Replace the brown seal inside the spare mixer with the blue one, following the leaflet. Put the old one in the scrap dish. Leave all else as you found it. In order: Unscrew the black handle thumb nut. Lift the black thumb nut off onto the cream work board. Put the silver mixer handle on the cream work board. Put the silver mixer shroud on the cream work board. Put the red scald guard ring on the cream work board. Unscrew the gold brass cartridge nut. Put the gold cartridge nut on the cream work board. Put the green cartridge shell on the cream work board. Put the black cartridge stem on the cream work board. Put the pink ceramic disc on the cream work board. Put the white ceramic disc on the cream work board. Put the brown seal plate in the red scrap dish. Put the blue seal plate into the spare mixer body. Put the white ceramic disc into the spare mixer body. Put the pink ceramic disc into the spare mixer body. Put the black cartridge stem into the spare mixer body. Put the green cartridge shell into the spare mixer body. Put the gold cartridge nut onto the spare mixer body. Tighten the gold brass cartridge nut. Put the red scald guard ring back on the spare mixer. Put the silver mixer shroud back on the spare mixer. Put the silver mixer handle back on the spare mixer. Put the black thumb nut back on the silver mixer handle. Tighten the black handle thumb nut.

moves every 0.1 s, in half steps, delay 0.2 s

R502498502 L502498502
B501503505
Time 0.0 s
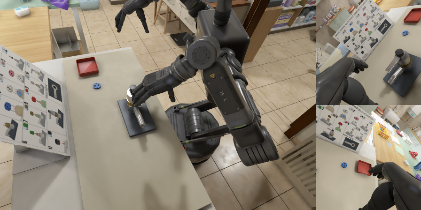C551 R483601432500600500400500499096t515488623i521606624m504606625r487607622l472604602e511565511 L507611346500600500600500501096t515512623i521394624m504394625r487393622l472396602e578612308

B502510518
B503520534
B504529549
B504536560
B505539566
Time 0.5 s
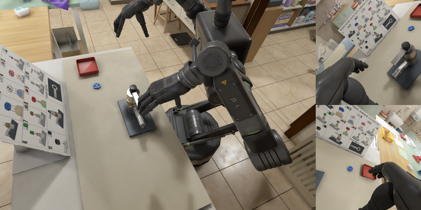C551 R483601415500600500401500489096t515488623i521606624m504606625r487607622l472604602e504565495 L515611332500600500599500511096t515512623i521394624m504394625r487393622l472396602e590612299

B505540567
B504536561
B504530552
B503523541
B502514524
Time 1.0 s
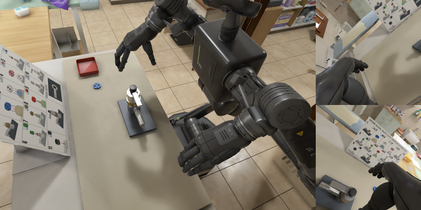C551 R493601369500600501406500466096t515488623i521606624m504606625r487607622l472604602e494565454 L544611296500600501594500534096t515512623i521394624m504394625r487393622l472396602e623612283

hold
hold
hold
hold
hold
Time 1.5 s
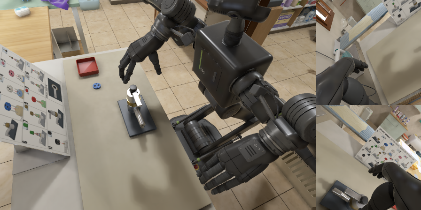C551 R495601363500600500407500463096t515488623i521606624m504606625r487607622l472604602e493565447 L549611292500600500593500537096t515512623i521394624m504394625r487393622l472396602e629611281

hold
hold
hold
hold
L502498502
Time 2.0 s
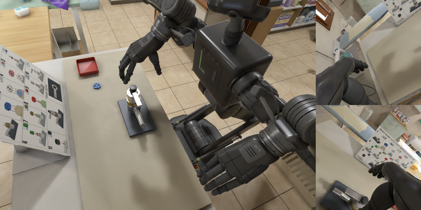C551 R496601362500600500407500463096t515488623i521606624m504606625r487607622l472604602e493565446 L549611291500600500593500537096t515512623i521394624m504394625r487393622l472396602e629612281

Ri501500500m501500500r500484501l500495502
Ri502500500r500456492l502471507
Rm502500500r502438465l506442491
Ri502500500r503452448l507441463
Rr503478457l505466455
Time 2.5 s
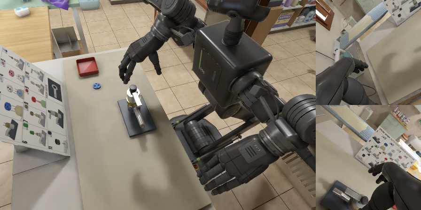C551 R496601362500600500407500463096t515488623i523605624m505606625r488562612l474573608e493565446 L549611291500600500593500537096t515512623i521394624m504394625r487393622l472396602e629612281

Rl501493468
Rr500500495l500501489
Rt500501500i500496501m500498500r500500496l500500494
R497500508500512500500t500507501i500490501m500493500
R491500517500530500500t500511501i500486501m500488500r500500497
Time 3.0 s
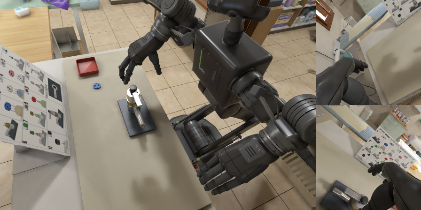C551 R496601362500600500407500463096t515488623i524604625m506606625r490540569l479539562e493565446 L549611291500600500593500537096t515512623i521394624m504394625r487393622l472396602e629612281

R488502524500548500500t500514501i500488500m500488500e528468493
R483506529500562500500t500513500i500489500m500488500e542454491
R479512537500578502500t500512500i500489500m500488500e550452482
R477522541500590500500t500513500i500489500m500488500e546464469
R475530538500598500500t500512500i500494500m500488500e542474459
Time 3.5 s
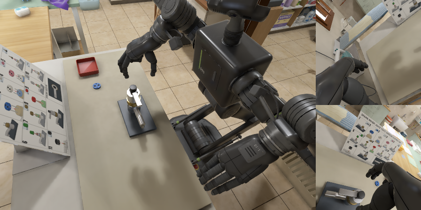C551 R492603368500600500400500506065t515506624i524585626m506588625r490540566l478539559e500557444 L549611291500600500593500537096t515512623i521394624m504394625r487393622l472396602e629612281

R478536535500602500500t500504500i500495500m500495500e529492450
R483540529500600500500t500503500i500497500m500495500e520504445
R488544520500594500500m500498500e493530448
R492540513500580500500t501516498i499492499m500491498r500501498l501501499e479542456
R494536509502566500500t500502500i500499500m500499500r499500500l501500500e486534463
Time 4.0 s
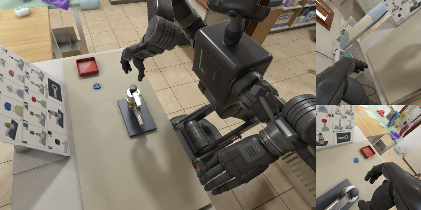C551 R487613375500600499441501581045t515516624i524576626m506577625r490540566l478539559e506556433 L549611291500600500593500537096t515512623i521394624m504394625r487393622l472396602e629612281

R497526508502552500500e499518471
R501518504500538500500r500500501l500500501e504508478
R504512503500520500500
R502502502500508500500
hold
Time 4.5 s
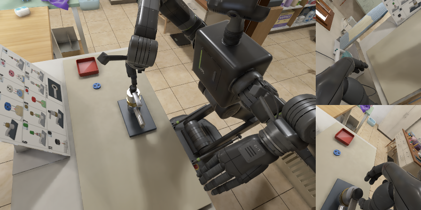C551 R486620376500600500479500598042t515518624i524575626m506575625r490540566l479539560e504561427 L549611291500600500593500537096t515512623i521394624m504394625r487393622l472396602e629612281

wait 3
R501498504
R501496504
R501496504
hold
hold
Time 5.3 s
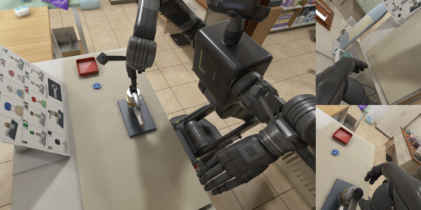C551 R486620377500600500480500598042t515518624i524575626m506575625r490540566l479539560e504561427 L549611291500600500593500537096t515512623i521394624m504394625r487393622l472396602e629612281

R502506500500510500500t500504500i500496500m500496500
R500514498498524500500t501512498i499494499m500495499r500500499l500500499e503508482
R500516498498546500500t500503500i500497500m500498500r499500500l501500500e508508475
R500512500500564500500t500508499i500495499m500496499r500500499l500500499e513508474
R502510502500582500500t499496501i501501500m500500501r500500501l500500501e506512477
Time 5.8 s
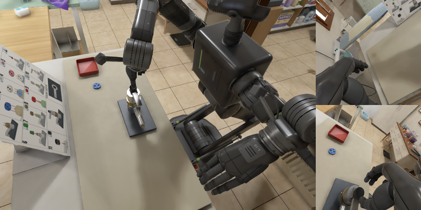C551 R486622376500600499496501600030t516526624i523570625m506572625r490540566l479539559e505562425 L549611291500600500593500537096t515512623i521394624m504394625r487393622l472396602e629612281

R502512502500594500500i500501500e490520490
R500512502500602500500e459536515
R499512504500606500500t500498500e436546542
R499510506498610500500e439534560
R501506504498612500500e450518575
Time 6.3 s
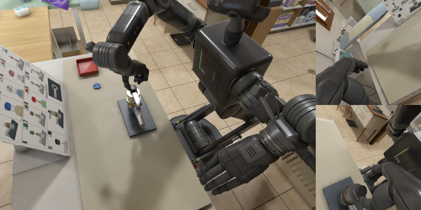C551 R486626376499600500572500570034t515522624i524571625m506571626r490540567l479539560e498569426 L549611291500600500593500537096t515512623i521394624m504394625r487393622l472396602e629612281

R502504502498610500500e457512584
R504502503498608498500e463508595
R501502504498604498500e476500601
R501498504498594500500
R502498502498580502500
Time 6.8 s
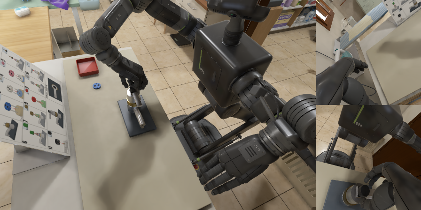C551 R486627376500600500598500481034t515522624i524571625m506571626r490540567l479539560e488571448 L549611291500600500593500537096t515512623i521394624m504394625r487393622l472396602e630612281

R502498502498566502500
R502506502498544500500
R502512502498524500500
R502510502500510500500
hold
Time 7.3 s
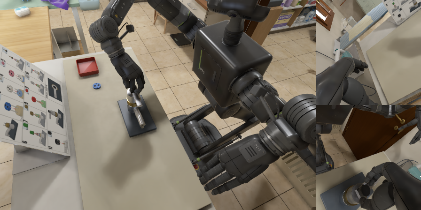C551 R486629376500600500576500435034t515522624i524571625m506571626r490540567l479539560e490567460 L549611291500600500593500537096t515512623i521394624m504394625r487393622l472396602e629612281

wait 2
Rt500505500i500496500m500494499
hold
Rt500505500i500496500m500494500
Rt500504500i500496500m500495500
Rt500499500i500496500m500498500
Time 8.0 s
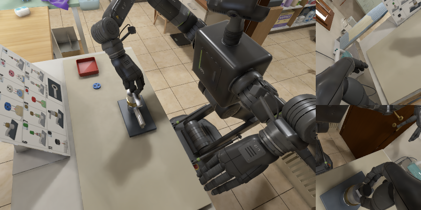C551 R486629376500600500575500434026t515526624i524568625m506566625r490540567l479539560e490567461 L549611291500600500593500537096t515512623i521394624m504394625r487393622l472396602e629612281

Ri500496500m500501500
Ri500495500
Ri500495500
Rt501505499i500499499m500497499r500500499l500500499
Rt501512498i499497499m500494498r500500497l500500497
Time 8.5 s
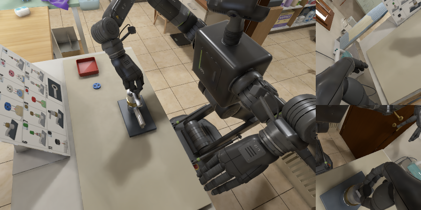C551 R486629376500600500575500434025t515525624i524563626m506566626r490540567l479539560e490567461 L549611291500600500593500537096t515512623i521394624m504394625r487393622l472396602e629612281

Rt501513497i499496498m500494498l501500497
Ri499494498m500494498r500500497
R502498502500476500500t501513496i499493497m500493497r500500497l501501497
R502498502500434502500t501515496i499492498m500492497r500500497
R500498502500400502500i499492498r500500497
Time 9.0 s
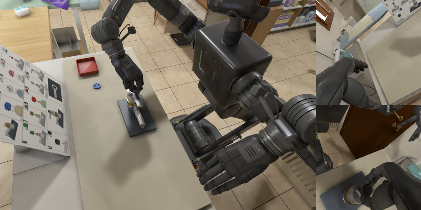C551 R486629376500600500576500435020t515528624i524562625m506564625r490540563l479539557e489568460 L549611291500600500593500537096t515512623i521394624m504394625r487393622l472396602e629612281

R500496502500388500500t500516495i499491497m500491497r500500497l500500498e493538403
R502496502500388500500t500518495i498490497m499490497l500500498
R502496502500386500500t500521493i498489496m499489495r500501497l500500498
R502496502502386500500t500522492l500501498 L501496504
R502496502502386502500e540486420
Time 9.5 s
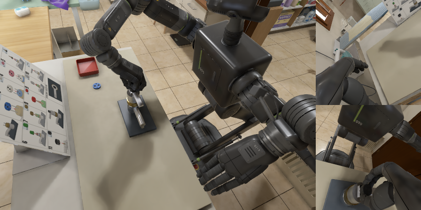C551 R486630376500600499598500517019t517529624i524562625m506563625r490540559l479540553e488577438 L549611291500600500593500537096t515512623i521394624m504394625r487393622l472396602e629612281

R502496502500386502500t499522493r500501499e565448430
R502496502500386502500e566442447
R502496502502388502500
R502496502502386502500m500489496r499501499l500501499e512484500
R501496504500384502500e488498520
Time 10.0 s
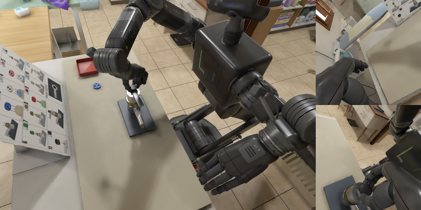C551 R486630376501600499539501592018t517529624i524561625m506563624r490542557l478541552e499569424 L549611291500600500593500537096t515512623i521394624m504394625r487393622l472396602e629612281

R502496502500386502500
R502496502498384502500e515454541
R502496502498386502500t498522492r500501500e524442549
R503496505500388502500
R502496502500386502500
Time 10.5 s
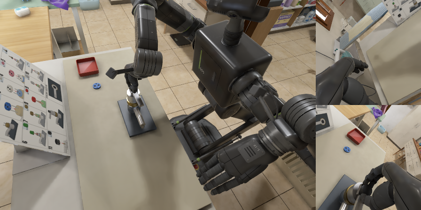C551 R486629376501600499442501582018t516529624i524561625m506563625r490542556l478542551e500562433 L549611291500600500593500537096t515512623i521394624m504394625r487393622l472396602e629612281

R502496502500386500500
R501496504498386500500
R501496504498386500500
R501496504498386500500
R501496504498390500500
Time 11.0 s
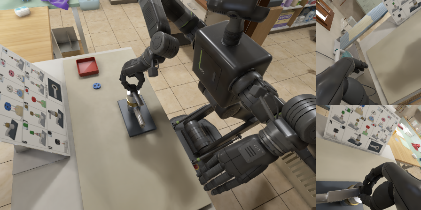C551 R486629376500600500400500495018t516529624i524561625m506564625r490543556l478542551e492564456 L549611291500600500593500537096t515512623i521394624m504394625r487393622l472396602e629612281

R501496504498390500500e470560592
R501496504498394500500
R501496504498400500500
R499496504498410500500
R499496504496442499500
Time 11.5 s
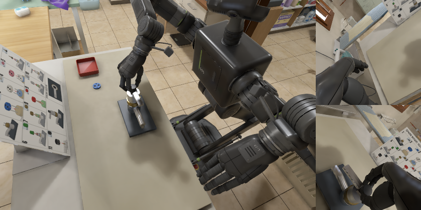C551 R486629376499600501447500415018t515529624i524561625m506564625r490543556l478542551e484579476 L549611291500600500593500537096t515512623i521394624m504394625r487393622l472396602e629612281

Rt498521492i498490497
hold
R499496504500500498500
hold
hold
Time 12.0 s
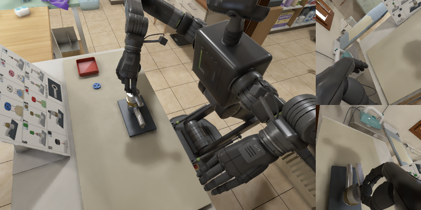C551 R486629376499600499479499402018t515529624i524561625m506564625r490543556l478542551e482585479 L549611291500600500593500537096t515512623i521394624m504394625r487393622l472396602e629612281

hold
Rt499511497i499495499m500494498
R499496504500502500500t499500500i500499500m500499500
Rt500499500i500501500m500501500
R499496504502508500500t500499500i500501500m500501500
R502496502502540498500t500499500i500502500m500502500
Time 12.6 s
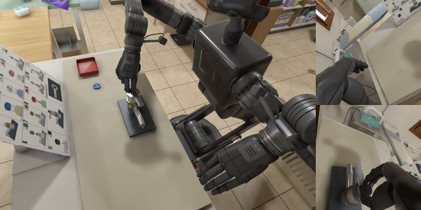C551 R486629376499600499479499402022t515527624i524563626m506565626r490543556l478542551e482585479 L549611291500600500593500537096t515512623i521394624m504394625r487393622l472396602e629612281

R502498502500574498500t500498500i500502500m500502500e521442475
R502498502500594500500t500496499i499503499m500503499
R502498502500604500500t500498499i499503499
R502498500500612500500t500499500m500501500e532432412
R502498500500618500500i500501500
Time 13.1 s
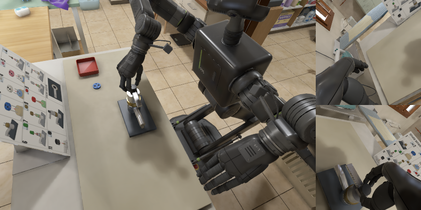C551 R486629376501600500426500433029t515524623i523567625m506569625r490543556l478542551e487573471 L549611291500600500593500537096t515512623i521394624m504394625r487393622l472396602e629612281

R502498502500622500500i500501501r500500503l500499501
R502498502500622500500r500498506l501498505e540464385
R502500502502622500500i500501500r500499504l500498504
R502498502502622500500m500501500r500498505l501498506
R504502503500624498500r500499504e526510407
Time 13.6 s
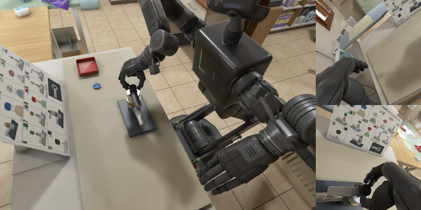C551 R486629376500600499405500532030t515524624i523569626m506569625r490542561l478540554e496561444 L549611291500600500593500537096t515512623i521394624m504394625r487393622l472396602e629612281

R504500503500624498500r500498503l501499504e505534426
R502500502500624498500r500500502
R502500502500622498500r500500502e499536449
R502500502500622498500e513514462
R502498502500620500500
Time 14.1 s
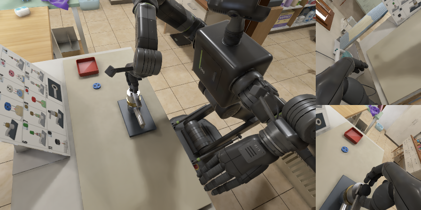C551 R486629376500600500486500599031t515524624i523569625m506570625r490540565l479539559e498568427 L549611291500600500593500537096t515512623i521394624m504394625r487393622l472396602e629612281

R502496502498620500500e477526504
R501498504498620500500e454538531
R499500504498622498500
R499500504500622498500
R502498502498624500500
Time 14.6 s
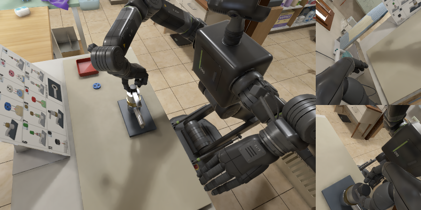C551 R486629376500600500580500560031t515524624i523569625m506570625r490540566l479539559e493574430 L549611291500600500593500537096t515512623i521394624m504394625r487393622l472396602e629612281

R504496503498622500500e474490603
R503496505498622500500
R501498504498622500500
R502496502498604500500
R502496502496560499500
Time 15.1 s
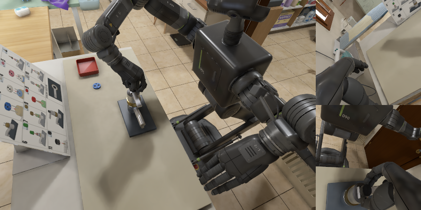C551 R486629376500600501590501456031t515524624i523569625m506570625r490540566l479539559e489569454 L549611291500600500593500537096t515512623i521394624m504394625r487393622l472396602e629612281

hold
hold
hold
R501498504m500498500
Rt500504500i500496500m500495500
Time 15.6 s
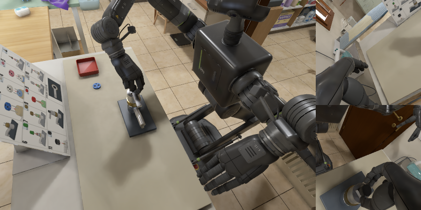C551 R486629376501600500575499434031t515524624i523569625m506570625r490540566l479539559e490566461 L549611291500600500593500537096t515512623i521394624m504394625r487393622l472396602e629612281

hold
Rm501495500
Rt500499500i500496500m501495500
Ri500496500m500500499
Rt500499500i500496500m500501499
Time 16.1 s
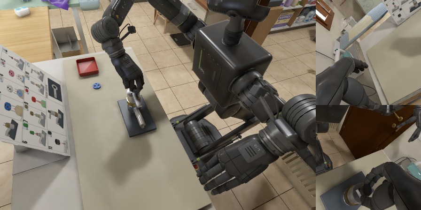C551 R486629376500600499575499434024t515526624i523565625m507565626r490540566l479539559e490566461 L549611291500600500593500537096t515512623i521394624m504394625r487393622l472396602e629612281

Rt500502500i500501500m500498499
Rt501508499i500498499m500494499r500500498l500501499
Rt501510498i499496499m500493499r500500497l501500497
R502498502500498500500t500508498
R502498502500464502500t500509498i499496499m499494498r500500497l501500497
R502498502500422502500t501511497i500495498m499493497r500500497l501500497e483530432
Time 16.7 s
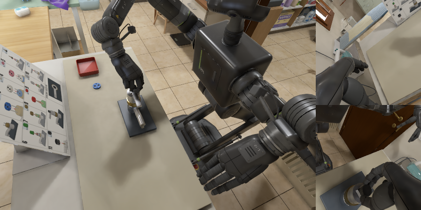C551 R486629376500600499575499434022t515527624i523563625m507564626r490540564l479539558e490566461 L549611291500600500593500537096t515512623i521394624m504394625r487393622l472396602e629612281

R500498502500394500500
R500498500502386500500t500513497i499494498m500493497r500500497l500500498
R502498502502386500500t499514496i499493498m500492497l500500498
R504498503502386500500t499515496r500501497e518522410
R501498504500386500500l500501498
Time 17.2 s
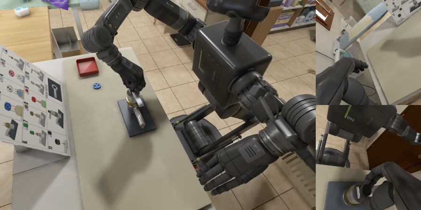C551 R486629376500600499600500504021t516527624i524563625m506563625r490540560l479539554e488575441 L549611291500600500593500537096t515512623i521394624m504394625r487393622l472396602e629612281

R502498502500386502500r500501498e544480424
R502498502502388502500e562454436
R502496502502388502500e559450453
R502498502502386500500t499515496r499501499l500501499
R501498504500386502500e505486507
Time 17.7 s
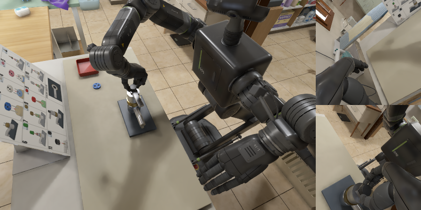C551 R486629376500600499551501586020t516527624i524563625m506562625r490541557l479540552e498570425 L549611291500600500593500537096t515512623i521394624m504394625r487393622l472396602e629612281

R501500504500386502500e483502526
R500498502500386502500t498515496r500502499l500501500e494484535
R502498500500386502500e519452540
R504498503500386502500e519448552
R503496505500386502500
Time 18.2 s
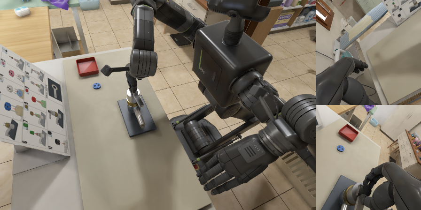C551 R486629376500600500455500589020t515527624i524563625m506562625r490543556l478541551e499564431 L549611291500600500593500537096t515512623i521394624m504394625r487393622l472396602e629612281

R502498502500386500500
R500498502498386500500
R501498504498386500500
R503498505498388500500
R504498503498386500500
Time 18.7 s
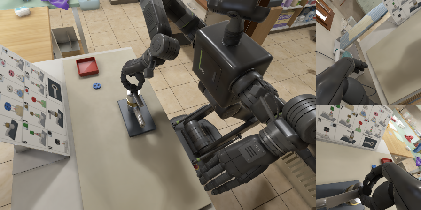C551 R486629376500600500400500509020t515527624i524563625m506562625r490543556l478542551e494563452 L549611291500600500593500537096t515512623i521394624m504394625r487393622l472396602e629612281

R502498502498388500500
R501498504498390500500e470564588
R501498504498394500500
R501498504498400500500
R499498504498418500500
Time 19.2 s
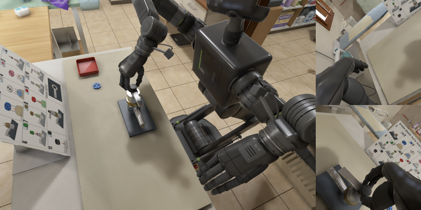C551 R486629376500600501437500422020t515528624i524563625m506562625r490543556l478542551e485577475 L549611291500600500593500537096t515512623i521394624m504394625r487393622l472396602e629612281

R500498502498454500500
hold
hold
hold
Rt500509498i499496499m500495498
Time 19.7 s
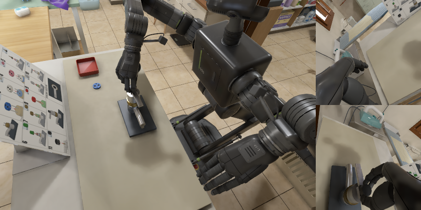C551 R486629376499600500479500402020t515528624i524563625m506562625r490543556l478542551e482585478 L549611291500600500593500537096t515512623i521394624m504394625r487393622l472396602e629612281

Rt500502500i500499500m500499500
Rt500499500i500501500m500501500
R501498504500508500500t500499500i500502500m500501500
R501498504500540500500t500498500i500502500m500502500e514464492
R502498502500574500500t500498500i500502500m500502500
R504498503500594500500t500497500i500503500m500503500
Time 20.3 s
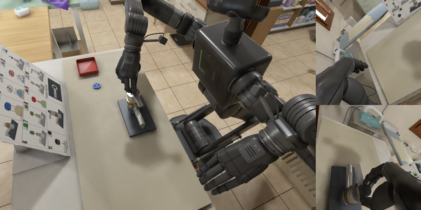C551 R486629376500600500474500403024t515526624i524565625m506565626r490543556l478542551e483582478 L549611291500600500593500537096t515512623i521394624m504394625r487393622l472396602e629612281

R502498502500604500500t500499500i500502500
R500498502498612500500m500501499e532434412
R500498502498618500500
R502498502500624500500i500501500m500502500r500498503l500498504e543446384
R502498502502624500500r500499503l500499503
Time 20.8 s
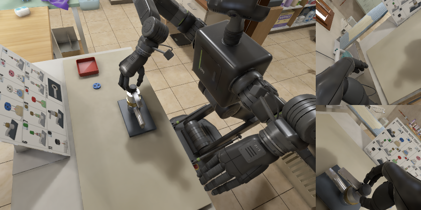C551 R486629376500600499409500458029t515524624i524568625m506568625r490543556l478542551e490566461 L549611291500600500593500537096t515512623i521394624m504394625r487393622l472396602e629612281

R502498502502624500500i500501500r500498506l501498506
R502500502500624498500r500499503l501500503e532498398
R502500502500624498500i500501500l500500503
R502498500500622498500r500498503l500500502e503536423
R502498502500620498500
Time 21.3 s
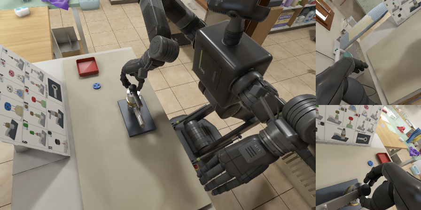C551 R486629376500600499421500562030t515524624i524569625m506569626r490541561l478540556e499562435 L549611291500600500593500537096t515512623i521394624m504394625r487393622l472396602e629612281

R501500504500620498500r500499503e500532451
R501500504500622498500r500500502l501500501e513512460
R502498502500622500500
R502496500500620500500r500501501e479528504
R502500502500620500500e454542531
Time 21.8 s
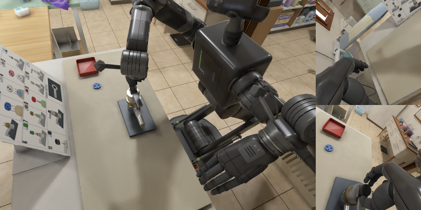C551 R486629376500600500518500598031t515524624i524570625m506569626r490539565l479540559e499569424 L549611291500600500593500537096t515512623i521394624m504394625r487393622l472396602e629612281

R499500504498620500500l500499501
R499498506498622500500
R501498504498624500500
R504496503498624498500e476488601
R504496503498622498500
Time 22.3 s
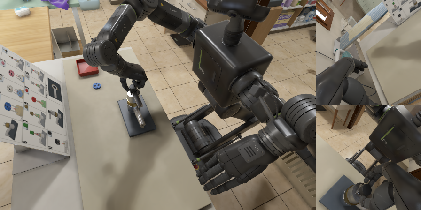C551 R486629376499600500595501531031t515524624i524570625m506569626r490540566l479539560e490572438 L549611291500600500593500537096t515512623i521394624m504394625r487393622l472396602e629612281

R501498504498622500500
R501498504498606502500
R504496503496560501500
hold
R502498500498502500500
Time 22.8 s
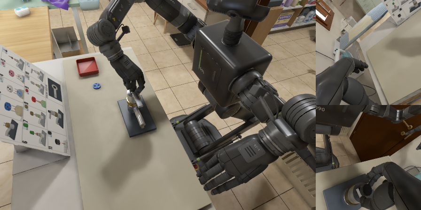C551 R486629376500600501577500436031t515524624i524570625m506569626r490540566l479539560e491565460 L549611291500600500593500537096t515512623i521394624m504394625r487393622l472396602e630612281

R500498502
R499498504t500502500i500499500m500498500
Rt500505500i500495500m500494500
hold
Rt500505500i500495500m500494500
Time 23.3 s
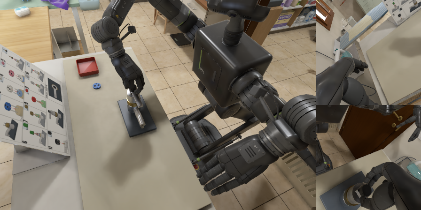C551 R486629376500600500575500434029t515525624i524569625m506569626r490540566l479539560e491565461 L549611291500600500593500537096t515512623i521394624m504394625r487393622l472396602e629612281

Rt500499500i500495500m500499499
Ri500495500
Ri500497500m500500499
Rt501509498i499499499m500495499l500500499
Rt501515496i499497498m500493498r500500497l501500497
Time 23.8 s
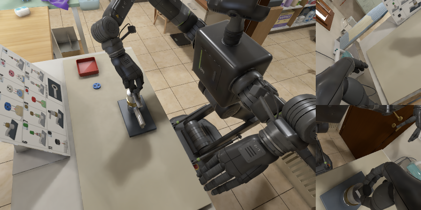C551 R486629376500600500575500434023t515525625i524562626m506565625r490540566l479539560e491565461 L549611291500600500593500537096t515512623i521394624m504394625r487393622l472396602e629612281

Rt501513497
R502498502500496500500t501513497i499494498m500493497r500500497l501501497
R502498502500464500500m499492497r500500497l501501497
R502498502500422502500
R500498502500396502500t500514496r500500497l500500498e485538410
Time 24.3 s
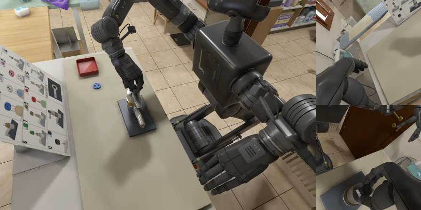C551 R486629376500600500577500437020t516528624i524563625m507564625r490540563l479539556e490567459 L549611291500600500593500537096t515512623i521394624m504394625r487393622l472396602e629612281

R500498502500388500500t499515496i499493498m500492497r500500497l500500498
R502498502502386500500t499517495i499492498m500491497l500500498
R504498503502386500500r500501497l500501498
R502498502502386502500e525512417
R502498502500386502500l500501499e546478425
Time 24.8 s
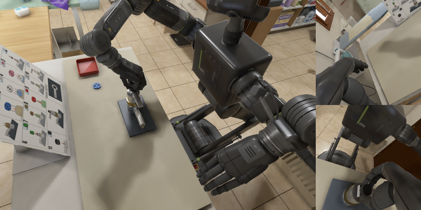C551 R486629376500600499597500523019t516529624i524562625m506564625r490540559l479540553e489576436 L549611291500600500593500537096t515512623i521394624m504394625r487393622l472396602e629612281

R502498502502386502500e564452434
R501496504502386502500r499501499l500501499e558452457
R501498504502386502500
R501498504502386500500e505488509
R501498504500386502500t498517495r500502499e483500526
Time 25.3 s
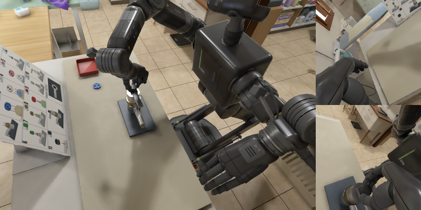C551 R486629376500600499533501595019t516529624i524562625m506563625r490541556l478541551e500568424 L549611291500600500593500537096t515512623i521394624m504394625r487393622l472396602e629612281

R502498502498386502500e492484535
R502496502498386502500e519452540
R502496502500386502500e519448552
R502496502500386502500
R502498502500388500500
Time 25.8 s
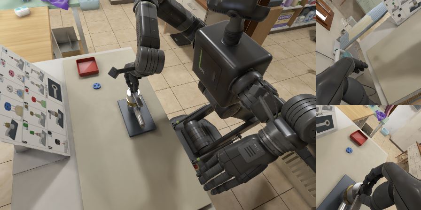C551 R486629376500600499437501578019t516529624i524562625m506563625r490543556l478542551e500561434 L549611291500600500593500537096t515512623i521394624m504394625r487393622l472396602e629612281

R501498504498386500500
R501498504498386500500
R502496502498388500500
R502498502498388500500
R502498502498388500500
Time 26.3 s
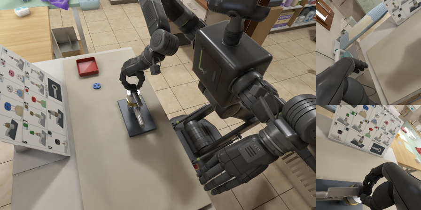C551 R486629376500600500401500489019t515529624i524562625m506563625r490543556l478542551e492565457 L549611291500600500593500537096t515512623i521394624m504394625r487393622l472396602e629612281

R501498504498390500500e472560589
R501496504498396500500
R501496504498402500500
R502496502498418500500
R500496502496452497500
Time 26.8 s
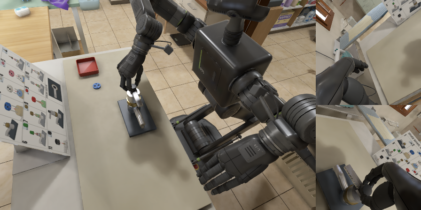C551 R486629376499600501452500412019t515529624i524562625m506563625r490543556l478542551e484580477 L549611291500600500593500537096t515512623i521394624m504394625r487393622l472396602e629612281

hold
R501496504
Rt498516495m500490496
hold
hold
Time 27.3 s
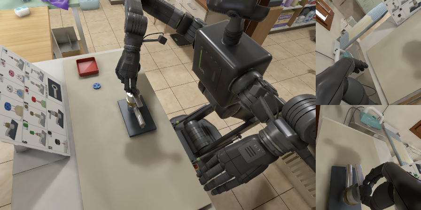C551 R486629376500600499479499402019t515529624i524562625m506564625r490543556l478542551e483585479 L549611291500600500593500537096t515512623i521394624m504394625r487393622l472396602e629612281

hold
hold
R501496504
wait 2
Rt499510498i499496499m500494498
Rt500502500i500499500m500499500
R501496504502502500500t500499500i500501500m500501500
R501496504502508500500t500499500i500501500m500501500
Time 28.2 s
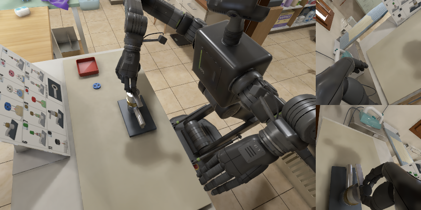C551 R486629376500600499479499402020t515528625i524562625m506564626r490543556l478542551e483585479 L549611291500600500593500537096t515512623i521394624m504394625r487393622l472396602e629612281

R502498502500538500500t500498500i500502500m500502500
R502498502500572500500t500498500i500502500m500502500
R502498502500594500500t500496499i500504499m500504499e526430456
R502498502500606500500t500498499i500504499
R502498502500612500500m500502500
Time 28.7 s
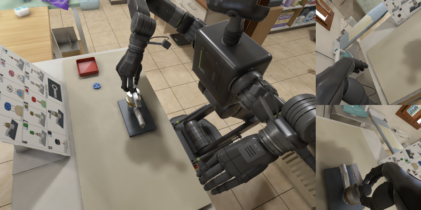C551 R486629376501600500440500420027t515525625i525566625m506568626r490543556l478542551e486576474 L549611291500600500593500537096t515512623i521394624m504394625r487393622l472396602e629612281

R502498502500618500500e537438395
R500498500500620500500r500499502l500499501
R500498500500622500500t500500501i499500501r500498506l501498505
R502500502502624500500r500498504l500498504e540480387
R502500502502624500500r500498507
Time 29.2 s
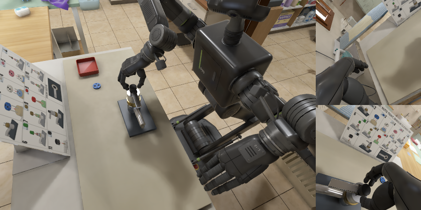C551 R486628376500600499401500511031t515524624i524569625m506570626r490542558l478540552e494562450 L549611291500600500593500537096t515512623i521394624m504394625r487393622l472396602e629612281

R504500503500624498500l501498503
R504500503500624498500r500499505l501499503e501538425
R502500502500622498500r500500502
R500500502500622498500r500500501e503530450
R502498502500622498500l500500501e513512462
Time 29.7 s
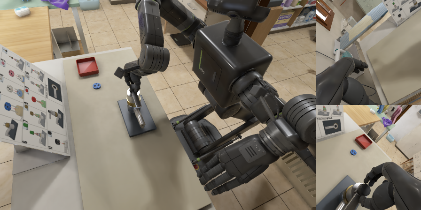C551 R486629376500600500464500593031t515524625i524569626m506570626r490540565l479538558e498567429 L549611291500600500593500537096t515512623i521394624m504394625r487393622l472396602e629612281

R502498502500620500500e506510477
R502498502498620500500e480524500
R500498502498620500500l500501501e454540533
R499500506498622498500
R501500506500624498500
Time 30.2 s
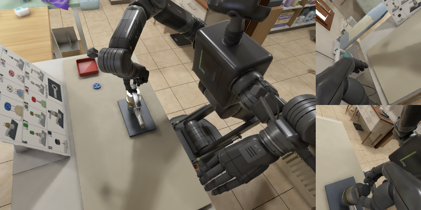C551 R486628376499600499565501576031t515524625i524569626m506570626r490540566l479538559e495572427 L549611291500600500593500537096t515512623i521394624m504394625r487393622l472396602e629612281

R501498504500622500500e473494587
R504496503498622500500
R504496503498622500500
R502496502498624500500
R502496502498604500500
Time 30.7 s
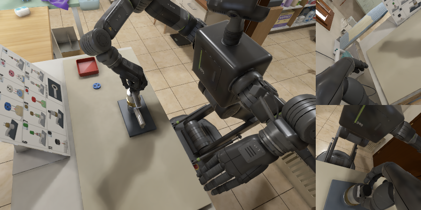C551 R486629376500600501597500477031t515524625i523569626m506570626r490540566l478539559e489570449 L549611291500600500593500537096t515512623i521394624m504394625r487393622l472396602e629612281

R501496504496560499500
hold
R502500502498502502500
hold
hold
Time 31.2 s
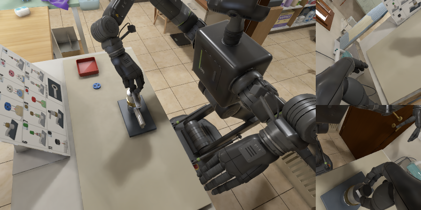C551 R486629376500600500575500434031t515524625i523569626m506570626r490540566l478539559e491565460 L549611291500600500593500537096t515512623i521394624m504394625r487393622l472396602e629612281

Rt500503500i500498500m500497500
Rt500506500i500494500m500494500
Rt500506500
Rt500506500i500494500m500494500
Rt500500499m500499499
Rt501508498i500497499m500496498
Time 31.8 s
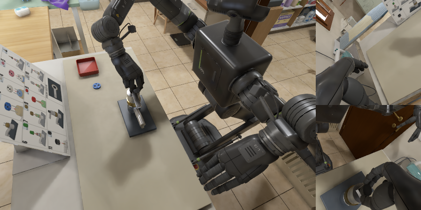C551 R486629376500600499575500434023t515527625i524564626m506566626r490540566l478539559e492565461 L549611291500600500593500537096t515512623i521394624m504394625r487393622l472396602e629612281

Rt501515496i499494498m500493497r500500498l501500498
Rt502521494i499492497m500491496r500500497
R500498502500498500500t502519494l501500497
R502498502500464500500i499491497m500490496r500500497
R502496502500420500500i498491497r500500497l501500498
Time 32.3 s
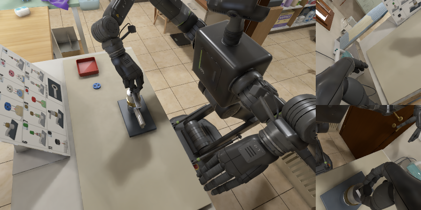C551 R486629376500600500575500434020t515529624i524563626m506565626r490540564l479539558e491565461 L549611291500600500593500537096t515512623i521394624m504394625r487393622l472396602e629612281

R500498500500394500500t501516496i498492498m500491497l500500498
R500498500500388500500t500518495i498491497m499490497r500500497l500500498
R502498502500386500500l500500498e507530404
R503498505500386502500r500501497l500501498
R504498503502386502500m500491496l500501498
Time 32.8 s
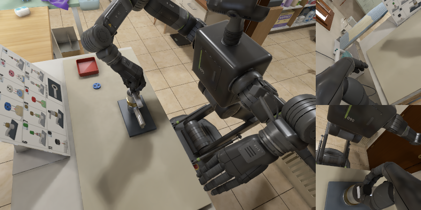C551 R486629376500600499600500504020t516529625i524563625m506564626r490540560l479539554e488574441 L549611291500600500593500537096t515512623i521394624m504394625r487393622l472396602e629612281

R504498503502386502500e544482422
R502498502502386500500e566452436
R504496503502386500500t499518495r499501499l500501499e559452455
R503498505502386500500
R501498504502386500500e503492509
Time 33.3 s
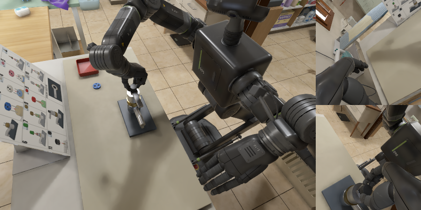C551 R486629376500600499551501586019t517529625i524562625m505564625r490541557l479540552e499569425 L549611291500600500593500537096t515512623i521394624m504394625r487393622l472396602e629612281

R501498504500384500500t497518494m501492497r500502499l500501499e483502526
R501498504500386502500e494482535
R504498503500384502500e521448542
R504498503500386502500
R501498504500386502500e498470567
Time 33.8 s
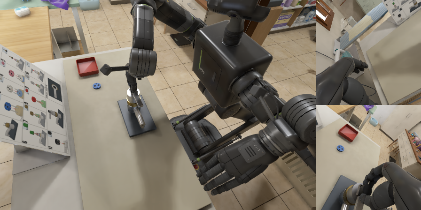C551 R486629376500600499455501589019t516529624i524562625m506564626r490543556l478542551e499564431 L549611291500600500593500537096t515512623i521394624m504394625r487393622l472396602e629612281

R501498504500386500500e476494581
R501498504500384500500
R501498504500386500500
R501498504498386502500
R501498504498386502500
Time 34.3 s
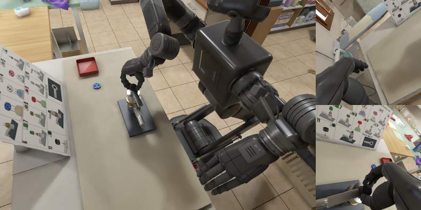C551 R486629376501600500400501510019t515529624i524562625m507564626r490543556l478542551e494563452 L549611291500600500593500537096t515512623i521394624m504394625r487393622l472396602e629612281

R501498504498386500500e468554602
R501498504500388500500
R501498504498394500500
R499498504498400500500
R499492504498420502500t502518495i498492498m499490496e476566530
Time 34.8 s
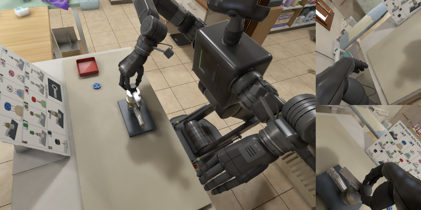C551 R487628376500600501437501422020t514529624i524562625m507565626r490543556l478542551e485577475 L549611291500600500593500537096t515512623i521394624m504394625r487393622l472396602e629612281

R499476506e486540512
R496466513498494500500
R491468531498516498500
R483482550498528498500
R476502567500538500500
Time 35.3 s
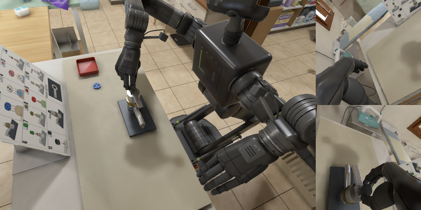C551 R486624378500600500474500403019t514529624i524563625m506565626r490543556l478542551e483585480 L549611291500600500593500537096t515512623i521394624m504394625r487393622l472396602e629612281

R473526574500546500500
R471550572500550500500
R474570565500552500500
R481586551500554500500e504518521
R485590538500554500500
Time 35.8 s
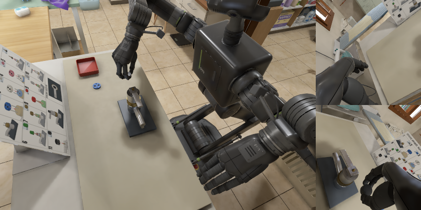C551 R479630394500600499441499420019t514529624i524562626m506565626r490543556l478542551e487588494 L549611291500600500593500537096t515512623i521394624m504394625r487393622l472396602e630612281

R490586525500550500500
R495580515502544500500
R498568510502536500500
R499556506500528500500
R500544502500518500500
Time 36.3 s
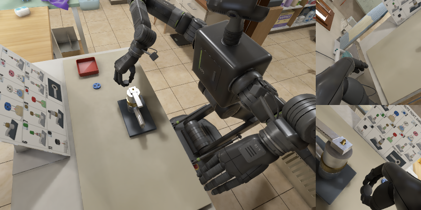C551 R476652402500600500412500452019t514529624i524562626m506565626r490543556l478542551e484593491 L549611291500600500593500537096t515512623i521394624m504394625r487393622l472396602e629612281

R502536502500510500500
R502528502
R502520502
R502510502
hold
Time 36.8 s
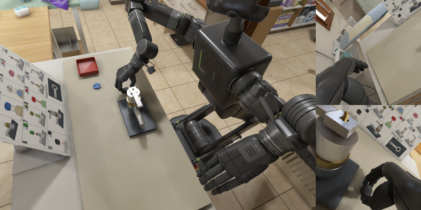C551 R476663402500600500407500463019t514529624i524562626m506565626r490543556l478542551e481598487 L549611291500600500593500537096t515512623i521394624m504394625r487393622l472396602e629612281

hold
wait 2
R500500502t502517495i498491497
R498500500
hold
hold
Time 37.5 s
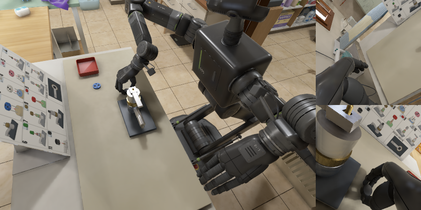C551 R476664402500600500407500463019t515529624i524562625m506565626r490543556l478542551e481598487 L549611291500600500593500537096t515512623i521394624m504394625r487393622l472396602e629612281

hold
Rt501511497i499495498m500494498
Rt500502500i500499500m500499500
Rt500499500i500501500m500501500
R502494502t500499500i500501500m500502500
R502478502t500498500i500502500m500502500e504484503
R500456502t500498500i500503500m500503500e509468508
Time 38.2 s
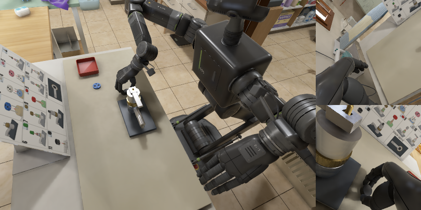C551 R476664402500600500407500463023t515527625i524564626m506566626r490543556l478542551e481598487 L549611291500600500593500537096t515512623i521394624m504394625r487393622l472396602e629612281

R500434502500498500500t500493500i500509500m500507500r500499502l500499502
R502414498t500492500i500510500m500509500r500499504l500499503
R508400489500496500500r500497505l501498506
R510386475m501503500r500499506l501499503
R517384458500494500500r500500504
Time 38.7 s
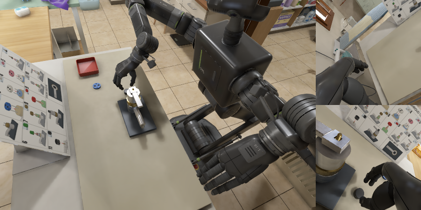C551 R476649401500600500408500462039t515520625i524573626m506574626r490542559l478541553e484589488 L549611291500600500593500537096t515512623i521394624m504394625r487393622l472396602e630612281

R524394443m500500499r500501503l500500502e510438445
R531418428500496500500r500500502e509440426
R534444421500496500500r500500502
R531480428500496500500l500500502
R524506443r500499501
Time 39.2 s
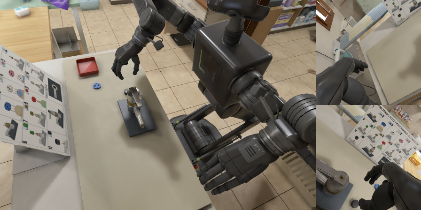C551 R482624387500600500409500458043t515518625i524575626m506576625r490541564l478540557e486574473 L549611291500600500593500537096t515512623i521394624m504394625r487393622l472396602e629612281

R514532468498498500500r500499501
R506544487l501499501
R502544498
R502532502
R502518502
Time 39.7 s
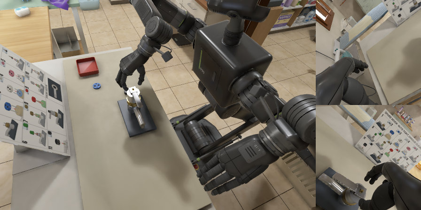C551 R486629376500600500410500456043t515518625i524575626m506576625r490540566l478539559e484576463 L549611291500600500593500537096t515512623i521394624m504394625r487393622l472396602e629612281

hold
hold
hold
Rt500506500i500494500m500495500
hold
Rt500506500i500494500
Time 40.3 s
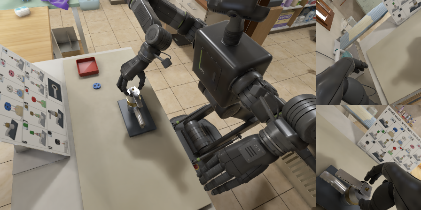C551 R486633376500600500410500456043t515518625i524575626m506576625r490540566l479539560e484577463 L549611291500600500593500537096t515512623i521394624m504394625r487393622l472396602e629612281

Rt500505500i500494500m500495500
Rt500505500i500494500
Rt500505499i500494499m500495500
Rt500501499i499499499m501495500
hold
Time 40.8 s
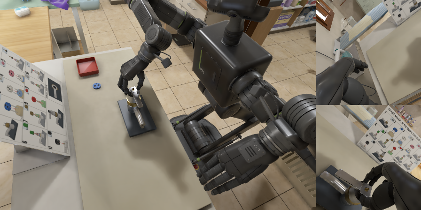C551 R486633376500600499410500456026t515526625i524567626m506568625r490540566l479539560e484577463 L549611291500600500593500537096t515512623i521394624m504394625r487393622l472396602e629612281

Rt501506499i499496499m500499499
Rt501515497i499491499m499496498r500501498l500500498
Rt502523493i499488497m499492496r500500497
Rt502524492i498487496m500490496l501500497
R499486504i498486496r500500497
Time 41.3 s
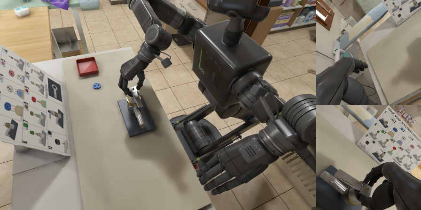C551 R486633376500600499410500456024t515528624i524566626m506566625r490540565l479539559e484577463 L549611291500600500593500537096t515512623i521394624m504394625r487393622l472396602e629612281

R499466504r500500497l501501497
R496450501m499490496r500500497
R490446498t502522493r500500497l500500498
R473456491500502500500r500500497l500500498e509484495
R449474481e504492487
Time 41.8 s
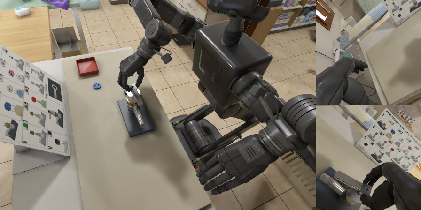C551 R485626376500600499410500457023t515528624i524566626m506566625r490540561l479540555e485574464 L549611291500600500593500537096t515512623i521394624m504394625r487393622l472396602e629612281

R426500473500504500500e492514476
R411526466500504500500r500501498l500501498e482532473
R409556466500504500500e479542468
R416582469500504502500
R433600476498504502500r499501499l500501499
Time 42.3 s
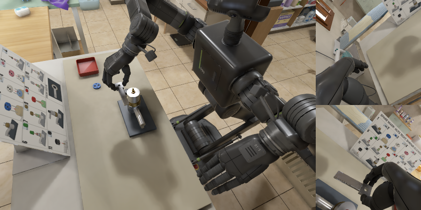C551 R469625369500600500409501459023t515528624i524566626m506566625r491540558l479540552e483578458 L549611291500600500593500537096t515512623i521394624m504394625r487393622l472396602e629612281

R454606484498504502500
R473600491498504502500
R487588496500504502500r500502499
R496570499
R500554502
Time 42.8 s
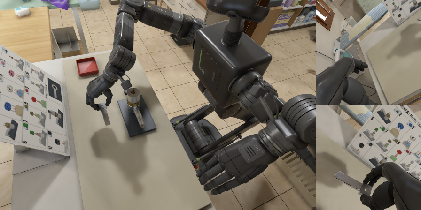C551 R455651364500600500407500462023t515528624i524566626m506566625r490542556l478542551e478592452 L549611291500600500593500537096t515512623i521394624m504394625r487393622l472396602e629612281

R502540502498500500500
R502532502
R502520502
R502508502
hold
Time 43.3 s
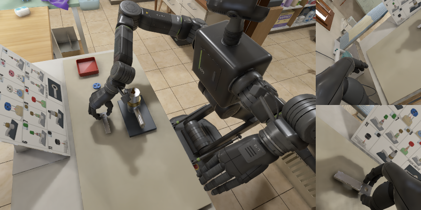C551 R455663364500600500407500463023t515528624i524566626m506566625r490543556l478542551e477598451 L549611291500600500593500537096t515512623i521394624m504394625r487393622l472396602e629612281

hold
Rt501512497i499493498m500495498
R500498502500502500500t499500500i500499500m500499500
Rt500499500i500501500m500501500
R502494502t500499500i500502500m500502500
R502476502t500499500i500503500m500503500
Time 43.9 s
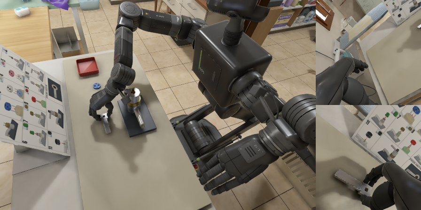C551 R455664364500600500407500464025t514526625i524566626m506566625r490543556l478542551e477598451 L549611291500600500593500537096t515512623i521394624m504394625r487393622l472396602e629612281

R502452502t500498500i500503500m500503500
R503426505t501492500i500508500m500508500r500498504l500499503
R509410508t501487500i500512500m500513500
R523390510500498500500t501485500i500514499m500515500r500498507l501498506e516438515
R538382517t500490500m500509500l500499503
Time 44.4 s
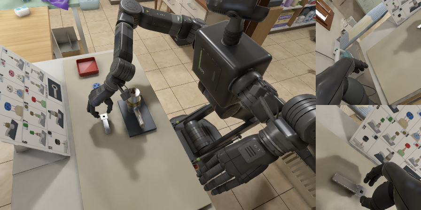C551 R455653364500600500407500464037t515521625i524573626m506573625r490542557l478541552e479591453 L549611291500600500593500537096t515512623i521394624m504394625r487393622l472396602e629612281

R561382525r500500504
R579398534r500500502l500500502
R591424538r500500502
R594454541r500500502
R587484536l500500502
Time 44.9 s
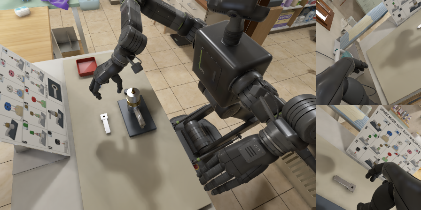C551 R469626369500600499407499463061t515509625i524585625m506585625r490541564l478540557e484576459 L549611291500600500593500537096t515512623i521394624m504394625r487393622l472396602e629612281

R570508530
R542534517
R519552509l501500501e495510495
R506562503
R502560502
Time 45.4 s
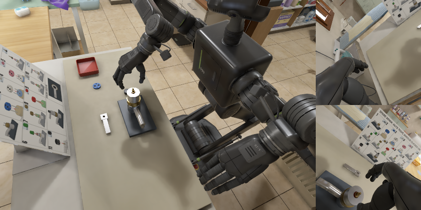C551 R486626376500600500407499463061t515509625i524585625m506585625r490541566l478540559e485574462 L549611291500600500593500537096t515512623i521394624m504394625r487393622l472396602e629612281

R500548502
R502536502
R502518502
hold
hold
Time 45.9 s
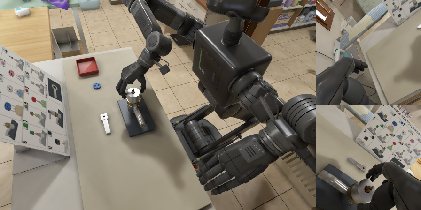C551 R486639376500600500407500463061t515509625i524585625m506585625r490541566l479539560e483578460 L549611291500600500593500537096t515512623i521394624m504394625r487393622l472396602e629612281

hold
Rt500504500i500494500m500495500
hold
Rt500504500m500495500
Rt500504500i500495500m500495500
Rt500504500i500495500m500495500
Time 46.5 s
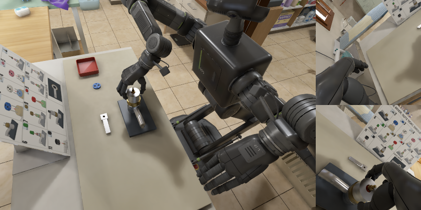C551 R486640376500600500407500463052t515512625i524579625m506580625r490541566l479539560e483579460 L549611291500600500593500537096t515512623i521394624m504394625r487393622l472396602e629612281

Rt500504500i500495500m500495500
Rt500504499i500498500m500498499
Rt501516497i499493499m500493498r500500498l500500498
Rt502528494i498487498m500488497r500500497
Rt503531492i498485497m500486496l501500497
R500486502t503532492i498483497m499484496r500500497
R500466502i498482496m499483495r500500497l501500498
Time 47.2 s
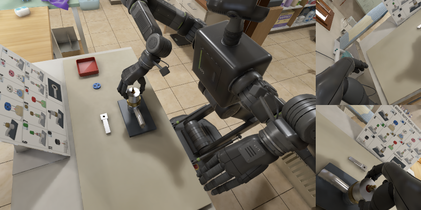C551 R486640376500600500407500463045t514517624i524576625m506576625r490541564l479540558e483579460 L549611291500600500593500537096t515512623i521394624m504394625r487393622l472396602e629612281

R500442502l500500498
R501434504m500484495r500500497l500500498
R499432504
R495434503r500501497l500501498
R477446504
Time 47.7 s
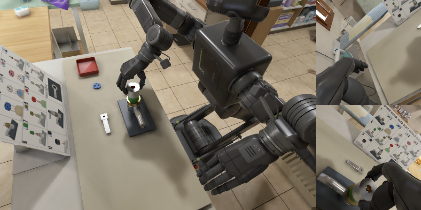C551 R486629376500600500407500463044t515516624i523576625m506575625r490540560l479540555e486574462 L549611291500600500593500537096t515512623i521394624m504394625r487393622l472396602e629612281

R450464506
R423490509r499501498l500501498e495510519
R403514511
R394542512
R396570512
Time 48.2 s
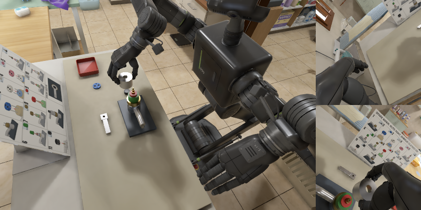C551 R474620377500600500407500463044t515516624i523576625m506575625r490542557l478541552e485574466 L549611291500600500593500537096t515512623i521394624m504394625r487393622l472396602e629612281

R413592509
R436606507
R461606505
R479594504
R491576505
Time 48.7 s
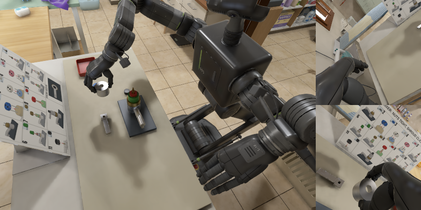C551 R452641379501600500407501463044t515516624i523576625m506575625r490542556l478541551e479589468 L549611291500600500593500537096t515512623i521394624m504394625r487393622l472396602e629612281

R497560504
R500544502
R502534502
R502522502
hold
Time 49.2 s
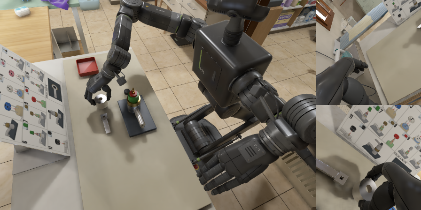C551 R450658379500600500407500463044t515516624i523576625m506575625r490542556l478541551e477597468 L549611291500600500593500537096t515512623i521394624m504394625r487393622l472396602e630612281

R502500502
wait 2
Rt501517497i500492499m500492498
R502498502500502500500t500501500i500499500m500499500
Rt500499500i500501500m500501500
R500494502t500499500i499502500m500502500e501492494
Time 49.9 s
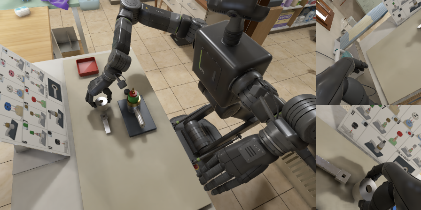C551 R450660379500600500407500463046t515515624i524576625m506575625r490542556l478541551e477598467 L549611291500600500593500537096t515512623i521394624m504394625r487393622l472396602e629612281

R500476502t500499500i500502500m500502500e504482501
R502456502t500498500i500503500m500502500
R504432503t500495500i500506500m500505500r500499504l500499501
R508422501t500497500i500504500l501498505
R516406501r501497505
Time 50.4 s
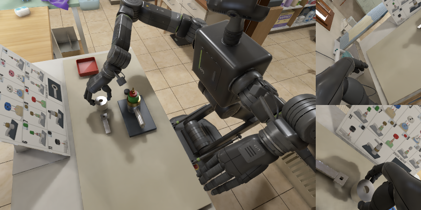C551 R450653379500600500407500464053t514512625i523580625m506579625r490542557l478541551e478593468 L549611291500600500593500537096t515512623i521394624m504394625r487393622l472396602e630612281

R533394500500498500500r500499505l500499503
R557394498t501501500r500500504l500500502
R582402494r500501504l500500502
R603426492r500500502e525442484
R611450493r500500502l500500502
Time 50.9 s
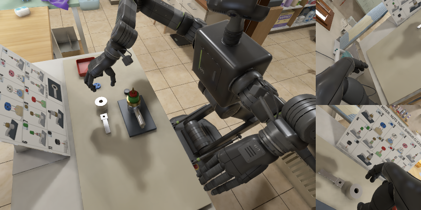C551 R461628378500600500407500463057t515511625i523583625m506582625r490540564l478539557e482581468 L549611291500600500593500537096t515512623i521394624m504394625r487393622l472396602e630612281

R602478496
R588500495
R560524496l501500501
R535540498
R516552501
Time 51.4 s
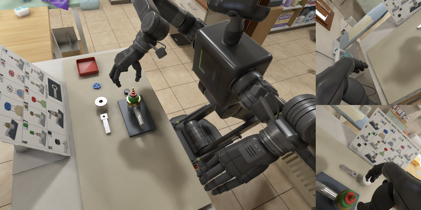C551 R484624376499600500407499463057t515511625i523583625m506582625r490540566l478539559e486573463 L549611291500600500593500537096t515512623i521394624m504394625r487393622l472396602e629612281

R506556503
R502548502
R500534502
R500518502
hold
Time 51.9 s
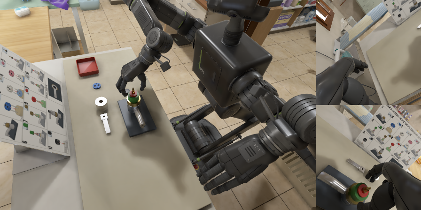C551 R486636376500600500407500463057t515511625i523583625m506582625r490540566l479539559e484578460 L549611291500600500593500537096t515512623i521394624m504394625r487393622l472396602e629612281

hold
hold
R502498502
R502498500
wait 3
Rt500503500i500497500m500497500
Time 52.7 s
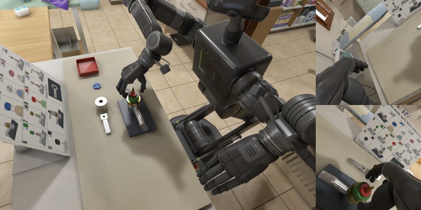C551 R486637376500600500407500463057t515511625i523583625m506582625r490540566l479539559e483578460 L549611291500600500593500537096t515512623i521394624m504394625r487393622l472396602e629612281

Rt500505500i500495500m500495500
hold
Rt500504500i500495500m500495500
Rt500504500i500495500m500495500
Rt500504500i500495500m500495500
Rt500504500i500495500m501495500
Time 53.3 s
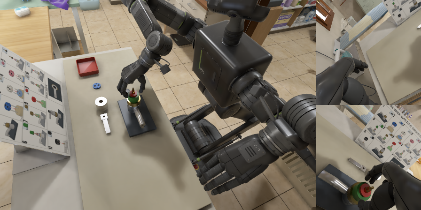C551 R486637376500600500407500463044t515517625i523576625m506575625r490540566l479539559e483578460 L549611291500600500593500537096t515512623i521394624m504394625r487393622l472396602e629612281

Rt500504500i500495500m501495500
Rt500504500i500495500m500495500
Rt500505500i500495500m500495500
Rt500505500i500495500m500499500
Rt499505500i500495500
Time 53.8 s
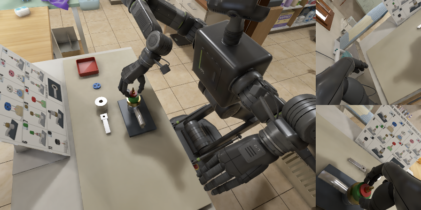C551 R486637376500600500407500463031t516522625i523568625m506569626r490540566l479539559e483578460 L549611291500600500593500537096t515512623i521394624m504394625r487393622l472396602e629612281

Rt499505500i500495500m500500499
Rt500504499i500498499m500496499r500500499
R502498502t501506499i500497499m500495499r500500497l500500498
R502486502
R504474503r500500497l500500497
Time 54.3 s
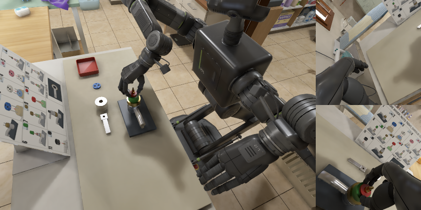C551 R486637376500600500407500463027t515526625i524566626m507569626r490540565l479539559e483578460 L549611291500600500593500537096t515512623i521394624m504394625r487393622l472396602e629612281

R502466502t501506499i499495499m500496499r500500497e512478502
R501466504r500500497l500500498
R501466504t501505499m500498500r500501498l500501498
R499466504i499496499
R496464510
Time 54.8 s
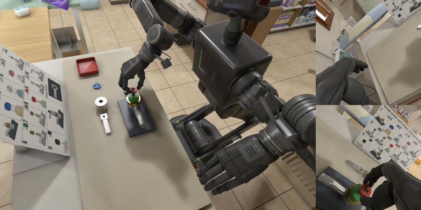C551 R487630376500600500407500463025t515526625i524565626m507567626r490540561l479540555e485574461 L549611291500600500593500537096t515512623i521394624m504394625r487393622l472396602e629612281

R492466521t502506499
R484478546
R474494569
R465522585
R462550589
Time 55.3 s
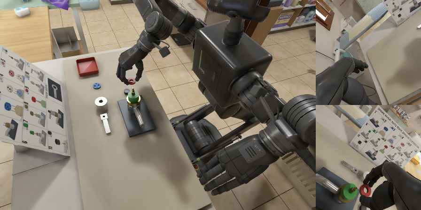C551 R483624384500600500407500463025t516526625i524565626m507566626r490541560l478540555e486574471 L549611291500600500593500537096t515512623i521394624m504394625r487393622l472396602e629612281

R468578578
R477596559e494554556
R487594538e494544532
R492582521
R496564510
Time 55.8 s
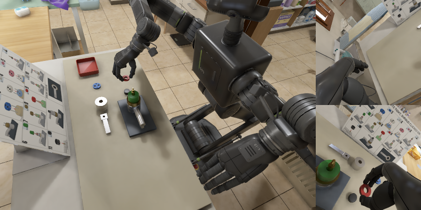C551 R476643401500600500407500463025t516526625i524565626m507566626r490541560l478540555e485587489 L549611291500600500593500537096t515512623i521394624m504394625r487393622l472396602e629612281

R499546506
R501524504
hold
hold
hold
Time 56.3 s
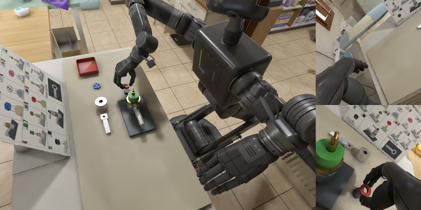C551 R475654402500600500407500463025t516526625i524565626m507566626r490541560l478540555e483592489 L549611291500600500593500537096t515512623i521394624m504394625r487393622l472396602e629612281

R500512500
R500528500
R502534500
R502528502
R502514502
hold
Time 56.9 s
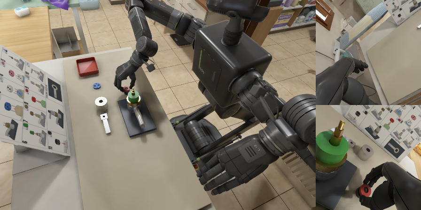C551 R475660402500600500407500463025t516526625i524565626m507566626r490541560l478540555e482595488 L549611291500600500593500537096t515512623i521394624m504394625r487393622l472396602e629612281

R502498502
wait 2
Rt500503500i500498500m500499500
R500498502500502500500t499500500i500499500m500499500
Rt500499500i500501500m500501500
R500494502t500498500i500502500m500502500
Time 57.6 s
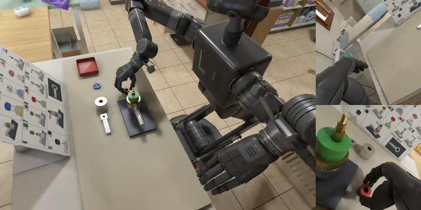C551 R476660402500600500407500463026t516525625i524566626m507567626r490541560l478540555e482596487 L549611291500600500593500537096t515512623i521394624m504394625r487393622l472396602e629612281

R502480502500502500500t501498500i500503500m500503500
R502462502500508500500t501497500i500503500m500503500
R502448500500524500500t500493500i500509500m500508500r500500502l500500502
R502442498500542500500t499489499i500513499m500512499e501454460
R503434494500560500500t499485499i500516499m500516499e501446437
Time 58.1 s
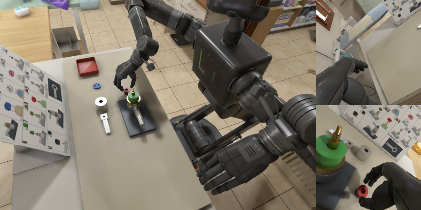C551 R476654402500600500404500471035t516521625i524570626m507571626r490541561l478540555e482592486 L549611291500600500593500537096t515512623i521394624m504394625r487393622l472396602e629612281

R506424491500572500500t500489499r500500502l500500502e504442421
R509418481500580500500t500494500i500506500e518420408
R513416474500584500500r500500502e544388398
R519420463502586500500r500500502e571374386
R522424453502586500500l500499501e578396382
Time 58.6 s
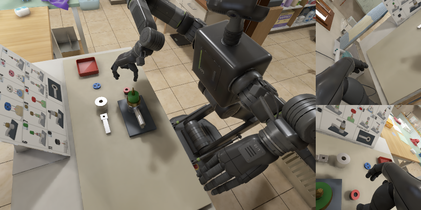C551 R477636398500600499406500533065t515507624i524586625m507587625r490541564l478540558e486573466 L549611291500600500593500537096t515512623i521394624m504394625r487393622l472396602e629612281

R526440442500586500500e561444381
R527456436500582500500r500500501e549476383
R527478438500574500500l501500501e538500389
R524496441498566500500l501500501e519524406
R519516459498558500500e494544430
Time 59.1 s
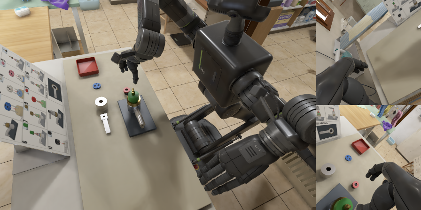C551 R484622383499600500453500588065t515507624i524586625m507587625r490540566l478539559e501559437 L549611291500600500593500537096t515512623i521394624m504394625r487393622l472396602e629612281

R510528475500552500500e488544451
R505536493500556500500e490534466
R502540500498568500500
R502542502498582500500
R500546502498594500500e457562503
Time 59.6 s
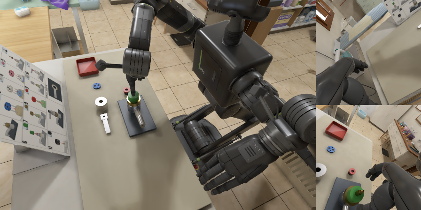C551 R486629376499600500505500600065t515507624i524586625m507587625r490541566l479539560e499568425 L549611291500600500593500537096t515512623i521394624m504394625r487393622l472396602e629611281

R500544502500604500500e446572521
R499540504500610498500e451556538
R499534504498612500500
R501528504498614500500
R503522505498616500500
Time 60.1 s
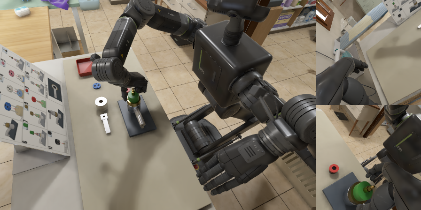C551 R486640376500600500582500557065t515507624i524586625m507587625r490541566l479539560e488581431 L549611291500600500593500537096t515512623i521394624m504394625r487393622l472396602e629611281

R501518504498616500500
R499512504498608500500e492474590
R500506502498600500500
R502500502498584500500
R502500502498566500500
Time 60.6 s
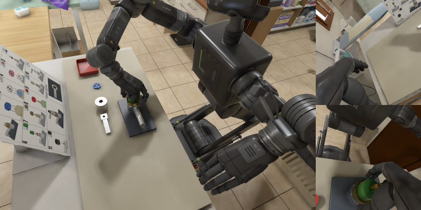C551 R486645376500600501593500463065t515507625i524586625m507587625r490541566l479539560e484577452 L549611291500600500593500537096t515512623i521394624m504394625r487393622l472396602e629612281

R501506504498542502500
R502512502500522502500
hold
R500502502498502500500
R499498504498500500500
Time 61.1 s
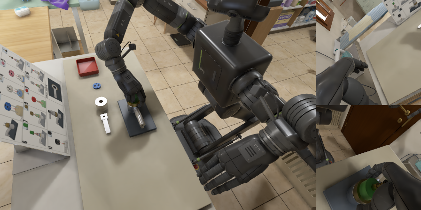C551 R486647376500600501575500434065t515507625i524586625m507587625r490541566l479539560e485574459 L549611291500600500593500537096t515512623i521394624m504394625r487393622l472396602e629612281

R501498504
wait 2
Rt500502500i500497500m500497500
Rt500505500i500494500m500495500
hold
Rt500504500i500495500m500495500
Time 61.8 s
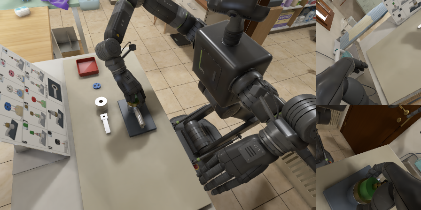C551 R486647376500600500575500434063t515507625i524585625m507586625r490541566l479539560e485574460 L549611291500600500593500537096t515512623i521394624m504394625r487393622l472396602e629612281

Rt500504500i500495500m500495500
Rt500504500i500499500m500495500
Rt500504500i500498500m500498500
Rt501515498i499493499m499494498r500500497l500500498
Rt502525495i499487498m499489497
Rt502527495i499486498m499488497l501500497
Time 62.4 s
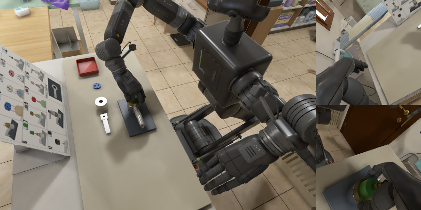C551 R486647376500600500575500434053t515512625i524580625m506580625r490541566l479539559e485574460 L549611291500600500593500537096t515512623i521394624m504394625r487393622l472396602e629612281

R502498502500494500500t502528494i498484498m500486497r500500497
R502498502500456502500i498484498m500485497l501500498
R500498502500414502500r500500497l500500498
R500498502500392500500r500500497l500500498e492540409
R500498502502386500500
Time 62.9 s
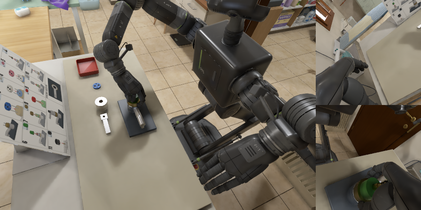C551 R486647376500600499591500459050t515514624i524579625m506579625r491540561l479540556e483578454 L549611291500600500593500537096t515512623i521394624m504394625r487393622l472396602e629612281

R502498502502386500500r499500497l500501498
R502498502500386502500
R502498502500386502500e527506417
R502498502502388502500t500528494r500501498l500501498
R502498502502386502500e517508450
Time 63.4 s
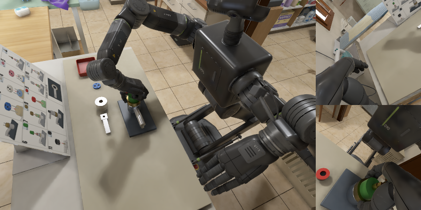C551 R486647376500600499584500555050t516513624i524579625m506579625r490540558l479540553e486584432 L549611291500600500593500537096t515512623i521394624m504394625r487393622l472396602e629612281

R502498502500386502500e507518473 Le496504499
R502498502500386500500m500487497r500502499l500501499
R502498502500386502500
R504498501500386502500e515460507
R504498503500386502500e521438518
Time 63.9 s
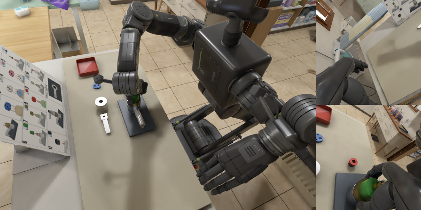C551 R486647376501600500500500600050t516513624i524578625m506578625r490542556l478542551e489585425 L549611291500600500593500537096t515512623i521394624m504394625r487393622l472396602e629612281

R502498502500386502500e518440527
R502498502500386500500
R501498504498384500500
R501498504498386500500
R501498504498386500500e481490584
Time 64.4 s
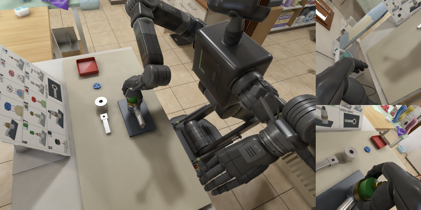C551 R486647376500600500415500553050t516513624i524579625m506579625r490543556l478542551e490574435 L549611291500600500593500537096t515512623i521394624m504394625r487393622l472396602e629612281

R501498504500386500500
R501498504498386500500
R501498504498384500500t499529494m501487497
R501498504498388500500e481536606
R501498504500392500500e489532596
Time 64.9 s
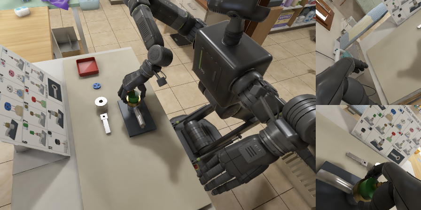C551 R486647376500600500410500457050t516513624i524579625m506578625r490543556l478542551e484576459 L549611291500600500593500537096t515512623i521394624m504394625r487393622l472396602e629612281

R501498504498400500500e497526577
R501498504498412498500
R499498504498424498500
R499498504498454498500
R499498504498482500500
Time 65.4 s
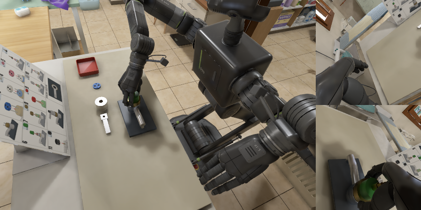C551 R486647376499600501471500404050t515513624i524579625m507579625r490543556l478542551e482584476 L549611291500600500593500537096t515512623i521394624m504394625r487393622l472396602e629612281

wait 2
Rt499520497i499489499m500490498
R499498504500502498500t500506500i500497500m500497500
Rt500499500i500501500m500501500
R499498504500508498500t500499500m500501500
R499498504498534498500t500498500i499502500m500502500
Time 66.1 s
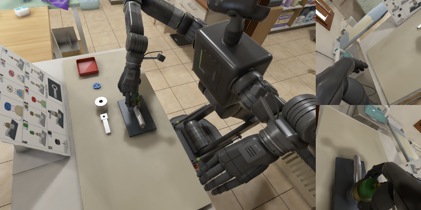C551 R486647376499600500479500402053t516512625i525580626m507580626r490543556l478542551e482586477 L549611291500600500593500537096t515512623i521394624m504394625r487393622l472396602e629612281

R502498502498560500500t500498500i500502500m500502500
R504498503500578500500t500495500i500505500m500505500r500499502l500499501
R504498501500592500500t500497500i500504500r500499504l500498504
R502498500500604500500t500499500i499502500m499502500l501498506
R502498500500614500500r500499506l501499503
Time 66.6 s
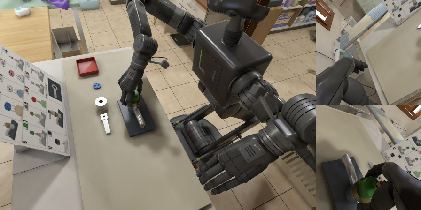C551 R486647376500600500432500427062t515508625i525585626m507585626r490542557l478541552e483579469 L549611291500600500593500537096t515512623i521394624m504394625r487393622l472396602e629612281

R502498502500620500500i499499500l500500502
R502498502500622500500r500500503l500500502e529476383
R502498502502624500500r500500502
R504498503502624500500r500500502
R504500503502622498500l500500502
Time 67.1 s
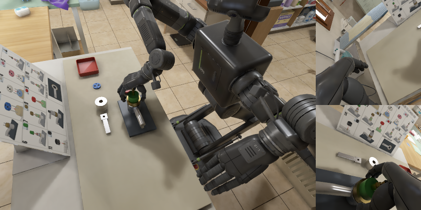C551 R486647376500600499403500523062t515508625i523585626m506585626r490541564l478540557e489572442 L549611291500600500593500537096t515512623i521394624m504394625r487393622l472396602e629612281

R504500503500624498500r500500502e517524426
R502500502500622498500r500499501e502544443
R502498502500622500500l501499501e485566461
R502500502500620498500
R501500504500622500500
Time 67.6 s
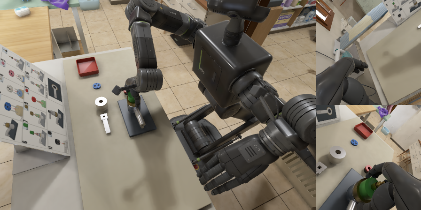C551 R486647376500600500475500597062t515508625i523585626m506585626r490540566l478540559e490581426 L549611291500600500593500537096t515512623i521394624m504394625r487393622l472396602e629612281

R501500504500622500500
R502498502500622500500
R500498502498622500500
R499498504498622500500e475498561
R499498504498622500500
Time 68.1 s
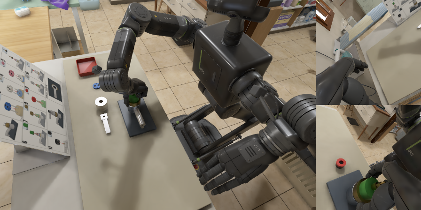C551 R486647376500600500574500567062t515508625i523585626m506585626r490540566l479539560e485589430 L549611291500600500593500537096t515512623i521394624m504394625r487393622l472396602e629612281

R502496502498622500500
R502498502498622500500
R501498504498624500500
R501498504498620500500e508456603
R502496502498582500500
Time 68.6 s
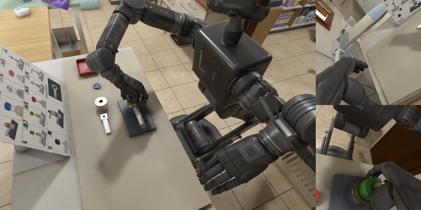C551 R486647376500600501594500466062t515508625i523585626m506585626r490540566l479539560e481585453 L549611291500600500593500537096t515512623i521394624m504394625r487393622l472396602e629612281

R504496503496538501500
hold
R500498502
hold
Rt500504500i500496500m500495500
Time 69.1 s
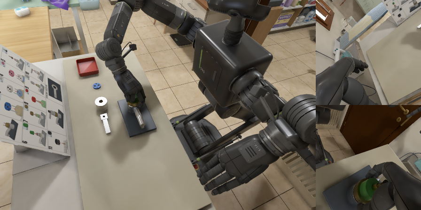C551 R486647376500600500575500434062t515508625i523585626m506585626r490540566l479539560e483580462 L549611291500600500593500537096t515512623i521394624m504394625r487393622l472396602e630612281

hold
Rt499504500i500496500m500494500
Rt499504500i500495500m500494500
Rt500499500m500499500
Rt500501500i500499500m500498499
Rt500510499i500497499m500495498r500501499l500500499
Rt501518498i500493499m500491498r500500497l500500497
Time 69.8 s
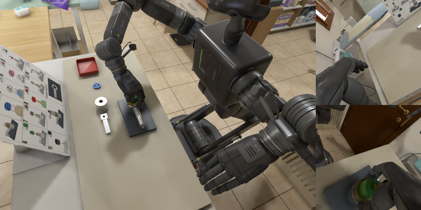C551 R486647376500600500575500434053t515512625i524580626m506580626r490540566l479539560e483579462 L549611291500600500593500537096t515512623i521394624m504394625r487393622l472396602e630612281

R500498502500482500500t501521497i499491499m500489498l501500497
R500498502500442500500i499491499r500500497
R502498502500406500500t501520497i499489499m500487497r500500497l501501497
R502498502500390500500t500520497
R502498502502388500500r500500497
R502498502502388502500r500500497l500500498
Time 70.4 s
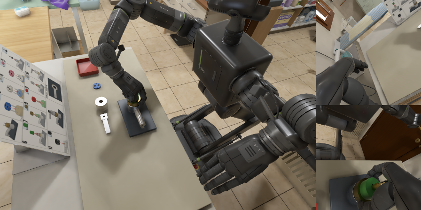C551 R486647376500600499599500484051t516514624i524579625m506579626r491540561l479540555e481586449 L549611291500600500593500537096t515512623i521394624m504394625r487393622l472396602e630612281

R502498502500386502500e522510406
R502498502500386500500r499501497l500500498
R502498502502388502500
R502498502502386502500e530482446
R502498502502386502500t500521496r500501499l500501499
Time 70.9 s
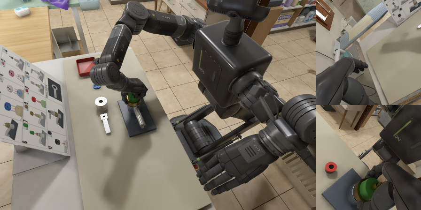C551 R486647376500600499567500574051t516513625i524579626m506579625r490541557l479540552e486589429 L549611291500600500593500537096t515512623i521394624m504394625r487393622l472396602e629612281

R502498502500388502500
R502498502500388502500
R502498502500386502500r500502499l500501499e517454509
R502498500500386502500e531422518
R502498502500386500500e527424531
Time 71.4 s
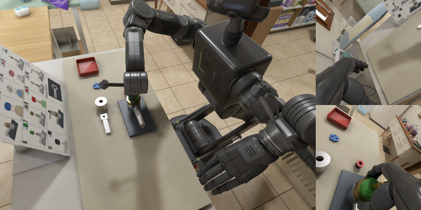C551 R486647376500600500474500597051t516513624i524578626m506579625r490542556l478541551e490582426 L549611291500600500593500537096t515512623i521394624m504394625r487393622l472396602e629612281

R502498502500386500500
R502498502500384500500
R501498504498386500500e474496581
R501498504498386500500
R501498504498386500500
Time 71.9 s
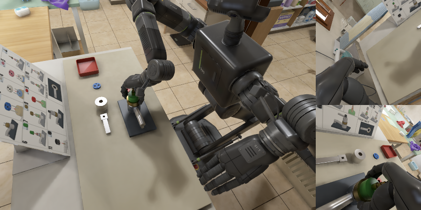C551 R486647376500600500404500529051t516513624i524578626m506579625r490543556l478542551e490571440 L549611291500600500593500537096t515512623i521394624m504394625r487393622l472396602e629612281

R501498504500388500500
R501498504498388500500
R501498504498390500500e482538604
R501498504498394500500
R501498504498404500500
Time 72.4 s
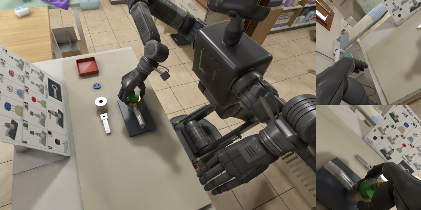C551 R486647376500600501424500436051t517513624i524578626m506579625r490543556l478542551e484578466 L549611291500600500593500537096t515512623i521394624m504394625r487393622l472396602e629612281

R501498504498414500500t498521497m500489498
R499498504498432500500
R499498504498462498500
R499498504498488498500
hold
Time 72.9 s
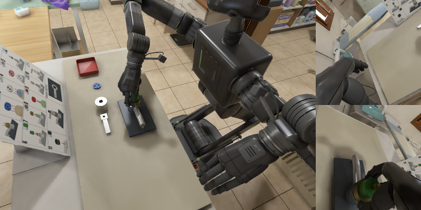C551 R486647376499600500479500402051t516513624i524579626m506579626r490543556l478542551e482586477 L549611291500600500593500537096t515512623i521394624m504394625r487393622l472396602e630612281

hold
Rt499512499i499494500m500493499
Rt500501500i500499500m500499500
Rt500499500i500501500m500501500
R499498504500508500500t500499500i500501500m500501500
R499498504500534500500t500498500i500502500m500502500
R502498502500562498500t500497500i500502500m500502500
R504498503500580498500t500497500i500504500m500504500r500499502l500499501
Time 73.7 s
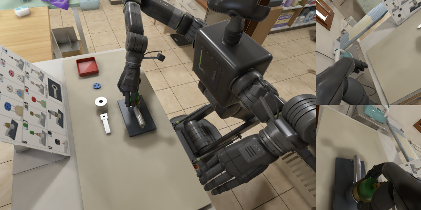C551 R486647376499600500475500403055t516511624i524581626m507581626r490543556l478542551e482585477 L549611291500600500593500537096t515512623i521394624m504394625r487393622l472396602e630612281

R502498500500592500500t499498500r500498506l501498505
R502498500500604502500m500502500r500499505l500498504
R502498500500614500500t499500500i499500499m500500499r500499503l501499506
R500498502500620500500r500498504e525466381
R502498502500624500500l501500504
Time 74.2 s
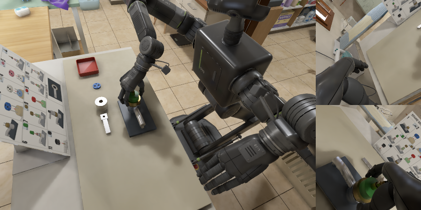C551 R486647376500600500414500449062t515508625i524585626m507585626r490541561l478540555e484576459 L549611291500600500593500537096t515512623i521394624m504394625r487393622l472396602e630612281

R502498502502622500500l500500502
R502498502502624500500r500500502
R504500503502624500500e523512413
R504500503500622498500r500501501e525510425
R504498501500622498500r500501501e505536446
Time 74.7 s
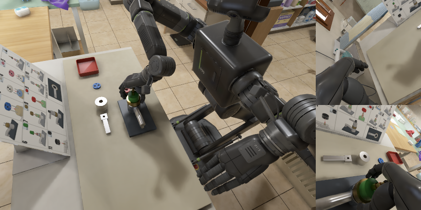C551 R486647376500600499415500553061t515509624i523585625m507585625r490539565l479539559e490575434 L549611291500600500593500537096t515512623i521394624m504394625r487393622l472396602e629612281

R502498502500622500500e484566463
R501500504500620498500
R499500504500622498500
R500496502500620500500e494512501
R502498502500620500500
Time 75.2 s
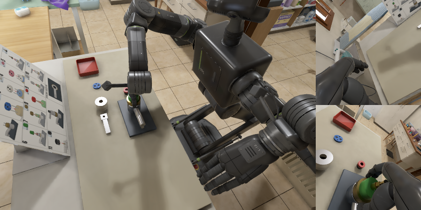C551 R486647376500600500508500600061t515509624i523585625m507585625r490540566l479539559e489586425 L549611291500600500593500537096t515512623i521394624m504394625r487393622l472396602e629612281

R502498502498622502500
R501500504498622500500
R499500504498622500500
R499498504498622500500
R501496504498624500500
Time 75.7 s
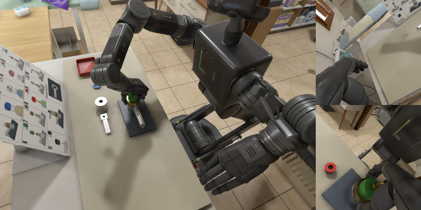C551 R486647376499600500591500541061t515509624i523585625m507585625r490540566l479539559e483587437 L549611291500600500593500537096t515512623i521394624m504394625r487393622l472396602e629612281

R504496503498622500500
R502498502498620500500
R502498502496584499500
R502498502496536499500
R502498502
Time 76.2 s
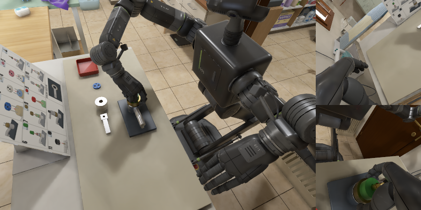C551 R486647376500600501580500440061t515509624i523585625m507585625r490540566l479539559e482580461 L549611291500600500593500537096t515512623i521394624m504394625r487393622l472396602e629612281

hold
hold
Rt500504500i500495500m500496500
Rt500505500m500495500
Ri500494500m500495500
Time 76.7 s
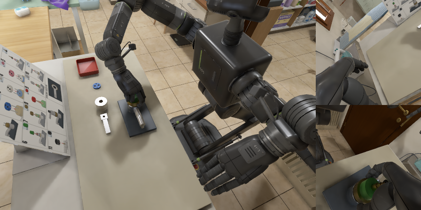C551 R486647376501600500575499434061t515509624i523585625m507585625r490540566l479539559e483580462 L549611291500600500593500537096t515512623i521394624m504394625r487393622l472396602e629612281

Rt500504500i500495500m500495500
Rt500502500i500499500m500499500
Rt500510499i500496500m500496499r500500498l500500499
Rt501518497i500493499m500492498r500500497l500500497
Rt501521497i499491499m499491498l501500497
R500498502500484502500t501521497i499489499m499489498r500500497
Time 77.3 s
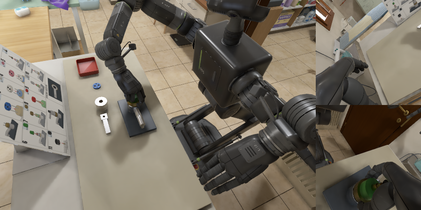C551 R486647376500600500575500434052t515513624i524579625m507580625r490540564l478540558e483580462 L549611291500600500593500537096t515512623i521394624m504394625r487393622l472396602e629612281

R502498502500444502500m499488498r500500497l501501498e493516448
R502498500500406500500i499488499m500488498l500500498
R500498500502388500500r500500497l500500498
R500498500502386500500i499489499l500500498
R502498502500388502500r499500497l500501498
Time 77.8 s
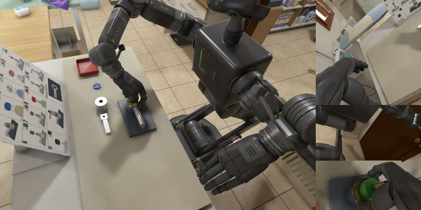C551 R486647376500600500599500484051t516514625i524579625m506580625r491540560l479540554e481585449 L549611291500600500593500537096t515512623i521394624m504394625r487393622l472396602e630612281

R502498502500386502500
R502498502500388502500t498521496r500501498l500501498e526502421
R502498502502386502500
R502498502502386502500
R502498500502386502500m500490498r500501499l500501499
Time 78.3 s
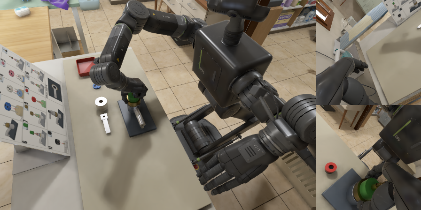C551 R486647376500600499567500574051t516513624i523578625m506579625r490541557l478541551e486588429 L549611291500600500593500537096t515512623i521394624m504394625r487393622l472396602e629612281

R504498501500386502500e519474483
R504498503500386502500
R504498501500386502500r499502499e517454509
R504498501500386500500e531424518
R504498503498388500500e525428533
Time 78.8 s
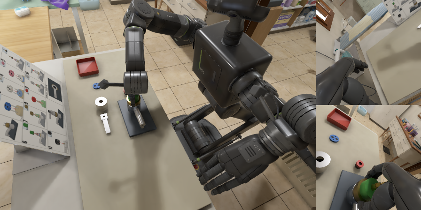C551 R486647376500600500473500596051t516513624i524578626m506579625r490542556l478542551e490581426 L549611291500600500593500537096t515512623i521394624m504394625r487393622l472396602e629612281

R503498505498386500500
R503498505498384500500
R501498504500384500500
R503498505500386500500
R501498504498386500500
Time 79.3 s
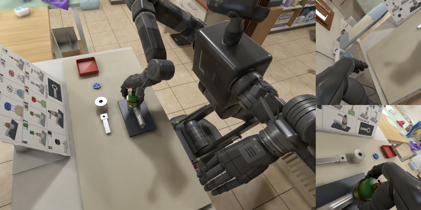C551 R486647376500600501404500529051t516513624i524578626m506579625r490543556l478542551e490571440 L549611291500600500593500537096t515512623i521394624m504394625r487393622l472396602e629612281

R501498504498386500500
R501498506498386500500
R501498506498388498500
R501498506498394498500e488540593
R501498506498406500500
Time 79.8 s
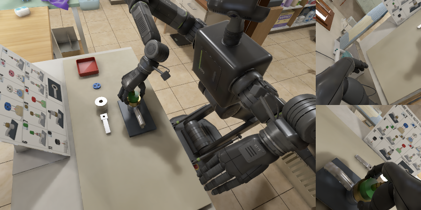C551 R486646376500600501424500435051t516513624i524578626m506579625r490543556l478542551e484578466 L549611291500600500593500537096t515512623i521394624m504394625r487393622l472396602e629612281

R499498504498414500500t497521496
R499498504498432500500
R499498504498462498500
hold
hold
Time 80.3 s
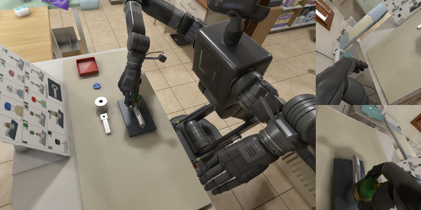C551 R487646376499600500478500402051t516514624i524579626m506580625r490543556l478542551e482586477 L549611291500600500593500537096t515512623i521394624m504394625r487393622l472396602e629612281

hold
Rt498517498i499491499m501492498
Rt499506500i500497500m500497500
R497498504500502500500t500499500i500501500m499500500
R499498504500508500500t500499500i500501500m499501500
R499498504500532500500t500499500i499502500m500502500
R501498504500560500500t499498500i499502500m500502500
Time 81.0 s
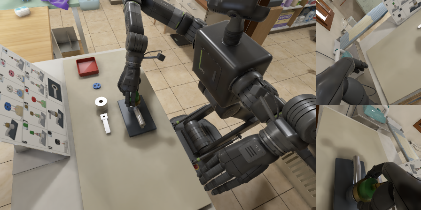C551 R486646376500600500477500403054t516512625i524580626m506581626r490543556l478542551e482586477 L549611291500600500593500537096t515512623i521394624m504394625r487393622l472396602e629612281

R504498503500578500500t500496500i499504500m500504500r500499501l500500501
R504498501500594500500t500497500m500503500r500498504l500498504
R502498500500604500500l501497504
R502498500500614500500r500498506l500499503
R500498502500620500500t499500500r500500504l501498503
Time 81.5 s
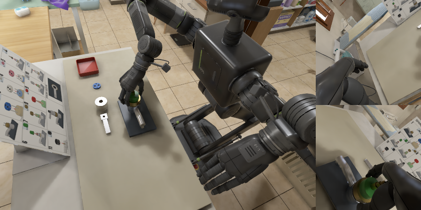C551 R486647376500600500419500441062t516508625i523585626m506585626r490541559l478540554e484577465 L549611291500600500593500537096t515512623i521394624m504394625r487393622l472396602e629612281

R502498502500622500500i501499500r500500504l501498503
R502498502500622500500r500501503l501499503e529488389
R504498503502622500500t500501500r500500502
R504498503502622500500r500500502l500500501
R504500503500622498500l500500501e519520426
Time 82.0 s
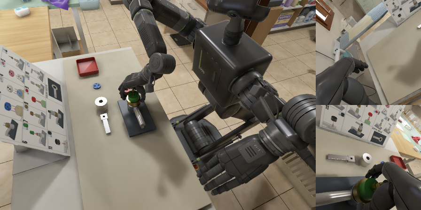C551 R486646376500600499410500543061t515508625i524584626m506585626r490541565l479538558e490573438 L549611291500600500593500537096t515512623i521394624m504394625r487393622l472396602e629612281

R502500502500622498500r500499501e505536446
R502498502500622498500l500501501e487562461
R502500502500620498500
R502500502500622500500
R502498502500622500500e491516503
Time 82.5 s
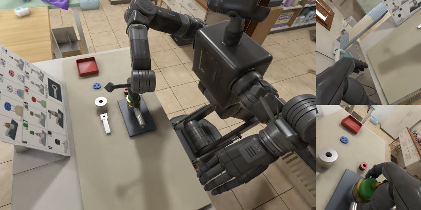C551 R486647376500600500496500600061t515509625i524584626m506585626r490540566l478539559e489584425 L549611291500600500593500537096t515512623i521394624m504394625r487393622l472396602e629612281

R501498504500620500500
R499498504498622500500
R499498504498622500500
R499498504500622500500
R502498502500622500500
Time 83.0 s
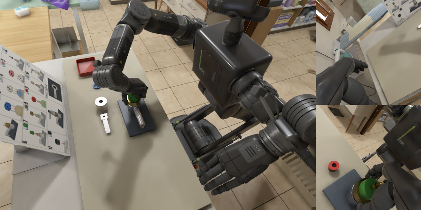C551 R486647376500600500587500550061t515509625i524584626m506585626r490540566l478539559e485587433 L549611291500600500593500537096t515512623i521394624m504394625r487393622l472396602e629612281

R502498502498622502500
R502496502498622502500e497464609
R501496504498618502500
R501496504496584499500
hold
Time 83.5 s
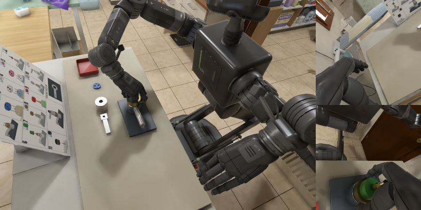C551 R486646376500600502585501447061t515509625i524584626m506585626r490540566l478539559e482580458 L549611291500600500593500537096t515512623i521394624m504394625r487393622l472396602e630612281

R500500500498508500500
hold
R502498502
Rt500504500i500496500m500495500
hold
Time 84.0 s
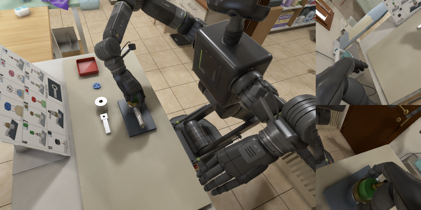C551 R486647376501600501575500434061t515509625i524584626m506585626r490540566l478539559e483579462 L549611291500600500593500537096t515512623i521394624m504394625r487393622l472396602e630612281

Rt500504500i500496500m500495500
Rt500504500i500495500m500499500
Rt500499500
Rt500506499i499497499m500496499
Rt501514498i499495499m500492498r500500497l501500498
Rt501522497i499491499m500489498
R500498502500484502500t501520497m500490498r500500497l501501497
R502498502500442502500t501521497i499489499m500488498r500500497
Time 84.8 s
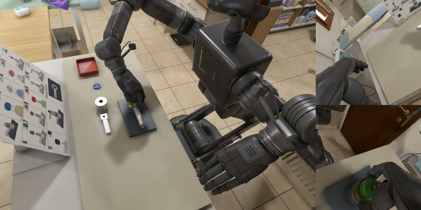C551 R486647376500600500575500434051t515514624i524580625m506580625r490540564l479539558e483579462 L549611291500600500593500537096t515512623i521394624m504394625r487393622l472396602e630612281

R502498502500406500500l501500498
R502498502500388500500r500500497l500500498e497534404
R502498502500386500500
R502498502502388502500r500501497l500500498
R502498502502386502500
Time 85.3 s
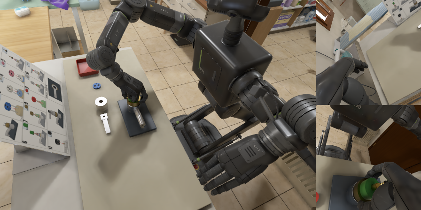C551 R486647376500600499600500503051t516514624i524579626m506579626r490540560l479540555e482586444 L549611291500600500593500537096t515512623i521394624m504394625r487393622l472396602e629612281

R502498502502386502500r500501497l500501498e528502420
R502498502500386500500
R502498502500386502500
R502498502502386502500t499521496r500501499l500501499
R502498502502386502500e519476483
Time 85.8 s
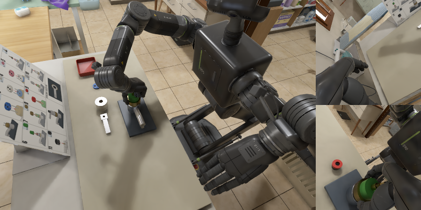C551 R486647376501600499551500586051t516513624i524579626m506579626r490541557l478541552e487587427 L549611291500600500593500537096t515512623i521394624m504394625r487393622l472396602e629612281

R502498502500386502500
R502498502500386502500r499501499e514456515
R502498502500386502500e510454526
R502498502500386502500
R501498504498386500500
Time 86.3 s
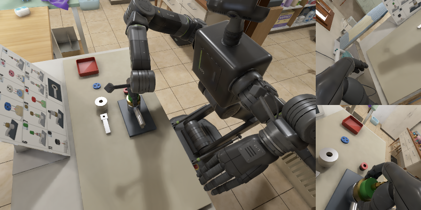C551 R486646376500600500455500589051t516514624i524579626m506579626r490542556l478542551e490579428 L549611291500600500593500537096t515512623i521394624m504394625r487393622l472396602e629612281

R501498504498386500500e486478567
R501498504498386500500
R501498504498386500500
R501498504498386500500e477508599
R501498504498388500500
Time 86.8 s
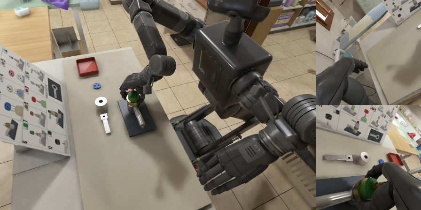C551 R486646376500600500400500509051t515513624i525579626m506579626r489542556l478542551e486575445 L549611291500600500593500537096t515512623i521394624m504394625r487393622l472396602e629612281

R501498504498388500500
R501498504498388500500e486536603
R501498504498394500500
R501498504498402500500
R501498504498410500500
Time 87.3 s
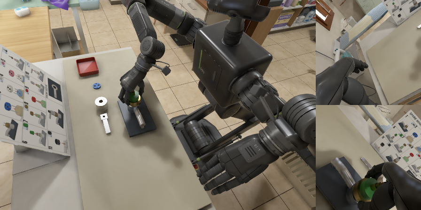C551 R486646376500600501436501423050t515514624i525579626m506579626r489542556l478542551e482582470 L549611291500600500593500537096t515512623i521394624m504394625r487393622l472396602e630612281

R499488504496432499500
R499468504496466499500
R501448504
R502434502e512470500
R502432502e514466502
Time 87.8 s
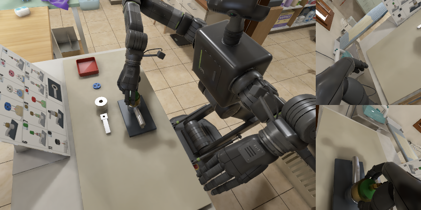C551 R486641376499600500479500402050t515514624i525579626m506579626r489542556l478542551e481587478 L549611291500600500593500537096t515512623i521394624m504394625r487393622l472396602e630612281

R502430502
R501434506500502500500
R498444514500508500500
R491456531500516500500
R481472551500524500500
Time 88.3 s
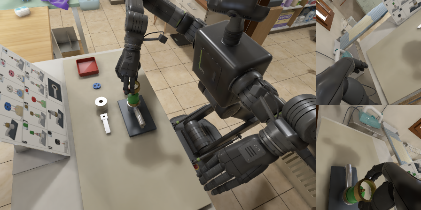C551 R486625377500600500476500403050t514514624i525579626m506579626r489542556l478542551e485580480 L549611291500600500593500537096t515512623i521394624m504394625r487393622l472396602e629612281

R473490574500534500500e525494565
R466506589500542500500e529502576
R463524597500546500500e529514576
R462542599500548500500e527528576
R466560591500550500500e523534565
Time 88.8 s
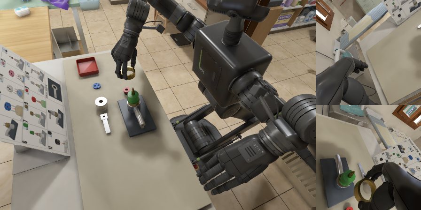C551 R479624395500600500448499415050t514514624i525579626m506579626r489542556l478542551e491580496 L549611291500600500593500537096t515512623i521394624m504394625r487393622l472396602e629612281

R470576580500552500500e516536547
R477588563502550500500e505532527
R482594546502546500500e494530511
R489588529500540500500e485528491
R495576515500534500500e480520484
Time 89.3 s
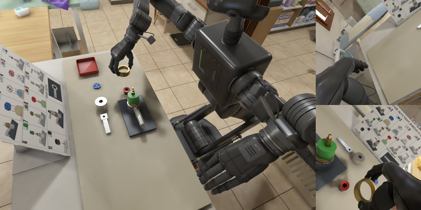C551 R471644414500600500416500445050t514514624i525579626m506579626r489542556l478542551e494589507 L549611291500600500593500537096t515512623i521394624m504394625r487393622l472396602e630612281

R499560508500524500500
R500546502500516500500
R500538502500508500500
R502532502t502521497i498489498m500488497r500501500
R502520502
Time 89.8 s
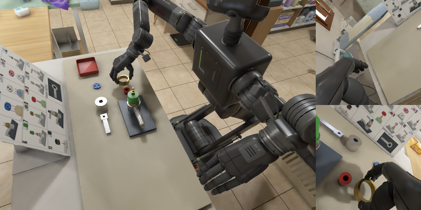C551 R471660416500600499407500463050t514514624i525579626m506579626r489542556l478542551e490594503 L549611291500600500593500537096t515512623i521394624m504394625r487393622l472396602e629612281

hold
hold
hold
R500498502500502500500t501511499i499495500m500494499
Rt499500500i500500501m500499500
Rt500499500i500501500m500501500
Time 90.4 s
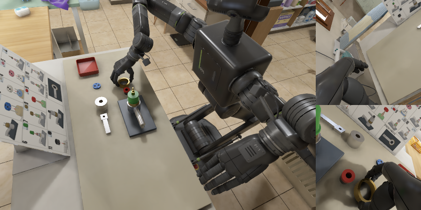C551 R471663416500600500407500463051t515513624i524579625m506579626r490543556l478542551e489596503 L549611291500600500593500537096t515512623i521394624m504394625r487393622l472396602e629612281

R500494500t500499500i500501500m500502500
R500476500t500499500i500502499m500502500
R502454500t500498500i500503500m500503500
R502432500t500496500i500504500m500504500
R505418495t500498500r500499502l500499501e514458500
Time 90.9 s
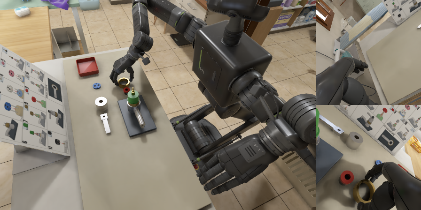C551 R470659416500600499407500464057t514510624i524581625m506582626r490543556l478542551e490594503 L549611291500600500593500537096t515512623i521394624m504394625r487393622l472396602e629612281

R507400481r500500504l501498505e511444482
R515388462r500499504l500499503e506436467
R524394441r501497505l501498504e500430443
R534404421m500499500r500497504l501498503
R539424405t501501500r500498504
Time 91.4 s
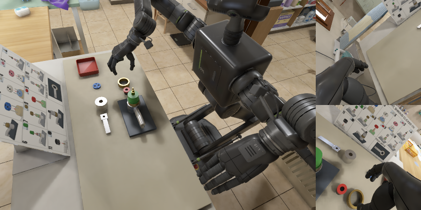C551 R474634408500600499407500464062t514508624i524584626m506585626r490541561l478540555e492580497 L549611291500600500593500537096t515512623i521394624m504394625r487393622l472396602e629612281

R543444394l500500502
R542470398r500500502e497454388
R536492409i499500500e501468399
R528512432r500501501l500501501e500486421
R520528455r500501501e496500442
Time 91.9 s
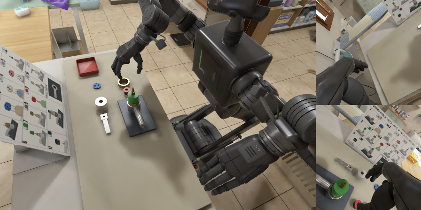C551 R484622383500600500407500464061t515509624i524584626m506584626r490539565l478539558e491566470 L549611291500600500593500537096t515512623i521394624m504394625r487393622l472396602e629612281

R510542479
R503554494
R500560502
R500558502l501500500
R502548502
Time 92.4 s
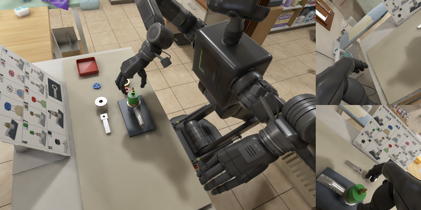C551 R486634376500600500407500464061t515509624i523584626m506584626r490540566l478539559e488570461 L549611291500600500593500537096t515512623i521394624m504394625r487393622l472396602e629612281

R502536502
R502518502
hold
hold
Rt500503500i500498500m500497499
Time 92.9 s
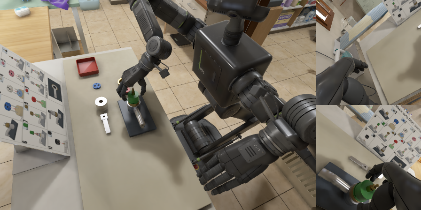C551 R486642376500600500407500464061t515509624i523584626m506584626r490540566l479539559e486573459 L549611291500600500593500537096t515512623i521394624m504394625r487393622l472396602e629612281

Rt500505500i500496500m500494499
Rt500505500i500496500
Rt500505500i500495500m501495500
Rt500504500i500495500m501496500
Rt500504500i500495500m500496500
Rt500504500i500495500m500495500
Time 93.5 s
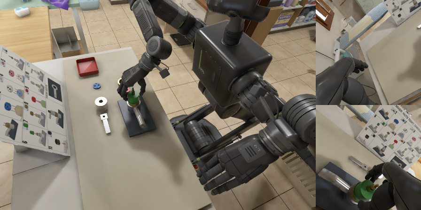C551 R486642376500600500407500464047t515515624i523578626m507577625r490540566l479539559e486573459 L549611291500600500593500537096t515512623i521394624m504394625r487393622l472396602e629612281

Rt500504500i500494500m500495500
Rt500504500i500495500m500499500
Rt500501500i500499500
Rt500507499i500498499m500497499r500500499l500500499
Rt500512498i500495499m500494499r500500497l500500497
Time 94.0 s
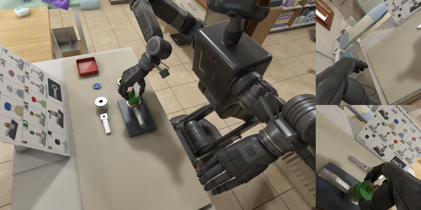C551 R486641376500600500407500464041t515518625i524573626m506574625r490540566l479539559e486573459 L549611291500600500593500537096t515512623i521394624m504394625r487393622l472396602e629612281

R500496502t500510498m500495499
R500478502t501510498i499494499m500494499r500500497
R502456502i499494499r500500497l501501498
R501440504l501501498e518470513
R501434504r500500497l501501498
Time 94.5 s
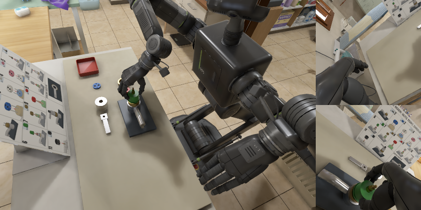C551 R486638376500600500407500464039t515519624i524572625m507573625r490540562l479540556e487571460 L549611291500600500593500537096t515512623i521394624m504394625r487393622l472396602e629612281

R502430502500498500500t501511499r500500497l500500498
R500434498
R491444482r500501497l500500498
R484460463
R472480438
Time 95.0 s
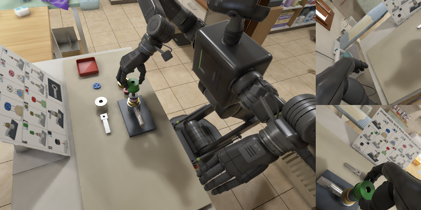C551 R486622375500600500407500463039t515519625i524572625m507573625r490540558l479540553e491565462 L549611291500600500593500537096t515512623i521394624m504394625r487393622l472396602e629612281

R464498418r499501499l500501499
R456520403
R455538395t501513498i499494499m499494498r500501499
R457562399t501515497i499493499m499493498r500502499
R461582412
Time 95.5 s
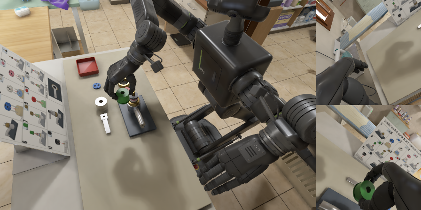C551 R476623353500600501407501463039t516519625i524572625m506573625r490542556l478541551e491570442 L549611291500600500593500537096t515512623i521394624m504394625r487393622l472396602e629612281

R469598432e499558425
R478602453e491566446
R488594474e482580464
R494584487e477584480
R499566496e481570493
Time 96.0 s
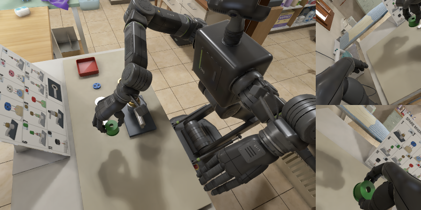C551 R469646337500600501407500463038t516519624i523572626m506573625r490543556l478542551e489586425 L549611291500600500593500537096t515512623i521394624m504394625r487393622l472396602e630611281

R500550500e485562495
R500534502e490546496
R502530502e494536497
R501514504
hold
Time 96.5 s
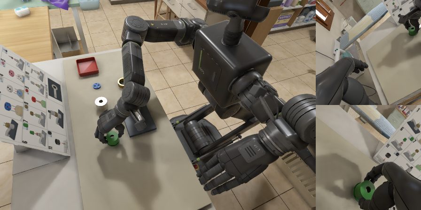C551 R468659335500600500407500463038t516519624i523572626m506573625r490543556l478542551e485600424 L549611291500600500593500537096t515512623i521394624m504394625r487393622l472396602e629612281

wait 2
R500498502500502500500t500507499i500496499m500496499
Rt500501500i500499500m500499500
Rt500499500i500501500m500501500
R502494502t500499500i500502500m500502500
R502476502t500498500i500503500m500503500
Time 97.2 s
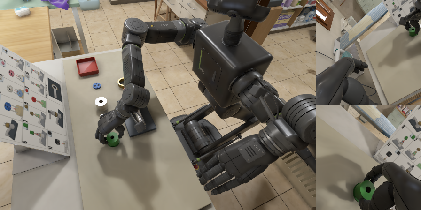C551 R468660336500600500407500464040t515518625i523573626m506573625r490543556l478542551e485601424 L549611291500600500593500537096t515512623i521394624m504394625r487393622l472396602e629612281

R502452502t500498500i500503500m500503500
R503428505t500496500i500505500m500505500r500498503l500499502
R506414511t500498500r500499503l500498505
R511400528r500498507l500499504
R520390548r500500504
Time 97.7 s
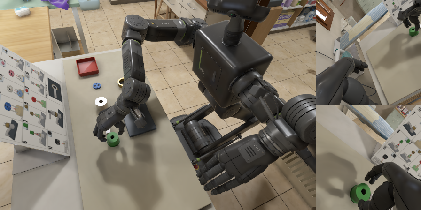C551 R469650336500600500407500464049t515514625i524578626m506578625r490542557l478541552e486594425 L549611291500600500593500537096t515512623i521394624m504394625r487393622l472396602e629612281

R530398570r500500502l501500502
R541412592r500500502
R546434608l500500502
R549456614r500500502l500500502
R546480608r500500502
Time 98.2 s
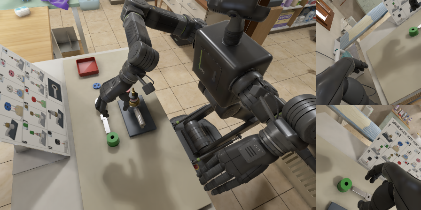C551 R476626352499600499407499464051t515514625i524579626m506580625r490541563l479540557e484581443 L549611291500600500593500537096t515512623i521394624m504394625r487393622l472396602e629612281

R540498594
R531520568r500499501
R520538546r500499501l501499501
R508552522
R503556509
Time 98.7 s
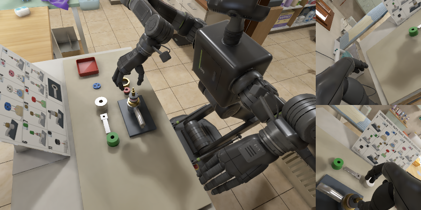C551 R486624375499600499407499464051t515514625i524579626m506580625r490541565l478540559e482580460 L549611291500600500593500537096t515512623i521394624m504394625r487393622l472396602e629612281

R502550502
R502536502
R502520502
R502506502500498500500
hold
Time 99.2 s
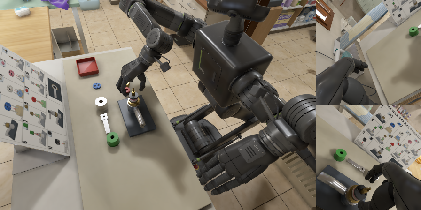C551 R486636376500600500407500464051t515514625i524579626m506580625r490540566l479539560e480585460 L549611291500600500593500537096t515512623i521394624m504394625r487393622l472396602e629612281

hold
Rt500503500i500497500m500497500
Rt500505500i500495500m500495500
Ri500495500m500495500
Rt500505500i500494500m500495500
Rt500504500i500494500m500495500
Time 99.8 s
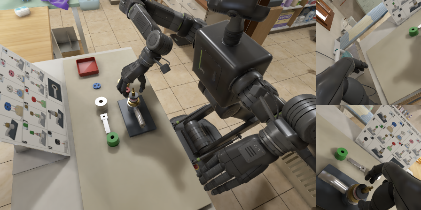C551 R486637376500600500407500463044t515517625i524576626m506576625r490540566l479539560e480585460 L549611291500600500593500537096t515512623i521394624m504394625r487393622l472396602e629612281

Rt500504500i500494500m500495500
Rt500505500i500494500m500495500
Rt499505500i500494500m501495500
Rt499505500i500494500m501495500
Rt500505500i500494500m500495500
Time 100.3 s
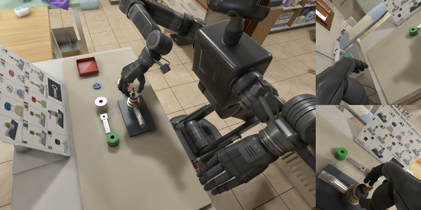C551 R486637376500600500407500463030t516523625i524567626m506569625r490540566l479539560e480585460 L549611291500600500593500537096t515512623i521394624m504394625r487393622l472396602e629612281

Rt500505500i500494500m500495500
Rt500505500i500494500m500494500
Rt500505500i500494500m500495500
Rt500506500i500493500m500494500
Rt500506500i500493500m500494500
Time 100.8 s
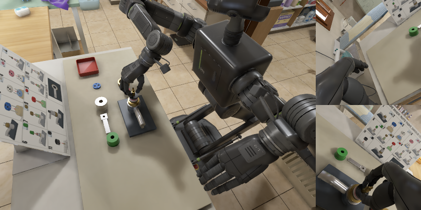C551 R486637376500600500407500463014t515531625i524558626m507561626r490540566l479539560e480585460 L549611291500600500593500537096t515512623i521394624m504394625r487393622l472396602e629612281

Rt500501500i500498499m500494500
hold
Rt501507498i499494498m500498498
Rt501512497i498492498m499497498r500500497l500500498
Rt501510497i499493498m500498498
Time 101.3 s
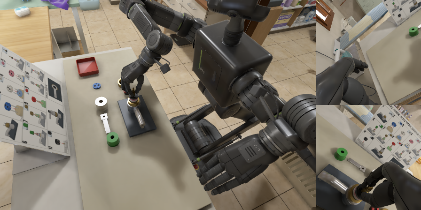C551 R486637376500600500407500463007t515533625i524555626m507555626r490540566l479539560e480585460 L549611291500600500593500537096t515512623i521394624m504394625r487393622l472396602e629612281

Rr500500497l501500497
R500490502r500500497
R499480504i498494498m499497498r500500497l501501497
R495474507
R488472512r500501498
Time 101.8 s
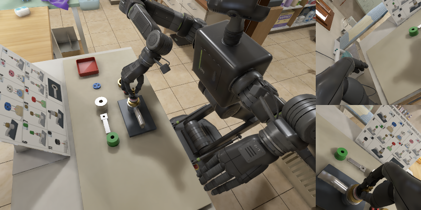C551 R486636376500600500407500463005t515534625i525553626m507556625r490540562l479539556e481584460 L549611291500600500593500537096t515512623i521394624m504394625r487393622l472396602e629612281

R473476526r500501498l500501498
R454482541t502509498
R435494556r499501498
R424506564m500496499l500501499
R415526570i498493498
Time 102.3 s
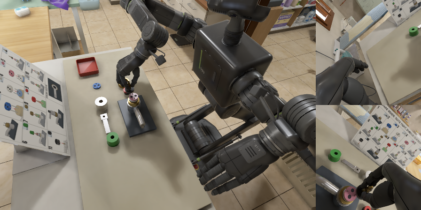C551 R479630382500600500407500463005t514535625i525553626m506555625r490541559l479541553e481585470 L549611291500600500593500537096t515512623i521394624m504394625r487393622l472396602e629612281

R412546572t502510497r500501499
R426566562t502511497m500496498r500501498l500500499
R445578549e505546552
R466578533e503538531
R482570519e500534514
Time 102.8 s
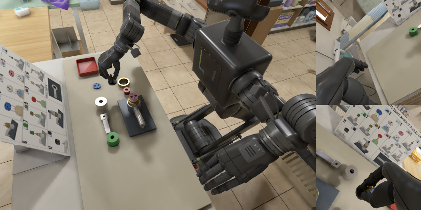C551 R459642398500600500407500463004t514535625i525553626m506555625r490542557l478541552e482597488 L549611291500600500593500537096t515512623i521394624m504394625r487393622l472396602e630612281

R493558507e497526506
R497546504
R500534502
R502526502
R502514502
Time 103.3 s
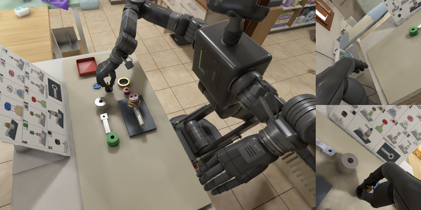C551 R455658401500600500407500463004t514535625i525553626m506555625r490542556l478541551e481604490 L549611291500600500593500537096t515512623i521394624m504394625r487393622l472396602e629612281

hold
hold
Rt502508498i498495498m500497499
R500498502500502500500t501503499i499498499m500499499
Rt500499500i500501500m500501500
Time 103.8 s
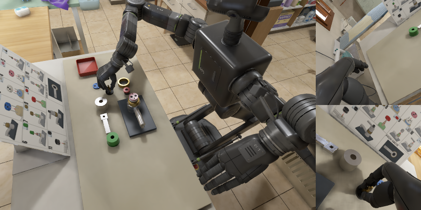C551 R455661401500600500407500463004t514535625i525553626m506555625r490542556l478541551e481605490 L549611291500600500593500537096t515512623i521394624m504394625r487393622l472396602e629612281

R502494502t500499500i500501500m500501500
R502476502t500498500i500502500m500502500
R502454502t500498500i500502500m500503500
R502436502t500495500i500507500m500506500r500499501l500499501
R504428501t501491500i500514500m500510500r500499504l500499504
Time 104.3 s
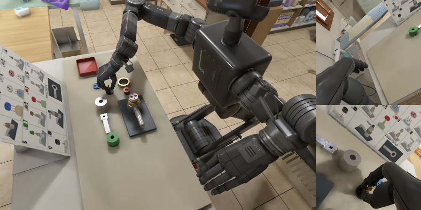C551 R455658401500600500407500464009t514532625i525555626m506557625r490542556l478541551e481603490 L549611291500600500593500537096t515512623i521394624m504394625r487393622l472396602e629612281

R516422489t501487499i500517499m500514500l500499503
R533420475500498500500t501486499i499517499m500516500r500499507l501498504
R559426455t500491499m500510500l501498503
R582440439t500496500m500505500r500499505l501499503e492450432
R594460427r500500502e495448412
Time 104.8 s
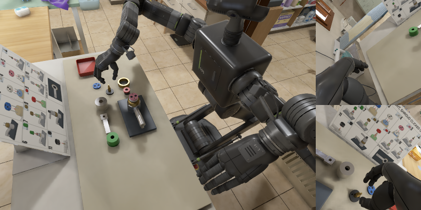C551 R459639398500600500407500463042t515518624i524574625m506575626r490541562l478539556e481594485 L549611291500600500593500537096t515512623i521394624m504394625r487393622l472396602e629612281

R594480427l500500502
R584500436r500500501
R570512447l500500501
R546528467
R525540484
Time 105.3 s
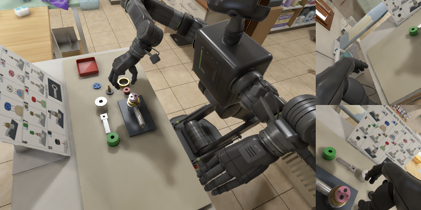C551 R481633380500600500407500463047t515516624i524578625m506577625r490540566l478538559e480585464 L549611291500600500593500538096t515512623i521394624m504394625r487393622l472396602e630612281

R509540495
R504534499
R502520502
hold
hold
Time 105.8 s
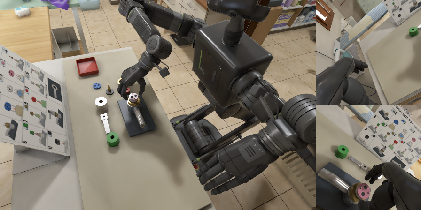C551 R486642376500600500407500463047t515516624i524578625m506577625r490540566l478539559e479588459 L549611291500600500593500537096t515512623i521394624m504394625r487393622l472396602e629612281

hold
R500498500
hold
R502498500
hold
hold
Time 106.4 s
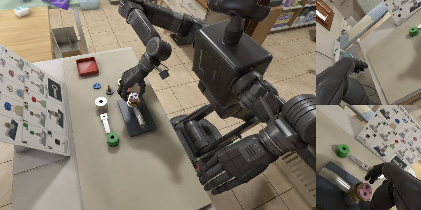C551 R486643376500600500407500463047t515516624i524578625m506577625r490540566l478539559e479589459 L549611291500600500593500537096t515512623i521394624m504394625r487393622l472396602e629612281

hold
Rt500505500i500495500m500495500
hold
Rt500505500i500495500m500495500
Rt500504500i500495500m500495500
Rt500504500i500495500m500495500
Rt500504500i500495500m500495500
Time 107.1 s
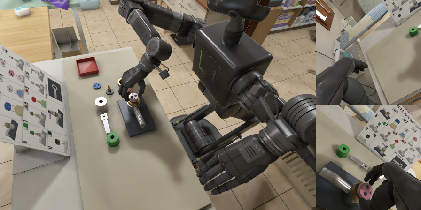C551 R486643376500600500407500463037t515520624i524572625m506572625r490540566l478539559e479588459 L549611291500600500593500537096t515512623i521394624m504394625r487393622l472396602e630612281

Rt500499500i500495500m500500499
Rt500505499i499499500m500498499r500500499
Rt500507498i499498499m500497498r500500497l501501498
Rt500507499i499499499m500497499
R502492502i500498499r500500497l501500497
R502484502m500497500r500500497l500500498
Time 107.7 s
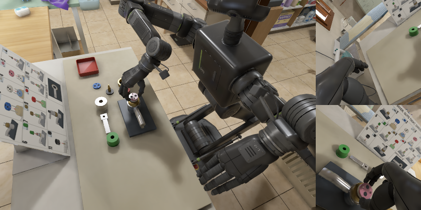C551 R486643376500600500407500463033t515522624i524569625m506570625r490540564l479539558e479588459 L549611291500600500593500537096t515512623i521394624m504394625r487393622l472396602e629612281

R500478502r500501498l500501498
R500476502r500501498
R498476510
R496476522
R489478539
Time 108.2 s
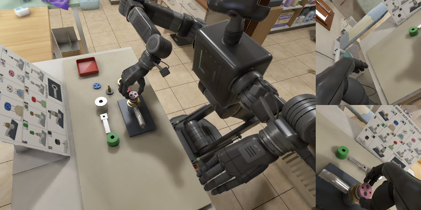C551 R486639376500600500407500463033t515522624i524569625m506570626r490541561l479540555e480586460 L549611291500600500593500537096t515512623i521394624m504394625r487393622l472396602e629612281

R481480560m500496499
R476486581i499497500
R470494600l500500499
R466504612t501506499r500501499e525520622
R463514621
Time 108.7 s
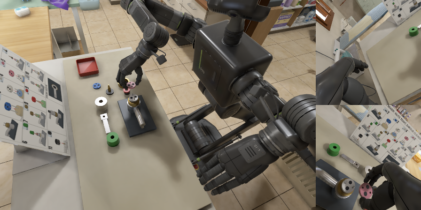C551 R482634390500600500407500463033t515522624i524569625m506570626r490541561l479540555e481588478 L549611291500600500593500537096t515512623i521394624m504394625r487393622l472396602e629612281

R463524621t501507499i500497499
R463536617t500507499
R465550608r500500499
R469562594
R477568573
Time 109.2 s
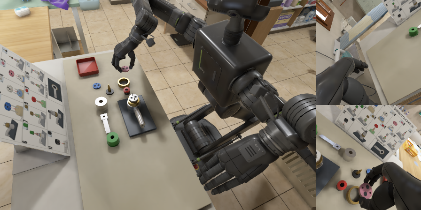C551 R472641420500600500407500463033t515522625i524569625m506569626r490542560l478540554e494600511 L549611291500600500593500537096t515512623i521394624m504394625r487393622l472396602e630612281

R485570548
R492564525
R496552510
R500540502
R502532502
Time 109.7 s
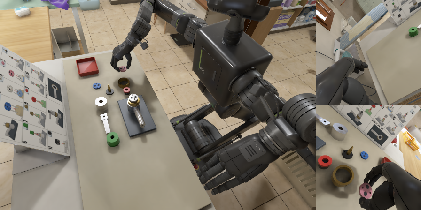C551 R468658433500600500407500463033t515522624i524569625m506569626r490542559l478540554e502609521 L549611291500600500593500537096t515512623i521394624m504394625r487393622l472396602e630612281

R500520502
R500510500
R500502500
hold
hold
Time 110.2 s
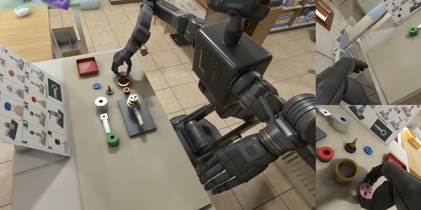C551 R468664433500600500407500463033t515522624i524569625m506569626r490542559l478540554e502611521 L549611291500600500593500537096t515512623i521394624m504394625r487393622l472396602e630612281

Rt500503500i500499500m500498500
R500498502500502500500t501500500i500499500m500499500
Rt500499500i500501500m500501500
R500494500t500499500i500502500m500502500
R500476500t500498500i500503500m500503500e500488500
R500454498t500497500i500503500m500503500e500480500
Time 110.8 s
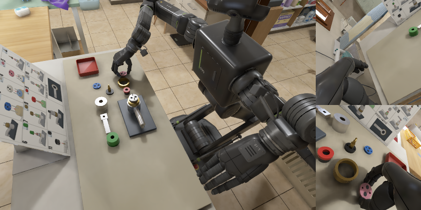C551 R468664434500600500407500464036t515520625i524570625m506571626r490542559l478540554e502611521 L549611291500600500593500537096t515512623i521394624m504394625r487393622l472396602e630612281

R504432489500498500500t500495500i500506500m500507500r500500502l500500502e493476493
R509416473t500497500m500505499l500499504e479468478
R518412446i500504500e458454452
R526414421r500500502l501499503e440440423
R534426398e435434397
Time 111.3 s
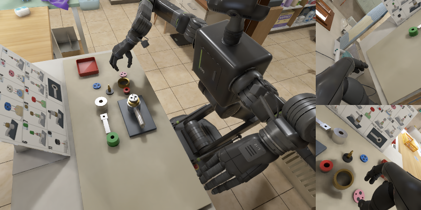C551 R469647428500600500407500463046t515516625i524577625m506577625r490542561l478539557e498603517 L549611292500600500593500537096t515512623i521394624m504394625r487393622l472396602e630612281

R536442387r500500502l500500502e438436378
R539458379r499500502l500500501e447440365
R542472377e457450361
R541484381r500500502e469464365
R537498391r500499501e481474375
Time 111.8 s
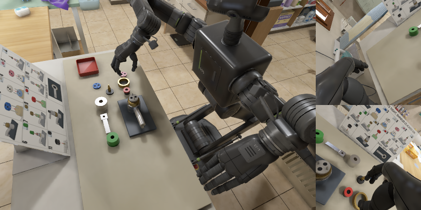C551 R479633399500600501407500463047t515516625i524577625m506578625r490542564l478539559e483588485 L549611291500600500593500537096t515512623i521394624m504394625r487393622l472396602e630612281

R531508406r500499501
R525518427r500499501
R515534458
R507546485
R502544498
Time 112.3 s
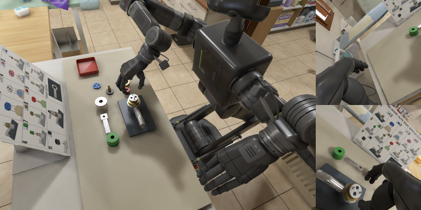C551 R486637377500600501407500463047t515516625i524577625m506578625r490540566l479539559e480585460 L549611291500600500593500537096t515512623i521394624m504394625r487393622l472396602e629612281

R502534502
R502518502
hold
hold
hold
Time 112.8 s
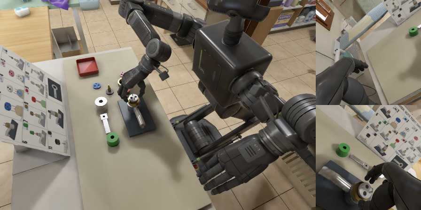C551 R486644376500600500407500463047t515516625i524577625m506578625r490540566l479539559e479589459 L549611291500600500593500537096t515512623i521394624m504394625r487393622l472396602e629612281

Rt500504500i500497500m500497500
Rt500506500i500495500m500495500
Ri500495500
Rt500505500i500495500m500495500
Rt500505500i500495500m500495500
Rt500505500i500495500m500495500
Rt500502499i500499500m500499500
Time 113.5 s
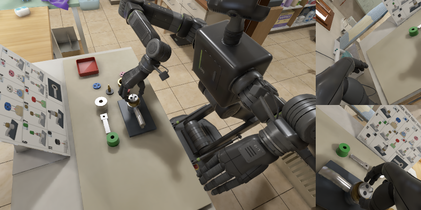C551 R486644376500600500407500463035t515521625i524571626m506571625r490540566l479539559e479589459 L549611291500600500593500537096t515512623i521394624m504394625r487393622l472396602e629612281

Rt500506498i499497499m500499499r500500499l500500499
Rt500508498m500498499r500500497l501500497
R502490502i499496499
R502482502r500500497
R500476502t501507499m500497499r500500497l500500498
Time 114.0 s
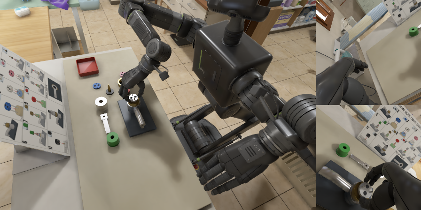C551 R486644376500600500407500463033t515523624i524570625m506570625r490540564l479539558e479589459 L549611291500600500593500537096t515512623i521394624m504394625r487393622l472396602e629612281

R500476502
R502474502
R502474498r500501498l500501498
R507476485
R514476466
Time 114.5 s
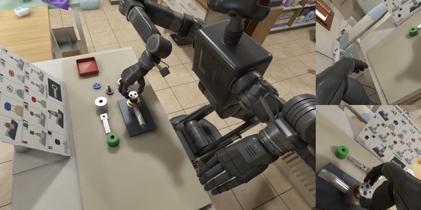C551 R486639376500600500407500463033t515523624i524570625m506570625r490540561l479539555e480586459 L549611291500600500593500537096t515512623i521394624m504394625r487393622l472396602e629612281

R524482443
R533488425
R541498406
R543510394
R546526386
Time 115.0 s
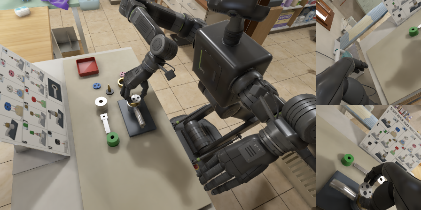C551 R492635362500600501407500463033t515523624i524570625m506570625r490541559l478540554e484583442 L549611291500600500593500537096t515512623i521394624m504394625r487393622l472396602e629612281

R546542390
R541558404e538546401
R534570423e531564416
R521574447e518572442
R513572470e509574463
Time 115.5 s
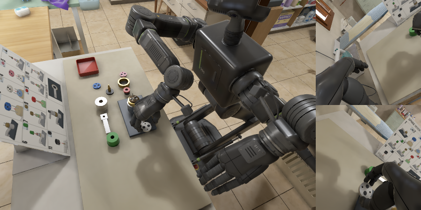C551 R503645335500600501407500463033t515523624i524570625m506570625r490541559l478540554e493592414 L549611291500600500593500537096t515512623i521394624m504394625r487393622l472396602e629612281

R506560489e501562482
R502548498e497552491
R500534502e496544497
R501530504e499538496
R500514502
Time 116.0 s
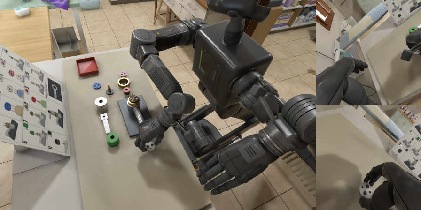C551 R505661328500600500407500463033t515523624i524570625m506570625r490541559l478540554e494607409 L549611291500600500593500537096t515512623i521394624m504394625r487393622l472396602e629612281

hold
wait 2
Rt500503500i500498500m500499500
R502498502500502500500t501500500i500499500m500499500
Rt500499500i500501500m500501500
R502494502t500499500i500502500m500502500
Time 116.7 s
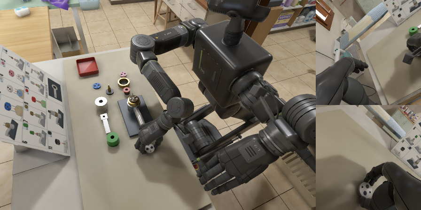C551 R505664328500600500407500463033t515522625i524570626m506570625r490541559l478540554e493609409 L549611291500600500593500537096t515512623i521394624m504394625r487393622l472396602e629612281

R499476504t500498500i500503500m500503500
R499454506t500497500i500503500m500503500
R498432512498498500500t500495500i500505500m500505500r500500502l500500502
R494418523r500500503l501499503
R484408546r500500504l501498503e485428540
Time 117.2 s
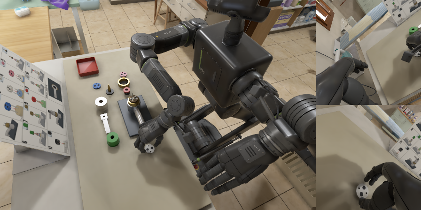C551 R505658329500600500407500464040t515519625i524574626m506574625r490541559l478540554e493605410 L549611291500600500593500537096t515512623i521394624m504394625r487393622l472396602e629612281

R474410569r500501503l501499503e479414563
R466422591r500500502l500500502e473420585
R461438607r500500502e466446600
R455458616l500500501
R455472616l500500501
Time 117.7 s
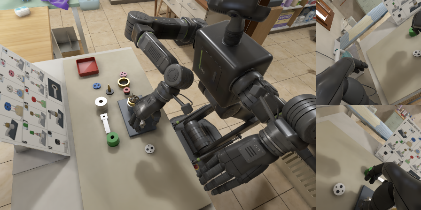C551 R499637344500600499407499463046t515516625i524577626m506577625r490541564l479539558e486587429 L549611291500600500593500537096t515512623i521394624m504394625r487393622l472396602e629612281

R459488609r500499501l500500501
R465502595
R472518576
R480528553
R489542529
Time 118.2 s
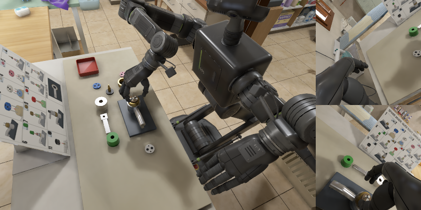C551 R488633371500600499407499463046t515516625i524577626m506577625r490540566l479539559e479588456 L549611291500600500593500537096t515512623i521394624m504394625r487393622l472396602e629612281

R496550511
R500548502
R502534500
R502518502
hold
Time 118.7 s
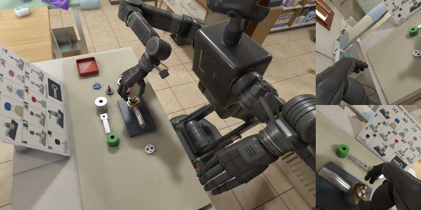C551 R486644376500600500407500463047t515516625i524577626m506577625r490540566l479539559e477594459 L549611291500600500593500537096t515512623i521394624m504394625r487393622l472396602e629612281

hold
hold
R502496502
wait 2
R502498500
hold
R502498502
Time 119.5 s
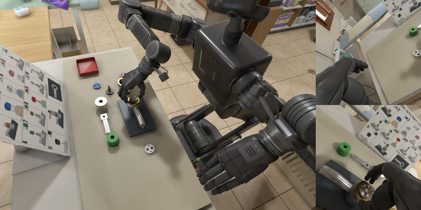C551 R486646376500600500407500463047t515516625i524577626m506577625r490540566l479539559e477595459 L549611291500600500593500537096t515512623i521394624m504394625r487393622l472396602e629612281

hold
Rt500506500i500494500m500495500
hold
Ri500494500m500495500
Rt500505500i500494500m500495500
Rt500505500i500494500m500500499
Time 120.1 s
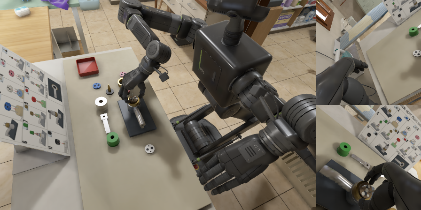C551 R486646376500600500407500463038t515520625i524572626m506573625r490540566l479539559e477595458 L549611291500600500593500537096t515512623i521394624m504394625r487393622l472396602e629612281

Rt500501500i500498500m500499500
Rt500505499i499497499m500497499r500500499
Rr500500497l501501498
R502494502t500504499
R502486502r500500497l501500497
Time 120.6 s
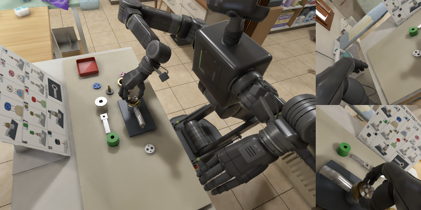C551 R486646376500600500407500463034t515522625i524570626m506573626r490540565l479539559e477595459 L549611291500600500593500537096t515512623i521394624m504394625r487393622l472396602e629612281

R502478502r500501498l500500498
R502476502
R502478502
R500478502
R499476504
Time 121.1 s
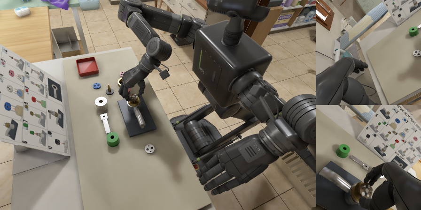C551 R486642376500600500407500463033t515522624i524570626m506571625r491541561l479540556e478592459 L549611291500600500593500537096t515512623i521394624m504394625r487393622l472396602e629612281

R499476506500502500500
R492478513500506500500
R480480523500508500500
R465482539500512500500
R452484553500518500500
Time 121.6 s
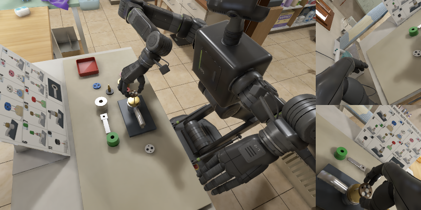C551 R485637377500600500406500465033t515522624i524570626m506571625r491541561l479540556e479590461 L549611291500600500593500537096t515512623i521394624m504394625r487393622l472396602e629612281

R437486568500524500500
R425490578500526500500
R418496587500528500500
R415500591500530500500
R415504593502532500500
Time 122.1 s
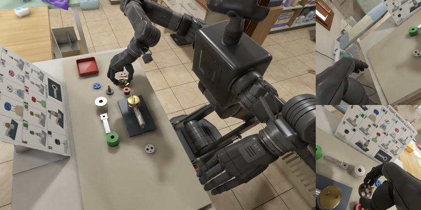C551 R470634393500600500401500483033t515522624i524570626m506571625r491541561l479540556e480592477 L549611291500600500593500537096t515512623i521394624m504394625r487393622l472396602e629612281

R413506592502532502500e516512560
R413510592500532502500e517512554
R415512591500530502500
R415518589500530500500
R415524589500530500500
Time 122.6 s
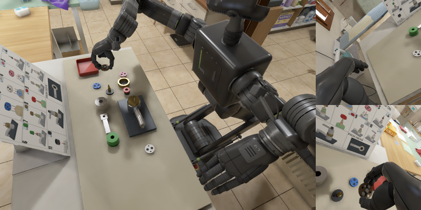C551 R447636416500600500401500511033t515522624i524570626m506571625r491541561l479540556e484596493 L549611291500600500593500537096t515512623i521394624m504394625r487393622l472396602e629612281

R420532587500532500500
R427540579502530502500
R438546566502526502500t501506499i500496499m500498499r499500499l500501499
R453548549500520502500r499501498l500501498
R470546533500516502500
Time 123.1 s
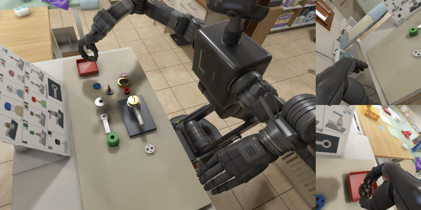C551 R427644437500600500407500537033t515522624i524570626m506571625r490541561l479540556e485602499 L549611291500600500593500537096t515512623i521394624m504394625r487393622l472396602e629612281

R487538518500512502500t501506499m500498500
R495526507500508500500t501505499m500499500
R500512502500504500500
hold
Rr500500501l501500501
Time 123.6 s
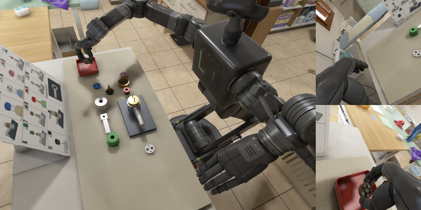C551 R421654443500600500412500547033t515522624i524569625m506571625r490542560l478541554e485606499 L549611291500600500593500537096t515512623i521394624m504394625r487393622l472396602e629612281

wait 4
R502496500
hold
hold
hold
R502512500
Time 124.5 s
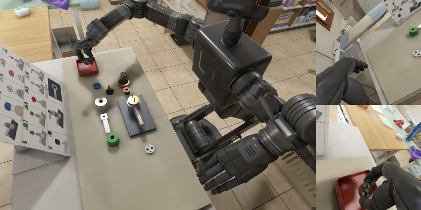C551 R421654443500600500412500547033t515522624i524569625m506571625r490542561l479541555e485606499 L549611291500600500593500537096t515512623i521394624m504394625r487393622l472396602e629612281

R502526500
R502532500
R502528502
R504526503
R502520502
R502510502e500500500
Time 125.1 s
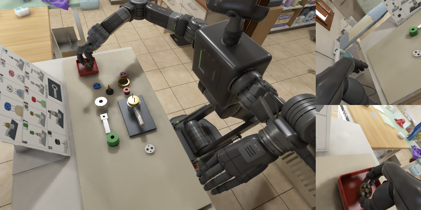C551 R421661443500600500412500547033t515522624i524569625m506571625r490542561l479541555e485608499 L549611291500600500593500537096t515512623i521394624m504394625r487393622l472396602e629612281

Re500492498
R502498500
hold
hold
hold
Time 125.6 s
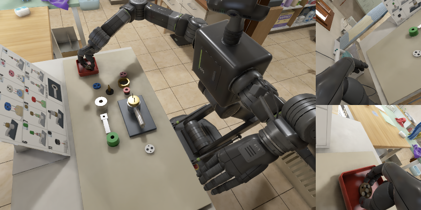C551 R421663443500600500412500547033t515522624i524569625m506571625r490542561l479541555e485608499 L549611291500600500593500537096t515512623i521394624m504394625r487393622l472396602e630612281

Rt501504500i499498500
Rt500501500i500499500
R500496502500502500500t500499500i500501500m500501500
R500494502t500499500i500501500m500502500
R502480500t500498500i500502500m500503500
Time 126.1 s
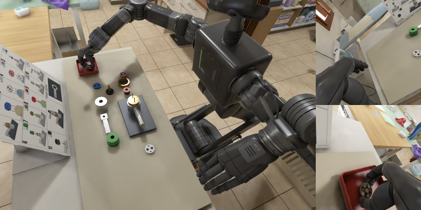C551 R421663443500600500412500548034t515521625i524570626m506571625r490542561l479541555e485608499 L549611291500600500593500537096t515512623i521394624m504394625r487393622l472396602e630612281

R502464500500498500500t500498500i500503500m500503500
R502458502i500504500r500500501l500500501
R502462502r500500502l500500502
R502476502
Rr500500502l500500502
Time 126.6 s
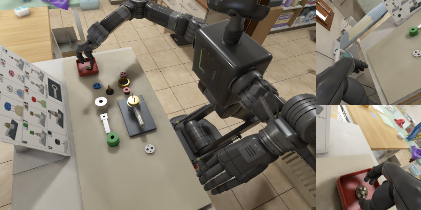C551 R421656443500600500412500548040t515519625i524574626m506575625r490542562l479541556e485605499 L549611291500600500593500537096t515512623i521394624m504394625r487393622l472396602e630612281

Rr500500502
Rr500500502
Rl500499501
Rt500499500i500501500m500499500
Rt500493501i498509501m499491497
Rt500482501i495520501m499478480r500499501
Rt500474499i495526499m500471461
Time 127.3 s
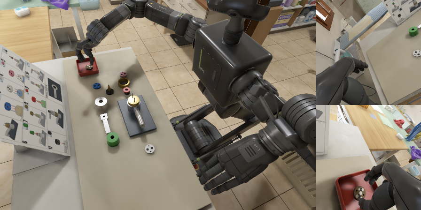C551 R421655443500600500412500548042t515517625i524577626m506572625r490542565l478540559e485605499 L549611291500600500593500537096t515512623i521394624m504394625r487393622l472396602e630612281

Rt500476498i494521497m501480455l501500501
Ri495511497m501492471r500499501
hold
Rm500500496
hold
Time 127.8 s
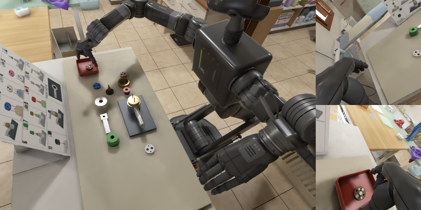C551 R421655443500600500412500547071t515489623i516605624m506544576r490540566l479540559e485605499 L549611291500600500593500537096t515512623i521394624m504394625r487393622l472396602e630612281

R503492496500494500500t500509501i500495501
R508482489500482502500t500515501i500489501
R514476478500468502500t500515499i500488501
R520478465500458500500t500512493i500487495
R527486450500446500500t500512485i500487487
R533492437498434500500t501510485i501488483
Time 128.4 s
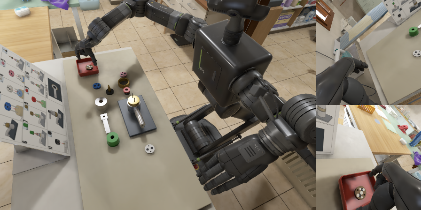C551 R423652439500600500406499533050t515504624i515593625m506544574r490540566l479540560e486604501 L549611291500600500593500537096t515512623i521394624m504394625r487393622l472396602e630612281

R537498429498428500500t500505498i500497498r500500499l500500499
R539506428500424500500t500500499i500501499r500501500l500499500
R539516428500424500500t499499499i499500499
R536526435498428500500t499503496i500495495m500500499r500500499l500500499
R527530448498438500500t500503498m500500497r500500497l501500497
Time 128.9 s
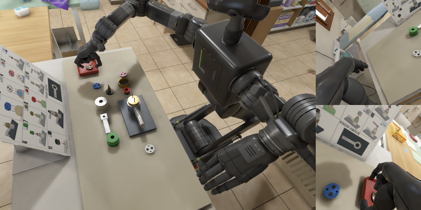C551 R432652422500600501404500473033t516514612i516581614m506544574r490540566l479539559e486606502 L549611291500600500593500537096t515512623i521394624m504394625r487393622l472396602e630612281

R519536463498448500500t501500498i501500497m500500501r500499500l501500500
R512534476498458500500t500498501i500501500m500499501r500500501l500500501e498512500
R508530489498468500500t500500501i500499500m500500499r500500499l500501500
R502518498500482500500t500500499i500499500m500500501r500500501l500500501
R502508502500492500500t500503498i500497498m500500499r500500499l500500499
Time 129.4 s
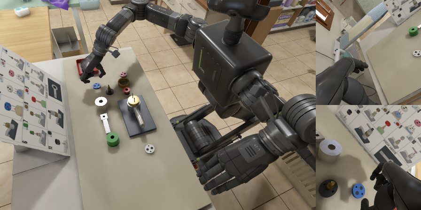C551 R437660411500600500427500431031t515515609i516578610m506543574r490540566l479539559e485609501 L549611291500600500593500537096t515512623i521394624m504394625r487393622l472396602e629612281

Rm500500497r500500497l500500498
Rm500500497r500500497l501500497
Rt501499499i500502499m500500502r500500502l500500502
R502502502r500500502l500500502
R502516500r500500502l500500502
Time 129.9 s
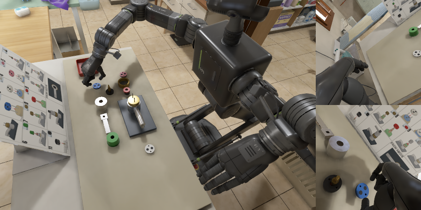C551 R437662411500600500431500427027t515518608i516575608m506544571r490540563l479539556e485610501 L549611291500600500593500537096t515512623i521394624m504394625r487393622l472396602e629612281

R502532500t500499500i500501500r500500501l500500501
R500536500
R500528500
R502514500
hold
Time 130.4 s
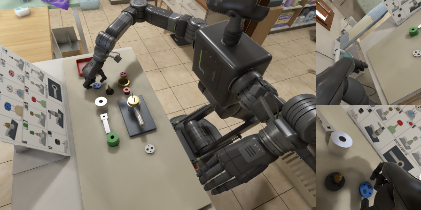C551 R437668411500600500431500427030t516516607i516578607m506544574r490540566l478539559e485613500 L549611291500600500593500537096t515512623i521394624m504394625r487393622l472396602e629612281

hold
hold
Rt501506499i500495500
hold
hold
Ri501495500
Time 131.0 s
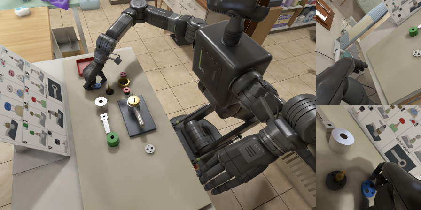C551 R437669410500600500431500427024t516520606i516575607m506544574r490540566l478539559e485613500 L549611291500600500593500537096t515512623i521394624m504394625r487393622l472396602e629612281

Rt500501500
Rt500500501i500495500
Rt500499500i500499500
Rt500501499i500498499m500500497r500501498l501500498
R502496502t500502499r500500497
R502488502t501504499i501496499m500500497l501501497
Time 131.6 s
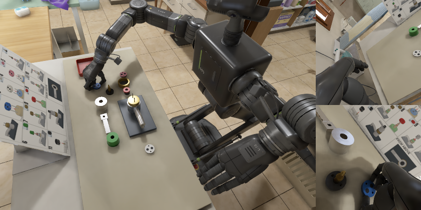C551 R437669410500600500431500427022t516521607i517572607m506544574r490540566l478539559e485613500 L549611291500600500593500537096t515512623i521394624m504394625r487393622l472396602e629612281

R500478502m500500497r500500497
R500474502m500500497r500500497l500500498
R502470500m500500497r500500497l500500498
R504464499i500496500m500500497r500500497l500500498
R509450495m500500497l500501498
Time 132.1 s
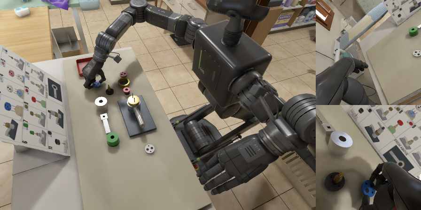C551 R437665411500600500431500427020t517522606i517571607m506544569r490540561l479540556e485611500 L549611291500600500593500537096t515512623i521394624m504394625r487393622l472396602e629612281

R520434489
R537426476m500501498r500501499l500501498e498464489
R558422461
R576428448
R590440439t499503499r499501499
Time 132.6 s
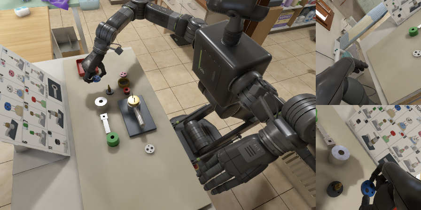C551 R443651407500600500431500427020t517522606i517571608m506544565r490541559l478541553e485604499 L549611291500600500593500537096t515512623i521394624m504394625r487393622l472396602e630612281

R599452432
R602468430
R601480432e485462436
R595490435
R585498444
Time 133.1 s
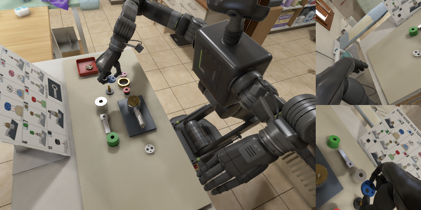C551 R466638390500600500431500427020t516523606i517571608m506545565r490542558l478541552e481596485 L549611291500600500593500537096t515512623i521394624m504394625r487393622l472396602e630612281

R571506454
R553512467
R534516480
R518514491
hold
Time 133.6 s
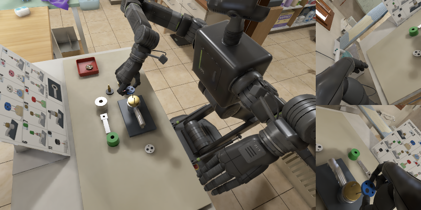C551 R485640377500600500431500427020t516523606i517571608m506545565r490542558l478541552e479592471 L549611291500600500593500537096t515512623i521394624m504394625r487393622l472396602e629612281

hold
R502498502
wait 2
R502502502496502499500
R502506502494504499500
R501508504
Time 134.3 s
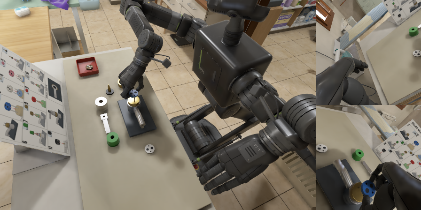C551 R486641376500600500431500427020t516523606i517571608m506545565r490542558l478541552e478593471 L549611291500600500593500537096t515512623i521394624m504394625r487393622l472396602e629612281

R500506502
R502504502
R502506502
hold
hold
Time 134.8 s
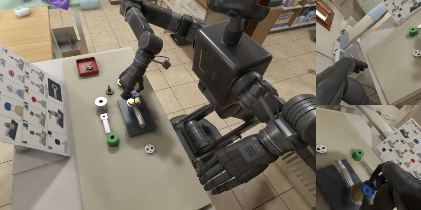C551 R486643376500600498430499429020t516523606i517571608m506545565r490542558l478541552e478594471 L549611291500600500593500537096t515512623i521394624m504394625r487393622l472396602e629612281

hold
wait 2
R502506502
R502514502
R502520502
R502518502
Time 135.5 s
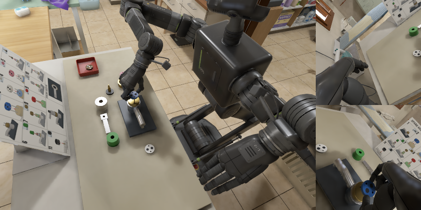C551 R486645376500600498430499429020t516523606i517571608m506545565r490542558l478541552e478595471 L549611291500600500593500537096t515512623i521394624m504394625r487393622l472396602e629612281

R502516502
R502514502
R502510502
hold
hold
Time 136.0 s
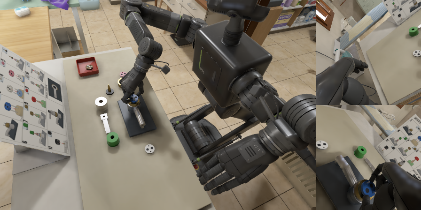C551 R486650376500600498430498429020t516523606i517571608m506545564r490542558l478541552e477597471 L549611291500600500593500537096t515512623i521394624m504394625r487393622l472396602e629612281

Rt500501500i500498499
R502500502500502500500t500500499i500499500
Rt500499500i500501500
R502498502t500498500i500502500
R502480502t500497500i500502500
R502462502t499497500i500503500
R500444502t499495501i499505500m500499503r500500502l500499502
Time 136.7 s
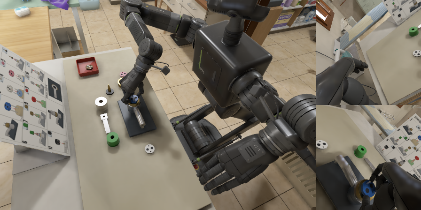C551 R486649376500600498429499429023t516521606i517573608m506545564r490542558l478541552e477597470 L549611291500600500593500537096t515512623i521394624m504394625r487393622l472396602e629612281

R503442496m500499506r500500504l500499504
R510452477502506500500m500499507r500499503l500499503e506464467
R518466454502510500500i500501499m500500506r500500502e507460436
R528482432502514500500m500500504r500500502l501500502e508468408
R535492415500518500500r500500502
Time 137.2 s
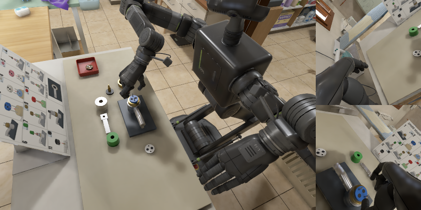C551 R488638373500600498428499431030t515516607i516578608m506544571r490541561l478540555e479589464 L549611291500600500593500537096t515512623i521394624m504394625r487393622l472396602e629612281

R539506403500520500500r500500502
R541516395500522500500r500500502l500500502
R543532394500522500500r500500502
R542544398500522502500
R536558413498522502500r500499501e540550385
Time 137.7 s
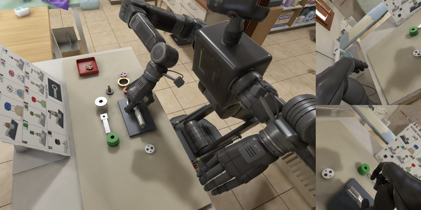C551 R497639349501600500417500444031t515516607i516578607m506544574r490541564l478540558e485586433 L549611291500600500593500537096t515512623i521394624m504394625r487393622l472396602e629612281

R528568432498520500500r500499501l501499501e532568408
R520570455498518500500e521578437
R513564474500514502500e518570452
R506552489500510502500e511558471
R503540496500508500500e505552485
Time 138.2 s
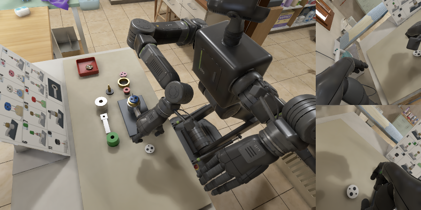C551 R504655330500600500408500460031t515516607i516578607m506544574r490540566l479539559e493602411 L549611291500600500593500537096t515512623i521394624m504394625r487393622l472396602e629612281

R502520500e504532490
Re503514496
hold
hold
hold
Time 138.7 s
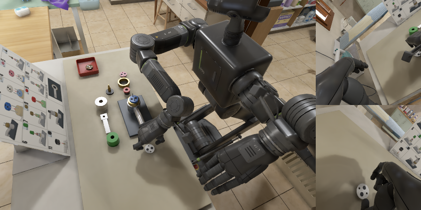C551 R505662328500600500407500464031t515516607i516578607m506544574r490540566l479539560e493609410 L549611291500600500593500537096t515512623i521394624m504394625r487393622l472396602e629611281

hold
R500514502500502500500
R502530502
R502536502500502500500e503528492
R502528502500502500500e503530494
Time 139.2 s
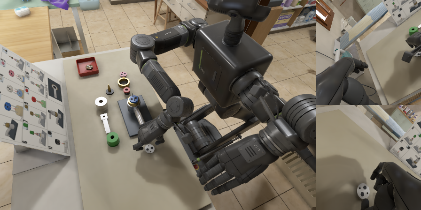C551 R505665329500600500406500465031t515516607i516578607m506544574r490540566l479539560e493610409 L549611291500600500593500537096t515512623i521394624m504394625r487393622l472396602e629611281

Re503520496
R502502502
Rt501500500
hold
hold
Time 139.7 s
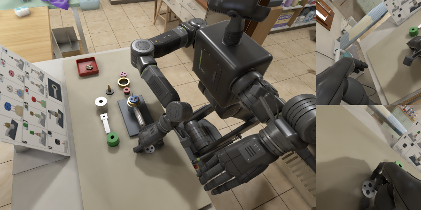C551 R505669329500600500406500466030t515516607i516578607m506544574r490540566l479539560e494614409 L549611291500600500593500537096t515512623i521394624m504394625r487393622l472396602e629612281

Rt501504499i500495500
hold
Rt501505499
Rt501504500i501495500
hold
Ri500495500
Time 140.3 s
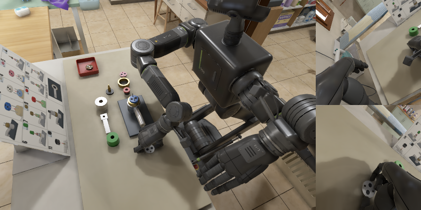C551 R504669328500600500406500466023t516521606i516574607m506544574r490540566l479539560e494614409 L549611291500600500593500537096t515512623i521394624m504394625r487393622l472396602e629612281

Rt500498500i500499500
Rt499500499i500498499m500500499r500500499l500500499
Rt499502499i500497499m500500497r500500497l500500497
Rt500504499i501496499l501500497
R502492502m500500497r500500497
R500484502t501503500m500500497r500500497l501501497
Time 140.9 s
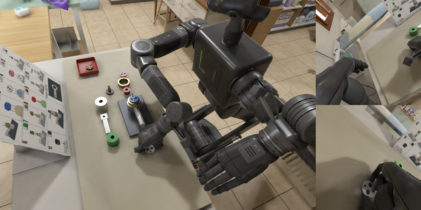C551 R505669329500600500406500466021t516522606i517571607m506544571r490540563l479539557e494614409 L549611291500600500593500537096t515512623i521394624m504394625r487393622l472396602e629612281

R500478502i500496500m500500497
R499474504t500504499m500500497r500500497
R499466504m500500497r500501497l500501498
R499456506
R495442515i501495498m500501498
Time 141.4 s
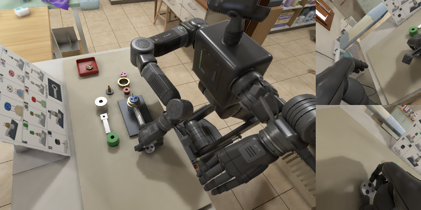C551 R504664329500600500406500466020t517522606i517571608m506544567r490540560l479540554e493611409 L549611291500600500593500537096t515512623i521394624m504394625r487393622l472396602e629612281

R491428529e488450522
R483420550r500501499l500501499e481432539
R473416574500498500500e472414568
R465426597e463426593
R458442614500498500500
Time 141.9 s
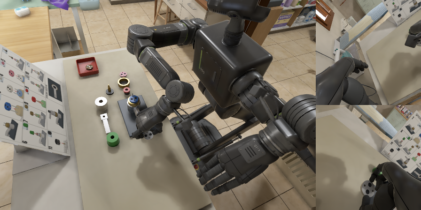C551 R501646338500600500406500465020t517522606i517570608m506545565r490542558l478541552e489597419 L549611291500600500593500537096t515512623i521394624m504394625r487393622l472396602e629612281

R455462620
R455478618
R461492605
R468504588502498500500
R476512567
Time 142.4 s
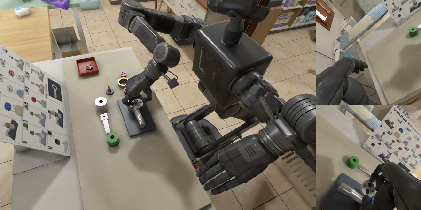C551 R490638366500600499407500464020t517522606i517570608m506545565r490542558l478542552e479591448 L549611291500600500593500537096t515512623i521394624m504394625r487393622l472396602e629612281

R484518544
R492516525500500498500
hold
hold
R502498502
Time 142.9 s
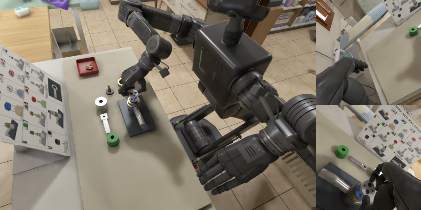C551 R486641376500600500407500463020t517522606i517570608m506545565r490542558l478542552e478594459 L549611291500600500593500537096t515512623i521394624m504394625r487393622l472396602e629612281

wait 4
R499498504
hold
hold
hold
R502502502500498500500
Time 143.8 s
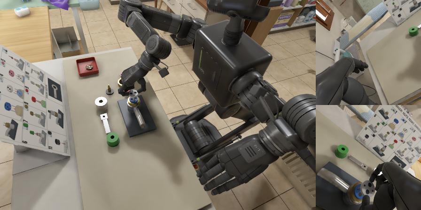C551 R486641377500600500407500463020t517522606i517570608m506545565r490542558l478542552e478594459 L549611291500600500593500537096t515512623i521394624m504394625r487393622l472396602e629612281

R502506502500496498500
R502508502
R502506502
R502506502
R502506502
hold
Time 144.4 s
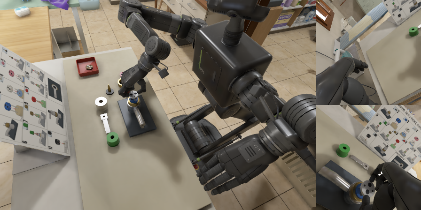C551 R486643377501600500408501462020t517522606i517570608m506545565r490542558l478542552e477595459 L549611291500600500593500537096t515512623i521394624m504394625r487393622l472396602e629612281

hold
hold
R502506502
R502514502
R502518502
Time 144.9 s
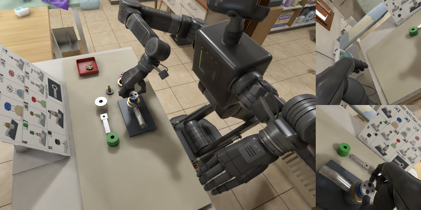C551 R486644377501600500408501462020t517522606i517570608m506545565r490542558l478542552e477596459 L549611291500600500593500537096t515512623i521394624m504394625r487393622l472396602e629612281

R500516502
hold
R502502502
hold
hold
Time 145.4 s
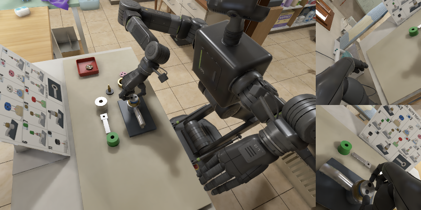C551 R486648376501600500408501462020t517523606i517570607m506545565r490542558l478542552e477597459 L549611291500600500593500537096t515512623i521394624m504394625r487393622l472396602e629612281

Rt500501500i500498499
Rt500500501i500499500
R499500504500502500500t500499500i500501500
R499496504t500498500i500501500
R502480502t500497500i500502500
R501460504500498502500t500496500i500503500
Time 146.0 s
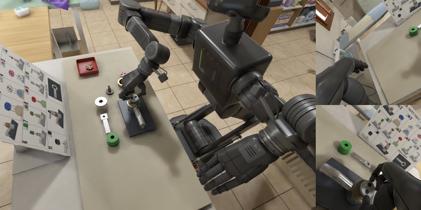C551 R486648377502600500407502463022t517522606i517572608m506545565r490542558l478542552e477597459 L549611291500600500593500537096t515512623i521394624m504394625r487393622l472396602e629612281

R498448510t499495501i499506500m500499503r500500502l500499501
R494450523m500499505r500500504l500500503
R486462546m500500506r500499503l500498505
R479476572m500500506l500499504
R471490594r500500502
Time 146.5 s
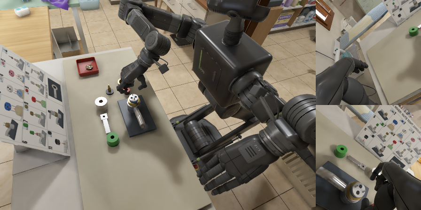C551 R485637381501600500408501462030t516516607i516578608m506544570r490541561l478541555e478593465 L549611291500600500593500537096t515512623i521394624m504394625r487393622l472396602e629612281

R467498610r500500502l500500502
R463508619m500500501
R463518621m500500501r500500502
R463532619r500500502l501500501
R466542614e568540622
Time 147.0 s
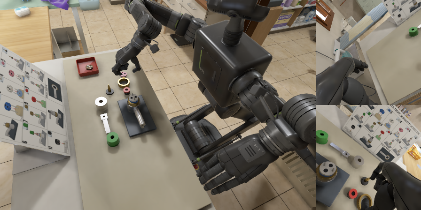C551 R476638408501600500408501462030t516516607i516578608m506544574r490541563l478540558e484599496 L549611291500600500593500537096t515512623i521394624m504394625r487393622l472396602e629612281

R470556600r500500502
R475566585500502502500l500499501
R481570562r500499501
R487566538
R493556519
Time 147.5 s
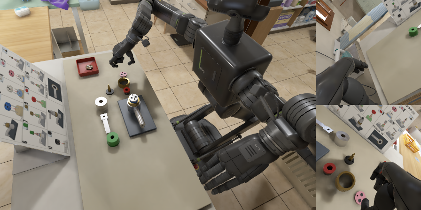C551 R469653432500600500407500462030t516516607i516578608m506544574r490541566l479539560e501610520 L549611292500600500593500537096t515512623i521394624m504394625r487393622l472396602e630612281

R497540508
R499522504
hold
hold
hold
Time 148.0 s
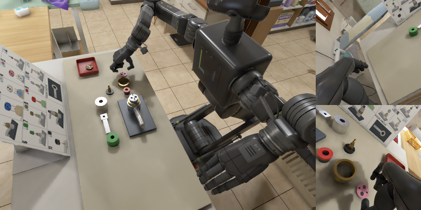C551 R468662434500600500407500462030t516516607i516578608m506544574r490540566l478539560e503613523 L549611291500600500593500537096t515512623i521394624m504394625r487393622l472396602e630612281

hold
hold
R498498498
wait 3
R502516502500498500500
R502532502
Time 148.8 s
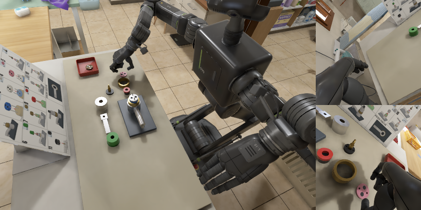C551 R467662434500600500407500463030t516516607i516578608m506544574r490540566l478539560e503613522 L549611291500600500593500537096t515512623i521394624m504394625r487393622l472396602e630612281

R500536500500498500500
R500528500
R500516500
hold
hold
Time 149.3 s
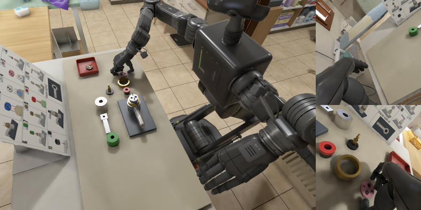C551 R467669434500600500408500461030t516516607i516578608m506544574r490540566l478539560e503615522 L549611291500600500593500537096t515512623i521394624m504394625r487393622l472396602e630612281

hold
R500502502t501502499i500497500
Rt501504499i501495500
hold
Rt501505500i501495500
Ri500495500
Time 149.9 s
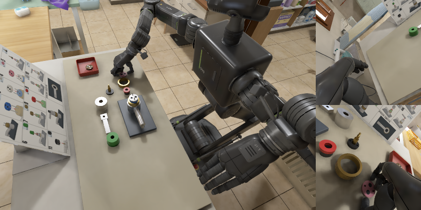C551 R467669434500600500408500461026t516519606i516575607m506544574r490540566l478539560e503615522 L549611291500600500593500537096t515512623i521394624m504394625r487393622l472396602e630612281

Ri500495500
Rt500499500i500498500
Rm500500499l500500499
Rt500501499i501497499m500500497r500500497l501500497
R502492500
R502482500t500504499i501495499m500500497r500500497
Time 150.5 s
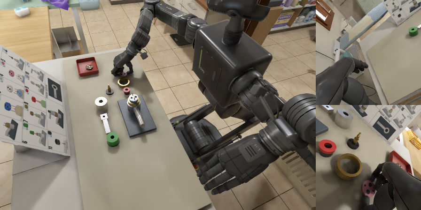C551 R467669434500600500408500461023t517520606i517572607m506544574r490540566l478539559e503615522 L549611291500600500593500537096t515512623i521394624m504394625r487393622l472396602e630612281

R500476500m500500497r500500497l501500497
R498474500m500500497
R498466500m500500497r500500497
R501456496i500496499m500500497r500501497l500501498
R507442483t500503499m500500497
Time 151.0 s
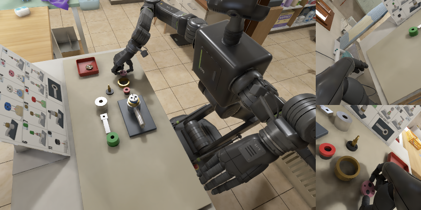C551 R468664434500600500408500461020t517522606i517571607m506544569r491540561l479539555e503614522 L549611291500600500593500537096t515512623i521394624m504394625r487393622l472396602e630612281

R512432468e470472472
R518424444e451458445
R524426423m500501499r499501499l500501499
R531436402
R535448390500502500500
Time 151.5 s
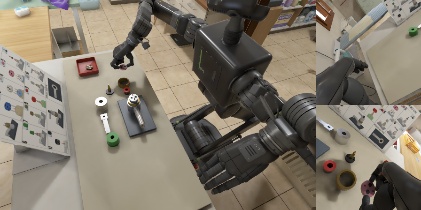C551 R470648425500600500408500461020t517522606i517571607m506544565r491541559l479540553e494606512 L549611292500600500593500537096t515512623i521394624m504394625r487393622l472396602e629612281

R537462383
R539474383e453458362
R538486385e467464366
R535494394498502500500
R529504414
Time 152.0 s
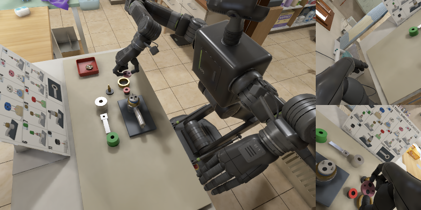C551 R479638396500600500407500462021t517522606i517571607m506545565r490541558l479541552e479595478 L549611291500600500593500537096t515512623i521394624m504394625r487393622l472396602e629612281

R524510433
R516514454
R511516473500500500500
R506510489
R502502498
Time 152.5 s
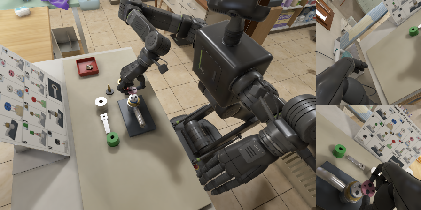C551 R485640377500600500407500463021t517522606i517571607m506545565r490541558l479541552e477594459 L549611291500600500593500537096t515512623i521394624m504394625r487393622l472396602e629612281

hold
hold
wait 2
R503498505
hold
hold
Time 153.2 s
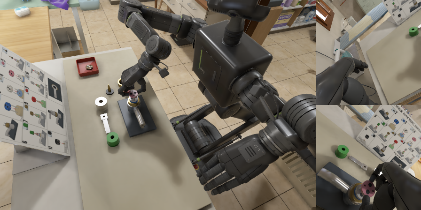C551 R486641376500600500407500463021t517522606i517571607m506545565r490541558l479541552e477595459 L549611291500600500593500537096t515512623i521394624m504394625r487393622l472396602e630612281

hold
R502502502498498500500
R502506502498498498500
R502508502498498498500
R500506502
R500506502
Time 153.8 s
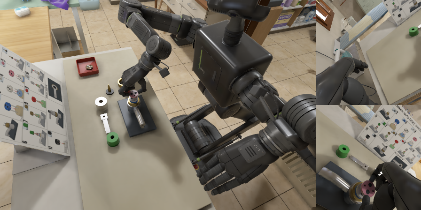C551 R486642376501600500407501462021t517522606i517571607m506545565r490541558l479541552e477596460 L549611291500600500593500537096t515512623i521394624m504394625r487393622l472396602e630612281

R500504502
R502502502
hold
hold
hold
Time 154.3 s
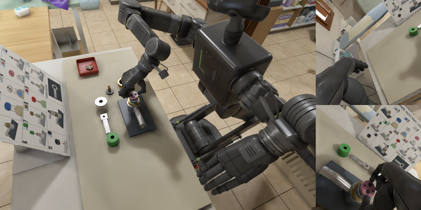C551 R486644376501600499408501462021t517522606i517571607m506545565r490541558l479541552e477596460 L549611291500600500593500537096t515512623i521394624m504394625r487393622l472396602e630612281

R502506502
R502514502
R502512502
hold
hold
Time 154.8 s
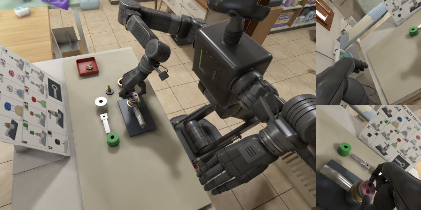C551 R486646376501600499408501462020t517522606i517571607m506545565r490541558l479541552e477598459 L549611291500600500593500537096t515512623i521394624m504394625r487393622l472396602e630612281

hold
Rt500502500i500497501r500501499
Rt501498508i499505510m500497511r500501500
Rt501487516i501519517m499507539r500500502l500500501
Rt499476517i505531514m499534556l501499504
Rt497471509m500557547r500500505l500499503
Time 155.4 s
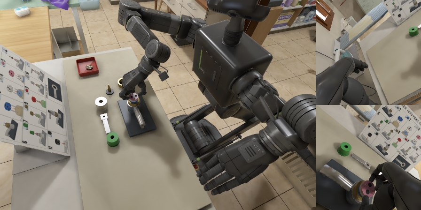C551 R486646376501600499408501462026t518519614i516578619m506541579r490542558l479541552e477598459 L549611291500600500593500537096t515512623i521394624m504394625r487393622l472396602e630612281

Rt498478501i505512500m501552527r500499503l500499506
Ri503502500m501543513r500500502l500499504
Rt500495499i502502500m501543509r500500502
Ri501501501m501546507r500500502
R491528503i501502499m502552503r500500502l500500501
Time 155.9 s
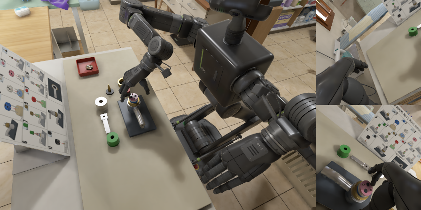C551 R487642376499600498408498462085t515489623i523603625m505573618r490541563l479539559e477596459 L550611292500600500593500537096t515512623i521394624m504394625r487393622l472396602e630612281

Rm500514498r500500502
R504492503t500503501i501496501m500492501r500499502
R506476503t500508501i500489501m499479503
R502460502t500511501i500484501m500480502
R499448504t500512500i500488500
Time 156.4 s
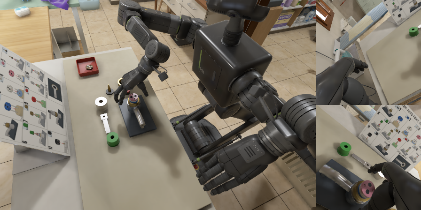C551 R486645376501600499408501462096t515491624i524600625m506607625r490540566l478539560e477597459 L549611291500600500593500537096t515512623i521394624m504394625r487393622l472396602e629612281

R495444507t500512500i500489500m500488500
R483454517500498500500t500512500i500488500m500488500
R464466530500496500500t500514500i500488500m500488500
R445480547500496500500t500512500i500488500m500488500
R433490557500494502500t500511500i500495500m500488500
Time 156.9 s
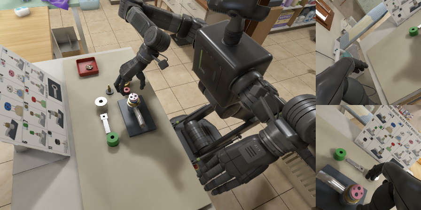C551 R483634379501600499408501461057t515510624i524579626m506585626r490540566l478539560e478592464 L549611291500600500593500537096t515512623i521394624m504394625r487393622l472396602e630612281

R422504565500494502500t500509500i500495500m500488500
R417516571500492500500t500502500m500499500l501500499
R421528567500494500500t500499500m500498500l501500500
R433538559500494502500t500502500m500498500
R452548542500494502500t500504499i500498499m500495499r500500499
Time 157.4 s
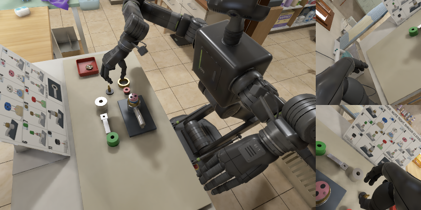C551 R463636395501600499410501456037t515520624i524571626m506574626r490540566l479539559e480599485 L549611291500600500593500537096t515512623i521394624m504394625r487393622l472396602e630612281

R467552529t500502500i500499500m500498500r500501500
R481544517500498500500t500502500i500499500m500498500r500501500
R492534509500498500500t500505499i500497500m500497499r500500498l500500498
R499518504t500501500i500501500m500500499r500499500l499500500
R502506502i500501500m500501500l500500501
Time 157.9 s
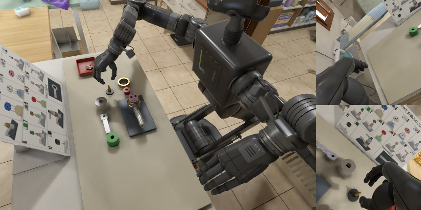C551 R455647402501600500412500452030t515524624i524569625m506569625r490541566l479539559e482606493 L549611291500600500593500537096t515512623i521394624m504394625r487393622l472396602e630612281

Rr500500501l500500501
hold
hold
R502516502500498502500
R502534502500496502500e501510504
R502546502500496500500
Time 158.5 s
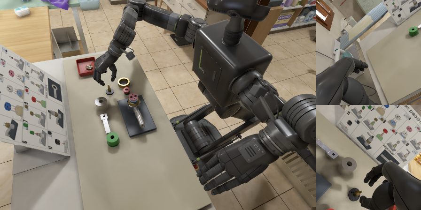C551 R455649402500600500412500452031t515524624i524570625m506570625r490540566l478539560e482608493 L549611291500600500593500537096t515512623i521394624m504394625r487393622l472396602e630612281

R500544502500496500500
R500538502500496500500
R502530502500496500500
R502516502
R502506502
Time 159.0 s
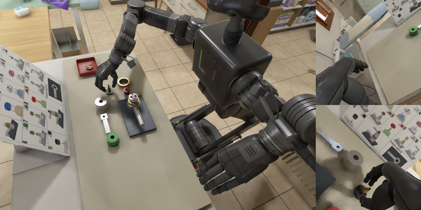C551 R455660402500600500414500449031t515524624i524570625m506570625r490540566l478539560e482612494 L549611291500600500593500537096t515512623i521394624m504394625r487393622l472396602e630612281

hold
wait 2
Rt500505500i500495500m500495500
hold
Ri500495500m500495500
Rt500504500i500495500m500495500
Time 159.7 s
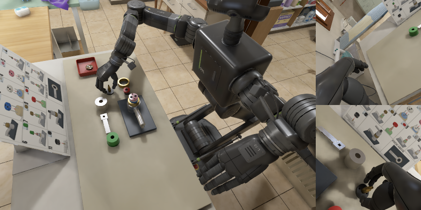C551 R455661402500600500414500448024t515527624i524566625m506566625r490540566l478539560e482612494 L549611291500600500593500537096t515512623i521394624m504394625r487393622l472396602e630612281

Rt500503500i500495500m500495500
Rt500503500i500495500m500495500
Rt500503500i500495500m500495500
Rt500504500i500495500m500495500
Rt500504500i500495500m500495500
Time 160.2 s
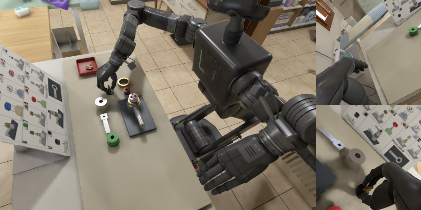C551 R455661402500600500414500448012t515532624i524559625m506559625r490540566l478539560e482612494 L549611291500600500593500537096t515512623i521394624m504394625r487393622l472396602e630612281

Rt500504500i500494500m500495500
Rt500501499i500499499m500499499
Rt500505498i499498498m500498498r500500499l500500499
Rt501509497i499497498m500496497r500500497l501500497
hold
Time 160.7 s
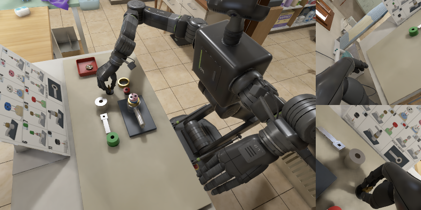C551 R455661402500600500414500448007t515533624i524555625m506556625r490540566l478539559e482612494 L549611291500600500593500537096t515512623i521394624m504394625r487393622l472396602e630612281

R502492502i499496499r500500497l501501497
R500486502t500507498r500500497l501501497
R500478502
R502476502r500500497l500500498
R502470500500502500500
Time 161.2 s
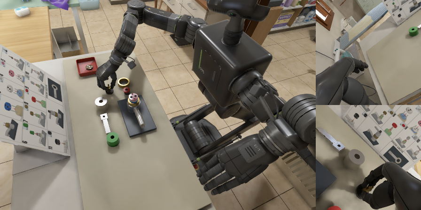C551 R455659402500600500414500448006t515535624i524555625m507556625r490540561l479540555e482611494 L549611291500600500593500537096t515512623i521394624m504394625r487393622l472396602e630612281

R502462500r500501497l500500498
R507448495500504500500
R516434491500506500500
R530424479500508500500r499501498l500501499
R544420467500508500500
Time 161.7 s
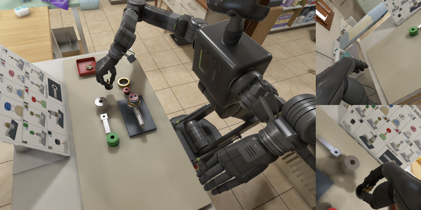C551 R456648401500600500413500451006t515535624i524555625m507556625r491541558l479540553e482606492 L549611291500600500593500537096t515512623i521394624m504394625r487393622l472396602e630612281

R561424452500508500500e488444439
R575436440500510500500r500502499l500501499
R582454435500510500500
R582472437500508500500
R572490446500506500500
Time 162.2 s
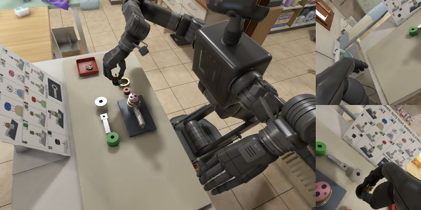C551 R472631388500600500409500458006t515535624i524555625m507556625r490543556l478542551e479594476 L549611291500600500593500537096t515512623i521394624m504394625r487393622l472396602e629612281

R559504455500506500500
R542512469500506500500
R528518480
R516514491
R506508499
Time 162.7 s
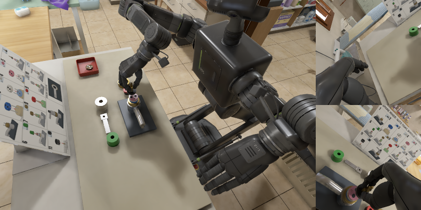C551 R486632377499600500407500463006t515535624i524555625m507556625r490543556l478542551e479590460 L549611291500600500593500537096t515512623i521394624m504394625r487393622l472396602e629612281

hold
hold
hold
R502500500498502500500
R504504501
R504506503
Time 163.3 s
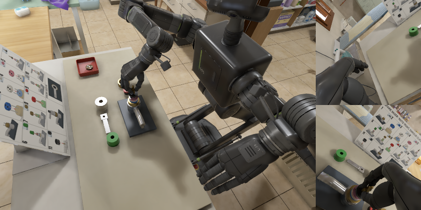C551 R486634376500600500407500463006t515535624i524555625m507556625r490543556l478542551e478591459 L549611291500600500593500537096t515512623i521394624m504394625r487393622l472396602e629612281

R502504502
R500506502
R500508502
R501506504
hold
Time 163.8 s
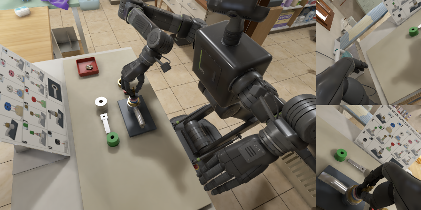C551 R487636376500600499407500464006t515535624i524555625m507556625r490543556l478542551e478592458 L549611291500600500593500537096t515512623i521394624m504394625r487393622l472396602e629612281

R502498502t502508498
hold
hold
Rt500504499i499498499m500498499
Rt499500500i500499500m500499500
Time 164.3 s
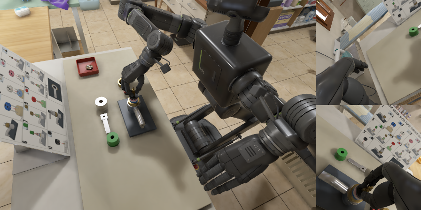C551 R487637376500600499407500464006t516535624i524555625m507556625r490543556l478542551e478592458 L549611291500600500593500537096t515512623i521394624m504394625r487393622l472396602e629612281

Rt499499500i500501500m500501500
R502494502t500498500i500502500m500502500
R502478502t500498500i500503500m500503500
R500460502t500497500i500503500m500503500
R500446502t500492500i500510500m500510500r500498504l501498502
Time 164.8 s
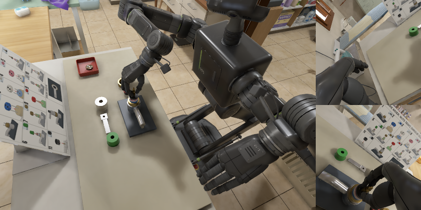C551 R487636376500600499407500464010t515533624i524557625m507557625r490543556l478542551e478591458 L549611291500600500593500537096t515512623i521394624m504394625r487393622l472396602e629612281

R500440500t500487500i500515500m500515500r500499504l501498503
R494448487t500483500i500518500m500518500r500498507l501498506
R485464467t500482500i500518500m500517500l500499505
R474480443t500489500r500500504l500499503
R464494425t500495500r500500502l500500502
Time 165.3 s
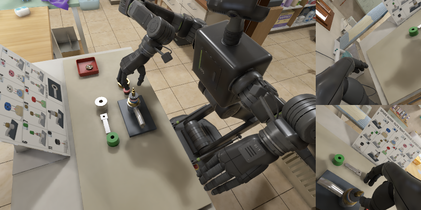C551 R486623374500600499407500464043t515517624i524575626m507575625r490541561l479539555e480585456 L549611291500600500593500537096t515512623i521394624m504394625r487393622l472396602e629612281

R459510410r500500502l500500502
R456526403
R456546403r500500502
R459562412r500499501
R468576429
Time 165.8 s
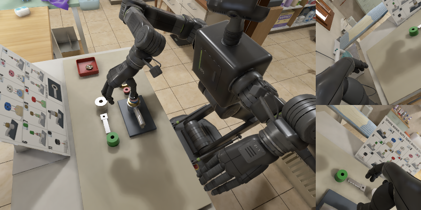C551 R476625352500600500407500464060t515509624i524584625m507584625r490541565l478539559e483588437 L549611291500600500593500537096t515512623i521394624m504394625r487393622l472396602e629612281

R476584449
R485580469
R493570483
R497554493500500500500
R500538498
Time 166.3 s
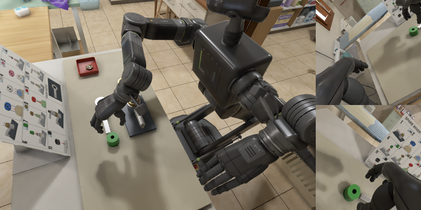C551 R469645337500600500407500464060t515509624i524584625m507584625r490540566l478539559e484599426 L549611291500600500593500537096t515512623i521394624m504394625r487393622l472396602e629612281

R500520502
hold
hold
hold
R502518502
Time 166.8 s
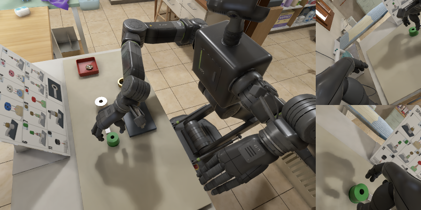C551 R468652336500600500407500464060t515509624i524584625m507584625r490540566l478539559e484602425 L549611291500600500593500537096t515512623i521394624m504394625r487393622l472396602e629612281

R502536502
R501542504
R499530504
R499516504
R502504502
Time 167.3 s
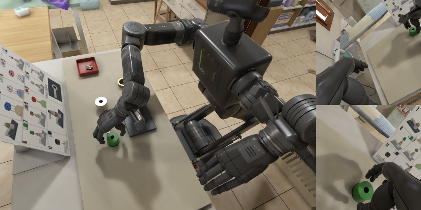C551 R468660336500600500407500464060t515509624i524584625m507584625r490540566l478539559e484606425 L549611291500600500593500537096t515512623i521394624m504394625r487393622l472396602e629612281

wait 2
Rt500505500i500495500m499495500
hold
Rt500505500i500495500m500495500
Rt500504500i500495500m500495500
Rt500504500i500495500m500495500
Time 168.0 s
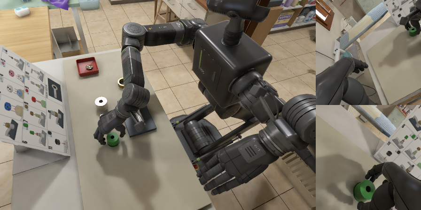C551 R468661336500600500407500464051t515513624i524580625m506579625r490540566l478539559e484606425 L549611291500600500593500537096t515512623i521394624m504394625r487393622l472396602e629612281

Rt500504500i500495500m500495500
Rt500504500i500495500m500495500
Rt500504500i500495500m500495500
Rt500499500i500494500m500501500
Rt500505499i499498499m500498499
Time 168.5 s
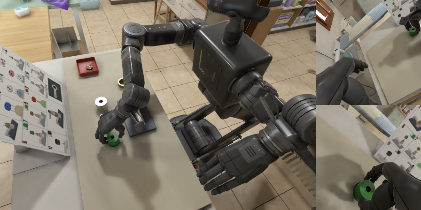C551 R468660336500600500407500464041t515517625i524573626m506573626r490540566l478539559e484606425 L549611291500600500593500537096t515512623i521394624m504394625r487393622l472396602e629612281

Rt500512498i499497499m500496498r500500498l501500498
Rt501515497i499496498m500494498r500500497
R502488502t501511498i500496499m500495499l501501497
R502470502i500494499m500494499r500500497
R501450504r500500497l501500498
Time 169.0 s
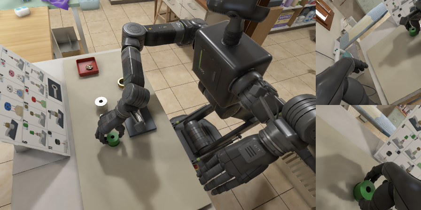C551 R468660336500600500407500464039t515519624i524573625m506573625r490540564l479539557e484606425 L549611291500600500593500537096t515512623i521394624m504394625r487393622l472396602e629612281

R503436507r500500497l500500498
R506420513
R510406522r500500497l500500498
R517394540
R524392559i499495500r500501497l500501498
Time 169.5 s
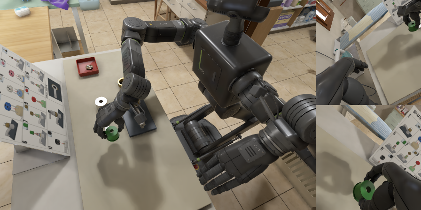C551 R469646338500600500407500464039t515518624i524572625m506572625r490540560l479540554e484597427 L549611291500600500593500537096t515512623i521394624m504394625r487393622l472396602e629612281

R533404577
R541420592t501513498i499494499m500494498l500501499
R545440603t501514498i499493498m500493498r499501499l500501499
R546462606t502515498
R542484597r499502499l500501499
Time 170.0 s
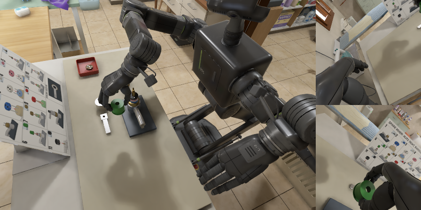C551 R477622355500600499407500464039t515518624i524572626m506572625r490541557l479541552e482584444 L549611291500600500593500537096t515512623i521394624m504394625r487393622l472396602e629612281

R536502582
R528518560t501515497
R516534535
R507544516
R501546506
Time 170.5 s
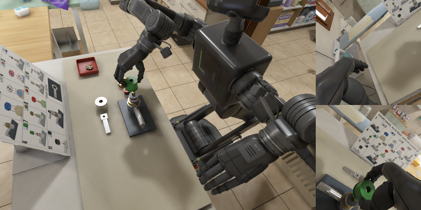C551 R486621375500600499407499464039t516519624i524572625m507572625r490542556l478542551e481584458 L549611291500600500593500537096t515512623i521394624m504394625r487393622l472396602e629612281

R499542504
R499536504
R502526502
hold
hold
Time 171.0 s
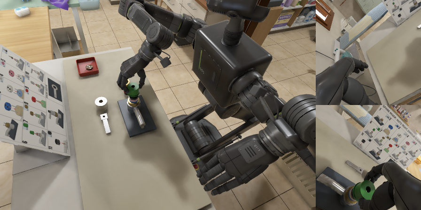C551 R486632376500600500407500464038t516519624i524572625m507572625r490542556l478542551e479589459 L549611291500600500593500537096t515512623i521394624m504394625r487393622l472396602e629612281

R502498502
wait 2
R502500502502500502500
R502502500
R502506500
R500510502502500500500
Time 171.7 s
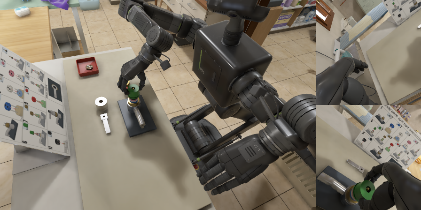C551 R486633376500600501407500464038t516519624i524572625m507572625r490542556l478542551e479590458 L549611291500600500593500537096t515512623i521394624m504394625r487393622l472396602e629612281

R500512502
R502510502
R502508502
R502506502
hold
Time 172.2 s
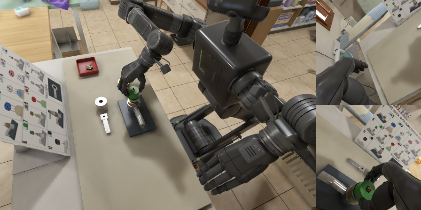C551 R486636376499600502407500464038t516519624i524572625m507572625r490542556l478542551e478591457 L549611291500600500593500537096t515512623i521394624m504394625r487393622l472396602e629612281

R502504502
R502506502
R500508502
hold
hold
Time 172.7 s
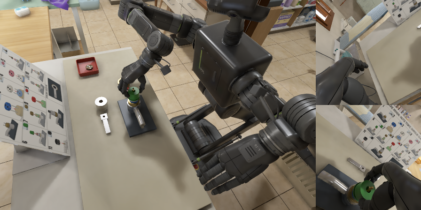C551 R486637376499600502407499464038t516518624i524572625m507572625r490542556l478542551e478591457 L549611291500600500593500537096t515512623i521394624m504394625r487393622l472396602e629612281

hold
R499500504501500494500
R498498502500500490500
R498498502500500490500
R498500502
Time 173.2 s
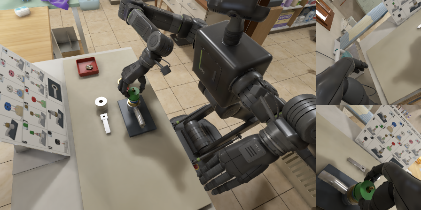C551 R486637376501600502407501464039t516518624i524571625m507572625r490542556l478542551e478592458 L549611291500600500593500537096t515512623i521394624m504394625r487393622l472396602e629612281

R500502502
hold
R501504504
R501506504
R500508502
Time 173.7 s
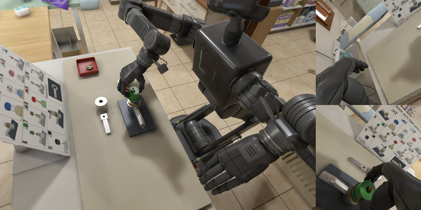C551 R486637376504600501407504464039t516518624i524571625m507572625r490542556l478542551e478592458 L549611291500600500593500537096t515512623i521394624m504394625r487393622l472396602e629612281

R500508502
hold
hold
R499502504501500496500
R497498504501500494500
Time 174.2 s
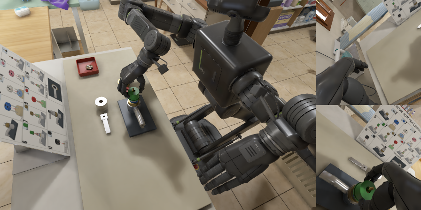C551 R486637376504600501407504464039t516518624i524571625m507572625r490542556l478542551e478592458 L549611291500600500593500537096t515512623i521394624m504394625r487393622l472396602e629612281

R497500504501500494500
hold
hold
R502502502
R502504502
R502506502
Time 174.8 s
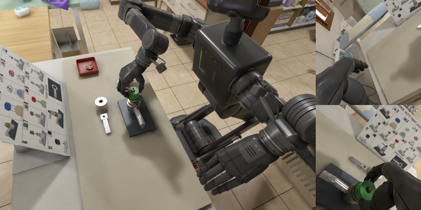C551 R486637376507600502407507464039t516518624i524571625m507572625r490542556l478542551e478593459 L549611291500600500593500537096t515512623i521394624m504394625r487393622l472396602e629612281

R502508502
hold
R500508502
hold
hold
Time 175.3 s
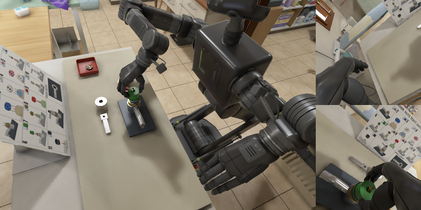C551 R486637376506600501407506464039t516518624i524571625m507572625r490542556l478542551e478593459 L549611291500600500593500537096t515512623i521394624m504394625r487393622l472396602e629612281

hold
Rt500511499i500496500m499495499
R503502505
R501510504500500502500
R502516502m500494498
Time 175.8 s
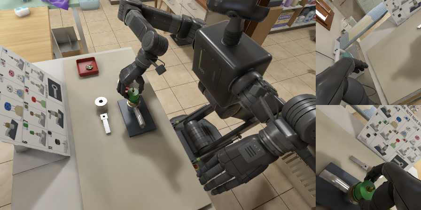C551 R486638376507600502407507464039t515518624i524572625m506572625r490542556l478542551e478593459 L549611291500600500593500537096t515512623i521394624m504394625r487393622l472396602e629612281

R502516502500500502500
R502512502500500502500
R502506502500500502500
R502500502
hold
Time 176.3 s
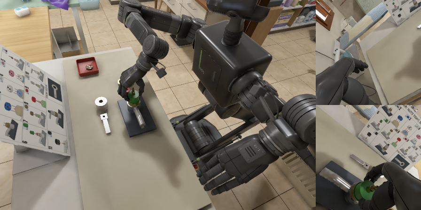C551 R486642376505600502407506464039t515518625i524572626m506572625r490542556l478542551e477595458 L549611291500600500593500537096t515512623i521394624m504394625r487393622l472396602e629612281

hold
Rt500505499i499498499m500497499
Rt500501500i500500501m500499500
Rt500499500i500501500m500501500
R500494502t500499500i500502500m500502500
R500480502t500498500i500502500m500503500
R502460502500500502500t500497500i500503500m500503500
R501444504t500493500i500509500m500508500r500500503l501498502
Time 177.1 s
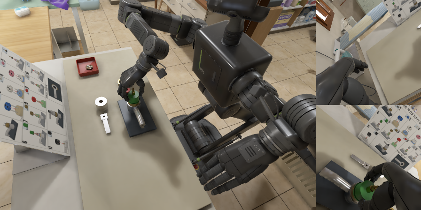C551 R486641376505600502407505463043t515516625i524574626m506575625r490542556l478542551e477594458 L549611291500600500593500537096t515512623i521394624m504394625r487393622l472396602e629612281

R501436504t500488500i500514500m500512500r500499504l500499503
R501436504500500502500t500490500m500511500r501497504l501498506
R501440508t500494500m500507500r500499505l500499504
R491452527
R484468548498500502500r500500504l500500502
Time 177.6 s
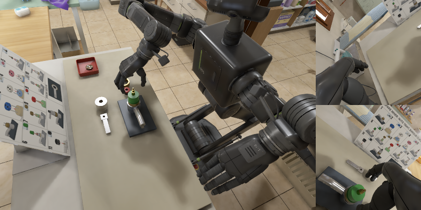C551 R486626376503600502407504463069t515504625i524589626m506588625r490540561l479540556e480587459 L549611291500600500593500537096t515512623i521394624m504394625r487393622l472396602e629612281

R475486571r500500502
R468500588r500500502
R464518599r500500502l500500501
R462536603500500502500
R465558597
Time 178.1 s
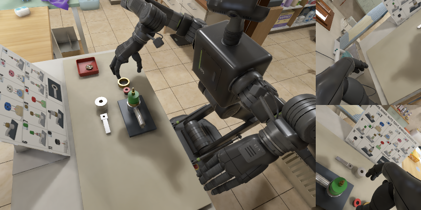C551 R479624394503600500407503463070t515504625i524589626m506589625r490540565l478540558e481590479 L549611291500600500593500537096t515512623i521394624m504394625r487393622l472396602e629612281

R468574588l501500501
R475586571
R483588552500500502500l501499501
R490584533e518540538
R495570517500500502500e511528520
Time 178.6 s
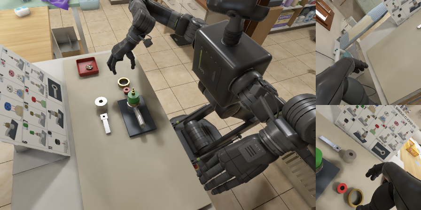C551 R472643414502600500407502463070t515504625i524589626m506589625r490540566l479539560e487605502 L549611291500600500593500537096t515512623i521394624m504394625r487393622l472396602e629612281

R497554508500500502500e506518513
R499538504e503514507
R502520502e500510500
hold
hold
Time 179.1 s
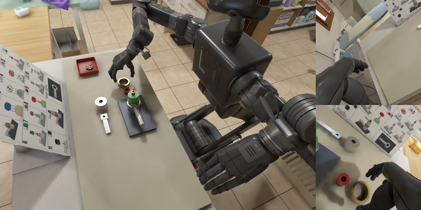C551 R471656416500600500407500463070t515504625i524589626m506589625r490540566l479539560e488610505 L549611291500600500593500537096t515512623i521394624m504394625r487393622l472396602e630612281

hold
R500498502
R500500502
R498516502
R498530502
R498534502
R498528500
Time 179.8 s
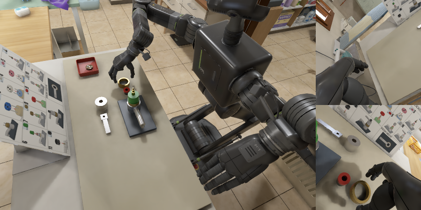C551 R471658416500600500407500463070t515504625i524589626m506589625r490540566l479539560e488611505 L549611291500600500593500537096t515512623i521394624m504394625r487393622l472396602e630612281

R500516500
hold
hold
hold
R500498502t500503500i499498500m500495500
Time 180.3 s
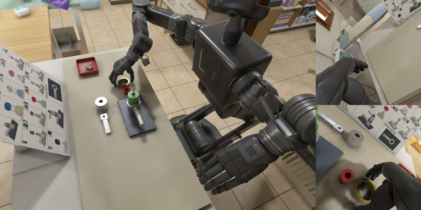C551 R470663416500600500407500463070t515504625i524589626m506589625r490540566l479539560e488613505 L549611291500600500593500537096t515512623i521394624m504394625r487393622l472396602e630612281

hold
Rt500503500m500495500
Rt500503500i500498500m500495500
Rt500503500m500495500
Rt500503500i500498500m500495500
Rt500503500i500498500m500495500
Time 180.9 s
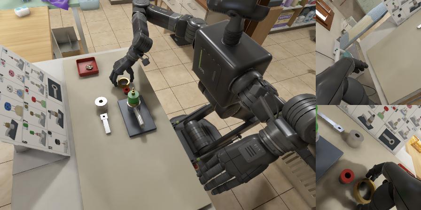C551 R470663416500600500407500463062t515508625i524586626m506582626r490540566l479539560e488613505 L549611291500600500593500537096t515512623i521394624m504394625r487393622l472396602e630612281

Rt500503500m500499500
Rt500504500i500498500
Rt500499500i500498500
hold
Ri500497500
hold
Ri500496500
Ri500495500
Ri500494500
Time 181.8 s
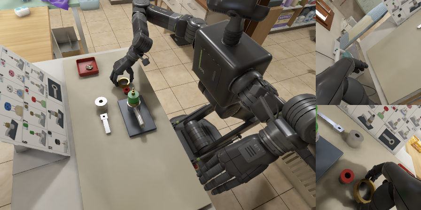C551 R470663416500600500407500463056t515509625i524580626m506580626r490540566l479539560e488613505 L549611291500600500593500537096t515512623i521394624m504394625r487393622l472396602e630612281

Rt500503499i500498499m500498499
Rt501512499i500496499m500494499r500500497l500501498
Rt501520498i499492498m500491498l501500497
Rt501520498i499490499m500491498r500500497
R500488502t501521497i499488498m500489497r500500497l501500497
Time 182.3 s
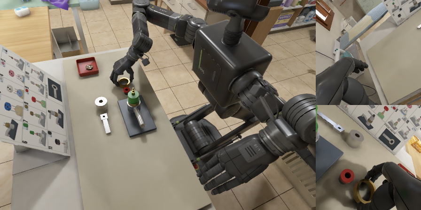C551 R470663416500600500407500463052t515511624i524578625m506577625r490540564l479539558e488613505 L549611291500600500593500537096t515512623i521394624m504394625r487393622l472396602e630612281

R500470502500498502500t501521497i499488498r500500497
R500452500500490502500r500500497l500500498
R502438498500480500500r500500497l500500498
R505424493500472500500
R509410483500464500500r500501497l500501498
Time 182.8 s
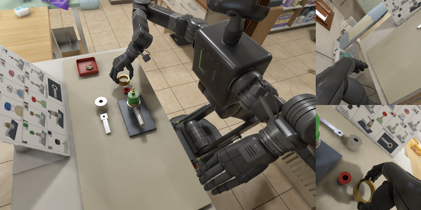C551 R470655416500600500410500457051t515512624i524577625m506577625r490540560l479539555e489610506 L549611291500600500593500537096t515512623i521394624m504394625r487393622l472396602e630612281

R513404470500456500500
R518400452498452500500e489460472
R526406435498452500500r499501498l500501499e480456454
R534418421500450500500e471458434
R538438411500450500500e467470421
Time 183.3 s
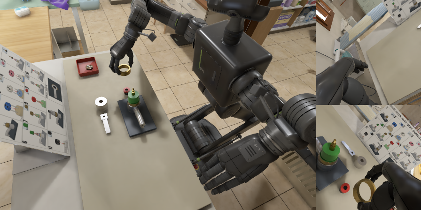C551 R474631406500600500432499426051t515512624i524577625m506577625r490541557l479540552e487600501 L549611291500600500593500537096t515512623i521394624m504394625r487393622l472396602e630612281

R540456401500452498500t502521497r500502499l500501499e467476411
R539474405498456500500e473484412
R537492417498460500500e477498421
R529510438498468500500e483508444
R519524459498478500500
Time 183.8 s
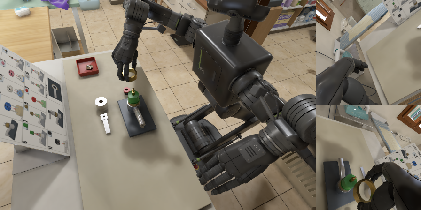C551 R484622382500600500467500405051t515512624i524577625m506577625r490543556l478542551e480595480 L549611291500600500593500537096t515512623i521394624m504394625r487393622l472396602e630612281

R510536479500486500500
R503542494
R502542502
R501538504
R502524502
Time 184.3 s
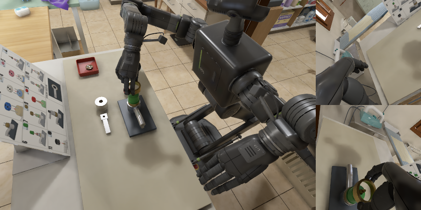C551 R486631376500600501479501402051t515512624i524577625m506577625r490543556l478542551e478600475 L549611291500600500593500537096t515512623i521394624m504394625r487393622l472396602e629612281

R500510502
hold
hold
hold
R502500500498500502500
R500502500499500504500
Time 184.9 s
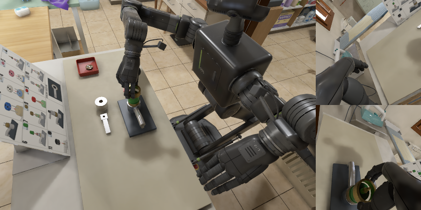C551 R486634376500600500479500402051t515512624i524577625m506577625r490543556l478542551e477602476 L549611291500600500593500537096t515512623i521394624m504394625r487393622l472396602e629612281

R500506500502500502500
R500508500504500501500
R500512500506500499500
R500514500506500499500
R502514500
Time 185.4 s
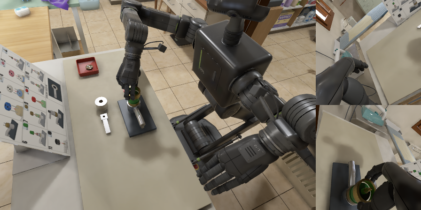C551 R486637375499600503479502402051t515512624i524577625m506577625r490543556l478542551e477602474 L549611291500600500593500537096t515512623i521394624m504394625r487393622l472396602e629612281

R502510502
R502506502
R502504502
R501502504
hold
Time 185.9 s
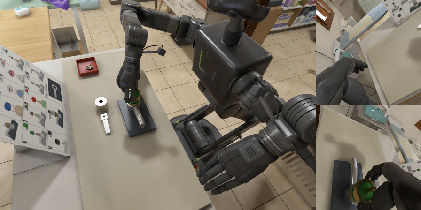C551 R486640375499600504479504402051t515512624i524577625m506577625r490543556l478542551e477603474 L549611291500600500593500537096t515512623i521394624m504394625r487393622l472396602e629612281

hold
R501498504
R501498504496500501500
R501500504494500501500
R501500504494500501500
R502500502494500501500
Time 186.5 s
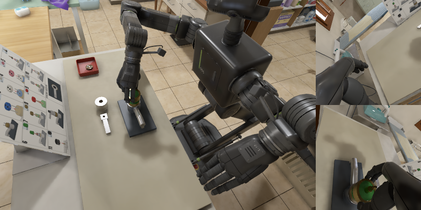C551 R486640376499600502479502402051t515512624i524577625m506577625r490543556l478542551e477604475 L549611291500600500593500537096t515512623i521394624m504394625r487393622l472396602e629612281

hold
hold
hold
R502510502
R502522502
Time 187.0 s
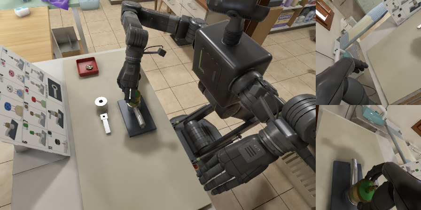C551 R486641376498600499479499402051t515512624i524577625m506577625r490543556l478542551e477605476 L549611291500600500593500537096t515512623i521394624m504394625r487393622l472396602e629612281

R502528502
R500522502
R500514502
hold
R502498502
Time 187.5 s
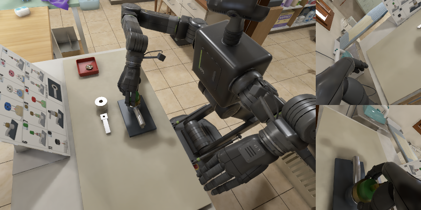C551 R486646375498600499479499402051t515512624i524577625m506577625r490543556l478542551e477608477 L549611291500600500593500537096t515512623i521394624m504394625r487393622l472396602e629612281

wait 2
R502498502500540498500
R502500502501582496500e494486462
R502500502500604498500
R502500502500608500500
R504498503500608500500
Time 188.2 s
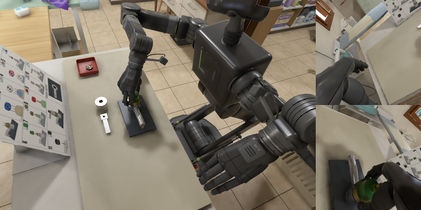C551 R486647375500600500446500416051t514512624i524577625m506577625r490543556l478542551e476606470 L549611291500600500593500537096t515512623i521394624m504394625r487393622l472396602e629612281

R504498503500610500500e508460396
R506500501502610500500e522424396
R506500501502608500500e540396399
R506500501502610500500e557386404
R504500503500610498500t505520497i498488498m500487497e565402410
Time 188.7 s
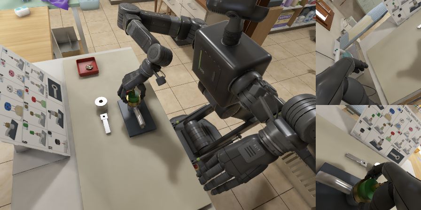C551 R486647376500600500400500496051t513512624i524577625m506578625r490543556l478542551e480590446 L549611291500600500593500537096t515512623i521394624m504394625r487393622l472396602e629612281

R504498503500610498500e563428416
R504498501500610500500e547466427
R504498499500608500500e516518444
R504498499498608498500e489558459
R502500498498610498500
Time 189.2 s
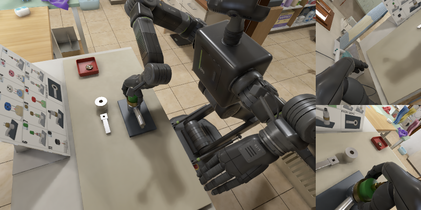C551 R486647376499600500440499580051t515512624i524578625m506578625r490543556l478542551e491577428 L549611291500600500593500537096t515512623i521394624m504394625r487393622l472396602e629612281

R502500500498610500500
R502498500498610500500
R502498500498608500500e490514508
R500500500498610498500e488506520
R500498500498610500500
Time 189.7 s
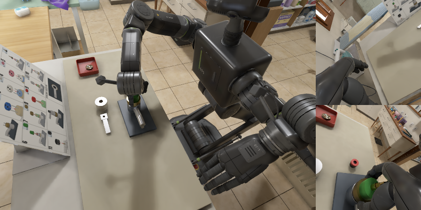C551 R486647376499600500531500595051t516512624i524578625m506578625r490543556l478542551e488587426 L549611291500600500593500537096t515512623i521394624m504394625r487393622l472396602e629612281

R500498502498612500500
R500498502498612500500
R500498502498610500500t500520497m500488497
R500498502498610500500
R499498504498610500500
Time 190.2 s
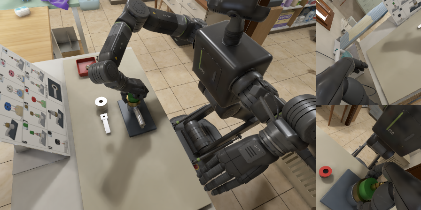C551 R487647376500600501596500528051t516512624i524578625m506577625r490543556l478542551e483586439 L549611291500600500593500537096t515512623i521394624m504394625r487393622l472396602e629612281

R499498504496606499500
R499498504498572500500
R499498504498532500500
Rt504521498
hold
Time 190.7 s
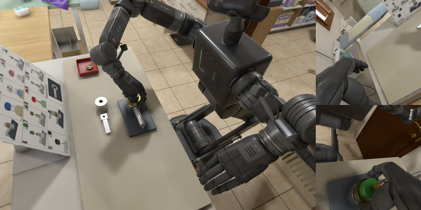C551 R487647376500600501588500452051t513512624i524577625m506577625r490543556l478542551e482582457 L549611291500600500593500537096t515512623i521394624m504394625r487393622l472396602e629612281

hold
Rt502512499i499494500m500493499
Rt500501500i500499500m500499500
Rt500499500i500501500m500501500
R499498504500494502500t500498500i500501500m500501500
R499498504500454502500t500498500i500502500m500502500
R500500502500410502500t500497500i500502500m500502500
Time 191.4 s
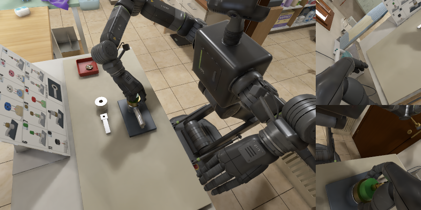C551 R487647376500600500587500451054t514510624i524579625m506579625r490543556l478542551e482582457 L549611291500600500593500537096t515512623i521394624m504394625r487393622l472396602e629612281

R500500500500386500500i500503500m500502500
R502498500500382500500e516518395
R504498503500382500500
R504496503502382500500t501500500i500502500m500502500r500499504l501498502
R502496502502384500500t501501500l500499503
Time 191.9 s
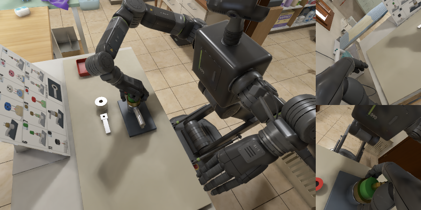C551 R486647376500600499595500531060t514507624i524583625m506583625r490543556l478542551e483588436 L549611291500600500593500537096t515512623i521394624m504394625r487393622l472396602e629612281

R502498502502382500500r500498507l501498506e529488450
R502498502500380502500t501501500l500500504
R502496502500382502500r500500503l500500502
R502498502500382502500r500500502l500500502
R502498502500384502500t500501500r500500502e521446510
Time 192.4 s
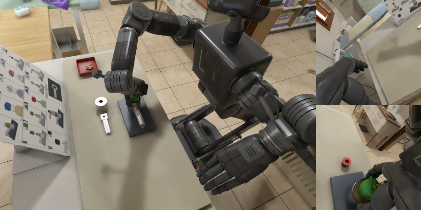C551 R486647376500600499520501598061t515508624i524584625m506584625r490541563l478540556e489585426 L549611291500600500593500537096t515512623i521394624m504394625r487393622l472396602e629612281

R500496500500384500500e531422518
R502496502502384500500l500500501e524428535
R501498504502384500500r500499501
R501500504500384500500e477492571
R500498502500384500500l501499501
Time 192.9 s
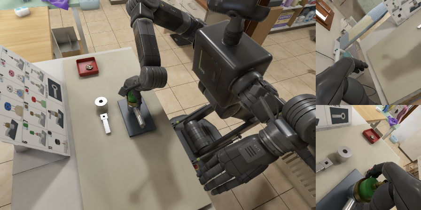C551 R487647376500600500426500567061t515509624i524584625m506584625r490541565l478540558e493571433 L549611291500600500593500537096t515512623i521394624m504394625r487393622l472396602e629612281

R500496502500382500500
R502496502498384500500
R502498502498382500500e474526613
R501498504500386500500
R499498504500390500500
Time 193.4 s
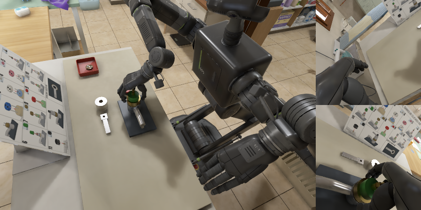C551 R487647376500600500405500469061t515509624i524584625m506584625r490540566l479539559e485575459 L549611291500600500593500537096t515512623i521394624m504394625r487393622l472396602e629612281

R498498502498400500500
R498498502498410500500
R498498502498424498500
R498498502498452498500e497518518
hold
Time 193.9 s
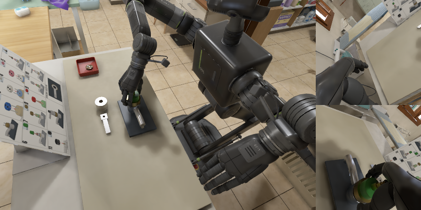C551 R487646376499600501465500406061t515509624i524584625m506584625r490540566l479539559e482585476 L549611291500600500593500537096t515512623i521394624m504394625r487393622l472396602e630612281

hold
R502498502
hold
Rt500505500i500495500m500495500
hold
Rt500505500i500495500m500495500
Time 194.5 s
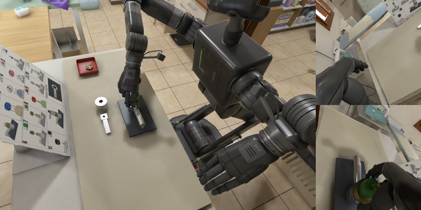C551 R486646376500600500479500402061t515509624i524584625m506584625r490540566l479539559e482586477 L549611291500600500593500537096t515512623i521394624m504394625r487393622l472396602e629612281

Rt501500500i500499500m500499500
Rt500508499i500497499m500496499r500500499l500500499
Rt501516498i499493499m500493498r500500497l500500498
Rt501521497i499490499m500490498l501500497
Rr500500497
R500498502500518500500t501521497i499489499m500489498r500500497l501501497
R500498502500548500500r500500497e502484486
R502498502500574500500r500500497l500500498
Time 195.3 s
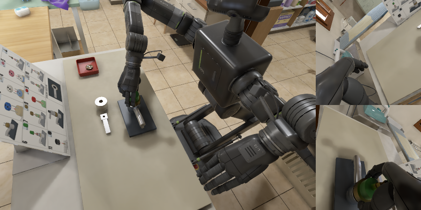C551 R486647376500600500478500403051t515514624i524580625m506580625r490540563l479539556e482585477 L549611291500600500593500537096t515512623i521394624m504394625r487393622l472396602e629612281

R502498502500592500500r500500497l500500498
R502498502500604500500
R502498502500608502500
R502498502500610502500r500501498l500501498
R502498502500610500500
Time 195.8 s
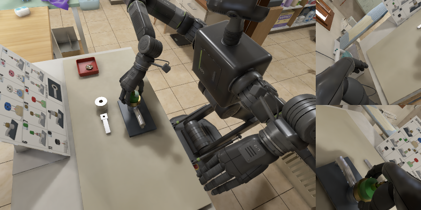C551 R486647376501600500418501442051t515514624i524579625m506580625r490540559l479540553e484577462 L549611291500600500593500537096t515512623i521394624m504394625r487393622l472396602e629612281

R501498504500610500500e526482395
R501498504500608500500r499501499l500501499
R501498504500608500500
R501500504500608500500
R501500504502608500500r500502499e522510433
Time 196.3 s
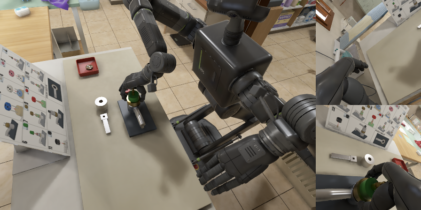C551 R486647376500600499406500535051t515514624i524580625m506580625r490541557l478541551e489574438 L549611291500600500593500537096t515512623i521394624m504394625r487393622l472396602e629612281

R502498502500608500500
R504498503500608500500e491554460
R503498505500608500500
R501498504500608498500
R504498503500606500500
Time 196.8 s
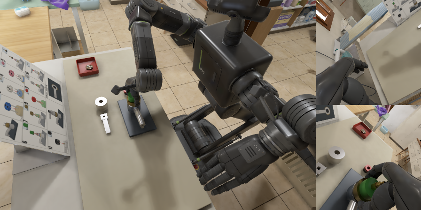C551 R486647376500600500476500597051t516514624i524579625m506580625r490543556l478541551e490583426 L549611291500600500593500537096t515512623i521394624m504394625r487393622l472396602e629612281

R503498505500606500500
R503498505500608500500
R501498504498610500500
R502498502498608500500
R504498503498608500500
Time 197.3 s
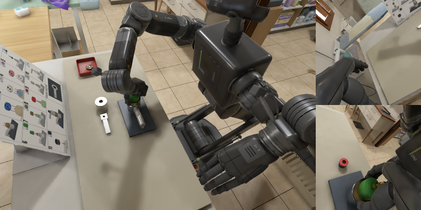C551 R486647376500600500565500576051t516513624i524579625m506579625r490543556l478541551e486588430 L549611291500600500593500537096t515512623i521394624m504394625r487393622l472396602e629612281

R504498503498606500500
R502498502498608500500
R502498502498608500500
R502498502498604500500
R502498502498570498500
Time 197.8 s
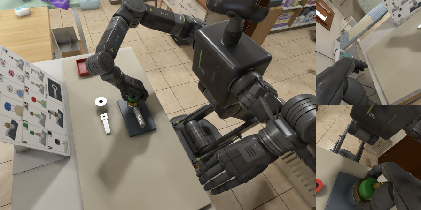C551 R486647376499600500599501490051t515513624i524578625m506579625r490543556l478541551e481586450 L549611291500600500593500537096t515512623i521394624m504394625r487393622l472396602e629612281

R502498502498530498500
hold
hold
hold
Rt502512499i499495500m500495499
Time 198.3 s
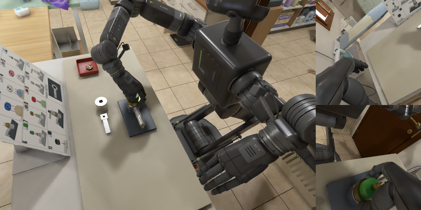C551 R486647376500600500587500451051t514513624i524578625m506579625r490543556l478541551e481584458 L549611291500600500593500537096t515512623i521394624m504394625r487393622l472396602e629612281

Rt500501500i500499500m500499500
Rt500499500i500501500m500501500
R502498502500494500500t500499500i500502500m500502500e502496490
R502498502500454502500t500499500i500502500m500502500e499508457
R502498502500410502500t500498500i500503500m500503500
R500500502500386500500t500496500i500503500m500503500
R500500502500382500500i500503500m500503500
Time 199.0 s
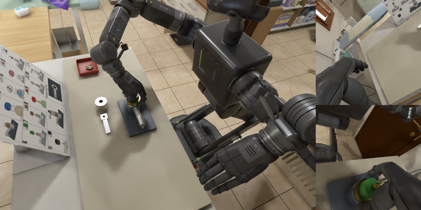C551 R487647376499600500595500470056t514510624i524581626m506581626r490543556l478541551e481586450 L549611291500600500593500537096t515512623i521394624m504394625r487393622l472396602e629612281

R502498502500382500500t500499500i500502500r500499502l500499501
R502498502502380500500t501501500r500499504l500499503e529504414
R502498502502380502500l501498506
R502498502502380502500r500499506e532480447
R501496504502380502500t500501500l500499502
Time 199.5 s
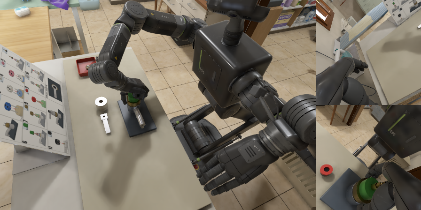C551 R486647376500600499575500567062t514507624i524584626m506585625r490542558l478540553e486589429 L549611291500600500593500537096t515512623i521394624m504394625r487393622l472396602e629612281

R499496504502382502500t500501500r500500503l500500502
R499498504502382500500r500500502e512472502
R500498502500382500500r500500502e521446508
R502496502500382502500l500500502e531422518
R502496502500384502500r500500502e520434536
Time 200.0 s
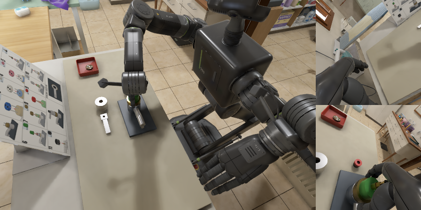C551 R486647376500600500479500598061t515508624i524584626m506585625r490541564l478539558e490581427 L549611291500600500593500537096t515512623i521394624m504394625r487393622l472396602e629612281

R501496504500384500500r500499501
R499498504500384500500l501500501
R500498502500384500500
R500498502500382500500
R502498502500384500500
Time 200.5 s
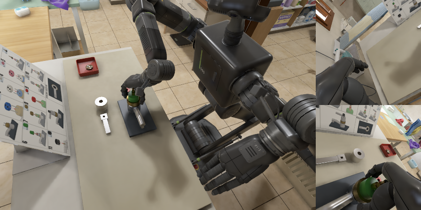C551 R486647376500600500405500531061t515509624i524584626m506585625r490540566l479539559e490571442 L549611291500600500593500537096t515512623i521394624m504394625r487393622l472396602e629612281

R502498502500384500500
R502498502498384500500
R499498504498390500500e484542601
R497498504498400500500
R498498502498410500500
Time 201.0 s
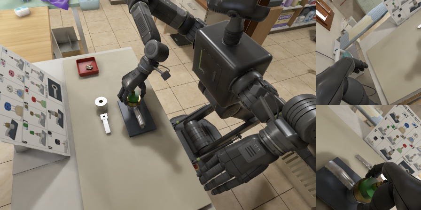C551 R487647376500600501425500434061t515509624i524584626m506585625r490540566l479539560e483579469 L549611291500600500593500537096t515512623i521394624m504394625r487393622l472396602e629612281

R498498500498424500500
R498498500498452500500
hold
hold
hold
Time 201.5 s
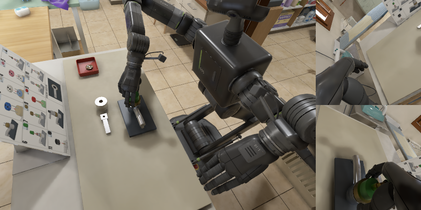C551 R486647376499600500479499402061t515509624i524584626m506585625r490540566l479539560e482586477 L549611291500600500593500537096t515512623i521394624m504394625r487393622l472396602e629612281

Rt500503500i500498500m500497500
Rt500505500i500495500m500495500
Rm500495500
Rt500504500i500495500m500495500
Rt500499500i500499500m500499500
Rt500507500i499497500m500496499l500500499
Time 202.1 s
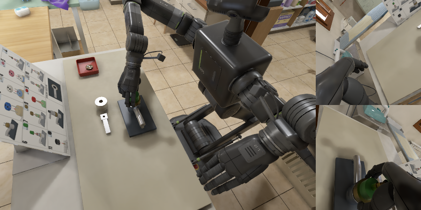C551 R486647376499600500478500402054t515511625i524580626m506580626r490540566l479539560e482587477 L549611291500600500593500537096t515512623i521394624m504394625r487393622l472396602e629612281

Rt501515498i499493499m500493498r500500497l500500497
Rt501522497i499490499m500490498
R501498504500504500500r500500497
R501498504500530498500t501521497i499489499m500488498r500500497l501501498
R502498502500560498500l501501498
R502498502500582500500i499488498m500488497r500500497l501501498
R502498502502594500500r500500497l500500498
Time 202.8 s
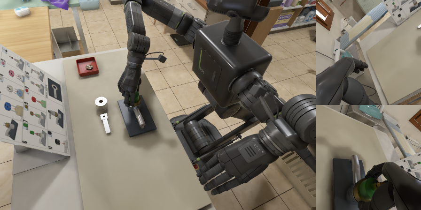C551 R486647376501600500459500409051t515514625i524579626m506580625r490540561l479540556e482584475 L549611291500600500593500537096t515512623i521394624m504394625r487393622l472396602e629612281

R502498502500604500500
R502498502500608500500r500501497l500500498
R502498502500610500500
R502498502502610500500
R504498503502610500500t503521497i498490499r499501499l500501499e526486395
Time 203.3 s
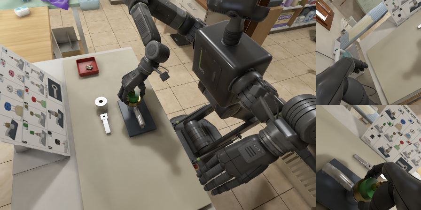C551 R486647376500600499403500475051t514513625i525578625m507580625r491540558l479540553e485575454 L549611291500600500593500537096t515512623i521394624m504394625r487393622l472396602e629612281

R503498505502608498500
R503498505500608498500
R504498503500610498500t502521496r500502499l500501499
R504498503500608500500e524508435
R504498503500608500500e505534450
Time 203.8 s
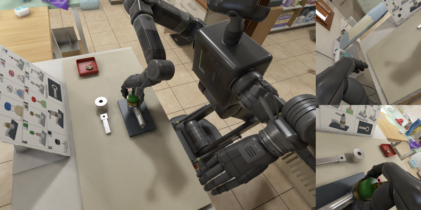C551 R486647376500600499425500566051t516514625i524579626m507579625r490542556l478541552e490576433 L549611291500600500593500537096t515512623i521394624m504394625r487393622l472396602e629612281

R502498502500608500500e485560467
R502498502498608498500
R502498502498608500500t499521497
R502498502500608500500e494516499
R502498502500608500500
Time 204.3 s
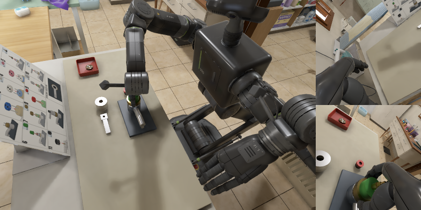C551 R486647376500600500512500599051t517514624i524579626m507579625r490543556l478542551e489585425 L549611291500600500593500537096t515512623i521394624m504394625r487393622l472396602e629612281

R502498502498608500500e483508526
R502498502498608500500
R502498502498608500500
R502498502498608500500
R502498502498608500500
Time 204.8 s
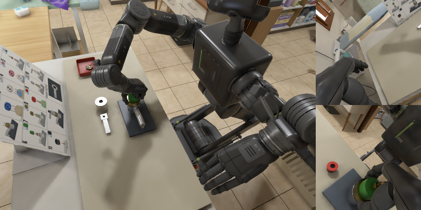C551 R486647376500600500588500547051t515513625i524578626m507579625r490543556l478542551e485587433 L549611291500600500593500537096t515512623i521394624m504394625r487393622l472396602e630612281

R502498502500608500500
R502498502500608500500
R502498502498592500500
R502496502498552500500
hold
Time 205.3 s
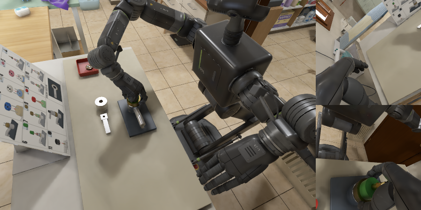C551 R486647376500600500591500458051t514513625i524578626m507579625r490543556l478542551e481583455 L549611291500600500593500537096t515512623i521394624m504394625r487393622l472396602e630612281

hold
Rt503522496m499490498
Rt503519498i499492499m500491499
R502498502500502502500t501508500i500497500m500496500
Rt499500500i500501500m501500500
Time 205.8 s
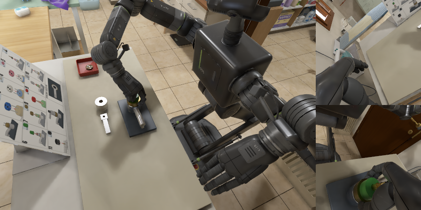C551 R486647376500600500587500452051t514513625i524578626m506579625r490543556l478542551e482582457 L549611291500600500593500537096t515512623i521394624m504394625r487393622l472396602e630612281

Rt499499500m500501500
R501498504500498500500t500499500i500502500m500502500
R500498502500462500500t500498500i500502500m500502500
R500498502500418500500t500496500i500504500m500504500
R502500500500390500500t500497500
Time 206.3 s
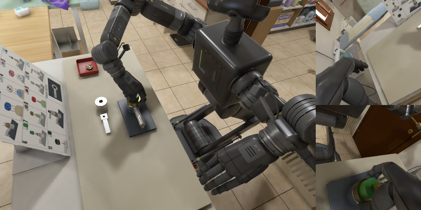C551 R486647376500600500591500459056t514510625i524580626m506582626r490543556l478542551e481583455 L549611291500600500593500537096t515512623i521394624m504394625r487393622l472396602e630612281

R502500500500380500500i500504500r500499501l500499501e516520397
R502498502500380500500t501501500r500499502l500500503
R501496504502382500500i499501500r500498506l500499504
R501498504502382500500r500499504l501498506
R502498502502382502500r500498504e528490442
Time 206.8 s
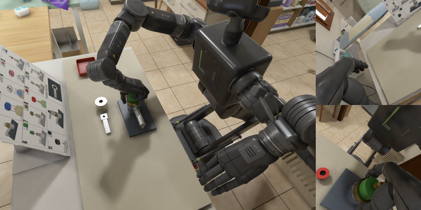C551 R486647376500600499583500555062t514508625i524585626m506585626r490542558l478542553e484588433 L549611291500600500593500537096t515512623i521394624m504394625r487393622l472396602e629612281

R502498502502382502500r500498503l500499502
R502498502500382502500r500499503l500500502
R502498502500382500500
R502498502500382502500r500500502e517454507
R502496502500384502500r500500502e530426513
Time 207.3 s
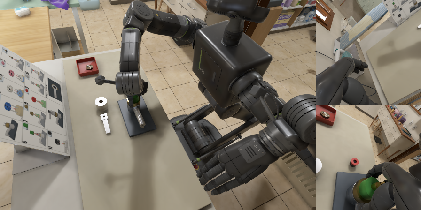C551 R486647376500600499493501600061t515508625i523585626m506585626r490539564l478540559e489585426 L549611291500600500593500537096t515512623i521394624m504394625r487393622l472396602e629612281

R502496502502382502500r500501501l501499501e525426533
R501498504502382500500r500501501
R499498504500384500500
R500498502500384500500
R502498502500384500500
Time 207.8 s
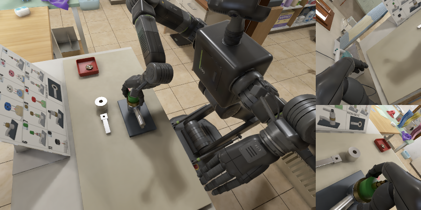C551 R486647376500600500410500544061t515508625i523585626m506585626r490540566l479539560e491572437 L549611291500600500593500537096t515512623i521394624m504394625r487393622l472396602e629612281

R502498502500384500500
R502498502500382500500
R500498502498386500500
R499498504498388500500
R499498504498398500500e489542583
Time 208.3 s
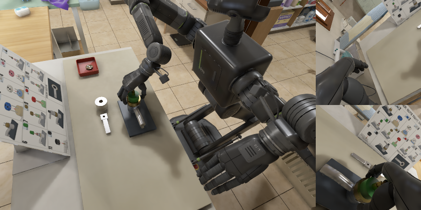C551 R487647376500600501416500445061t515508625i523585626m506585626r490540566l479539560e484577463 L549611291500600500593500537096t515512623i521394624m504394625r487393622l472396602e629612281

R500498502498410500500
R498498500498420498500
R498498500498446498500
R498498502498478500500
R499498504500496500500
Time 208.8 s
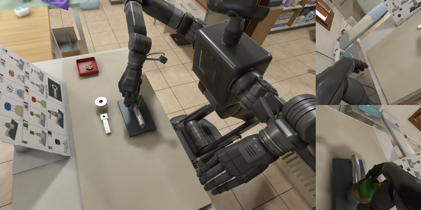C551 R487647376500600500477500403061t515508625i523585626m506585626r490540566l479539560e482586477 L549611291500600500593500537096t515512623i521394624m504394625r487393622l472396602e629612281

hold
hold
Rt500503500i500496500m500495500
hold
Rt500503500i500496500m500495500
Rt500503500i500496500m500499500
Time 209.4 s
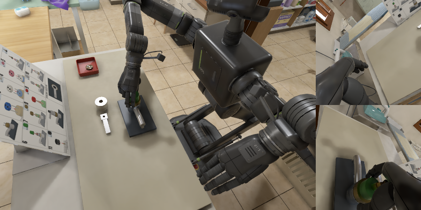C551 R486647376500600500479500402058t515510625i523583626m506582626r490540566l479539560e482587477 L549611291500600500593500537096t515512623i521394624m504394625r487393622l472396602e629612281

Rt500504500i500495500
Rt500499500i500501500
Rt501507499i500497499m500495499r500500499l500500499
Rt501517498i499491499m500490498r500500497l500500497
Rt502526495i499486498m499486496l501500497
Rr500500497
R502498502500512500500t502526495i499485498m500485496r500500497l501501497
R502498502500540500500
R502498502500568500500r500500497
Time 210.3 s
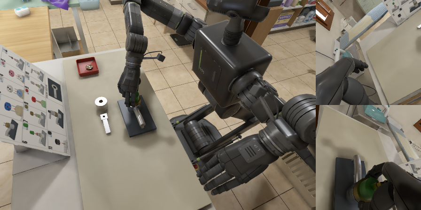C551 R486647376500600500476500403051t515514624i524580625m506579625r490540562l479539556e482586477 L549611291500600500593500537096t515512623i521394624m504394625r487393622l472396602e629612281

R502498502500586500500r500500497l500500498
R502498502500600500500
R502498502500608500500r500501497l500500498
R502498502500614502500
R502498502500614502500
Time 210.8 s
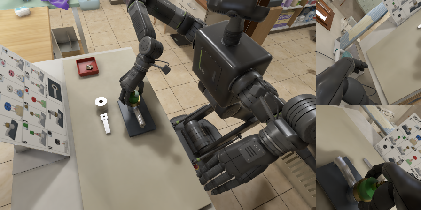C551 R486647376501600500416501446050t514514624i524579625m507579625r491540558l479540553e484577463 L549611291500600500593500537096t515512623i521394624m504394625r487393622l472396602e629612281

R504498503502616500500t503526495r499501499l500501499e526482387
R502498502502614500500
R502498502502614500500
R504498503500616500500t504527495m499486497r500502499l500501499e522512419
R504500503500616498500e525508429
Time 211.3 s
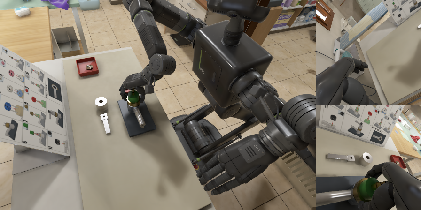C551 R486647376500600500410500543050t514514624i524579625m507579625r490541557l479541552e489574437 L549611291500600500593500537096t515512623i521394624m504394625r487393622l472396602e629612281

R504498503500614498500e510528443
R504498501500614500500e485566461
R502500502500614500500
R502500502500616498500
R502498502500614500500
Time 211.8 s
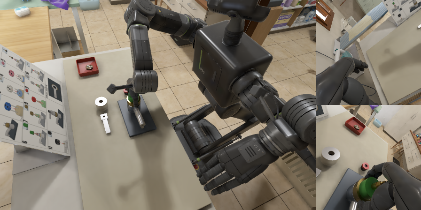C551 R486647376500600500490500599050t516514625i524579625m506579625r490543556l478542551e489584426 L549611291500600500593500537096t515512623i521394624m504394625r487393622l472396602e629612281

R502498502500612500500
R501498504498614500500
R501500504498614500500t500526495
R501498504500610500500
R501498504500602500500e478496565
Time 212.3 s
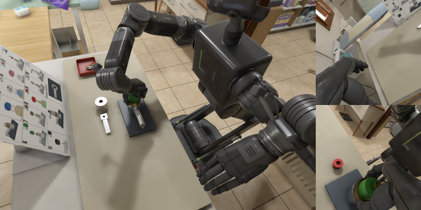C551 R486647376500600500579501562050t516513625i524579625m506578625r490543556l478542551e484590431 L549611291500600500593500537096t515512623i521394624m504394625r487393622l472396602e629612281

R502498502498592500500
R502498502498588500500
R502498502498588500500t504527495e493478574 Le500502500
R502498502500588500500
R502498502498574500500t509527495
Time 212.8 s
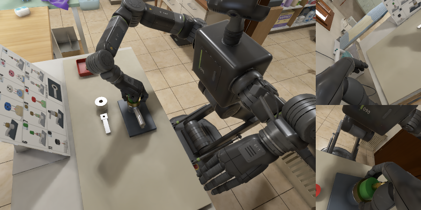C551 R486647376500600500598500483050t510513624i525578625m506578625r490543556l478542551e481587449 L549611291500600500593500537096t515512623i521394624m504394625r487393622l472396602e630612281

R502498502498542500500t513527495i497488498
Rt517527495i496487498
hold
Rt519528495
Rt516522497i497489498m500490497
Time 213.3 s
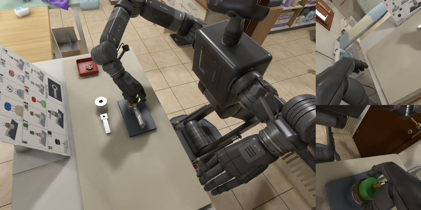C551 R486647376500600500587500451049t506514624i525578625m506578625r490543556l478542551e481584458 L549611291500600500593500537096t515512623i521394624m504394625r487393622l472396602e630612281

Rt505509499i500495499m500497499
Rt498500500i502500500m500501500
R503496509t498499500i501501500m500502500
Rt500499500i501502500m500502500
R501490506500490500500t501498500i500502500m500503500
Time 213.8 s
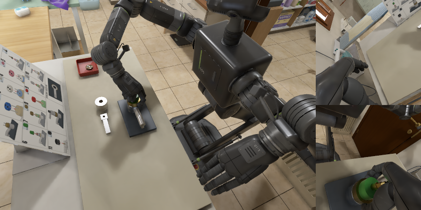C551 R487647376500600500587500451053t505512624i525579625m506579625r490543556l478542551e481584458 L549611291500600500593500537096t515512623i521394624m504394625r487393622l472396602e629612281

R502486502500476500500t502496500i500505500m500505500r500499501l500500501
R500486500500452502500t506496500i499504500m500505500r500498504l500499504
R500492502500432502500t507498501m500503500l500499503
R502490502500412500500t506500501r500499507l501498505
R502486502502398500500t504501501r500499505l500500503
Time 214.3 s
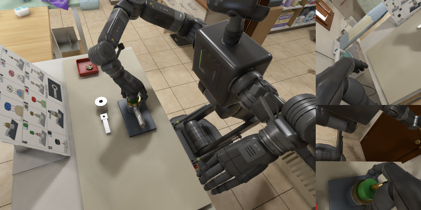C551 R486645376500600499598500479062t510507624i524584625m506585625r490541559l478541554e481586451 L549611291500600500593500537096t515512623i521394624m504394625r487393622l472396602e629612281

R502480502502388500500r500499504l500500503e525504405
R502474502502388502500t502501500r500500502l500500502e531490414
R504466503500388502500r500500502e537472425
R502460502500388500500e555438439
R502452502502390500500l501500501e569414451
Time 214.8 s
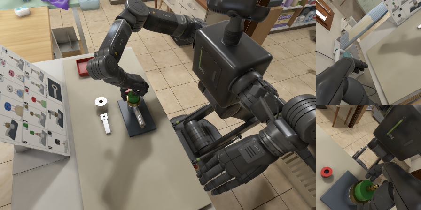C551 R487640376500600499574501567061t515509625i524584625m506585625r490540565l478540558e486585431 L549611291500600500593500537096t515512623i521394624m504394625r487393622l472396602e629612281

R501450504502396502500e566416471
R501450504502406502500e548436492
R499452504500418502500l500499501e531452507
R499456508500434500500
R496460513500444500500
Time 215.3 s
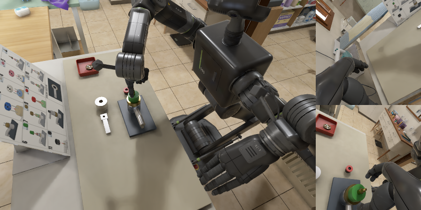C551 R487628376500600500496500600061t515509625i524584625m506585625r490540566l479540559e499567426 L549611291500600500593500537096t515512623i521394624m504394625r487393622l472396602e629612281

R491470529500448500500e515458541
R484482548500444502500e518448560
R476500565500434502500e501460586
R471518572500424500500e482482604
R471538570500418500500
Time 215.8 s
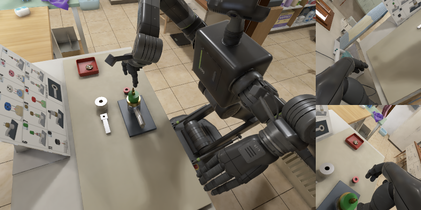C551 R483623385500600500446500584061t515509625i524584625m506585625r490540566l479539560e502557440 L549611291500600500593500537096t515512623i521394624m504394625r487393622l472396602e629612281

R475552563500416500500
R481566551500414500500e457544606
R485572540500416500500
R491576531500420500500
R494574521500426502500
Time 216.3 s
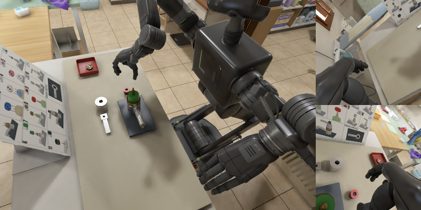C551 R477637399500600500403501524061t515509625i524584625m506585625r490540566l479539560e492564468 L549611291500600500593500537096t515512623i521394624m504394625r487393622l472396602e629612281

R496566513500434502500
R499554508500446500500
R499540506500460500500e494530535
R499528504500470500500
R500514502498484500500
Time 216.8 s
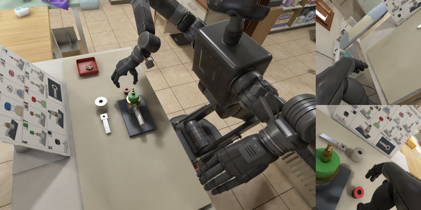C551 R476653402500600501405500470061t515509625i524584625m506585625r490540566l479539560e487577483 L549611291500600500593500537096t515512623i521394624m504394625r487393622l472396602e630612281

R500506502498494500500
hold
hold
hold
R500510502t500504500i500495500m500495500
R498524502
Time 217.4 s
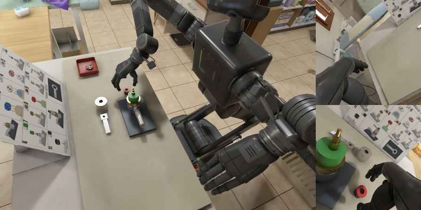C551 R476655402500600500407500463061t515509625i524584625m506585625r490540566l479539560e487579485 L549611291500600500593500537096t515512623i521394624m504394625r487393622l472396602e630612281

R500528502t500504500i500495500m500495500
R500522502t500504500i500495500m500495500
R500512502t500504500
Rt500504500m500497500
Ri500498500m500498500
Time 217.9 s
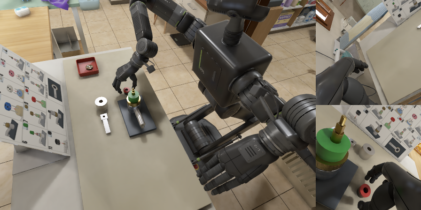C551 R476661402500600500407500463047t515515625i524577625m506577625r490540566l479539560e485582484 L549611291500600500593500537096t515512623i521394624m504394625r487393622l472396602e629612281

Rt501511498i499494499m500494498r500500498l500501498
Rt500501500i499500500m500499500r500500501l501500500
Rt500503500i500496500m500496500r500500501
Rt499502501i500497501m500497501r500500501l500500501
Rm500496500
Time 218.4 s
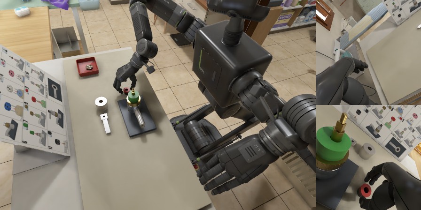C551 R476661402500600500407500463038t515520624i523574625m506574625r490540566l479539559e485582484 L549611291500600500593500537096t515512623i521394624m504394625r487393622l472396602e629612281

Rt500505500i500495500m500495500
Rt500505500i500493500m500495500
Rt500505499m500495500
Rt500500499i500498500m500495500
Rt500505499i500498499m500499499
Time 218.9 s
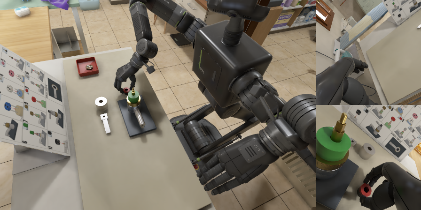C551 R475661402500600500407500463026t515525625i524566626m506567625r490540566l478539560e485582484 L549611291500600500593500537096t515512623i521394624m504394625r487393622l472396602e629612281

Rt501508499i500497499m500499499r500500497l501500497
Rt501509499
R500494502m500497499r500500497
R502486502t501506499i499496499r500500497l500500498
R502478502r500500497l500500498
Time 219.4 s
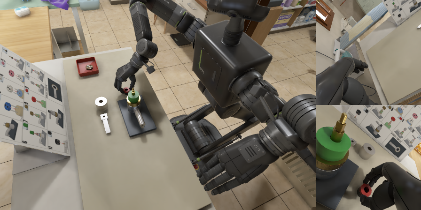C551 R475661402500600500407500463025t515527625i524566626m506567625r490540563l479539557e485582484 L549611291500600500593500537096t515512623i521394624m504394625r487393622l472396602e629612281

R502474502
R500466502r500501498l500501498
R500454500e517472507
R503436496
R506418491
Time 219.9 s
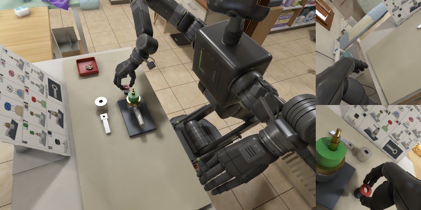C551 R476653402500600500407500463025t515526625i524566626m506567625r490541560l479540554e488578485 L549611291500600500593500537096t515512623i521394624m504394625r487393622l472396602e629612281

R512404478
R519396459
R527402440e524442445
R533422425e521444427
R534450421
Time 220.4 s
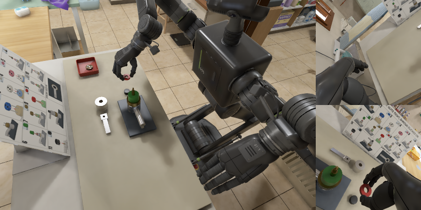C551 R479630393500600500407500463025t515526625i524566626m506567625r490541560l479540554e494566481 L549611291500600500593500537096t515512623i521394624m504394625r487393622l472396602e629612281

R533480427
R524504445
R514518468
R506518487
R502510498
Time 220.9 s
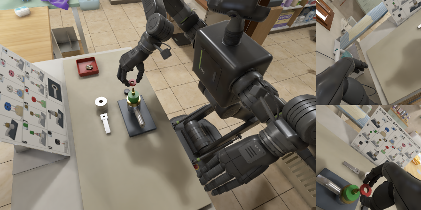C551 R486625377500600500407500463025t515526625i524566626m506567625r490541560l479540554e495560463 L549611291500600500593500537096t515512623i521394624m504394625r487393622l472396602e629612281

hold
hold
R502500500500500498500
R502504500501500496500
R500510500501500492500
R498516502504500489500
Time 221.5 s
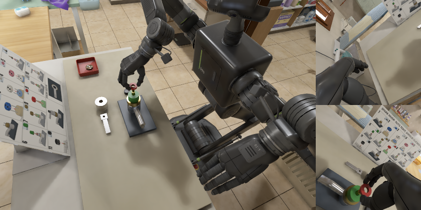C551 R487627376501600500407501463025t515526625i524566626m506567625r490541560l479540554e495561462 L549611291500600500593500537096t515512623i521394624m504394625r487393622l472396602e629612281

R494518501505500485500
R494518499505500483500
R496514499504500489500
R500512502
R501508504
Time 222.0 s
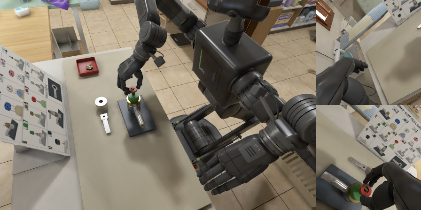C551 R486632375513599504408514464025t515526625i524566626m506567625r490541560l479540554e491565460 L549611291500600500593500537096t515512623i521394624m504394625r487393622l472396602e629612281

hold
R502500502
R502500502
R504500503
R503500505500500502500
R503498505496500510500e510486500
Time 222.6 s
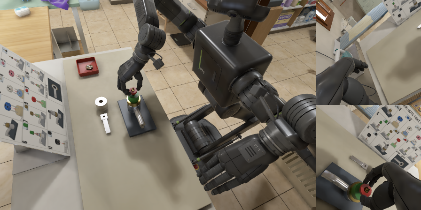C551 R486633376513599505408514463025t515526625i524566626m506567625r490541560l479540554e491565460 L549611291500600500593500537096t515512623i521394624m504394625r487393622l472396602e629612281

R505500505493500517500
R506500503493500519500
R506502503493500515500
hold
hold
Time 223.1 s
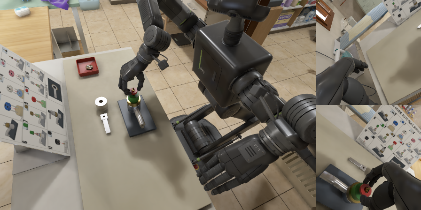C551 R487634376503600501407503463025t515526625i524566626m506567625r490541560l479540554e493562460 L549611291500600500593500537096t515512623i521394624m504394625r487393622l472396602e629612281

R500500502
hold
hold
hold
R500508502
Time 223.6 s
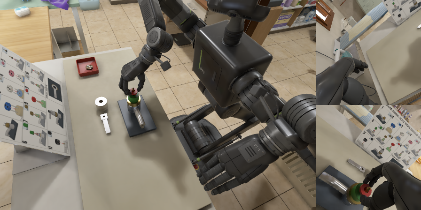C551 R487634376501600499407500463025t515526625i524566626m506567625r490541560l479540554e493562460 L549611291500600500593500537096t515512623i521394624m504394625r487393622l472396602e629612281

R500518502
hold
R501504504
hold
hold
hold
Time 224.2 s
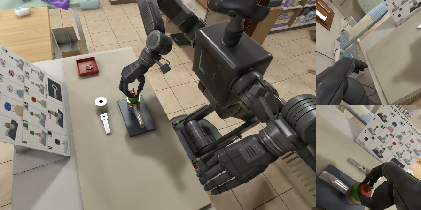C551 R487637376501600499407500463025t515526625i524566626m506567625r490541560l479540554e492563460 L549611291500600500593500537096t515512623i521394624m504394625r487393622l472396602e629612281

Rt500503499i500498499m500499499
R500498502500502500500t499500500i500500501m500499500
Rt500499500i500501500m500501500
R500494502t500499500i500502500m500502500
R500478502t501498500i500503500m500503500
R500458502500498500500t500497500i500503500m500503500
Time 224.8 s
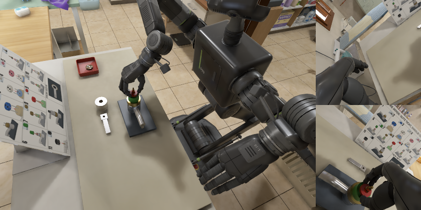C551 R487637376501600500407500464027t515525625i524566626m506567625r490541560l479540554e492563459 L549611291500600500593500537096t515512623i521394624m504394625r487393622l472396602e629612281

R502442502t500492500i500509500m500508500r500500502l500500502
R497438504t500488500i500513500m500513500r500498503l500500503
R477446504t500485499i500517499m500516500r500498503l500500503e512488514
R452464506m500511500r500499503
R425486509t500494500l500500502
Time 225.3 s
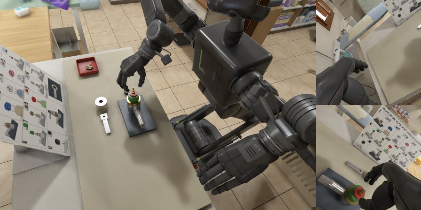C551 R486625376501600500407500463049t515515625i524578626m506579625r491540562l478540556e495560463 L549611291500600500593500537096t515512623i521394624m504394625r487393622l472396602e629612281

R407504512
R392530514r500500502
R392554514500500502500l500499501e469544505
R407576510r499501502l501499501e470544497
R430588508
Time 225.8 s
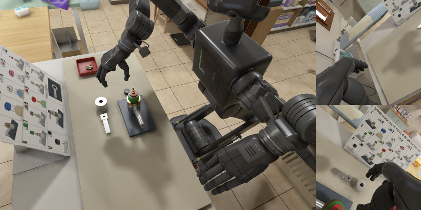C551 R464626378501600500407501463066t515507625i524588625m506587625r491539565l478540558e489568467 L549611291500600500593500537096t515512623i521394624m504394625r487393622l472396602e629612281

R458586507
R477578506
R491558503
R498542502
R502522502
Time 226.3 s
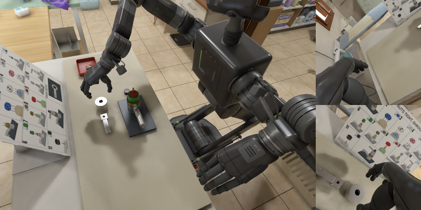C551 R450647379501600500407501463066t515507625i524588625m506587625r490540566l479539559e483579465 L549611291500600500593500537096t515512623i521394624m504394625r487393622l472396602e629612281

hold
hold
hold
R500512502
R500526502
R500534502
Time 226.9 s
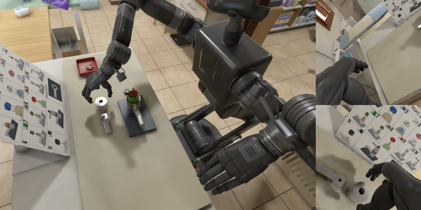C551 R450651379500600500407500463066t515507625i524588625m506587625r490540566l479539559e482580465 L549611291500600500593500537096t515512623i521394624m504394625r487393622l472396602e629612281

R500532502
R500528500
R500520500
R500510502
R502502502
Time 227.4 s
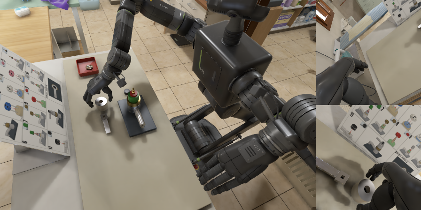C551 R450660379500600500407500463066t515507625i524588625m506587625r490540566l479539559e481584463 L549611291500600500593500537096t515512623i521394624m504394625r487393622l472396602e629612281

hold
hold
Rt500504500i500494500m500495500
hold
Ri500494500m500495500
Rt500504500i500494500m500495500
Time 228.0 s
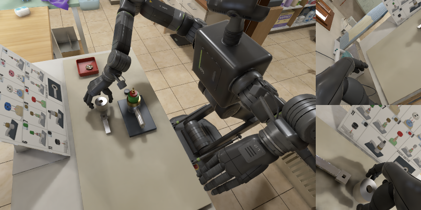C551 R450661379500600500407500463061t515508625i524585625m506585625r490540566l479539559e480585463 L549611291500600500593500537096t515512623i521394624m504394625r487393622l472396602e629612281

Rm500495500
Rt500504500i500495500m500495500
Rt500504500i500495500m500495500
Rt500504500m500495500
Rt500500499i499500500m500499500
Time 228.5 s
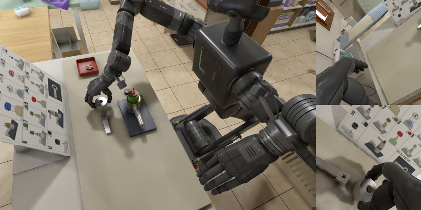C551 R450661379500600500407500463049t515513625i524577625m506577625r490540566l479539559e480585463 L549611291500600500593500537096t515512623i521394624m504394625r487393622l472396602e629612281

Rt501512498i499496499m500495498r500500498l500500499
Rt502525495i499490498m500490496r500500497l500500497
Rt502533492i499485497m500486495
R502488502t502531493r500500497
R502470502t502532492i498483497m499484496r500500497l501501498e508480501
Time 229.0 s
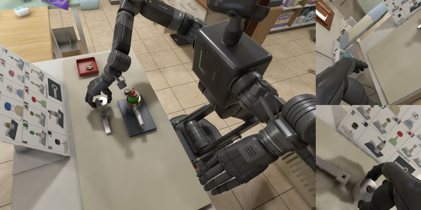C551 R450661379500600500407500463045t515515624i524576625m506575625r490540564l479539557e480585463 L549611291500600500593500537096t515512623i521394624m504394625r487393622l472396602e629612281

R502448502l501501498
R506432503r500500497l501501498
R512416502l500500498
R522398500r500501497l500500498
R541388499
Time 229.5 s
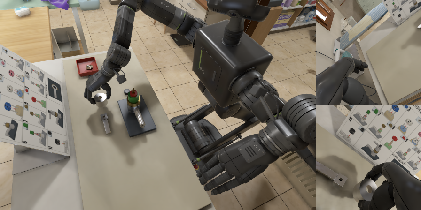C551 R450650379500600500407500463044t515515624i524575625m506574625r490540560l479540554e483578465 L549611291500600500593500537096t515512623i521394624m504394625r487393622l472396602e630612281

R563390499r500501498l500501498e535442506
R586402497e541438497
R603422494
R607450492r500501499
R599478493
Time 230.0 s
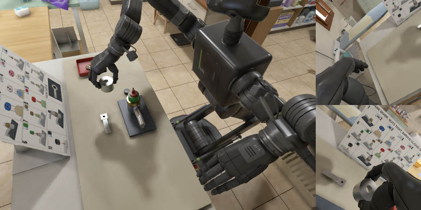C551 R465624378500600500407500463044t515515624i524575625m506574625r490541557l478541552e492564467 L549611291500600500593500537096t515512623i521394624m504394625r487393622l472396602e629612281

R582502496
R555522497r500501499
R531536499
R512544500e495506483
R502544502e494506487
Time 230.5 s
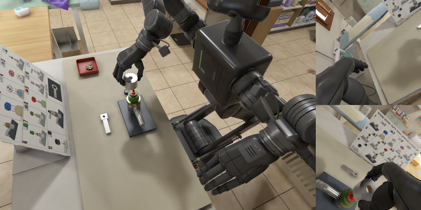C551 R486622376500600500407500463044t515515624i524575625m506574625r490542556l478541551e496559463 L549611291500600500593500537096t515512623i521394624m504394625r487393622l472396602e629612281

R500538502e492508488
R502526502
hold
R500502502
hold
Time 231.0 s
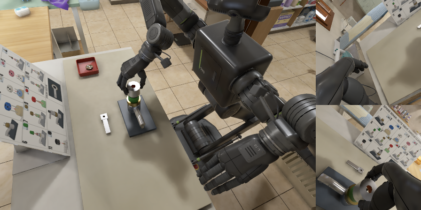C551 R486632376500600500407500463044t515515624i524575625m506574625r490542556l478541551e494561461 L549611291500600500593500537096t515512623i521394624m504394625r487393622l472396602e630612281

hold
R500498502498500500500
R500500502496500501500
R500504502496500501500
R499508504
R499510504
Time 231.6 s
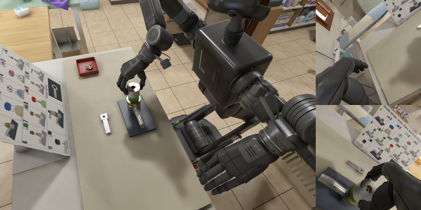C551 R486633376500600498407499463044t515515624i524575625m506574625r490542556l478541551e494562461 L549611291500600500593500537096t515512623i521394624m504394625r487393622l472396602e630612281

R502512502
R502516502
R500518502
R500518502t501532492r499501500
R502516502
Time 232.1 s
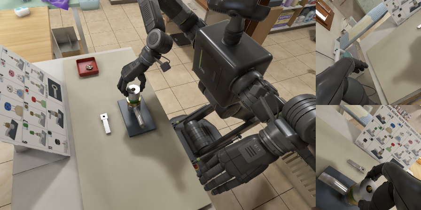C551 R486637376500600498407499463044t515515624i524575625m506574625r490542556l478541551e493563460 L549611291500600500593500537096t515512623i521394624m504394625r487393622l472396602e630612281

R502510502
hold
hold
hold
R502504502
R500510502
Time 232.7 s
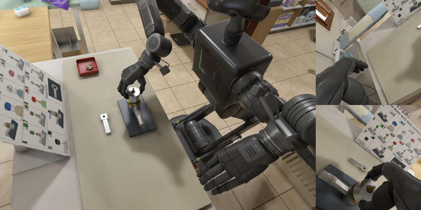C551 R486639376500600498407499463044t514516624i524575625m506575625r489543556l478541551e492564459 L549611291500600500593500537096t515512623i521394624m504394625r487393622l472396602e630612281

R500512502
R499518504
R499522504500500498500
R499526504
R499526504t504532492
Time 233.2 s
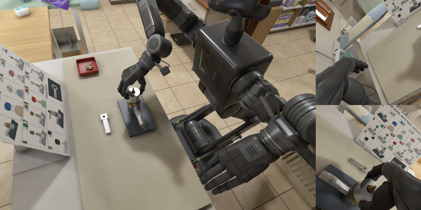C551 R486640376499600497407498463044t513516624i523575625m506575625r489543556l478541551e491565459 L550611291500600500593500537096t515512623i521394624m504394625r487393622l472396602e630612281

R501524504
R501514504
R501506504
R501498504
R501494504
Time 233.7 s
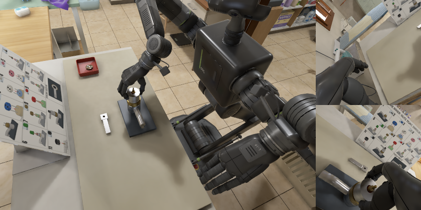C551 R486640376500600497407499463044t513515624i524574625m506574625r489543556l478541551e491565459 L549611291500600500593500537096t515512623i521394624m504394625r487393622l472396602e630612281

R502492502
R502490502
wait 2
Rt502517498i499492499m500492498
R502492502500502500500t500500499i500499500m500499500
Rt500499500i500501500m500501500
R502490502t500499500i500501500m500501500
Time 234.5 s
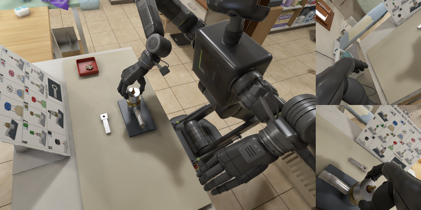C551 R486640376500600498407499463045t514515624i524575626m506575626r489543556l478541551e491565459 L549611291500600500593500537096t515512623i521394624m504394625r487393622l472396602e630612281

R501476504t500499500i500502500m500502500e511486506
R501460504t500498500i500503500m500502500
R501446504t501495500i500507500m500506500r500499502l500499502
R500438502t501497500i500505500m500505499r501497504l501498505
R490442498t501499500r500498506l500499504
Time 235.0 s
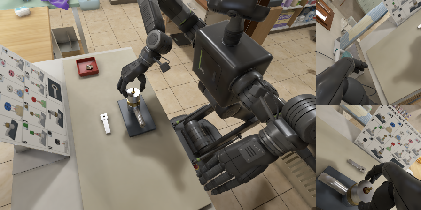C551 R486633376500600498407499464052t513512624i524579626m506578626r489543556l478541551e494561461 L549611291500600500593500537096t515512623i521394624m504394625r487393622l472396602e629612281

R477452494502498500500t501501500r500499503
R456472486r500500502l500500502
R437490477r500500502
R418516469e480524472
R410538468r500500502l501500502
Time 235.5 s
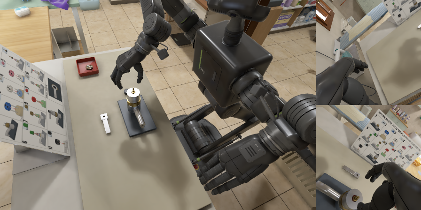C551 R480622374500600499407499463058t515510624i524583626m506583625r490540562l478540556e494562461 L549611291500600500593500537096t515512623i521394624m504394625r487393622l472396602e629612281

R416564471r500500502
R425584475r500500502
R445596480500500502500r500500502l500500501
R464596488
R479588494
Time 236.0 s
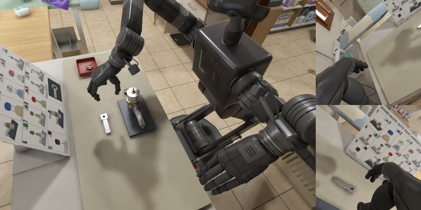C551 R459637366500600499407500463057t515510624i524583626m506583625r490540565l479540559e486573453 L549611291500600500593500537096t515512623i521394624m504394625r487393622l472396602e629612281

R490574498500500500500e487532481
R496556499e494520479
R500538500e494518489
R502520502e495514493
Re499504494
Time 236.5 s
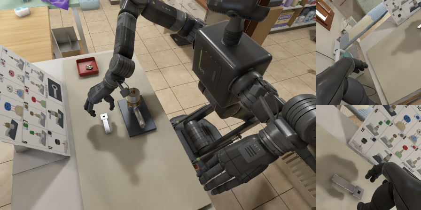C551 R455656364500600500407500463057t515510624i524583626m506583625r490540566l478540559e483581448 L549611291500600500593500537096t515512623i521394624m504394625r487393622l472396602e630612281

hold
hold
hold
hold
R500512502t500503500i500498500m500498500
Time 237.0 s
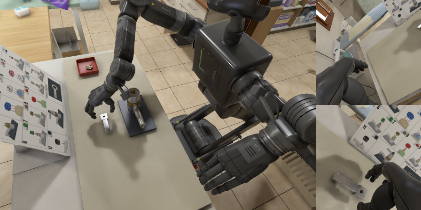C551 R455658364500600500407500463057t515510624i524583626m506583625r490540566l478540559e483581448 L549611291500600500593500537096t515512623i521394624m504394625r487393622l472396602e630612281

R500524502t500505500i500495500m500495500
R500528502t500503500i500499500m500499500
R500522502t501513499i499494499m500494499r500500498l501500499
Rt500502500i500498500m500499500r500499500l500499500
R502502502t501512498i499492499m500493499r500500499l500500499
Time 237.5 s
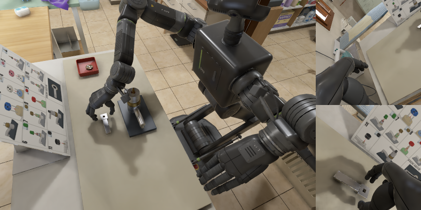C551 R454663364500600500407500463051t515514624i524580626m506580625r490540566l478540559e482584447 L549611291500600500593500537096t515512623i521394624m504394625r487393622l472396602e630612281

R502498502t499495500i500501500m501501501r500500501l500500501
hold
hold
Rt500504500i501496500m500495500
Rt500505500i500496500
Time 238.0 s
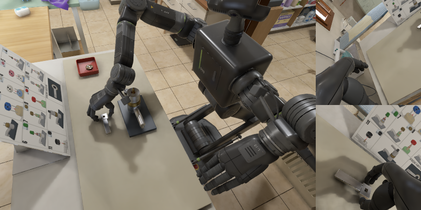C551 R455664364500600500407500463045t515517624i523577625m507578625r490540566l479539559e482585447 L549611291500600500593500537096t515512623i521394624m504394625r487393622l472396602e630612281

Ri500496500
Rt500503500i500496500m500495500
Rt500503500i500496500m500495500
Ri500496500m500495500
Rt500503500i500496500m500495500
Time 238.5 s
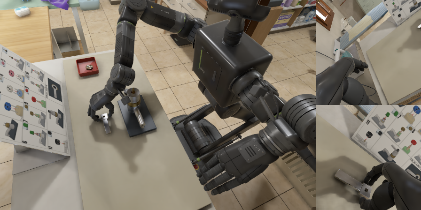C551 R455664364500600500407500463035t515522624i524572625m507571625r490540566l479539560e482585447 L549611291500600500593500537096t515512623i521394624m504394625r487393622l472396602e630612281

Rt500503500i500496500m500495500
Rt500503500i500496500m500495500
Rt500499500i500496500m500500499
Ri500496500m500501499
Rt500501500i500501500m500498499
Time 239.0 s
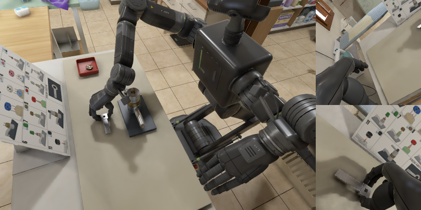C551 R454664364500600500407500463026t515524624i524566625m507565626r490540566l479539560e482585447 L549611291500600500593500537096t515512623i521394624m504394625r487393622l472396602e630612281

Rt501510498i499497499m500494499r500500499l500500499
Rt501519496i499493498m499490498r500500497l500500497
Rt502524493i499489497m499489496l501500497
Rr500500497
R500490502i499489497m500488495r500500497l501501498
R500474502l501500498
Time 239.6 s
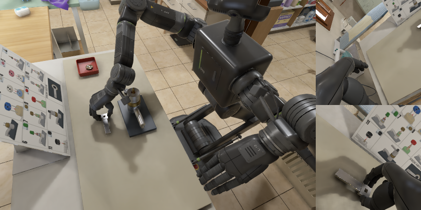C551 R455664364500600500407500463023t515526624i524564625m506563625r490540563l479539557e482585447 L549611291500600500593500537096t515512623i521394624m504394625r487393622l472396602e630612281

R502454502r500500497l500500498
R503440505r500500497l500500498
R507428505
R513414506r500501497l500501498
R525404510
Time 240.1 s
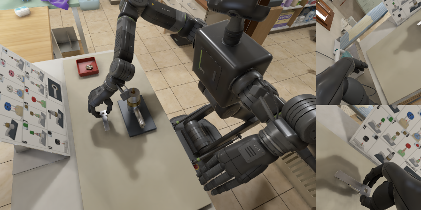C551 R455655364500600500407500463023t515526624i524564625m507563625r490540559l479540554e484579449 L549611291500600500593500537096t515512623i521394624m504394625r487393622l472396602e630612281

R538396517
R555396524r500501499l500501499
R570406530e538442529
R581428535
R585452535r499501499
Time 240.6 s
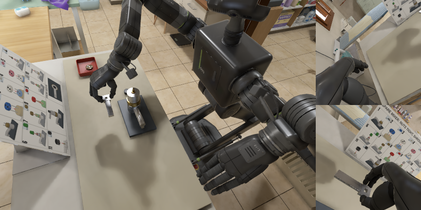C551 R464630367500600499407500463023t515526624i524564625m507563625r490541557l478541552e490566457 L549611291500600500593500537096t515512623i521394624m504394625r487393622l472396602e630612281

R578474532
R568496528
R551510521
R532518516
R515514509
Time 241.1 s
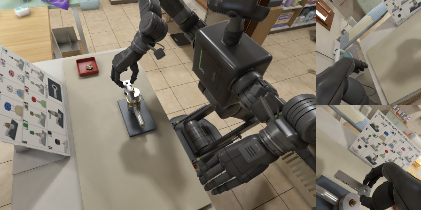C551 R483622375500600499407500463023t515526624i524564625m507563625r490542556l478542551e496559463 L549611291500600500593500537096t515512623i521394624m504394625r487393622l472396602e629612281

R505508505
hold
hold
hold
R502504502495498507500
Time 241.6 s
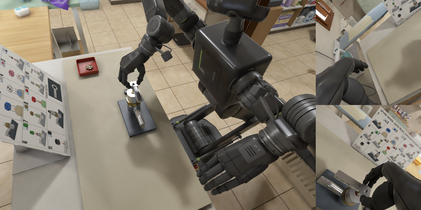C551 R486625376500600500407500463023t515526624i524564625m507563625r490542556l478542551e496560463 L549611291500600500593500537096t515512623i521394624m504394625r487393622l472396602e629612281

R504510503491498515500e508490499
R504512503493498517500
R504512501498498512500m498487494r500501500l500500499
R504514501501500506500
R502512500
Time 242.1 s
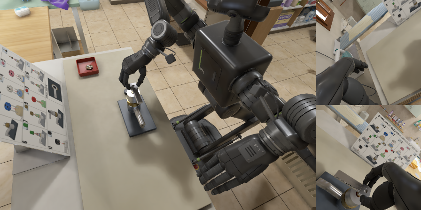C551 R486627376491599496408490462023t515526624i524564625m507563625r490542556l478542551e497558462 L549611291500600500593500537096t515512623i521394624m504394625r487393622l472396602e629612281

R502508502
R502506502
R499504504
R497502504
hold
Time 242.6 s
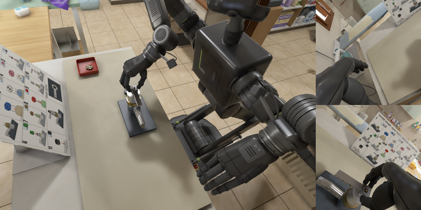C551 R486630376489599496408489462023t515526624i524564625m506563625r490543556l478542551e496559461 L549611291500600500593500537096t515512623i521394624m504394625r487393622l472396602e629612281

R497500504498500498500
R495498505494500489500
R495500505491500480500
R497504504493500484500
R502506502
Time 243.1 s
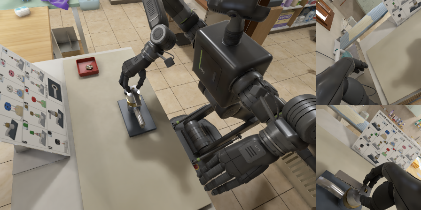C551 R486631376497600493408494462023t516526624i524564625m506563625r490543556l478542551e494561464 L549611291500600500593500537096t515512623i521394624m504394625r487393622l472396602e629612281

R502504500
R502504502
hold
hold
hold
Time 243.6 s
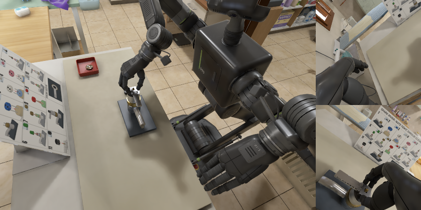C551 R486632376499600492407496462023t516526624i524564625m506563625r490543556l478542551e493563465 L549611291500600500593500537096t515512623i521394624m504394625r487393622l472396602e629612281

hold
Rt501517496i498492498m500491497
Rt500506499i499497499m500497499
Rt500499500i500501500m500501500
R502494502t500499500i501501500m500501500
R502476502502500498500t500499500i501502500m500502500
R499456504t500498500i500502500m500502500
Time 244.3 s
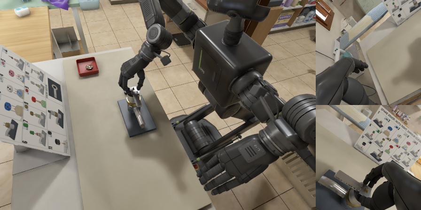C551 R486632376499600492407496462026t515524624i524565626m506565625r490543556l478542551e493562465 L549611291500600500593500537096t515512623i521394624m504394625r487393622l472396602e629612281

R496450513502500500500t500495500i500507500m500507500r500499501l500499501
R491456529502500500500i500508500m500508500r500500503
R480476555504500501500t500497500i500506500r500499504l500499504e509498552
R470502576r500497504l501499503e504514572
R467540586504500501500r500498506l501499506e495530576
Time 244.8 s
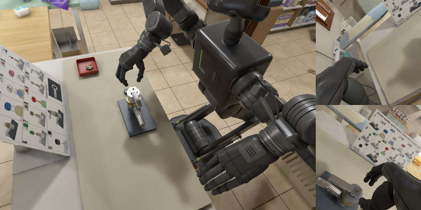C551 R484622382500600494407498462039t515519624i524573626m506573625r490542559l478541552e496560472 L549611291500600500593500537096t515512623i521394624m504394625r487393622l472396602e629612281

R467572584504502499500e488542569
R474596569l501499504
R481606549504500501500r500500502l500500502
R491600531504500501500
R495586517l500500501
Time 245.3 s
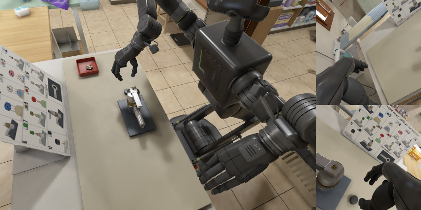C551 R476641400500600497407499463040t515519624i524574626m506573625r490540565l479539559e492571487 L549611291500600500593500537096t515512623i521394624m504394625r487393622l472396602e630612281

R499566508504502501500
R499546504e485512479
R500524502502500500500
hold
hold
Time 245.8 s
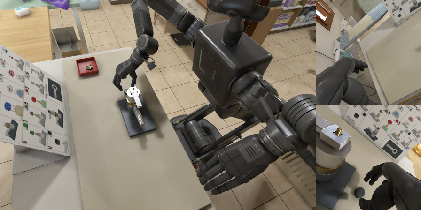C551 R476657402500600500407500463040t515519624i524574626m506573625r490540566l478539559e487578484 L549611291500600500593500537096t515512623i521394624m504394625r487393622l472396602e630612281

hold
hold
R500512500
R500528500
R502532502
R502524502
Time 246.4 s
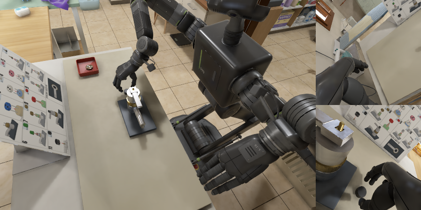C551 R476660402500600500407500463040t515519624i524574626m506573625r490540566l478539559e486580483 L549611291500600500593500537096t515512623i521394624m504394625r487393622l472396602e630612281

R502514502
hold
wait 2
Rt500506500i500494500m500495500
hold
Ri500494500m500495500
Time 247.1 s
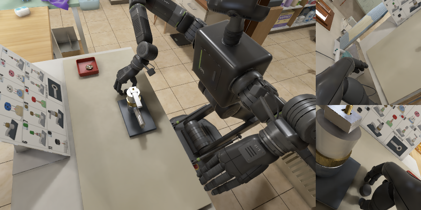C551 R476664402500600500407500463040t515519624i524574626m506573625r490540566l478539559e485582482 L549611291500600500593500537096t515512623i521394624m504394625r487393622l472396602e630612281

Rt500505500i500494500m500495500
Rt500504500i500494500m500495500
R500498502t500504500i500494500m500495500
Rt499500500i499499500m500495500
Rt500507498i499497499m500498499
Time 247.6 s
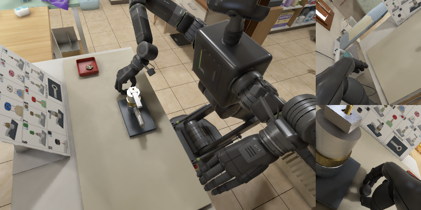C551 R476664402500600500407500463023t515526625i524564626m506565625r490540566l478539559e485582482 L549611291500600500593500537096t515512623i521394624m504394625r487393622l472396602e630612281

Rt501514497i499494498m500496498r500500497l501501498
Rt502520494i499491497m500494496
R500490502t502518495m500493497r500500497l501501497
R500474502500498500500t502518495i498490497m500491497r500500497l501500498
R500456502500490500500l500500498
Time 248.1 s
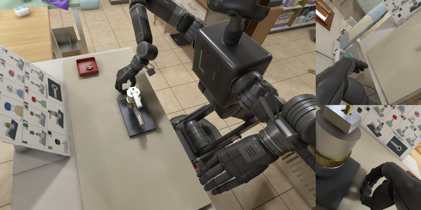C551 R476664402500600500407500463020t515529624i524563626m506564625r490540563l479540558e485581482 L549611291500600500593500537096t515512623i521394624m504394625r487393622l472396602e630612281

R502444502500480500500r500500497l500500498
R502432498500470500500e529472542
R505422495500462500500m500492497r500501497l500501498e533472542
R509412485500454500500e532474540
R510404475500450500500
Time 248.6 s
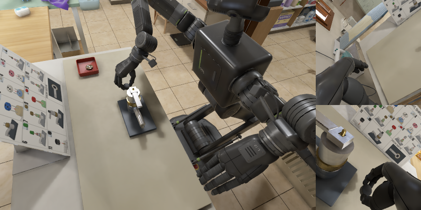C551 R476651401500600500414500449020t515528624i524563626m506564625r490540560l479540555e491575490 L549611291500600500593500537096t515512623i521394624m504394625r487393622l472396602e629612281

R517402462500446500500r500501498l500501498
R521410449500446498500
R527426438498446500500
R528448432498450500500r500501499l500500499e484492451
R528472434500458500500e481496446
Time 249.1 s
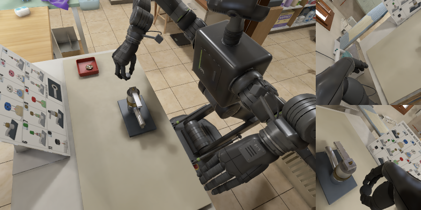C551 R480627392500600500445500416020t515528624i524563626m506564625r490542557l478542552e493571490 L549611291500600500593500537096t515512623i521394624m504394625r487393622l472396602e629612281

R524494441500464500500e479502446
R519510459500472500500
R510516477498482500500
R506516491498490500500
R502508498
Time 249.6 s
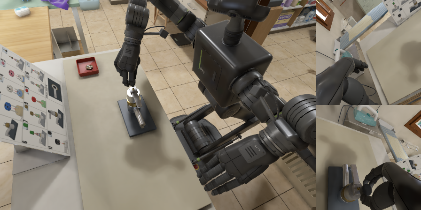C551 R486624377500600501475501403020t515528624i524563626m506564625r490542556l478542551e489572479 L549611291500600500593500537096t515512623i521394624m504394625r487393622l472396602e630612281

R502500502500498500500
hold
hold
R502500502498500500500
R504502503496500497500
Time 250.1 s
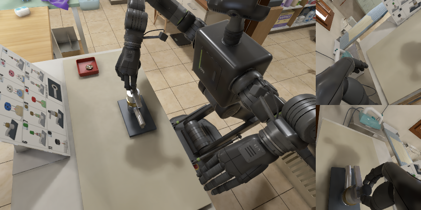C551 R486625376500600500479500402020t515528624i524563626m506564625r490542556l478542551e488573478 L549611291500600500593500537096t515512623i521394624m504394625r487393622l472396602e630612281

R504504503
R501506504
hold
R500504502
hold
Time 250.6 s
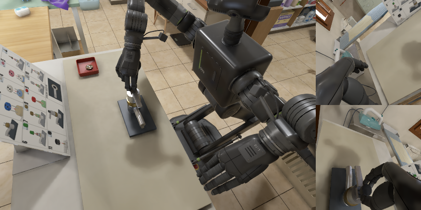C551 R487627376501600499479499402020t515528624i524563626m506564625r490542556l478542551e488574479 L549611291500600500593500537096t515512623i521394624m504394625r487393622l472396602e630612281

R502504502
R502506502
R502510502
hold
hold
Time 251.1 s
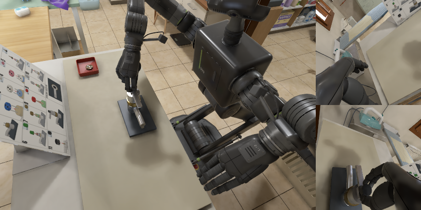C551 R487629376501600499479499402020t515528624i524563626m506564625r490542556l478542551e487575479 L549611291500600500593500537096t515512623i521394624m504394625r487393622l472396602e630612281

hold
R500502502502534502500e529448485
R500502502504570503500
R504500503504590501500
R502500502502598500500
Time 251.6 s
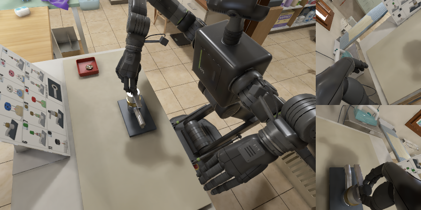C551 R487629376500600500457500410020t515528624i524563625m506564625r490542556l478542551e492566476 L549611291500600500593500537096t515512623i521394624m504394625r487393622l472396602e629612281

R499502504500604502500
R499502504500608502500
R501500504500612500500e524480399
R502500502502612500500t504517495r500501500e489520401
R502502502502610500500e487530402
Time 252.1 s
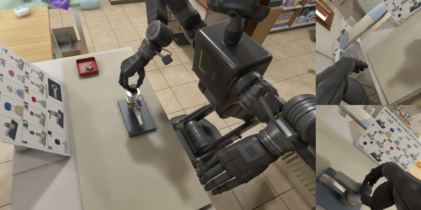C551 R487629376500600499402500479020t514529624i524563626m506564625r490542556l478542551e503552456 L549611291500600500593500537096t515512623i521394624m504394625r487393622l472396602e629612281

R501502504502612500500
R503500505502612500500
R504500503500612500500e506528420
R504500501500612500500e473562436
R502502502500612498500e458578448
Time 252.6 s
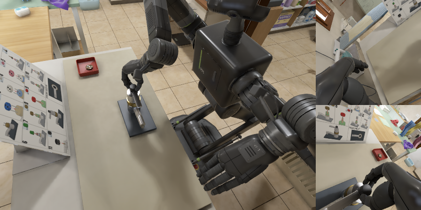C551 R486629376499600499428500569020t515528624i524563626m506564625r490543556l478542551e503558434 L549611291500600500593500537096t515512623i521394624m504394625r487393622l472396602e629612281

R501502504501612496500e482552454
R503502505500610498500e509518459
R504500503500610500500e514506468
R504500501500610500500
R504500501498610498500e470532509
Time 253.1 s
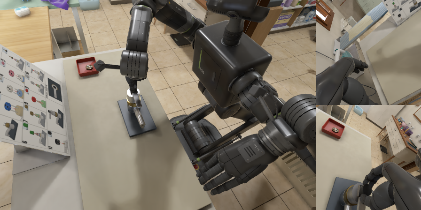C551 R486629376499600500517500599020t516528624i524563626m506563625r490543556l478542551e500568424 L549611291500600500593500537096t515512623i521394624m504394625r487393622l472396602e629612281

R502500502498610498500e451542534
R499500504498610498500
R501500504498612498500
R502500502498612500500
R502498502498612500500e472496591
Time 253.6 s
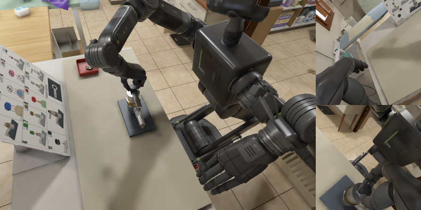C551 R486629376499600500591501542020t515528624i524563625m506563625r490543556l478542551e491574433 L549611291500600500593500537096t515512623i521394624m504394625r487393622l472396602e629612281

R502498502498610498500
R502498502498610498500
R502498502498592500500
R502498502498550500500
R502498502498516500500
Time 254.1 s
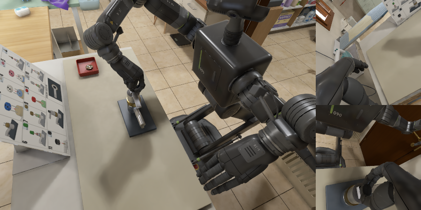C551 R486629376500600501588501452020t515528624i524563625m506563625r490543556l478542551e489569455 L549611291500600500593500537096t515512623i521394624m504394625r487393622l472396602e629612281

Rt503515496i499492498m499493497
Rt503513497i499494499m499494498
Rt502510498i499495499m499495498
Rt500504499i499498499m500498499
Rt499500500i500500499m501500500
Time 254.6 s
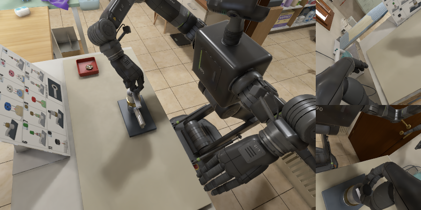C551 R487629376500600500584500446020t516528625i524563626m505563625r490543556l478542551e489568457 L549611291500600500593500537096t515512623i521394624m504394625r487393622l472396602e629612281

R500498502500502500500t500499500i500501500m501501500
R500498502500498500500t500499500i500502500m501502500
R502498502500458502500t500498500i500503500m500503500
R502500502500412502500t500496500i500504500m500504500
R502500500500386500500m500504500e493540399
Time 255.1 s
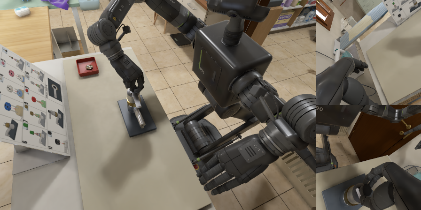C551 R486629376500600500589500455025t515525625i524565625m506566626r490543556l478542551e488569455 L549611291500600500593500537096t515512623i521394624m504394625r487393622l472396602e629612281

R500498500500380498500t500499500i500503500r500499502l500499502
R502498502500380500500r500497504l501498503
R501498504500380500500t500501500r500498506l501498505e527510415
R504496503502384500500l501499503e555470420
R502496502502388502500i499500500r500500503e569446433
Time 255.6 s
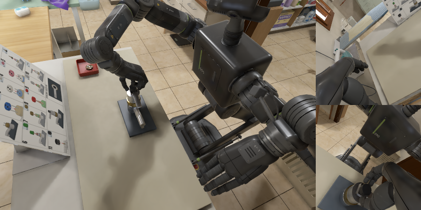C551 R486629376500600499585500553031t515523625i524569625m506570626r490541560l478540554e490577432 L549611291500600500593500537096t515512623i521394624m504394625r487393622l472396602e629612281

R502496502502388502500t500501500r500500502l500500502e558452457
R501498504502384500500r500500502
R499498504500382500500r500500502e500490512
R499498504500380500500r500500502l500500502e478504531
R500496502500380502500e497476538
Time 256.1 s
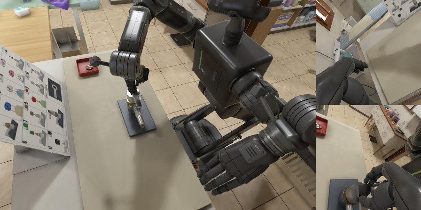C551 R487629376501600500500500600031t515524625i523569625m506570626r490541564l478539557e499568425 L549611291500600500593500537096t515512623i521394624m504394625r487393622l472396602e629612281

R502496500500380502500r500500501e512456547
R502494502500382502500l501500501
R502498502500382500500e485482575
R499498504500382500500e469504586
R499498504500384500500
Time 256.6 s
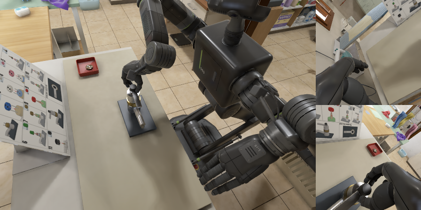C551 R486629376500600500412500548030t515524625i523569625m506570626r490541566l479539559e497562440 L549611291500600500593500537096t515512623i521394624m504394625r487393622l472396602e629612281

R500498502500382500500
R502498502500384500500
R502498502498384500500
R499498504498386500500e471562594
R497498504498390500500
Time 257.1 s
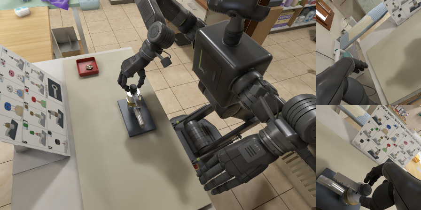C551 R487629376500600501414500448030t515524625i523569625m506570626r490541566l479539559e487571465 L549611291500600500593500537096t515512623i521394624m504394625r487393622l472396602e629612281

R500498502500398498500
R500498502500412498500
R498498500498448498500
R498498502498480500500
hold
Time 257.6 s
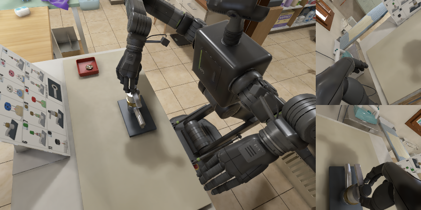C551 R486629376500600500477500403030t515524625i523569625m506570626r490541566l479539559e482585478 L549611291500600500593500537096t515512623i521394624m504394625r487393622l472396602e629612281

hold
Rt500502500i500499500m500499500
R502500502t500506500i500495500m500494500
hold
Rt499506500i500495500m500494500
Rt499500500i500494500m500499500
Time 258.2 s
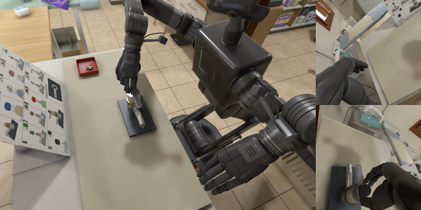C551 R486629376499600500479500402025t516527625i523567626m506567626r490541566l479539559e482586478 L549611291500600500593500537096t515512623i521394624m504394625r487393622l472396602e629612281

Rt500506498i500498499m500497498
Rt501513496i499496498m500494497r500500498l500500498
Rt502520494i499494498m499492497r500500497
Rt502516495l501500497
R502498502500524500500i499493498r500500497
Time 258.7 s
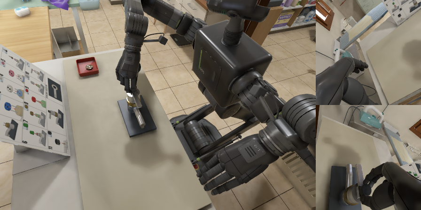C551 R486629376499600500479500402021t515529624i523564625m507565625r490541565l479539559e482586478 L549611291500600500593500537096t515512623i521394624m504394625r487393622l472396602e629612281

R502498502500560500500t501514496m500492497r500500497l501500498
R502498502500588500500l500500498e522436467
R502498502500602500500t501515496i499493498m500491497r499500497l500500498
R502496502500608500500t502517495i499492498l500500498
R502498502500608500500r500501497l500501498e532436410
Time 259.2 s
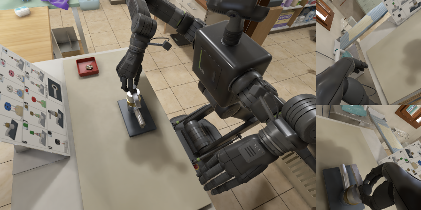C551 R486629376500600500438500421020t515530624i524564625m506565625r491540561l479539555e486575471 L549611291500600500593500537096t515512623i521394624m504394625r487393622l472396602e629612281

R500498502500610500500l500501498
R501498504500610500500
R501498504500612500500r499501498l500501498
R502498502502610500500e536484401
R502498502502612500500
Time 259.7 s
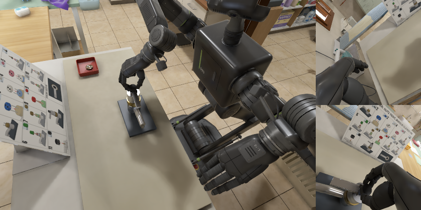C551 R486629376500600499400500506020t515530624i524564625m506565625r490541557l479540552e493564448 L549611291500600500593500537096t515512623i521394624m504394625r487393622l472396602e629612281

R504498503502610500500e533498416
R502498502500610500500e517518428
R502496502498610500500e494542444
R502498502500608498500e496536455
R499498504500608498500e515510460
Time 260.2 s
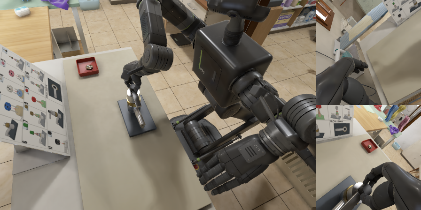C551 R486629376499600500450500587020t515530624i524564625m506565625r490542556l478541551e498567429 L549611291500600500593500537096t515512623i521394624m504394625r487393622l472396602e629612281

R502498502500610500500e518502469
R502498502498610502500
R502498502498608500500e474526508
R501498504498608500500e456536533
R501498504500608500500
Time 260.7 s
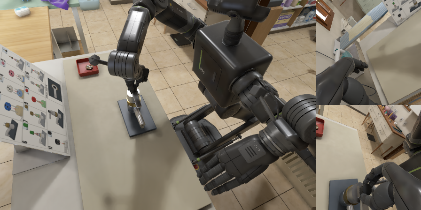C551 R486629376499600500543500590019t516530624i524564625m506565625r490542556l478541551e498570425 L549611291500600500593500537096t515512623i521394624m504394625r487393622l472396602e629612281

R501498504500610500500
R502498502500610500500
R501498504498610500500e470498592
R501498504498612500500e472498603
R501498504498610500500
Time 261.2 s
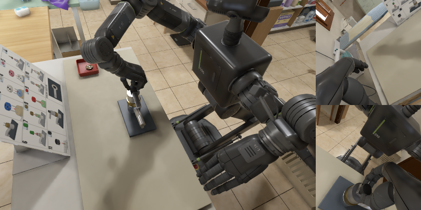C551 R486629376500600501599500516019t515530624i524563625m506564625r490542556l478541551e489572441 L549611291500600500593500537096t515512623i521394624m504394625r487393622l472396602e629612281

R502496502498594502500
R504496503498554502500
R502498502500520502500
hold
hold
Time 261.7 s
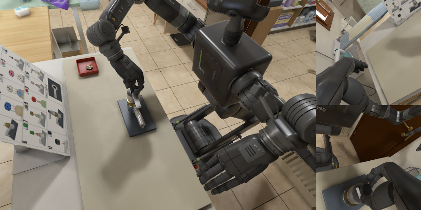C551 R486629376500600500584500446019t515530624i524563625m506565625r490542556l478541551e489569457 L549611291500600500593500537096t515512623i521394624m504394625r487393622l472396602e630612281

hold
Rt501514496i499494498m500493497r500501500
R501496504t501506499i499497499m500497499
Rt500499500i500501500m500501500r500499500
R502496502500494500500t500499500i500501500m500501500r500499500
R502498502500454500500t500499500i500502500m500502500
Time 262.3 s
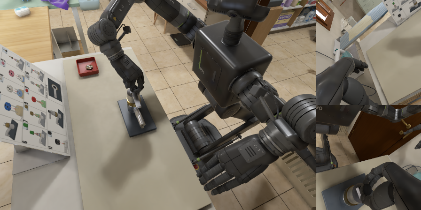C551 R486629376500600500584500446021t515529625i524564625m506565626r490542556l478541551e489568458 L549611291500600500593500537096t515512623i521394624m504394625r487393622l472396602e629612281

R502500502500410500500t500498500i500502500m500502500
R502500500500384500500t500496500i500504500m500504500
R502500500500378500500i500503500m500503500e508532396
R502498502500380500500l500500501
R501498504502380500500r500500503l500499503e532504412
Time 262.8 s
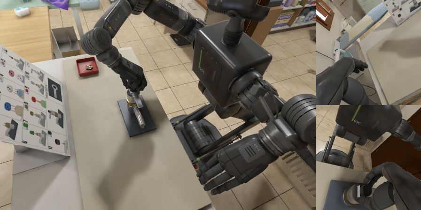C551 R486629376500600499599500515030t515524625i524569625m506570626r490541556l478541551e487576440 L549611291500600500593500537096t515512623i521394624m504394625r487393622l472396602e629612281

R502498502502386500500r500499504e554470424
R504498503502392500500m500499500r500499507l501498506e568446435
R502496502502392502500l500500504e558452459
R501498504502386502500t500501500r500500504l500500503
R499498504500382500500r500500502l500500502e498492512
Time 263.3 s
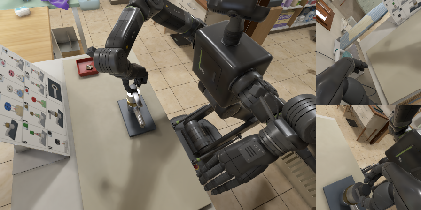C551 R487629376500600500540500591031t515524625i524569625m506569626r490540563l478539557e499569424 L549611291500600500593500537096t515512623i521394624m504394625r487393622l472396602e629612281

R499498504500382500500r500500502e478504531
R500498502500382502500r500500502e497476540
R502498500500382502500l501500501e512458545
R502494500500382502500
R504498503500382500500e485482575
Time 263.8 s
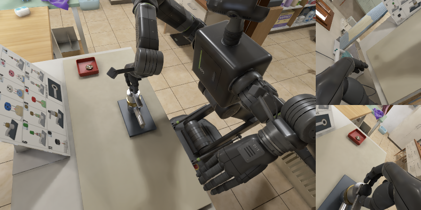C551 R486629376500600500440500580030t515524625i524569625m506569626r490540566l478539559e499564432 L549611291500600500593500537096t515512623i521394624m504394625r487393622l472396602e629612281

R499498504500382500500e468502588
R499498504500380500500
R499500504500382500500
R502498502500382500500
R502498502500384500500
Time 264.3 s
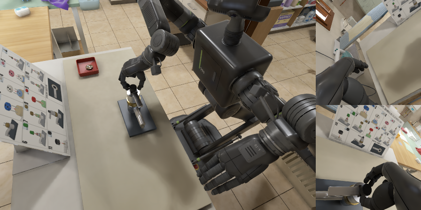C551 R486629376500600500401500487030t515524625i524569625m506569626r490540566l479539559e491565455 L549611291500600500593500537096t515512623i521394624m504394625r487393622l472396602e629612281

R500498502500386500500e469562594
R497498504498390500500
R497498504498400498500
R498498502498412498500
R498498500498446498500
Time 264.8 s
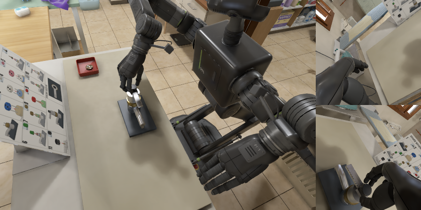C551 R487629376499600501456500410030t515524625i524569625m506569626r490540566l479539559e484581476 L549611291500600500593500537096t515512623i521394624m504394625r487393622l472396602e629612281

hold
hold
hold
hold
R501500504500500500500
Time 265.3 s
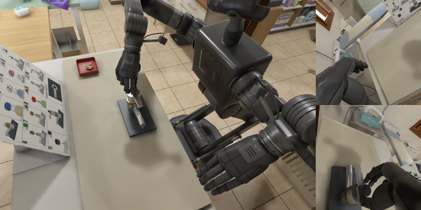C551 R486629376500600500479500402030t515524625i524569625m506569626r490540566l479539559e482586478 L549611291500600500593500537096t515512623i521394624m504394625r487393622l472396602e630612281

Rt500504500i500497500m500496500
Rt500506500i500495500m500494500
Rt500506500i500495500
Rt500501500i500495500m500494500
Rt500505499i500498500m500497499
Rt501512496i499496498m500495497r500500498l500500499
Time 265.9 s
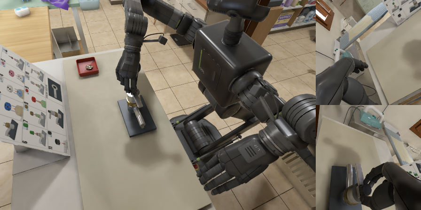C551 R486629376500600500479500402023t515527625i524565626m506565626r490540566l479539559e482586478 L549611291500600500593500537096t515512623i521394624m504394625r487393622l472396602e629612281

Rt502519494i499494497m500493496r500500497l500500497
Rt501519494i499492497m500492496
R502496502500508500500r500500497
R502496502500542500500r500500497l501501498
R502496502500576500500l501501498e520442477
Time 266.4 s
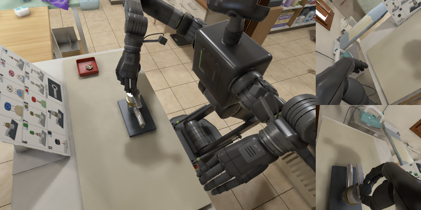C551 R486629376500600500478500402020t516530624i524565625m506564625r490540563l479539557e482586478 L549611291500600500593500537096t515512623i521394624m504394625r487393622l472396602e629612281

R502498500500596502500i498492498m500491497r500500497l501501498
R502498502500606502500l500500498
R500496502498608502500t503516495r500501497l500500498e529436418
R500498502500610500500
R500498502500610500500m499490496r500501498l500501498e536452397
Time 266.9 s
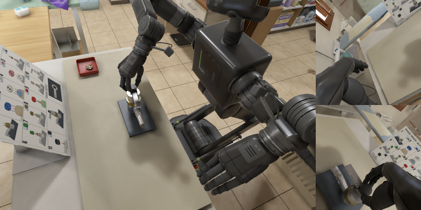C551 R487629376500600500419500442020t514530624i524564625m506565626r490540559l479540554e488570465 L549611291500600500593500537096t515512623i521394624m504394625r487393622l472396602e629612281

R502498502500610500500
R502498502502610500500
R499498504502612500500t503517495r500501499
R499498504500612500500e529498414
R502498502500610500500e530502422
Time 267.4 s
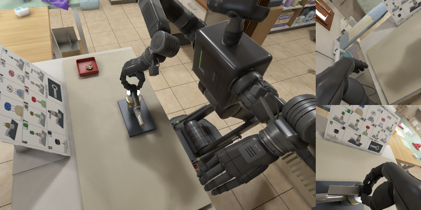C551 R486629376500600500406500534020t515529624i524564625m506564625r490541557l478541551e496563441 L549611291500600500593500537096t515512623i521394624m504394625r487393622l472396602e629612281

R502496502500610500500r499501499e505530436
R502498502500610500500
R501498504500608498500e506522456
R501498504500608500500e519502463
R501496504500610500500e512504476
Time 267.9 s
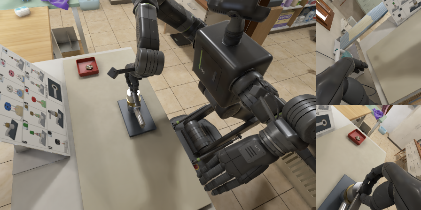C551 R486629376500600500477500597020t515529624i524564625m506564625r490543556l478541551e498568426 L549611291500600500593500537096t515512623i521394624m504394625r487393622l472396602e629612281

R502496502500608500500
R502496502500610500500e460540521
R501498504500608500500
R501498506498610500500
R503496505498610500500
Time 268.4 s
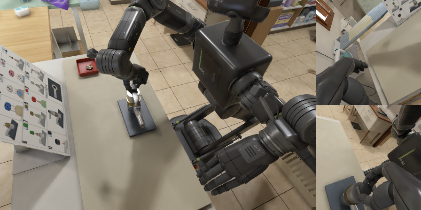C551 R486629376499600500567500574020t515529624i524564625m506564625r490543556l478541551e494573428 L549611291500600500593500537096t515512623i521394624m504394625r487393622l472396602e629612281

R504496503498610500500e471496582
R502498502500610500500e471502596
R504496503498610498500
R504496503498608500500
R504496503498576500500
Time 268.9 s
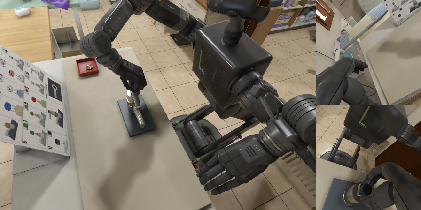C551 R486629376499600501599501486020t515529624i524564625m506564625r490543556l478541551e488572449 L549611291500600500593500537096t515512623i521394624m504394625r487393622l472396602e629612281

R504496503
hold
hold
hold
hold
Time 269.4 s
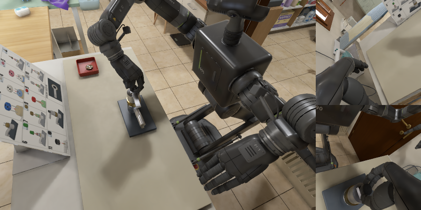C551 R486629376500600500584500446020t515529624i524564625m506564625r490543556l478541551e489569457 L549611291500600500593500537096t515512623i521394624m504394625r487393622l472396602e629612281

R504496503500502500500t502510498i499495499m500495498
Rt500502500i500499500m500499500
R502496502t500499500i500501500m500501500
R502496502498492500500t500499500i500502500m500502500
R501498504498452500500t501499500i500502500m500502500
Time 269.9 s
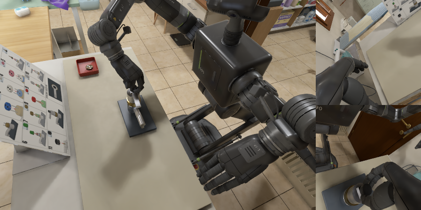C551 R487629376500600500584500445022t514528625i524564625m506565626r490543556l478541551e489568458 L549611291500600500593500537096t515512623i521394624m504394625r487393622l472396602e629612281

R499500504500410500500t501498500i500503500m500502500
R500500500502386500500t500498500m500503500
R500500500502380500500
R502498502500378500500r500498502l500499502e519522404
R501498504500382500500i500501500r501497503l500499504e531502414
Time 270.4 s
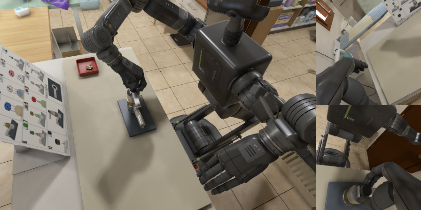C551 R486629376500600500600500505028t515525625i524568625m506569626r490543556l478541551e487576440 L549611291500600500593500537096t515512623i521394624m504394625r487393622l472396602e629612281

R504498503500386502500r500499506l500499503e554466422
R502498502502390502500r500500504l501499505e568446437
R502496502502392502500r500500503e558452459
R501498504502386500500r500500502l501499504e527476486
R499500504502382500500r500500502l500500502e498494512
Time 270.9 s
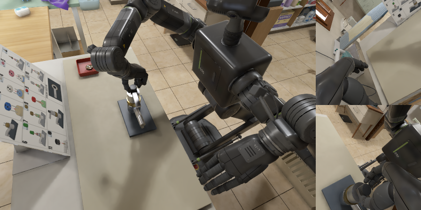C551 R486629376500600499549501587030t515525625i524569625m506569626r490541562l478540556e499569424 L549611291500600500593500537096t515512623i521394624m504394625r487393622l472396602e629612281

R499498504500382500500r500500502e481502529
R500498502500382502500r500500502l500500501e500474536
R502498502500382502500r500500502e512456547
R502494502500382502500
R502496502500380500500e485482576
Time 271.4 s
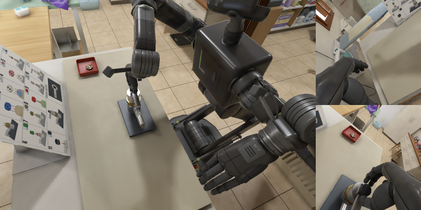C551 R486629376500600500449500586030t515524625i524569625m506569626r490540565l478539559e499564432 L549611291500600500593500537096t515512623i521394624m504394625r487393622l472396602e629612281

R499498504500382500500
R499498504500382500500e461520597
R502498502500382500500
R502498502500382500500
R502498502500384500500e466552602
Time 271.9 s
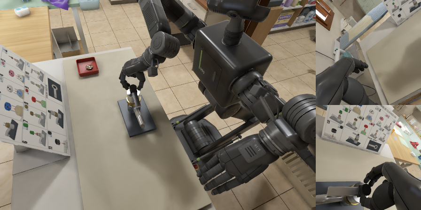C551 R486629376500600500400500497030t515524625i524569625m506569626r490540566l478539560e491566455 L549611291500600500593500537096t515512623i521394624m504394625r487393622l472396602e629612281

R500500502498386498500
R500500502498392498500
R497500504498400500500
R498498502498412500500
R498498502498446498500
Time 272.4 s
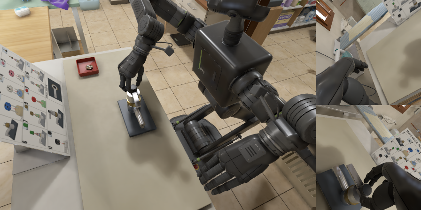C551 R487629376500600501448500414030t515524625i524569625m506570626r490540566l478539560e483581476 L549611291500600500593500537096t515512623i521394624m504394625r487393622l472396602e629612281

R500498502498480498500
hold
R502498502500500500500
Rt500502500i500499500m501499500
Rt500506500i500495500m501494500
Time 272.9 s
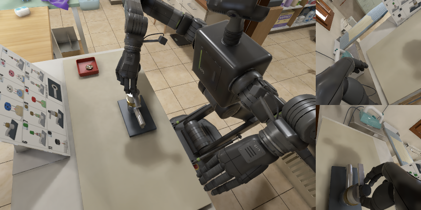C551 R486629376500600500479500402030t515524625i524569625m506570626r490540566l478539560e482586478 L549611291500600500593500537096t515512623i521394624m504394625r487393622l472396602e629612281

Rt500506500
Rt500506500i500495500m500494500
Rt500502499i500499500m500498499
Rt501511496i499495498m499495497r500500499l501500499
Rt502520493i499491497m499491496r500500497l501500497
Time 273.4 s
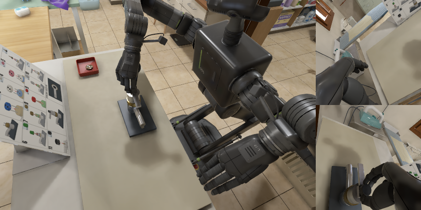C551 R486629376500600500479500402022t515528625i524565626m507565626r490540566l478539560e482586478 L549611291500600500593500537096t515512623i521394624m504394625r487393622l472396602e629612281

Rt502524491i498489496m499489495
Rt502523493r500500497
R500496502500524500500r500500497l501500498e508476499
R502496502500562500500l501500498
R502498502500588500500r500500497l500500498
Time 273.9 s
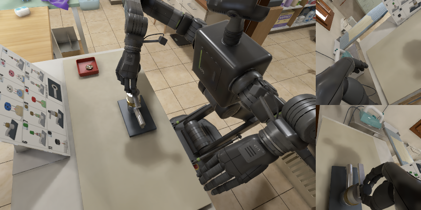C551 R486629376500600500473500404019t514530624i524564625m506564625r490540562l479539556e482585478 L549611291500600500593500537096t515512623i521394624m504394625r487393622l472396602e629612281

R502498502500602500500r500500497l500500498
R500496502500610500500e530428420
R502498502500614500500r500501498l500501498
R502498502500616502500
R501498504502618500500
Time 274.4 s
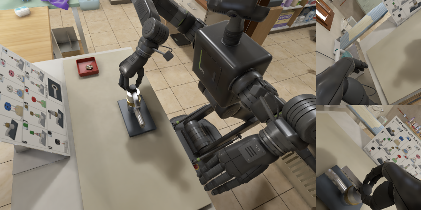C551 R486629376501600500409501459019t514530624i524565625m506564625r490540558l479540553e489569463 L549611291500600500593500537096t515512623i521394624m504394625r487393622l472396602e629612281

R501498504502618500500r499501499l500501499e539472391
R502498502500618500500
R502498502500618500500
R502498502500616498500r500501499l500501499e529504418
R502498502500616498500e506530432
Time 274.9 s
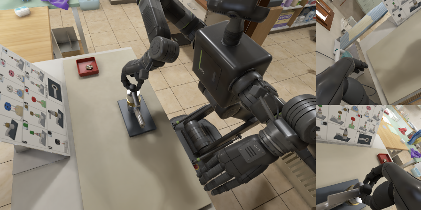C551 R486629376500600499419500558019t514530624i524565625m506564625r490541557l478541552e497563438 L549611291500600500593500537096t515512623i521394624m504394625r487393622l472396602e629612281

R502496502500616500500
R501498504500616500500e506524454
R501498504500614500500e519504463
R504496503500616500500
R502496502498616500500
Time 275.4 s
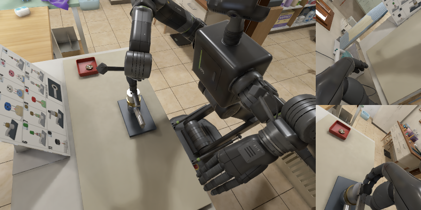C551 R486629376500600500509500600019t514530624i524564625m506564625r490542556l478542551e499568424 L549611291500600500593500537096t515512623i521394624m504394625r487393622l472396602e629612281

R501498504498616500500e456536529
R501498504498616500500
R501498504498612498500
R504496503500604498500
R504496503500594500500e477496573
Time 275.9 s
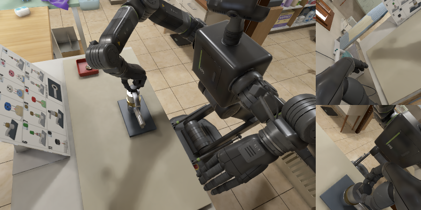C551 R486630376500600500590500544019t513530624i524564625m506564625r490542556l478542551e492573432 L549611291500600500593500537096t515512623i521394624m504394625r487393622l472396602e629612281

R504496503500590500500t505522492m500490496r500501500e476500579
R504496503498588500500e481498584
R502496502498588500500
R502496502498582500500
R502496502498550500500t509523492
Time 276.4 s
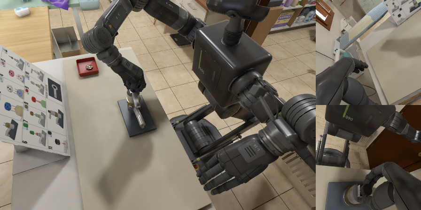C551 R486630376500600501594500466019t511530624i524563624m506564625r490543556l478542551e487572452 L549611291500600500593500537096t515512623i521394624m504394625r487393622l472396602e629612281

R502496502498520500500
Rt512522492m499488495
hold
Rt513523492
Rt513518495i498493499m500491497
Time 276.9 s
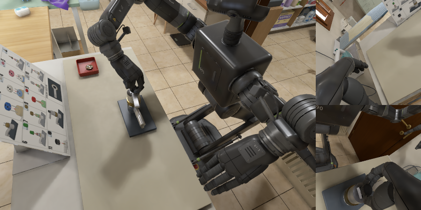C551 R486630376500600500584500446018t510530624i524563624m506565625r490543556l478542551e488570458 L549611291500600500593500537096t515512623i521394624m504394625r487393622l472396602e630612281

Rt513515496i499495499m500493498
R502496502500474500500t511512497i499496499m500494498
R502496502500432502500t510510498
R502496502500402500500t508509498i498496499m500495498
R502498502500392500500t505509498m500497499
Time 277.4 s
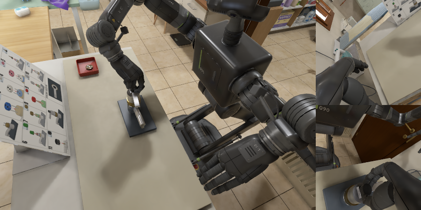C551 R486629376500600500594500466020t515529624i524565625m506564625r490543556l478542551e487572453 L549611291500600500593500537096t515512623i521394624m504394625r487393622l472396602e630612281

R503498505502418500500t500508498i499496499e509518426
R503496505502458500500t497507498m500499500
Rt495507498m500501500r500500501l501499501
R501498506500498500500t494507498
Rm500499499r500499501
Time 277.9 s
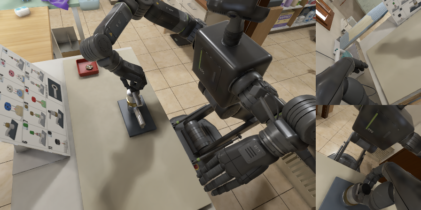C551 R487629376500600500598500521021t520529625i523565625m506563625r490543556l478542551e487577439 L549611291500600500593500537096t515512623i521394624m504394625r487393622l472396602e629612281

Rt496505499i500499499r500499501l500500501
R502496500t498503500i500499500m500498500l500500501
Rt500501500i500500501m500499500r500501500l501500500
Rt501500500i500501500m500501500r500501499l500500499
Rt500499500i500501500m500502500
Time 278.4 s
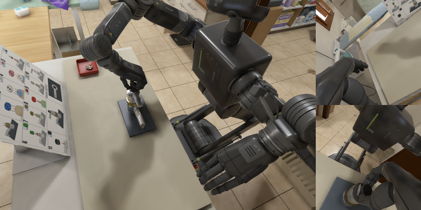C551 R486629376500600500598500521022t518528625i523565626m506565626r490542558l479541552e487577439 L549611291500600500593500537096t515512623i521394624m504394625r487393622l472396602e629612281

R502496502t500498500i500502500m500503500
R502490502500488500500i500503500m500503500
R502484502500472500500t499494499i500507500m500506500r500499502l500500501
R502488502500450500500t498489499i500512500m500511500r500500503l501498503
R502492502500430502500t498485500i500516500m500515500r500500504l501498505e520498453
R502496502500414502500t498483500i500517500m500517500r500499503l500500504e549464442
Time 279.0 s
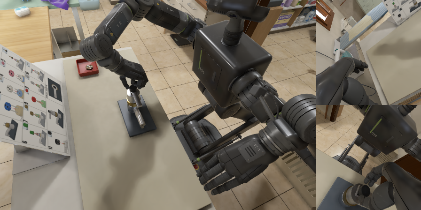C551 R487627376500600500592500539036t517521624i523572626m506573626r490542559l478541553e489577435 L549611291500600500593500537096t515512623i521394624m504394625r487393622l472396602e629612281

R502494502500406502500t499482500i501518500m500517500r500499503l500500503e576434434
R502490502500400500500t499482500i501518500m500517500e578436447
R501486504502396500500t500483498i500515499m500516499r500500502l500500502
R501488506502400500500t500490499i500509499r500500502
R499488504500410500500t500495499e500490514
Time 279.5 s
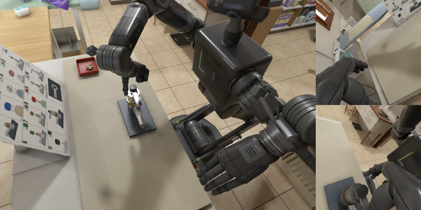C551 R487626376500600500533500594091t515494625i524601626m506599626r490541563l478539558e503566423 L549611291500600500593500537096t515512623i521394624m504394625r487393622l472396602e629612281

R500482502500426500500m500502500r500500502l501500501e492494521
R502474502500440500500r500499501e494492521
R503462505500444502500r500499501
R501448508500442502500r500499501l500499501
R500434514500432500500e524452547
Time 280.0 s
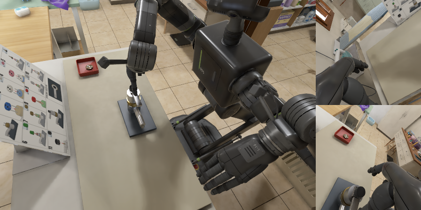C551 R486621376500600500468500595096t515489623i524604625m506605625r490541565l479540559e502562429 L549611291500600500593500537096t515512623i521394624m504394625r487393622l472396602e629612281

R498428524500424500500e525446567
R498426536500418500500e513456590
R498430548500416500500e496474607
R494440560500412500500e486490625
R492452568500414500500e473514633
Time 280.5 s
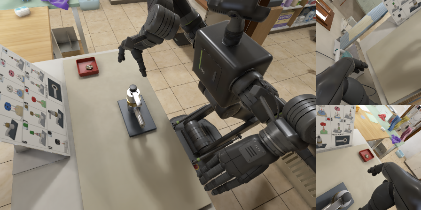C551 R486603383500600500416500554096t515489623i524604625m506605625r490540566l479539560e505552449 L549611291500600500593500537096t515512623i521394624m504394625r487393622l472396602e629612281

R494468572500418500500
R494482570500424500500
R493498562500434500500
R493508552500444500500
R496516534502458498500
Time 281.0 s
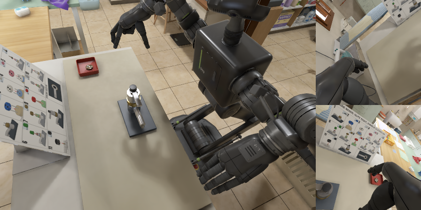C551 R484596400499600499401499486096t515489623i524604625m506605625r490540566l479539560e499560482 L549611291500600500593500537096t515512623i521394624m504394625r487393622l472396602e630612281

R499516520500470500500
R501512508500484500500
R499504504
hold
hold
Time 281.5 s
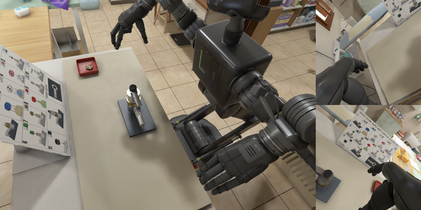C551 R483599404499600500407499463096t515489623i524604625m506605625r490540566l479539560e497567491 L549611291500600500593500537096t515512623i521394624m504394625r487393622l472396602e630612281

hold
hold
R499500504
hold
hold
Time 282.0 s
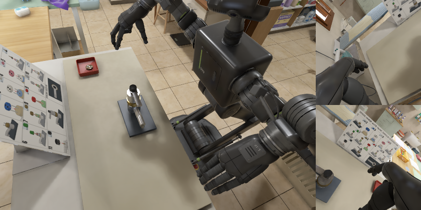C551 R483600404500600500407500464096t515489623i524604625m506605625r490540566l479539560e497567491 L549611291500600500593500537096t515512623i521394624m504394625r487393622l472396602e630612281

hold
hold
hold
hold
hold
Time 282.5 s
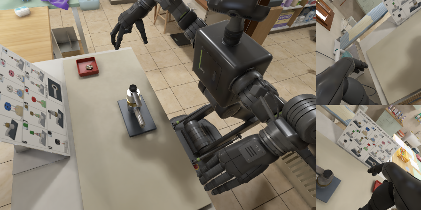C551 R483600404500600500407500464096t515489623i524604625m506605625r490540566l479539560e497567491 L549611291500600500593500537096t515512623i521394624m504394625r487393622l472396602e630612281

done
